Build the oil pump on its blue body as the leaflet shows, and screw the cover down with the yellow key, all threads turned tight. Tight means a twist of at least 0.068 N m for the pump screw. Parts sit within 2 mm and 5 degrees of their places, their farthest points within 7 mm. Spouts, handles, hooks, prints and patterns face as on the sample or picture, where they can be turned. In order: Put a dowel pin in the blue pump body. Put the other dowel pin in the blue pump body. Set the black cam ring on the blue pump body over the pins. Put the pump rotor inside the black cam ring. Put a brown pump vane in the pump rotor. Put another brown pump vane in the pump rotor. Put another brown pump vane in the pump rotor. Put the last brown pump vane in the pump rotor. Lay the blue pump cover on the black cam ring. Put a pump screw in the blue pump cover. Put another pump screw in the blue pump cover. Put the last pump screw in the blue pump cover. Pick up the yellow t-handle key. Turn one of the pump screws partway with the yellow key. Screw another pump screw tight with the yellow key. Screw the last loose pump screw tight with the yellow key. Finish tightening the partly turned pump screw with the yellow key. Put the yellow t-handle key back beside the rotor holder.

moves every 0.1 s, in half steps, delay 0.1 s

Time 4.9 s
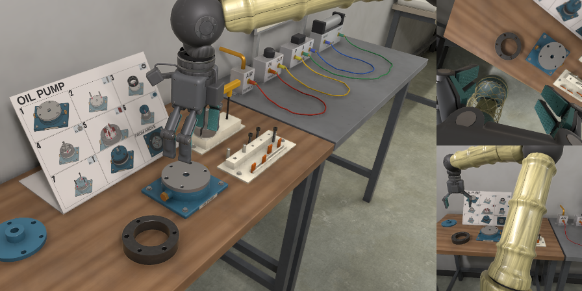C533 R497615421500600500538500593112e611540459

hold
R506500503 B501500502
R512500505500502500500 B503500505
R517500506 B506500510
R522500506500502500500 B509500515
R527500507500504500500 B511500518
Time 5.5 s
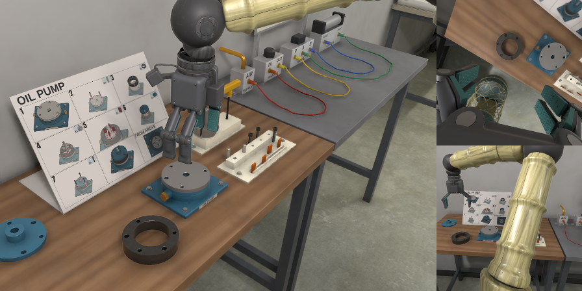C533 R496615419500600500536500593112e609540461

R532500511500504500500 B511500518
R533500518500504500500 B510500516
R531500521500506500500 B509500514
R526500522e524504518 B506500510
R517498518499504498500e516506516 B503500505
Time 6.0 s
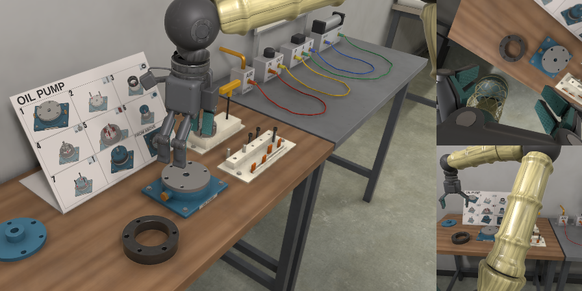C533 R494615418500600500535500594112e605539463

R515498517500504500500e513504511
R512498516502504499500e512502509
R509500511e508502507
R503500505500502500500
hold
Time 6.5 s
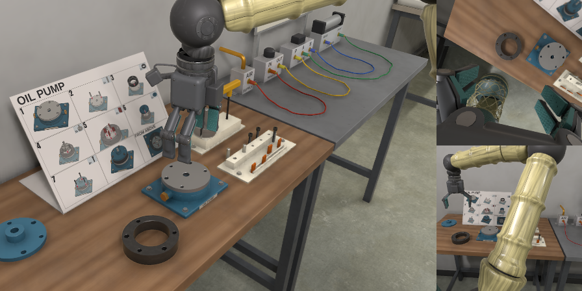C533 R496615421500600500538500593112e608540467

hold
hold
R505508513500500500460
R512516532500500500460
R519528556500500500460
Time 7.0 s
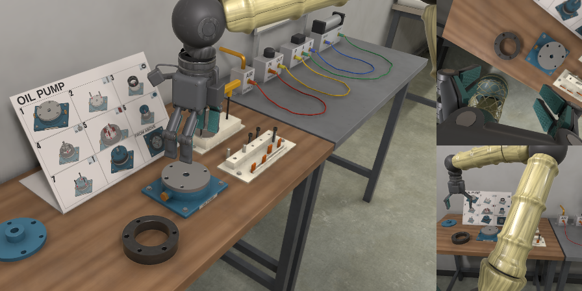C533 R498617425500600500538500592086e610541469

R524538574500500500460e532530551
R529546585500500500462e539538559
R530548591e541540555
R530548591e542542552
R529546590e541542550
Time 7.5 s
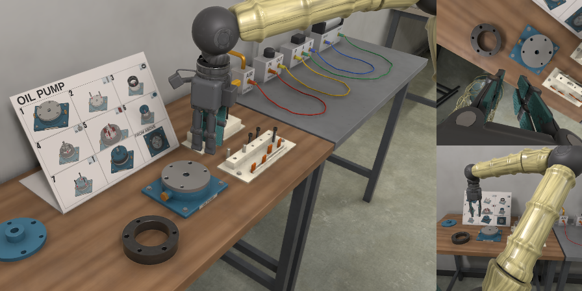C533 R505629448500600500538500592028e620551483

R530546591e540542549
R532548590e541544546
R532548590e541546543
R529546590e540548541
R529546590e539548540
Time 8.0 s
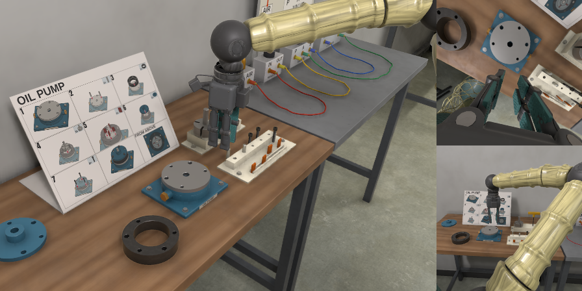C533 R513641471500600500538500592028e629562494

R530548591e538548538
R530546591e538548533
R529546590e537550532
R530544587e535550528
R527542582e530544524
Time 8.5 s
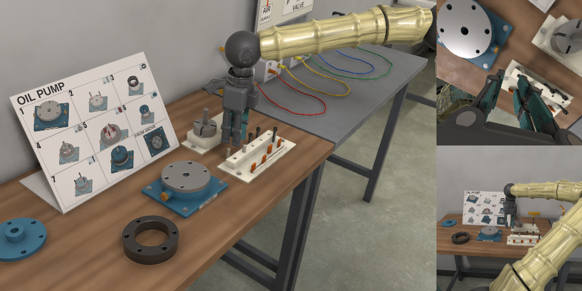C533 R522654496500600500538500592028e640576504

R522534566e523536519
R516524551
R510512529
R504504511
R501500502
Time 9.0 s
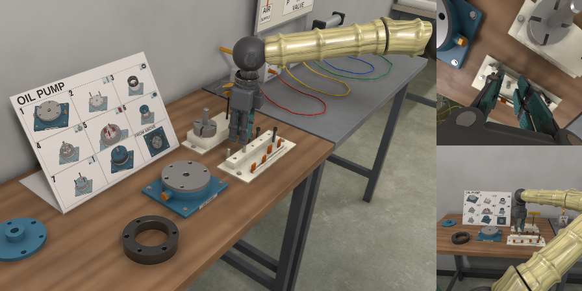C533 R527661511500600500538500592028e646585509

R500500500500500500500
hold
hold
R499498498
hold
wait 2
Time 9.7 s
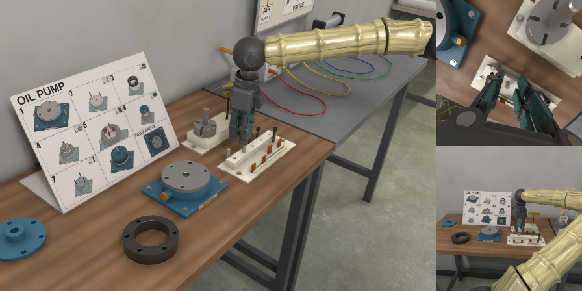C533 R527661511500600500538500592028e646585509

hold
hold
R498498497
hold
R501498497
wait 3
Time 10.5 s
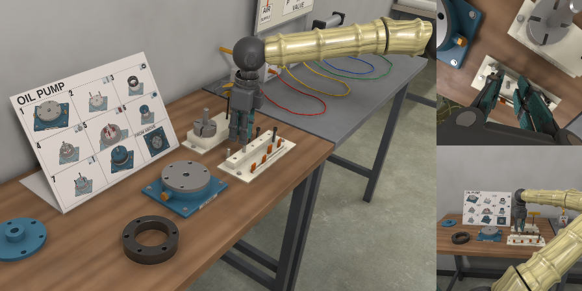C533 R527661511500600500538500592028e646585509

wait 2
R497506499
R497516499
R497526499
R497530499
R499528498e494512506
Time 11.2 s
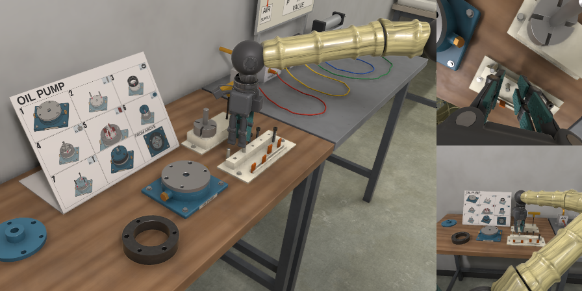C533 R526665511500600500538500592028e645586510

R499522498e497514506
R499514498
R501506497
R501500497
hold
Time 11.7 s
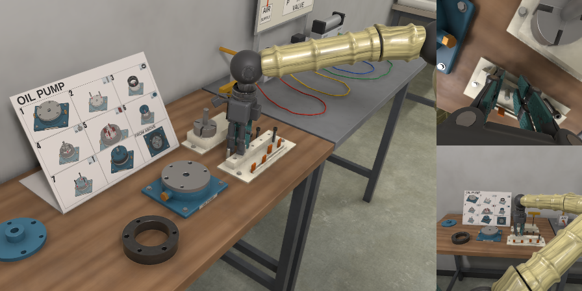C533 R526670511500600500538500592028e645588510

R500498500500500500472
hold
hold
hold
hold
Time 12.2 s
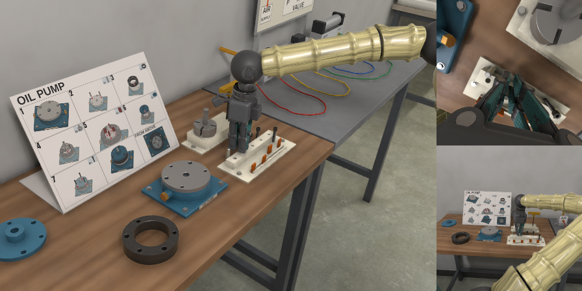C533 R526670511500600500538500592009e645588510

hold
R500482496
R498462497
R498440497
R497432495e506482490
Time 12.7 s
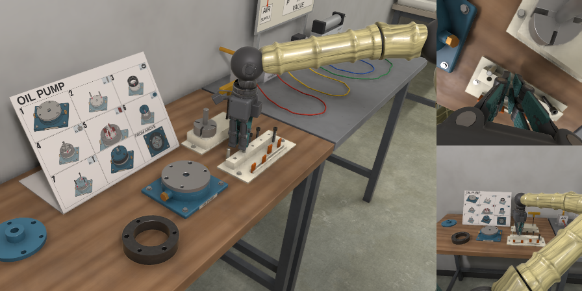C533 R526665511500600500538500592009e645585509

R487438489e491478489
R472456479e470468485
R448478463e445462481
R430494448e424460477
R419502441e413462474
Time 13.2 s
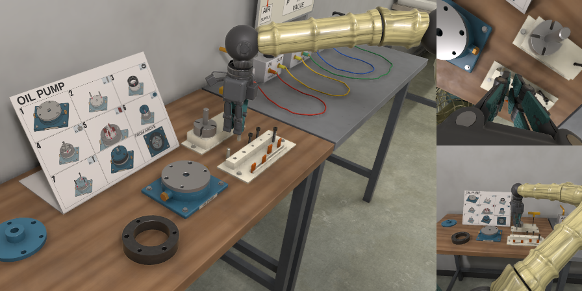C533 R517653505500600500538500592009e634576504

R415506438e409468472
R416506440e411474471
R423504443e417480469
R436502454e434486474
R452504465e449492481
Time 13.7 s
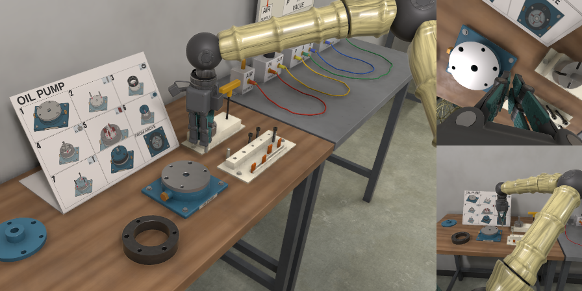C533 R495655489501600500538500593009e611569496

R472500479e471496489
R488500491e486498496
R495498496e497500499
hold
hold
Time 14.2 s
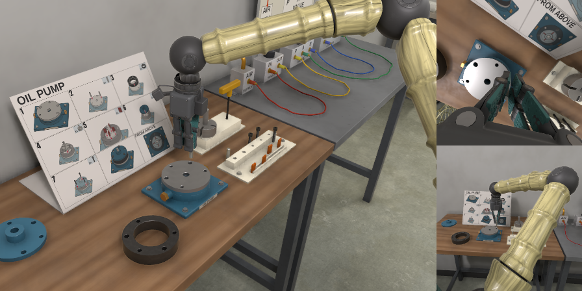C533 R490655485500600500538500593009e607568495

hold
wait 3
R500504500
R499508498
R498514497
R499518498
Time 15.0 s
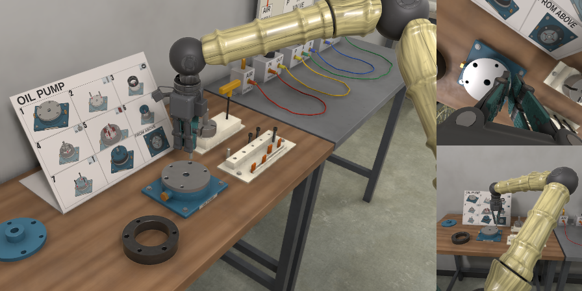C533 R489657485500600500538500593009e606568495

R501520497
R502518499
R500514500
R502514499
R502516499
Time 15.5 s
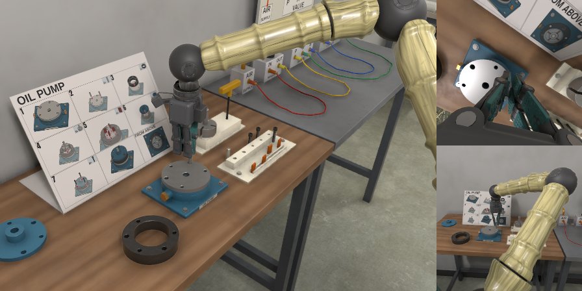C533 R489660485500600500538500593009e606569495

hold
R503516501
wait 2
R502512499
R502508499502500499510
R502504499
R502500499
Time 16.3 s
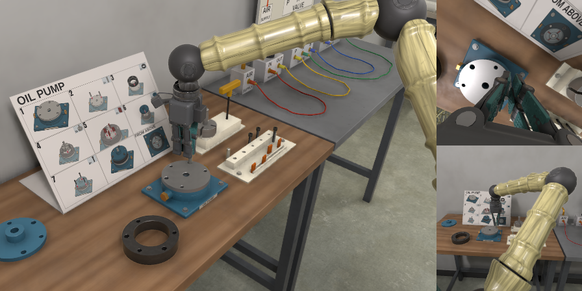C533 R489661485500600501538499593019e605569495

R500488500e506502506
R502480499
R502476499
R501474497
R500478496
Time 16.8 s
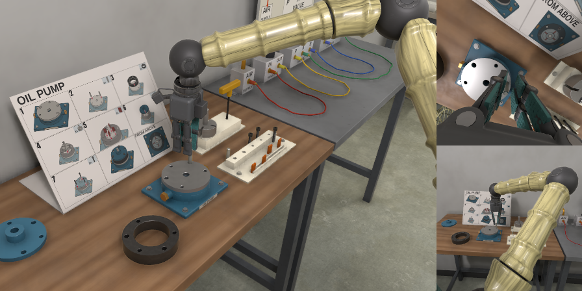C533 R490656485500600501538499593019e607568495

R501488497
hold
R500498500
R500498500500500500481
R501498497
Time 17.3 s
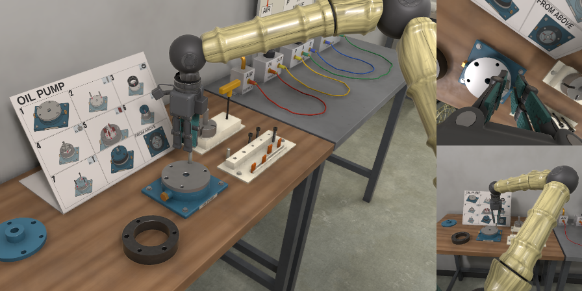C533 R490654485500600500538499593013e607567494

hold
hold
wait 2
R500504500
R500508500
R500514500
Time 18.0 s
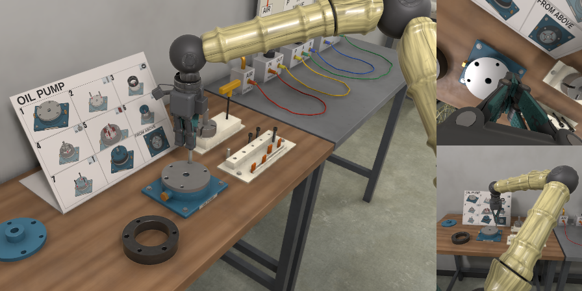C533 R490655485500600501538499593000e607567494

R500518500
R500524500
R501532502
R502540503e497518511
R503546505
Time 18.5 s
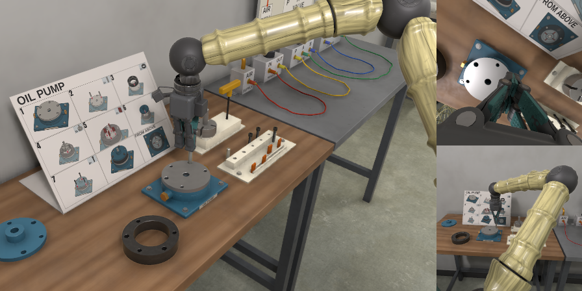C533 R490656485500600500538500593000e606568495

R501550506
R500552507
R500552507
R501548506
hold
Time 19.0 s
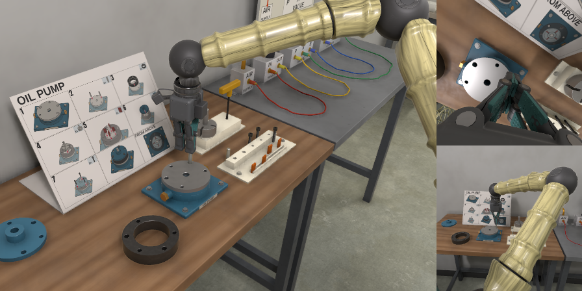C533 R490657485501600500538500593000e606569495

hold
R501540506
R500530504
R499516503
R500500500
R500490500
R501480502
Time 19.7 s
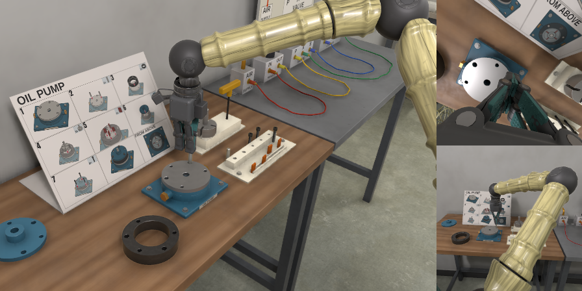C533 R490657485500600500538500593000e607568494

R514472508e520500507
R529470518500500500528
R550480538
R566492550
R575512554e578530535
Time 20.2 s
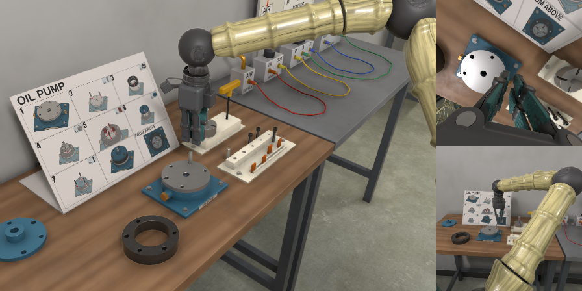C533 R498651491500600500538500592029e619569498

R573528555e575542537
R559540546
R544540532
R526528517
R513516506
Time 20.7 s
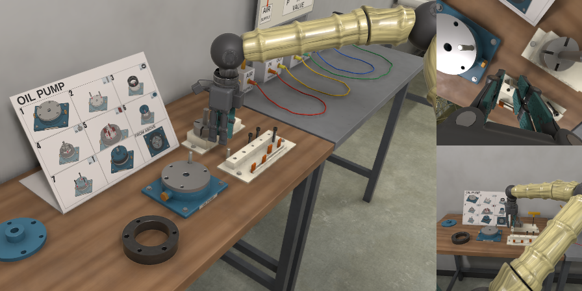C533 R514659503500600500538500592028e634578505

R505506501
hold
hold
hold
hold
hold
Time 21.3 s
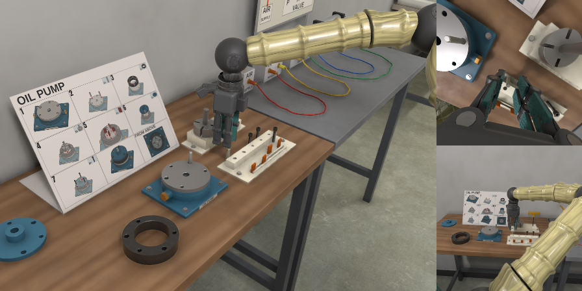C533 R516660504500600500538499592028e634578505

hold
R498508501
R497516502
R498526501
R500532500
R500530500e496516509
R499522498498500501500
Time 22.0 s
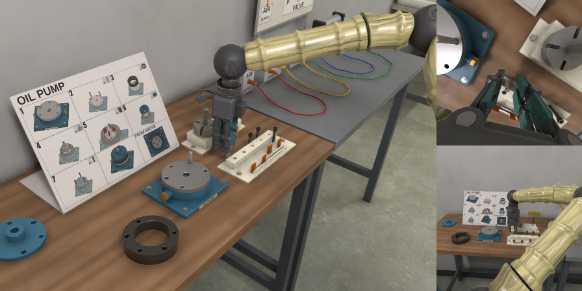C533 R515666505500600500538499592028e633579506

R499514498
R499506498
hold
R502500499500500500472
R502500499
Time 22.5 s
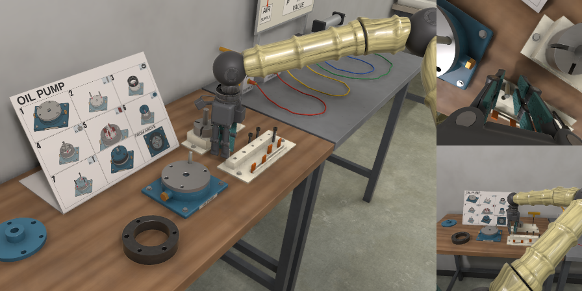C533 R515669505500600500538500592028e632582507

hold
hold
hold
hold
R499480498
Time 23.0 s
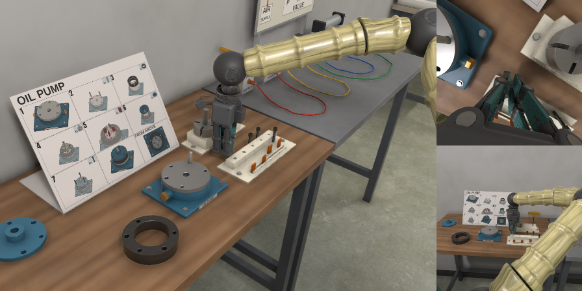C533 R515669505500600499538501592008e632582507

R499460498
R501434497
R499418498e509476488
R489416488e497472483
R474428476e480466477
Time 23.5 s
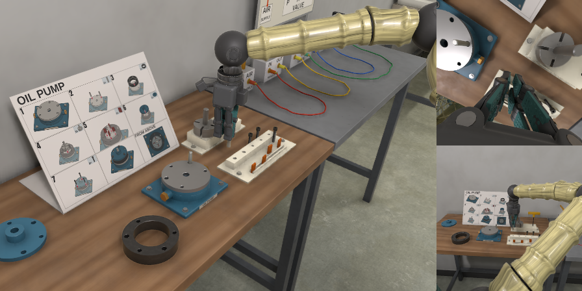C533 R514652504499600499538501592008e634576504

R456452456502500499500e456462472
R442474439e439464471
R431492434e426468469
R429500430e424472468
R428504428e423476466
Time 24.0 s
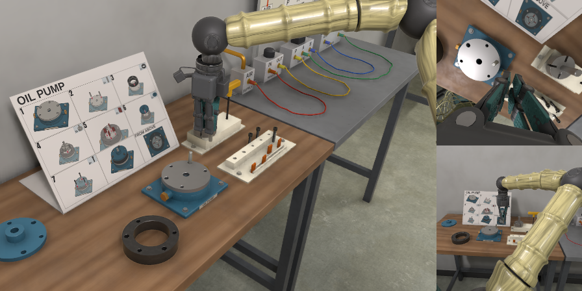C533 R500645490501600500538499593008e621568498

R428506428e422482465
R430514432e423488466
R434524434e426494469
R447532448e438500476
R461536460e453506483
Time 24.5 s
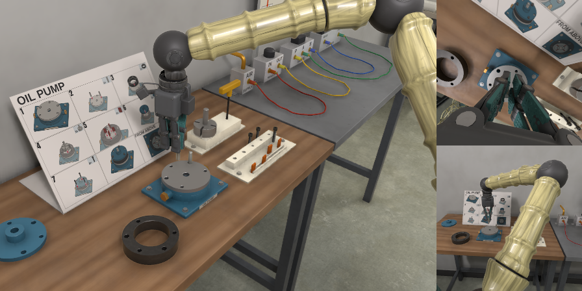C533 R481650472501600500538500593008e599563488

R477526476
R490514490
R498502497
hold
R500500500
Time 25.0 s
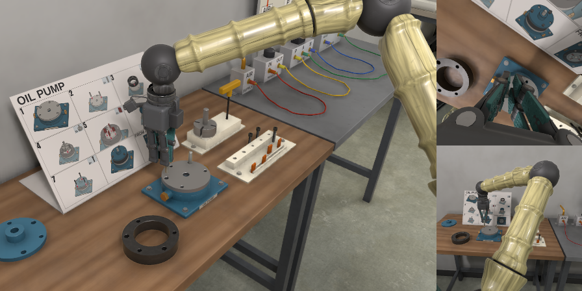C533 R477655467500600500538500593008e592564485

hold
hold
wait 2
R499504498
R499508498
R499514498
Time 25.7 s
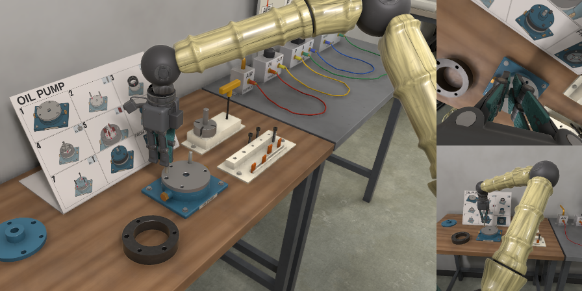C533 R476656467500600500538500593008e592564485

R501518497500502500500
R502518499
R500518500
R500514500
R500514500
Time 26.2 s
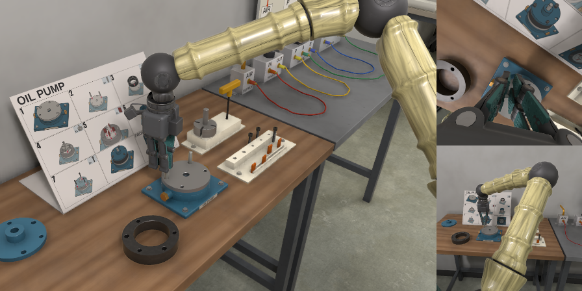C533 R476660467500600500539500592008e591565486

hold
R501516502
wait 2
R501510502
R500506500500500500510
R500504500e500504504
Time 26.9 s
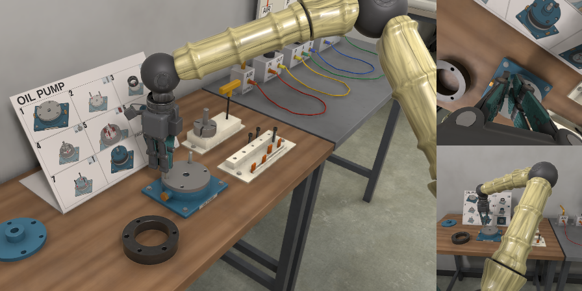C533 R476660467500600500539500592008e590565486

R500498500e502502503
R502486499e504496500
R501480497e505494497
R501478497e505494497
R501476497e505492497
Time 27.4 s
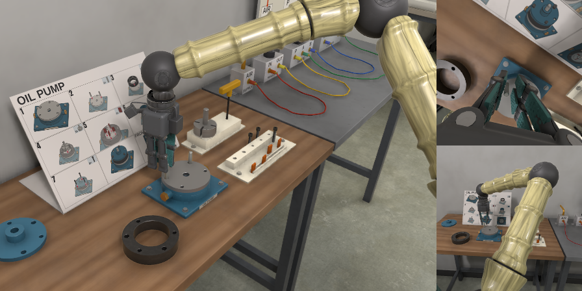C533 R477658467500600500539500592019e591564486

R499482498e503494498
R499490498e502498499
hold
R500498500
R500498500502500499481
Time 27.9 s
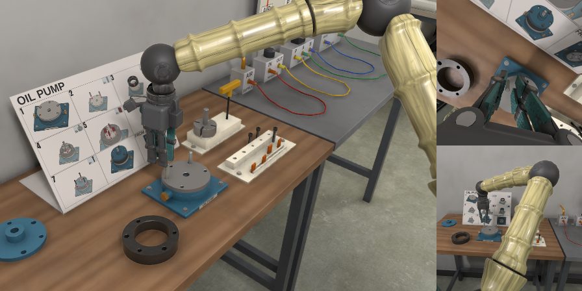C533 R476655467500600499539500592019e592564485

hold
hold
hold
hold
hold
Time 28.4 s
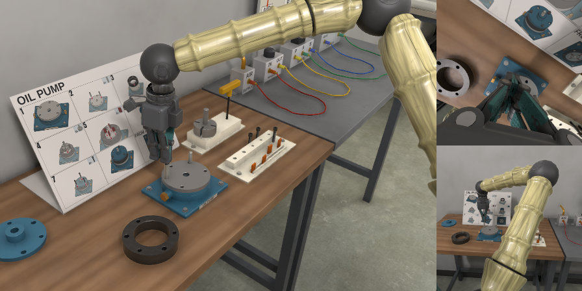C533 R476654467500600500539500592000e592563485

R501504497
R502508499
R500514500
R500518500
R500522500
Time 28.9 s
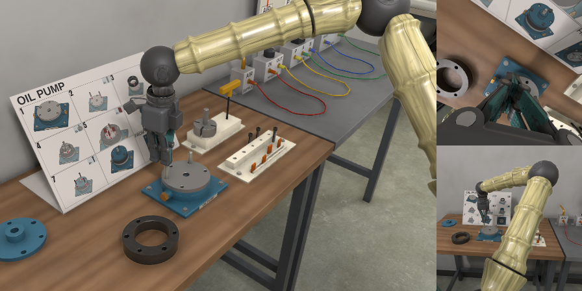C533 R477656467500600500539500592000e591564485

R501532502
R500540504
R501544506
R501550506
R501552506e496520514
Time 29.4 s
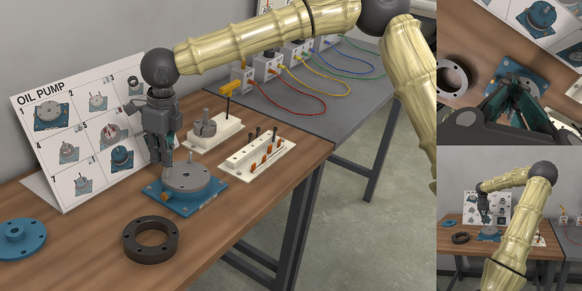C533 R477657467501600500538500592000e590564485

R500552507501500502500e496518514
hold
hold
hold
R500540504
R499530503
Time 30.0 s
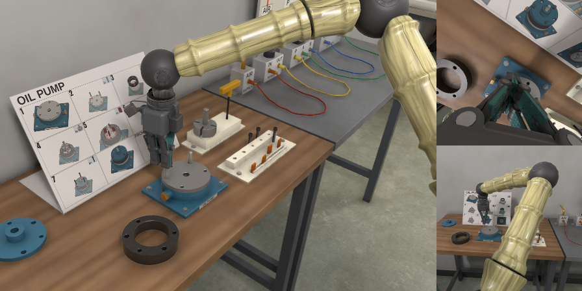C533 R477658467501600499538500592000e591565486

R498514501
R499498498
R499488498
R500480496501498502500
R503474482500492500500
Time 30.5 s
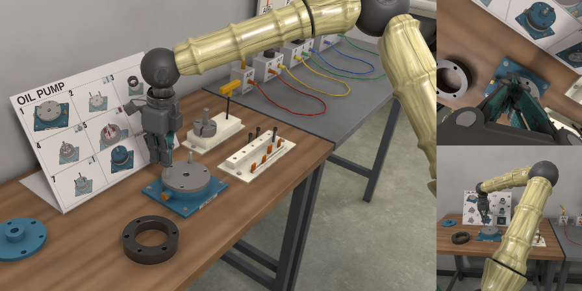C533 R477656467500600500538500592000e591564485

R502474464500486500500e502494496
R503486438500476500500e496496493
R509500416500466500540e489494488
R510512402500460500540e480494486
R509522395500456500540e472498484
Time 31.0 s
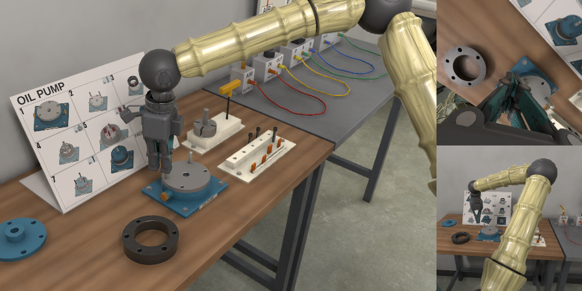C533 R478653449500600500513500599014e590561482

R509528395500456500540e468500481
R508528398500458500500e466502481
R509524400498460501500e463502480
R507524405497462499500e463504480
R507522424499468498500e468504481
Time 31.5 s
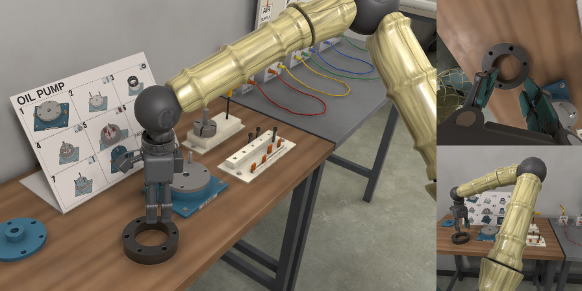C533 R480660421500600500474500597054e580561476

R505516444500476500500e476504486
R503508466498486501500
R502504483498494501500
hold
hold
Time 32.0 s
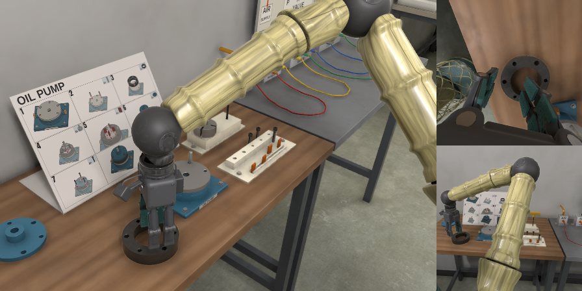C533 R481663413500600500462500592054e576561474

hold
hold
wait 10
R502514499
R502528496500498500500
R502544496
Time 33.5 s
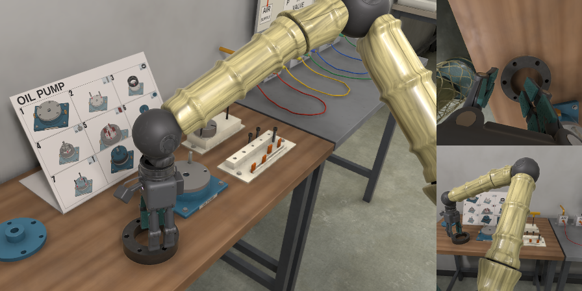C533 R481666413500600500462500592054e576562474

R501550497
R502546499e480520502
R502536499
R502524499
R499512498
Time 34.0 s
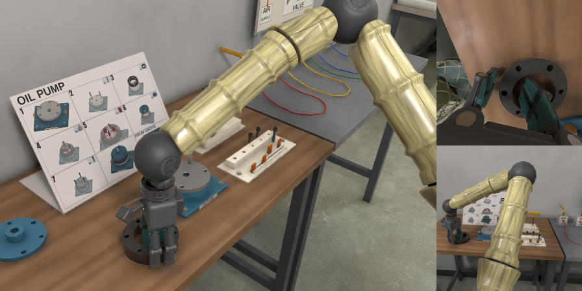C533 R482677412500600500461500592054e572566474

hold
R500500500
R502500499500500500460
R502498499500500500460
R500498500500500500460
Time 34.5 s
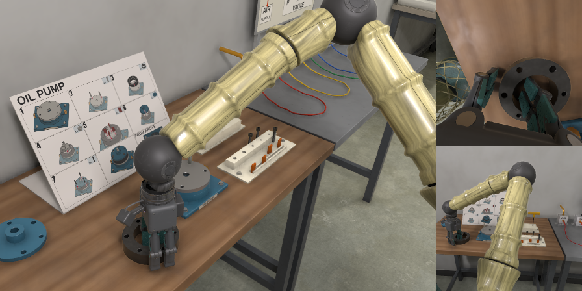C533 R482677412500600500461500592054e571566474

R500500500
hold
hold
R500500500500500500460
R500500500500500500464
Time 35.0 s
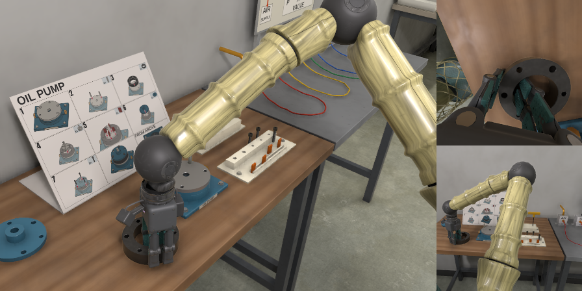C533 R482677412500600500461500592034e571566474

hold
hold
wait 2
R499482498
R500462500501502497500
R500434512503512501500e528476500
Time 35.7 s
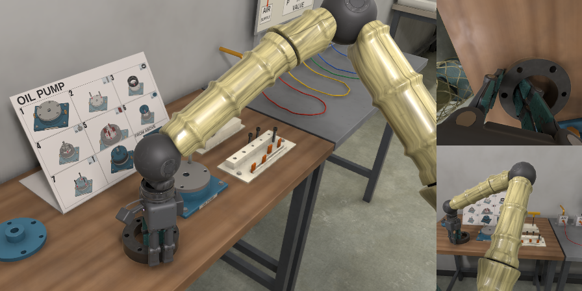C533 R481676412501600499462501592033e572566474

R501408525504524502500
R500408544502542503500
R499426558503558501500e547466498
R499448570504566500500
R498460575504570500500
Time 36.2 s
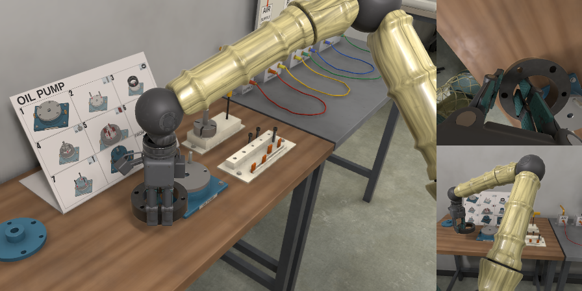C533 R481657424501600498499502600033e582559475

R499466574503572501500e533474493
R499466574504572500500e527476491
R499470577504572500500e524474486
R498470575504570500500e519474482
R499476574505570497500e514478480
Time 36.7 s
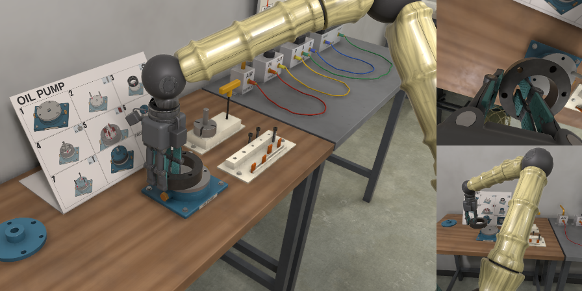C533 R481650447500600498568501573033e593552474

R499484574505570497500e507480480
R500500572505568497500e501484481
R499510566503564498500e493488483
R499514554503552498500e488492484
R500510539505538497500e487494486
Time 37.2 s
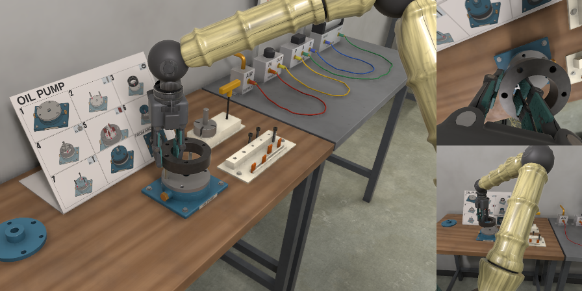C533 R481652466500600498598500520033e593549472

R503504521504524495500e490496490
R502496508502512496500e491498492
R501494502e494498494
Re494498494
hold
hold
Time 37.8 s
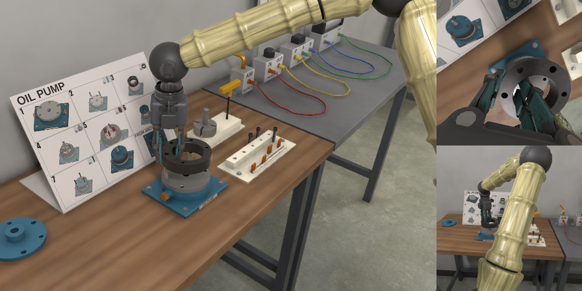C533 R481654469500600500600500509033e592549471

R502490499501500495500
hold
R501492497
hold
hold
hold
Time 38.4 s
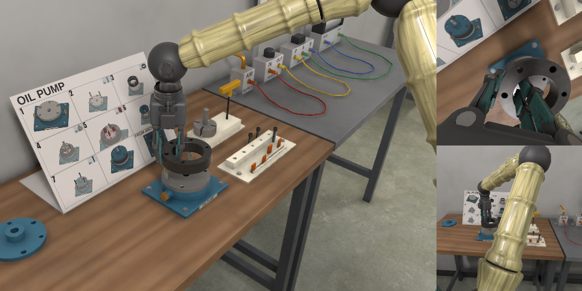C533 R481654469502600500600498509033e592549470

hold
R502490496
hold
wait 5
R501496497
R501504497502500499500
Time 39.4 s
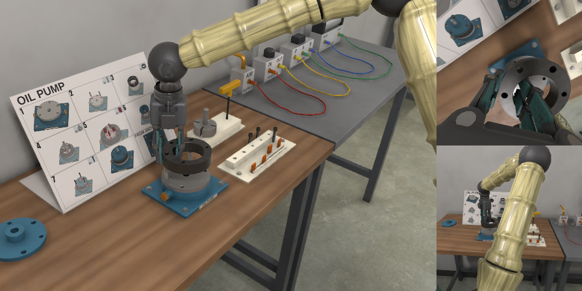C533 R481654469501600500600499509033e592549470

R502512499
R503516498500502500500
R501522497
R502524499
R502520499
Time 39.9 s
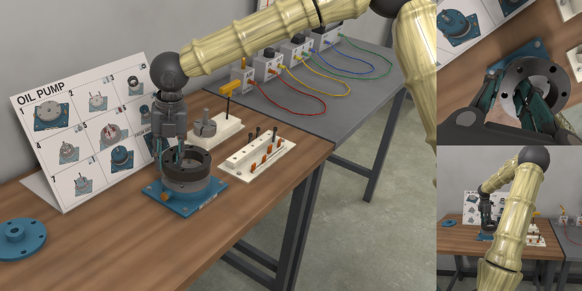C533 R481661469500600501600500508033e590550470

R502516499
R502512499e497510511
R501508497e499510510
R502506499e498504504
Re498502501
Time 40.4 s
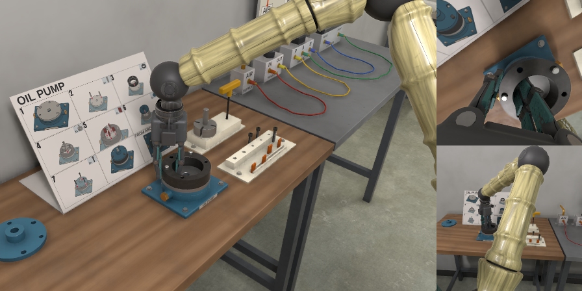C533 R481665469500600501600500508033e589551472

hold
hold
hold
R501504497498500501521
hold
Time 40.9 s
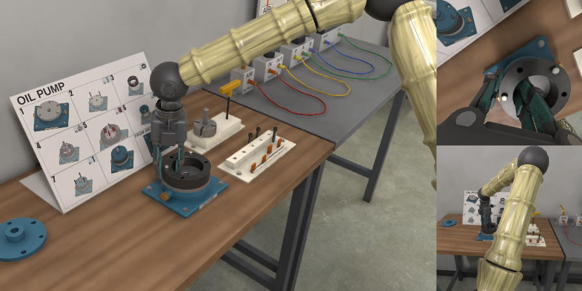C533 R481665469500600501600500508034e589551472

R502504499
hold
hold
hold
R499486498
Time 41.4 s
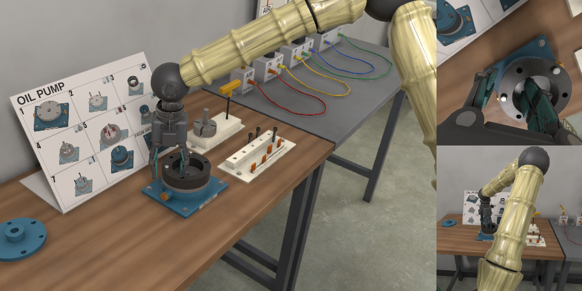C533 R481665469499600500600501508055e589552472

R499470498
R502454499
R503446501500500500486
R505452513
R509464532e524500514
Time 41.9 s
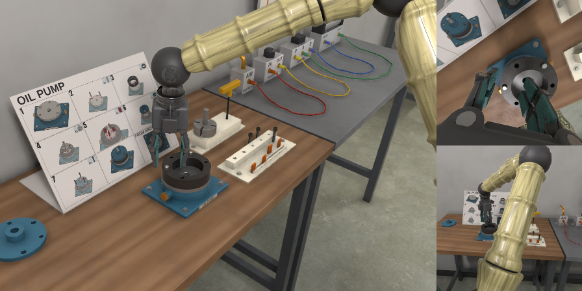C533 R482654470499600500600501508040e593548470

R520478558499498498500e530510529
R527486579e536514534
R532490590500498500500e538518538
R532492595e538520538
R533490597502498499500e535522537
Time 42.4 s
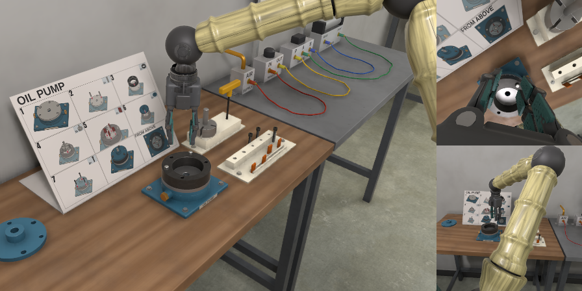C533 R489650491499600500600501509041e603553480

R532490595502496499500e534522535
R532490595e531522533
R534492594500498500500e529522530
R532492590e525522527
R529490585502498499500e521522525
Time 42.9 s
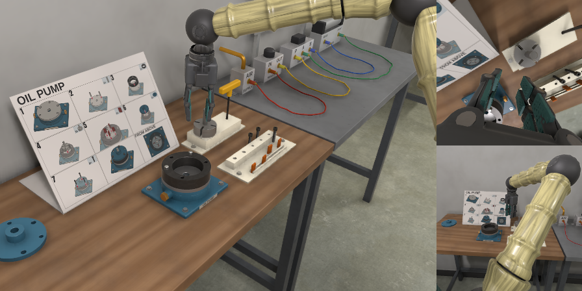C533 R498647518499600499599501512041e612559489

R524492569502498499500
R517494550
R510496529
R504498514
hold
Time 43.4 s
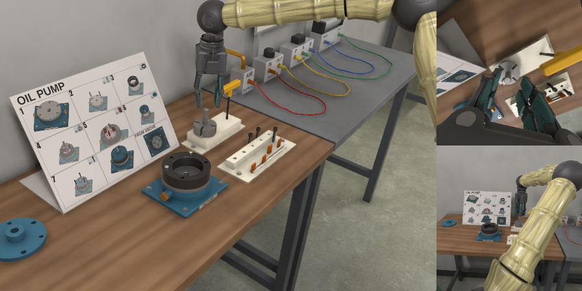C533 R502646530500600499599500513041e615562492

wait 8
R499498498
hold
hold
hold
hold
hold
R498510497500498500500
R497524495
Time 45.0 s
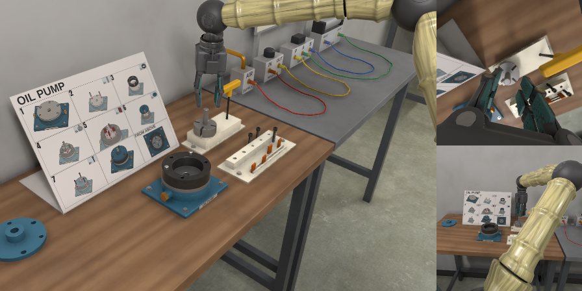C533 R502646530500600500599500513041e614562492

R495536496
R497542495e494514510
R498538497e497516511
R500530500e498512508
R502518499
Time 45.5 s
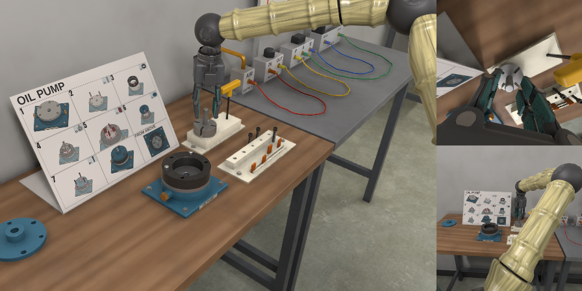C533 R501656530500600500599500514041e612566494

R501508497
hold
hold
R499498498500500500460
hold
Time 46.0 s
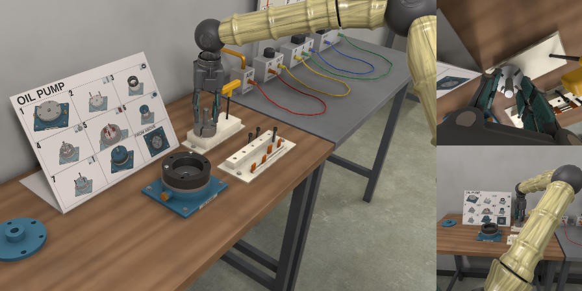C533 R501658530500600500599500514040e612566495

hold
hold
hold
hold
R500482500
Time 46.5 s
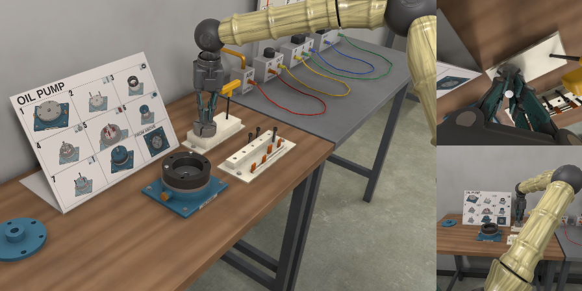C533 R501658530500600500599500514012e612566495

R500462500
R501432497
R500414493e512476484
R498412480503502501500e511476482
R494430466500506500500e506472478
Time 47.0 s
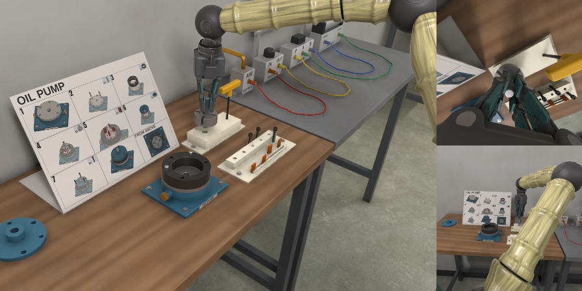C533 R501645529500600500599500513012e614561491

R490454443500510500500e501468474
R487474422500514500500e498466469
R486484409500514500500e495464464
R487488406500516500500e492466463
R487488406500516500500e491464461
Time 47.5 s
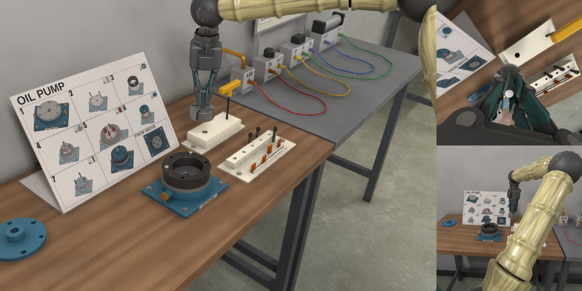C533 R498637511500600500600500502012e613552482

R489488405500516500500e489466460
R486488404500516500500e486466460
R486490404500516500500e482468457
R486500409500514500500e480470458
R488510416500514500500e480476461
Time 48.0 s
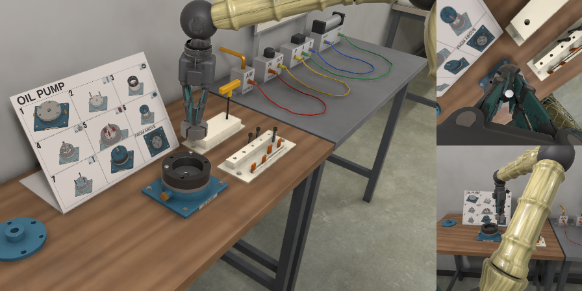C533 R494637485500600500599500487012e609543471

R489518430500512500500
R493522448500508500500
R496516470498506501500
R500508484
hold
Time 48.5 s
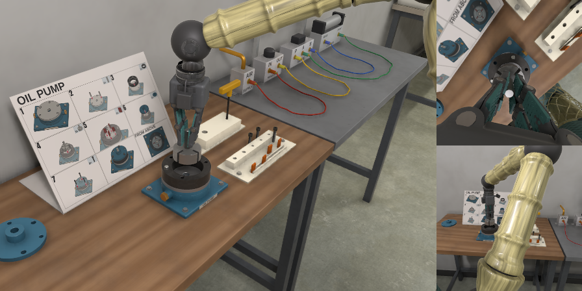C533 R492643471500600500598500478012e605540465

hold
hold
hold
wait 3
R499500498
R499506498
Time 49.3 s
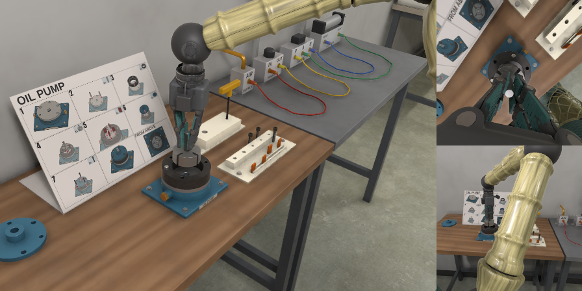C533 R492643471500600500598500478012e604540465

R500516500502502499500
R502522499e490508506
R501524497
R501522497
R502520499
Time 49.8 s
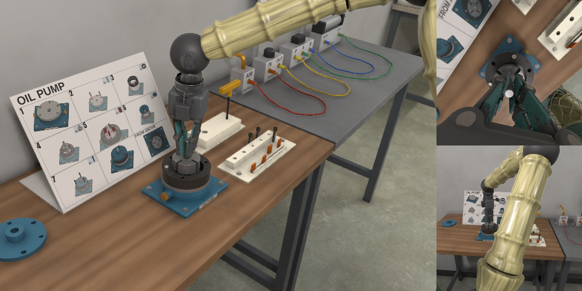C533 R492650471500600500597500478012e602542467

R501516497
R501512497
R501506497
R501500497
R501498497
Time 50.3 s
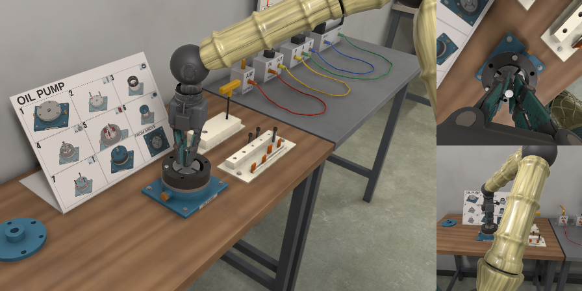C533 R492655471500600501597500478012e600543467

hold
hold
R499504498500500500522
hold
hold
hold
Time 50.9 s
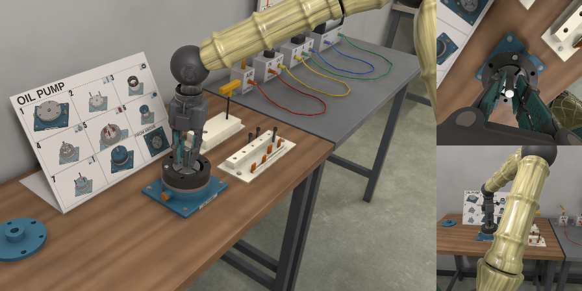C533 R491656471500600500597500478034e600543467

hold
R502498499
hold
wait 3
R501500502
hold
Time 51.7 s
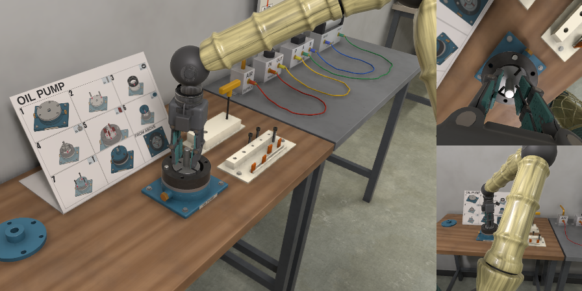C533 R492656471500600500597500478034e600543467

hold
hold
R501484497
R501466497e513496499
R501448497
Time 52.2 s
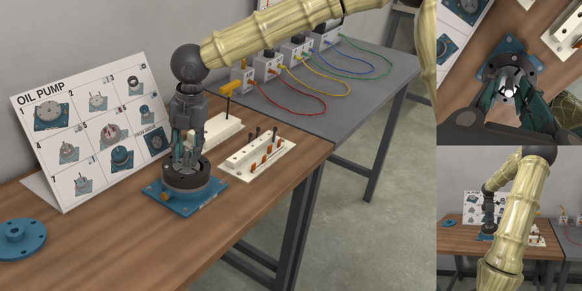C533 R492652471500600500597500478034e601542467

R503440501500500500488
R510448510500504500500
R526468522499506498500
R548494539499512498500e548498519
R566514554500516500500e559502526
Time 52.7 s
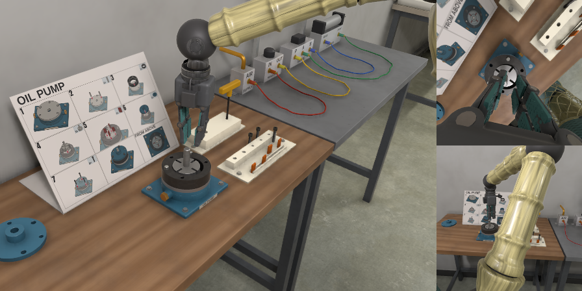C533 R496641474500600500597500474022e607539465

R576520560500518500500e564502523
R580522562500518500500e565502520
R578522563500520500500e564504518
R578522563499520498500e560504516
R569520555501516497500e551504512
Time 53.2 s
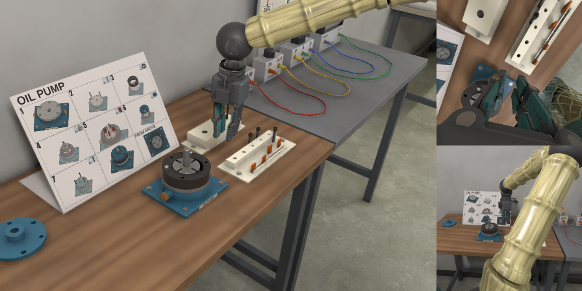C533 R519648493499600499590500456022e628541473

R557516546502514499500e534494494
R552516542502514499500e500464452
R563516549501516497500e471442415
R573518557502518499500e468448417
R577528561502518499500e467466438
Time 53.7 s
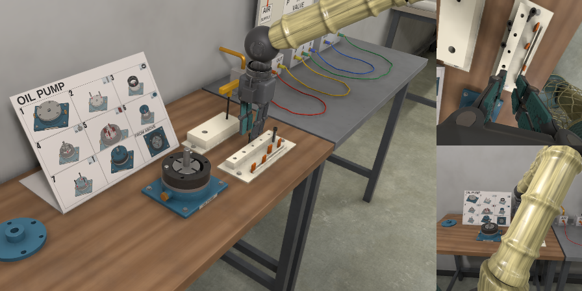C533 R535652506500600499583500444022e630535464

R576540562500518500500e459478457
R560546551500516500500e450488469
R544544537502512499500e446496478
R528530521e462500490
R513516511502502499500e483502498
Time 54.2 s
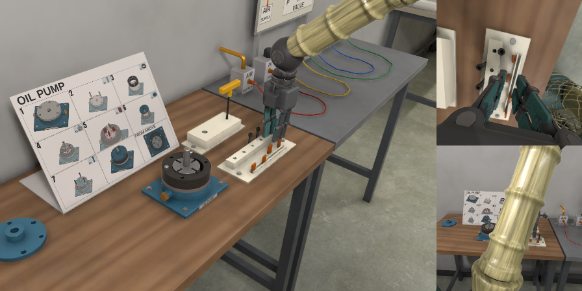C533 R552663519499600499574500433022e619530454

R504506502e494502501
Re497502499
hold
hold
hold
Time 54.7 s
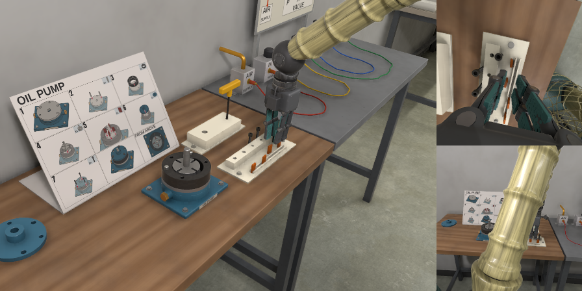C533 R552665520500600500574500433022e617530454

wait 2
R501506502500510500500
R500514504500518500500
R500522504499518498500
R500524504500512500500
R501524502500506500500
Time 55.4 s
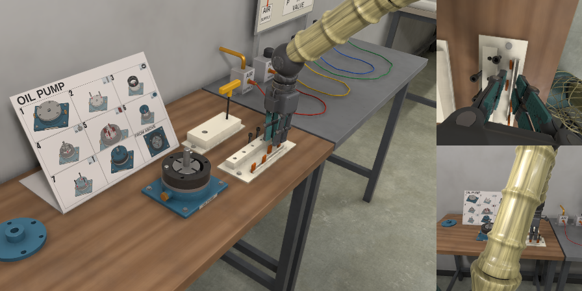C533 R552668521500600500567500426022e614531454

R502518499
R499510498
R499504498
hold
R501500497500500500478
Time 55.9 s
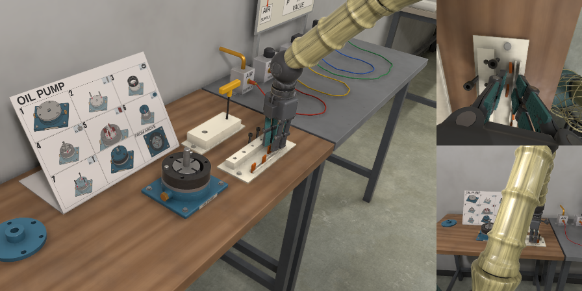C533 R552672521500600500565500424022e611532456

hold
R500498500
R500498500
hold
hold
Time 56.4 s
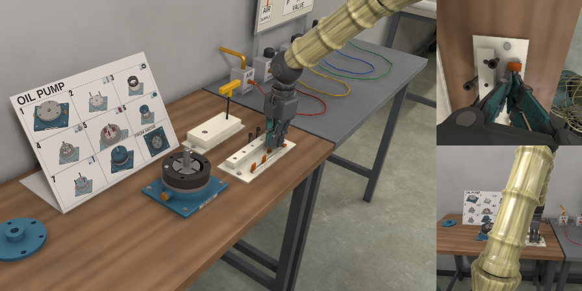C533 R553672521500600500565500424004e611532456

hold
hold
hold
R499486498e510496497
R500470500e516490488
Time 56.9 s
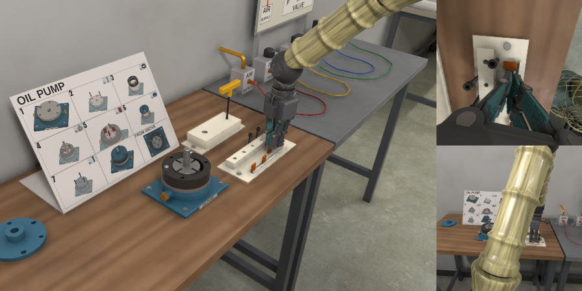C533 R553672521500600500565500424004e612532455

R502452499e518484480
R498444497e520482475
R486448487e510484473
R471458478500496500500e498488473
R449468460500494500500e483490471
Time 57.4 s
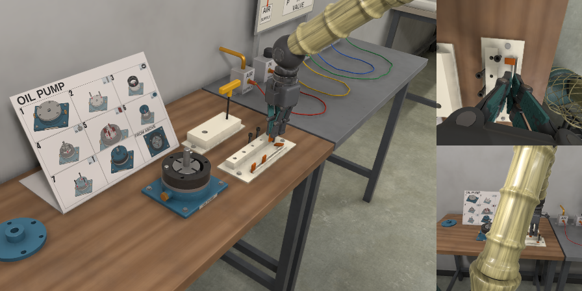C533 R551660520500600500565500424004e615528450

R431476445500492500500e471492470
R420478438500490500500e463494468
R416478435500490500500e463496468
R415478434500490500500e463496468
R415478434498490501500
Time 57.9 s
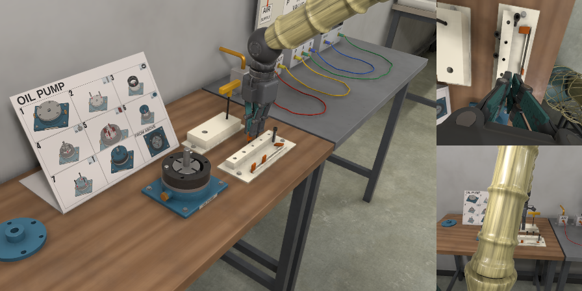C533 R530653504501600500572500430004e605526439

R415476434498490501500
R416478435501490502500
R419488436501492502500e460506475
R424500440498492501500
R438514453498492501500
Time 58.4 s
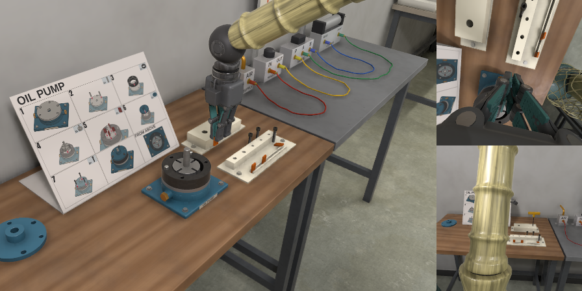C533 R507648486501600501578500437004e593527431

R454520464
R473516477
R487508489500498500500
hold
hold
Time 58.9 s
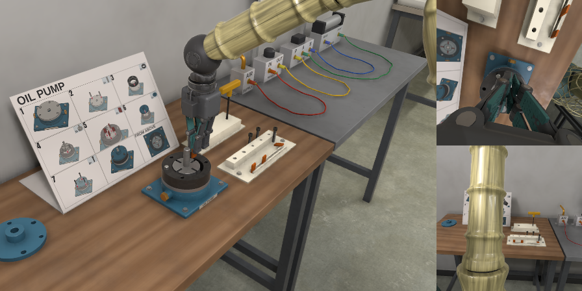C533 R498652479501600500580500440004e586529430

hold
hold
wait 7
R499500498
R499504498499498503500
R499508498
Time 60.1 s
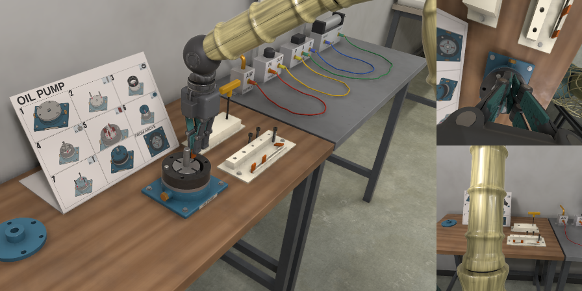C533 R498652479500600500580500440004e587529430

R502512499500500500500
R500514500
R499508498
R500502500
R502500499
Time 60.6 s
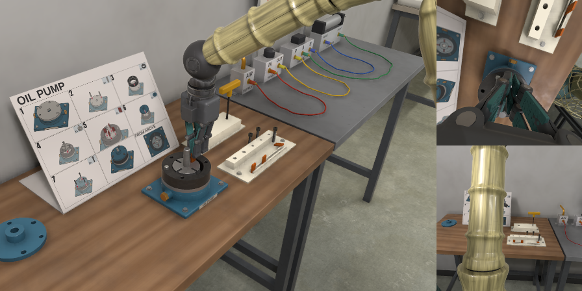C533 R498655479500600500580500440004e586530431

hold
hold
R499504498
R499508498
R500512500
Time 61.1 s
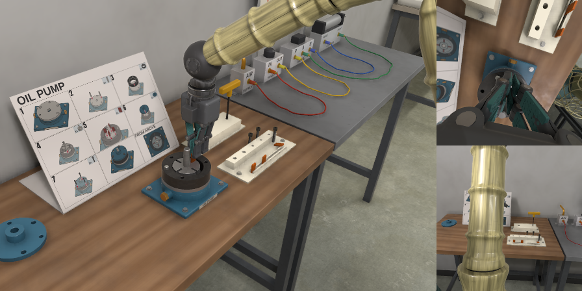C533 R498656479500600500580500440004e585530431

R500512500
R502512499
R501508497
R499504498
R500502500500500500510
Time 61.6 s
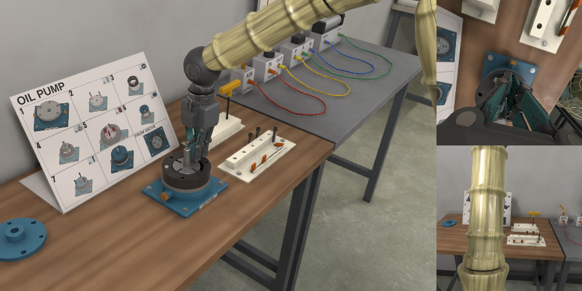C533 R498659479500600500580500440004e584531431

R500502500500500500506
hold
hold
hold
hold
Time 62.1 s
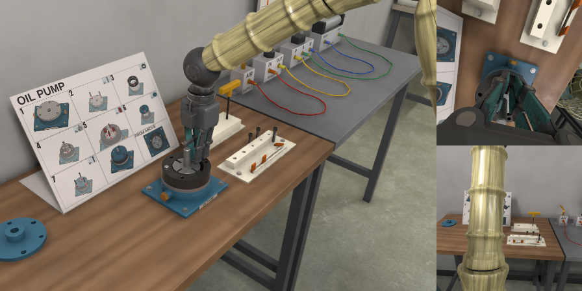C533 R498659479500600500580500440012e584531431

R502494499
R502486499500502496494
R504482502499502487488
R503486505501500478500
R504494507501498469500e452520489
R507496508499500466500e444528491
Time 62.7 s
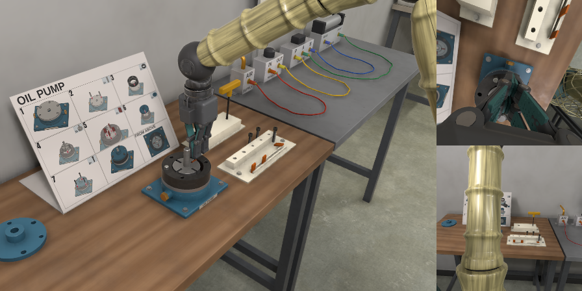C533 R499656480512599500580491440000e578533428

R507498508499500466500e442530488
R506496506501500467500e444530487
R505496504501500474500e455526489
R505498504501500481500
hold
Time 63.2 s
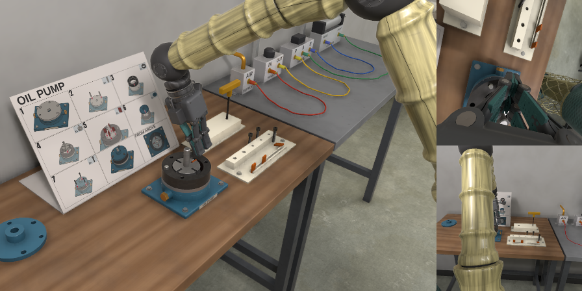C533 R500655481539592500574469440000e565540426

R502500499500500496500
R502500499
hold
hold
hold
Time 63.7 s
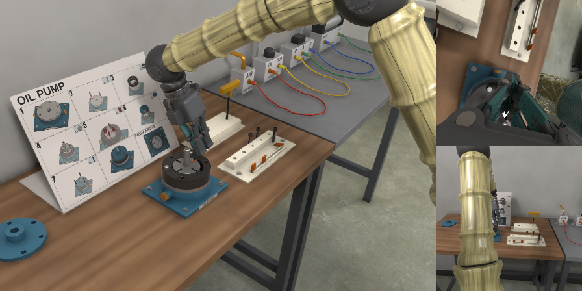C533 R501655482542591500573466440000e564541426

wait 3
R500504500
R499510498
R497514499
R497514499
R500508500
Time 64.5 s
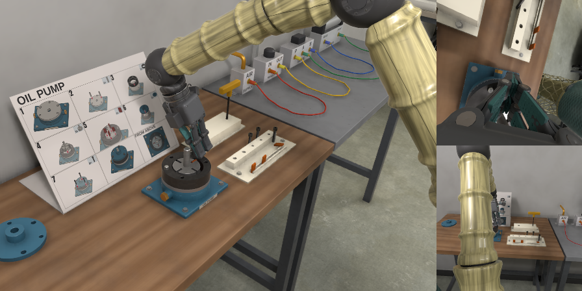C533 R500658482542591500573466440000e563542426

R502504499
hold
R501504497
R500504496
R499504494
R499504494
R499504494
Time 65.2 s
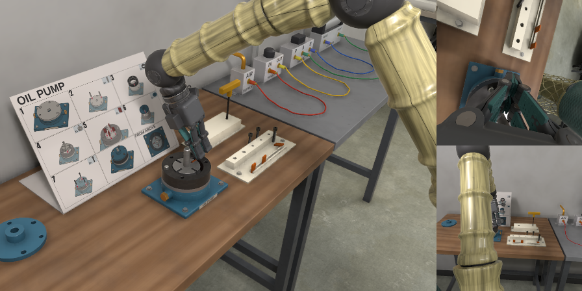C533 R500658481542591500573466440000e562542425

hold
hold
R499500498
R500494500
R502488499500500504500
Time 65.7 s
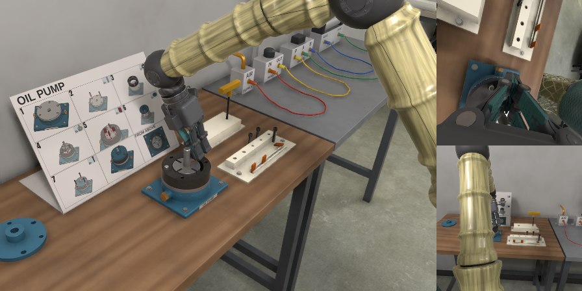C533 R500658481542591499573466440000e562542425

R503482501501500513500
R504482502501500522500
R502488503501500530500e563466517
R501492502499500533500
R501492502500500535500
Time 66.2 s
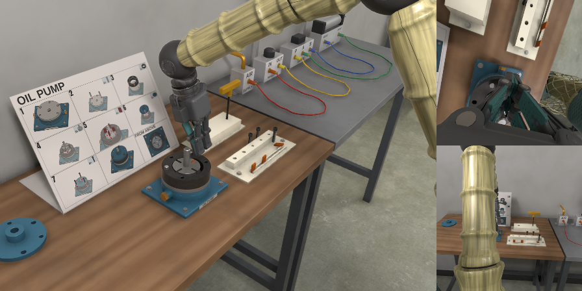C533 R500654481522598500578483440000e575534428

R501492502500500532500
R501492502501500525500
R501496502501500518500
R501498502500500512500
R500498500
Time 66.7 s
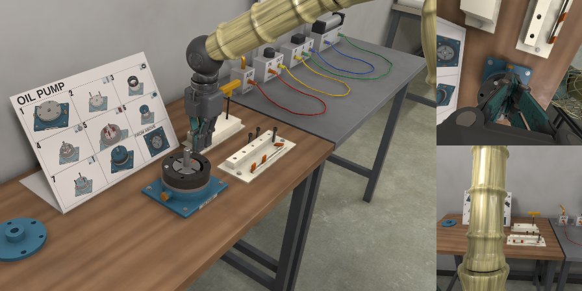C533 R500653482500600500580500440000e588529431

hold
hold
hold
hold
R500496500
R503492501
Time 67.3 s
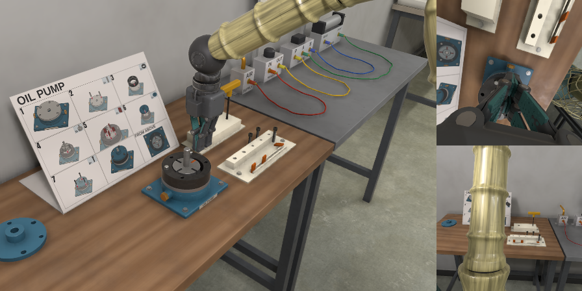C533 R500653482500600500580500440000e588529431

R513490506500498500500
R529492513500496500500
R552502525500492500500
R569514536500488500522e553492539
R582524542500486500500
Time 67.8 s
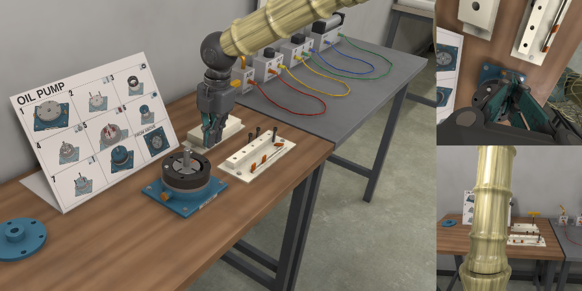C533 R511653488500600500583500445000e597527436

R586528545500486500500
R585530543500486500500
R583530544500486500500
R582530542500488500500
R577528541501488497500e551506535
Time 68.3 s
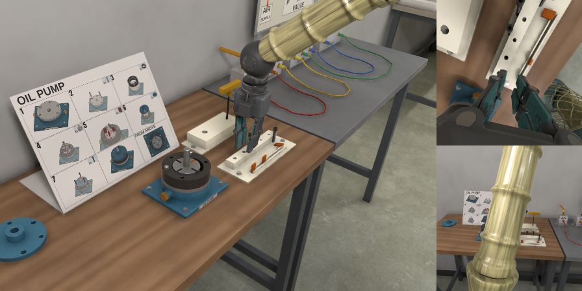C533 R535661500499600500590501456022e612527447

R562520531501490497500
R547516521500492500500
R527508514
R513504506502498499500
hold
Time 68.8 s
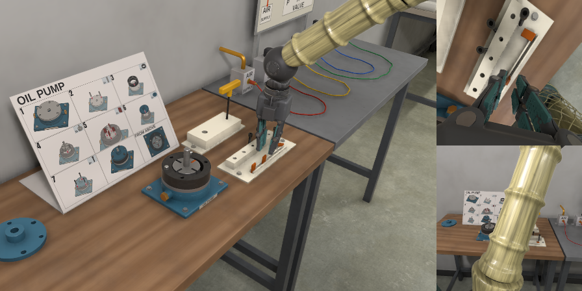C533 R546665506499600500592501462022e620529452

hold
hold
R500498500
hold
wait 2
R501500502500506500500
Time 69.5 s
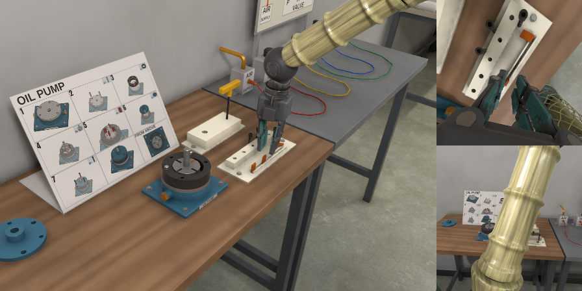C533 R546665506500600500592500462022e620529452

R502500503500514500500
R501506506500520500500
R501512506500520500500
R502522503499516498500
R501526502500510500500
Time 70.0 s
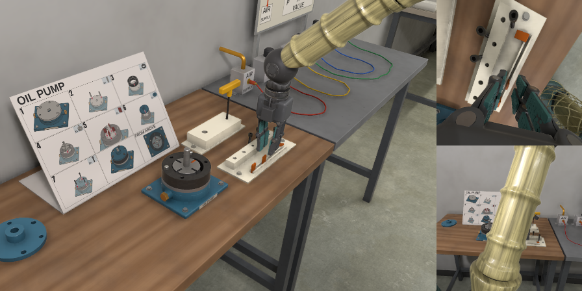C533 R546668508500600500585500448022e615529451

R500524500
R502516499
R502510499
hold
R499502498
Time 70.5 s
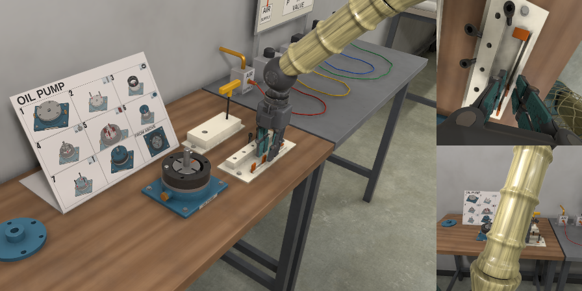C533 R546672508500600500584500446022e613530452

R499500498500500500478
hold
hold
hold
hold
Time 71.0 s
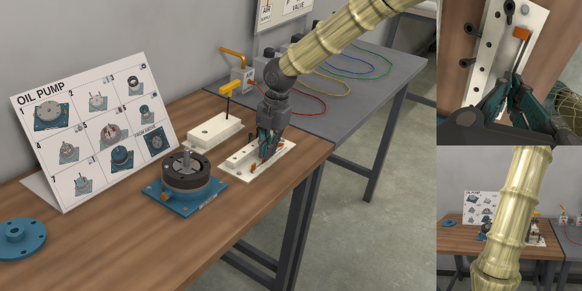C533 R546672508500600500584500446004e613530452

hold
R500482500e512496497
R500460500e521490488
R500430500e532480475
R498412497500498500500e539478468
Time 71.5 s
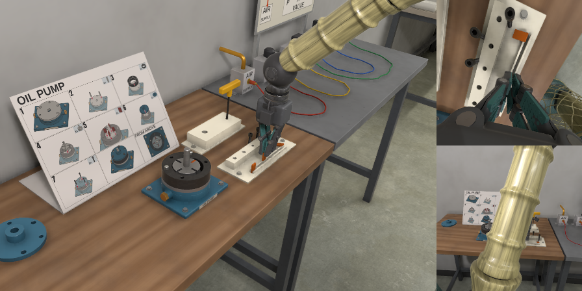C533 R546664508499600500584500446004e617528449

R485414490500488500500e532482472
R466422485499476498500e524488481
R442440471499460498500e508498498
R419458459500446500500e495508515
R407474455501438502500e483514526
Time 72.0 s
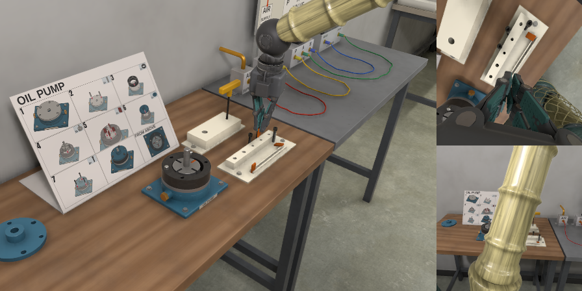C533 R534645502500600500596500473004e621526446

R403482452500434500500e473520534
R402484451498432501500
R402484451499432503500
R402484451499432503500
R402484451499434503500
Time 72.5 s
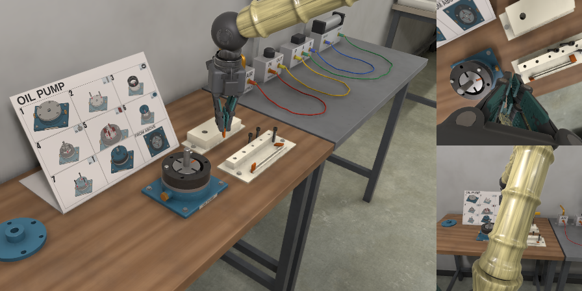C533 R507641489501600500593499536004e611532454

R406486453499436503500e449532532
R412488456501440502500e449532527
R428490463501450502500
R444494472498462501500
R468506484498478501500
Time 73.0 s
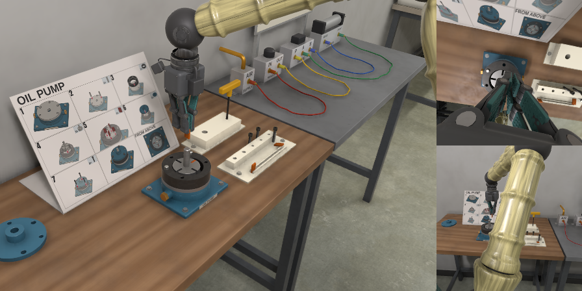C533 R487638478500600500566499575004e600538459

R486522492498490501500
R495540496501496502500
R499550498
R501550497500500500500
R500542500
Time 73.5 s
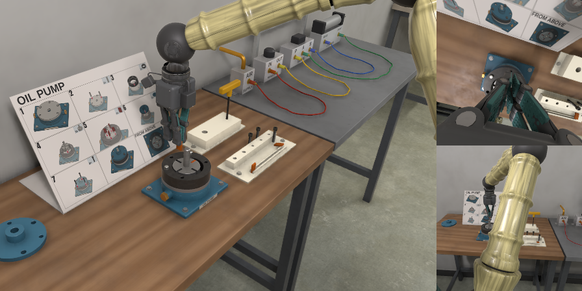C533 R484648477500600500560500580004e593542461

R501526502
R502512499
hold
hold
R500500500
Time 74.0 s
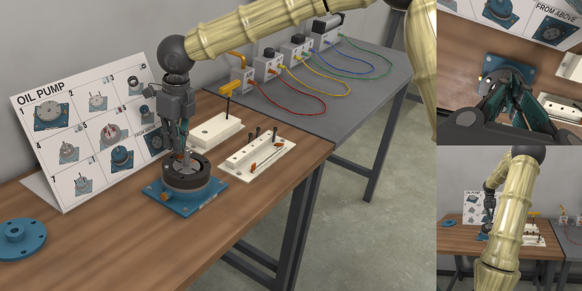C533 R484652477500600500560500580004e592543462

hold
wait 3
R499500498500502500500
R500500500500504500500
R500504500e501502506
R502508499500502500500
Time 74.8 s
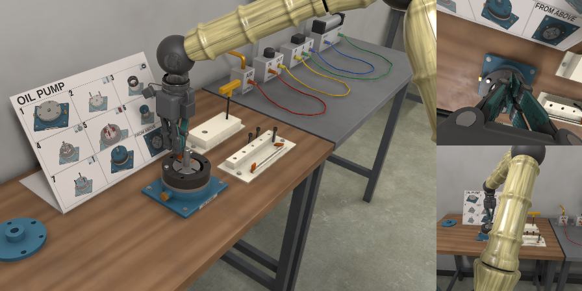C533 R484653477500600500561500579004e592543462

R502512499
R500512500
R499508498
R500504500
R500502500
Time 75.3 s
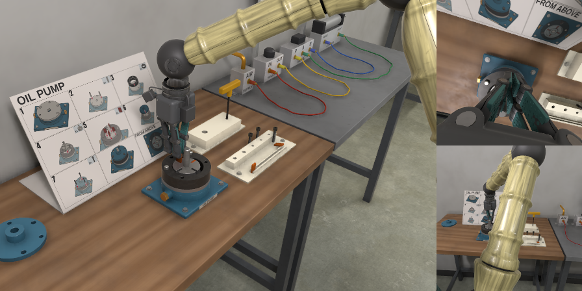C533 R484655477500600500562500579004e591543463

hold
hold
hold
R499504498
R499508498
R499512498500498500500
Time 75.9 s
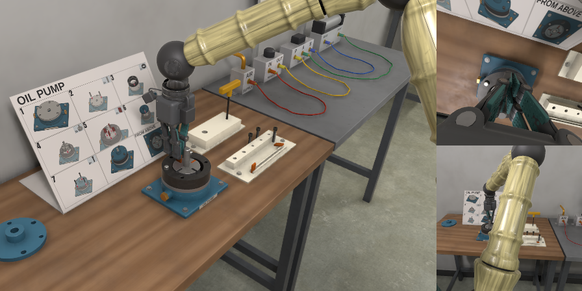C533 R484656477500600500562500579004e591544463

R502512499
R502510499500498500500
R499506498
R499504498500498500500
R499502498500498500510
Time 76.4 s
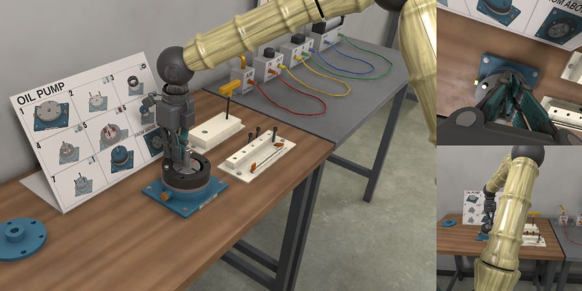C533 R484659477500600500560500580004e590545464

R502500499500500500506
hold
R500502500
hold
hold
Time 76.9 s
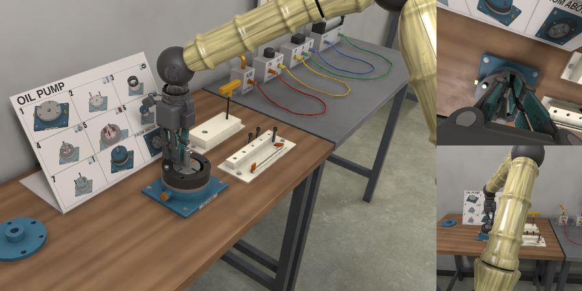C533 R484659477500600500560500580012e590545463

R500484500
R500464500
R499436498e525486495
R502418499500498500500e531484494
R513422502500490500500e538484498
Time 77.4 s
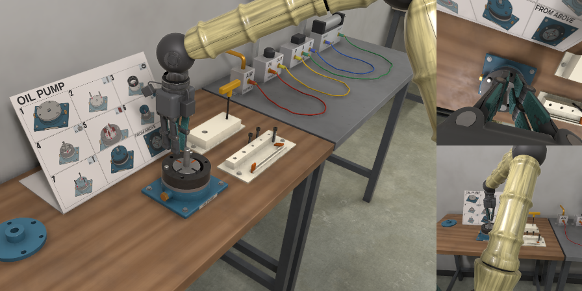C533 R484649477500600500560500580012e593543463

R524440505500478500500
R538472510500462500500
R555502514500448500510
R563524517500442500500
R566536517500438500500e566532566
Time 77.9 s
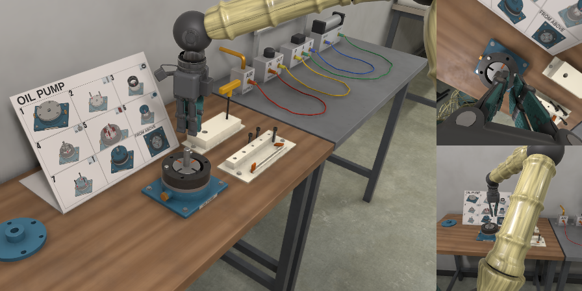C533 R496641480500600500525500597023e610543470

R567542516500436500500e567540567
R567544516500436500500e567542563
R567542516500436500500e565544560
R566540515500436500500e566548559
R566540515502436499500e567554556
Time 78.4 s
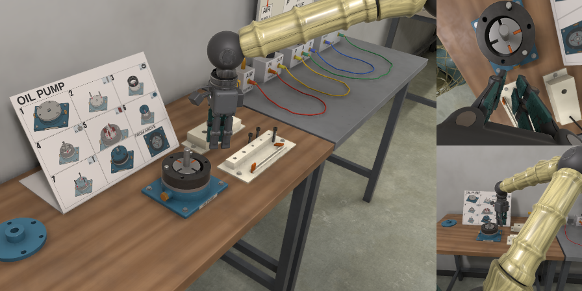C533 R514652485499600500465500594022e629554488

R567542516502438499500
R565540516499440498500
R559536514499442498500
R548530511500452500500e552554537
R535522508502466499500e544562539
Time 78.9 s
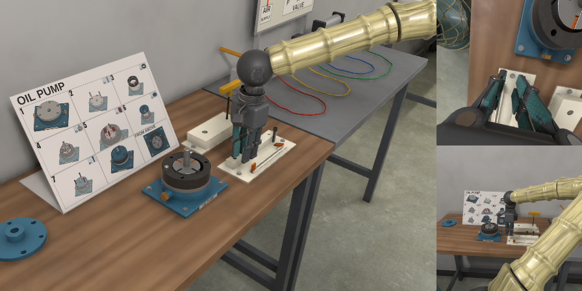C533 R531663490500600500421500562022e647570500

R521512504502480499500e528554532
R510506501500490500500e515538521
R503500498e505516509
Re498504501
hold
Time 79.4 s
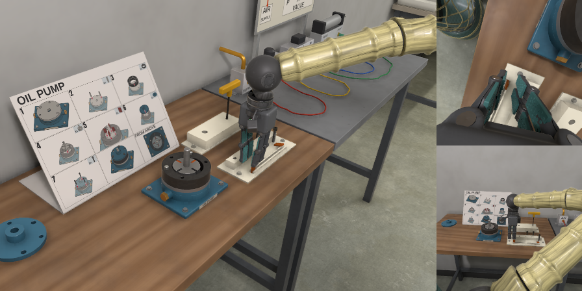C533 R534665490500600500416500554022e651579505

hold
hold
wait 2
R500506500500504500500
R501514502500508500500
R501522502500508500500
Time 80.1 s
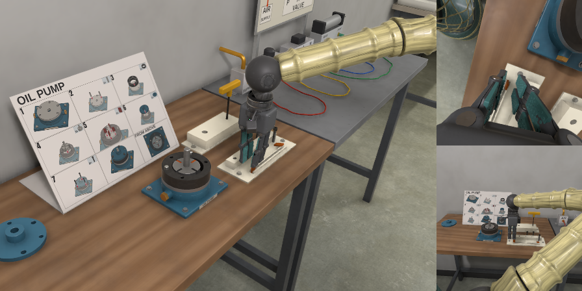C533 R534666491500600500417500556022e651579505

R500524500502506499500
R499522498
R499518498e497510506
R502512499
hold
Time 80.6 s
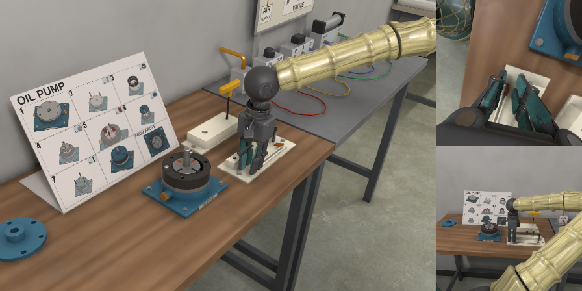C533 R534672491500600500419500558022e649580506

R499500498
R499498498500500500478
hold
hold
hold
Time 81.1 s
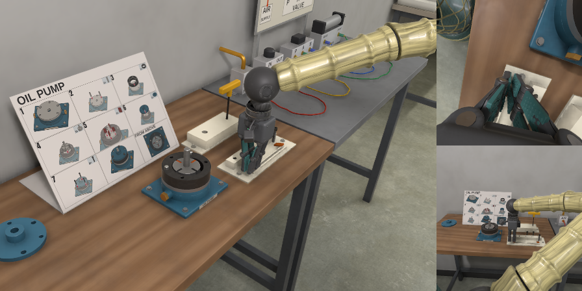C533 R534672491500600500419500558004e649580506

hold
hold
R499482498
R499460498
R501432497e518518508
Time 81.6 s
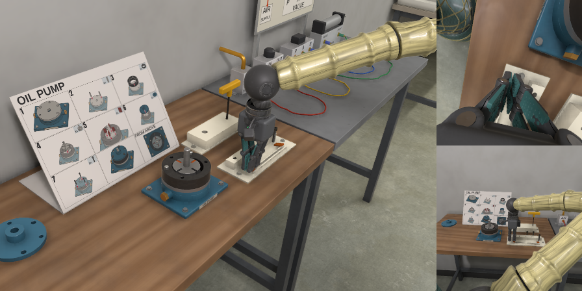C533 R534668491500600500419500558004e650579505

R498414497e520548523
R487408494e500546523
R469408483e473522513
R445418465e443478494
R423432452500502500500e419460484
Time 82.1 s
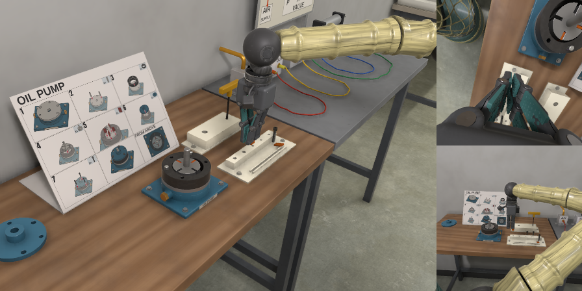C533 R530646489500600500419500558004e650587509

R410450444e408452477
R407468443500502500500e407448468
R409474447e408448461
R411476450
R411476450
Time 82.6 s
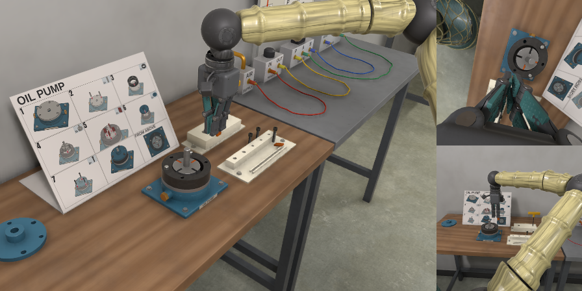C533 R503635473501600500420501559004e621570499

R414478448
R431492457
R448512470499502503500e448494479
R470536485e467510496
R486556492e480504498
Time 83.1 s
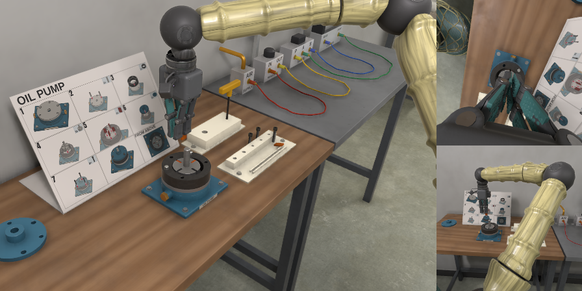C533 R486635463500600500420500560004e604565491

R495566496e486504499
R499564498e489510504
R500554500e491514508
R501540502e492512507
R502522499e496508505
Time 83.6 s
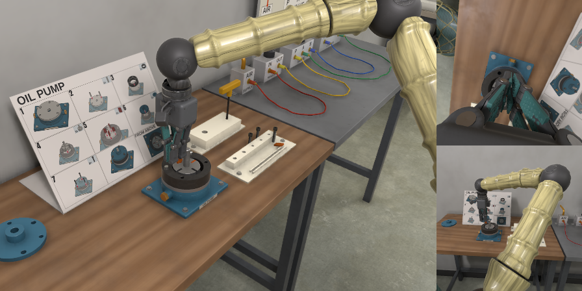C533 R485651463500600500420500560004e600567492

R501510497e498504501
Re497502499
hold
hold
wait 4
R500500500500502500500
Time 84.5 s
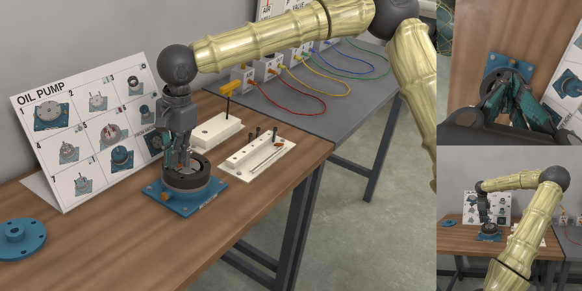C533 R486652463500600500420500560004e600568492

R499500498500504500500
R499504498
R499508498502502499500
R500512500
R500512500
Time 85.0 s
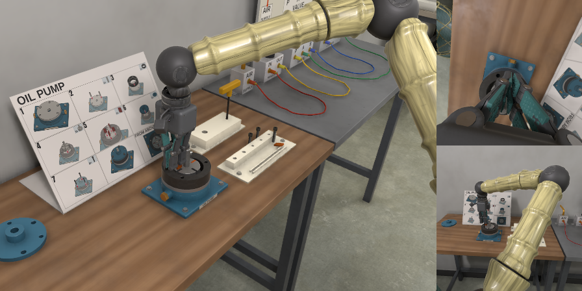C533 R485654463500600500421500562004e599567492

R502508499
hold
R499500498
hold
hold
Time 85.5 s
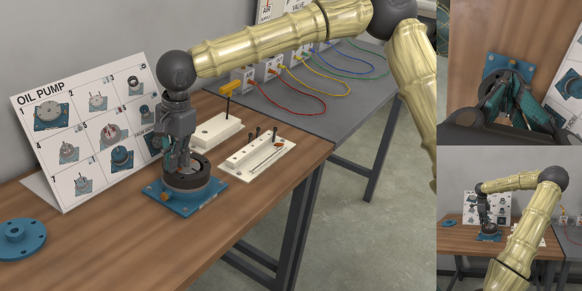C533 R485655462500600500421500562004e599568492

hold
R502504499
R502508499500498500500
R502512499
R502514499500498500500
R501512497500498500500
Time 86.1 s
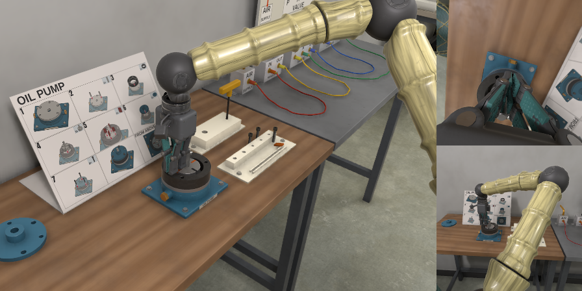C533 R486657463500600500421500561004e599568492

R499508498
hold
R500502500500498500510
R502500499500498500506
hold
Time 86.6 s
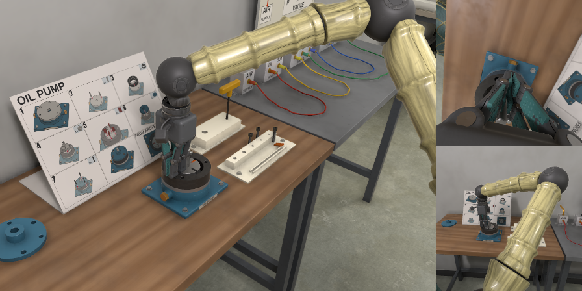C533 R486659463500600500420500560004e598569492

hold
hold
hold
R499484498
R499462498e509494499
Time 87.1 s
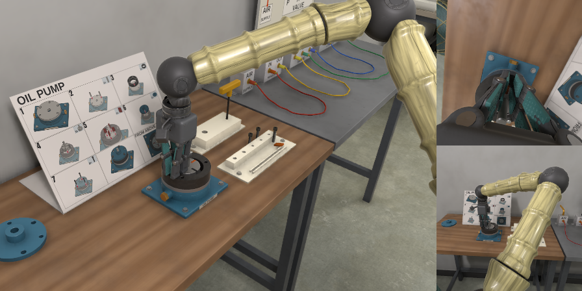C533 R486659463500600500420500560012e599568492

R499434498e514488496
R503418501
R512420509
R527434523500498500500
R550462543500496500500
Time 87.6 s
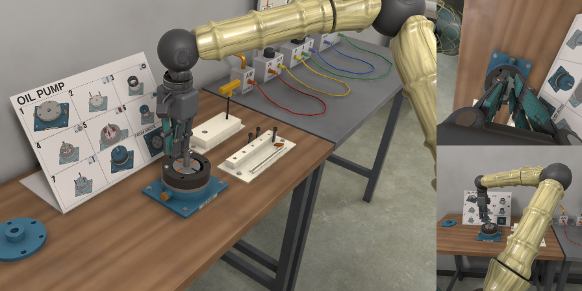C533 R487640464500600500420500560012e606564491

R567488556500496500500e574524540
R577508564500496500500e581540548
R580520569499494498510e584546546
R581524568499494498500e583552544
R581526568502494499500e585556543
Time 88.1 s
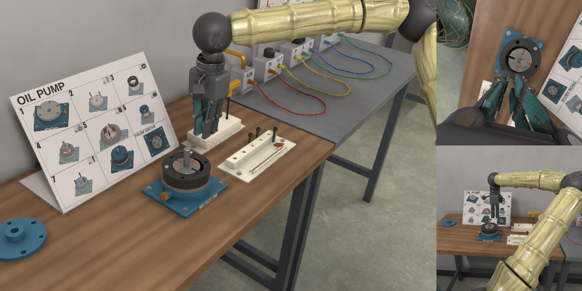C533 R507640481500600500417500556017e629575503

R581526568502494499500e586562540
R581524568501494497500e584570537
R581526568501494497500
R579526568502494499500
R573522562502494499500
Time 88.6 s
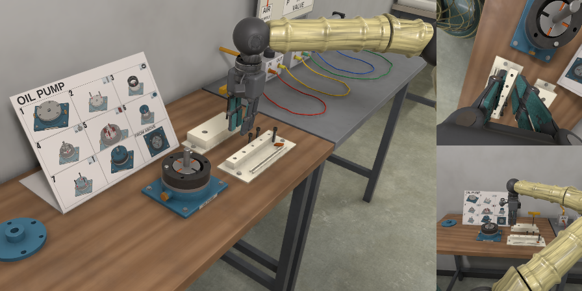C533 R530647500500600500414500551022e652595513

R564518555e558594524
R560522551501496497500e546618527
R560532551501496497500e537636525
R558538552502496499500e533644518
R551540544502496499500e524626509
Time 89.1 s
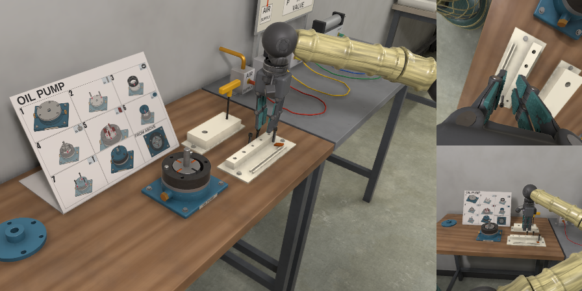C533 R546652514500600500412500548022e664622519

R543544535
R528532521501498497500
R514514508
R504502500
hold
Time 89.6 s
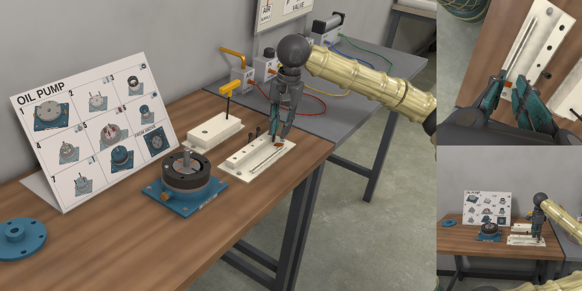C533 R556662523500600499411500546022e669645519

hold
hold
hold
hold
hold
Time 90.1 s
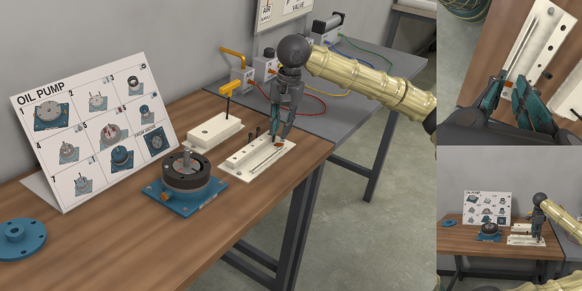C533 R556661522500600500411500546022e669644519

hold
hold
hold
hold
hold
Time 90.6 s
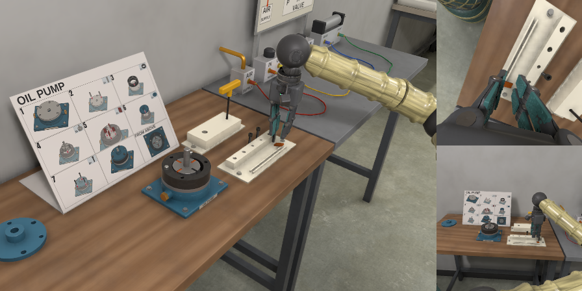C533 R556662522500600500411500546022e669646519

R499500498
hold
R497498495
hold
hold
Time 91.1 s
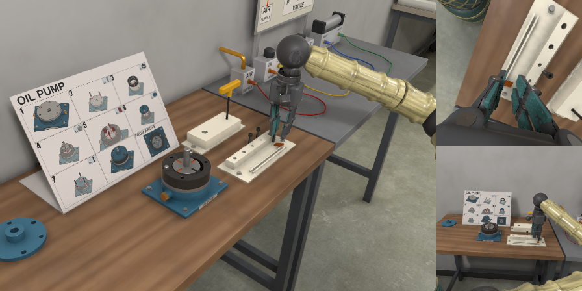C533 R556662523500600500411500546022e669645519

hold
hold
hold
hold
hold
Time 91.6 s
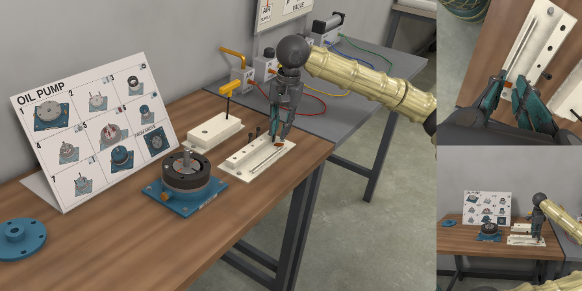C533 R556662522500600500411500546022e669645519

hold
R503500501500508500491
R503500498500514500500e504502500
R502504496501512502500
R501512495500510500500
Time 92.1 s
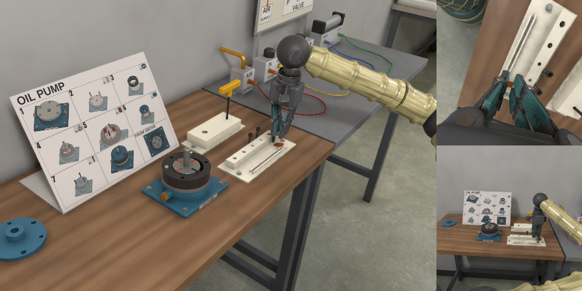C533 R556662523500600500414500551013e669646519

R500520496e507504500
R501524497e508506498
R501530497e511506498
R499526498e508506498
R500522500e506506499
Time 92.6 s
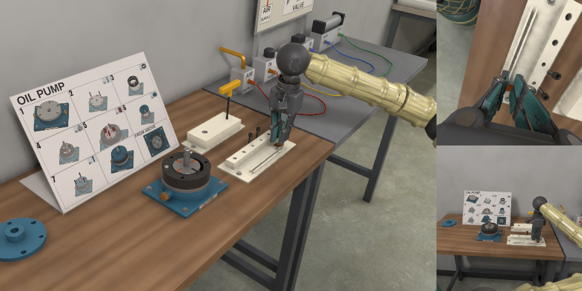C533 R556669522500600500416500554013e672648518

R502516499e506504499
R502510499e503506498
R499504498e500504500
hold
hold
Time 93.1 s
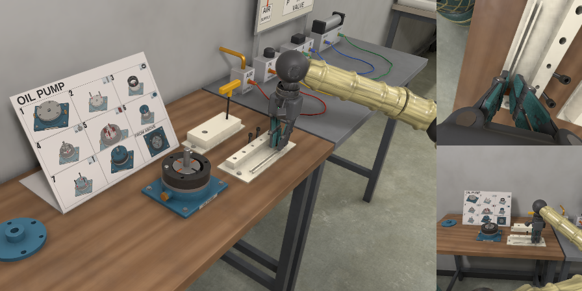C533 R556672523500600500416500554013e672649518

R501498497503500501487
hold
R501498497500500500500
hold
hold
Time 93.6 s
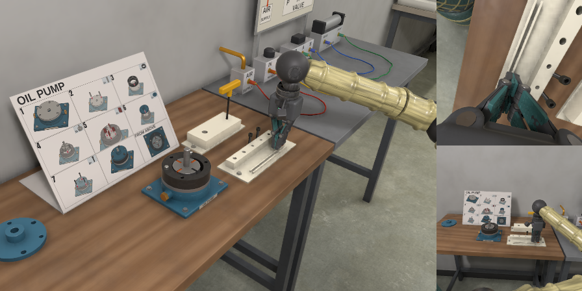C533 R557672522500600500416500554000e672649518

R500500500
hold
hold
hold
hold
hold
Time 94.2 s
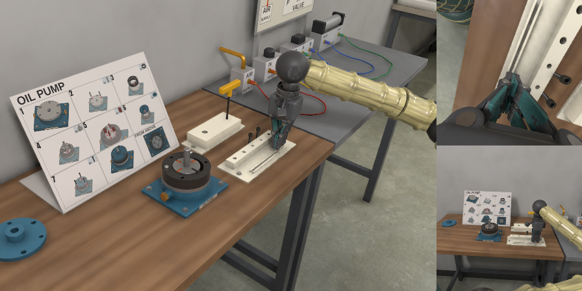C533 R557672523500600500416500554000e672649518

R498496497
R499494494
R500496496
hold
hold
R499500498500500500513
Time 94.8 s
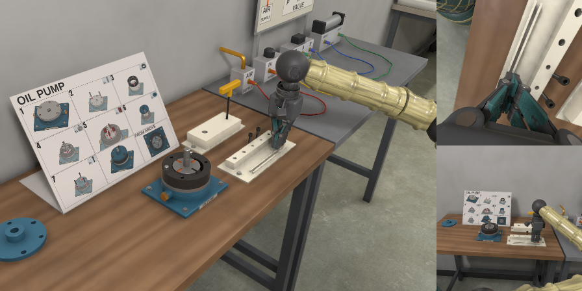C533 R556672522500600500416500554000e672649518

hold
hold
hold
hold
hold
R502486499
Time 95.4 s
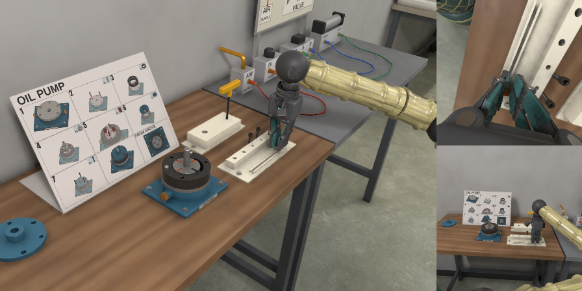C533 R556672522500600500416500554013e672649518

R502474499
R499462498
R499454498
R499458498
R500472496500500500509
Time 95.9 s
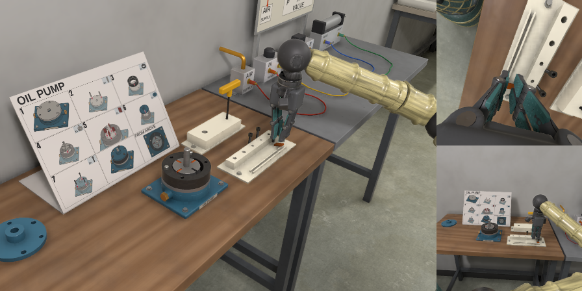C533 R556662522500600500416500554013e670645519

hold
R499500498
hold
hold
hold
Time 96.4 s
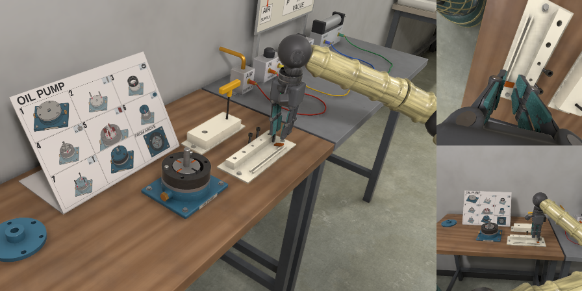C533 R556662522500600500416500554022e670645519

hold
hold
hold
hold
R504498500500506500491
R507500500500510500500
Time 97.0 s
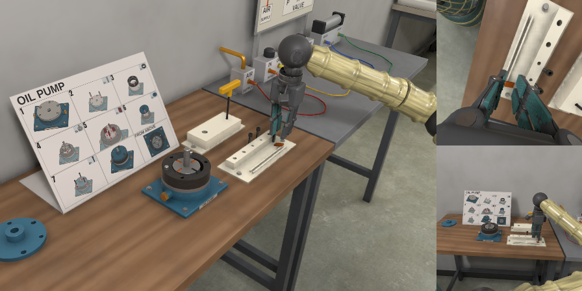C533 R557661522500600500417500556022e670645519

R505506501500508500500
R505514501500506500500
R503522501
R502526499
R499528498
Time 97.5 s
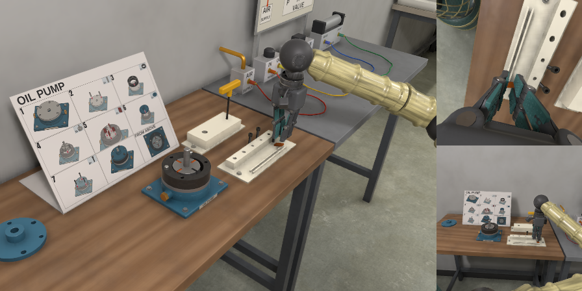C533 R558666523500600500420500560013e672648518

R498526497
R500522496
R501516497
R501508497
R499504498
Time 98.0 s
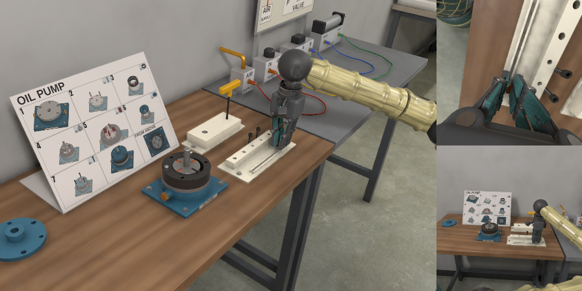C533 R558671523500600500420500559013e673650518

hold
hold
R499498498500500500487
hold
hold
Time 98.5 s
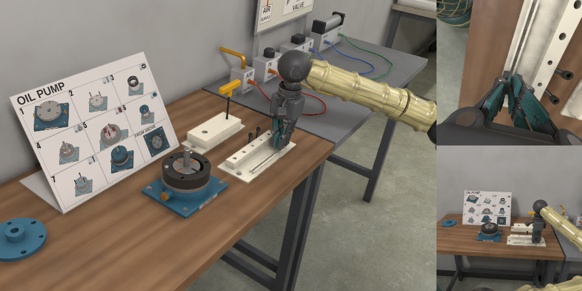C533 R558672522500600500420500559000e673650518

hold
hold
hold
R501498497502500499513
hold
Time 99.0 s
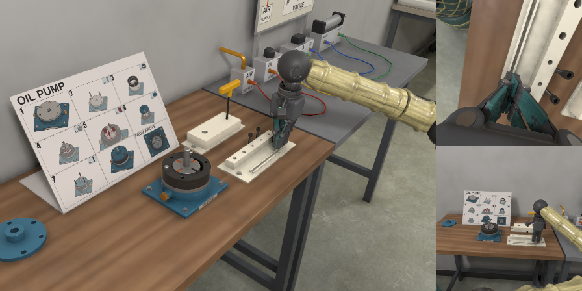C533 R558672523500600500420500559004e673650518

hold
hold
hold
hold
R500488500
R500474500
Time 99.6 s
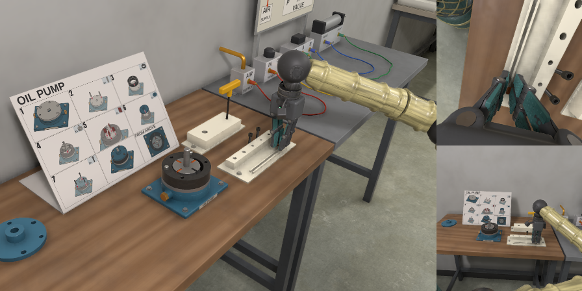C533 R558672522500600500420500559013e673650518

R499460498
R501456497
R500460496
R498470497500500500509
hold
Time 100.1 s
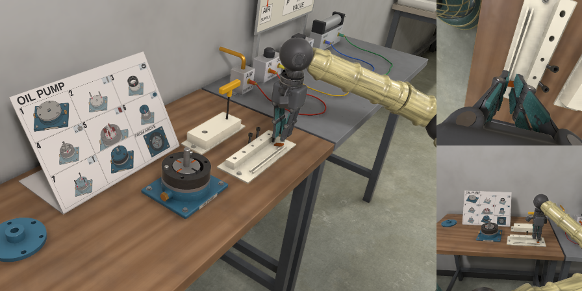C533 R558662523500600500420500560013e671646519

R499500498
R502504499
hold
hold
hold
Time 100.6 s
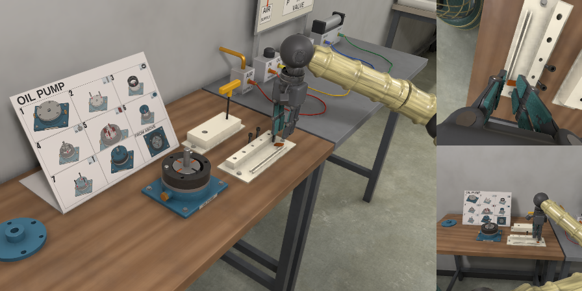C533 R558662523500600500420500560022e671646519

hold
hold
hold
R495498496500494500491
R494500497500488500500
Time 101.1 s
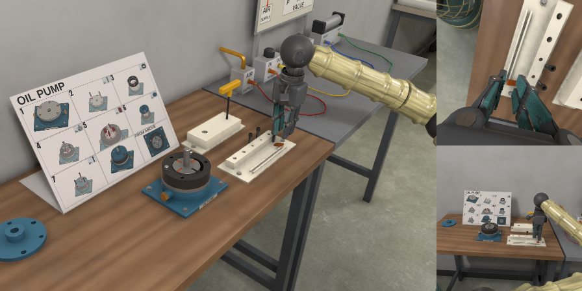C533 R558661522500600500419500558018e671646519

R495506496500488500500
R498512497500492500500
R499520498
R500528500500498500500
R500530500
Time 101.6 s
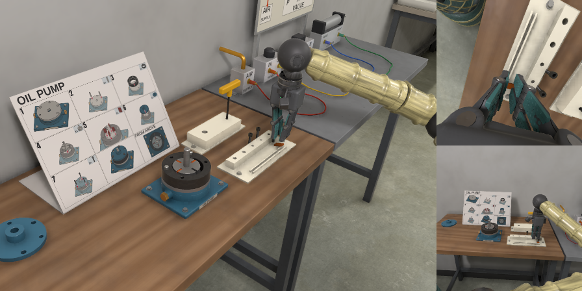C533 R557666522500600500415500553013e671647519

R499528498
R499522498
R500514496
R500506496
R498502497
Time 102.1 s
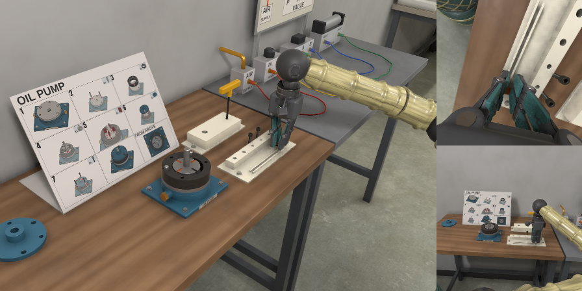C533 R557672522500600500415500552013e672649518

R499500498
R499500498500500500487
hold
hold
hold
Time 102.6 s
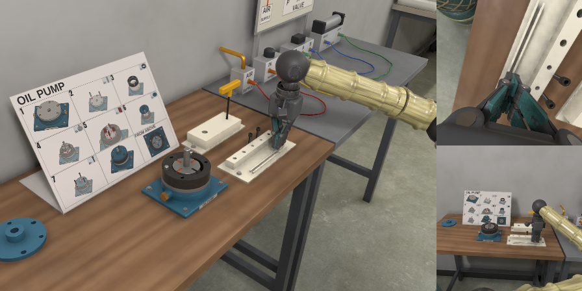C533 R557672522500600500415500552000e672649518

hold
hold
hold
R501498497501500502513
hold
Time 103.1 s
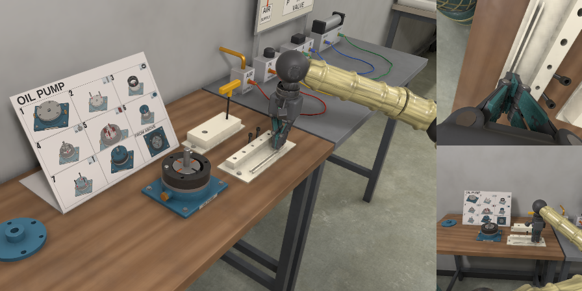C533 R557672522500600500415500552000e672649518

hold
hold
R499498498
hold
hold
hold
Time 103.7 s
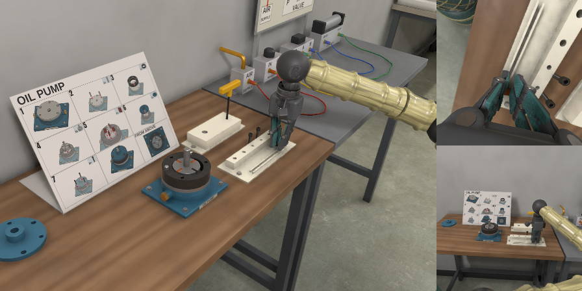C533 R557672522500600500415500552013e673649518

hold
hold
R500500500
hold
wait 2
R501486497
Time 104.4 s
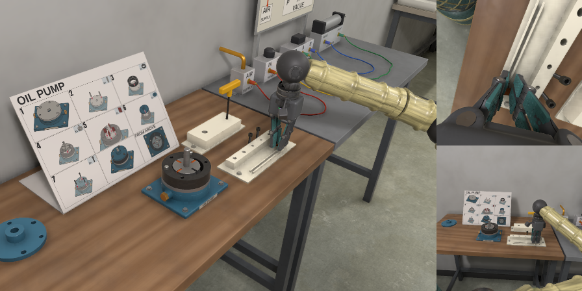C533 R557672522500600500415500552013e673650518

R501474497
R499462498
R499456498
R501460497
R501470497500500500509
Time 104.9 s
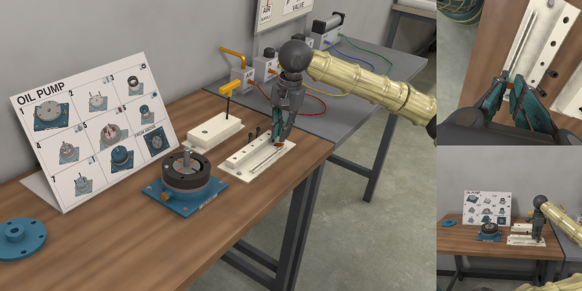C533 R557663522499600500415499552013e671646519

hold
R500500500
R500504500
hold
hold
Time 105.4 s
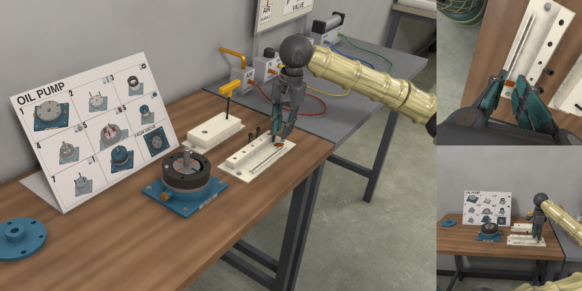C533 R557662523499600500415500552022e671646519

hold
hold
hold
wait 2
R499500498
hold
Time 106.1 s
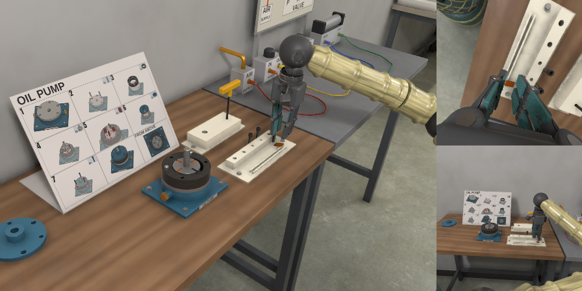C533 R557662522499600500415500552022e671645519

hold
hold
R502500499501506497491
R503500498501512497500
R503504498500514500500
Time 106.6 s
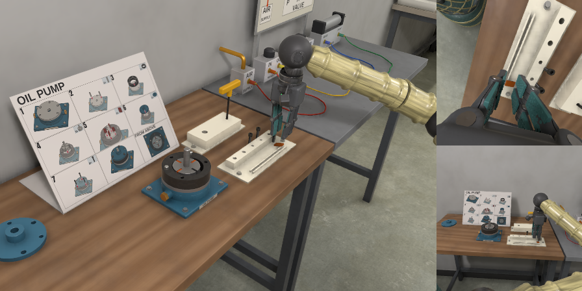C533 R557662523501600500417500556012e671645519

R502510499500510500500
R502520499
R499526498500502500500
R499528498
R499526498
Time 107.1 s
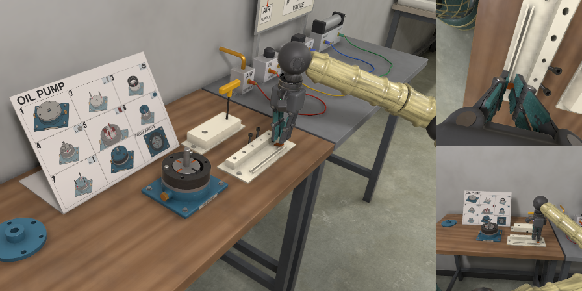C533 R557668523500600500420500560013e672648518

R501522497
R501516497
R501508497
R499504498
hold
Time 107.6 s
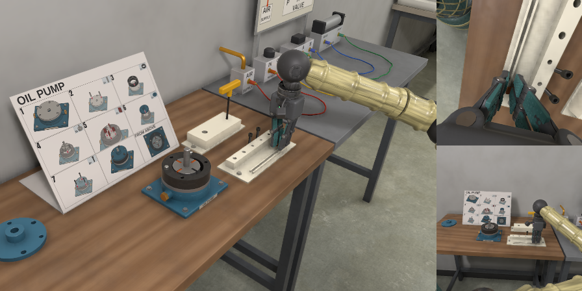C533 R558672523500600500420500560013e673650518

hold
R501498497500500500487
hold
R499498498
hold
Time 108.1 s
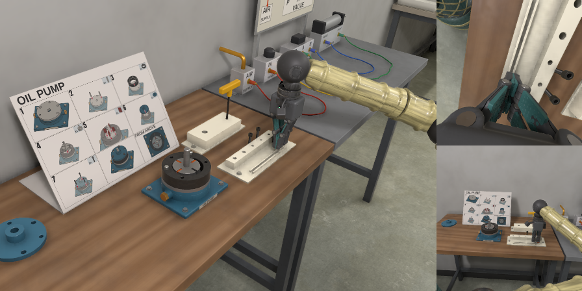C533 R557672522500600500420500560000e673650518

hold
hold
R501500497500500500513
hold
R499498498
hold
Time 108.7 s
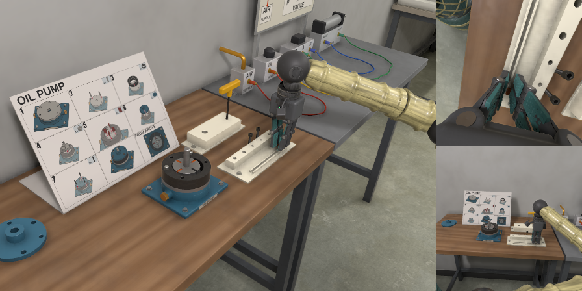C533 R558672523500600500420501560013e673650518

hold
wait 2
R502488499
R502474499
R499460498
R499454498
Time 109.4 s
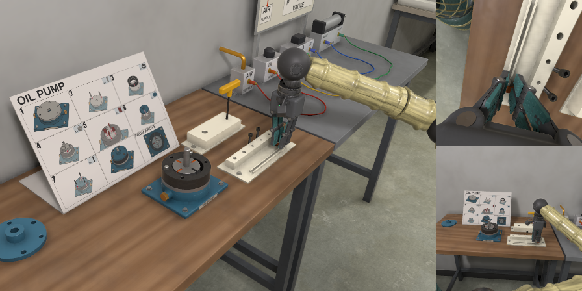C533 R558669523500600500420500560013e672648518

R498460497
R500470496502500499509
R501488497
R499500498
R500504500
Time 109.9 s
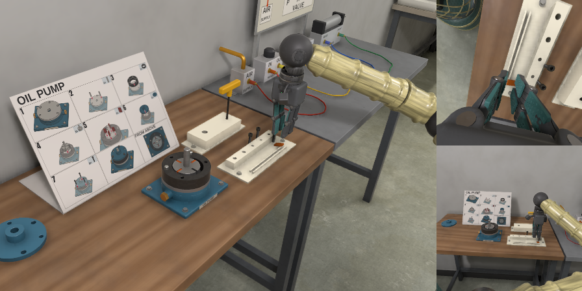C533 R558661522501600500420500560023e671645519

R500502500
hold
hold
hold
hold
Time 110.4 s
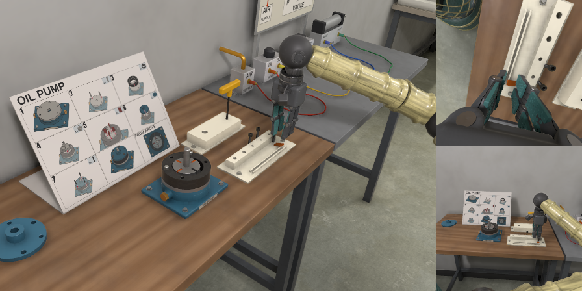C533 R558662523501600500420500560022e671645519

hold
hold
hold
hold
R501498497
hold
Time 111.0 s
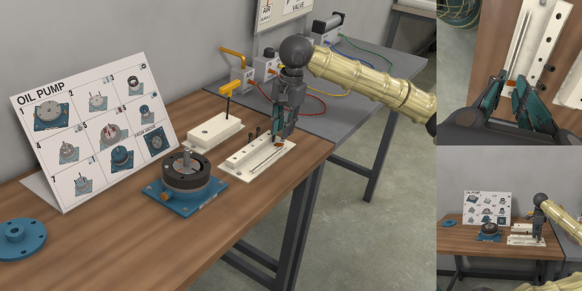C533 R557662522501600500420500560022e671645519

hold
hold
hold
R499498498
hold
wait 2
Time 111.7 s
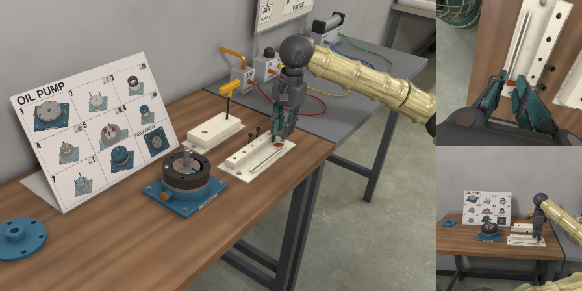C533 R557662522501600500420500560022e671645519

R496498498500494500491
R494500497501490502500
R495506496501490502500
R498512497500492500500
R499520498
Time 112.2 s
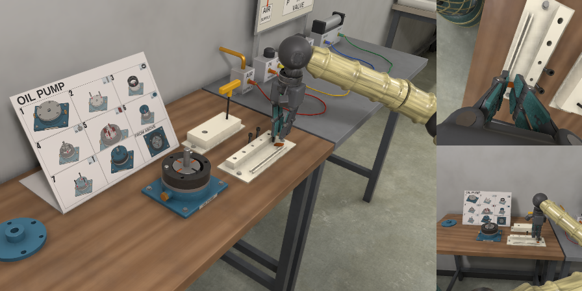C533 R557663522500600500416500554013e671645519

R499528498
R499530498
R499526498
R499520498
R499514498
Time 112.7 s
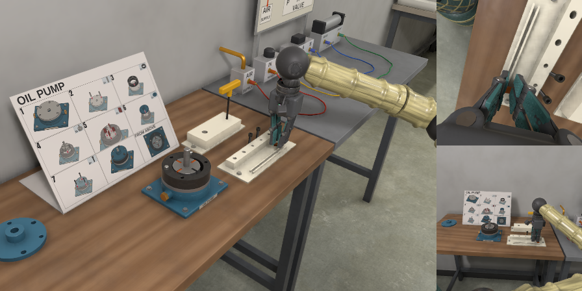C533 R556671522500600500416500554013e672648518

R501508497
R501504497
hold
hold
R500498500500500500487
hold
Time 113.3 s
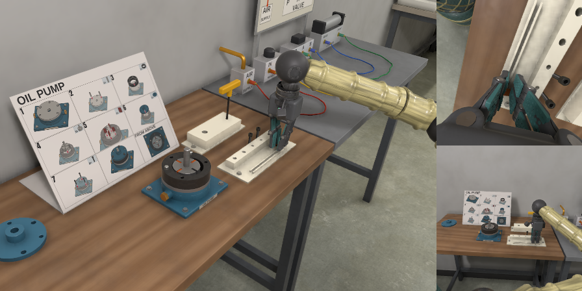C533 R556672522500600500416500554013e672649518

hold
hold
hold
hold
R499498498500500500513
hold
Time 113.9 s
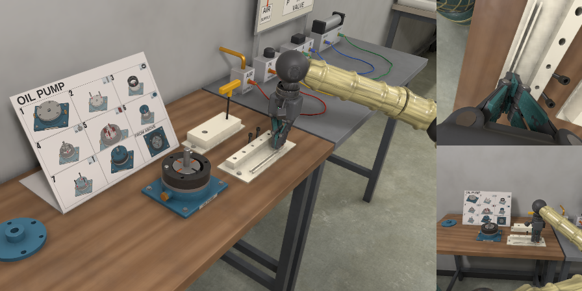C533 R556672522500600500416500554000e672649518

hold
R501500497
hold
hold
hold
R499488498
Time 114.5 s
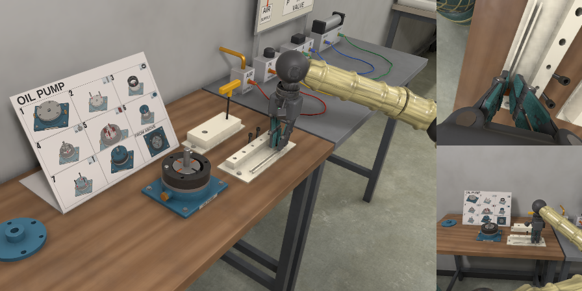C533 R556672522500600500416500554013e672649518

R499476498
R499462498
R501456497500502500500
R502460499500512500500
R503472501500524500500
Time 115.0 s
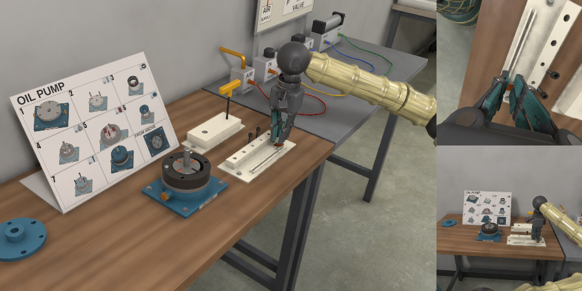C533 R557664522500600500417500556013e671645519

R505486501500544500500
R506496503500560500519
R506500503499570498500
R506500503499574498500
R508498502500574500500
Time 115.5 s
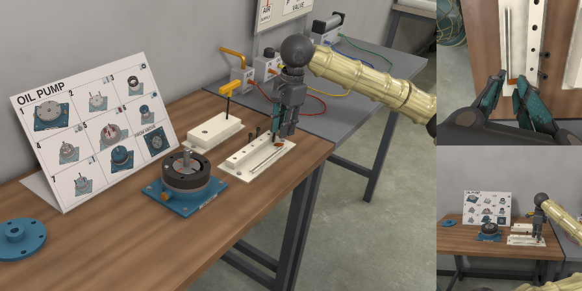C533 R558661523500600500455500589032e671646519

R508498502500574500500
R508498502500576500500
R508498502502576499500
R508498502501572497500
R506498503499568498500
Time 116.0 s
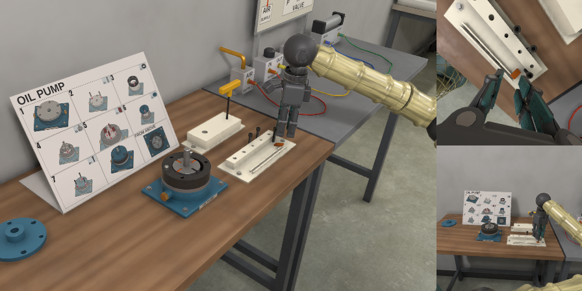C533 R560661525500600500524500597032e673648518

R505500501500556500500
R504500500500542500500
R503498501500524500500
R500498500500510500500
R499500498500504500500
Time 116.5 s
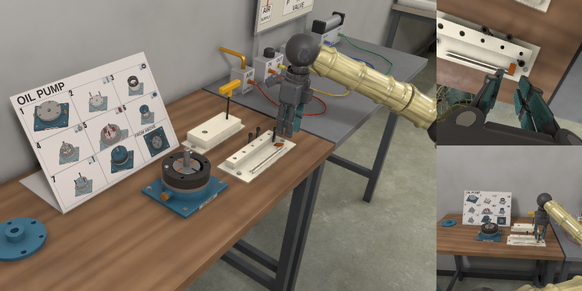C533 R562661525500600500560500580032e673650518

hold
hold
hold
R502498499
hold
hold
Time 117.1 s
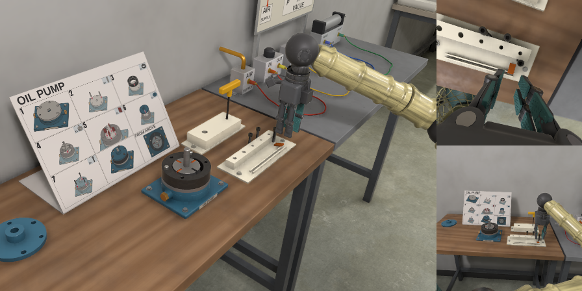C533 R562661525500600500561500579032e673650518

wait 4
R501506497
R501516497
R501528497e514506496
R501534497e511508496
R502536496500498500500
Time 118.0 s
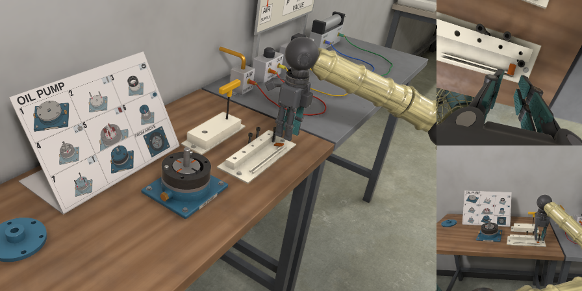C533 R562666525500600500561500579032e675651517

R501534497
R500530500
R499520498
R499510498
R501504497
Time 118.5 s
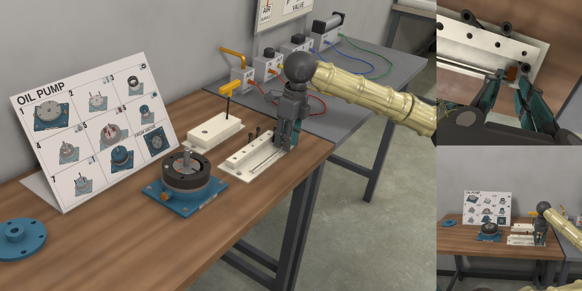C533 R562674525500600500560500580032e677654516

hold
hold
R498498497502500499468
hold
R499500498500500500500
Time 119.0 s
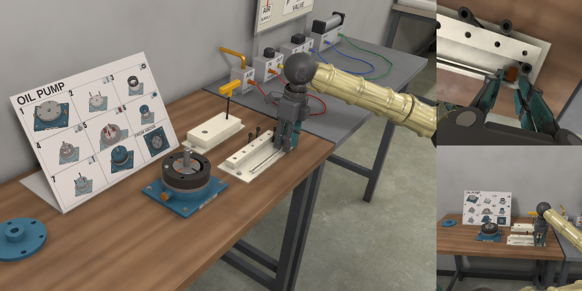C533 R562674525500600500560500580022e677654517

hold
hold
hold
hold
hold
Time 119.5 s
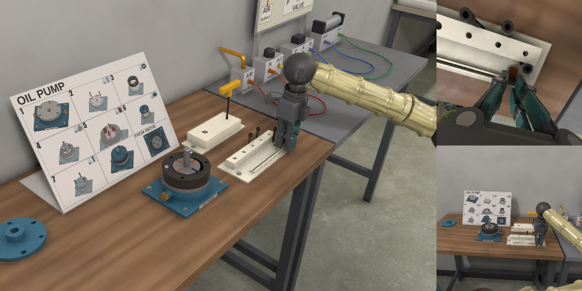C533 R562674525500600500560500580015e677654516

R501502502
hold
hold
hold
R502488499
R503474498
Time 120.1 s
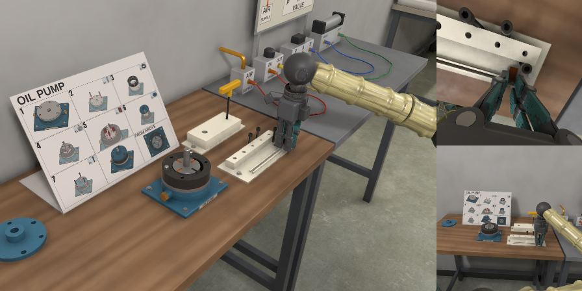C533 R562674525500600500560500580015e677654516

R504454495
R505440493
R502440487500498500500
R494452482500490500500
R475468466502474499500
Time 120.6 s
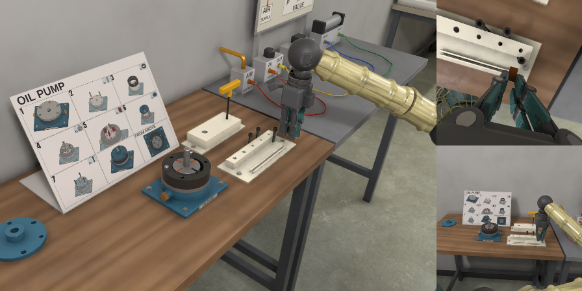C533 R563662524499600500559501581015e674650518

R457482446502456499500
R441490430500440500500
R431490422500430500500
R428478417500426500500
R428466417498426501500
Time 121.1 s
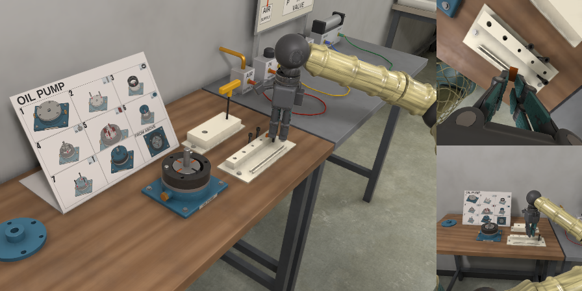C533 R549657508501600501512499599015e661631520

R427452418499426503500e434424499
R428446419499426503500e430426495
R427446422498424501500e425426490
R429450426498424501500
R430460427498424501500
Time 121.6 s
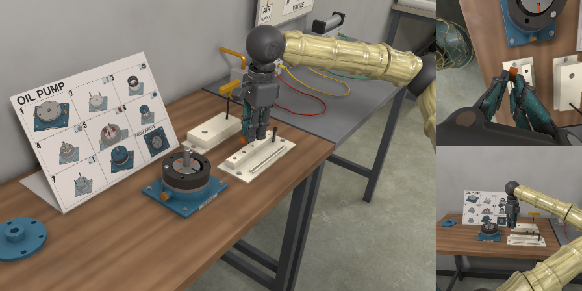C533 R529644485501600501444500583015e640608518

R428468424498426501500
R427480418498426501500e415450478
R427490418499426503500e413462477
R427496422499424503500e413468474
R427498422499424503500e411470471
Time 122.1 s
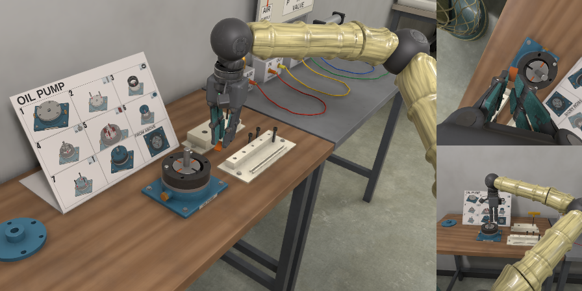C533 R509638464501600500404500527015e617594512

R426498420505426504500e412474468
R425498419511426507500
R428500424518428511500
R434498430525432515500
R445498442531444517500e447474464
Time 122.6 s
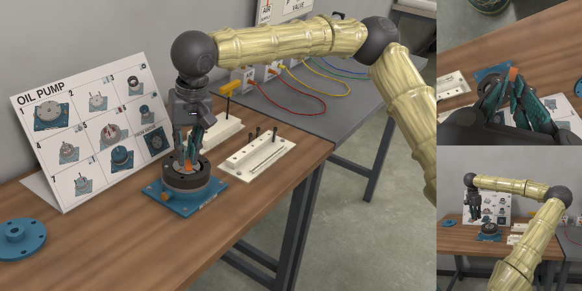C533 R489638443494599509409498459015e594585501

R459496457532460519500e461478469
R474498476531476521500e481478479
R487498489529488522500e496478486
R495496499527496523500e502480487
R497500502527500523500
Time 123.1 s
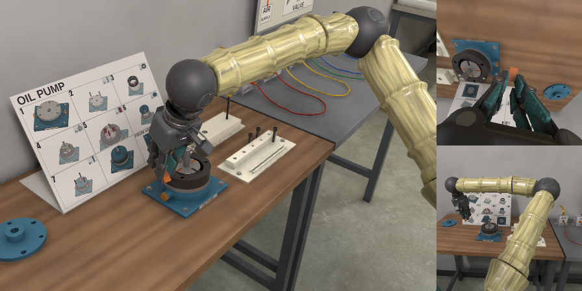C533 R481638435471590533424500435015e589579495

R498504501527500523500
R500508500527500523500
R500518500527500523500e487492489
R498528501527500523500e479498487
R498534501527500523500e474498483
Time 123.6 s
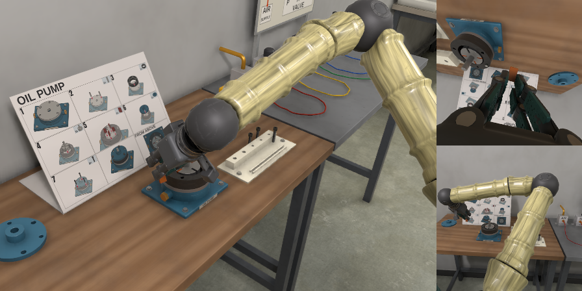C533 R480640435455573552424500435015e588576493

R500534500527500523500e468498481
R500530500527500523500e465498479
R500530500524500521500e464500477
R500524500519502517500e466502481
R499516498514500513500e472502484
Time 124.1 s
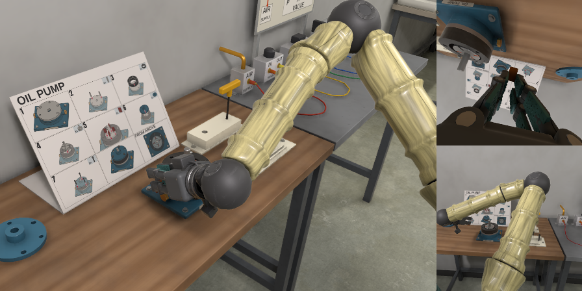C533 R480649436442546567424500435015e579575488

R500510500509500508500e482502489
R500506500e492502493
R502502499503500501500e496502498
hold
hold
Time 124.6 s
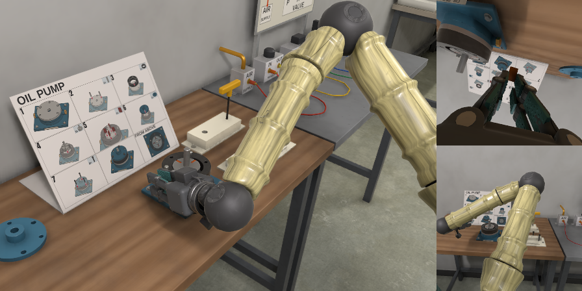C533 R480652436439536571424500435015e575576485

hold
R500516500
R500536500
R497556499e471526498
R499568498e465536500
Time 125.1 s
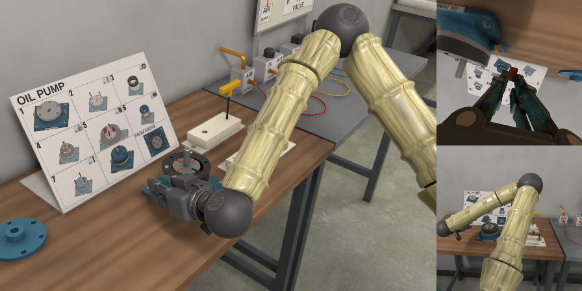C533 R480659436439536571424500435015e571579485

R500564500e468532498
R500548500e476524498
R501526497
R502510499
R500502500
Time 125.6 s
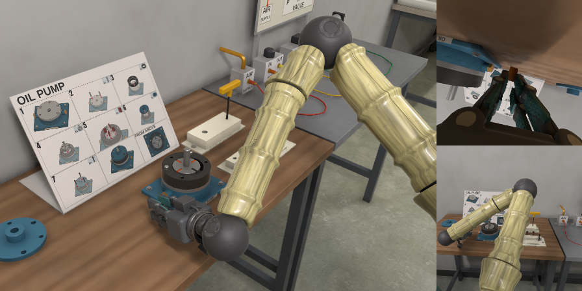C533 R480670436439536571424500435015e566584485

R500500500
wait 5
R500502500
R500506500
R499510498
R499512498
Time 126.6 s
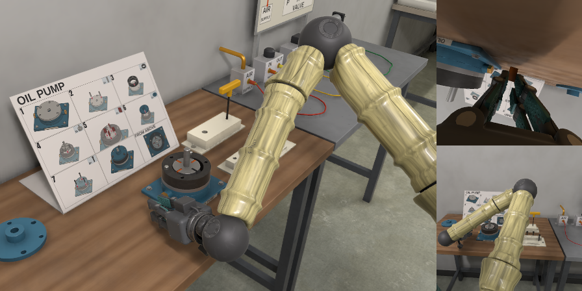C533 R480671436439536571424500435015e565585484

R502510499
R502508499
hold
R499502498
hold
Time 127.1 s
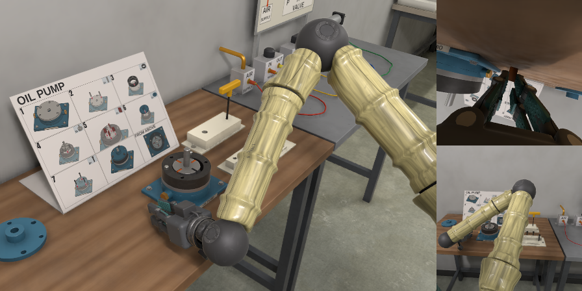C533 R480673436439536571424500435015e564586484

hold
R500500500500500500513
hold
hold
hold
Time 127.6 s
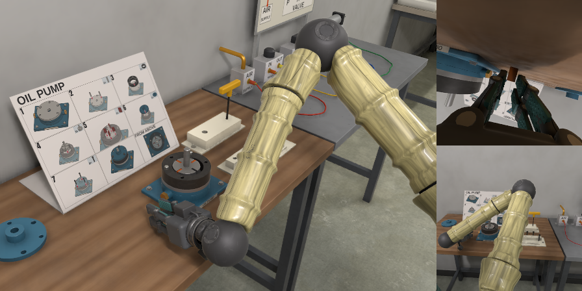C533 R480673436439536571424500435028e564586484

R500496500
R500486500e507498505
R501472497e515492505
R502458499498502501500e520482502
R500450500496508505500e517476497
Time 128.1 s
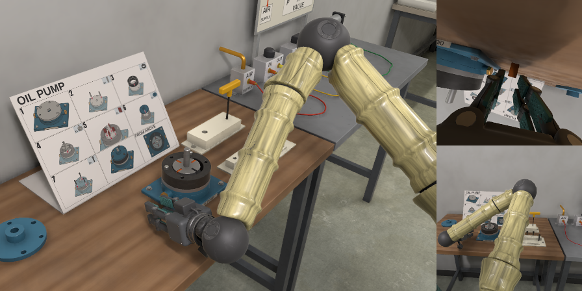C533 R480669436439536571424500435028e567584485

R498454501490520510500e504460475
R496468500481534516500e488446451
R496482500473546521500e479440436
R496494500466552525500e478454443
R495500503462554522500e488468459
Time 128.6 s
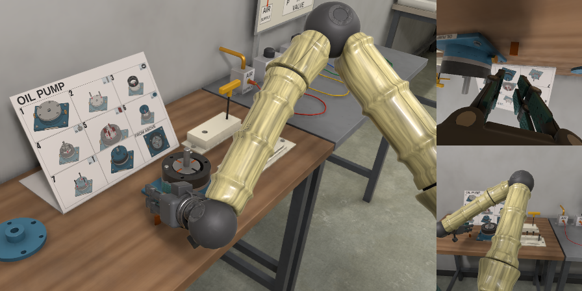C533 R479660436456542579410479461028e564571473

R495502503457554518500
R495500499453552515500
R496502500450548513494
R494504501447546512500e519538549
R495504499445544509500
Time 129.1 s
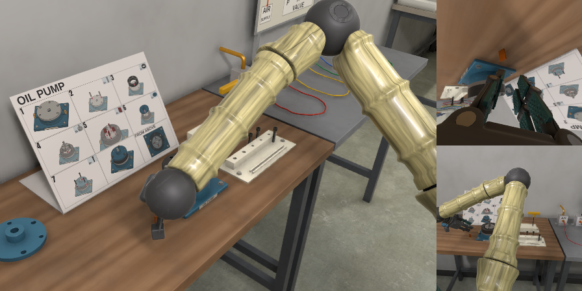C533 R478661437485570569411460521022e566575478

R493504500441540506500e530548559
R495506499440536505500
R496512500439532503500e537560564
R495516499443526501500e536566562
R495518499452520500500
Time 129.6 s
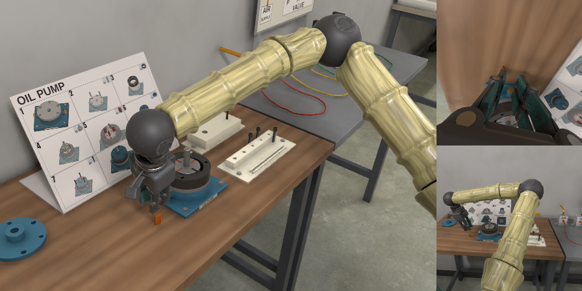C533 R476663436498595530427478565022e573586491

R495516499463514501500
R496512498477506500500
R499506498488502500500
hold
R502500499
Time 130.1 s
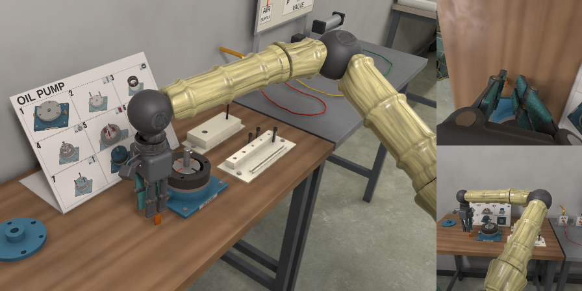C533 R475666436500600500435500576022e578596499

hold
R500500500
hold
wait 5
R501506497500498500500
R500514496
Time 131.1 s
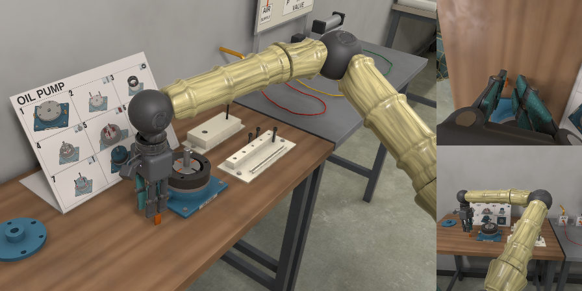C533 R475666436500600500435500576022e578596499

R500522496500498500500
R501524497500498500500
R502522499e499516505
R500518500
R500512500
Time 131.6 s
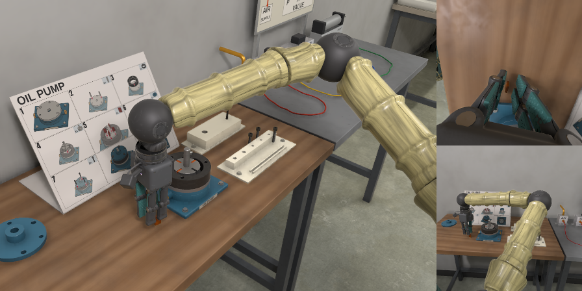C533 R475672435500600500434500575022e577599500

R499506498
hold
hold
R500498500500500500478
hold
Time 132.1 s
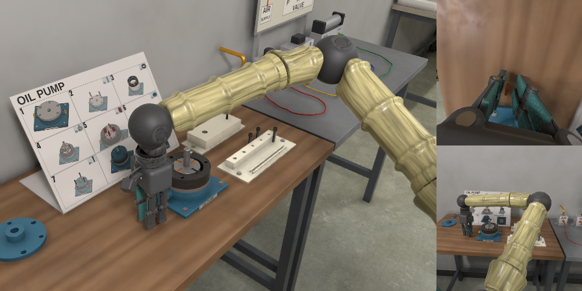C533 R475674435500600500434500575022e577600500

hold
hold
hold
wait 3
R500490500
R502478499
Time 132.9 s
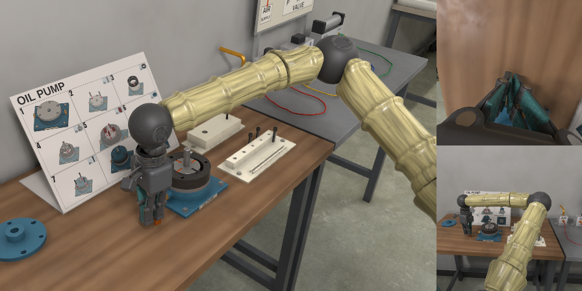C533 R475673435500600500434500575004e577599500

R501466497
R503460498500498500500
R515462498500488500500e515492505
R531466498500476500500e524498514
R551472500500460500500e538502522
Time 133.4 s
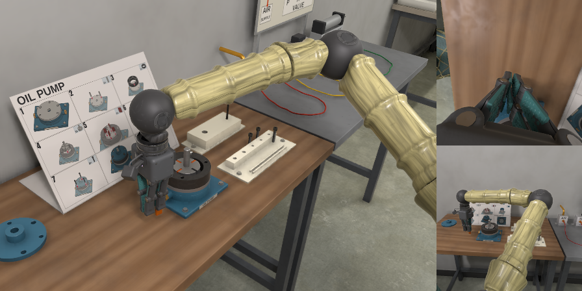C533 R478664435500600500429500570004e581596501

R566474501500446500500e551508528
R569476506500436500500e554512529
R565474513501432497500e554514529
R556474521501432497500e550516526
R546476527499432498500e546518524
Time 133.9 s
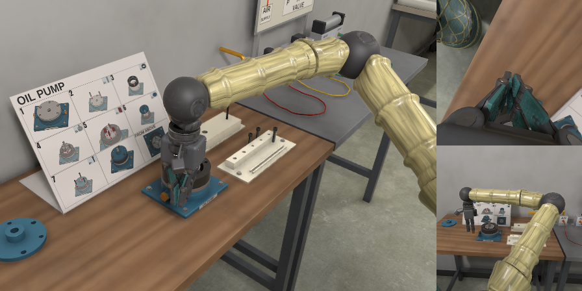C533 R495657437499600500403499523004e595599508

R536476534499432498500e543518522
R527474542502432499500e539518519
R517476550502430499500e533520518
R509478555502432499500
R500486560500434500500
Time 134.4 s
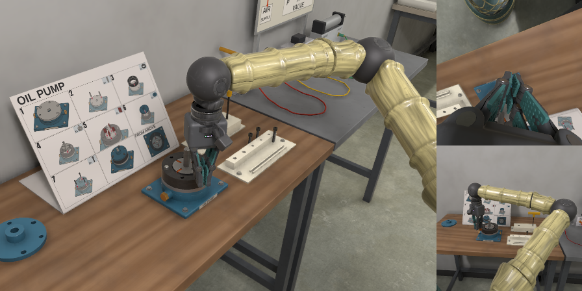C533 R503650449500600500409500459004e606605513

R491496561500438500500
R487510554502448499500
R487518542502462499500e504520507
R492514526501478502500e503518505
R495508512501488502500
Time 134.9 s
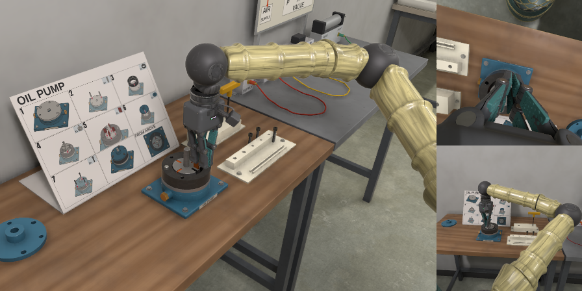C533 R500652463501600500438500422004e609609515

hold
R499500498
hold
hold
hold
hold
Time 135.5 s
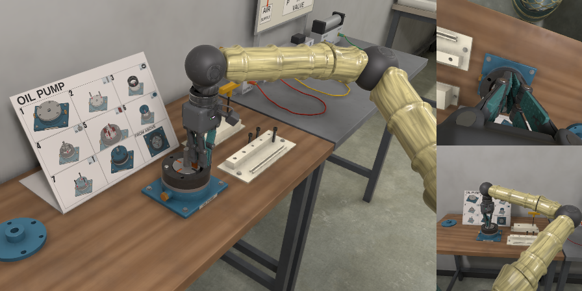C533 R500652464500600500440500420004e609610515

hold
hold
hold
R501498497
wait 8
R502504499
R502510499
R499512498
R499512498
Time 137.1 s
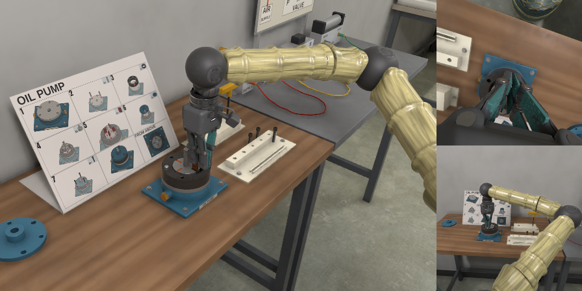C533 R500654464500600500440500420004e609610516

R499508498
R502504499
hold
hold
hold
R500504500
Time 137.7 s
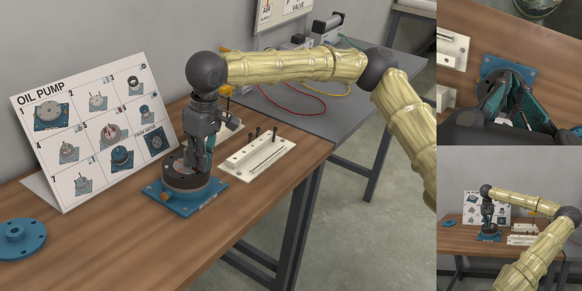C533 R500655464500600500440500420004e609610516

R500508500
R499512498
R499514498
R499512498
R499508498
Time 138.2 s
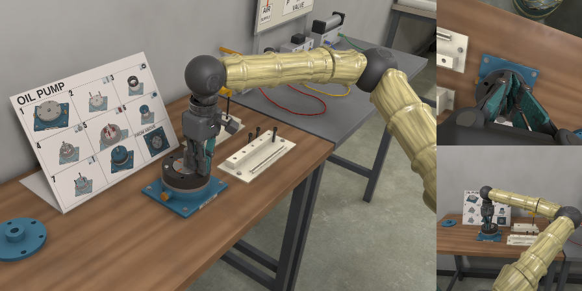C533 R500658464500600500440500420004e609611516

R499508498
R499508498499500498510
R499506498499500498506
hold
hold
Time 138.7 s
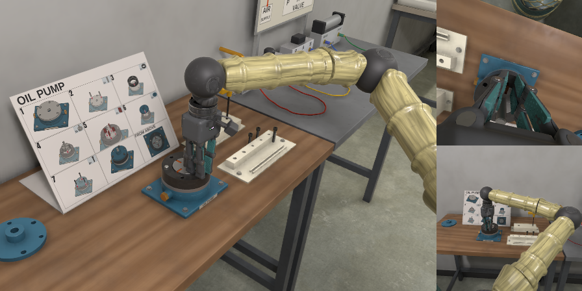C533 R500659464500600499440500420012e609611516

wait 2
R502492499502500499500
R502486499502500496488
R502484496505500488500
R506486494506500478500e465486488
R508490493509500472500e452480481
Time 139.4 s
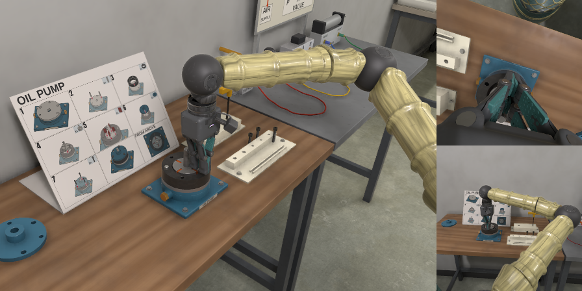C533 R500657464505600501440504420000e607609515

R509496495510500469500e450464474
R509496492510500466500e450450466
R509494492510500469500e454446464
R506496494509500476500e464456470
R504498495506500483500e474466476
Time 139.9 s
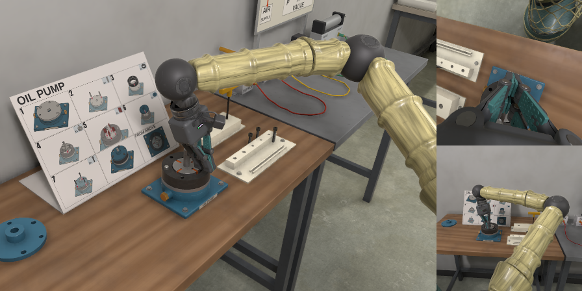C533 R503655463532594509444527421000e595599508

R503498498503500489500
Re496480489
hold
hold
hold
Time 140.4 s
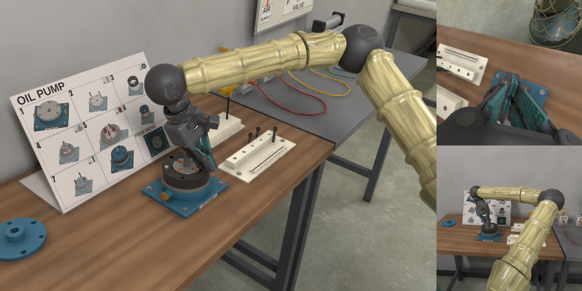C533 R504655462541591512447534422000e591593504

hold
hold
hold
hold
R499506498e498492497
R499510498e499486494
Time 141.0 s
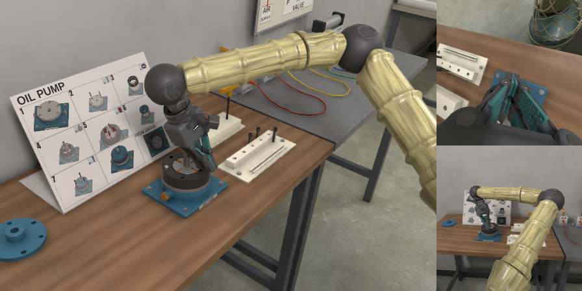C533 R503655462540591512447534422000e591593504

R499512498e498486492
R502512499e500486493
R500510500e500484493
Re499482491
Re499482491
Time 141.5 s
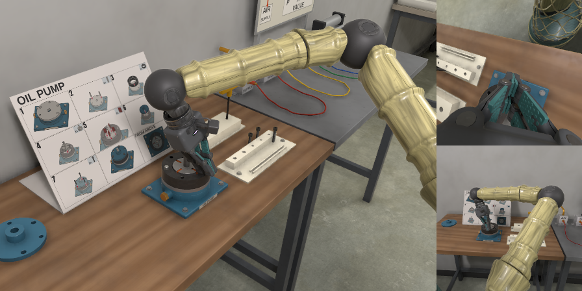C533 R503658462540591512447534422000e591588501

R498504501e498482489
R497504502e497482488
R495504503e497482488
R496504505e496482489
R498502504e497484490
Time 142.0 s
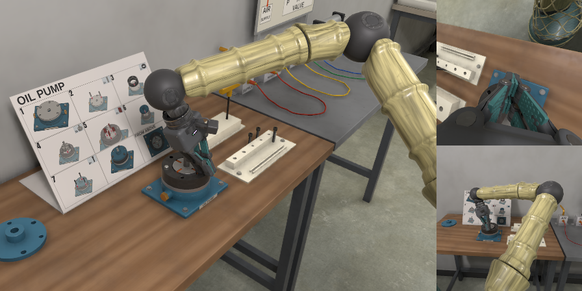C533 R503658463540591512447534422000e591583498

R498502504e498490492
hold
R498498501
R498492501
R498486501
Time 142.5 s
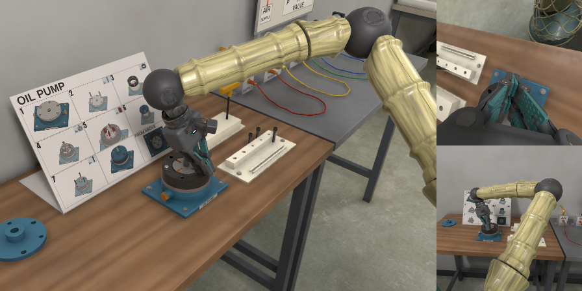C533 R503658463541591512447534422000e591581497

R500484500
R502488499
hold
R499496498
R499498498
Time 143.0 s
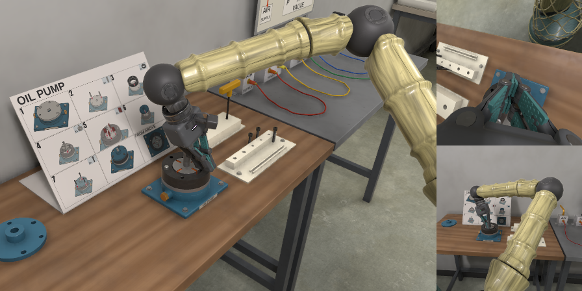C533 R503656463540591512447534422000e591580497

hold
hold
R500484500e503480489
R498464497e505460476
R485442490498500501500e497458471
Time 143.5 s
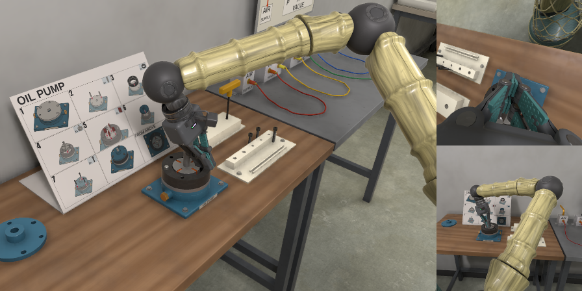C533 R502652463540591512447534422000e592576495

R467436482498498504500e485452458
R440450472497496506500e464452447
R418468462496496509500
R405490456497496511500
R400506456495496512540
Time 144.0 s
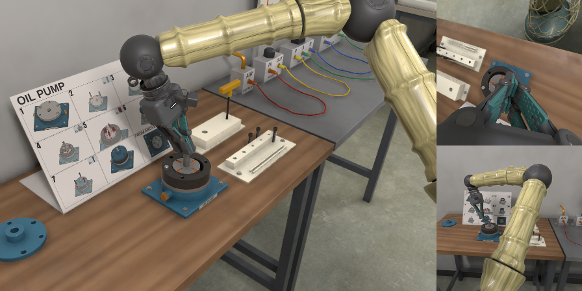C533 R485641455534593510447528420000e580567482

R398514455494494513540
R398516453495494515540
R398516453496496514540e428524459
R399516454496496514521
R398518455495494515500
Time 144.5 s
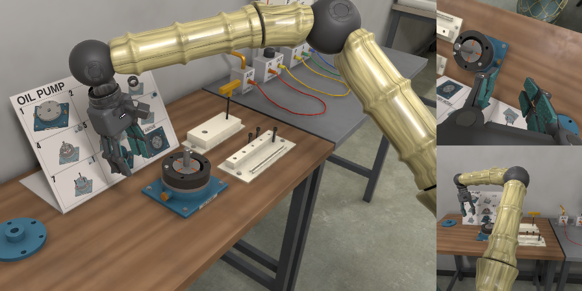C533 R457644443523597507448518416062e560572470

R397518454495494515500
R398518453496496514500
R398518453496496514500e432540447
R398526455496496514500e432548447
R398536455496496514500e435552443
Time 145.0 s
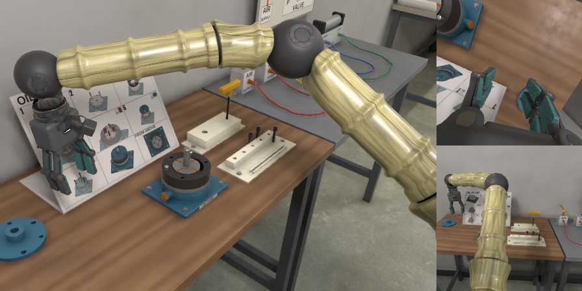C533 R429649430512599503451508413062e540582455

R402548455496494514500
R408556457496496514500
R424552465498496513500
R444544475499498510500
R467526487
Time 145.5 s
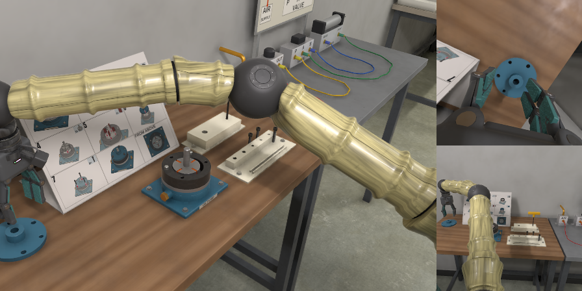C533 R407662420502600500453501411062e525597440

R484514496500500504500
R495506499499498503500
hold
hold
hold
hold
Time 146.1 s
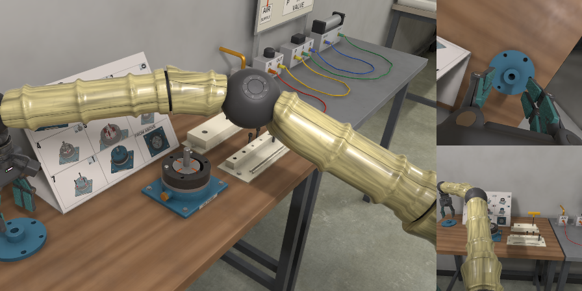C533 R405664419500600500454500411062e524599439

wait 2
R502510496
R502522492
R502536492
R502542492
R501540495
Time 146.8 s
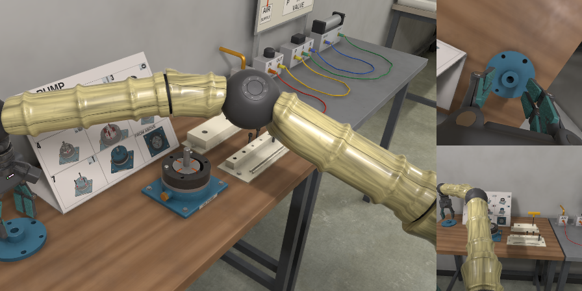C533 R405670418501600500454500411062e523600440

R501530497e499518510
R500518500e500512507
R501508502e500504504
hold
hold
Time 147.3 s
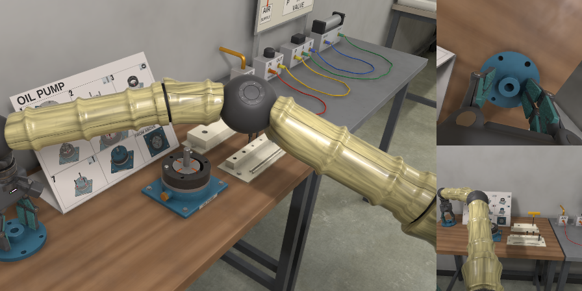C533 R405676418500600500454500411062e523603441

R500500500500500500460
R500500500500500500460
R499500498500500500460
R499500498500500500460
R499500498500500500490
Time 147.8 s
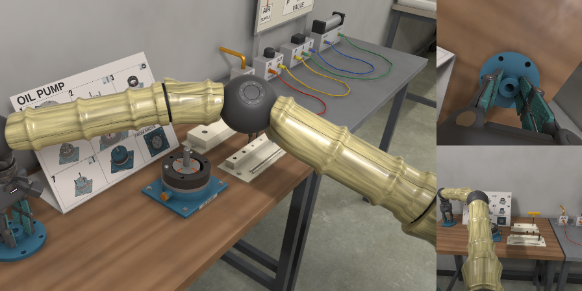C533 R405676418500600500454500411036e523603441

R500500500500500500490
R500500500500500500490
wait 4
R502482499
R502460499501502502500
R509426504501512502500
R519396510500524500500
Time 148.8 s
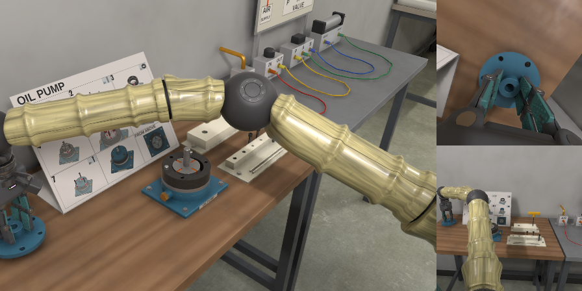C533 R406669418500600500451500413036e524599441

R533390518500540500500
R545400525500556500500e547434528
R552422530500564500500
R554444533500568500500
R556466532500570500500
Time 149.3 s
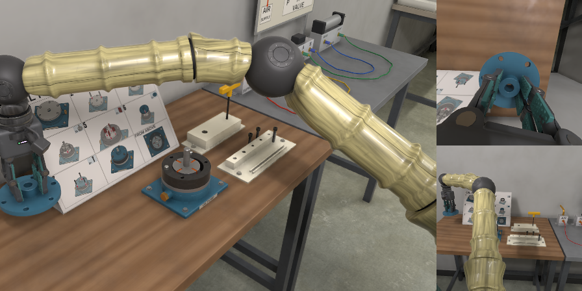C533 R417647425500600500414500449036e537581448

R556478532500570500500
R554484533499568498500
R553484532499568498500e548462530
R555484531500568500500
R555484531500568500500
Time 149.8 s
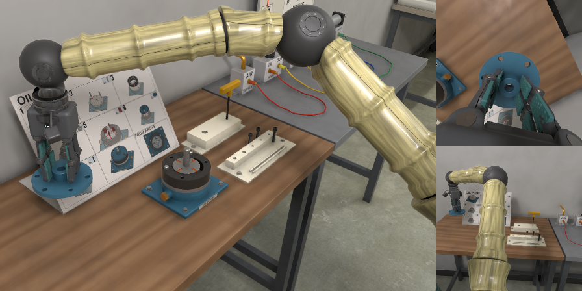C533 R432644434500600500401500513036e551569456

R555484531500570500500
R553486532500570500500
R555484531499568498500
R555484531499568498500e548464507
R553484532500568500500e549464504
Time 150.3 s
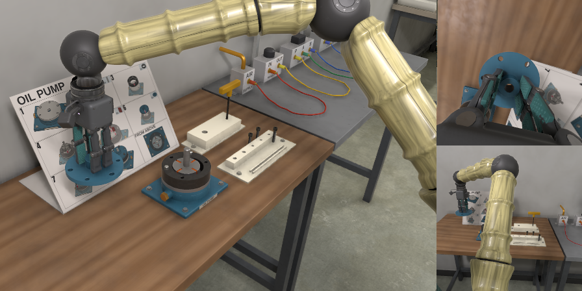C533 R447641443500600499430500571036e565557459

R553486532500568500500e548462500
R555484531502568499500e547460493
R554484529501570497500
R554484529499570498500
R553484532500568500500
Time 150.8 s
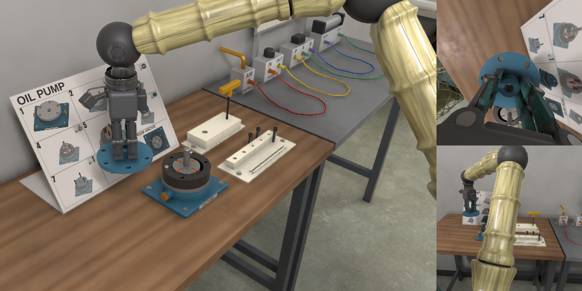C533 R461639452500600499489501599036e578547457

R553484532502568499500
R553484532502568499500e542464480
R554486529500568500500
R555486531500568500500
R555484531499568498500
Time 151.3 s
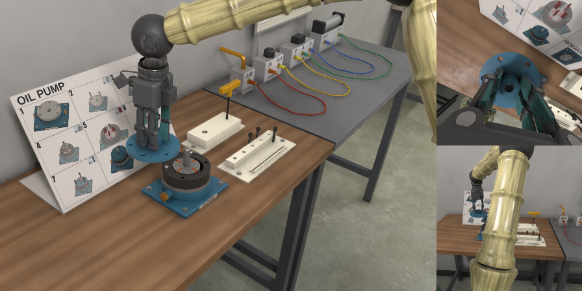C533 R476636461499600500552501586036e590537451

R552486530499568498500
R550496531502566499500
R548506527502562499500e519478468
R540516521499550498500
R531520517499538498500
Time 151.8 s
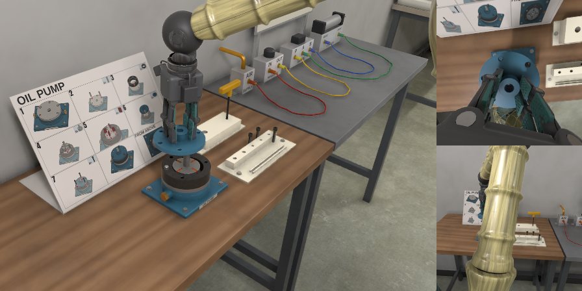C533 R489638469500600500591501542036e597530443

R518516511502522499500
R508506502502510499500
R502498499
hold
hold
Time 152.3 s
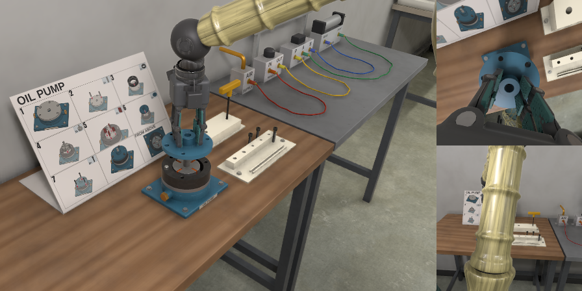C533 R492641471500600500595500532036e596529441

hold
hold
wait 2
R502500499
R502508499
R502518499
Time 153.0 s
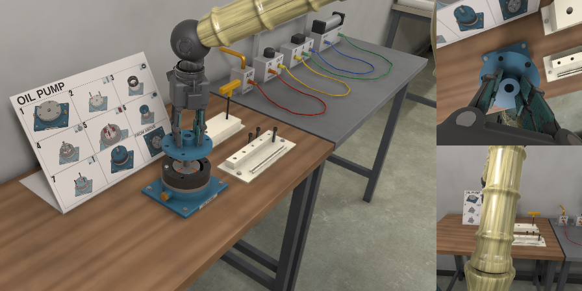C533 R492642471500600500595500532036e596530441

R501522497
R501526497
R501526497
R502524499
R502522499
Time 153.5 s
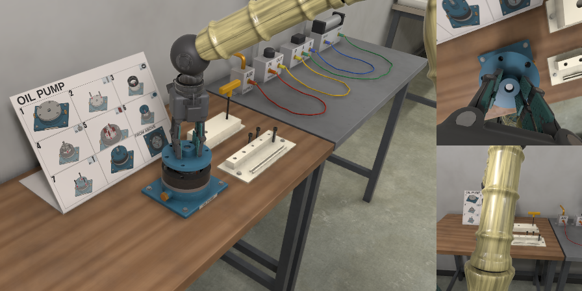C533 R492651471500600500595500532036e592532442

R501518497
R499516498e494508510
R499510498e497506511
R502506499498500501500e500504507
R502504499e500504507
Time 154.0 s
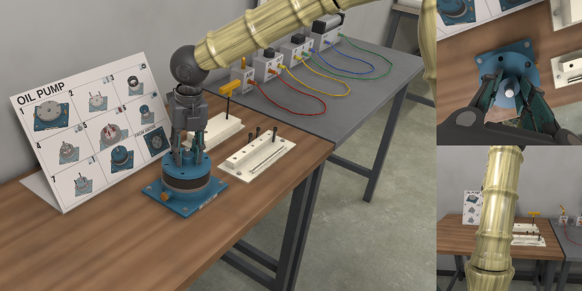C533 R492655471500600501595500532036e590533443

Re498504504
hold
hold
R500504500498500501522
hold
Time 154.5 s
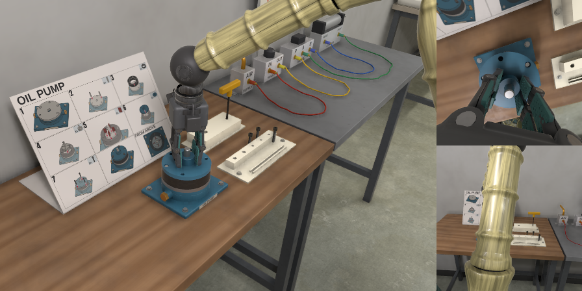C533 R492656471500600500595500532038e590533443

R500504500
hold
hold
hold
hold
R501482497
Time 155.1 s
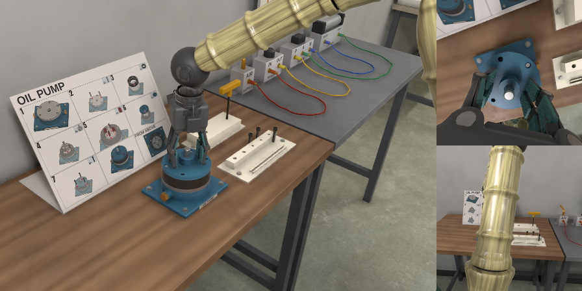C533 R492656471500600499595500532058e590533444

R501462497
R502438499
R501426502500500500470e532484491
R508436514500490500500e536490507
R521456527500478500500e540496525
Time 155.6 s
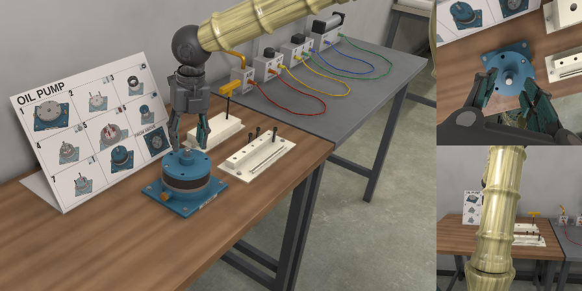C533 R493641472500600500594500535032e597530443

R536488551500464500500e547508553
R550514566500450500500e554522577
R558532575500442500500e561532589
R560536579500438500500e565538592
R561536580502436499500e566544589
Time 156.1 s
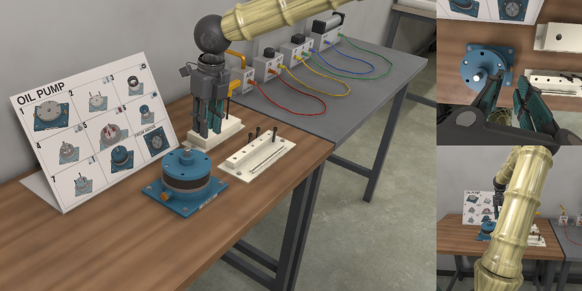C533 R504643487500600499572501569028e609534458

R561538580503438501500e565548585
R560538579501438502500e568552581
R560536579500438500500e568556576
R559536577502440499500e564558569
R553532571502444499500e560556560
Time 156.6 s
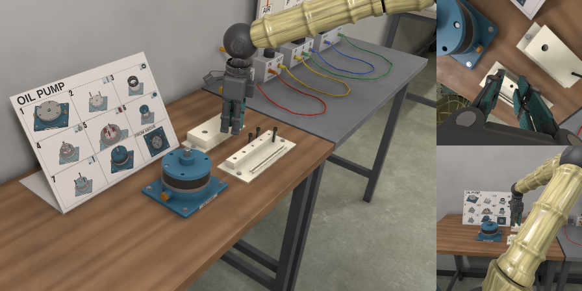C533 R521654510500600499521501598028e628548481

R545526557502454499500
R534518543502466499500
R519510524502478499500
R508504509500490500500
hold
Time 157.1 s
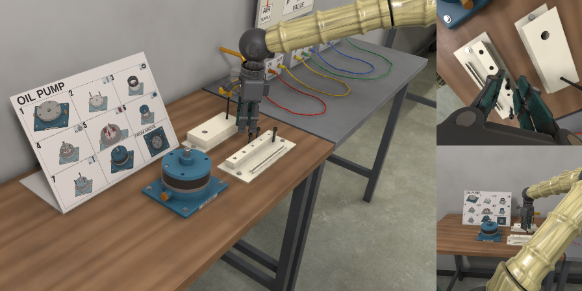C533 R531659522500600500487500599028e640560493

R500498500
hold
hold
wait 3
R501506497
R501514497
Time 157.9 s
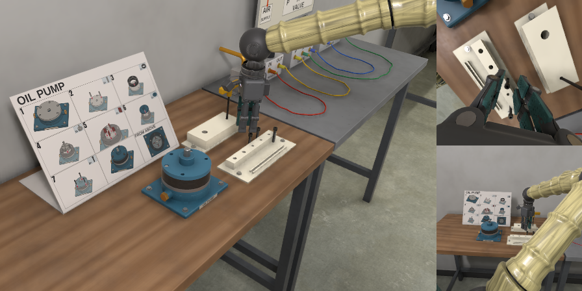C533 R531659523500600499487501599028e640560493

R499522498
R500526500
R500524500e498510508
R501518497e500510507
R501512497
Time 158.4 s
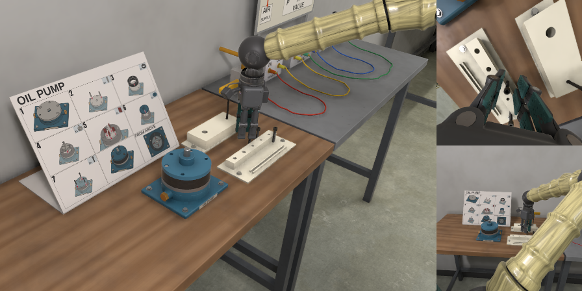C533 R531665523500600499487501599028e639562494

hold
hold
R499498498503498501472
hold
R501500497500500500500
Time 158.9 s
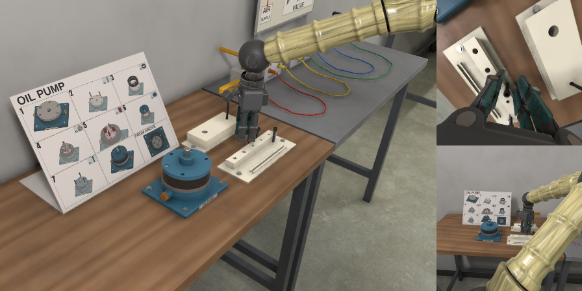C533 R531667522500600500486500599020e639562494

R502500499
hold
hold
hold
R501482497
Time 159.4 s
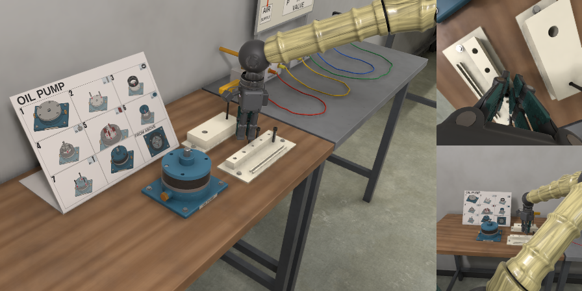C533 R531667523500600500487500599011e639562495

R501460497
R501434497e514484487
R498418497e516480484
R490414487e498460464
R480420470e473432437
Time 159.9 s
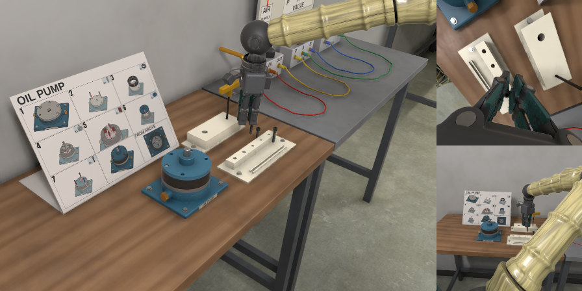C533 R531650522499600500487500599011e641556489

R463434445e461436437
R451450424
R445470417
R443482418
R442484416e452478470
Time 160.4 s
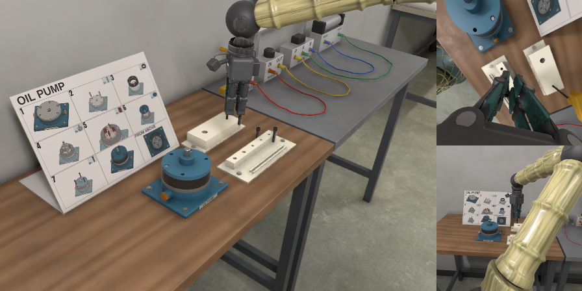C533 R517638502500600500487500599011e629543475

R442482411e452482470
R442482411e450482466
R442484411e448482463
R442482411e450482462
R442484411e447484461
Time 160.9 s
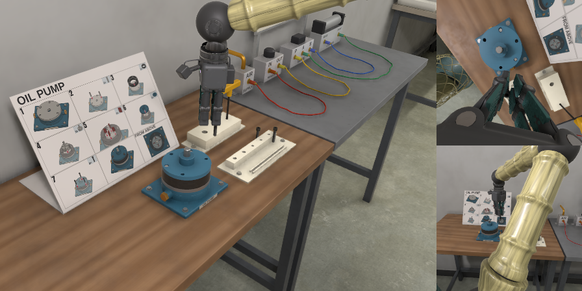C533 R501634478500600500487500599011e615537465

R445492417e447488461
R446504423e448494466
R457514437
R467522452
R481518472
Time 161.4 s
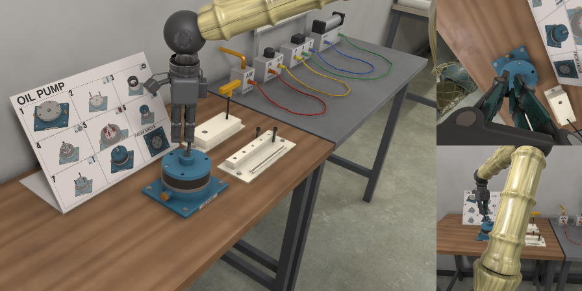C533 R488636459500600500486500599011e601535456

R492510486500498500500
hold
R500500500
R500500500
hold
hold
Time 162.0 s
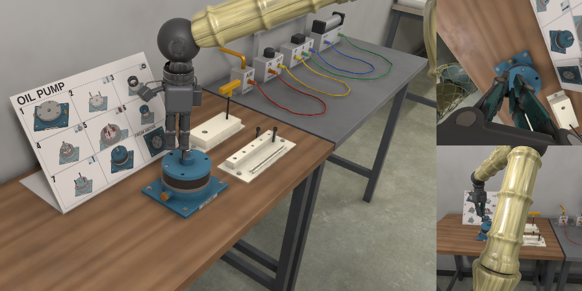C533 R487637457500600500486500599011e600536455

hold
hold
R500508500
R500516500498500501500
R500526500
R500534500
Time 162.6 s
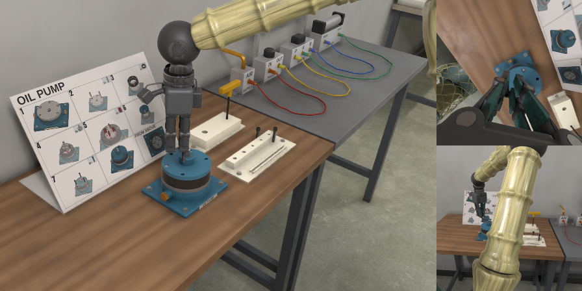C533 R487640458500600499486501599011e599536456

R499538498
R499538498
R500536500
R500534500
R499530498
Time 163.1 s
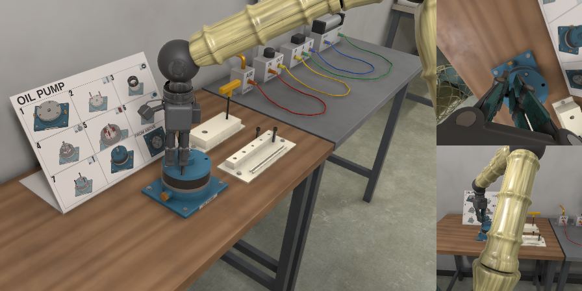C533 R487650458500600499486501599011e595539457

R502526499e492508509
R502518499
R500512500
hold
R499502498
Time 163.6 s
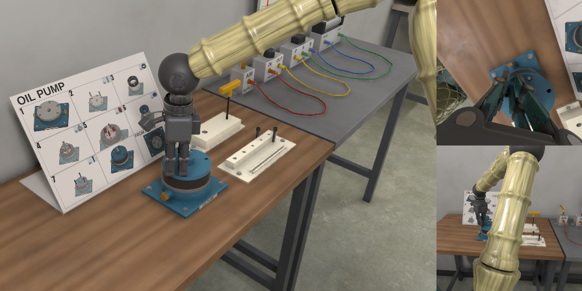C533 R487656458500600499485501599011e593540459

hold
hold
hold
R502498499500500500513
hold
hold
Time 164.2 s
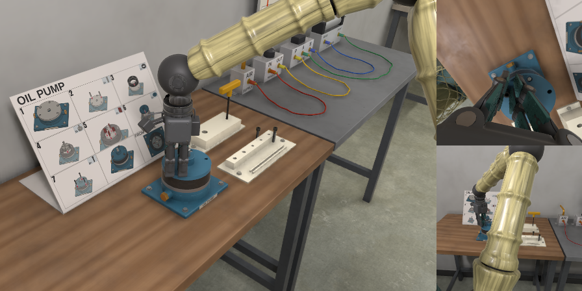C533 R486656458500600499486501599025e593540459

hold
hold
hold
R499482498
R499462498
R502438499
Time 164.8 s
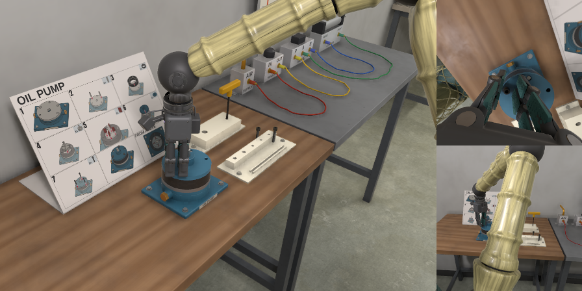C533 R486653458500600499486501599024e594540459

R503426501
R510430513
R519448528
R535478552e542504529
R547504570e547512542
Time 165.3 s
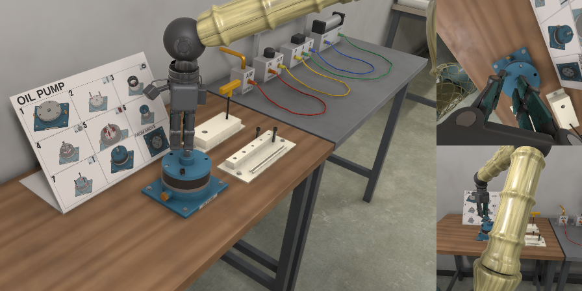C533 R490637462499600499486501599024e602536457

R554524582e549516545
R558528584500502500504e548518544
R558530584e548520544
R558528584502500499500e547520542
R558530584e546522540
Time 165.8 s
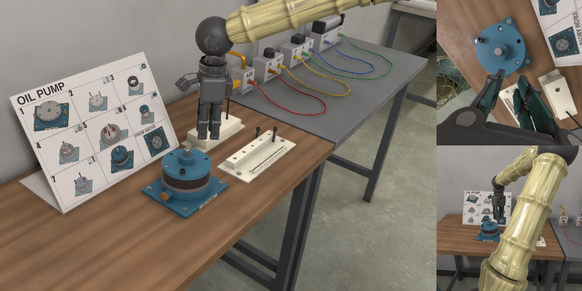C533 R507644487499600499486501599028e619542472

R558530584
R559530586
R559530586
R558528584e544528537
R557528582e543530535
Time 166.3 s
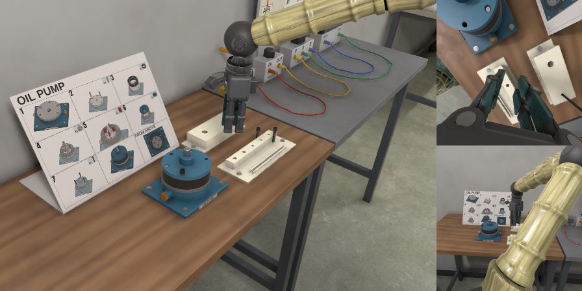C533 R522651509499600499486501599028e629547480

R556528581e539528531
R551526577e534528527
R542520564e526522522
R532514546e520516514
R518508527e510508506
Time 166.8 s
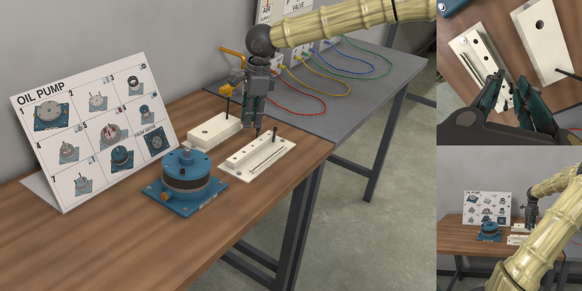C533 R536659530499600499486501599028e641556490

R509502511e503502501
Re500498500
hold
hold
R499500498
hold
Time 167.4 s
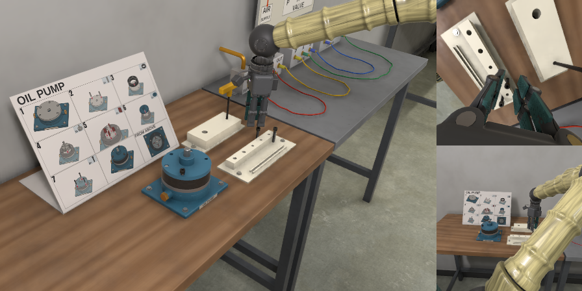C533 R537659532500600500486500599028e641556490

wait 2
R499506498
R499514498
R499522498
R499526498
R499524498
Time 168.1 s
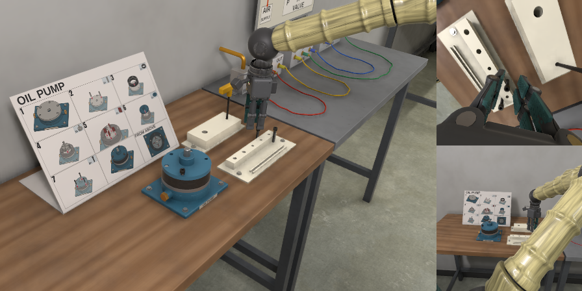C533 R537662532500600500486500599028e640557490

R499518498
R501510497
R501504497
hold
R500500500500502500472
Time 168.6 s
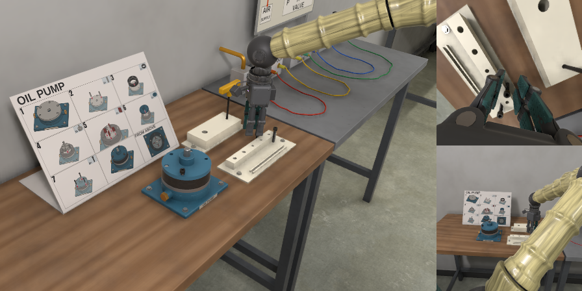C533 R537667531500600500486500599028e639558491

hold
hold
hold
hold
hold
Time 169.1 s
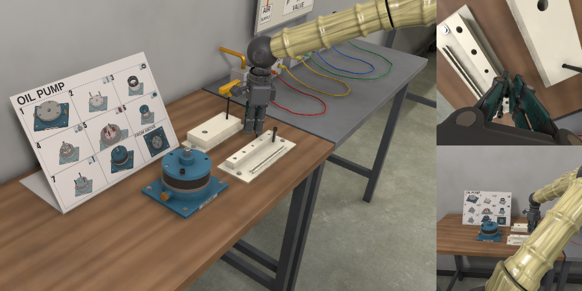C533 R537667532500600500487500599012e639558491

R499488498e507502500
R499476498
R501466497
R498458497
R487458486
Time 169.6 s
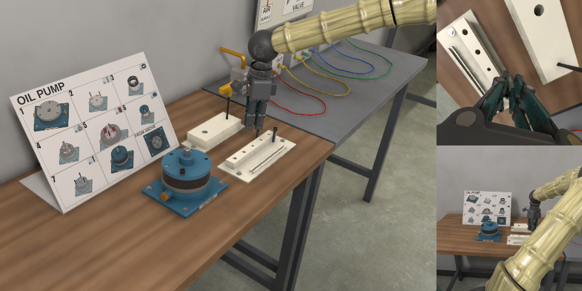C533 R537660531500600500487500599012e641557490

R473464474
R454470457e468482484
R436472442e454482480
R426474432e444478475
R423472427e440478472
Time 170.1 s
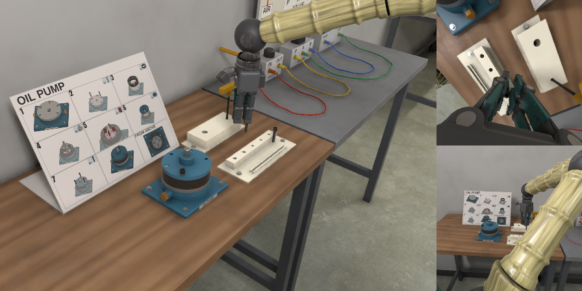C533 R523652519500600500487500599012e630551484

R423470427e439478471
R423472427e438482469
R421472428e438484469
R421472428e437486467
R421472428e435486464
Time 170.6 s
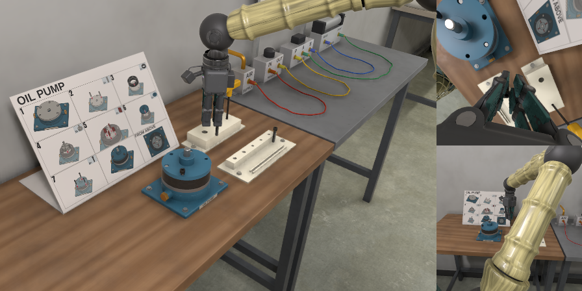C533 R501645499500600500487500599012e612546475

R423472427e437488463
R425472430e439492463
R431474436e442494464
R442480448e452496470
R456484461e466498478
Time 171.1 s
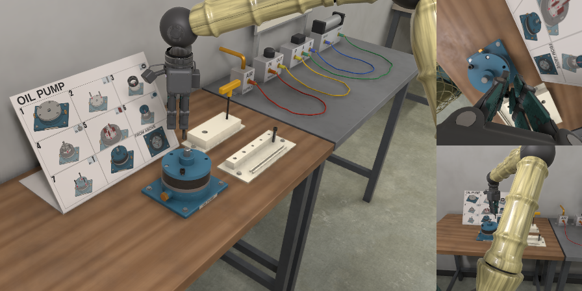C533 R482638481500600500487500599012e596543465

R474490476e481500488
R490496490e493500495
R498498497e499500498
hold
R500498500502500499500
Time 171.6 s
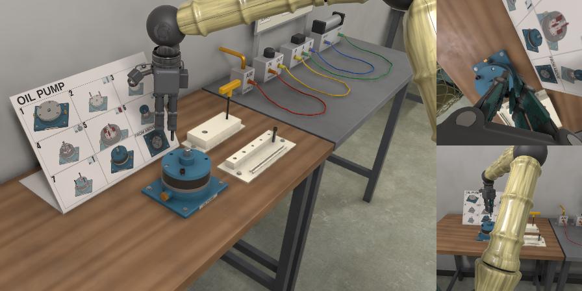C533 R478637478500600499487501599012e593543463

hold
hold
hold
hold
R499508498
R499516498498500501500
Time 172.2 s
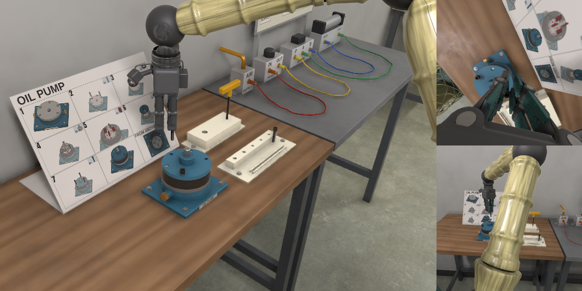C533 R478638478500600500487500599012e592543463

R500528500
R500534500498500501500
R500538500
R499538498
R502538499e494512513
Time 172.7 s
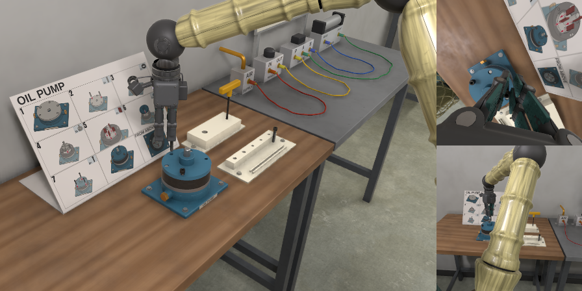C533 R478646478500600499487501599012e591545465

R502534499
R500530500
R499526498
R501518497
R502510499
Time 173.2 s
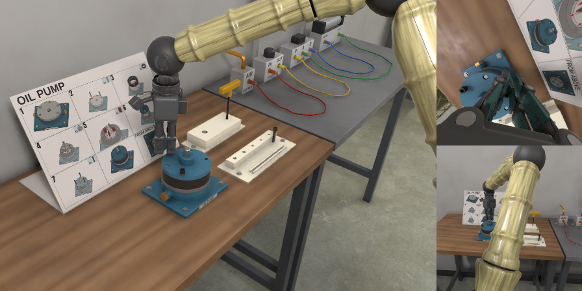C533 R478655478500600499487501599012e588548467

R500506500
hold
hold
hold
R500498500501500502500
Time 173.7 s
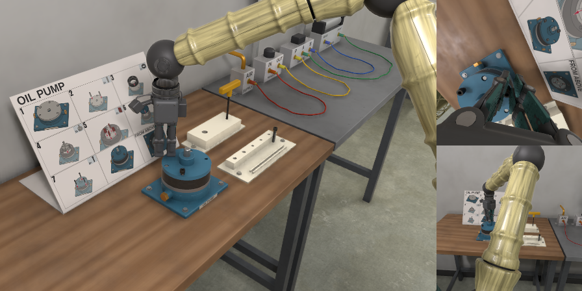C533 R478656478500600499487501599012e588548467

hold
hold
R500498500500500500512
hold
hold
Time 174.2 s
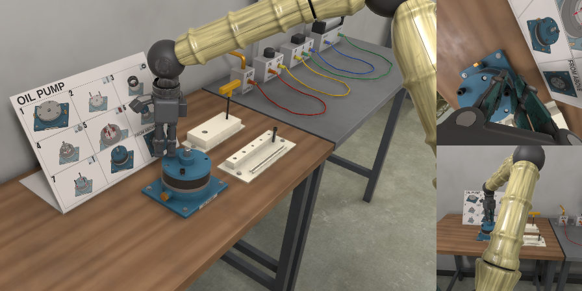C533 R478656478499600499487501599024e588548467

hold
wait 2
R500490500
R502478499
R501464497
R503458501
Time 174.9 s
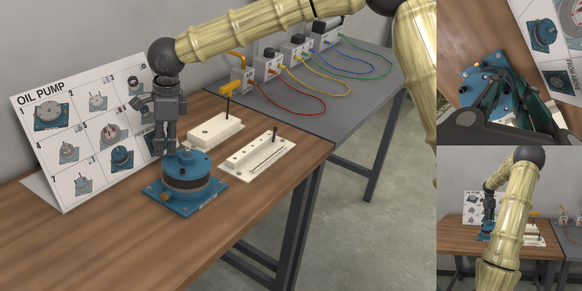C533 R478653478499600499487501599024e589547466

R513466511500504500500
R529480522500510500500
R553496539500516500500
R570508552499520498500e557494522
R579512560499524498500e562496527
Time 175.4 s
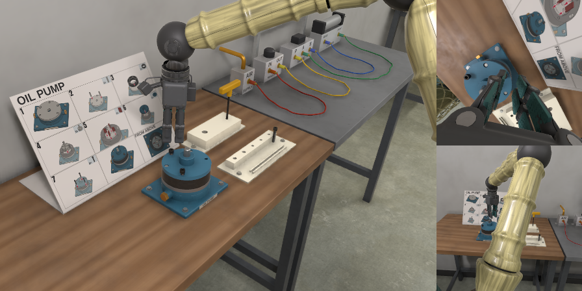C533 R486647485499600499496501600024e600544468

R583516567499526498504e563494521
R585516566502526499500e563494517
R587516565502526499500
R585516566501526497500
R585516566501526497500
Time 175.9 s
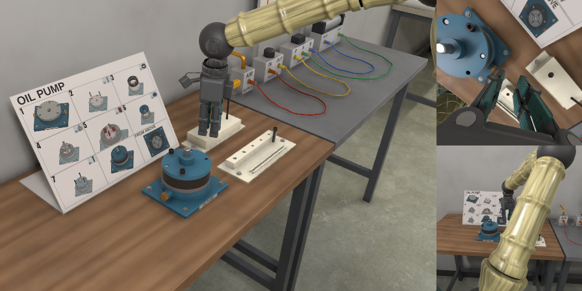C533 R510652503499600499520501598028e617543473

R584514565501526497500
R585514566502526499500e554502510
R585516566502528499500e553504511
R585516566501526497500e546502508
R581514564501524497500
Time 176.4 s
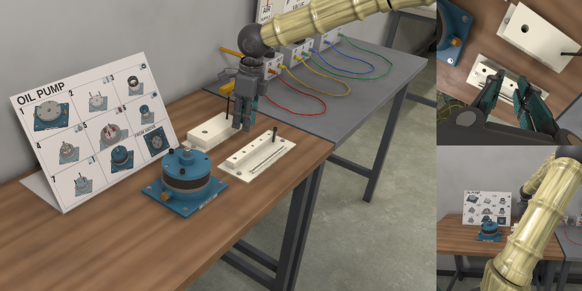C533 R533656522499600499545501590028e632543476

R576514560502524499500e520492491
R563510549502520499500e501484481
R546506536501514497500e491484480
R525502520501508497500e485486483
R510502510502504499500e482490485
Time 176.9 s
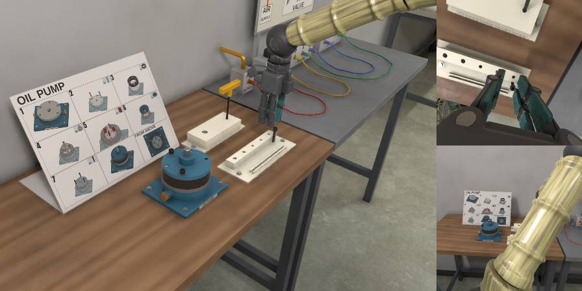C533 R550659534499600499559501581028e635541474

R502498503
R502498499
hold
hold
hold
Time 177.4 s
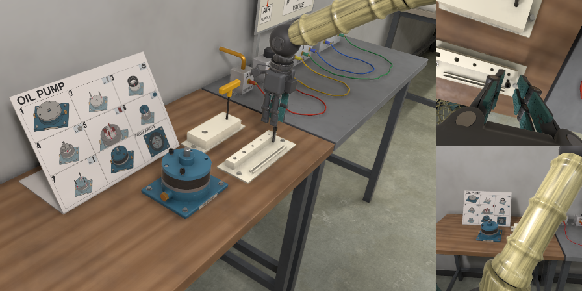C533 R551659536500600500561500580028e633540472

hold
hold
R497506499e486498496
R496514500e474496494
R496522500e464494491
R498524501e460494486
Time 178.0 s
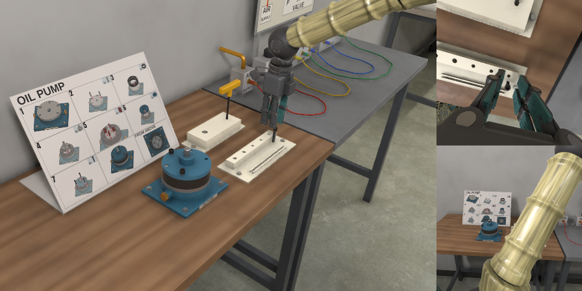C533 R551662536500600500561500580028e628539471

R499524498e463496489
R499518498e473498493
R502510499
R502504499
hold
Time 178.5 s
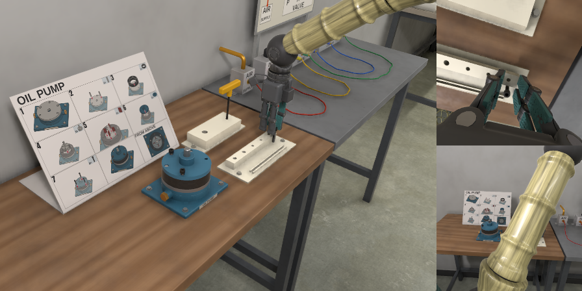C533 R551667536500600500561500580028e622539469

R499500498
R499500498500502500472
hold
hold
hold
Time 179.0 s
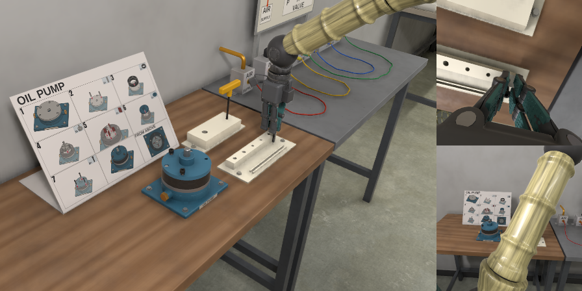C533 R551667536500600500561500579011e622539469

hold
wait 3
R499488498
R499476498
R501464497
R499458498e496482472
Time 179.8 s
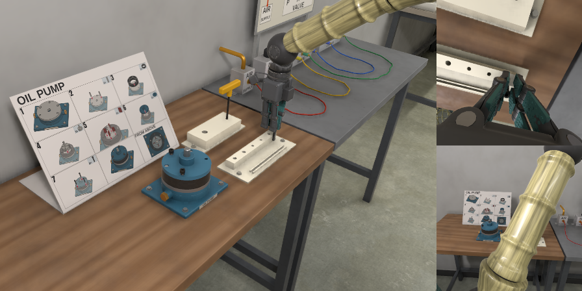C533 R551665536500600500561500579011e623538468

R490460487500504500500e473476458
R478466474500510500500e467476455
R462470455501518497500e462476450
R450470439499524498500e456476445
R441472426500528500500e451476436
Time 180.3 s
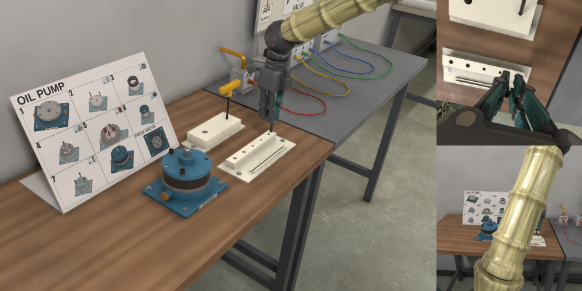C533 R544654529500600500569500572011e614531455

R436472422500528500500
R437472423500530500500
R437472423498530501500
R438472425498530501500
R437472423500530500500
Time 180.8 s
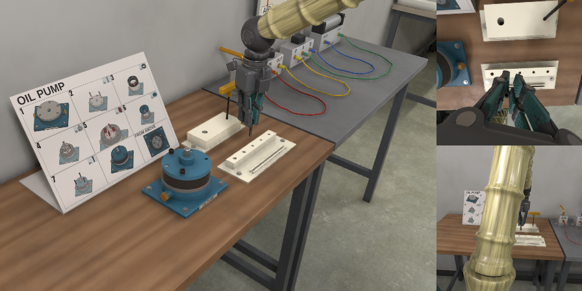C533 R529648510500600500585500553011e603527439

R437472423500530500500
R437472423498530501500
R441472426498528501500
R445474433500526500500
R453478444500522500500
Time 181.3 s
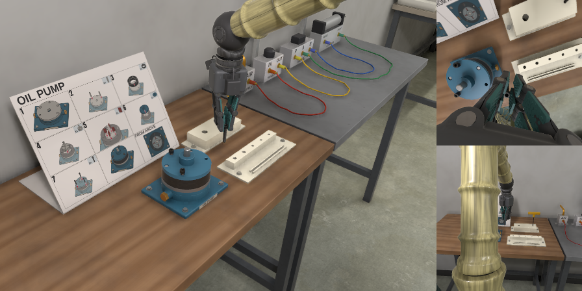C533 R510640487500600501597500525011e588525414

R464484458498516501500
R480492477498510501500
R492496491
R497498495
hold
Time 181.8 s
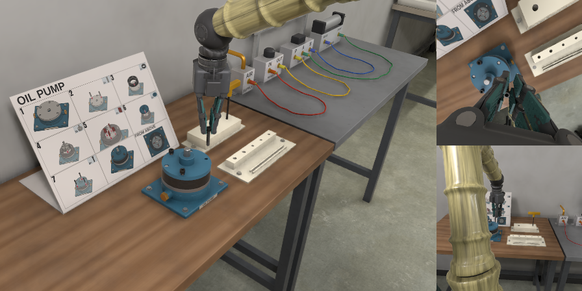C533 R503637479500600500599500514011e584525409

hold
hold
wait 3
R500508500
R500516500
R502528499501500502500
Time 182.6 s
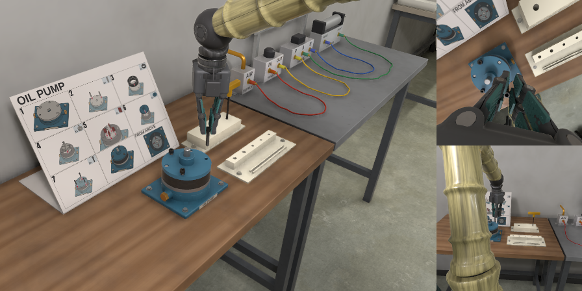C533 R503639479500600500599500514011e584526409

R502534499
R502538499
R500538500
R499536498
R499534498
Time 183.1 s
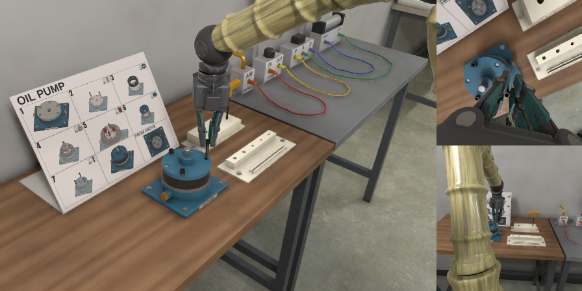C533 R503648479499600500599501514011e581528412

R502532499
R500526500
R500518500
R500512500
hold
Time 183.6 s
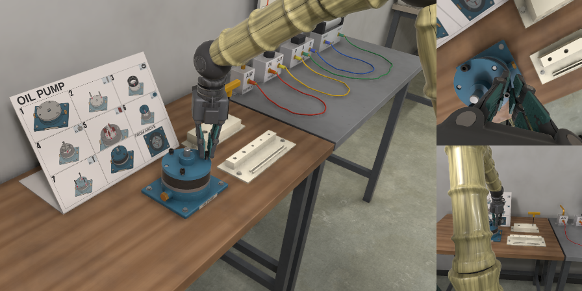C533 R503656479499600500599501514011e578529414

R501502497
hold
hold
hold
R500500500498500501513
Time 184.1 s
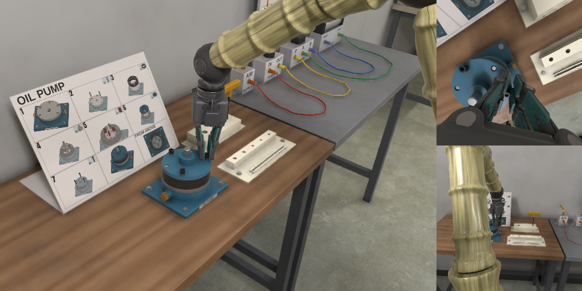C533 R503656479499600501599501514011e578529414

hold
hold
R499498498500500500500
hold
R501500502500500500491
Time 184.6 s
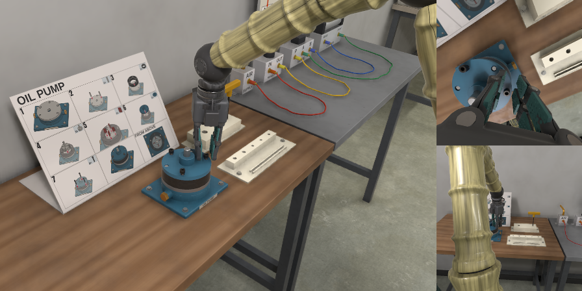C533 R503656480498600501599502514024e578529414

hold
hold
R499482498500500500509
R500462500500498500500
R503440512500488500500
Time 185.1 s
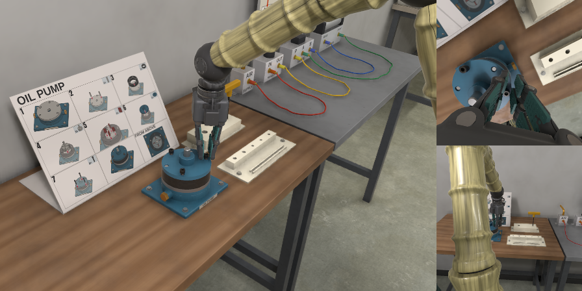C533 R503654480498600501599501514020e580528413

R506430526500476500500
R508436546500460500500
R510450561500444500500
R512470572500436500500
R515488577500432500522
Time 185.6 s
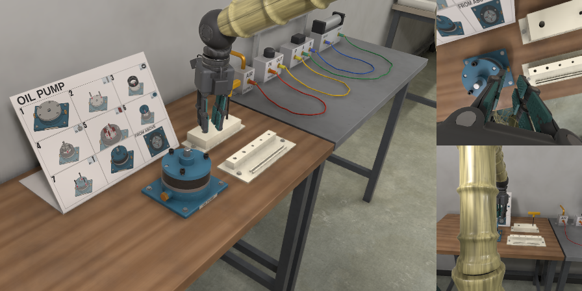C533 R505638491498600500587501549025e592526427

R512496576500430500500
R512498576501430502500
R514498575503430501500
R514498575503430501500
R514498575503430501500
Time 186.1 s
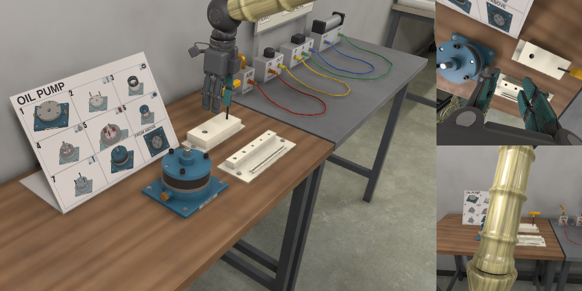C533 R509637512499600499539501592047e604533454

R514498575500430500500
R514498575500432500500
R514498575503432501500
R513498574503430501500
R513496574502430499500
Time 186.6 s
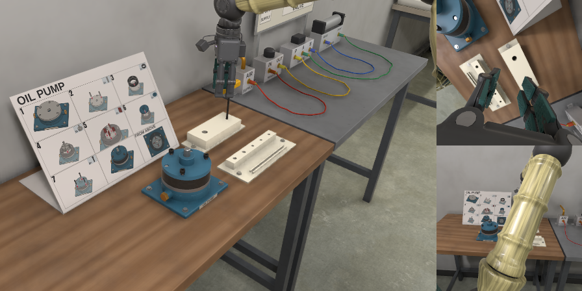C533 R513636532499600499480501598047e611543471

R512498572502434499500
R511500567503438501500
R512498556503448501500
R509496539502462499500
R503498521502476499500
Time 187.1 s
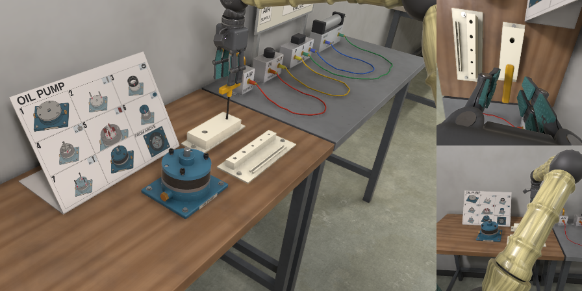C533 R516635551500600500429500570047e616555486

R501498509500488500500
hold
hold
R499498498
hold
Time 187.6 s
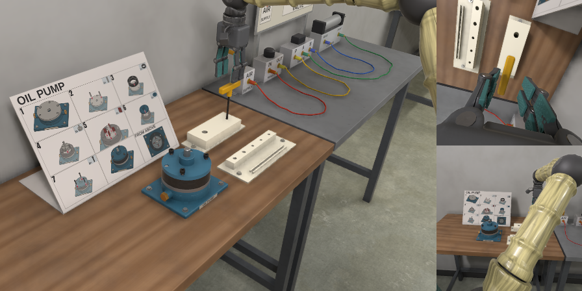C533 R517635554501600500421501561047e616557488

hold
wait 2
R502512492
R504526484501500502500e516502507
R506542483
R505550488501498502500
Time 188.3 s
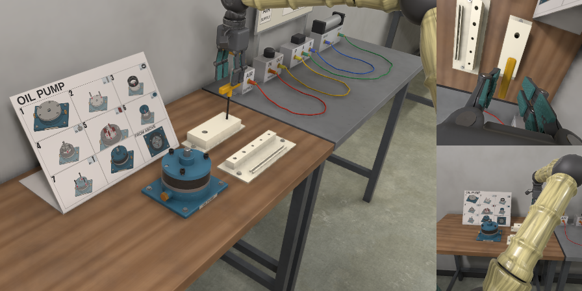C533 R517639552500600500421500561047e618558489

R500548493
R500536496
R501520497
R501508497
R499502498
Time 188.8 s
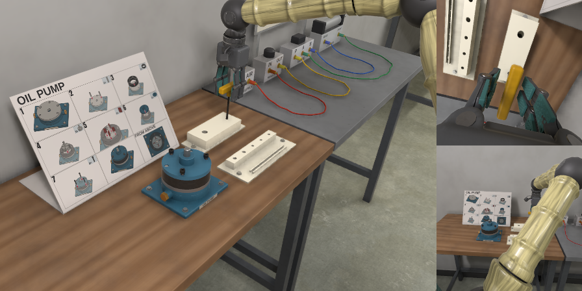C533 R518649551500600501421499561047e618560491

hold
R499498498500500500460
R501498497500500500460
R501498497500500500460
R500498500500500500472
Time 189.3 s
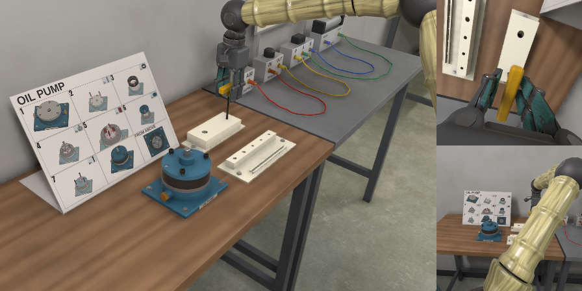C533 R518650551500600501421499561017e618560491

hold
R499498498
hold
hold
hold
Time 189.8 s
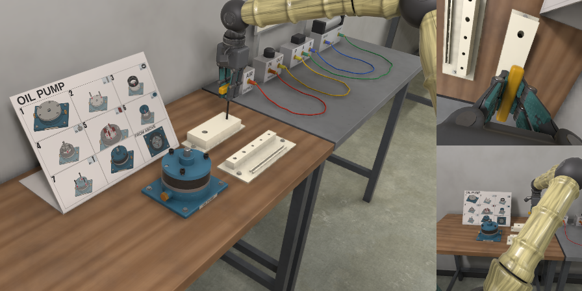C533 R518650551500600500421499561016e618560491

R501480497
R501458497
R501430497
R500408496
R495394484500494500500
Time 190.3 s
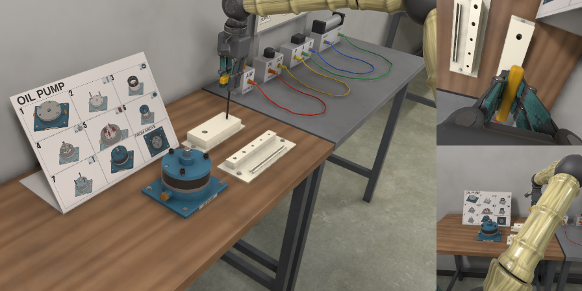C533 R518636551499600500421499561016e619556488

R490390467500484500500e507474475
R485394442501472497500e507472473
R477400421500464500500
R474412407500458500500
R473430402500454500500
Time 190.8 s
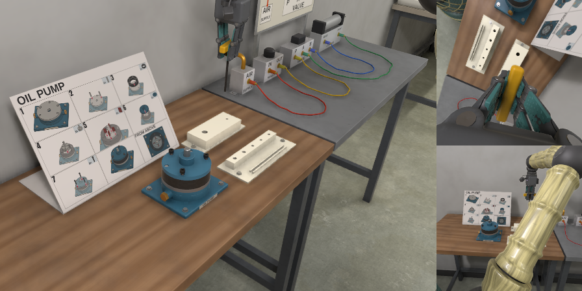C533 R513609534499600501407499537016e621547480

R472458400500454500500
R472482403497454499500
R472496403497454499500
R471504401498454501500
R472508400498454501500e499500498
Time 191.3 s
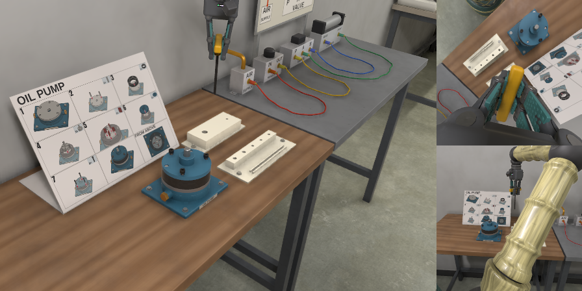C533 R505604508500600501400500494016e622543475

R472508400498454501500e495502499
R472510403498456501500e489500497
R472512403500456500500e484498496
R472520400500454500500
R472534400498454501500
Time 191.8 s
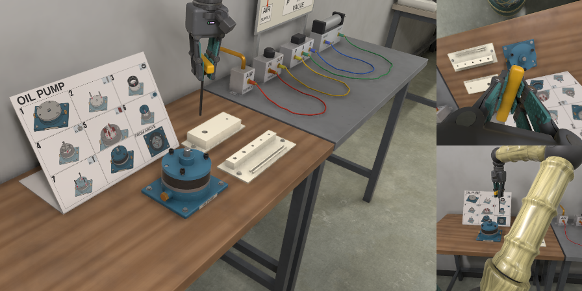C533 R497607481500600501412500452016e618542473

R473550405498456501500
R475560413498458501500
R479558429498466501500
R485548446498476501500
R491532468498486501500
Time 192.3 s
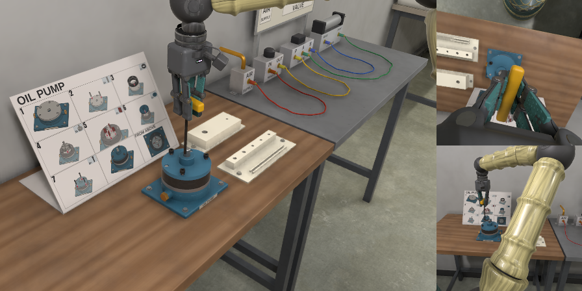C533 R491620461500600501432500427016e612544473

R495516484498492501500
R499504494
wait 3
R500500500
hold
R500504500
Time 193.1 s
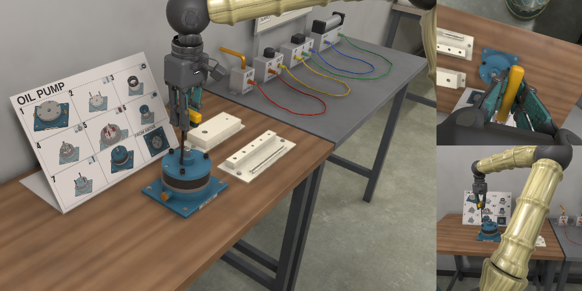C533 R490623458499600500436499423016e609545473

R502508499502500499500
R501512497
R499512498
R500512500
R500510500
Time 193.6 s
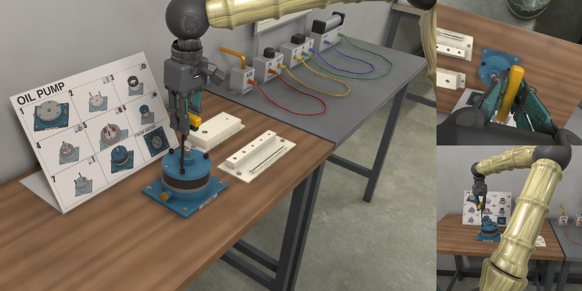C533 R490626458500600500436500423016e609545474

R500506500
R501504497
hold
hold
hold
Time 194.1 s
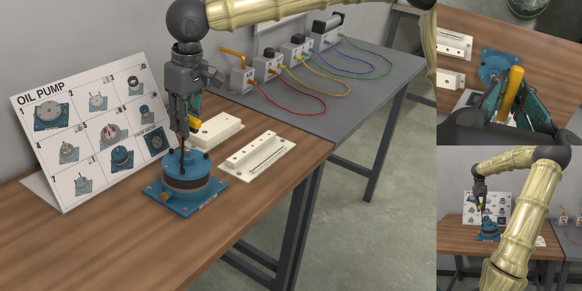C533 R490627458499600501436500423016e609545474

R500502500499532498500
R500502500497568499500
R499502498499594498500
R501502497501610497500
R501502497502616499500
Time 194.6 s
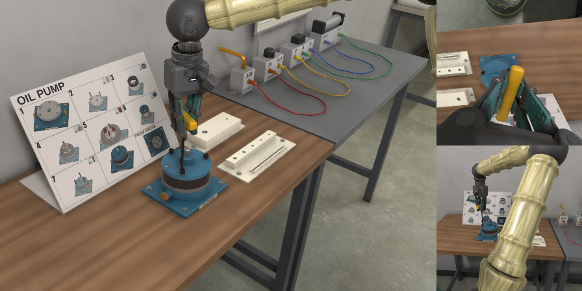C533 R490627458500600499405500468016e607537462

R502502499502618499500
R500500500502618499500
R500498500501618497500
R502498499502618496500
R502496499502618496500
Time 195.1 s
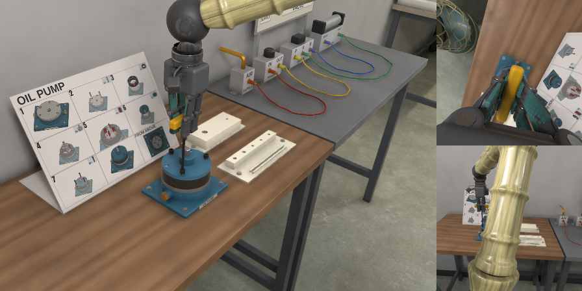C533 R490627458499600499430500571016e602526437

R502496499501618495500
R502498499501618495500
R501500497501618495500
R499500498501618497500
R500500500500618500500
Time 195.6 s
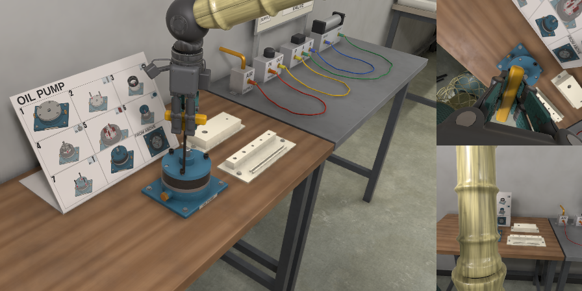C533 R490627458500600500533500594016e590523408

R500500500500618500500
R500500500502618499500
R500500500501616497500
R500500500499604498500
R500500500500592500500e476516463
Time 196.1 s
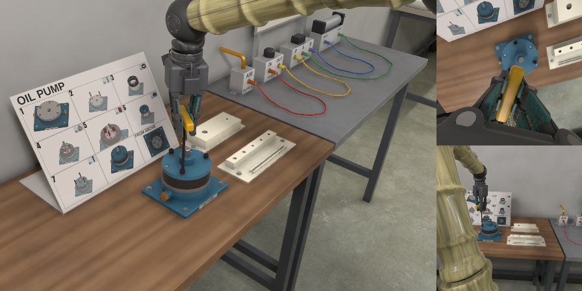C533 R490627458500600500599500512016e576529383

R500500500500588500500e499502494
R503500501500586500500e506496506
R500500500500586500500e501498502
R499498498499584498500e498502497
R499496498499580498500e501500502
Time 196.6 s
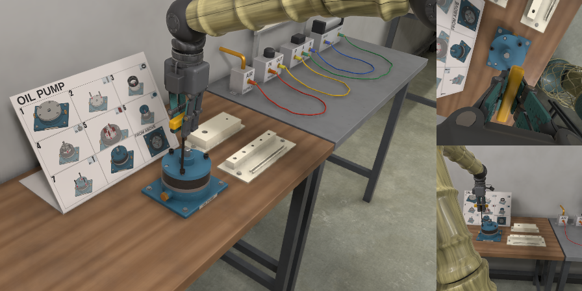C533 R490627458500600500576500435016e575529382

R500492500500554500500e505498501
R502486499500518500500e507496500
R502486499500488500500
R500492500500468500500
R500498500500440500500
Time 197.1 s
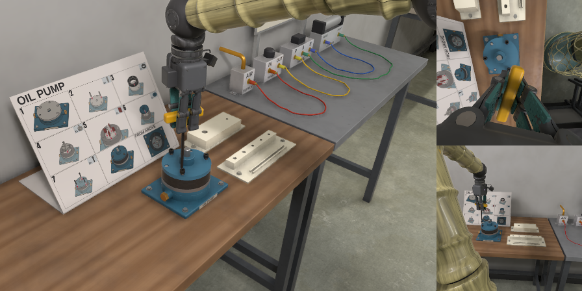C533 R490625458500600500558500419016e578528385

R500500500501406502500
R500500500499388503500
R502498499498384501500
R500500500500382500500
R499500498501382502500e551494607
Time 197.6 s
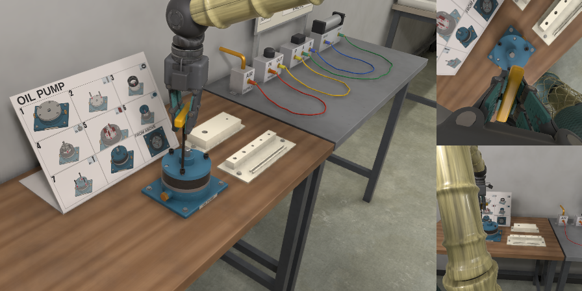C533 R490625458500600500600500499016e591523407

R499498498500382500500
R501498502498382501500
R500500500498382501500
R501500497501384502500
R501500497501384502500
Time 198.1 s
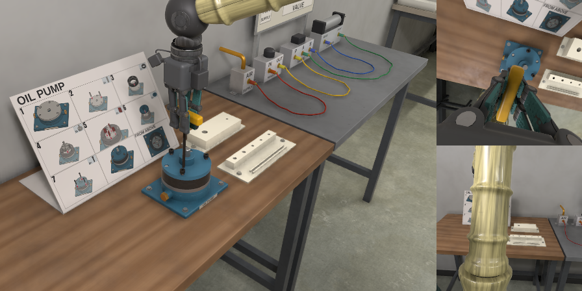C533 R490625458500600500554500584016e600524431

R501500497500382500500e526538605
R500500500500382500500
R500500500498382501500
R499498498498382501500
R499500498500382500500
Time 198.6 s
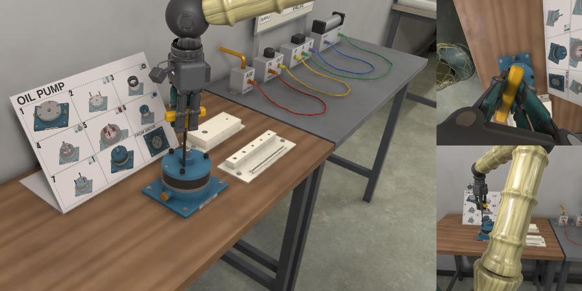C533 R490625458500600500438500579016e608537462

R500502500500382500500e504554579
R501500497501382502500
R501498497499384503500
R499500498500386500500e496554558
R500500500500388500500
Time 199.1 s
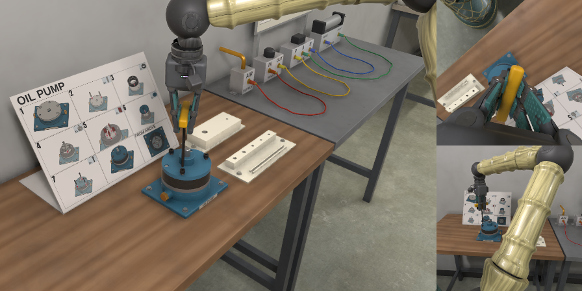C533 R490624458499600500402499480016e609551481

R500500500500388500500
R502498499500402500500
R499498498500428500500e494532526
R498502497500458500500
R499504498500482500500
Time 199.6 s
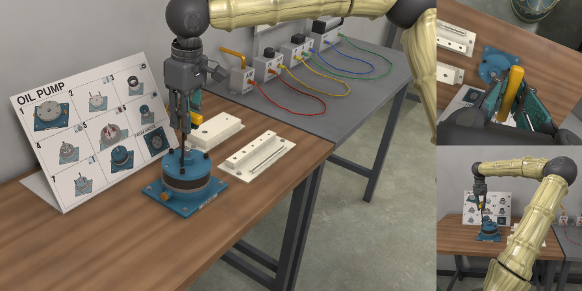C533 R490625458500600500452500413016e607561489

R502506499
R502506499
R499508498
R499508498
hold
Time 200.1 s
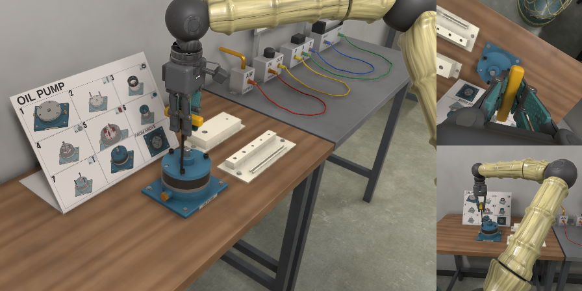C533 R490627458500600500455500411016e607562490

hold
R500502500500520500500
R500502500500544500500
R501502497500574500500
R501502497499600498500e503462466
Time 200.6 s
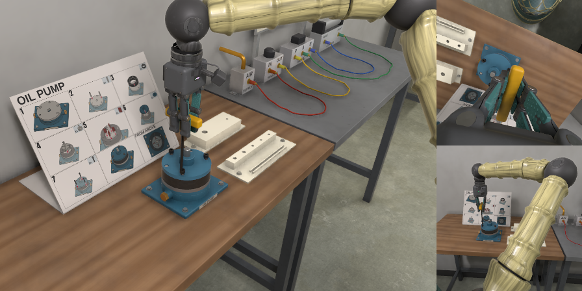C533 R490627458499600500436499423016e608558486

R499502498501612497500
R500502500501612497500
R500502500502614499500e501450446
R502502499500616500500
R501500502500618500500
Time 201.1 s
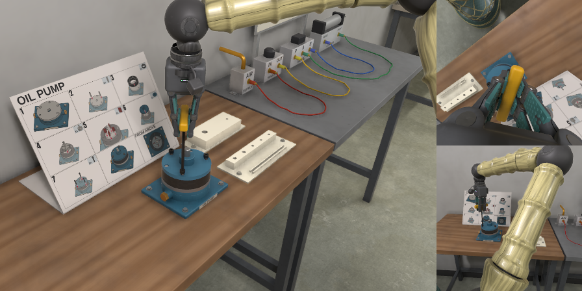C533 R490627458500600500400500507016e608548476

R500500500501618497500
R501498497502618496500e485446414
R501498497502618496500
R503498498502618496500
R502498499500618496500
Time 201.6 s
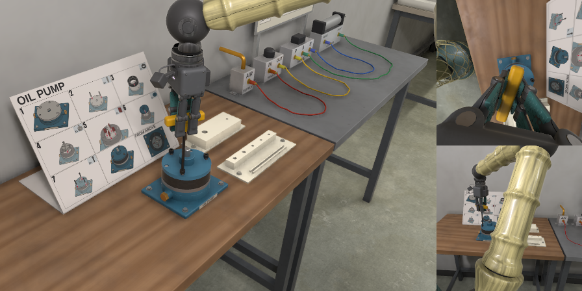C533 R490627458498600499473500596016e606531451

R501496497500618496500e467464396
R502496496501618495500
R501496495500618496500
R501498495500618496500e458484395
R501498495498618497500
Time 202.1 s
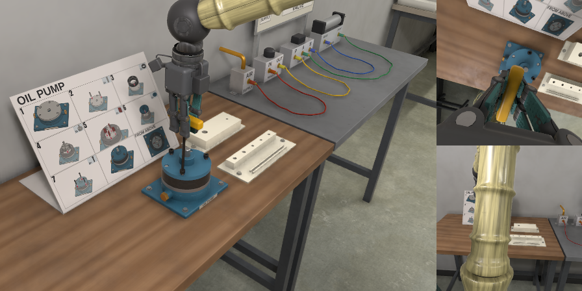C533 R490627459498600500575501566016e597523422

R500500496498618497500
R501502497498618497500
R499500498499618498500
R500500500499618498500
R502500499502616499500e447522408
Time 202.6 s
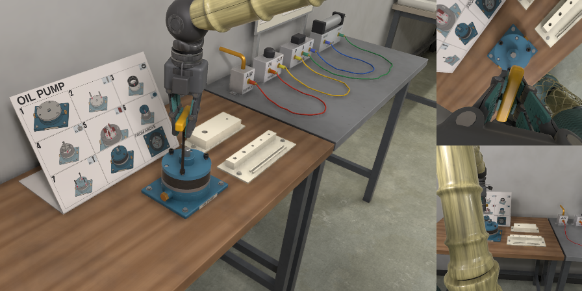C533 R490627458500600499592500460016e583525394

R499498498502592499500
R500498500502562499500
R501492502500532500500
R502486499500504500500
R502486499500480500500
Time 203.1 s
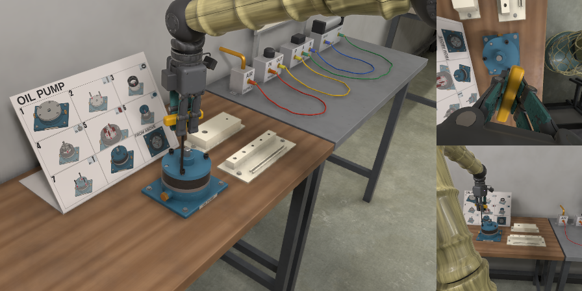C533 R490626458500600500551500414016e577528383

R500494500500464500500
R498500501500434500500
R500500500500400500500
R502498499498386501500
R502498499498384501500
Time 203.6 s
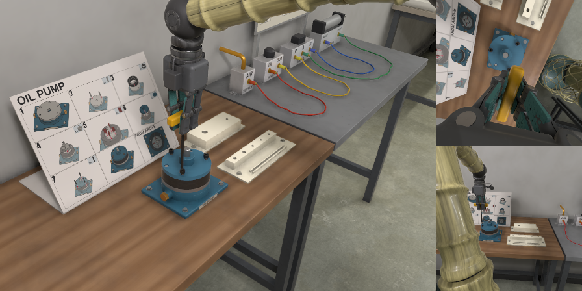C533 R490625458501600500587500450016e583525394

R500500500499382503500
R499498498501382502500
R500498500500382500500e544506608
R499500498500382500500
R500500500498382501500
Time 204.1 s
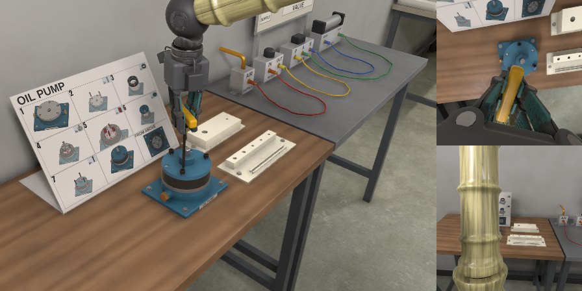C533 R490625458500600500576500565016e599524427

R502500499498382501500
R499500498499382503500e529534606
R499500498501384502500
R500500500500384500500
R501500497500382500500e514548596
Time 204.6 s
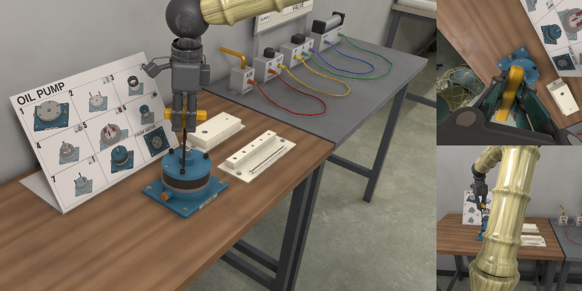C533 R490625458500600500475500597016e606533454

R499500498500382500500
R500500500500382500500
R499498498498382501500
R501500497499382503500e503558570
R500500500501384502500
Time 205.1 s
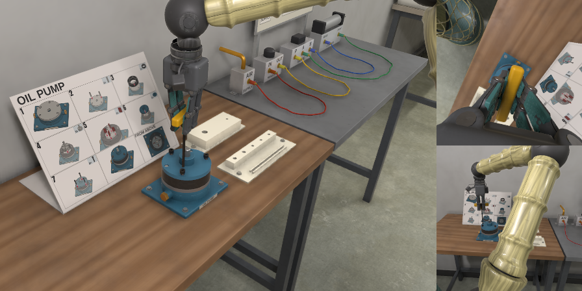C533 R490625458500600500402500519016e609547476

R500500500500386500500
R498498497500388500500e492550551
R500500496500390500500
R502500499500406500500
R500500500500434500500
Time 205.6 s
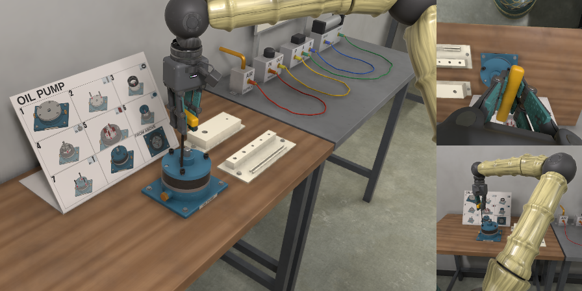C533 R490625458500600500435500424016e608560488

R499500498500464500500
R501504497500486500500
R502506499
R500506500
R499508498500500500500
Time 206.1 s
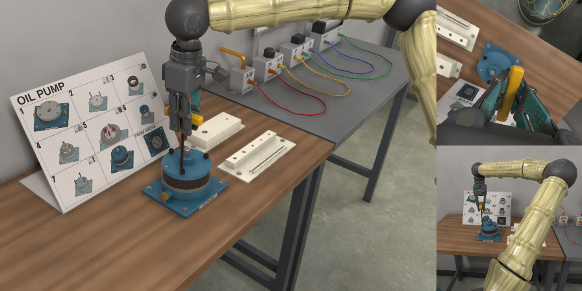C533 R490626458500600500455500411016e607562490

R499508498
hold
hold
R500502500500520500500
R500502500500544500500e501488490
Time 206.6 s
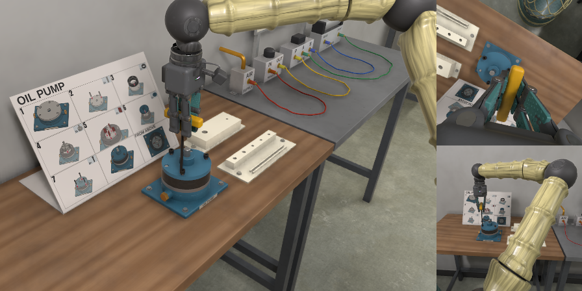C533 R490627458500600500450500413016e607561489

R501502497500574500500
R501502497499600498500
R501502497501612497500e503454457
R502502499501614497500
R500502500500614500500
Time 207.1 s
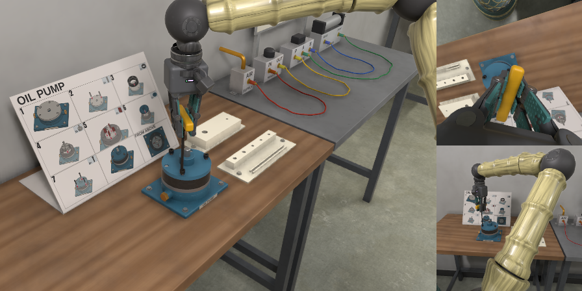C533 R490627458500600500401500485016e608551480

R501502502500616500500
R500502500502618499500e495446431
R500502500502618496500
R500502500502618496500
R502500499502618496500
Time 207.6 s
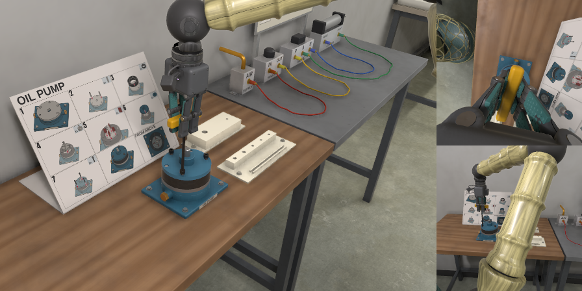C533 R490627458499600499443500582016e608537462

R501500497502618496500e480452405
R501500497501618495500
R502500499500618496500
R503500498500618496500
R502500496500618496500
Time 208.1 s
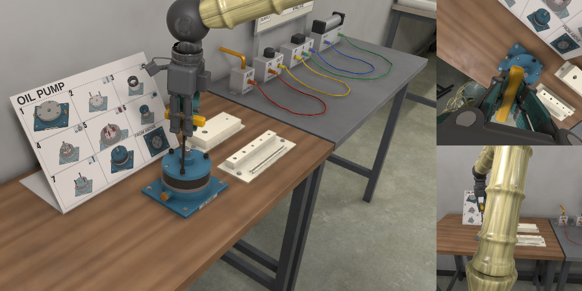C533 R490627458499600500540501592016e603527441

R501502495500618496500e458482395
R500502496500616496500
R499502498499618498500
R500502500499618498500
R499502498501618497500
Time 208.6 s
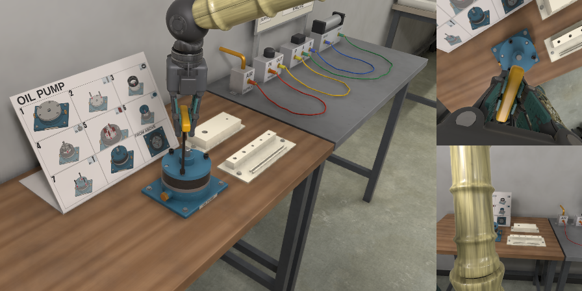C533 R490627458500600499600500493016e589523407

R499502498501618497500
R499500498502616499500e449524405
R500500500502594499500
R500498500502564499500
R500492500500530500500
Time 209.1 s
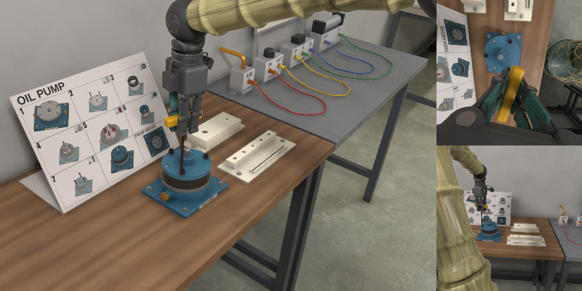C533 R490627458500600500554500416016e577528385

R502486499500502500500
R503486501500480500500
R500494500500464500500
R499500498500434500500
R499500498500402500500
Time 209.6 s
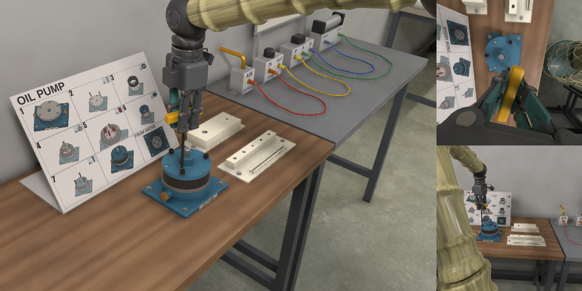C533 R490625458500600500574500433016e581526390

R502498499500386500500
R501498502499382503500e554482605
R500500500499382503500
R500498500500382500500
R499500498500382500500e543508609
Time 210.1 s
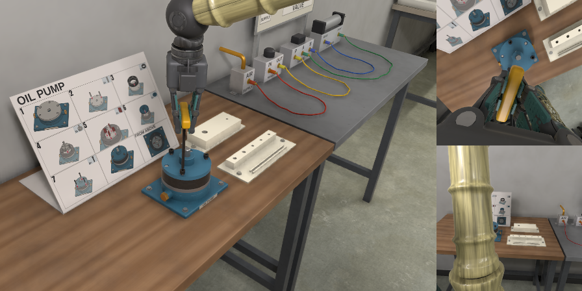C533 R490625458500600500593500537016e595522416

R499500498498382501500
R502500499498382501500
R502498499501384502500
R499500498501384502500e527534602
R499500498500382500500
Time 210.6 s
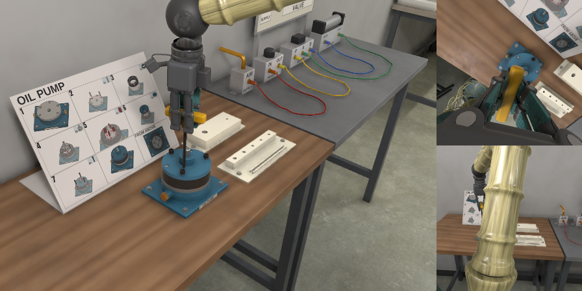C533 R490625458500600500519500598016e603526439

R500502500498382501500
R500500500498382501500
R501498497501382502500
R499500498501382502500e507554579
R499500498500384500500
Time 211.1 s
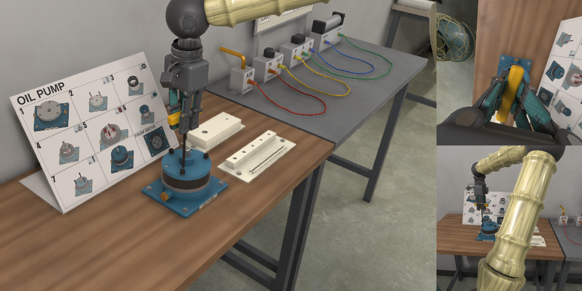C533 R490625458500600500413500550016e609542469

R500500500500384500500
R499498498500384500500e498554564
R501498497500386500500
R499502498500388500500
R499502498500388500500
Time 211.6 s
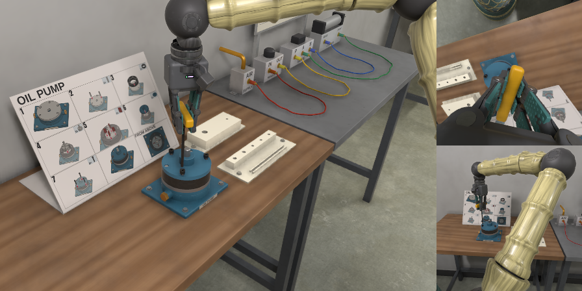C533 R490625458500600500410500456016e608553482

R501498497500406500500
R502498499498434501500e496532525
R499500498498462501500
R500504500500486500500
R501506497
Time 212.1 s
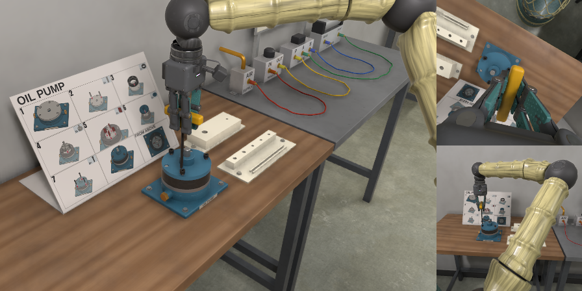C533 R490625458500600499455499411016e607562490

R501506497
R499506498
R499508498
hold
R502504499
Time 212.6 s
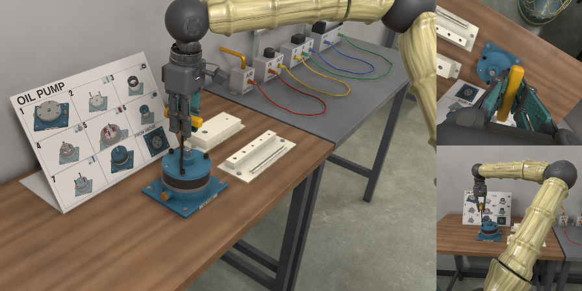C533 R490627458500600500455500411016e607562490

hold
R500504500
hold
R499504498502512499500
R499502498500532500500
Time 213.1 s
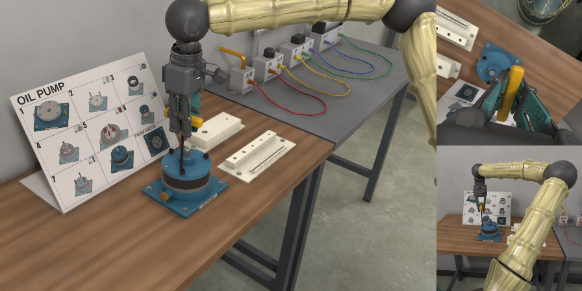C533 R490627458500600500452500412016e607562490

R500502500500560500500
R500502500500590500500e505468472
R502504499501608497500
R502504499499614498500
R500504500501614497500e501450451
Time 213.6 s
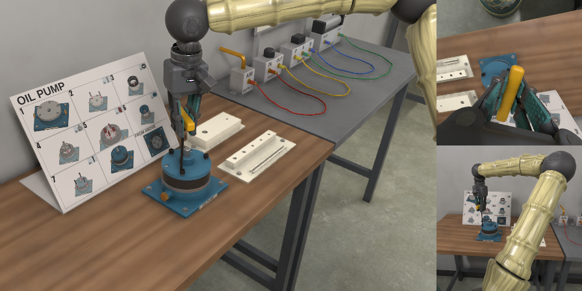C533 R490627458499600499403499477016e608552481

R500504500501616497500
R500504500501618497500
R503504501502618499500
R503502501502618499500e495448424
R503502501501618497500
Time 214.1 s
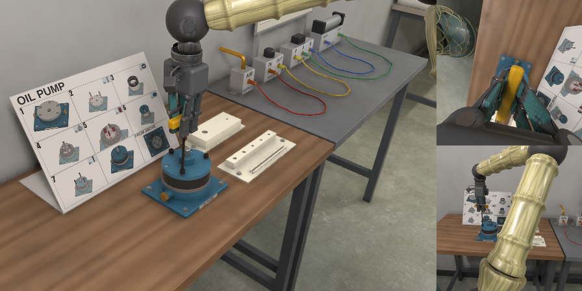C533 R490627458498600499436500577016e608538464

R502502499501618495500
R501502497501618495500e474452399
R502500496501618495500
R503500498500618496500
R502502496500618496500e462472395
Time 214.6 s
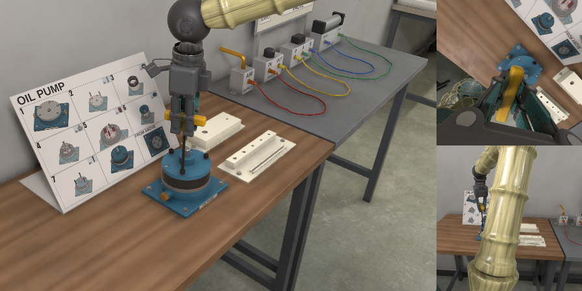C533 R490627458498600500541501591016e603526438

R502502496500618496500
R501502497498618497500
R500502496498618497500
R501502495498618497500e448500394
R501500495498618497500
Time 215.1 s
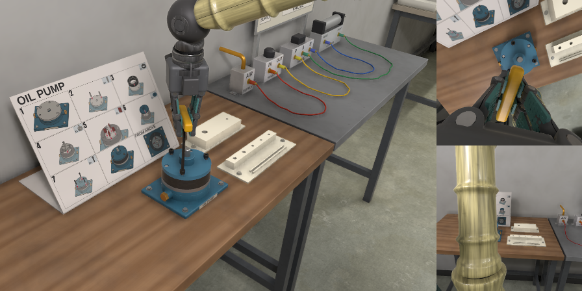C533 R490627459499600500599501514016e594523415

R500500496498618497500
R498502497499618498500e444520403
R498500497500604500500
R501498497500576500500
R500494500500544500500
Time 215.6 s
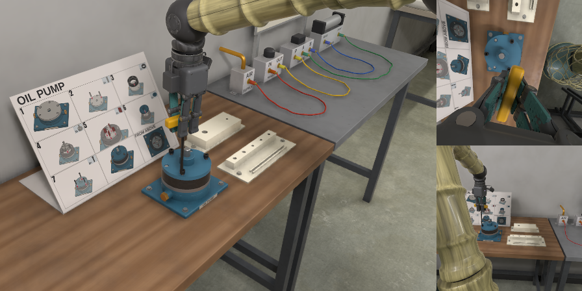C533 R490627458500600500558500418016e578527386

R500490500
R500488500502490499500
R500490500502470499500
R500496500500446500500
R500500500498412501500
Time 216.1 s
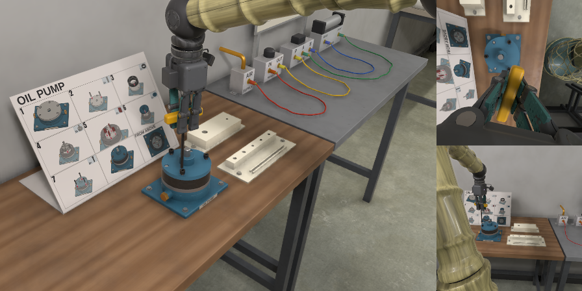C533 R490625458500600500569500428016e580526389

R503498501498390501500e554478596
R503498501500384500500
R500500500501382502500
R499500498499382503500
R500500500498382501500e545504610
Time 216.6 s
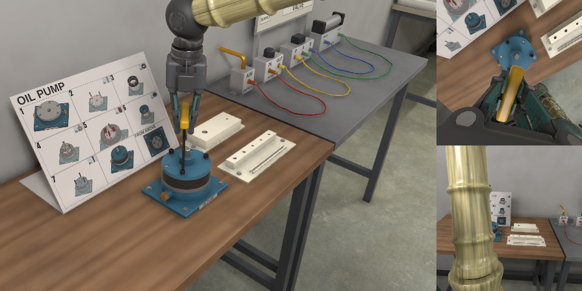C533 R490625458500600500596500528016e594522415

R500500500500382500500
R500500500500384500500e537520608
R499498498500384500500
R500498500499382503500
R500500500499382503500
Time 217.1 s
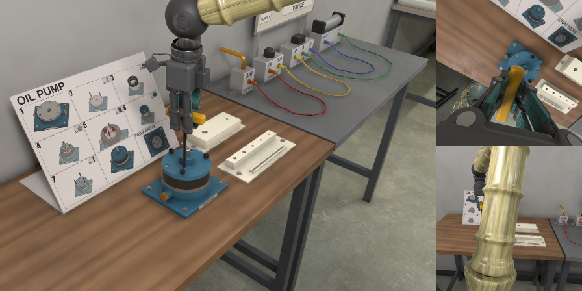C533 R490625458500600500517500599016e604528444

R499500498500382500500e518544598
R499500498500382500500
R499500498500382500500
R501500497500384500500
R499500498499384503500e505556576
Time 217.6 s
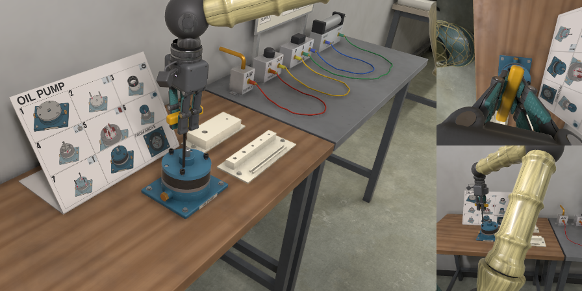C533 R490625458500600500419500558016e608541468

R499500498498382501500
R500500500500382500500
R499500498501386502500e495552556
R500500496501388502500
R501500497500388500500
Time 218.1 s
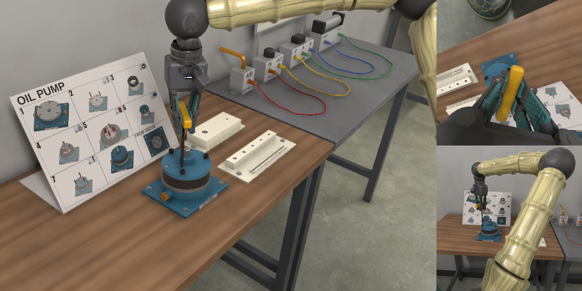C533 R490625458500600500411500454016e608555484

R499500498500396500500
R499498498500422500500e494534529
R501498497500452500500
R502504499500478500500
R499506498
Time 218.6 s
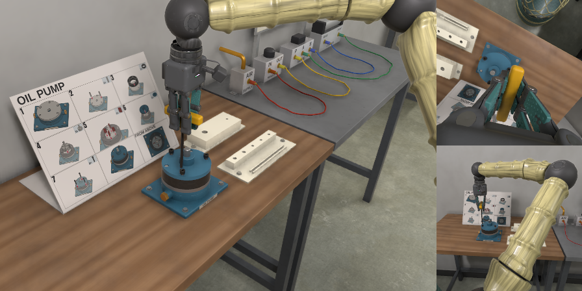C533 R490625458500600500455500411016e607563491

R499506498
R501508497500500500500
R502508499
R500506500
hold
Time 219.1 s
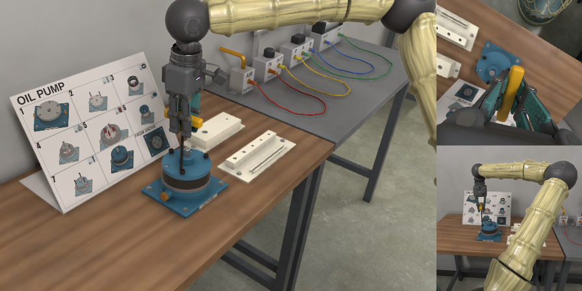C533 R490627458499600500455499411016e607563491

R499504498
hold
hold
R500504500500520500500
R500502500500544500500
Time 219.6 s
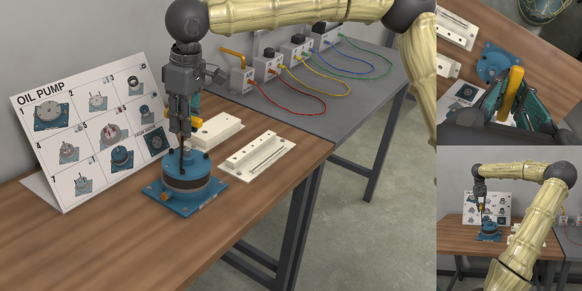C533 R490627458500600500450499413016e607562491

R500504500500574500500
R500504500501598497500e503464466
R500504500501608497500
R500504500501612497500
R503504501501612497500e501450451
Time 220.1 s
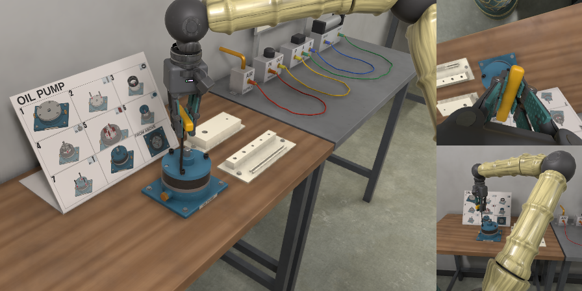C533 R490627458500600499404499472016e608555484

R503504501502612499500
R501504502500612500500
R501504502499610498500e496452438
R500502500501610497500
R502502499502610496500e488450419
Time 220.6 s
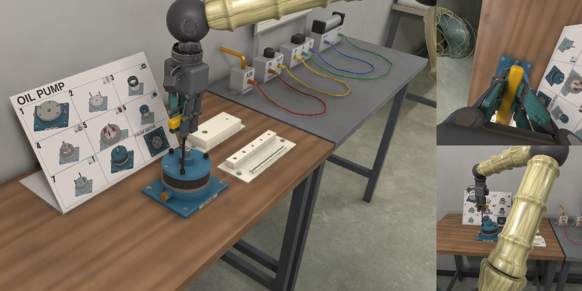C533 R490627458499600498436501577016e608539465

R502502499502610496500
R502502499501610495500
R502502499501610495500e475458408
R502502496501610495500
R502502496500610496500
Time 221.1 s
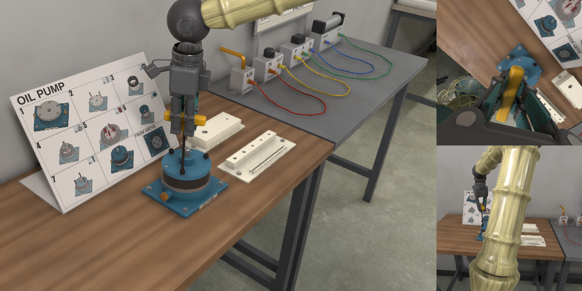C533 R490627458498600500534501594016e604527442

R502500496500610496500
R502500496500610496500
R501500495500608496500e458490404
R501502495498608497500
R500502496496610498500
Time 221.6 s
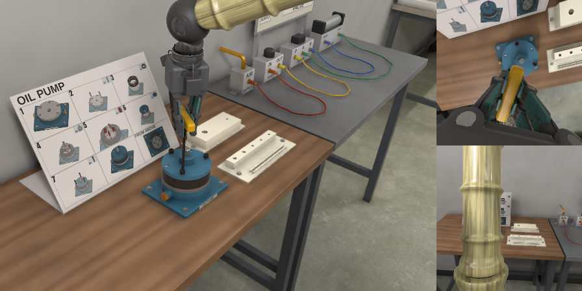C533 R490627458499600501596500528016e596523420

R500502496499610498500
R500502496499606498500
R501500497499584498500
R500500500499560498500
R500500500500544500500
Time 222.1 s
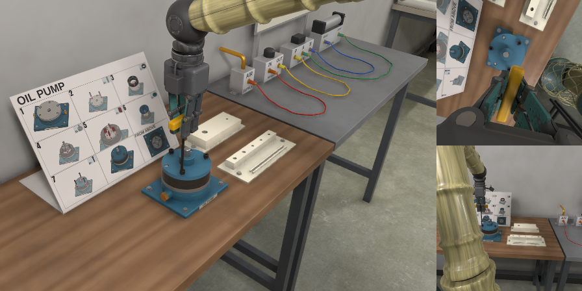C533 R490627458500600500578500438016e582525394

R499500498500536500500
R499500498500520500500
R500500500
R500500500500500500500
hold
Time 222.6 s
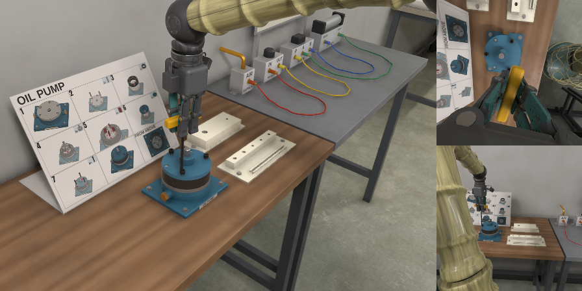C533 R490627458500600499567500425016e580526390

hold
hold
R503502501
hold
hold
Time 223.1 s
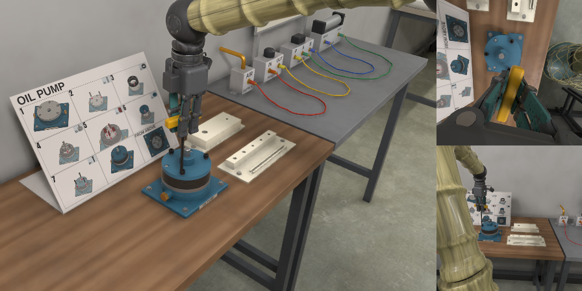C533 R490627458499600500567500425016e580526390

R500502500
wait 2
R500502500502506499500
R500502500502512499500
R500502500500514500500
R500502500500512500500
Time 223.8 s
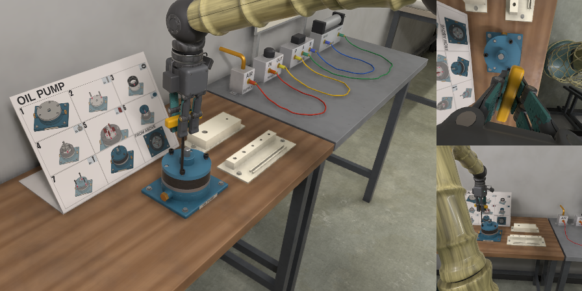C533 R490627458500600500562500422016e579527388

R500502500500508500500
hold
hold
R500502500500506500500
R500502500500512500500
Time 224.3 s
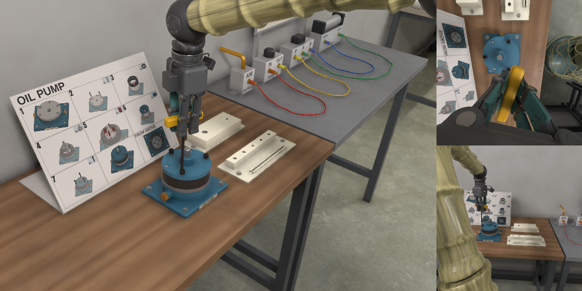C533 R490627458500600500558500418016e578527387

R499502498502514499500
R499502498502512499500
R500502500500508500500
R500502500
hold
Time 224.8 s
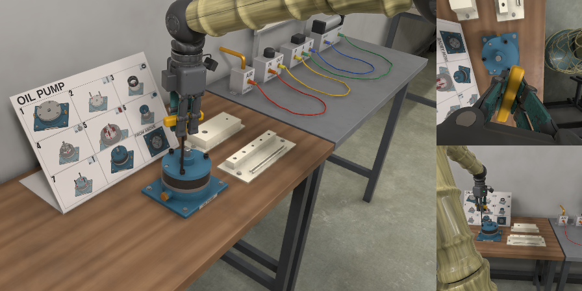C533 R490628458500600499549500413016e577528385

hold
R499502498502506499500
R500502500500512500500
R500502500500514500500e497502495
R500502500500512500500
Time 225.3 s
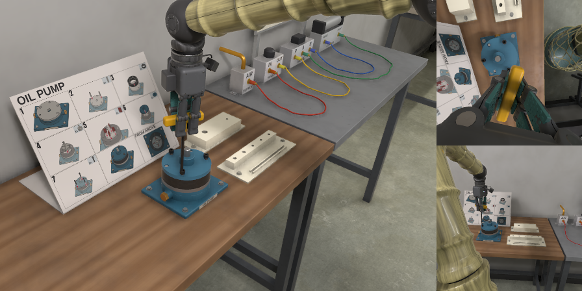C533 R490628458500600499544500410016e576529384

hold
hold
R500502500502508499500
R500502500500514500500
R500502500500514500500
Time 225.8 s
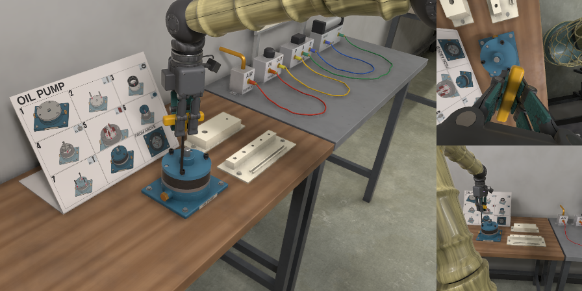C533 R490628458500600500537500407016e575529383

R500502500500512500500
hold
R500502500502502499500
hold
R500502500
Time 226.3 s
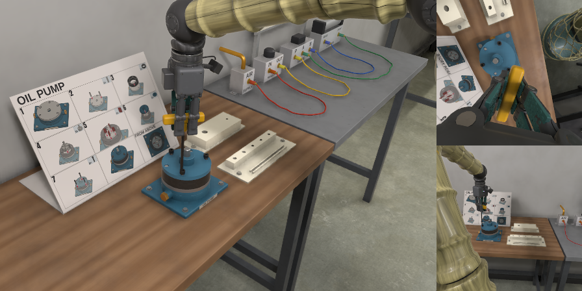C533 R490628458500600500531500405016e574530382

R500502500500502500500
R500502500500506500500e502498503
R500502500500510500500e507496508
R500502500500514500500e508496509
R500502500500514500500e506496510
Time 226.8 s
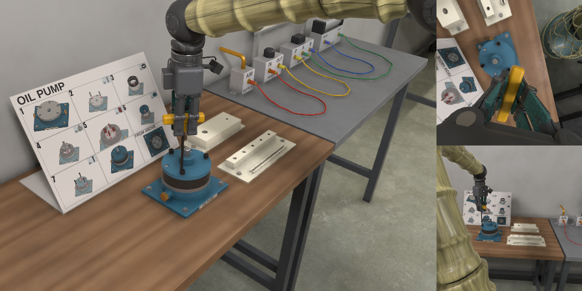C533 R490628458500600499525499403016e575529383

hold
hold
hold
R500502500502506499500
R500502500500512500500
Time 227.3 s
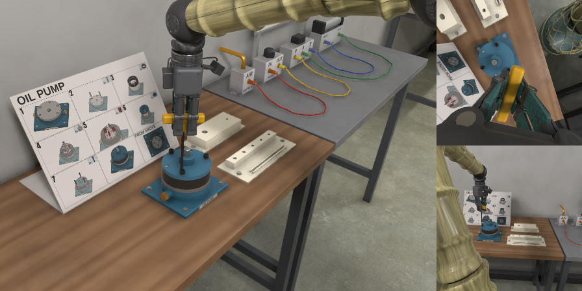C533 R490628458500600499520499402016e576529383

R500502500500514500500
R500502500500512500500
R500502500502508499500
hold
hold
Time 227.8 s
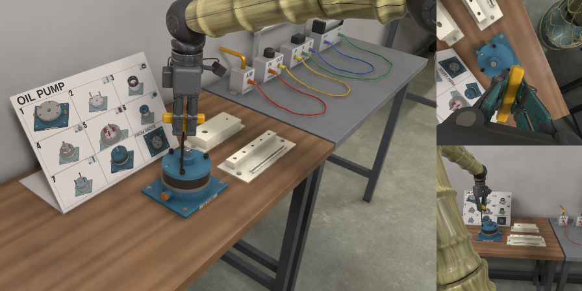C533 R490628458500600499510499401016e574530381

hold
R500504500
R500506500
hold
R500508500500500500500
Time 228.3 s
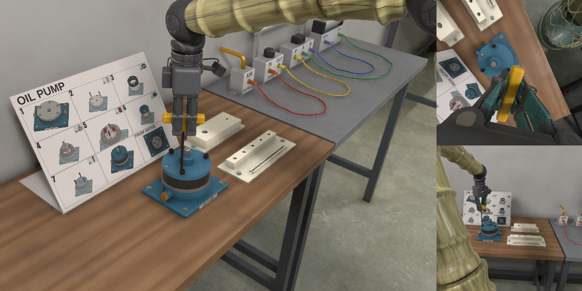C533 R490628458500600500510500401016e574530381

hold
hold
R498508501
hold
hold
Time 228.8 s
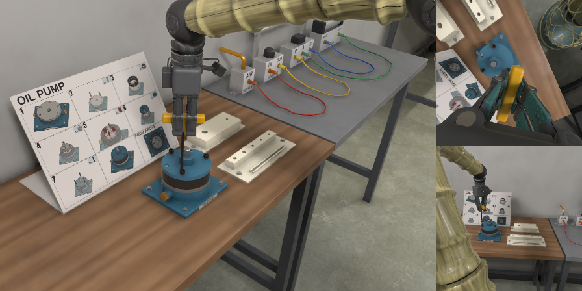C533 R490628458500600500510500401016e574530381

hold
R500508500500484500500
R500508500500466500500
R500508500500448500500
R500508500500432500500
R500510500498420501500e538478570
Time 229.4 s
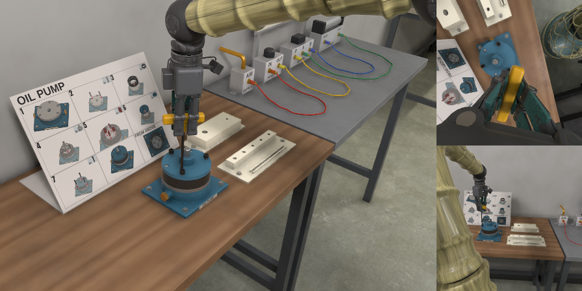C533 R490627458500600501539500408016e579527388

R501510502498412501500e543478582
R503510501498408501500e542484584
R503510501497414499500e537490580
R502510499499446498500e518496552
hold
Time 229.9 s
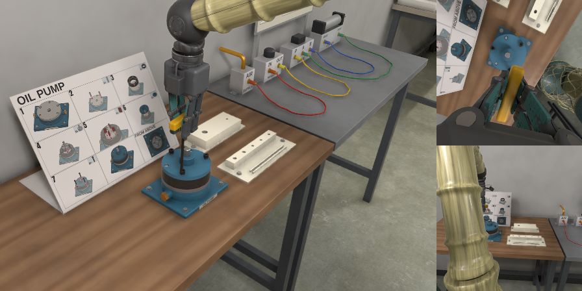C533 R490627458499600500592501461016e589523406

hold
hold
R502502499
R500494500498498497500
R500482500499494498500
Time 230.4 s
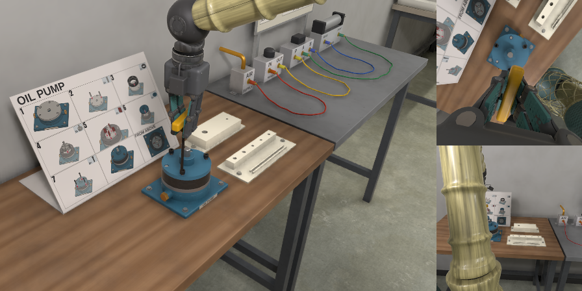C533 R490627458499600500593500464016e589523406

R497474499500486500500
R492478502500462500500
R485490506500436500500
R481500511500412500500
R479500512501398502500e522516601
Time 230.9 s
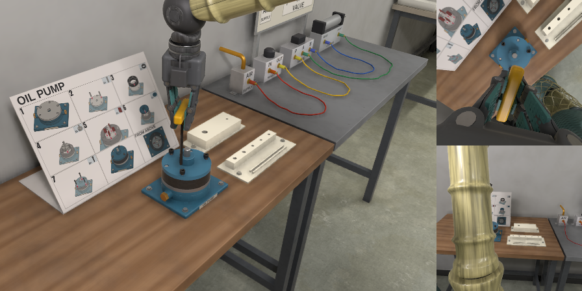C533 R488623459501600500600499501016e593523418

R481500511499392503500
R482500513498390501500
R483500515500390500500
R485502514501390502500
R487500514499390503500e513540594
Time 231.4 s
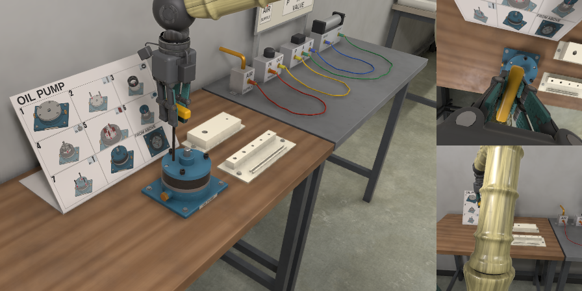C533 R483623463501600500551500586016e597531445

R490500515500390500500e510544593
R491502517500392500500
R491502517500390500500
R494500517501390502500
R496500516499390503500e506552570
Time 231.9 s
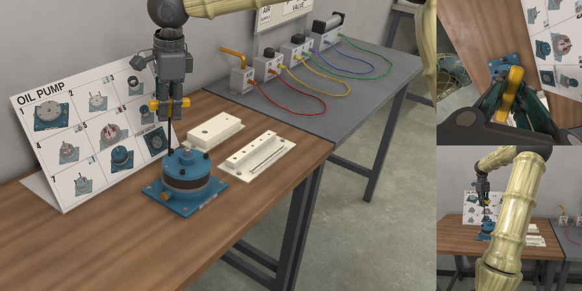C533 R480623467500600500451500587016e599543467

R497500518498390501500e505554569
R500502521500390500500e503552561
R500500521500392500500e503548554
R504500519501394502500e505546548
R504500519501398502500e505544544
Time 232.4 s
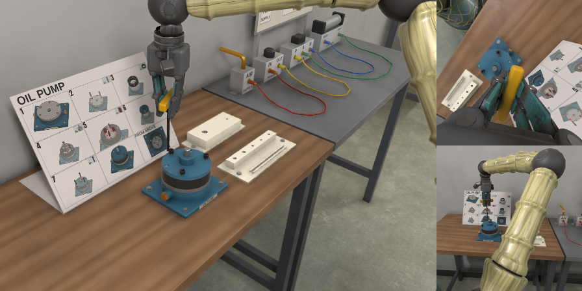C533 R480624473500600500400500502016e601557484

R505502520500402500500e504542539
R506500518500416500500e505534532
R505500513500436500500e504524523
R503498505500460500500e503514512
R501500502500482500500
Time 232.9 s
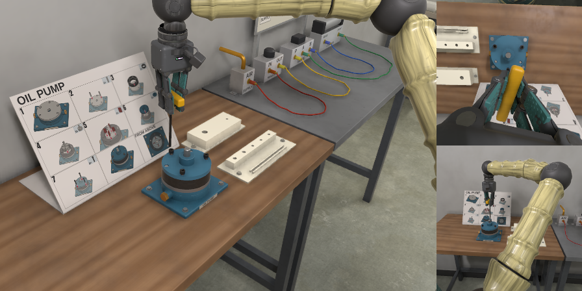C533 R482624478500600500426500432016e602565491

R500498500500494500500
hold
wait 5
R501498497
hold
hold
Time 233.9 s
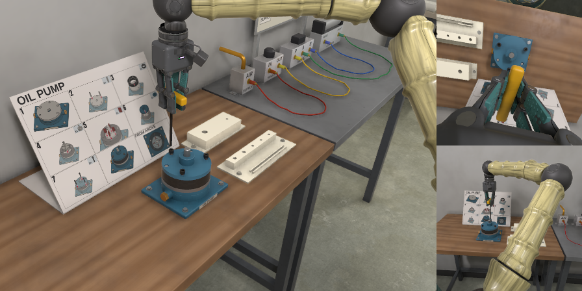C533 R482624478500600499430500429016e602565491

hold
R499502498
R499506498503498501500
R501510497
R501512497500500500500
R500512500
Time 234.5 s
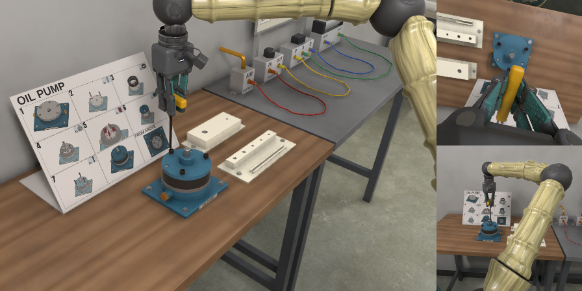C533 R482626478500600500430500428016e602566492

R500510500
hold
R501508497
hold
hold
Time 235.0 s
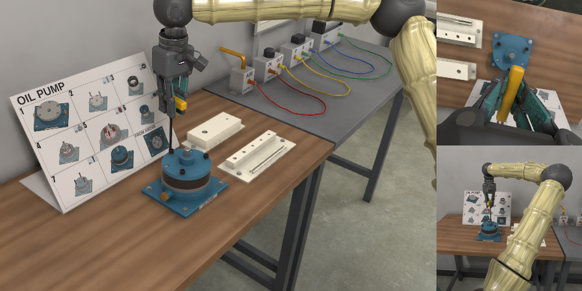C533 R482627478500600501430500428016e602566492

R500502500
R500498500
R500494500
R499490498
R501492497500506500500
R501498497500514500500
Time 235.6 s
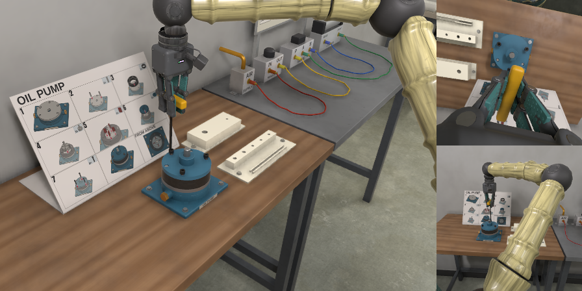C533 R482626478500600500430500428016e602566491

R501502497500514500500
R501506497500510500500
R500508500500506500500
R500508500
hold
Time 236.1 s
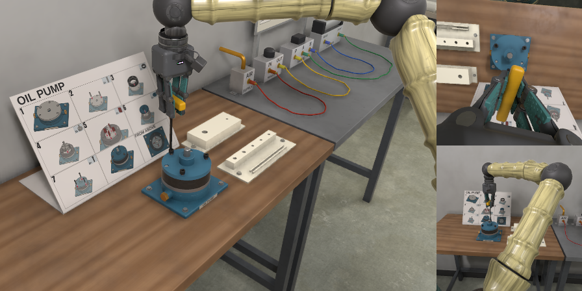C533 R482627478500600500424500436016e602565491

R499508498
hold
hold
R500502500500500500500
R500498500
R500494500
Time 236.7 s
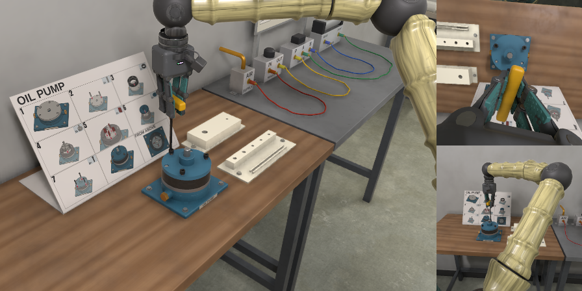C533 R482627478500600500423500436016e603565491

R499490498
R501492497500496500500
R502498499500492500500e500508507
R501504502500494500500
R500508500500496500500
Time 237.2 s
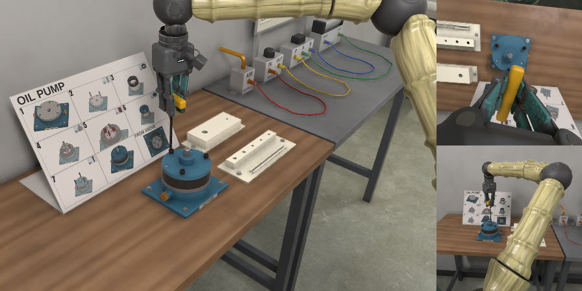C533 R482626478500600500426500433016e603565491

R501508497
R501508497
hold
R500510500
hold
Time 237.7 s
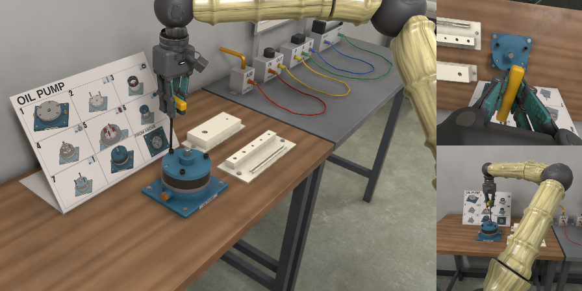C533 R482627478499600501426500432016e603566492

hold
R500504500
R500498500
R500494500
R501492497
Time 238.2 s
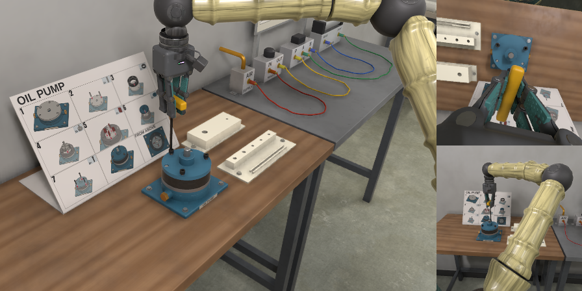C533 R482626478500600500426500432016e603566491

R507492492
R514496487
R514502487
R510508490
R505514493
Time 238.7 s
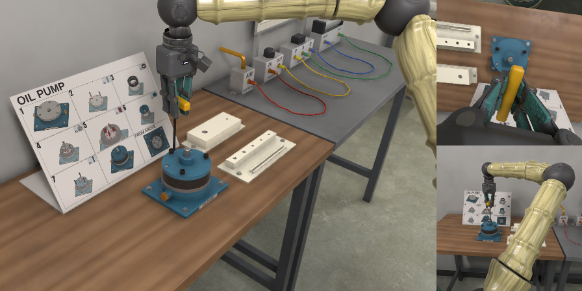C533 R484627476500600500426500432016e605565492

R501516497
R500514500
R500512500
R499506498
R501504497
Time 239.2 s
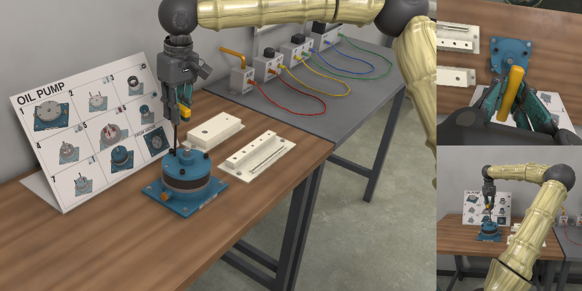C533 R485630476500600500426500432016e605566492

hold
hold
hold
R500496500
R499488498
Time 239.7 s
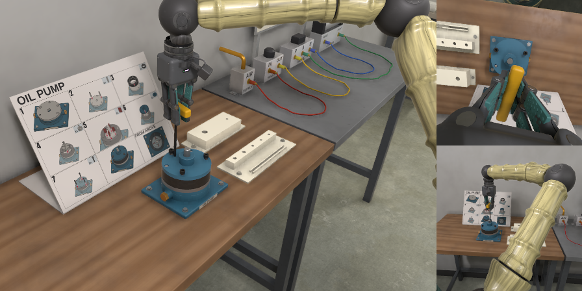C533 R485630476500600500426500432016e605566492

R499476498
R501472497
R501478497
R498488501500498500500
R494494506500494500500e493508504
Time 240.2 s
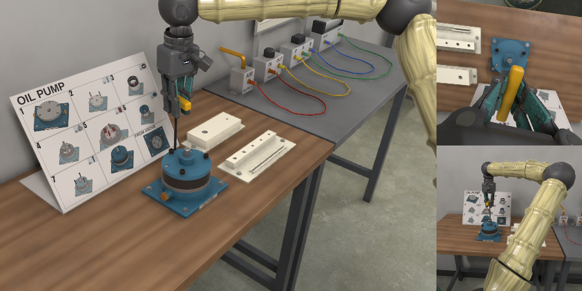C533 R484625476500600500427500432016e605564491

R489498509500492500500
R487500510500494500500
R490500506500494500500
R496502500
R500504500
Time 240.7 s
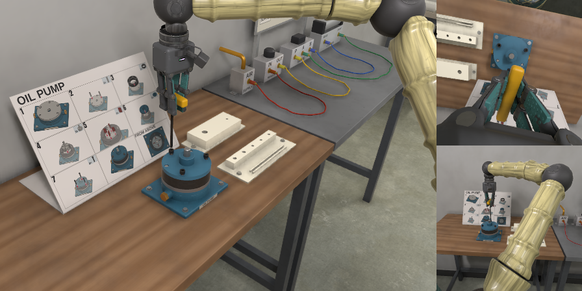C533 R482625478500600500431500428016e603566492

R500508500
R499510498
R499510498
R502508499
hold
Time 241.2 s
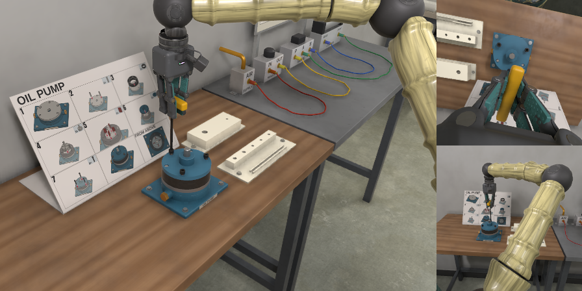C533 R482627478500600500431500428016e602566492

R499502498
R499500498
hold
hold
R501500497500528500500
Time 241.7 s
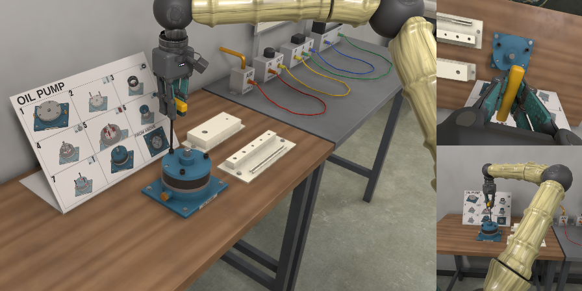C533 R482628478500600500431500428016e602566492

R501500497500560500500
R501500497500584500500e501474478
R499500498500600500500
R499500498499608498500
R499500498499610498500e493460460
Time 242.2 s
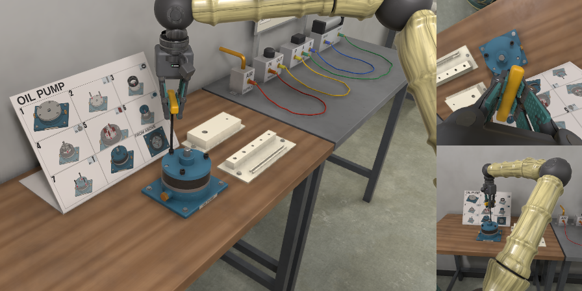C533 R482628478499600500400499500016e603558485

R499500498501612497500
R499500498501612497500e489458453
R499500498499614498500
R499500498499616498500
R499500498498618497500e481456435
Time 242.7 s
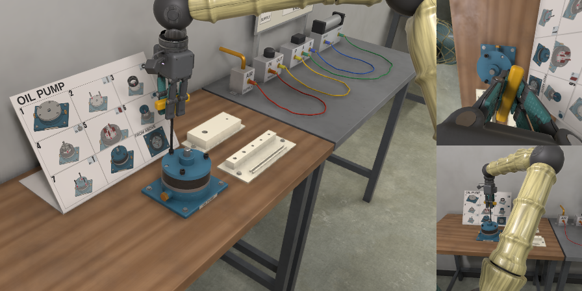C533 R481628478499600500453500588016e601546472

R499500498500618496500
R500500500500618496500e475460429
R500500500499618498500
R502500499499618498500
R501500497499618498500e469470419
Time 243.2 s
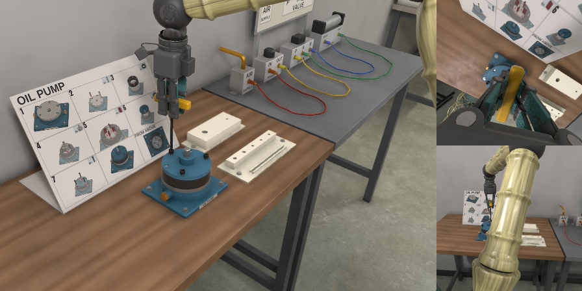C533 R481628479499600499559501581016e594535452

R501500497501618497500
R501500497499618498500
R501500497499618498500e460484415
R501500497499618498500
R501500497499618498500
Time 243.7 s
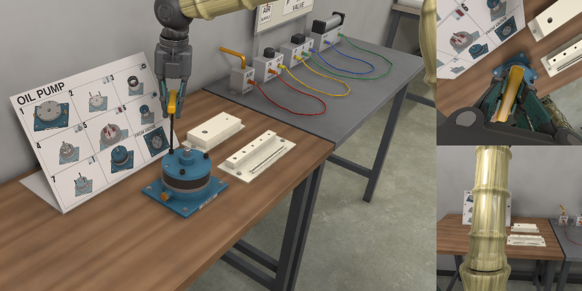C533 R482628479499600500600501493016e587531434

R502498496501616497500e453498412
R501498495501604497500
R501496497500584500500
R501492497500550500500
R499486498
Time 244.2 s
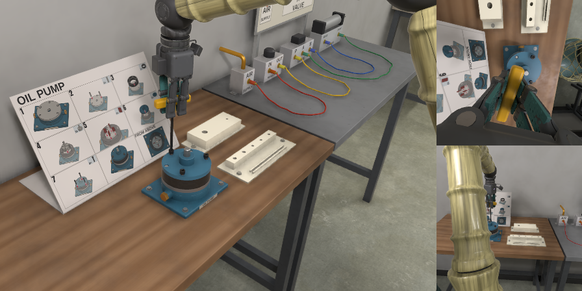C533 R482628479499600500554500416016e575530412

R499488498500486500500
R500492500500466500500
R500496500500440500500
R500498500500408500500e541494571
R498500501500388500500
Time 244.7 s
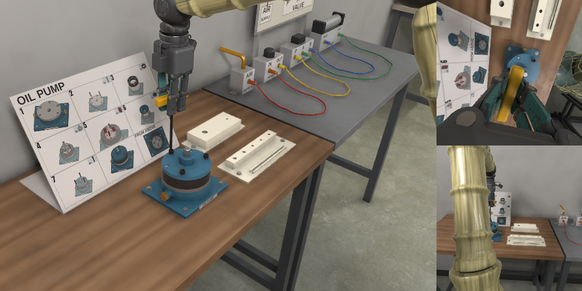C533 R482626478500600500577500437016e577530415

R498500501499382503500
R497500499499382503500
R499498498501382502500e542516591
R499498498500382500500
R499500498500382500500
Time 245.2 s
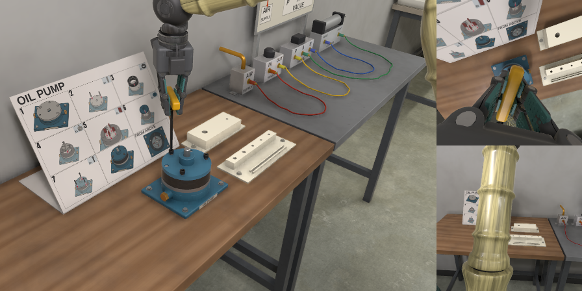C533 R481626479500600500586500552016e592533443

R498500497500382500500e529530585
R500500496500384500500
R501500497498384501500
R501500497498382501500
R500500496499382503500e519544572
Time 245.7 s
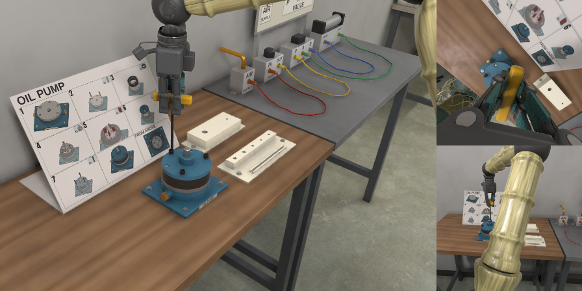C533 R481626478500600500491500600016e599542465

R500500496501382502500
R502498496501384502500e513546562
R502500496500386500500
R503500498500386500500
R502500499500388500500e505544548
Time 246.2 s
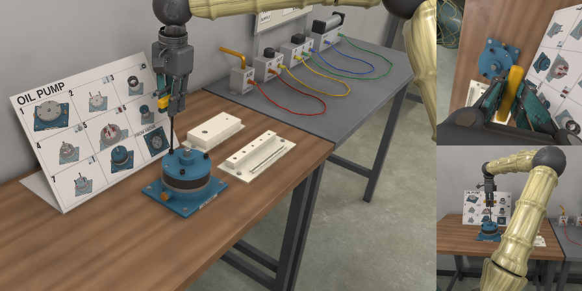C533 R482626478500600500407500537016e602554481

R502500499500390500500
R502500499500390500500
R502498499500392500500e502542536
R502498499500394500500
R500500500498398501500
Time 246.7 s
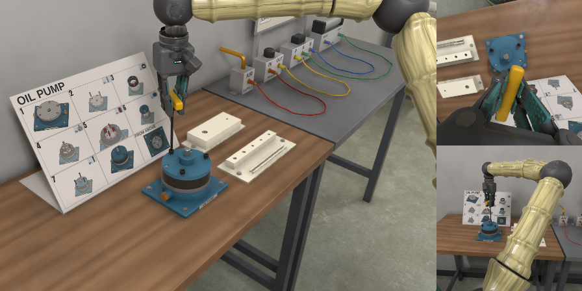C533 R482626478500600500421500439016e603565491

R500500500498420501500
R499498498501446502500
R501500497500472500500
R501504497500492500500
R500508500
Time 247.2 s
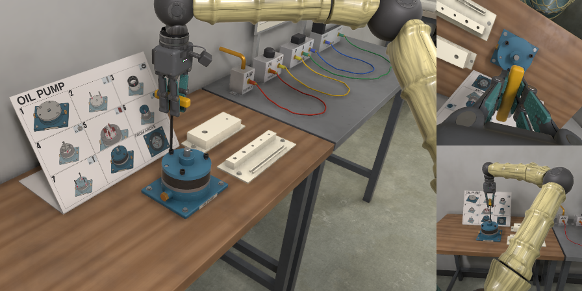C533 R482626478500600500455500411016e603569494

R500508500
R501506497
R499506498
R499502498500500500500
hold
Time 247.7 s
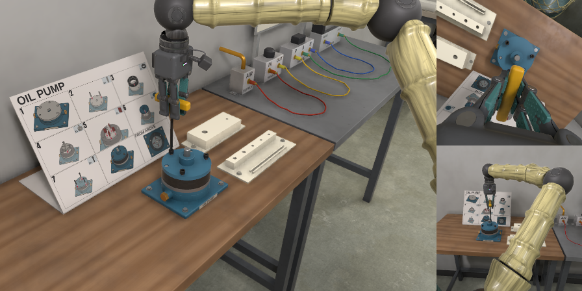C533 R482628478500600500454500411016e603569494

hold
R500500500500520500500e501502502
R502500499500544500500
R501500497500572500500
R500500496500594500500
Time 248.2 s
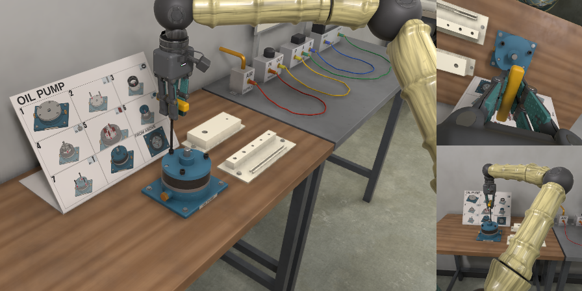C533 R482628478500600500429500430016e603567493

R498500497502604499500e499464470
R498500497499608498500
R499500498499610498500
R499500498499610498500e496460461
R498500497501612497500
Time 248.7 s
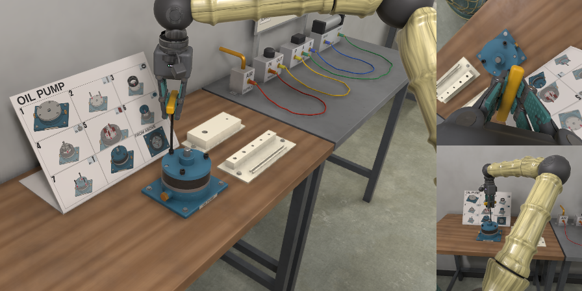C533 R482628478499600500403499524016e603556483

R498500497501612497500e491458452
R499500498501612497500
R500500500499616498500
R500500500499618498500
R499500498499618498500e480458433
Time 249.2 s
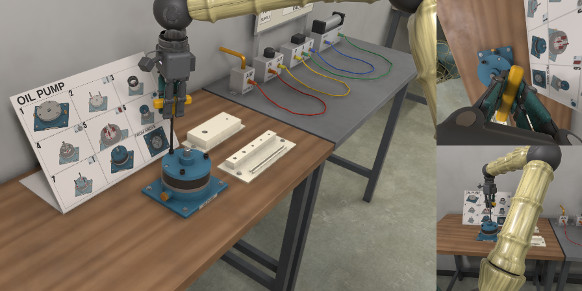C533 R481628478499600500476500597016e600544468

R499500498500618496500
R499500498498618497500e474464427
R501500497499618498500
R502500499499618498500
R502500499499618498500e467474420
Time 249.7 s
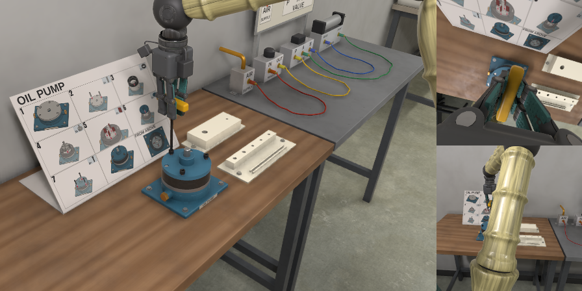C533 R481628479499600500570501571016e594536452

R501500497501618497500
R501500497501618497500
R501500497499618498500e458488416
R501500497499616498500
R502498496499616498500
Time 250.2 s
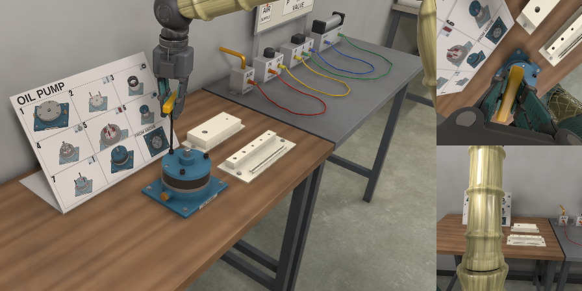C533 R482628479500600499591500458016e582530425

R502498496502604499500e459502422
R500496496502576499500
R501492497500544500500
R500488500
R500486500500490500500
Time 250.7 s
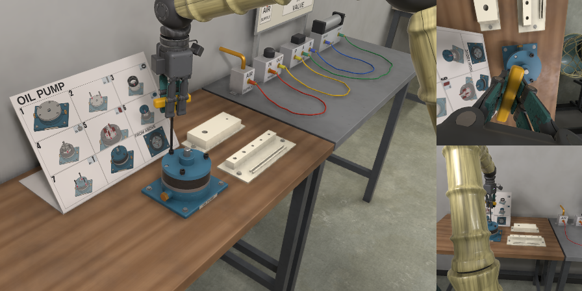C533 R482628479500600500551500414016e575531412

R500490500500470500500
R500498500500446500500
R497500499500412500500
R497500499500390500500e547498584
R500500500499384503500
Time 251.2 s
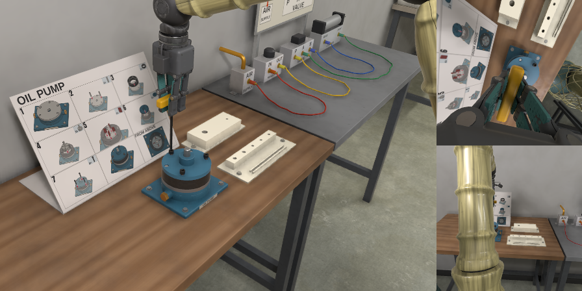C533 R481626479500600500592500461016e582530425

R500500500499382503500
R498498497500382500500
R495498496500382500500e534522587
R498500497500382500500
R500500500498382501500
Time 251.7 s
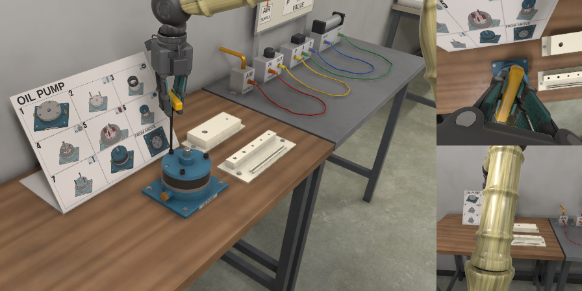C533 R481626478500600500582500557016e591532444

R501498497498384501500e530536584
R500498496501382502500
R501500497501382502500
R500500496500382500500e516544572
R502500496500382500500
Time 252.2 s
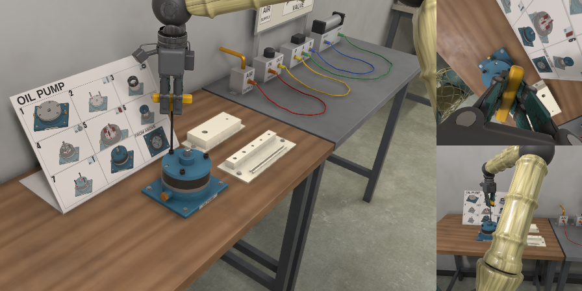C533 R481626478500600500473500596016e600544469

R503500498498384501500
R502500496498386501500
R501500497500388500500e507546552
R501500497501388502500
R502500499501388502500
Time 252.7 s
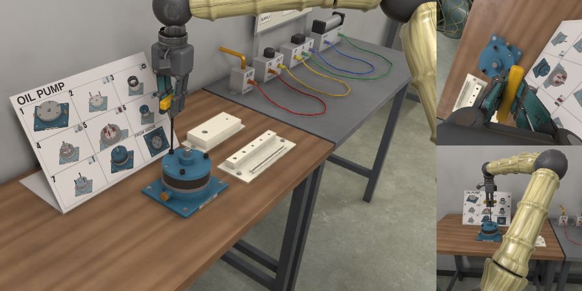C533 R482626478500600500405500531016e602554481

R503498498500390500500e502542538
R502498499500392500500
R501500502500394500500
R501500502500394500500
R500500500500414500500e498532524
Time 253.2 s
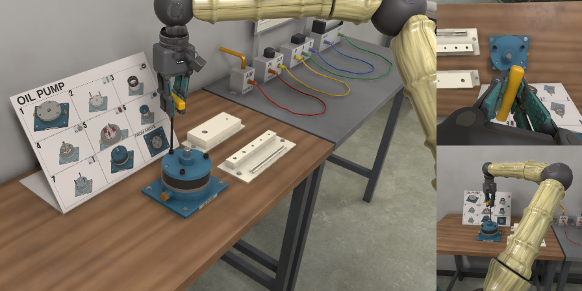C533 R482626478500600500424500435016e603565491

R499498498500442500500
R501502497500468500500
R501504497
R501504497
R499506498
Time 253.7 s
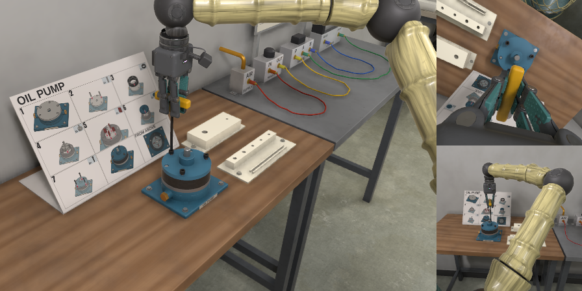C533 R482627478500600500455500411016e603570495

R500508500
R499506498
hold
R501500497
hold
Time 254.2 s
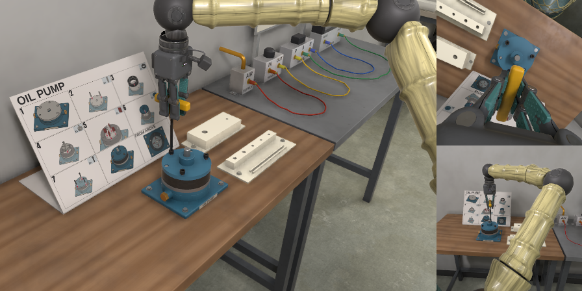C533 R482628478500600500454500411016e602570495

hold
R500500500500520500500
R499500498500544500500
R501500497500572500500e501480486
R501500497500594500500
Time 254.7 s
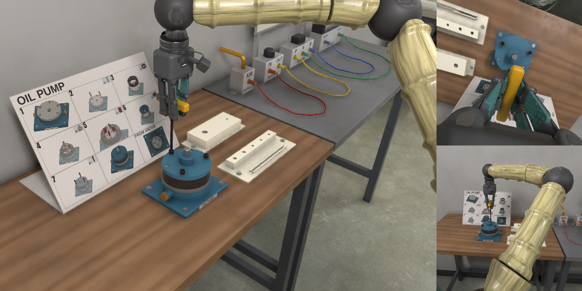C533 R482628478500600500435500424016e603569494

R501500497499604498500
R498500497499608498500e495462468
R498500497501610497500
R498500497501610497500
R498500497499612498500e492462458
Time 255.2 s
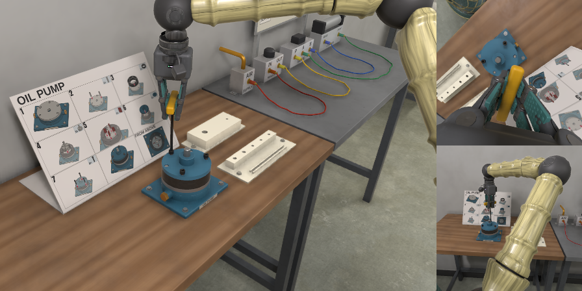C533 R482628478499600500403499524016e602556484

R499500498499612498500
R499500498499614498500
R499500498499616498500e486456444
R499500498501616497500
R497500499498618497500
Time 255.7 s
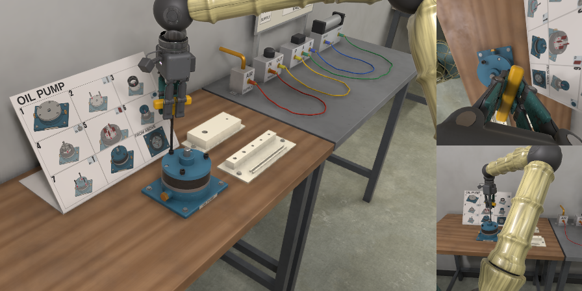C533 R481628478499600500476499597016e600545469

R497500499498618497500e477460432
R499500498499618498500
R502500499499618498500
R502500499499618498500e471468422
R501500497501618497500
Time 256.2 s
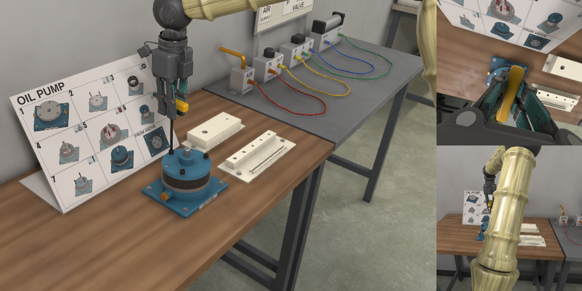C533 R481629479500600499570501572016e595536453

R501500497501618497500e464478414
R501500497499618498500
R502500499499618498500
R502500499499618498500
R502498496502618499500e455496411
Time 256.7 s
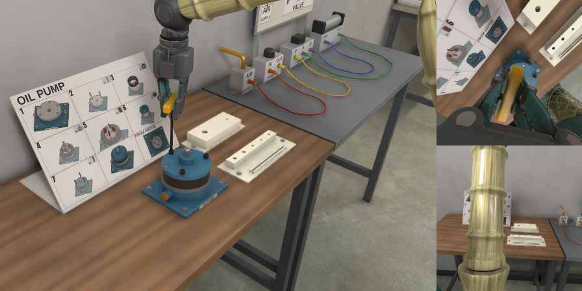C533 R482629479500600499595500468016e585530431

R501498495502604499500
R501496497502576499500
R499494498502544499500
R500488500500514500500
R500486500500490500500
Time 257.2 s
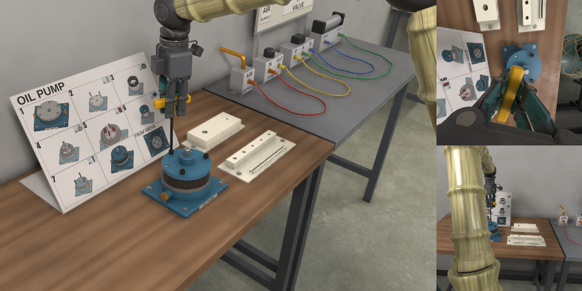C533 R482628479500600500551500414016e575531412

R500490500500470500500
R500496500500444500500
R499500498501412502500e540494569
R498500501499392503500
R498500501498384501500
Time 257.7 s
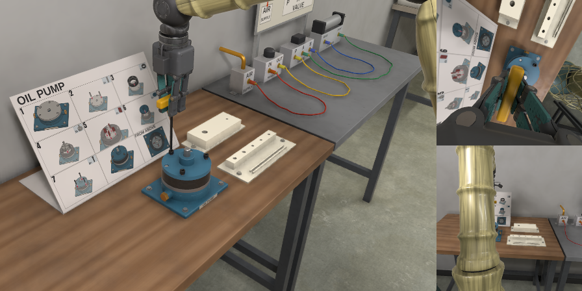C533 R482626479500600500592500461016e583530426

R496500498500382500500
R497498495500382500500e540516588
R498498497500382500500
R500500500499382503500
R498500497498382501500e531532586
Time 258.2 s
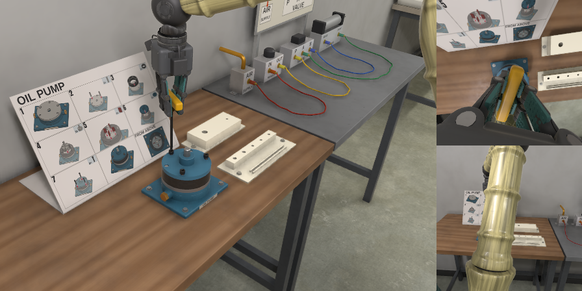C533 R481626479500600500575500566016e593534449

R500498496500382500500
R501498497501384502500
R501500495498384501500e522542573
R501500495500382500500
R502502499500382500500e516546567
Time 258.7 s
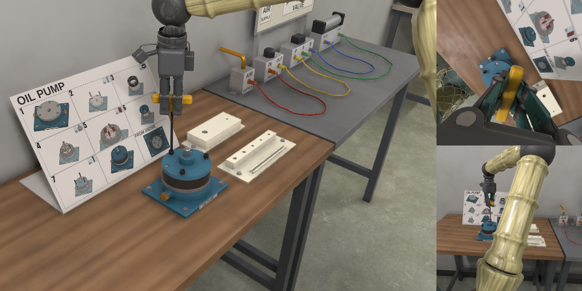C533 R481626478500600500484500599016e599542466

R502500496500384500500
R502500496498386501500
R503498498499386503500e510546552
R503500498501386502500
R503500501500388500500e504544542
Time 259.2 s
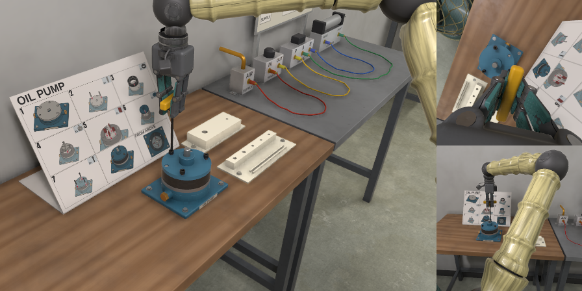C533 R482626478500600500402500521016e603557484

R500500500500392500500
R500498500500392500500
R502498499501392502500e500540532
R502498499501394502500
R501500502500416500500
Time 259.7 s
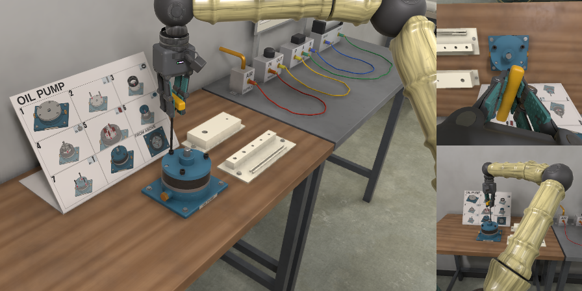C533 R482626478500600500432500427016e603568493

R500500500500442500500
R501502497500468500500
R501502497
R499504498500498500500
R499508498
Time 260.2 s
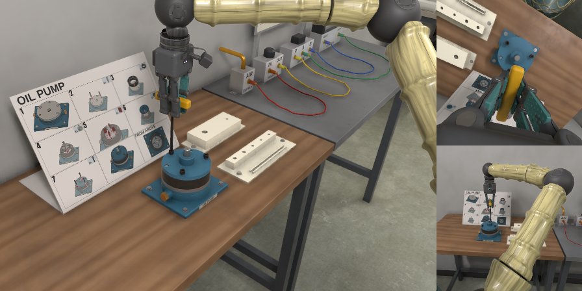C533 R482627478500600500455500411016e603570495

R500508500
R502506499
hold
hold
R499500498
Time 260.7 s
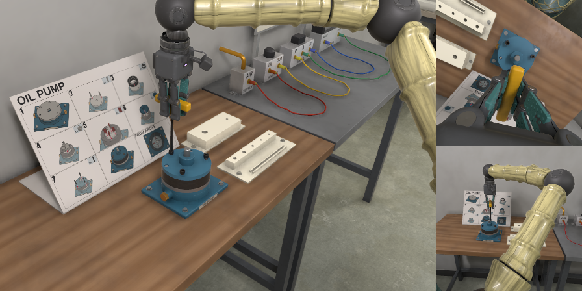C533 R482629478499600500455500411016e603571495

hold
hold
R501500497500516500500e498500501
R501500497500538500500
R501500497500566500500
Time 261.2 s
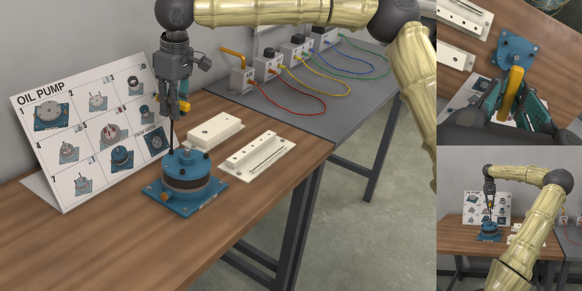C533 R482629478499600500443500418016e603570495

R501500497499592498500
R498500497499604498500e498468473
R498500497499606498500
R498500497499608498500
R500500496501610497500e495460464
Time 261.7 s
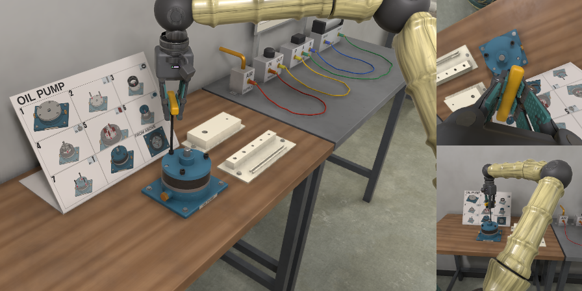C533 R482629478499600500401499488016e603562489

R498500497501612497500
R499500498499612498500
R499500498499614498500e490460450
R499500498499616498500
R497500499498616497500
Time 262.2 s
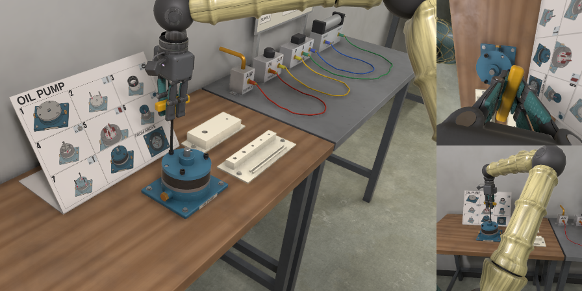C533 R481629478499600500452499588016e601549474

R497500499498618497500e479456436
R499500498501618497500
R499500498499618498500
R500500500499618498500e474464427
R500500500499618498500
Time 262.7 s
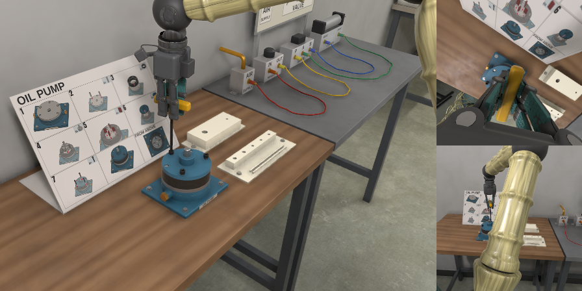C533 R481629479500600500558500582016e595537455

R502500499499618498500
R501500497499618498500e466474418
R501500497501618497500
R501500497501618497500
R501500497500618500500e460490415
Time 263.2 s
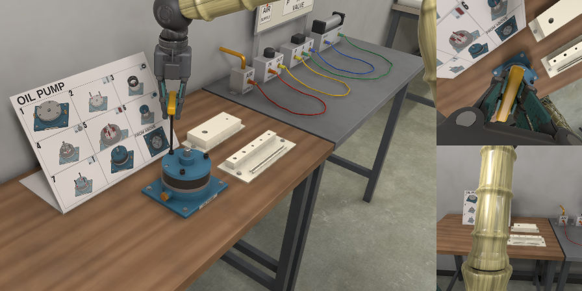C533 R481629479500600499599500483016e585530432

R502500496500618500500
R503498498500608500500
R501496497501582497500
R498494497501550497500
R499490498e496500489
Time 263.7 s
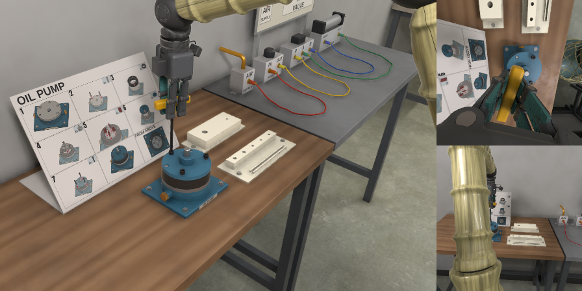C533 R482629479500600500552500415016e575531414

R502486499501494502500
R502488499499474503500
R500494500500452500500
R498500501500420500500
R498502501500394500500e541502583
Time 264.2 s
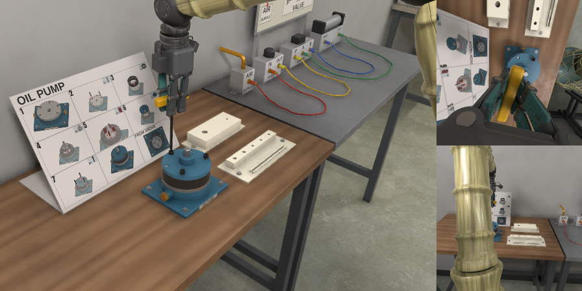C533 R482627479500600500579500438016e581529421

R498500501500384500500
R497498499499382503500
R495498496499382503500e542516591
R498498497500382500500
R501500497500382500500
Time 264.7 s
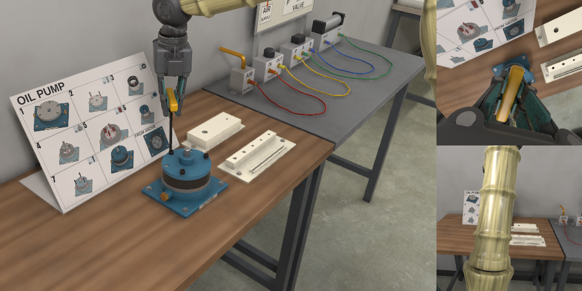C533 R481626479500600500590500544016e592533445

R500500496500382500500e530532584
R500498496500382500500
R501500497498384501500
R501502497498384501500e521542576
R501500497501382502500
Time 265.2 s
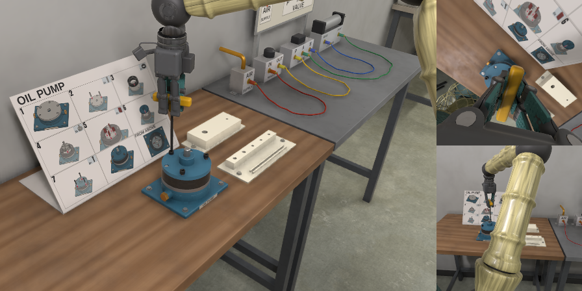C533 R481627478501600500500500600016e599543466

R502498496501382502500
R504500495500382500500e512548560
R502500496500384500500
R502500499498388501500
R502500499498388501500e505546548
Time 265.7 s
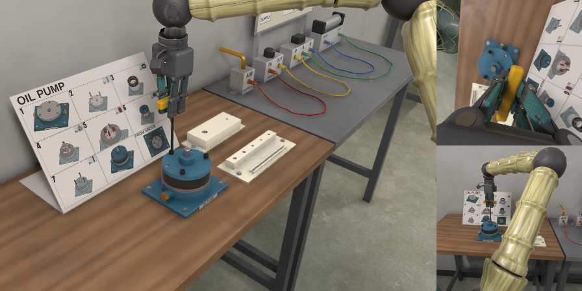C533 R482627478500600500411500545016e602555482

R502498499501388502500
R502500499501390502500
R502498499500392500500e500540535
R500498500500392500500
R501500502500392500500
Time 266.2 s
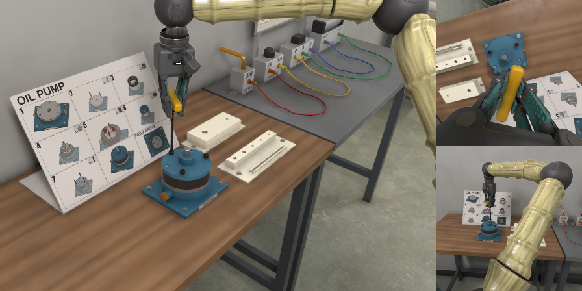C533 R482626478500600500416500446016e603566492

R501500502500410500500e500532523
R500498500501436502500
R500500500500464500500
R501502497500486500500
R500506496
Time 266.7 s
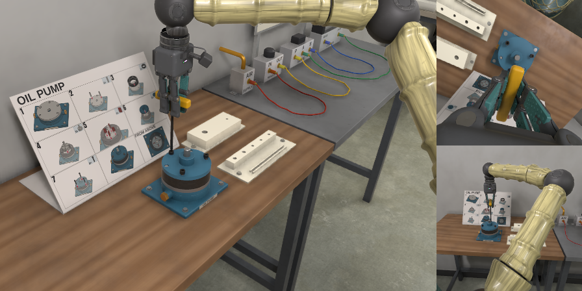C533 R482627478500600500455500411016e603571496

R501508497
R500508500
R500506500
R499506498
hold
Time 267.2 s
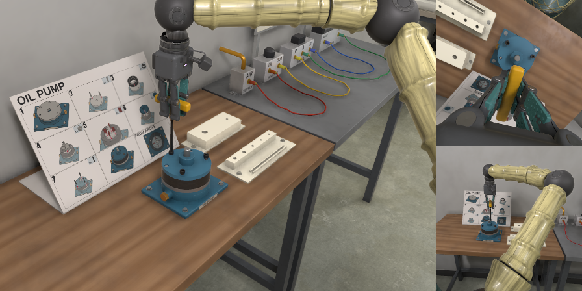C533 R482629478500600500455500411016e603571496

hold
R502500499500504500500
R502500499500524500500
R501500497500548500500
R500500496501574497500e497478483
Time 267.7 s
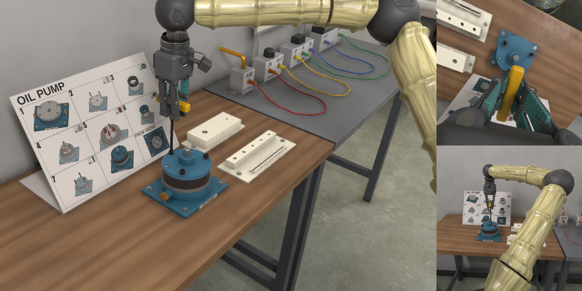C533 R482629478499600500439499421016e603570495

R498500497501594497500
R498500497499604498500
R501500497500608500500e499464470
R500500496499610498500
R498500497499610498500
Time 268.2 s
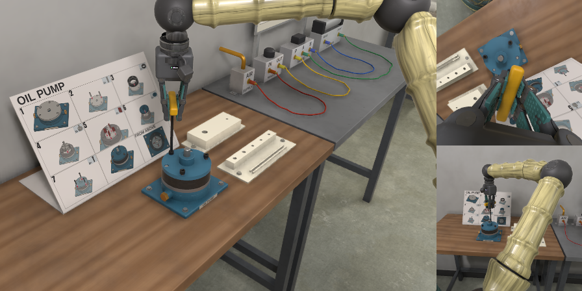C533 R482629478499600500400499506016e603560487

R498500497501610497500e492460458
R498500497501610497500
R499500498499610498500
R500500500497610499500
R499500498499610498500e486462448
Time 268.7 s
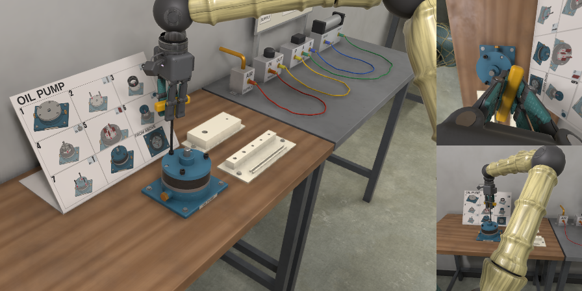C533 R481629478499600500455499589016e601548474

R497500499498610497500
R497500499498608497500
R499500498499608498500
R501500497499610498500e477464432
R499500498499610498500
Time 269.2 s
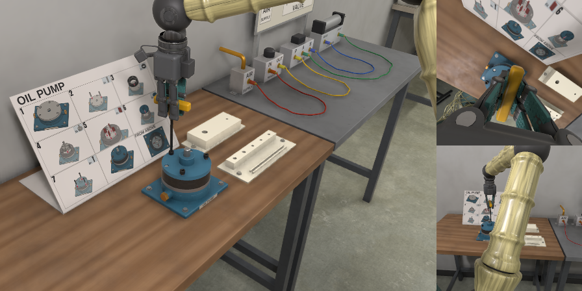C533 R481629479499600500545500589016e597540461

R500500500499610498500
R501500497499610498500e470474425
R501500497501610497500
R501500497499608498500
R501500497500608500500e465486423
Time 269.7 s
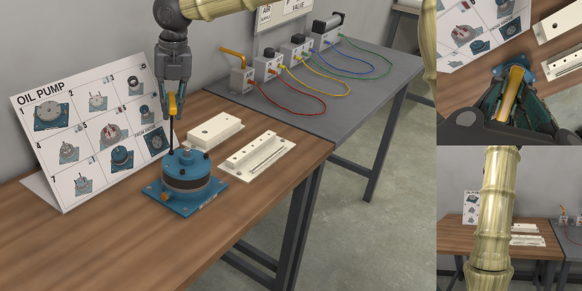C533 R481629479500600499600500495016e587531436

R502500496500608500500
R501498497500590500500
R501498497499568498500
R499498498500552500500
R502498499500542500500
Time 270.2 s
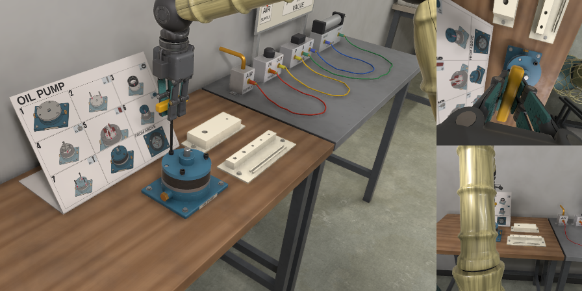C533 R482629479500600500573500431016e580530422

R500498500498526501500
R500498500498512501500
hold
hold
R500496500500498500500e509498511
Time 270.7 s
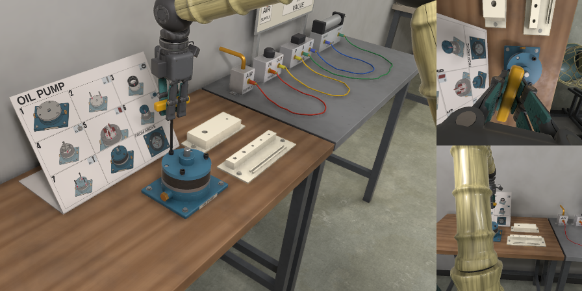C533 R482629479500600500563500422016e577530417

R500492500500490500500e511498515
R500482500498492501500
R502470499499494503500
R503458498501482502500
R506450499500464500500
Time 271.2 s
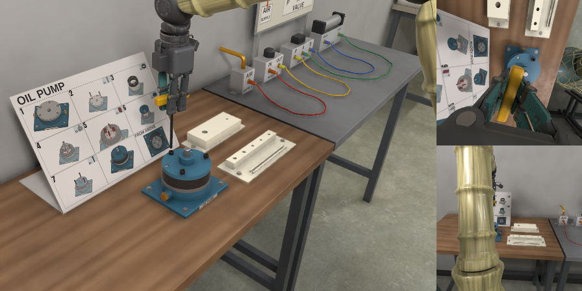C533 R482623479499600500570501429016e581529420

R511458498500438500500
R512472497500416500500
R516488495500402500500e551500572
R514498496500396500500e552506581
R515506498500394500500e548512583
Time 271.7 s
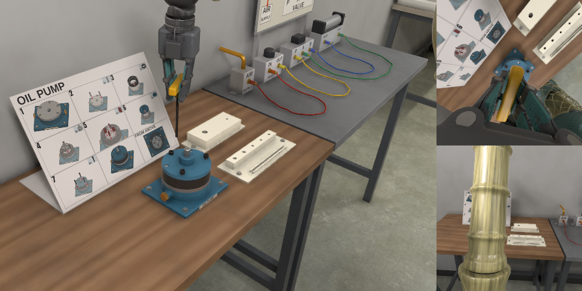C533 R486617478500600500600500500016e594528435

R515506498500394500500e546518582
R516506495500396500500e544522581
R516504495498396501500
R516506495498394501500
R516506495500394500500
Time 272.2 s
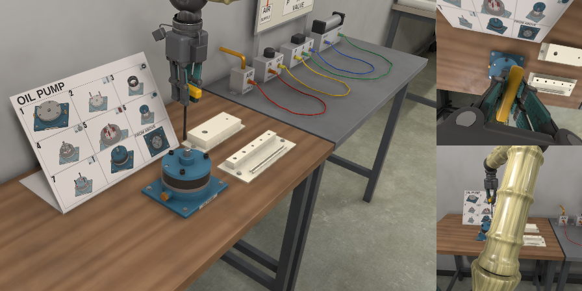C533 R490618478500600500554500584016e606534457

R516506495500394500500e532538574
R514506496500394500500e530544575
R515508498500394500500e527546570
R515506498498394501500e524546565
R516504495500396500500e522546561
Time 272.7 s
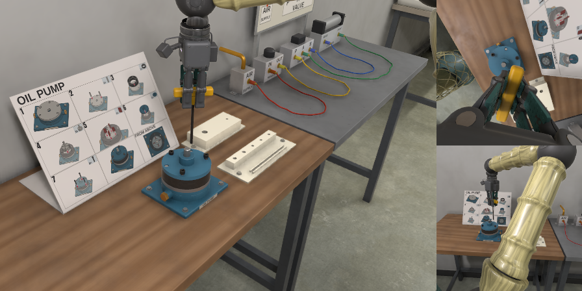C533 R494620477500600500457500590016e614545476

R518504494500396500500e520548558
R516506495500394500500e518548554
R515506498498394501500e516548551
R516504495500394500500e514546545
R516506495500394500500e512546541
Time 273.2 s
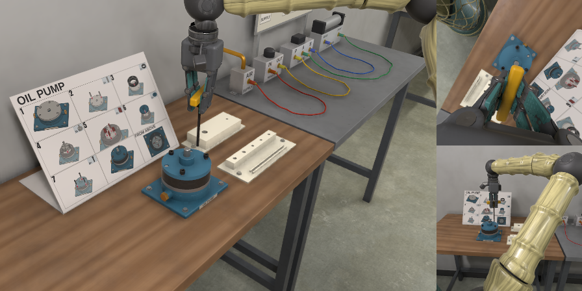C533 R499622476500600500401500512016e619558490

R516504495500394500500e511546540
R514504496500394500500e510544538
R514506496500398500500e510542533
R514506496500406500500
R511504496500422500500
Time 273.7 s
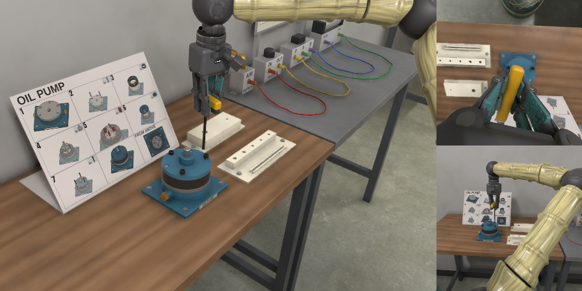C533 R503624476500600500434500425016e622570499

R510500497500440500500
R506500499500464500500
R502500499500484500500
R499500498500494500500
hold
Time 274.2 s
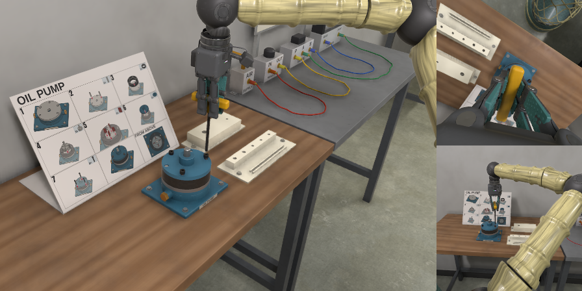C533 R504624476500600500460500408016e623573501

hold
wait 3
R501502497
R501506497
R499510498
R499512498
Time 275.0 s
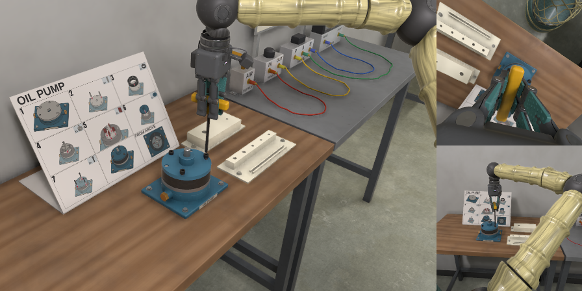C533 R504625476500600500460500408016e622573502

R502512499
R502510499
hold
hold
R500512500
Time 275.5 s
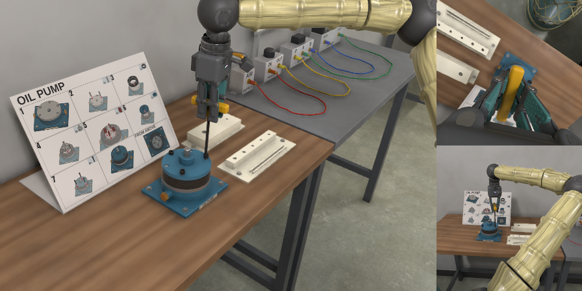C533 R504626475499600500460500408016e623574502

hold
hold
hold
R500506500
R500500500
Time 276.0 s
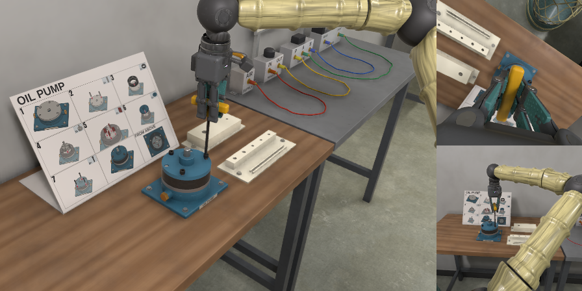C533 R504626475499600500460500408016e623574502

R500496500
R501494497
R501494497
hold
R502502499
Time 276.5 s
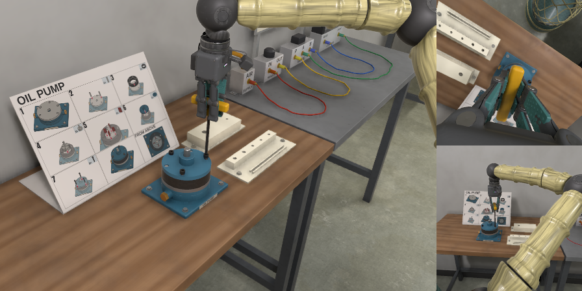C533 R504626475500600500460500408016e623573502

R502506499e501510506
R502508499
R500508500
R500506500
hold
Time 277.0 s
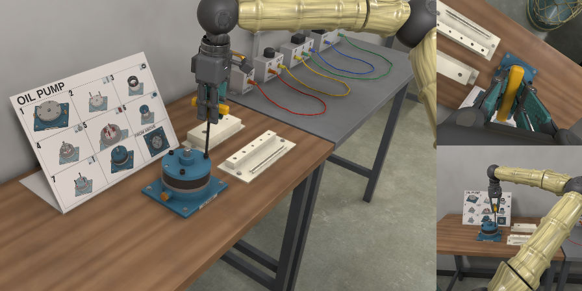C533 R504628476500600500460500408016e623575503

hold
R501502497499526498500
R501502497499556498500
R500502496499580498500
R500502496499598498500e501468478
R500502496499606498500
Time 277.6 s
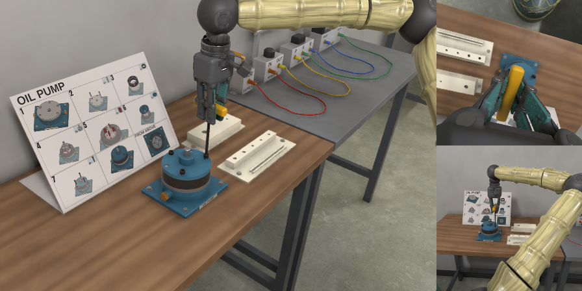C533 R504628475499600500423500436016e624569499

R500502496499608498500e500460472
R499502494499610498500
R497502495498612497500
R498502497498612497500e494454457
R498502497498612497500
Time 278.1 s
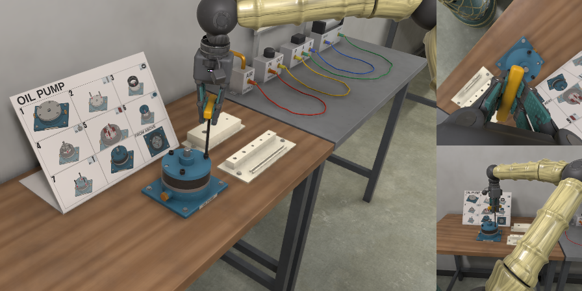C533 R504628475499600501406499534016e624557489

R498502497496614498500e492450451
R498502497496618498500
R498502497498618497500e486444436
R498502497498618497500
R498502497496620498500e480446426
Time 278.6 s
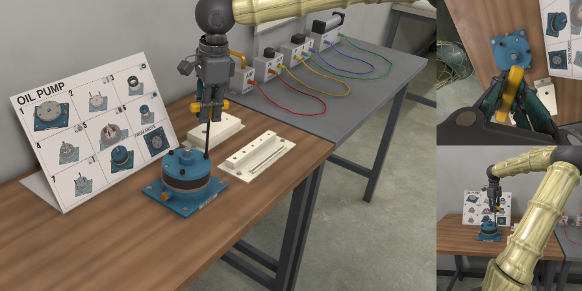C533 R503628476500600501486499599016e621542473

R499502498497620499500
R499502498499618498500e473452418
R499502498499618498500
R500502500497620499500
R500502500497620499500e461462405
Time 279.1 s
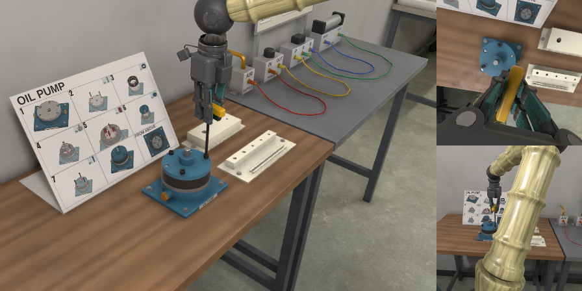C533 R503628476500600500583500555016e614528449

R501502497499618498500
R501502497499618498500e451474399
R501500497501620497500
R501500497501620497500e444486396
R502500496502608499500
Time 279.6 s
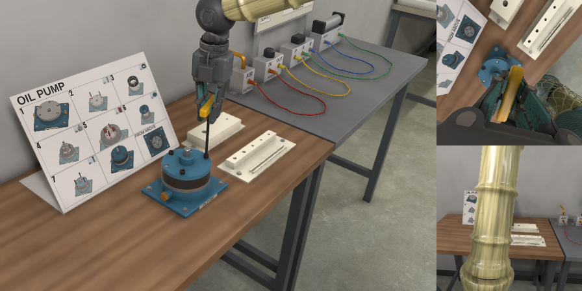C533 R504628477500600499586500448016e600522422

R502498496500584500500
R501494497500554500500
R499488498
R499486498500492500500
R500490500500470500500
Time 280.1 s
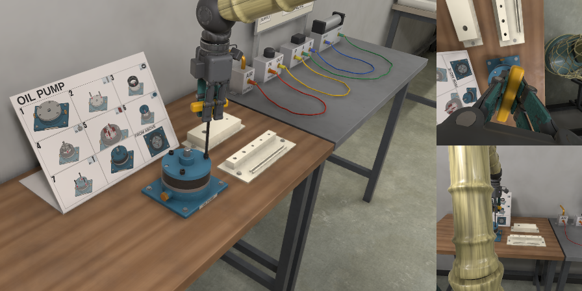C533 R504627476500600500547500412016e594522411

R501496502500446500500e532498551
R497498499500412500500
R497500499498390501500
R496500500499384503500e554516605
R495500499499384503500
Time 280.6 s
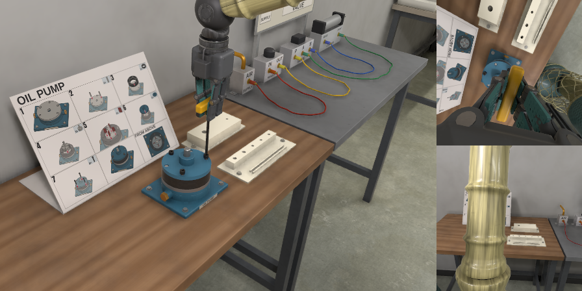C533 R503626476500600500594500467016e606523432

R498498497498382501500e547528605
R498498497500382500500
R498500497501382502500e537540599
R500502496501382502500
R501500495498382501500e528552592
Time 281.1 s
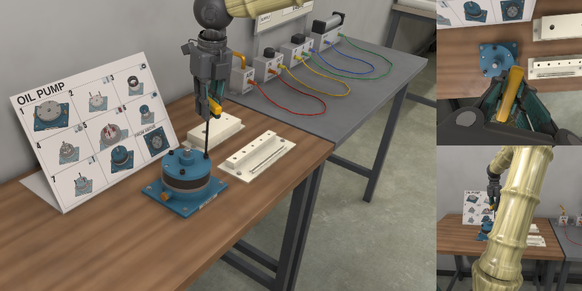C533 R503626476500600500571500571016e617533459

R501498495498382501500
R501500497501384502500e519556581
R502500496501384502500
R502500496500382500500e511558570
R502500496500382500500
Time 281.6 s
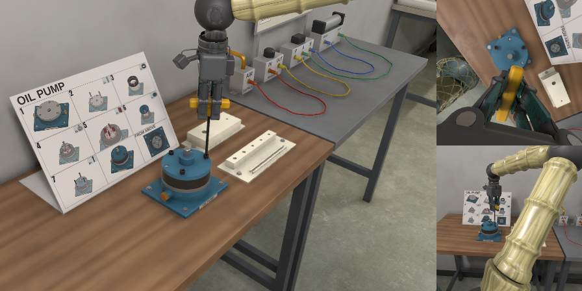C533 R503626475500600500468500595016e623548480

R502500496500386500500e504556558
R503500498500388500500
R503500498500388500500
R502500499501388502500e501550541
R503500501501390502500
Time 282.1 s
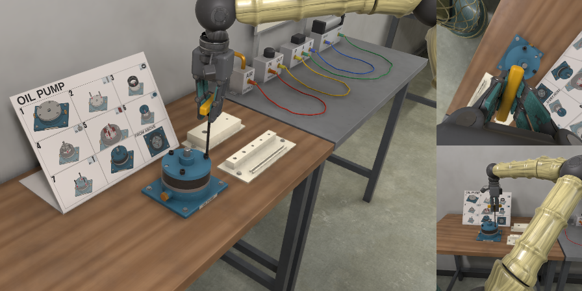C533 R504626475500600500401500516016e624562494

R503498501500392500500
R501498502500392500500e495542531
R500498500500394500500
R501500502500416500500
R500500500500442500500
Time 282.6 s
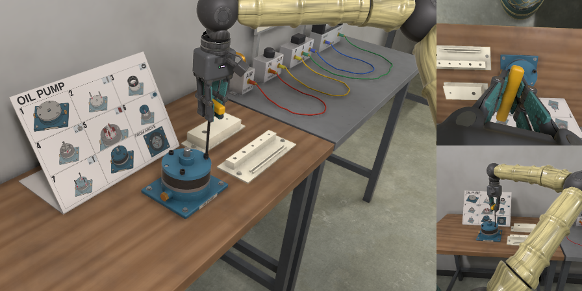C533 R504626476500600500433500425016e623572501

R499500498500468500500
R499504498
R499506498500498500500
R502508499
R501508497
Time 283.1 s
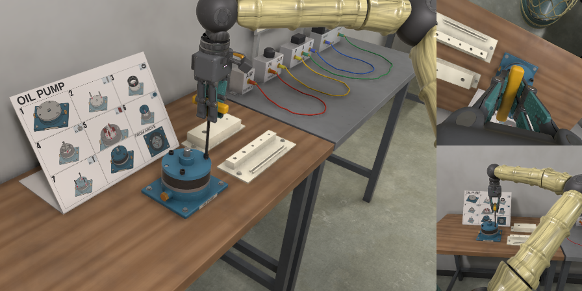C533 R504627476500600500450500413016e623574502

R501506497
hold
hold
R502502499500520500500e500502500
R501502497499544498500
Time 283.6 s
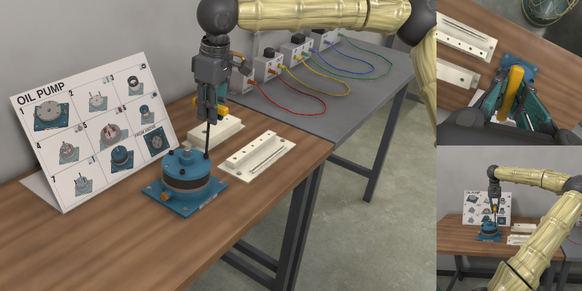C533 R504628476499600501445500416016e623574502

R501502497499572498500
R500502496499596498500
R500502496499608498500e500464477
R500502496499608498500
R498502497498608497500
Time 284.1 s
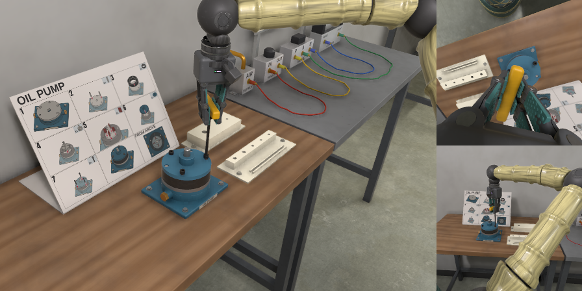C533 R504628475499600501401499487016e624565496

R498502497498612497500e496456461
R497502495498614497500
R498502497499614498500e494450455
R498502497498614497500
R498502497496616498500
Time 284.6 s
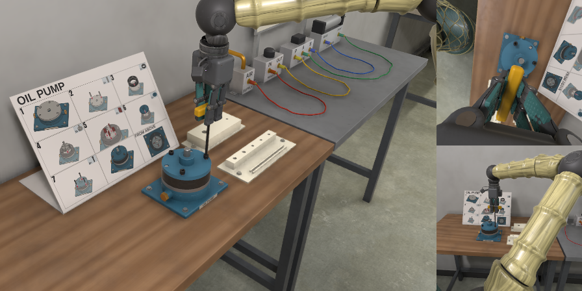C533 R503628475499600501440499580016e623552484

R498502497497620499500e487446438
R498502497499620498500
R496502498496618498500e478446427
R497502499496620498500
R499502498497620499500e473450418
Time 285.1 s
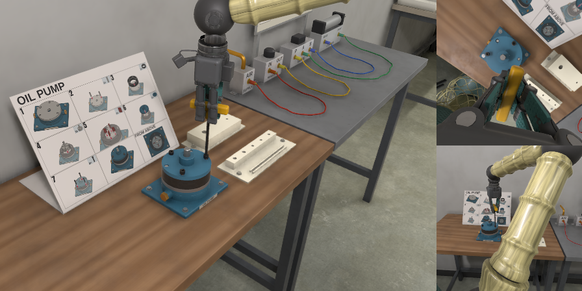C533 R503628476500600500547500589016e618536464

R499502498499620498500
R499502498497620499500e466458409
R499502498497618499500
R501502497500618500500e460468403
R501502497500620500500
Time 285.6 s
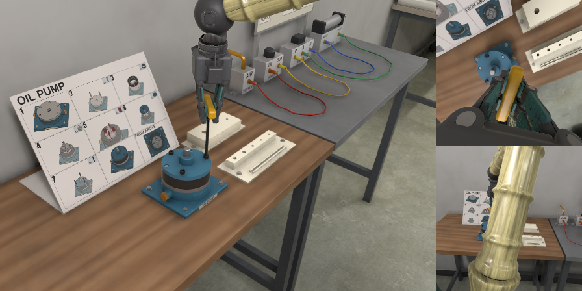C533 R503628477500600500600500497016e609525440

R501500497499620498500
R501500497499620498500e445486398
R502500496500606500500
R502498496500578500500
R501494497500544500500
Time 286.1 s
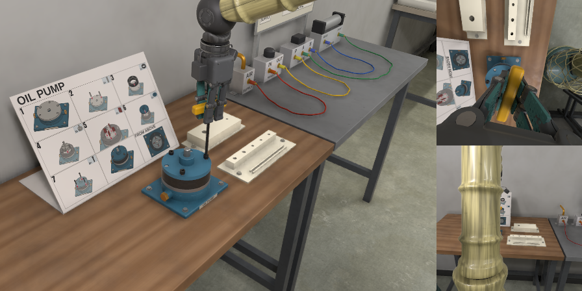C533 R504628476499600500552500415016e596522415

R499488498
R499484498500490500500
R499490498500470500500e521498527
R498496501500446500500e532500551
R498500501500414500500
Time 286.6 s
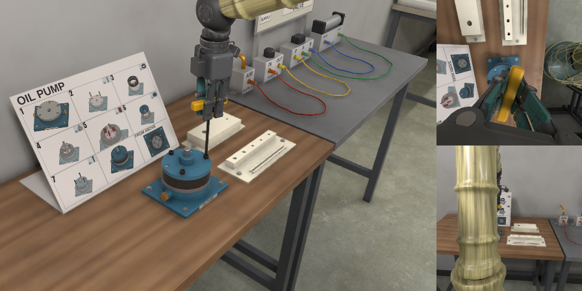C533 R504626476500600500565500424016e599522419

R497500499498390501500
R496500498499384503500e552516606
R496498498499382503500
R498498497501382502500e544532604
R498500497500382500500
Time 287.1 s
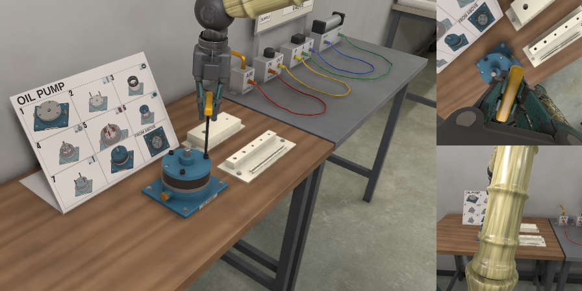C533 R503626476500600500598500522016e613527445

R498500497500384500500e534544598
R500500496498384501500
R501500495498382501500
R501500495501382502500e521554585
R500500496501382502500
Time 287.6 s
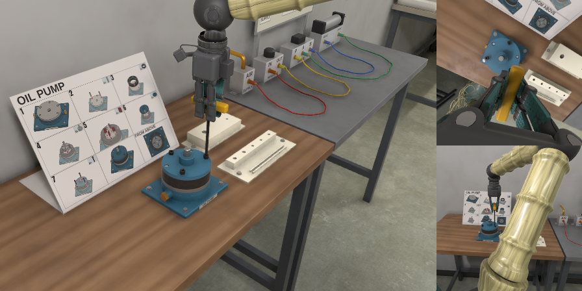C533 R503626475500600500523500597016e621540470

R502500499500382500500
R503500498500382500500e511558567
R502500496500384500500
R503500498498386501500e505556557
R503498498498388501500
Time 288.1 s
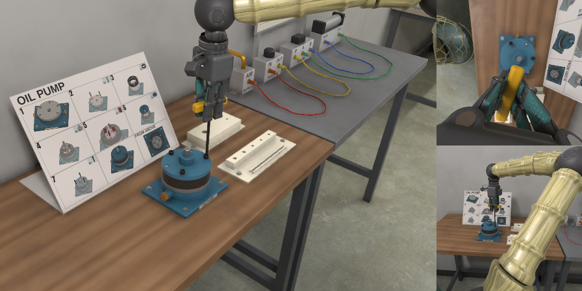C533 R504626475500600500430500572016e623552485

R503500498501388502500e501552546
R502500499501388502500
R502500499500390500500
R503500501500392500500e496544533
R501498502500392500500
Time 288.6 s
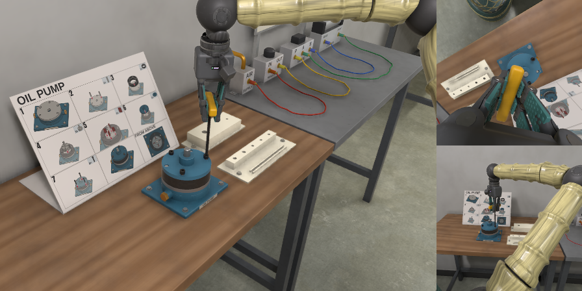C533 R504626475500600500406500465016e624568498

R501500502500394500500
R500500500500414500500
R500498500501442502500e496524514
R500500500500470500500
R499504498500490500500
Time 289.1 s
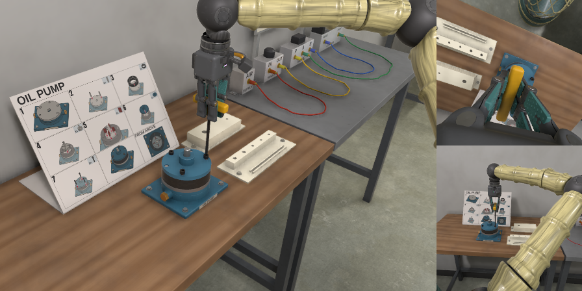C533 R504626476500600500448500415016e623574502

R499506498500498500500
R501508497
R501508497
R499506498
R499502498
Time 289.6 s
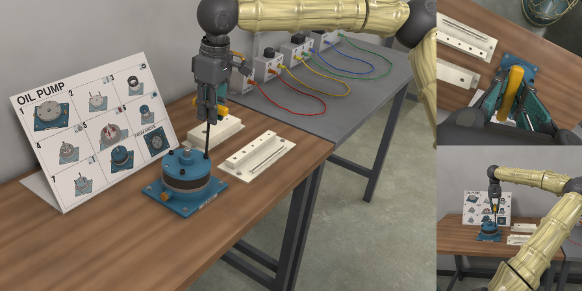C533 R504628476500600500450500413016e622575503

hold
R502502499
hold
hold
R499502498499516498500
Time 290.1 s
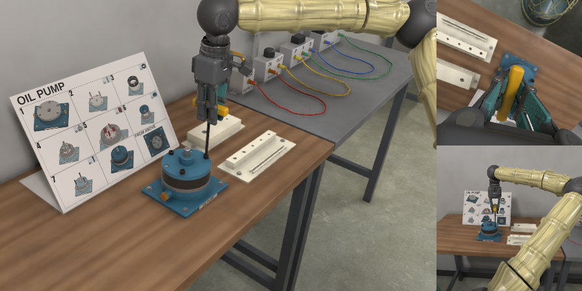C533 R504628476499600500450500413016e623575503

R501502497499538498500
R501502497500566500500
R500502496500592500500e503472482
R500502496499604498500
R500502496499608498500
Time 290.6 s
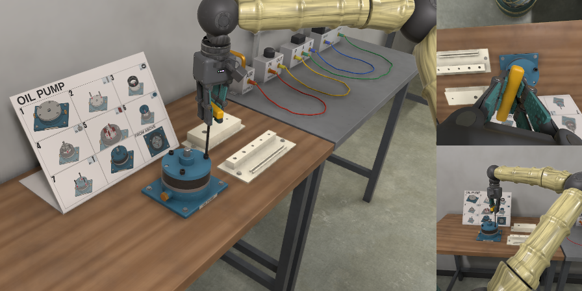C533 R504628475499600500407499463016e624569499

R500502496499608498500e499460470
R497502495498608497500
R498502497498608497500
R498502497498610497500e495454459
R500502496499614498500
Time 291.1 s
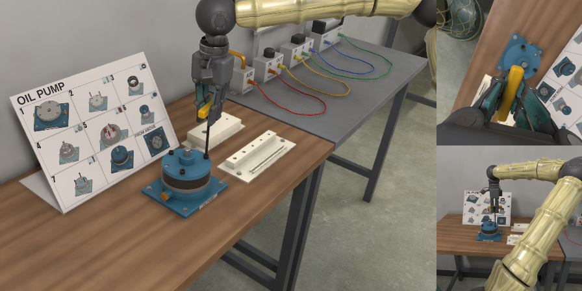C533 R504628475499600501421499561016e624557489

R498502497496616498500e491448449
R498502497496618498500
R496502498498618497500e483446436
R496502498498618497500
R497502499496618498500e479446424
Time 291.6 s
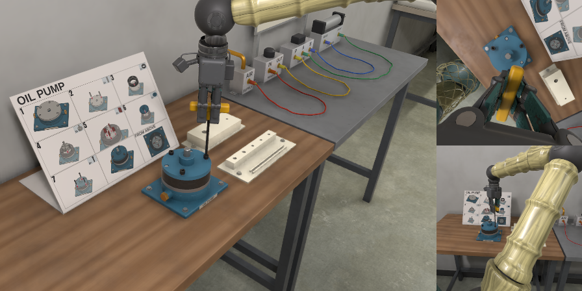C533 R503628476500600501519499598016e620541472

R499502498497618499500e478448423
R499502498499620498500
R499502498499620498500e468454410
R499502498499618498500
R501502497499618498500e463462404
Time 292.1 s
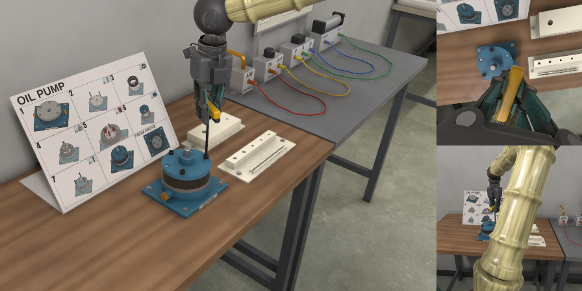C533 R503628476500600500593500536016e615530454

R501502497500620500500
R501500497499620498500e452474398
R501500497499618498500
R502500496499610498500e448488403
R502498496502586499500
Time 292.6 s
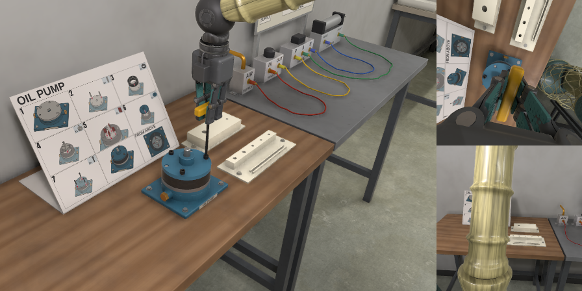C533 R504629477500600499566499425016e600522422

R500496496502556499500
R499490498
R499486498500496500500
R500488500498476501500e522498526
R500494500498454501500e531500545
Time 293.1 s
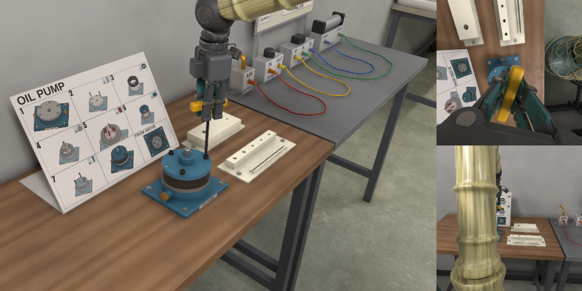C533 R504626476500600500553500415016e598522417

R497498499501422502500
R496500498501396502500e549510592
R496500498500384500500
R497500499498382501500e549526608
R496500498498382501500
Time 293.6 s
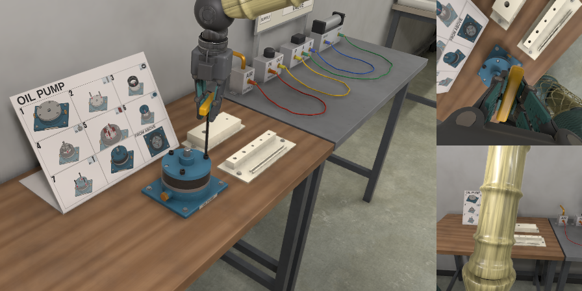C533 R503626476500600500600500493016e610525440

R498498497499382503500e542538600
R500498496501382502500e536542597
R500500496501384502500
R500500496500384500500e524552590
R501500495500382500500
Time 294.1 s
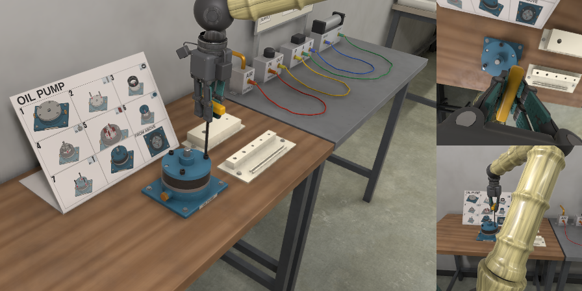C533 R503626475500600500559500581016e618534461

R502500496498382501500
R502500496500382500500e513558574
R502500496501382502500
R503500498500384500500
R503500498500384500500e504556555
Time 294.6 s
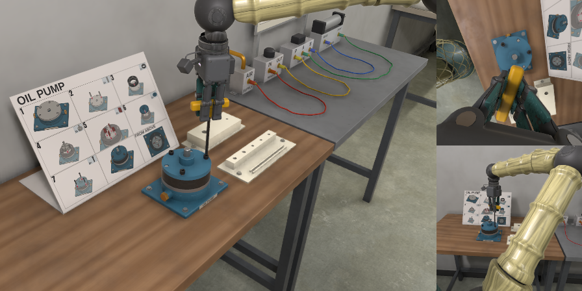C533 R504626475500600500444500583016e623552485

R502500496500386500500
R502500499500390500500
R503498501498392501500e500550539
R502498499498392501500
R503500501501394502500
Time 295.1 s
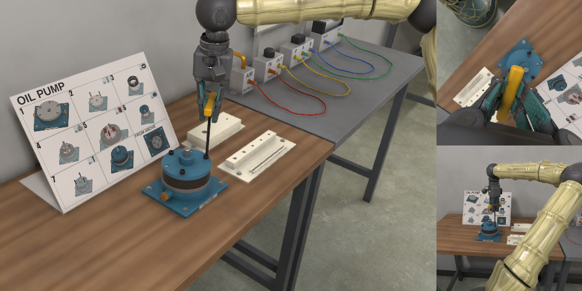C533 R504626475500600500400500492016e624566496

R501500502501394502500e496540530
R500500500500392500500
R499500503500404500500
R500500500500430500500e497524515
R502500499500458500500
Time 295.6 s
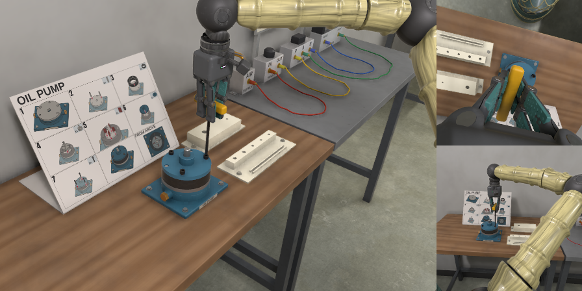C533 R504626476500600500439500421016e623573502

R499502498
R499504498500496500500
R501506497
R501508497
R501508497
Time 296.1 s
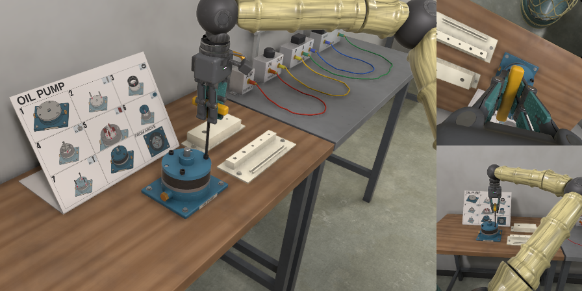C533 R504628476499600500450500413016e623576503

R499506498
hold
hold
R502502499500520500500
R501502497500544500500
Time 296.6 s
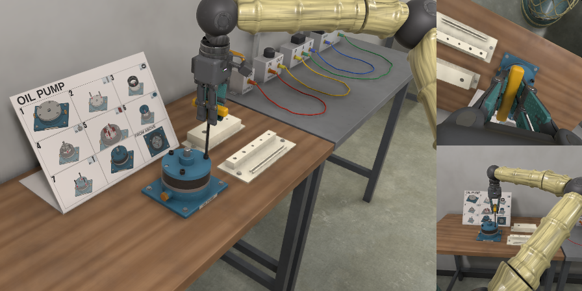C533 R504628476499600500445500416016e623575503

R501502497499574498500e502482487
R500502496499596498500
R500502496499606498500
R500502496499608498500e501462474
R500502496499608498500
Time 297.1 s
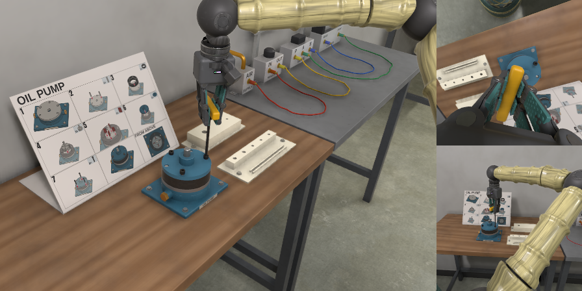C533 R504628475499600501401499487016e624567498

R498502497496608498500
R498502497496610498500e496456465
R497502495498612497500
R498502497498612497500e493452456
R498502497498612497500
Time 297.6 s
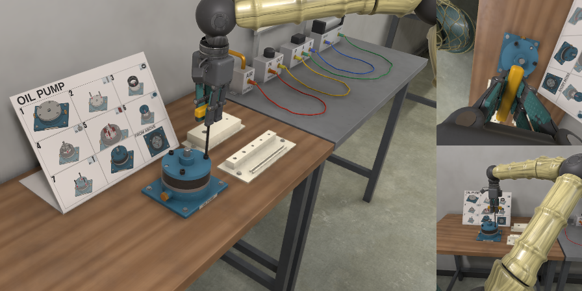C533 R503628475499600501439499579016e623554487

R498502497496614498500e489450446
R498502497497618499500
R498502497497618499500e484446433
R497502499496618498500
R497502499496620498500e476450424
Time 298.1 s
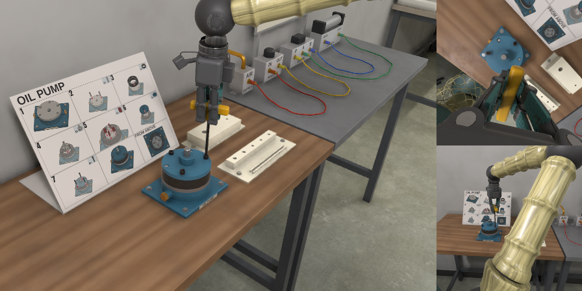C533 R503629476500600501542500591016e620539469

R499502498497620499500
R499502498499618498500e470452413
R499502498499618498500
R499502498499620498500e463460404
R501502497500620500500
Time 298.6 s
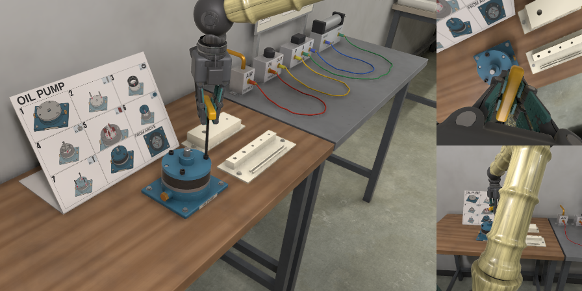C533 R503629476500600500599500512016e613529450

R502502499500618500500
R501500497500618500500e451480399
R501500497499610498500
R501498497500584500500
R501496497500552500500
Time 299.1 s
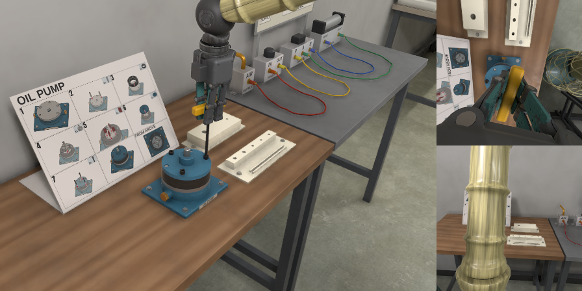C533 R504629477500600499554500416016e599522420

R501488497
R499484498500496500500
R499488498500474500500
R500496500500452500500e529502546
R497500499498420501500
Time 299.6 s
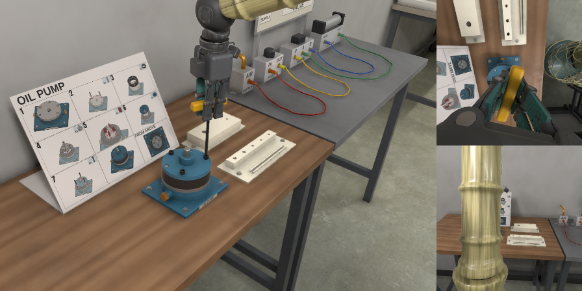C533 R503626476500600500563500422016e601522422

R497500499498394501500e549514596
R497500499499384503500
R496498498501382502500e547528605
R498498497501382502500
R498500497498382501500
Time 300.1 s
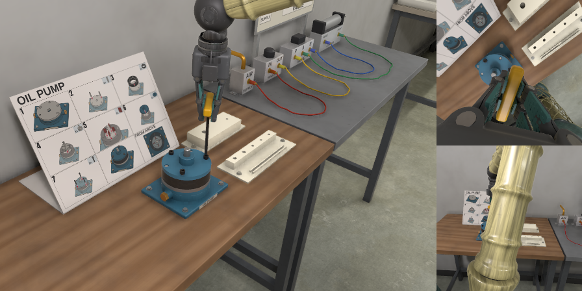C533 R503626476500600500600500507016e611526443

R500500496500382500500e530546596
R498500497501382502500
R500500496499384503500e522554586
R501500495500384500500
R502500496500382500500e515558577
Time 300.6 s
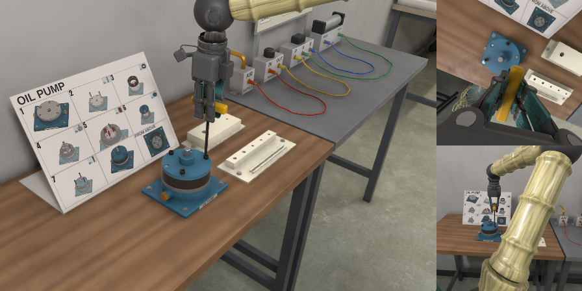C533 R503626475500600500528500596016e621541472

R502500496500382500500
R503500498500384500500e509558564
R502500496500386500500
R502500496500388500500
R503500498499390503500e503552549
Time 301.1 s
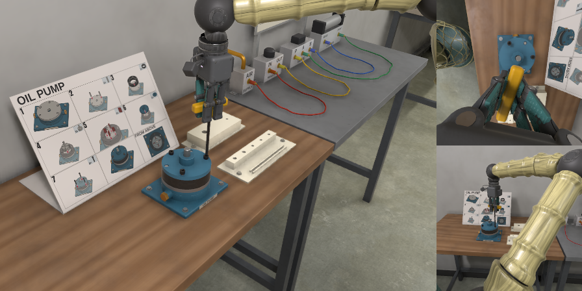C533 R504627475501600500427500568016e623556489

R504498500499390503500
R504500502500392500500e499548538
R500500500500392500500
R499500498500392500500
R503498501501394502500e495540528
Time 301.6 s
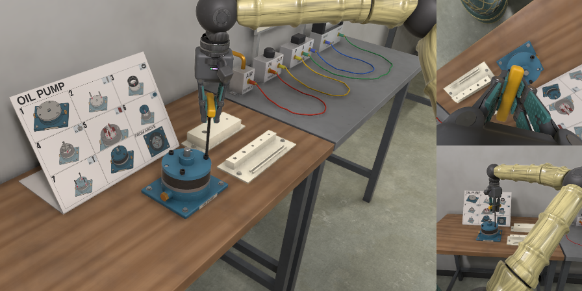C533 R504627475500600500404500472016e623569499

R501498502501394502500
R499500503500404500500
R500498500500430500500
R501500497500458500500
R501502497500482500500
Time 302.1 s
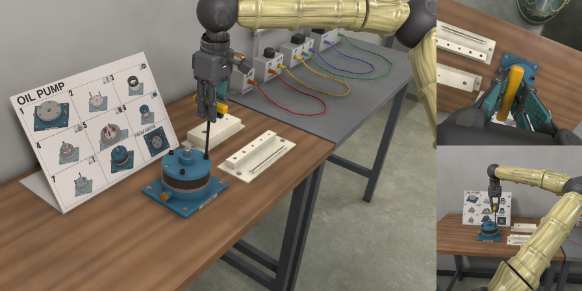C533 R504627476500600500446500416016e623575503

R499506498
R499508498e499508505
R499506498
R501506497
R499506498
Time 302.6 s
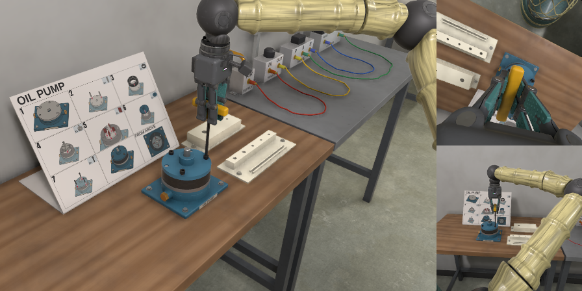C533 R504629476500600500450500414016e622577504

hold
hold
R501502497500524500500
R501502497500552500500
R501502497500576500500
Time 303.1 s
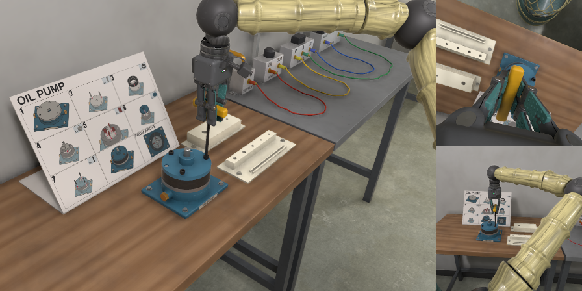C533 R504629476500600500439500421016e622576504

R500502496499594498500e504474484
R500502496499604498500
R500502496499606498500
R500502496499606498500e501464474
R500502496499608498500
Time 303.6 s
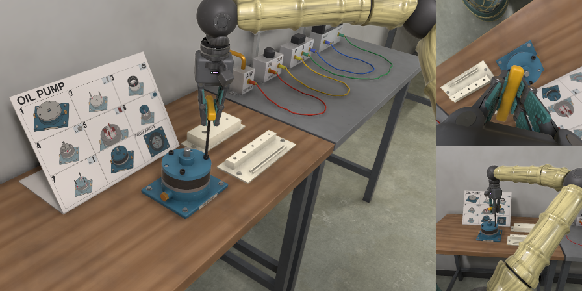C533 R504629475499600501400499510016e624566497

R498502497496610498500
R498502497496610498500e496454461
R497502495498610497500
R498502497498610497500e491452452
R498502497496610498500
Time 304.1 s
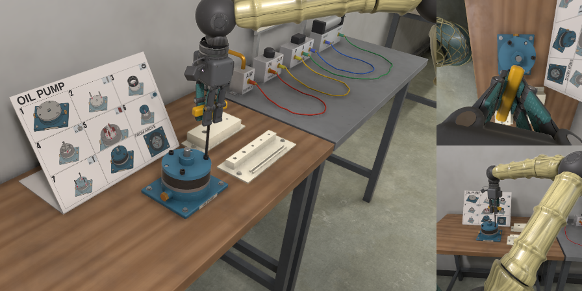C533 R503629475500600501458499591016e623552485

R498502497497610499500e489452446
R496502498496610498500
R496502498496610498500e482450437
R499502498497610499500
R499502498497610499500e480452426
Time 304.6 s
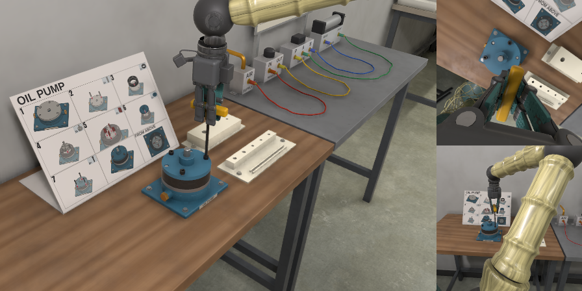C533 R503629476500600500557500582016e619538468

R499502498497610499500
R499502498499610498500e471456418
R499502498499610498500
R501502497499608498500e466466413
R501502497500594500500
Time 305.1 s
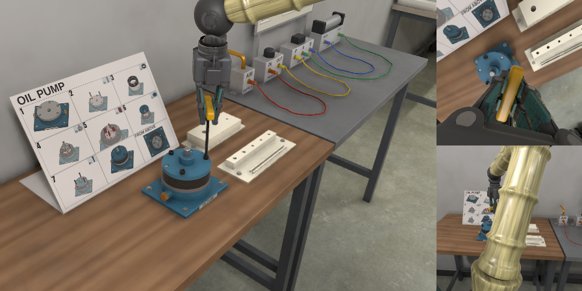C533 R503629477500600500600500493016e611527445

R501500497500572500500
R499500498497556499500
R499500498497544499500e482492469
R499500498500528500500
hold
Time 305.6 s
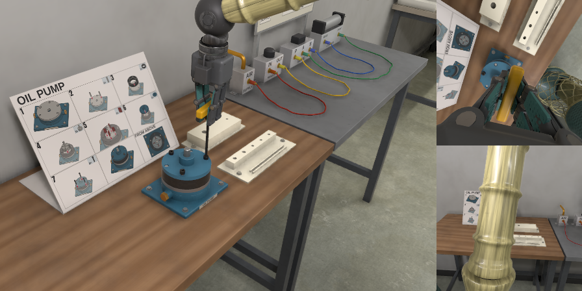C533 R503629476500600501586500449016e606523433

R497500499498506501500
hold
hold
R499498498498498501500
R499496498498492501500
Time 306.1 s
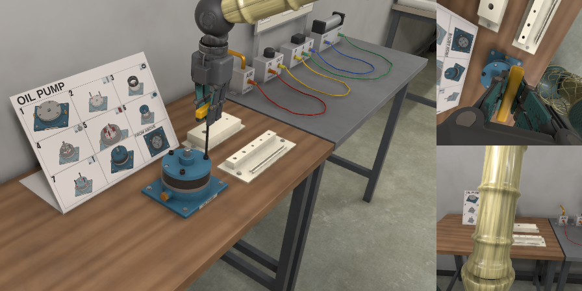C533 R503629476500600501586500449016e606524433

R499488498498492501500
R499478498498494501500
R497470495500484500500
R497462495500468500500e522502522
R496464493500444500500e531510545
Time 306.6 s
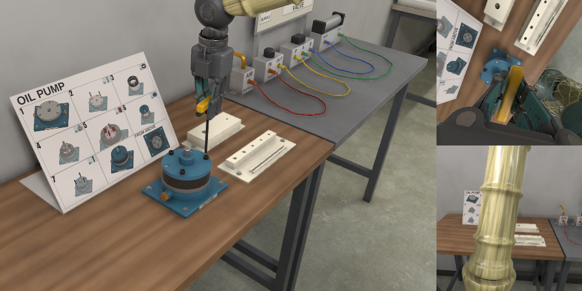C533 R503623476500600500593500463016e609524436

R494474490500422500500e532518563
R490486487501406502500e528526572
R489492485498400501500e524530576
R491496484500398500500e517536578
R491498484500398500500e515540577
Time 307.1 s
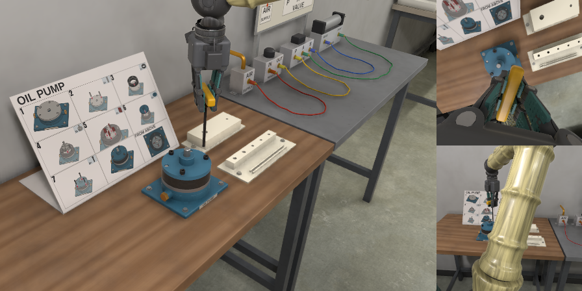C533 R501619473500600500592500538016e616529451

R491500484500396500500e510542573
R491498484498396501500e505542569
R491498484498398501500e502544563
R491498484500398500500e497546559
R489498485501398502500e494546554
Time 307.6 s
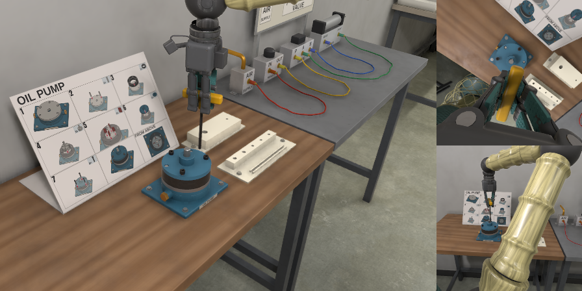C533 R498618469500600500510500600016e618543473

R489498485500398500500e491544549
R491498484500396500500e489542545
R491498484500396500500e487542542
R491498484498398501500e487540538
R490498483498398501500e485538534
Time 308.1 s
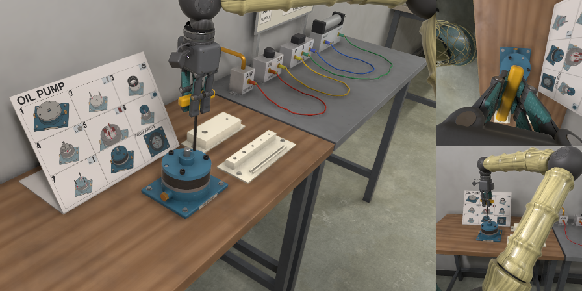C533 R495618465500600500423500564016e615554485

R491498484500396500500e483538531
R491498484500396500500e483536526
R491498484500398500500e482534524
R491496484501398502500e483532522
R491506484500400500500e483532522
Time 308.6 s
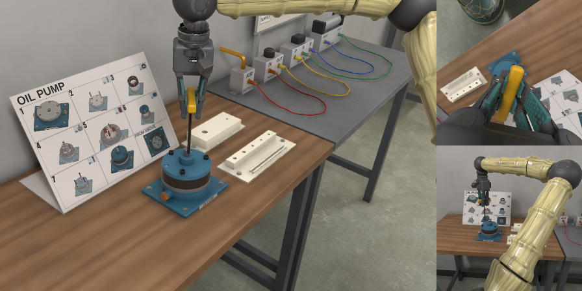C533 R493617461500600501404500471016e610564492

R492516486500404500500e482534520
R493526488500420500500e483532519
R494530490498438501500
R496524493498462501500
R498514497500482500500
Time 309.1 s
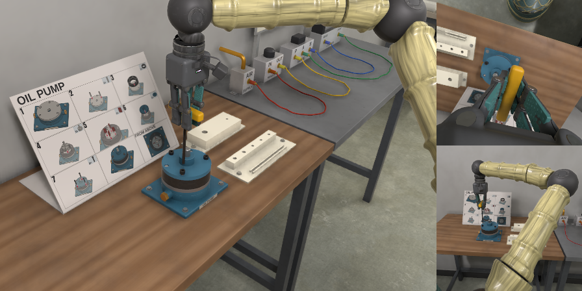C533 R491624458500600500442500418016e606571497

R501504497500492500500
hold
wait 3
R499498498
hold
R499502498
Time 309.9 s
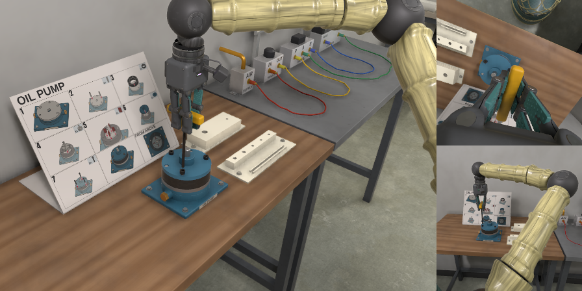C533 R491625458500600500445500416016e606572497

R499508498
R500512500
R500512500
R499512498
R499510498
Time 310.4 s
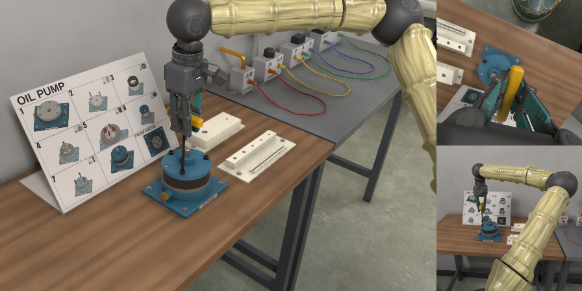C533 R491627458500600500445500416016e606572497

R499506498
hold
hold
R501500497501536502500
R501500497500574500500e506478487
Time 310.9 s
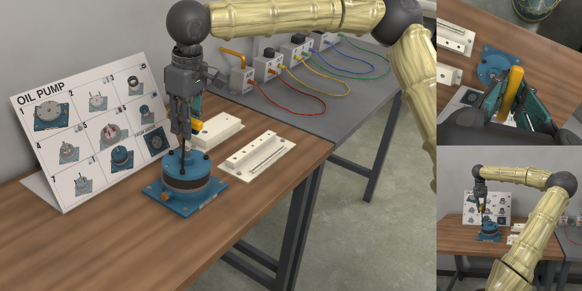C533 R491628458500600500437500423016e606571497

R500500496500594500500
R500500496500602500500e505466476
R500500496500606500500
R499500498499606498500
R499500498499608498500e500458465
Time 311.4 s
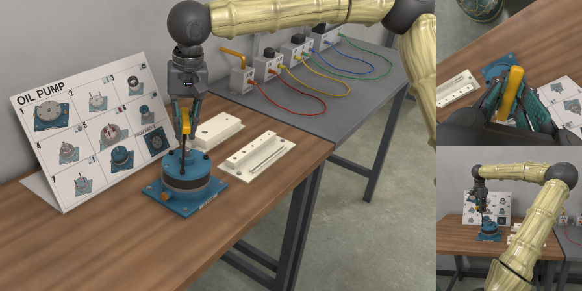C533 R491628458499600500400499507016e608562490

R498500497499612498500
R498500497499612498500e500454456
R498500497499612498500
R498500497499614498500e497452446
R499500498499616498500
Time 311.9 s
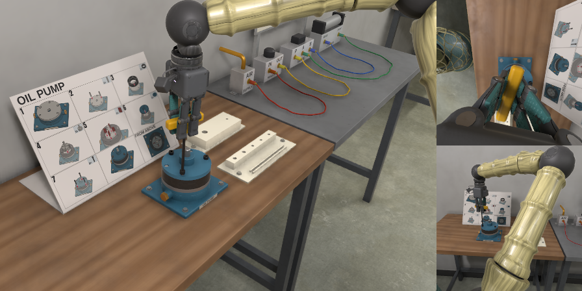C533 R490628458499600500458499591016e608549478

R499500498498618497500e493450437
R497500499498618497500
R499500498499618498500e488450424
R499500498499618498500
R501500497499618498500e482454413
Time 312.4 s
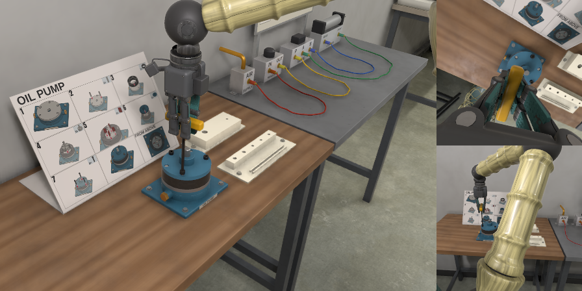C533 R490628458499600500564500577016e606535458

R499500498499618498500
R501500497499618498500e476462403
R501500497499618498500
R501500497499618498500e468472398
R501500497499618498500
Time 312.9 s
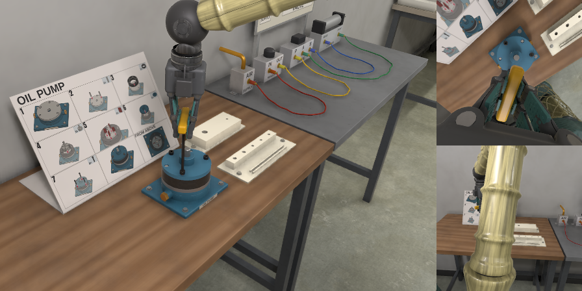C533 R490629459500600499597500476016e599525432

R501498495502612499500e464484398
R501496495502598499500
R501492497500570500500
R499488498
R499488498500494500500
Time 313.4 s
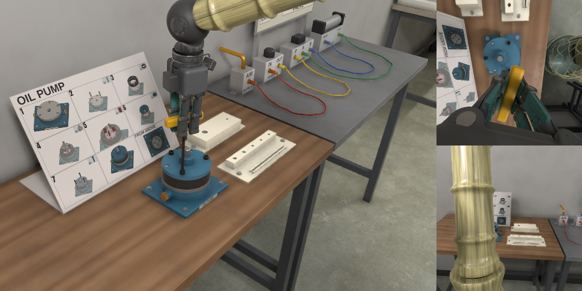C533 R490627458499600500555500417016e592523412

R500492500500470500500
R500496500500446500500
R497498499500414500500e530508580
R497500499500390500500
R497500499498382501500e536522609
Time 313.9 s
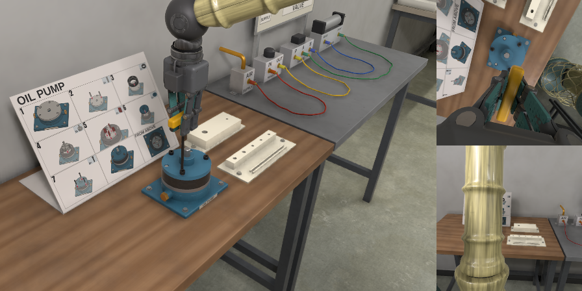C533 R490626458500600500594500466016e598524428

R498500497498382501500
R498498497501384502500e528532604
R500500496501384502500
R501500497500382500500
R501500497500382500500e514548591
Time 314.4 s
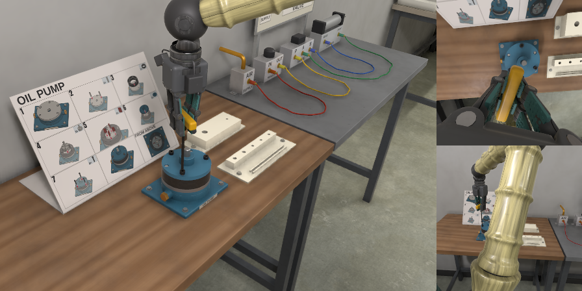C533 R490626458500600500572500570016e606533455

R500500496498382501500
R501500497498382501500e508554581
R502500499500382500500
R502498496501384502500e503554565
R502498496501386502500
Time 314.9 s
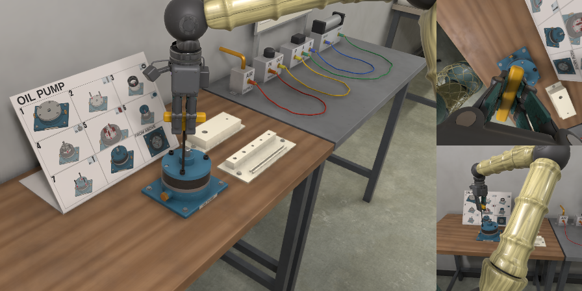C533 R490626457500600500469500595016e608547476

R503500498500388500500e497550555
R502500499500388500500
R502500499500388500500
R502500499500390500500e495548540
R502500499500392500500
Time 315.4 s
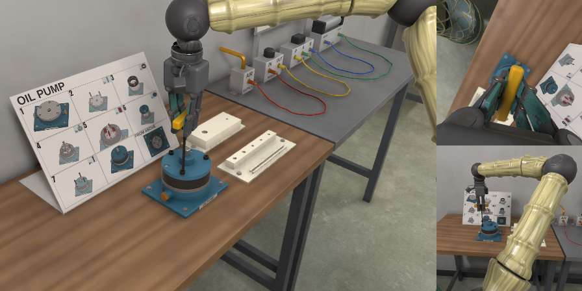C533 R491626457500600500402500519016e608560489

R500500500500392500500
R500498500500394500500e495540531
R502500499500394500500
R501500502498392501500
R501500502500410500500e496532521
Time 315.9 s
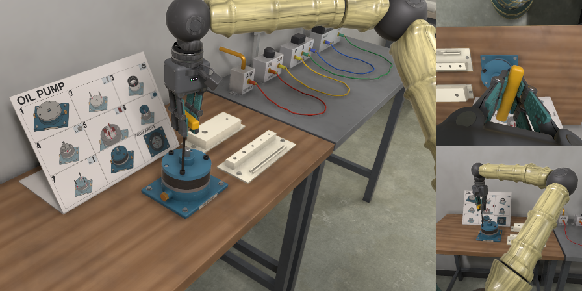C533 R491626458500600500432500426016e606571497

R500498500500436500500
R499500498500462500500
R499504498
R499506498
R501506497
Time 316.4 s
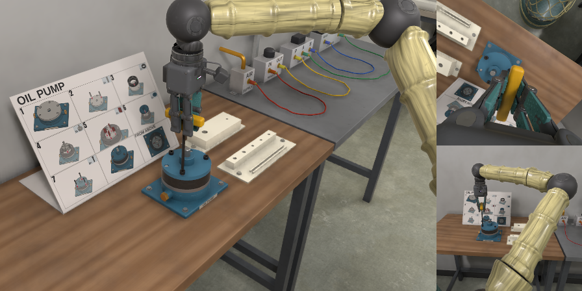C533 R491627458500600500459500409016e605574499

R501506497
R502506499
R500504500
hold
R499500498
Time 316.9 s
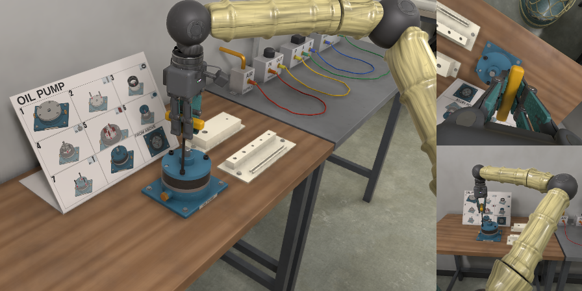C533 R491628458500600499459500409016e605575499

hold
hold
R502500499501512502500
R502500499500532500500
R501500497500560500500e504484491
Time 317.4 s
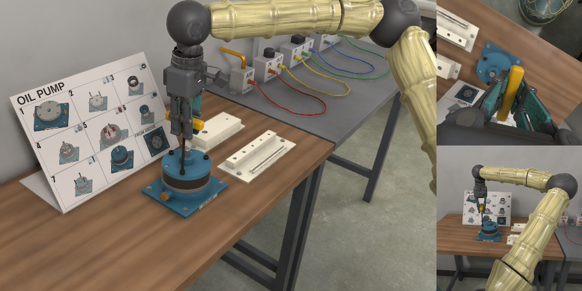C533 R491629458500600500449500414016e606574498

R500500496501586497500
R500500496501602497500
R500500496502606499500e505464476
R501500497500606500500
R499500498499608498500
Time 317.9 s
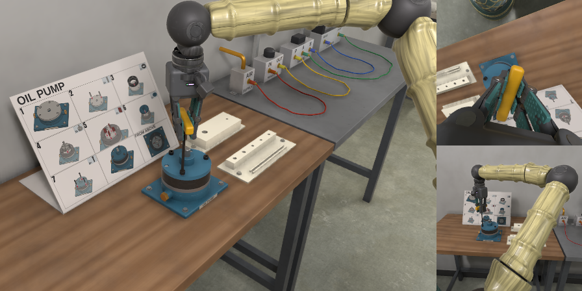C533 R491629458499600500401499489016e607565493

R498500497499608498500e500458465
R498500497501610497500
R498500497499612498500e500456456
R499500498499612498500
R499500498499612498500e498452448
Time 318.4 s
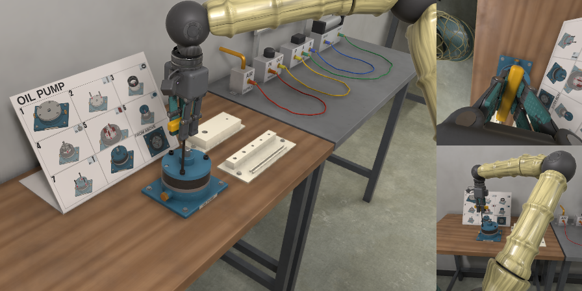C533 R490629458499600500441499581016e608552481

R499500498498614497500
R499500498498616497500e492448438
R498500497500618496500
R498500497501618497500e488450424
R499500498499618498500
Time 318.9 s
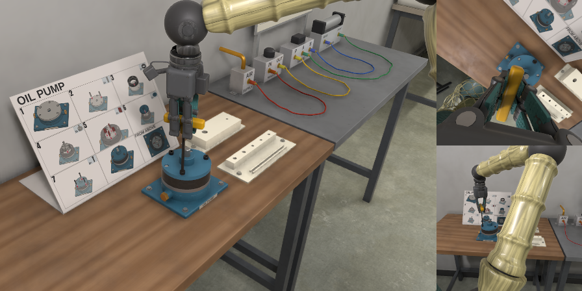C533 R490629458500600500535500594016e607541468

R500500500499618498500
R499500498499618498500e481454412
R501500497501618497500
R501500497500618500500e475464401
R501500497500618500500
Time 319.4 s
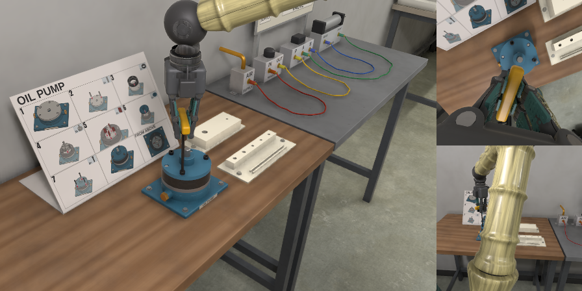C533 R490629459500600500600500497016e601527439

R501500497500618500500e467478396
R501498497501616497500
R501498497502594499500
R501496497502564499500e479494440
R501490497500532500500
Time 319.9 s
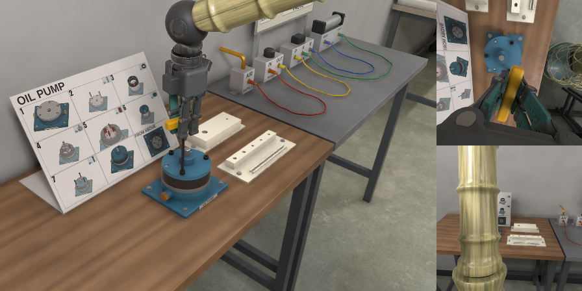C533 R490629459500600500562500421016e593523417

R500486500498504501500
R499488498500480500500
R499492498501462502500
R499498498501432502500
R500500500500402500500e533512592
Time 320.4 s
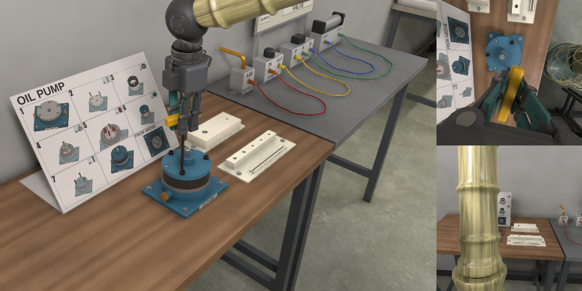C533 R490626458500600500577500436016e596523421

R498500501500386500500
R497500499498382501500
R498500497498382501500e527532607
R498500497500384500500e524538604
R499500498500384500500
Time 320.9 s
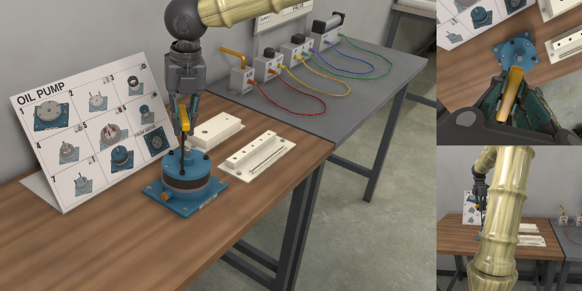C533 R490626458500600500592500540016e604530449

R500500496498382501500e516548590
R500498496498382501500
R501498497501382502500e510552580
R502500496501382502500
R502502496500382500500e503554570
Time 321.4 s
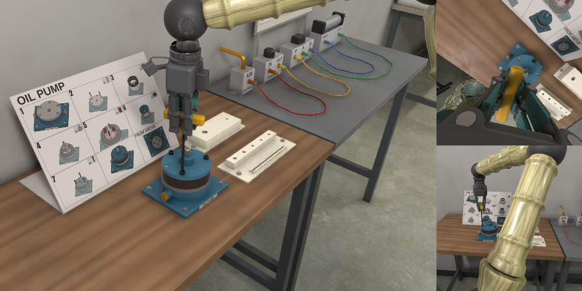C533 R490626458500600500504500600016e608544471

R502500496500384500500
R502500499500388500500e500552556
R503498498500388500500
R503498498500388500500
R502500499500388500500e496548544
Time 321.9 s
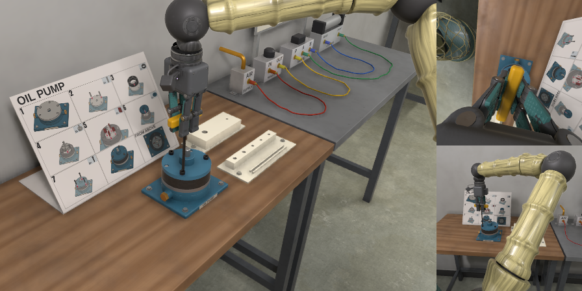C533 R491626457500600500419500559016e608555484

R502500499500390500500
R501500502498392501500
R502500499500394500500e495542531
R502500499500394500500
R500500500500392500500
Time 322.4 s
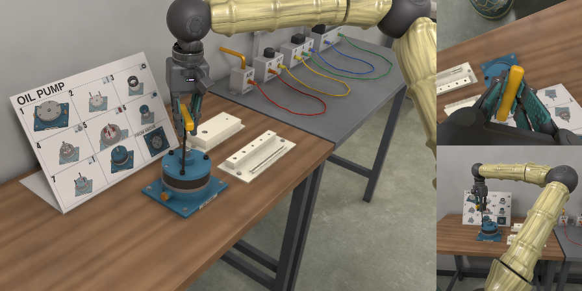C533 R491626458500600500412500452016e606569495

R499498503500396500500e492534523
R500498500500420500500
R500500500500448500500
R499502498500474500500
R499504498
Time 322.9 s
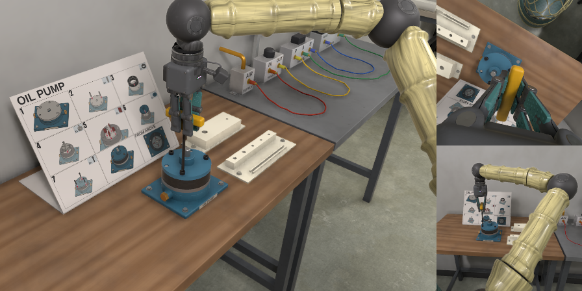C533 R491627458500600500458500409016e605575499

R499506498
R501508497500500500500
R502508499
R502506499
hold
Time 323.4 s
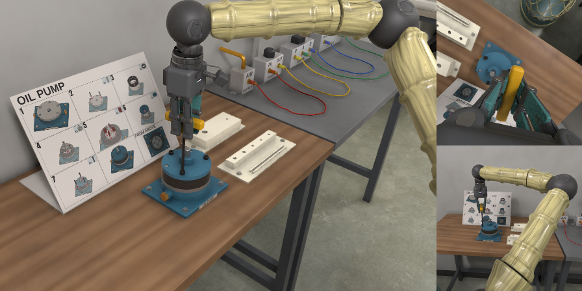C533 R491629458500600500459500409016e605575499

hold
R499500498502522499500
R501500497500548500500
R501500497500574500500e505482488
R500500496500594500500
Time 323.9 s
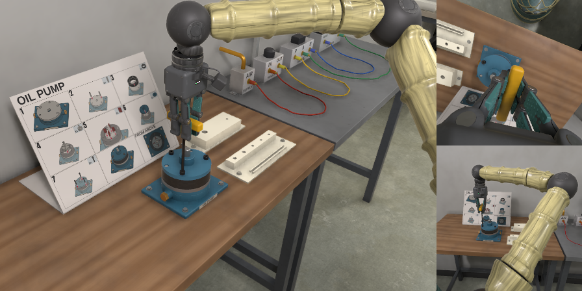C533 R491629458500600500438500422016e606573498

R498500497499604498500
R498500497501608497500e504464475
R500500496502610499500
R500500496500610500500
R499500498499610498500e502460468
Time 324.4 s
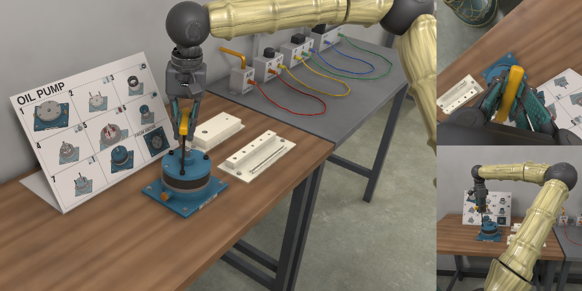C533 R491629457500600500401499510016e607564492

R498500497499610498500
R497500499499610498500
R499500498499608498500e499456454
R499500498499608498500
R499500498499608498500e495454447
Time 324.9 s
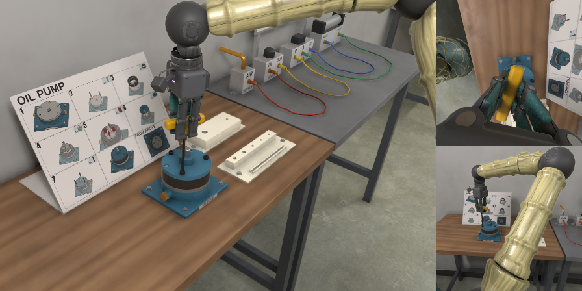C533 R490629458499600500468500595016e608550478

R499500498501590497500
R499500498499564498500
R499500498499548498500
R499500498499538498500e496486481
R499500498499522498500
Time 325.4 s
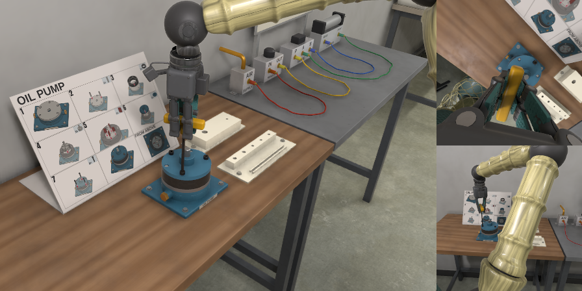C533 R490629458500600500526500597016e607542469

R501500497
hold
hold
R499500498499540498500
R500500500499574498500
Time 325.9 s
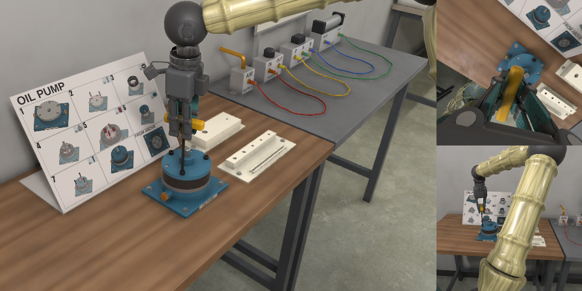C533 R490629458500600500543500590016e606540466

R501500497500572500500e494472455
R501500497500552500500
R500500500497528499500
hold
hold
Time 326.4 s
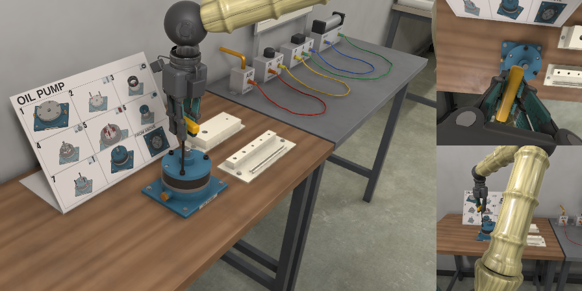C533 R490629458500600500575500566016e605535458

hold
R501500497500538500500
R500500500499574498500e489474446
R501500497499572498500
R501500497500552500500
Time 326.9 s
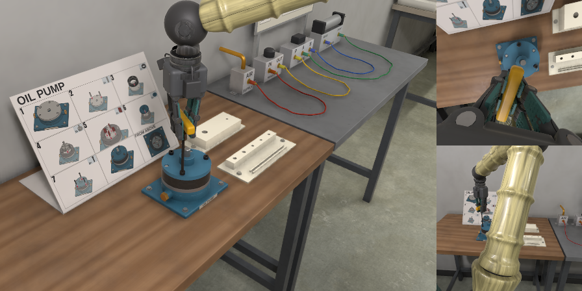C533 R490629459500600500595500532016e604531449

R501500497500528500500
hold
hold
hold
R500500500498538501500
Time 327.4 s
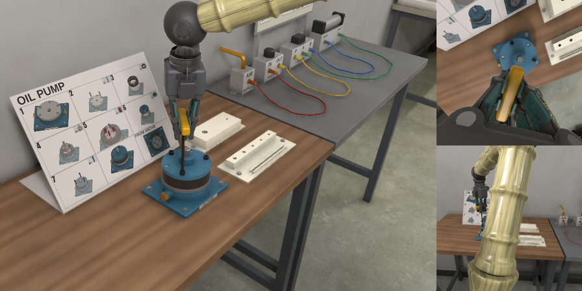C533 R490629458500600501598500520016e603529445

R500500500498574501500e488482447
R501498497500572500500
R501498497500552500500
R499498498500528500500
R499498498500510500500
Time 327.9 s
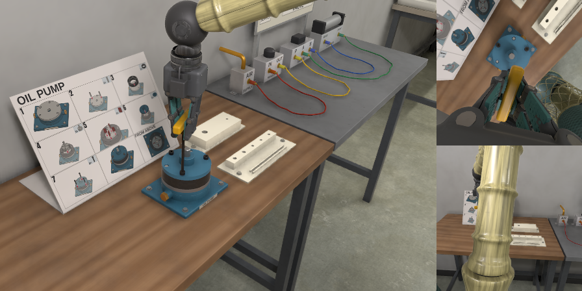C533 R490629459500600500595500469016e599526433

hold
hold
R502500499498538501500
R502500499498574501500e483488443
R501498497500572500500
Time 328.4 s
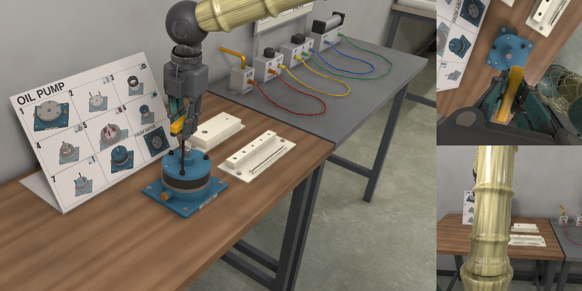C533 R490629459500600499582500443016e597524427

R500498496502552499500
R501498497500528500500
hold
hold
hold
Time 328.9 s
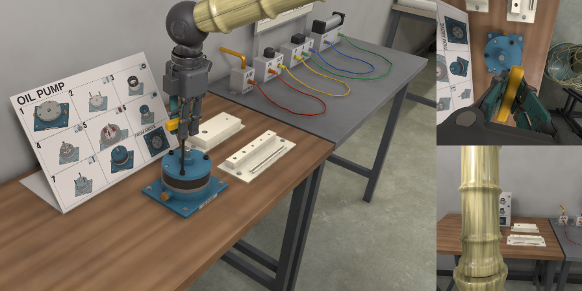C533 R490629459500600500566500425016e595523419

R499492498500496500500
R499484498500490500500
R499486498498476501500
R500494500498458501500e520504546
R498498501500426500500
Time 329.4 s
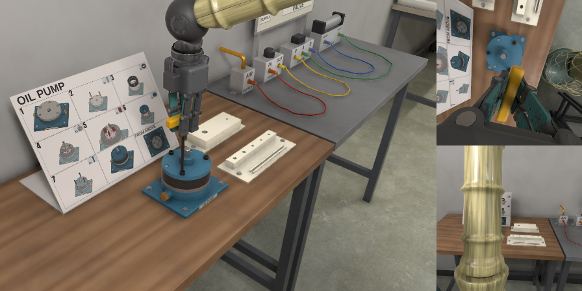C533 R490627458500600500579500439016e597523424

R498500501500398500500e529520594
R497500499500386500500
R497500499499382503500e528534604
R498498497498382501500
R501498497500382500500e520544597
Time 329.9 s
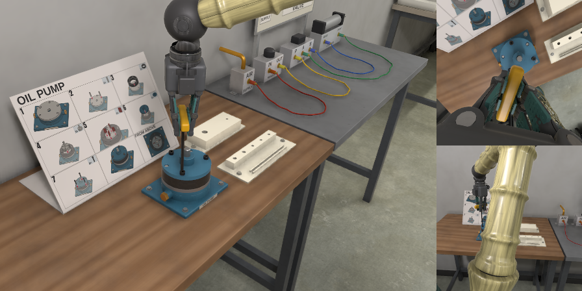C533 R490627458500600500592500538016e605531450

R501500497501382502500
R501500497498384501500e511550586
R500498496500384500500
R500500496500382500500e503554572
R501500495500382500500
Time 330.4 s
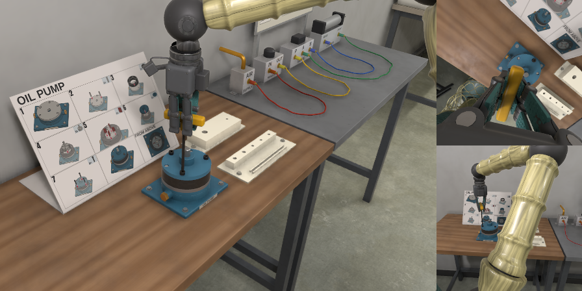C533 R490627458500600500517500598016e607541469

R502500499500382500500e501556562
R502500499498384501500
R502500499498388501500
R502500496501388502500e496546544
R502498496501388502500
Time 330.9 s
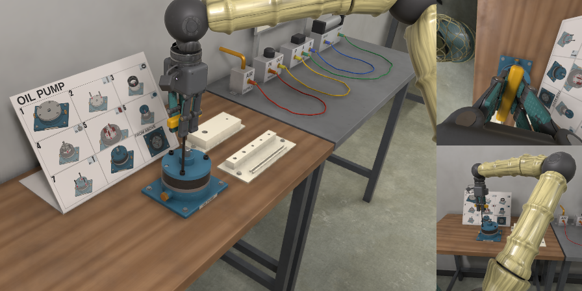C533 R490627457500600500414500551016e608558487

R502500499500390500500
R502500499500390500500e494544534
R502500499500392500500
R501500502500394500500
R501498502500392500500e493538525
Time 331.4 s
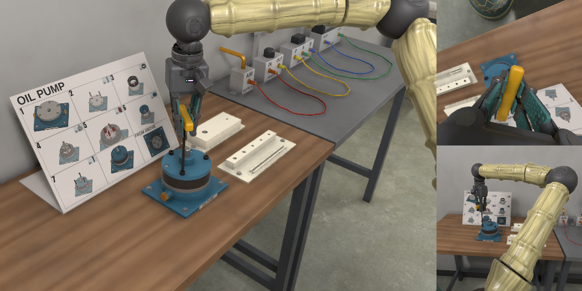C533 R491627458500600500412500453016e606569495

R500498500501392502500
R500500500500402500500
R500500500500426500500
R500500500500452500500e497518511
R502502499500478500500
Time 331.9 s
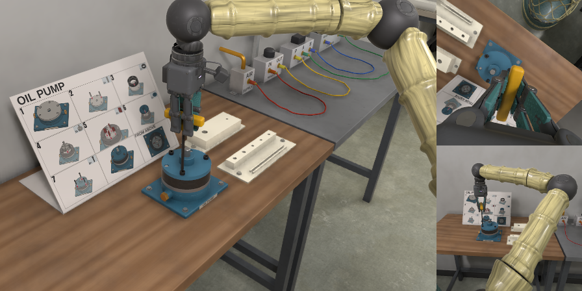C533 R491627458500600500471500404016e605577500

R500506500500494500500
R499506498
R501506497
R501506497
R499506498
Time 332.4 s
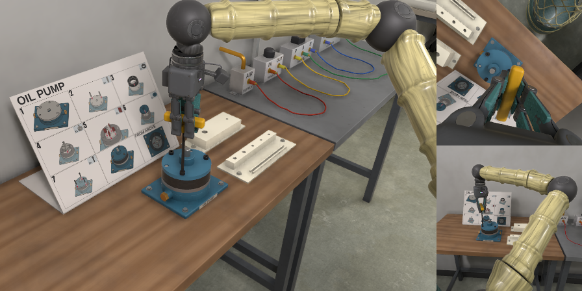C533 R491629458500600500474500404016e605577500

hold
hold
R501500497500542500500
R501500497500584500500e507478489
R501500497500580500500
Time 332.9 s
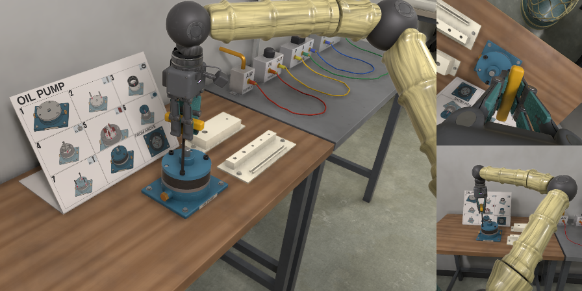C533 R491629458500600500453500412016e605576500

R501500497500556500500
R499500498500530500500
R499500498500512500500
hold
hold
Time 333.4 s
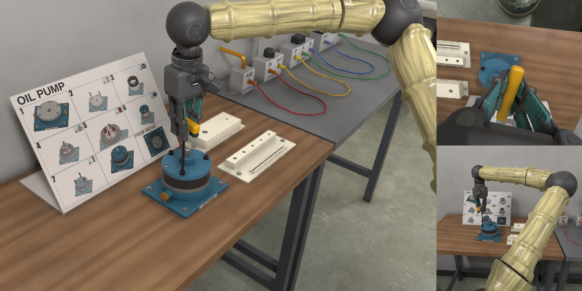C533 R491629458500600500425500434016e605572497

R502500499500540500500
R501500497500576500500e505480488
R501500497500572500500
R499500498499554498500
R500500500500532500500
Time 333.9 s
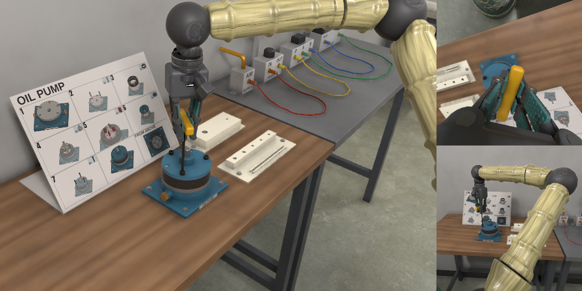C533 R491629458500600500404500470016e606569495

R502500499500514500500
R502500499
hold
hold
R502498499500498500500
R502494499500492500500
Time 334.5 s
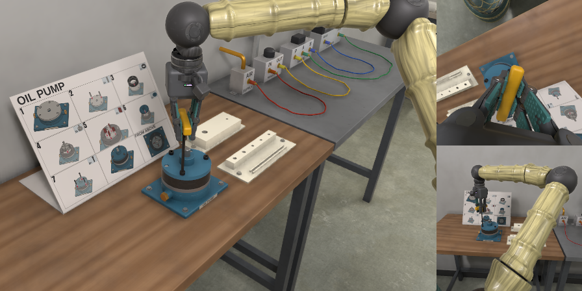C533 R491629457500600501403500477016e606568494

R502478499500492500500
R501460502500496500500
R505444513500504500500
R510436529500510500500e517492497
R517446557500516500500e525502507
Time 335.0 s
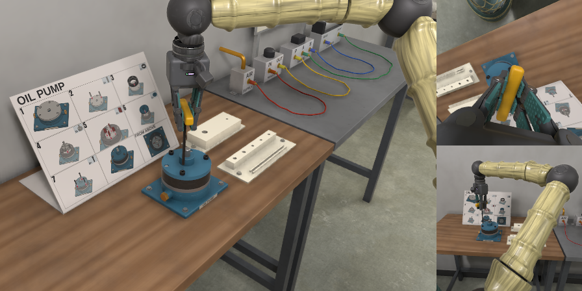C533 R491622459500600500403500475016e608566493

R521466580502522499500e531508514
R524492590502524499500
R526512593500526500500
R527524595500528500500
R527528595502528499500e532532528
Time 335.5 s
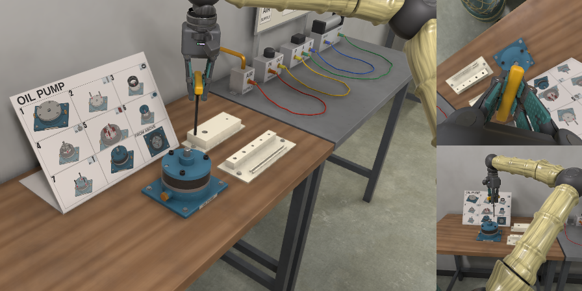C533 R498616483500600500400500498016e619570499

R526530593502528499500
R527530595502526499500
R527528595500526500500
R527530595500528500500e524530521
R525530594502528499500e521532520
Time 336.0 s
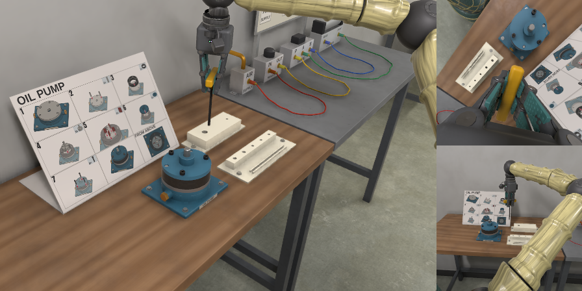C533 R506624509500600499403500524016e627579506

R525530594502526499500
R526528593502526499500
R526528593503528501500
R525528592503526501500e513526514
R524526585502524499500e507526512
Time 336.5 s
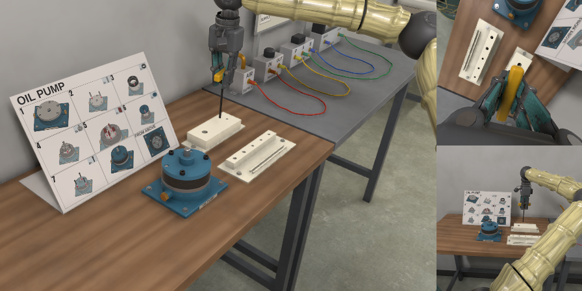C533 R513632536500600500412500548016e631586510

R520520570502520499500
R513512550502516499500
R508504525503510501500
R502500508
R500498500500500500500
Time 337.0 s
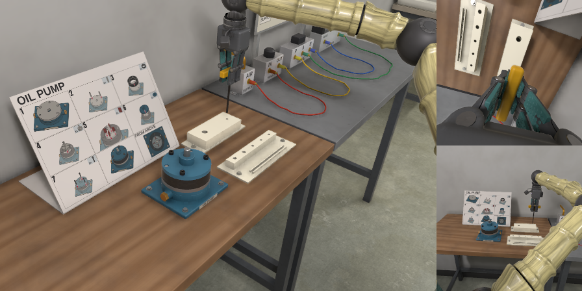C533 R518637551500600500420500561016e632589511

hold
hold
hold
hold
hold
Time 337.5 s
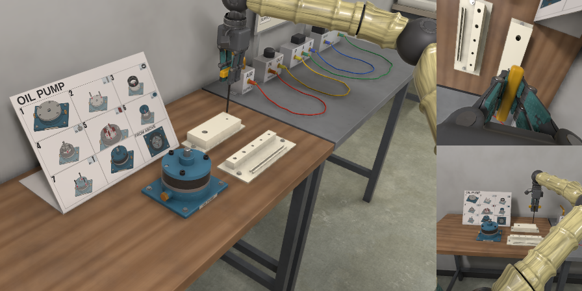C533 R518636551500600500420500560016e631588511

hold
hold
hold
hold
R502502496
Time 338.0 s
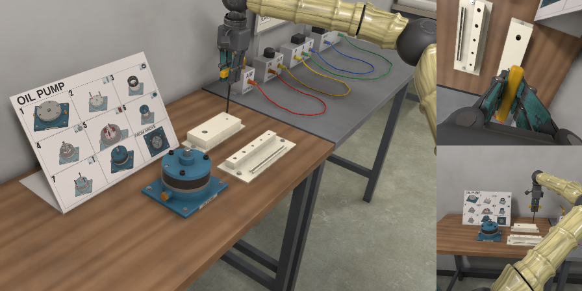C533 R518637552500600500420500560016e631589511

R502510496
R502520499
R502524499
R503522501
R501516502
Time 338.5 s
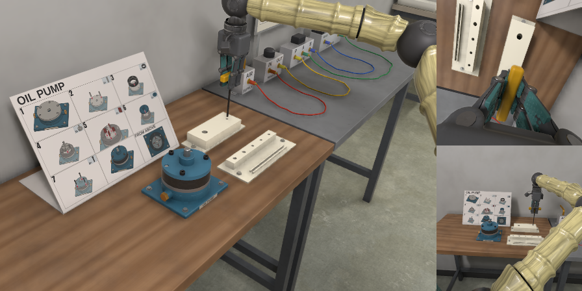C533 R518642551500600500420500560016e633591512

R500510500
R499512498
hold
hold
R500506500
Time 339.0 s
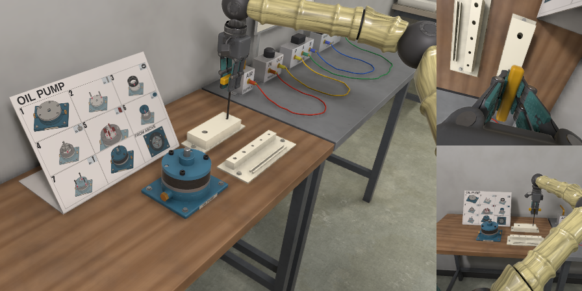C533 R518642552500600500420500560016e632591512

R500500500
R500494500
R501492497
R500492496
hold
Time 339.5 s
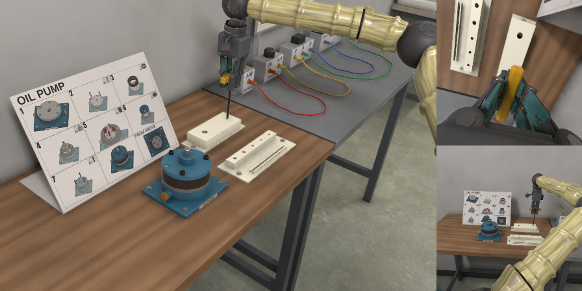C533 R518642552500600500420500560016e633591512

R498498497
R501502497
R501504497
R499506498
R499506498e500510504
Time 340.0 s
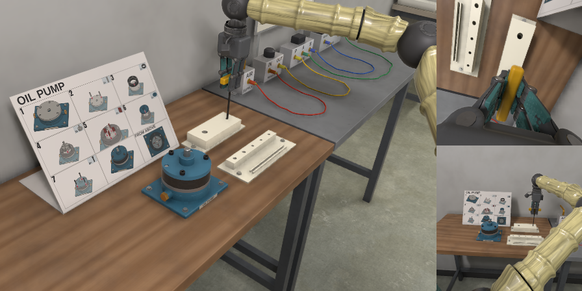C533 R518642552500600500420500560016e633591512

R501506497
R502504499
hold
hold
hold
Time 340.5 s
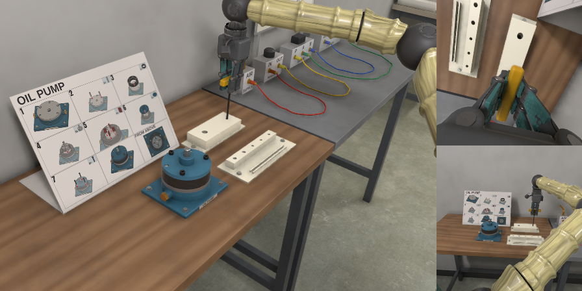C533 R518644552500600499420500560016e633592513

R499506498
R499512498
R500518500
R502518499
R501516497
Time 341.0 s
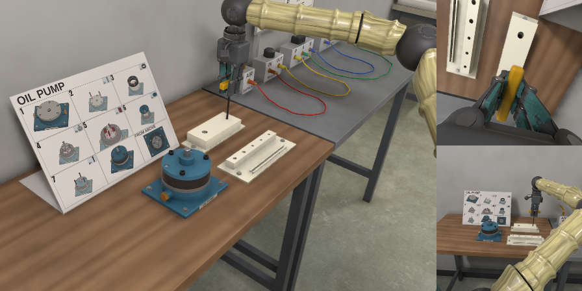C533 R518648551500600499420500560016e633594513

R499512498
R499506498
R502502499
hold
hold
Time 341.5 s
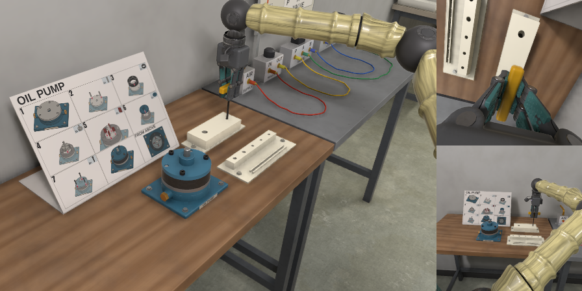C533 R518650551500600500420500560016e633594513

hold
R499498498502500499530
hold
hold
hold
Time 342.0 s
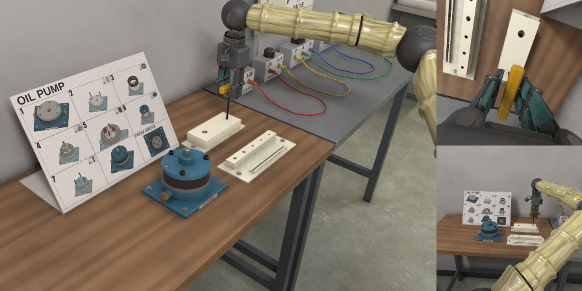C533 R518650552500600500420500560046e633594513

R501496497
R501482497
R499464498
R499440498
R501428497e492478491
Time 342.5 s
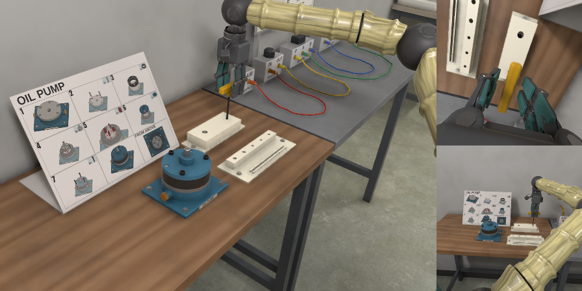C533 R518643552500600500420500561046e633591512

R501432497e493482492
R499448498
R499470498
R502488499
hold
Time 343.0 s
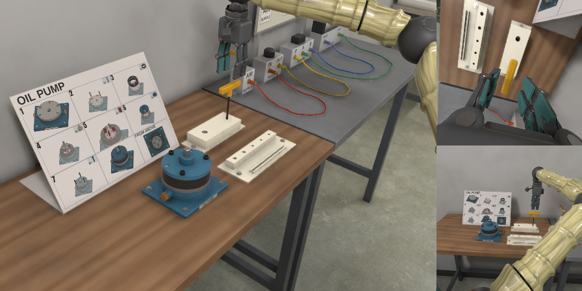C533 R518631551500600500420500560046e632587510

hold
R498498497
hold
hold
hold
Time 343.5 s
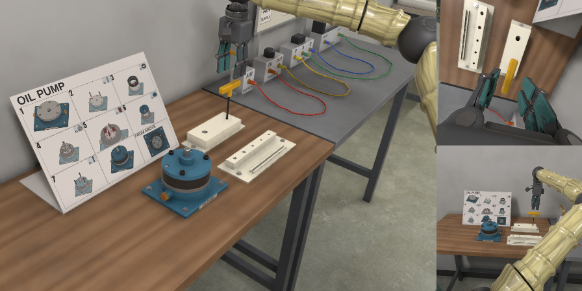C533 R518631551500600500420500560046e631587510

hold
hold
hold
hold
hold
hold
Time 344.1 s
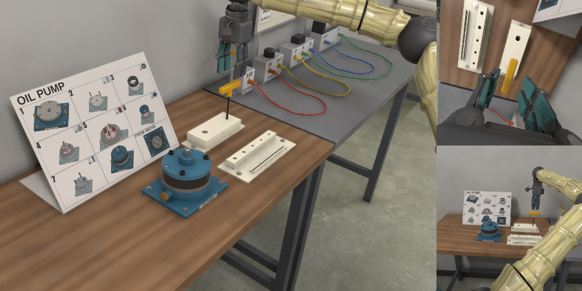C533 R518631552500600500420500560046e631587510

hold
hold
hold
hold
hold
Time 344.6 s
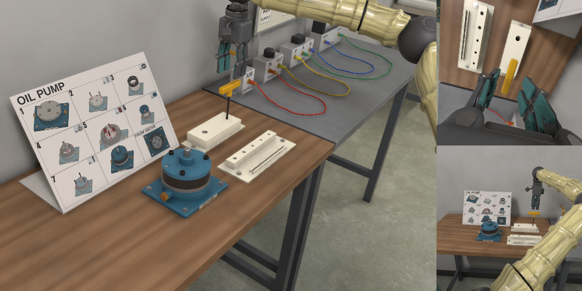C533 R518631552500600500420500560046e631587510

hold
hold
hold
hold
hold
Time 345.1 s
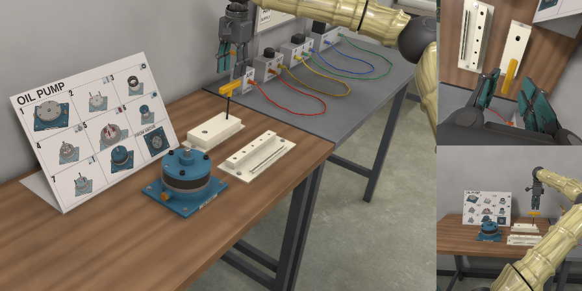C533 R518631552500600500420500560046e631587510

done
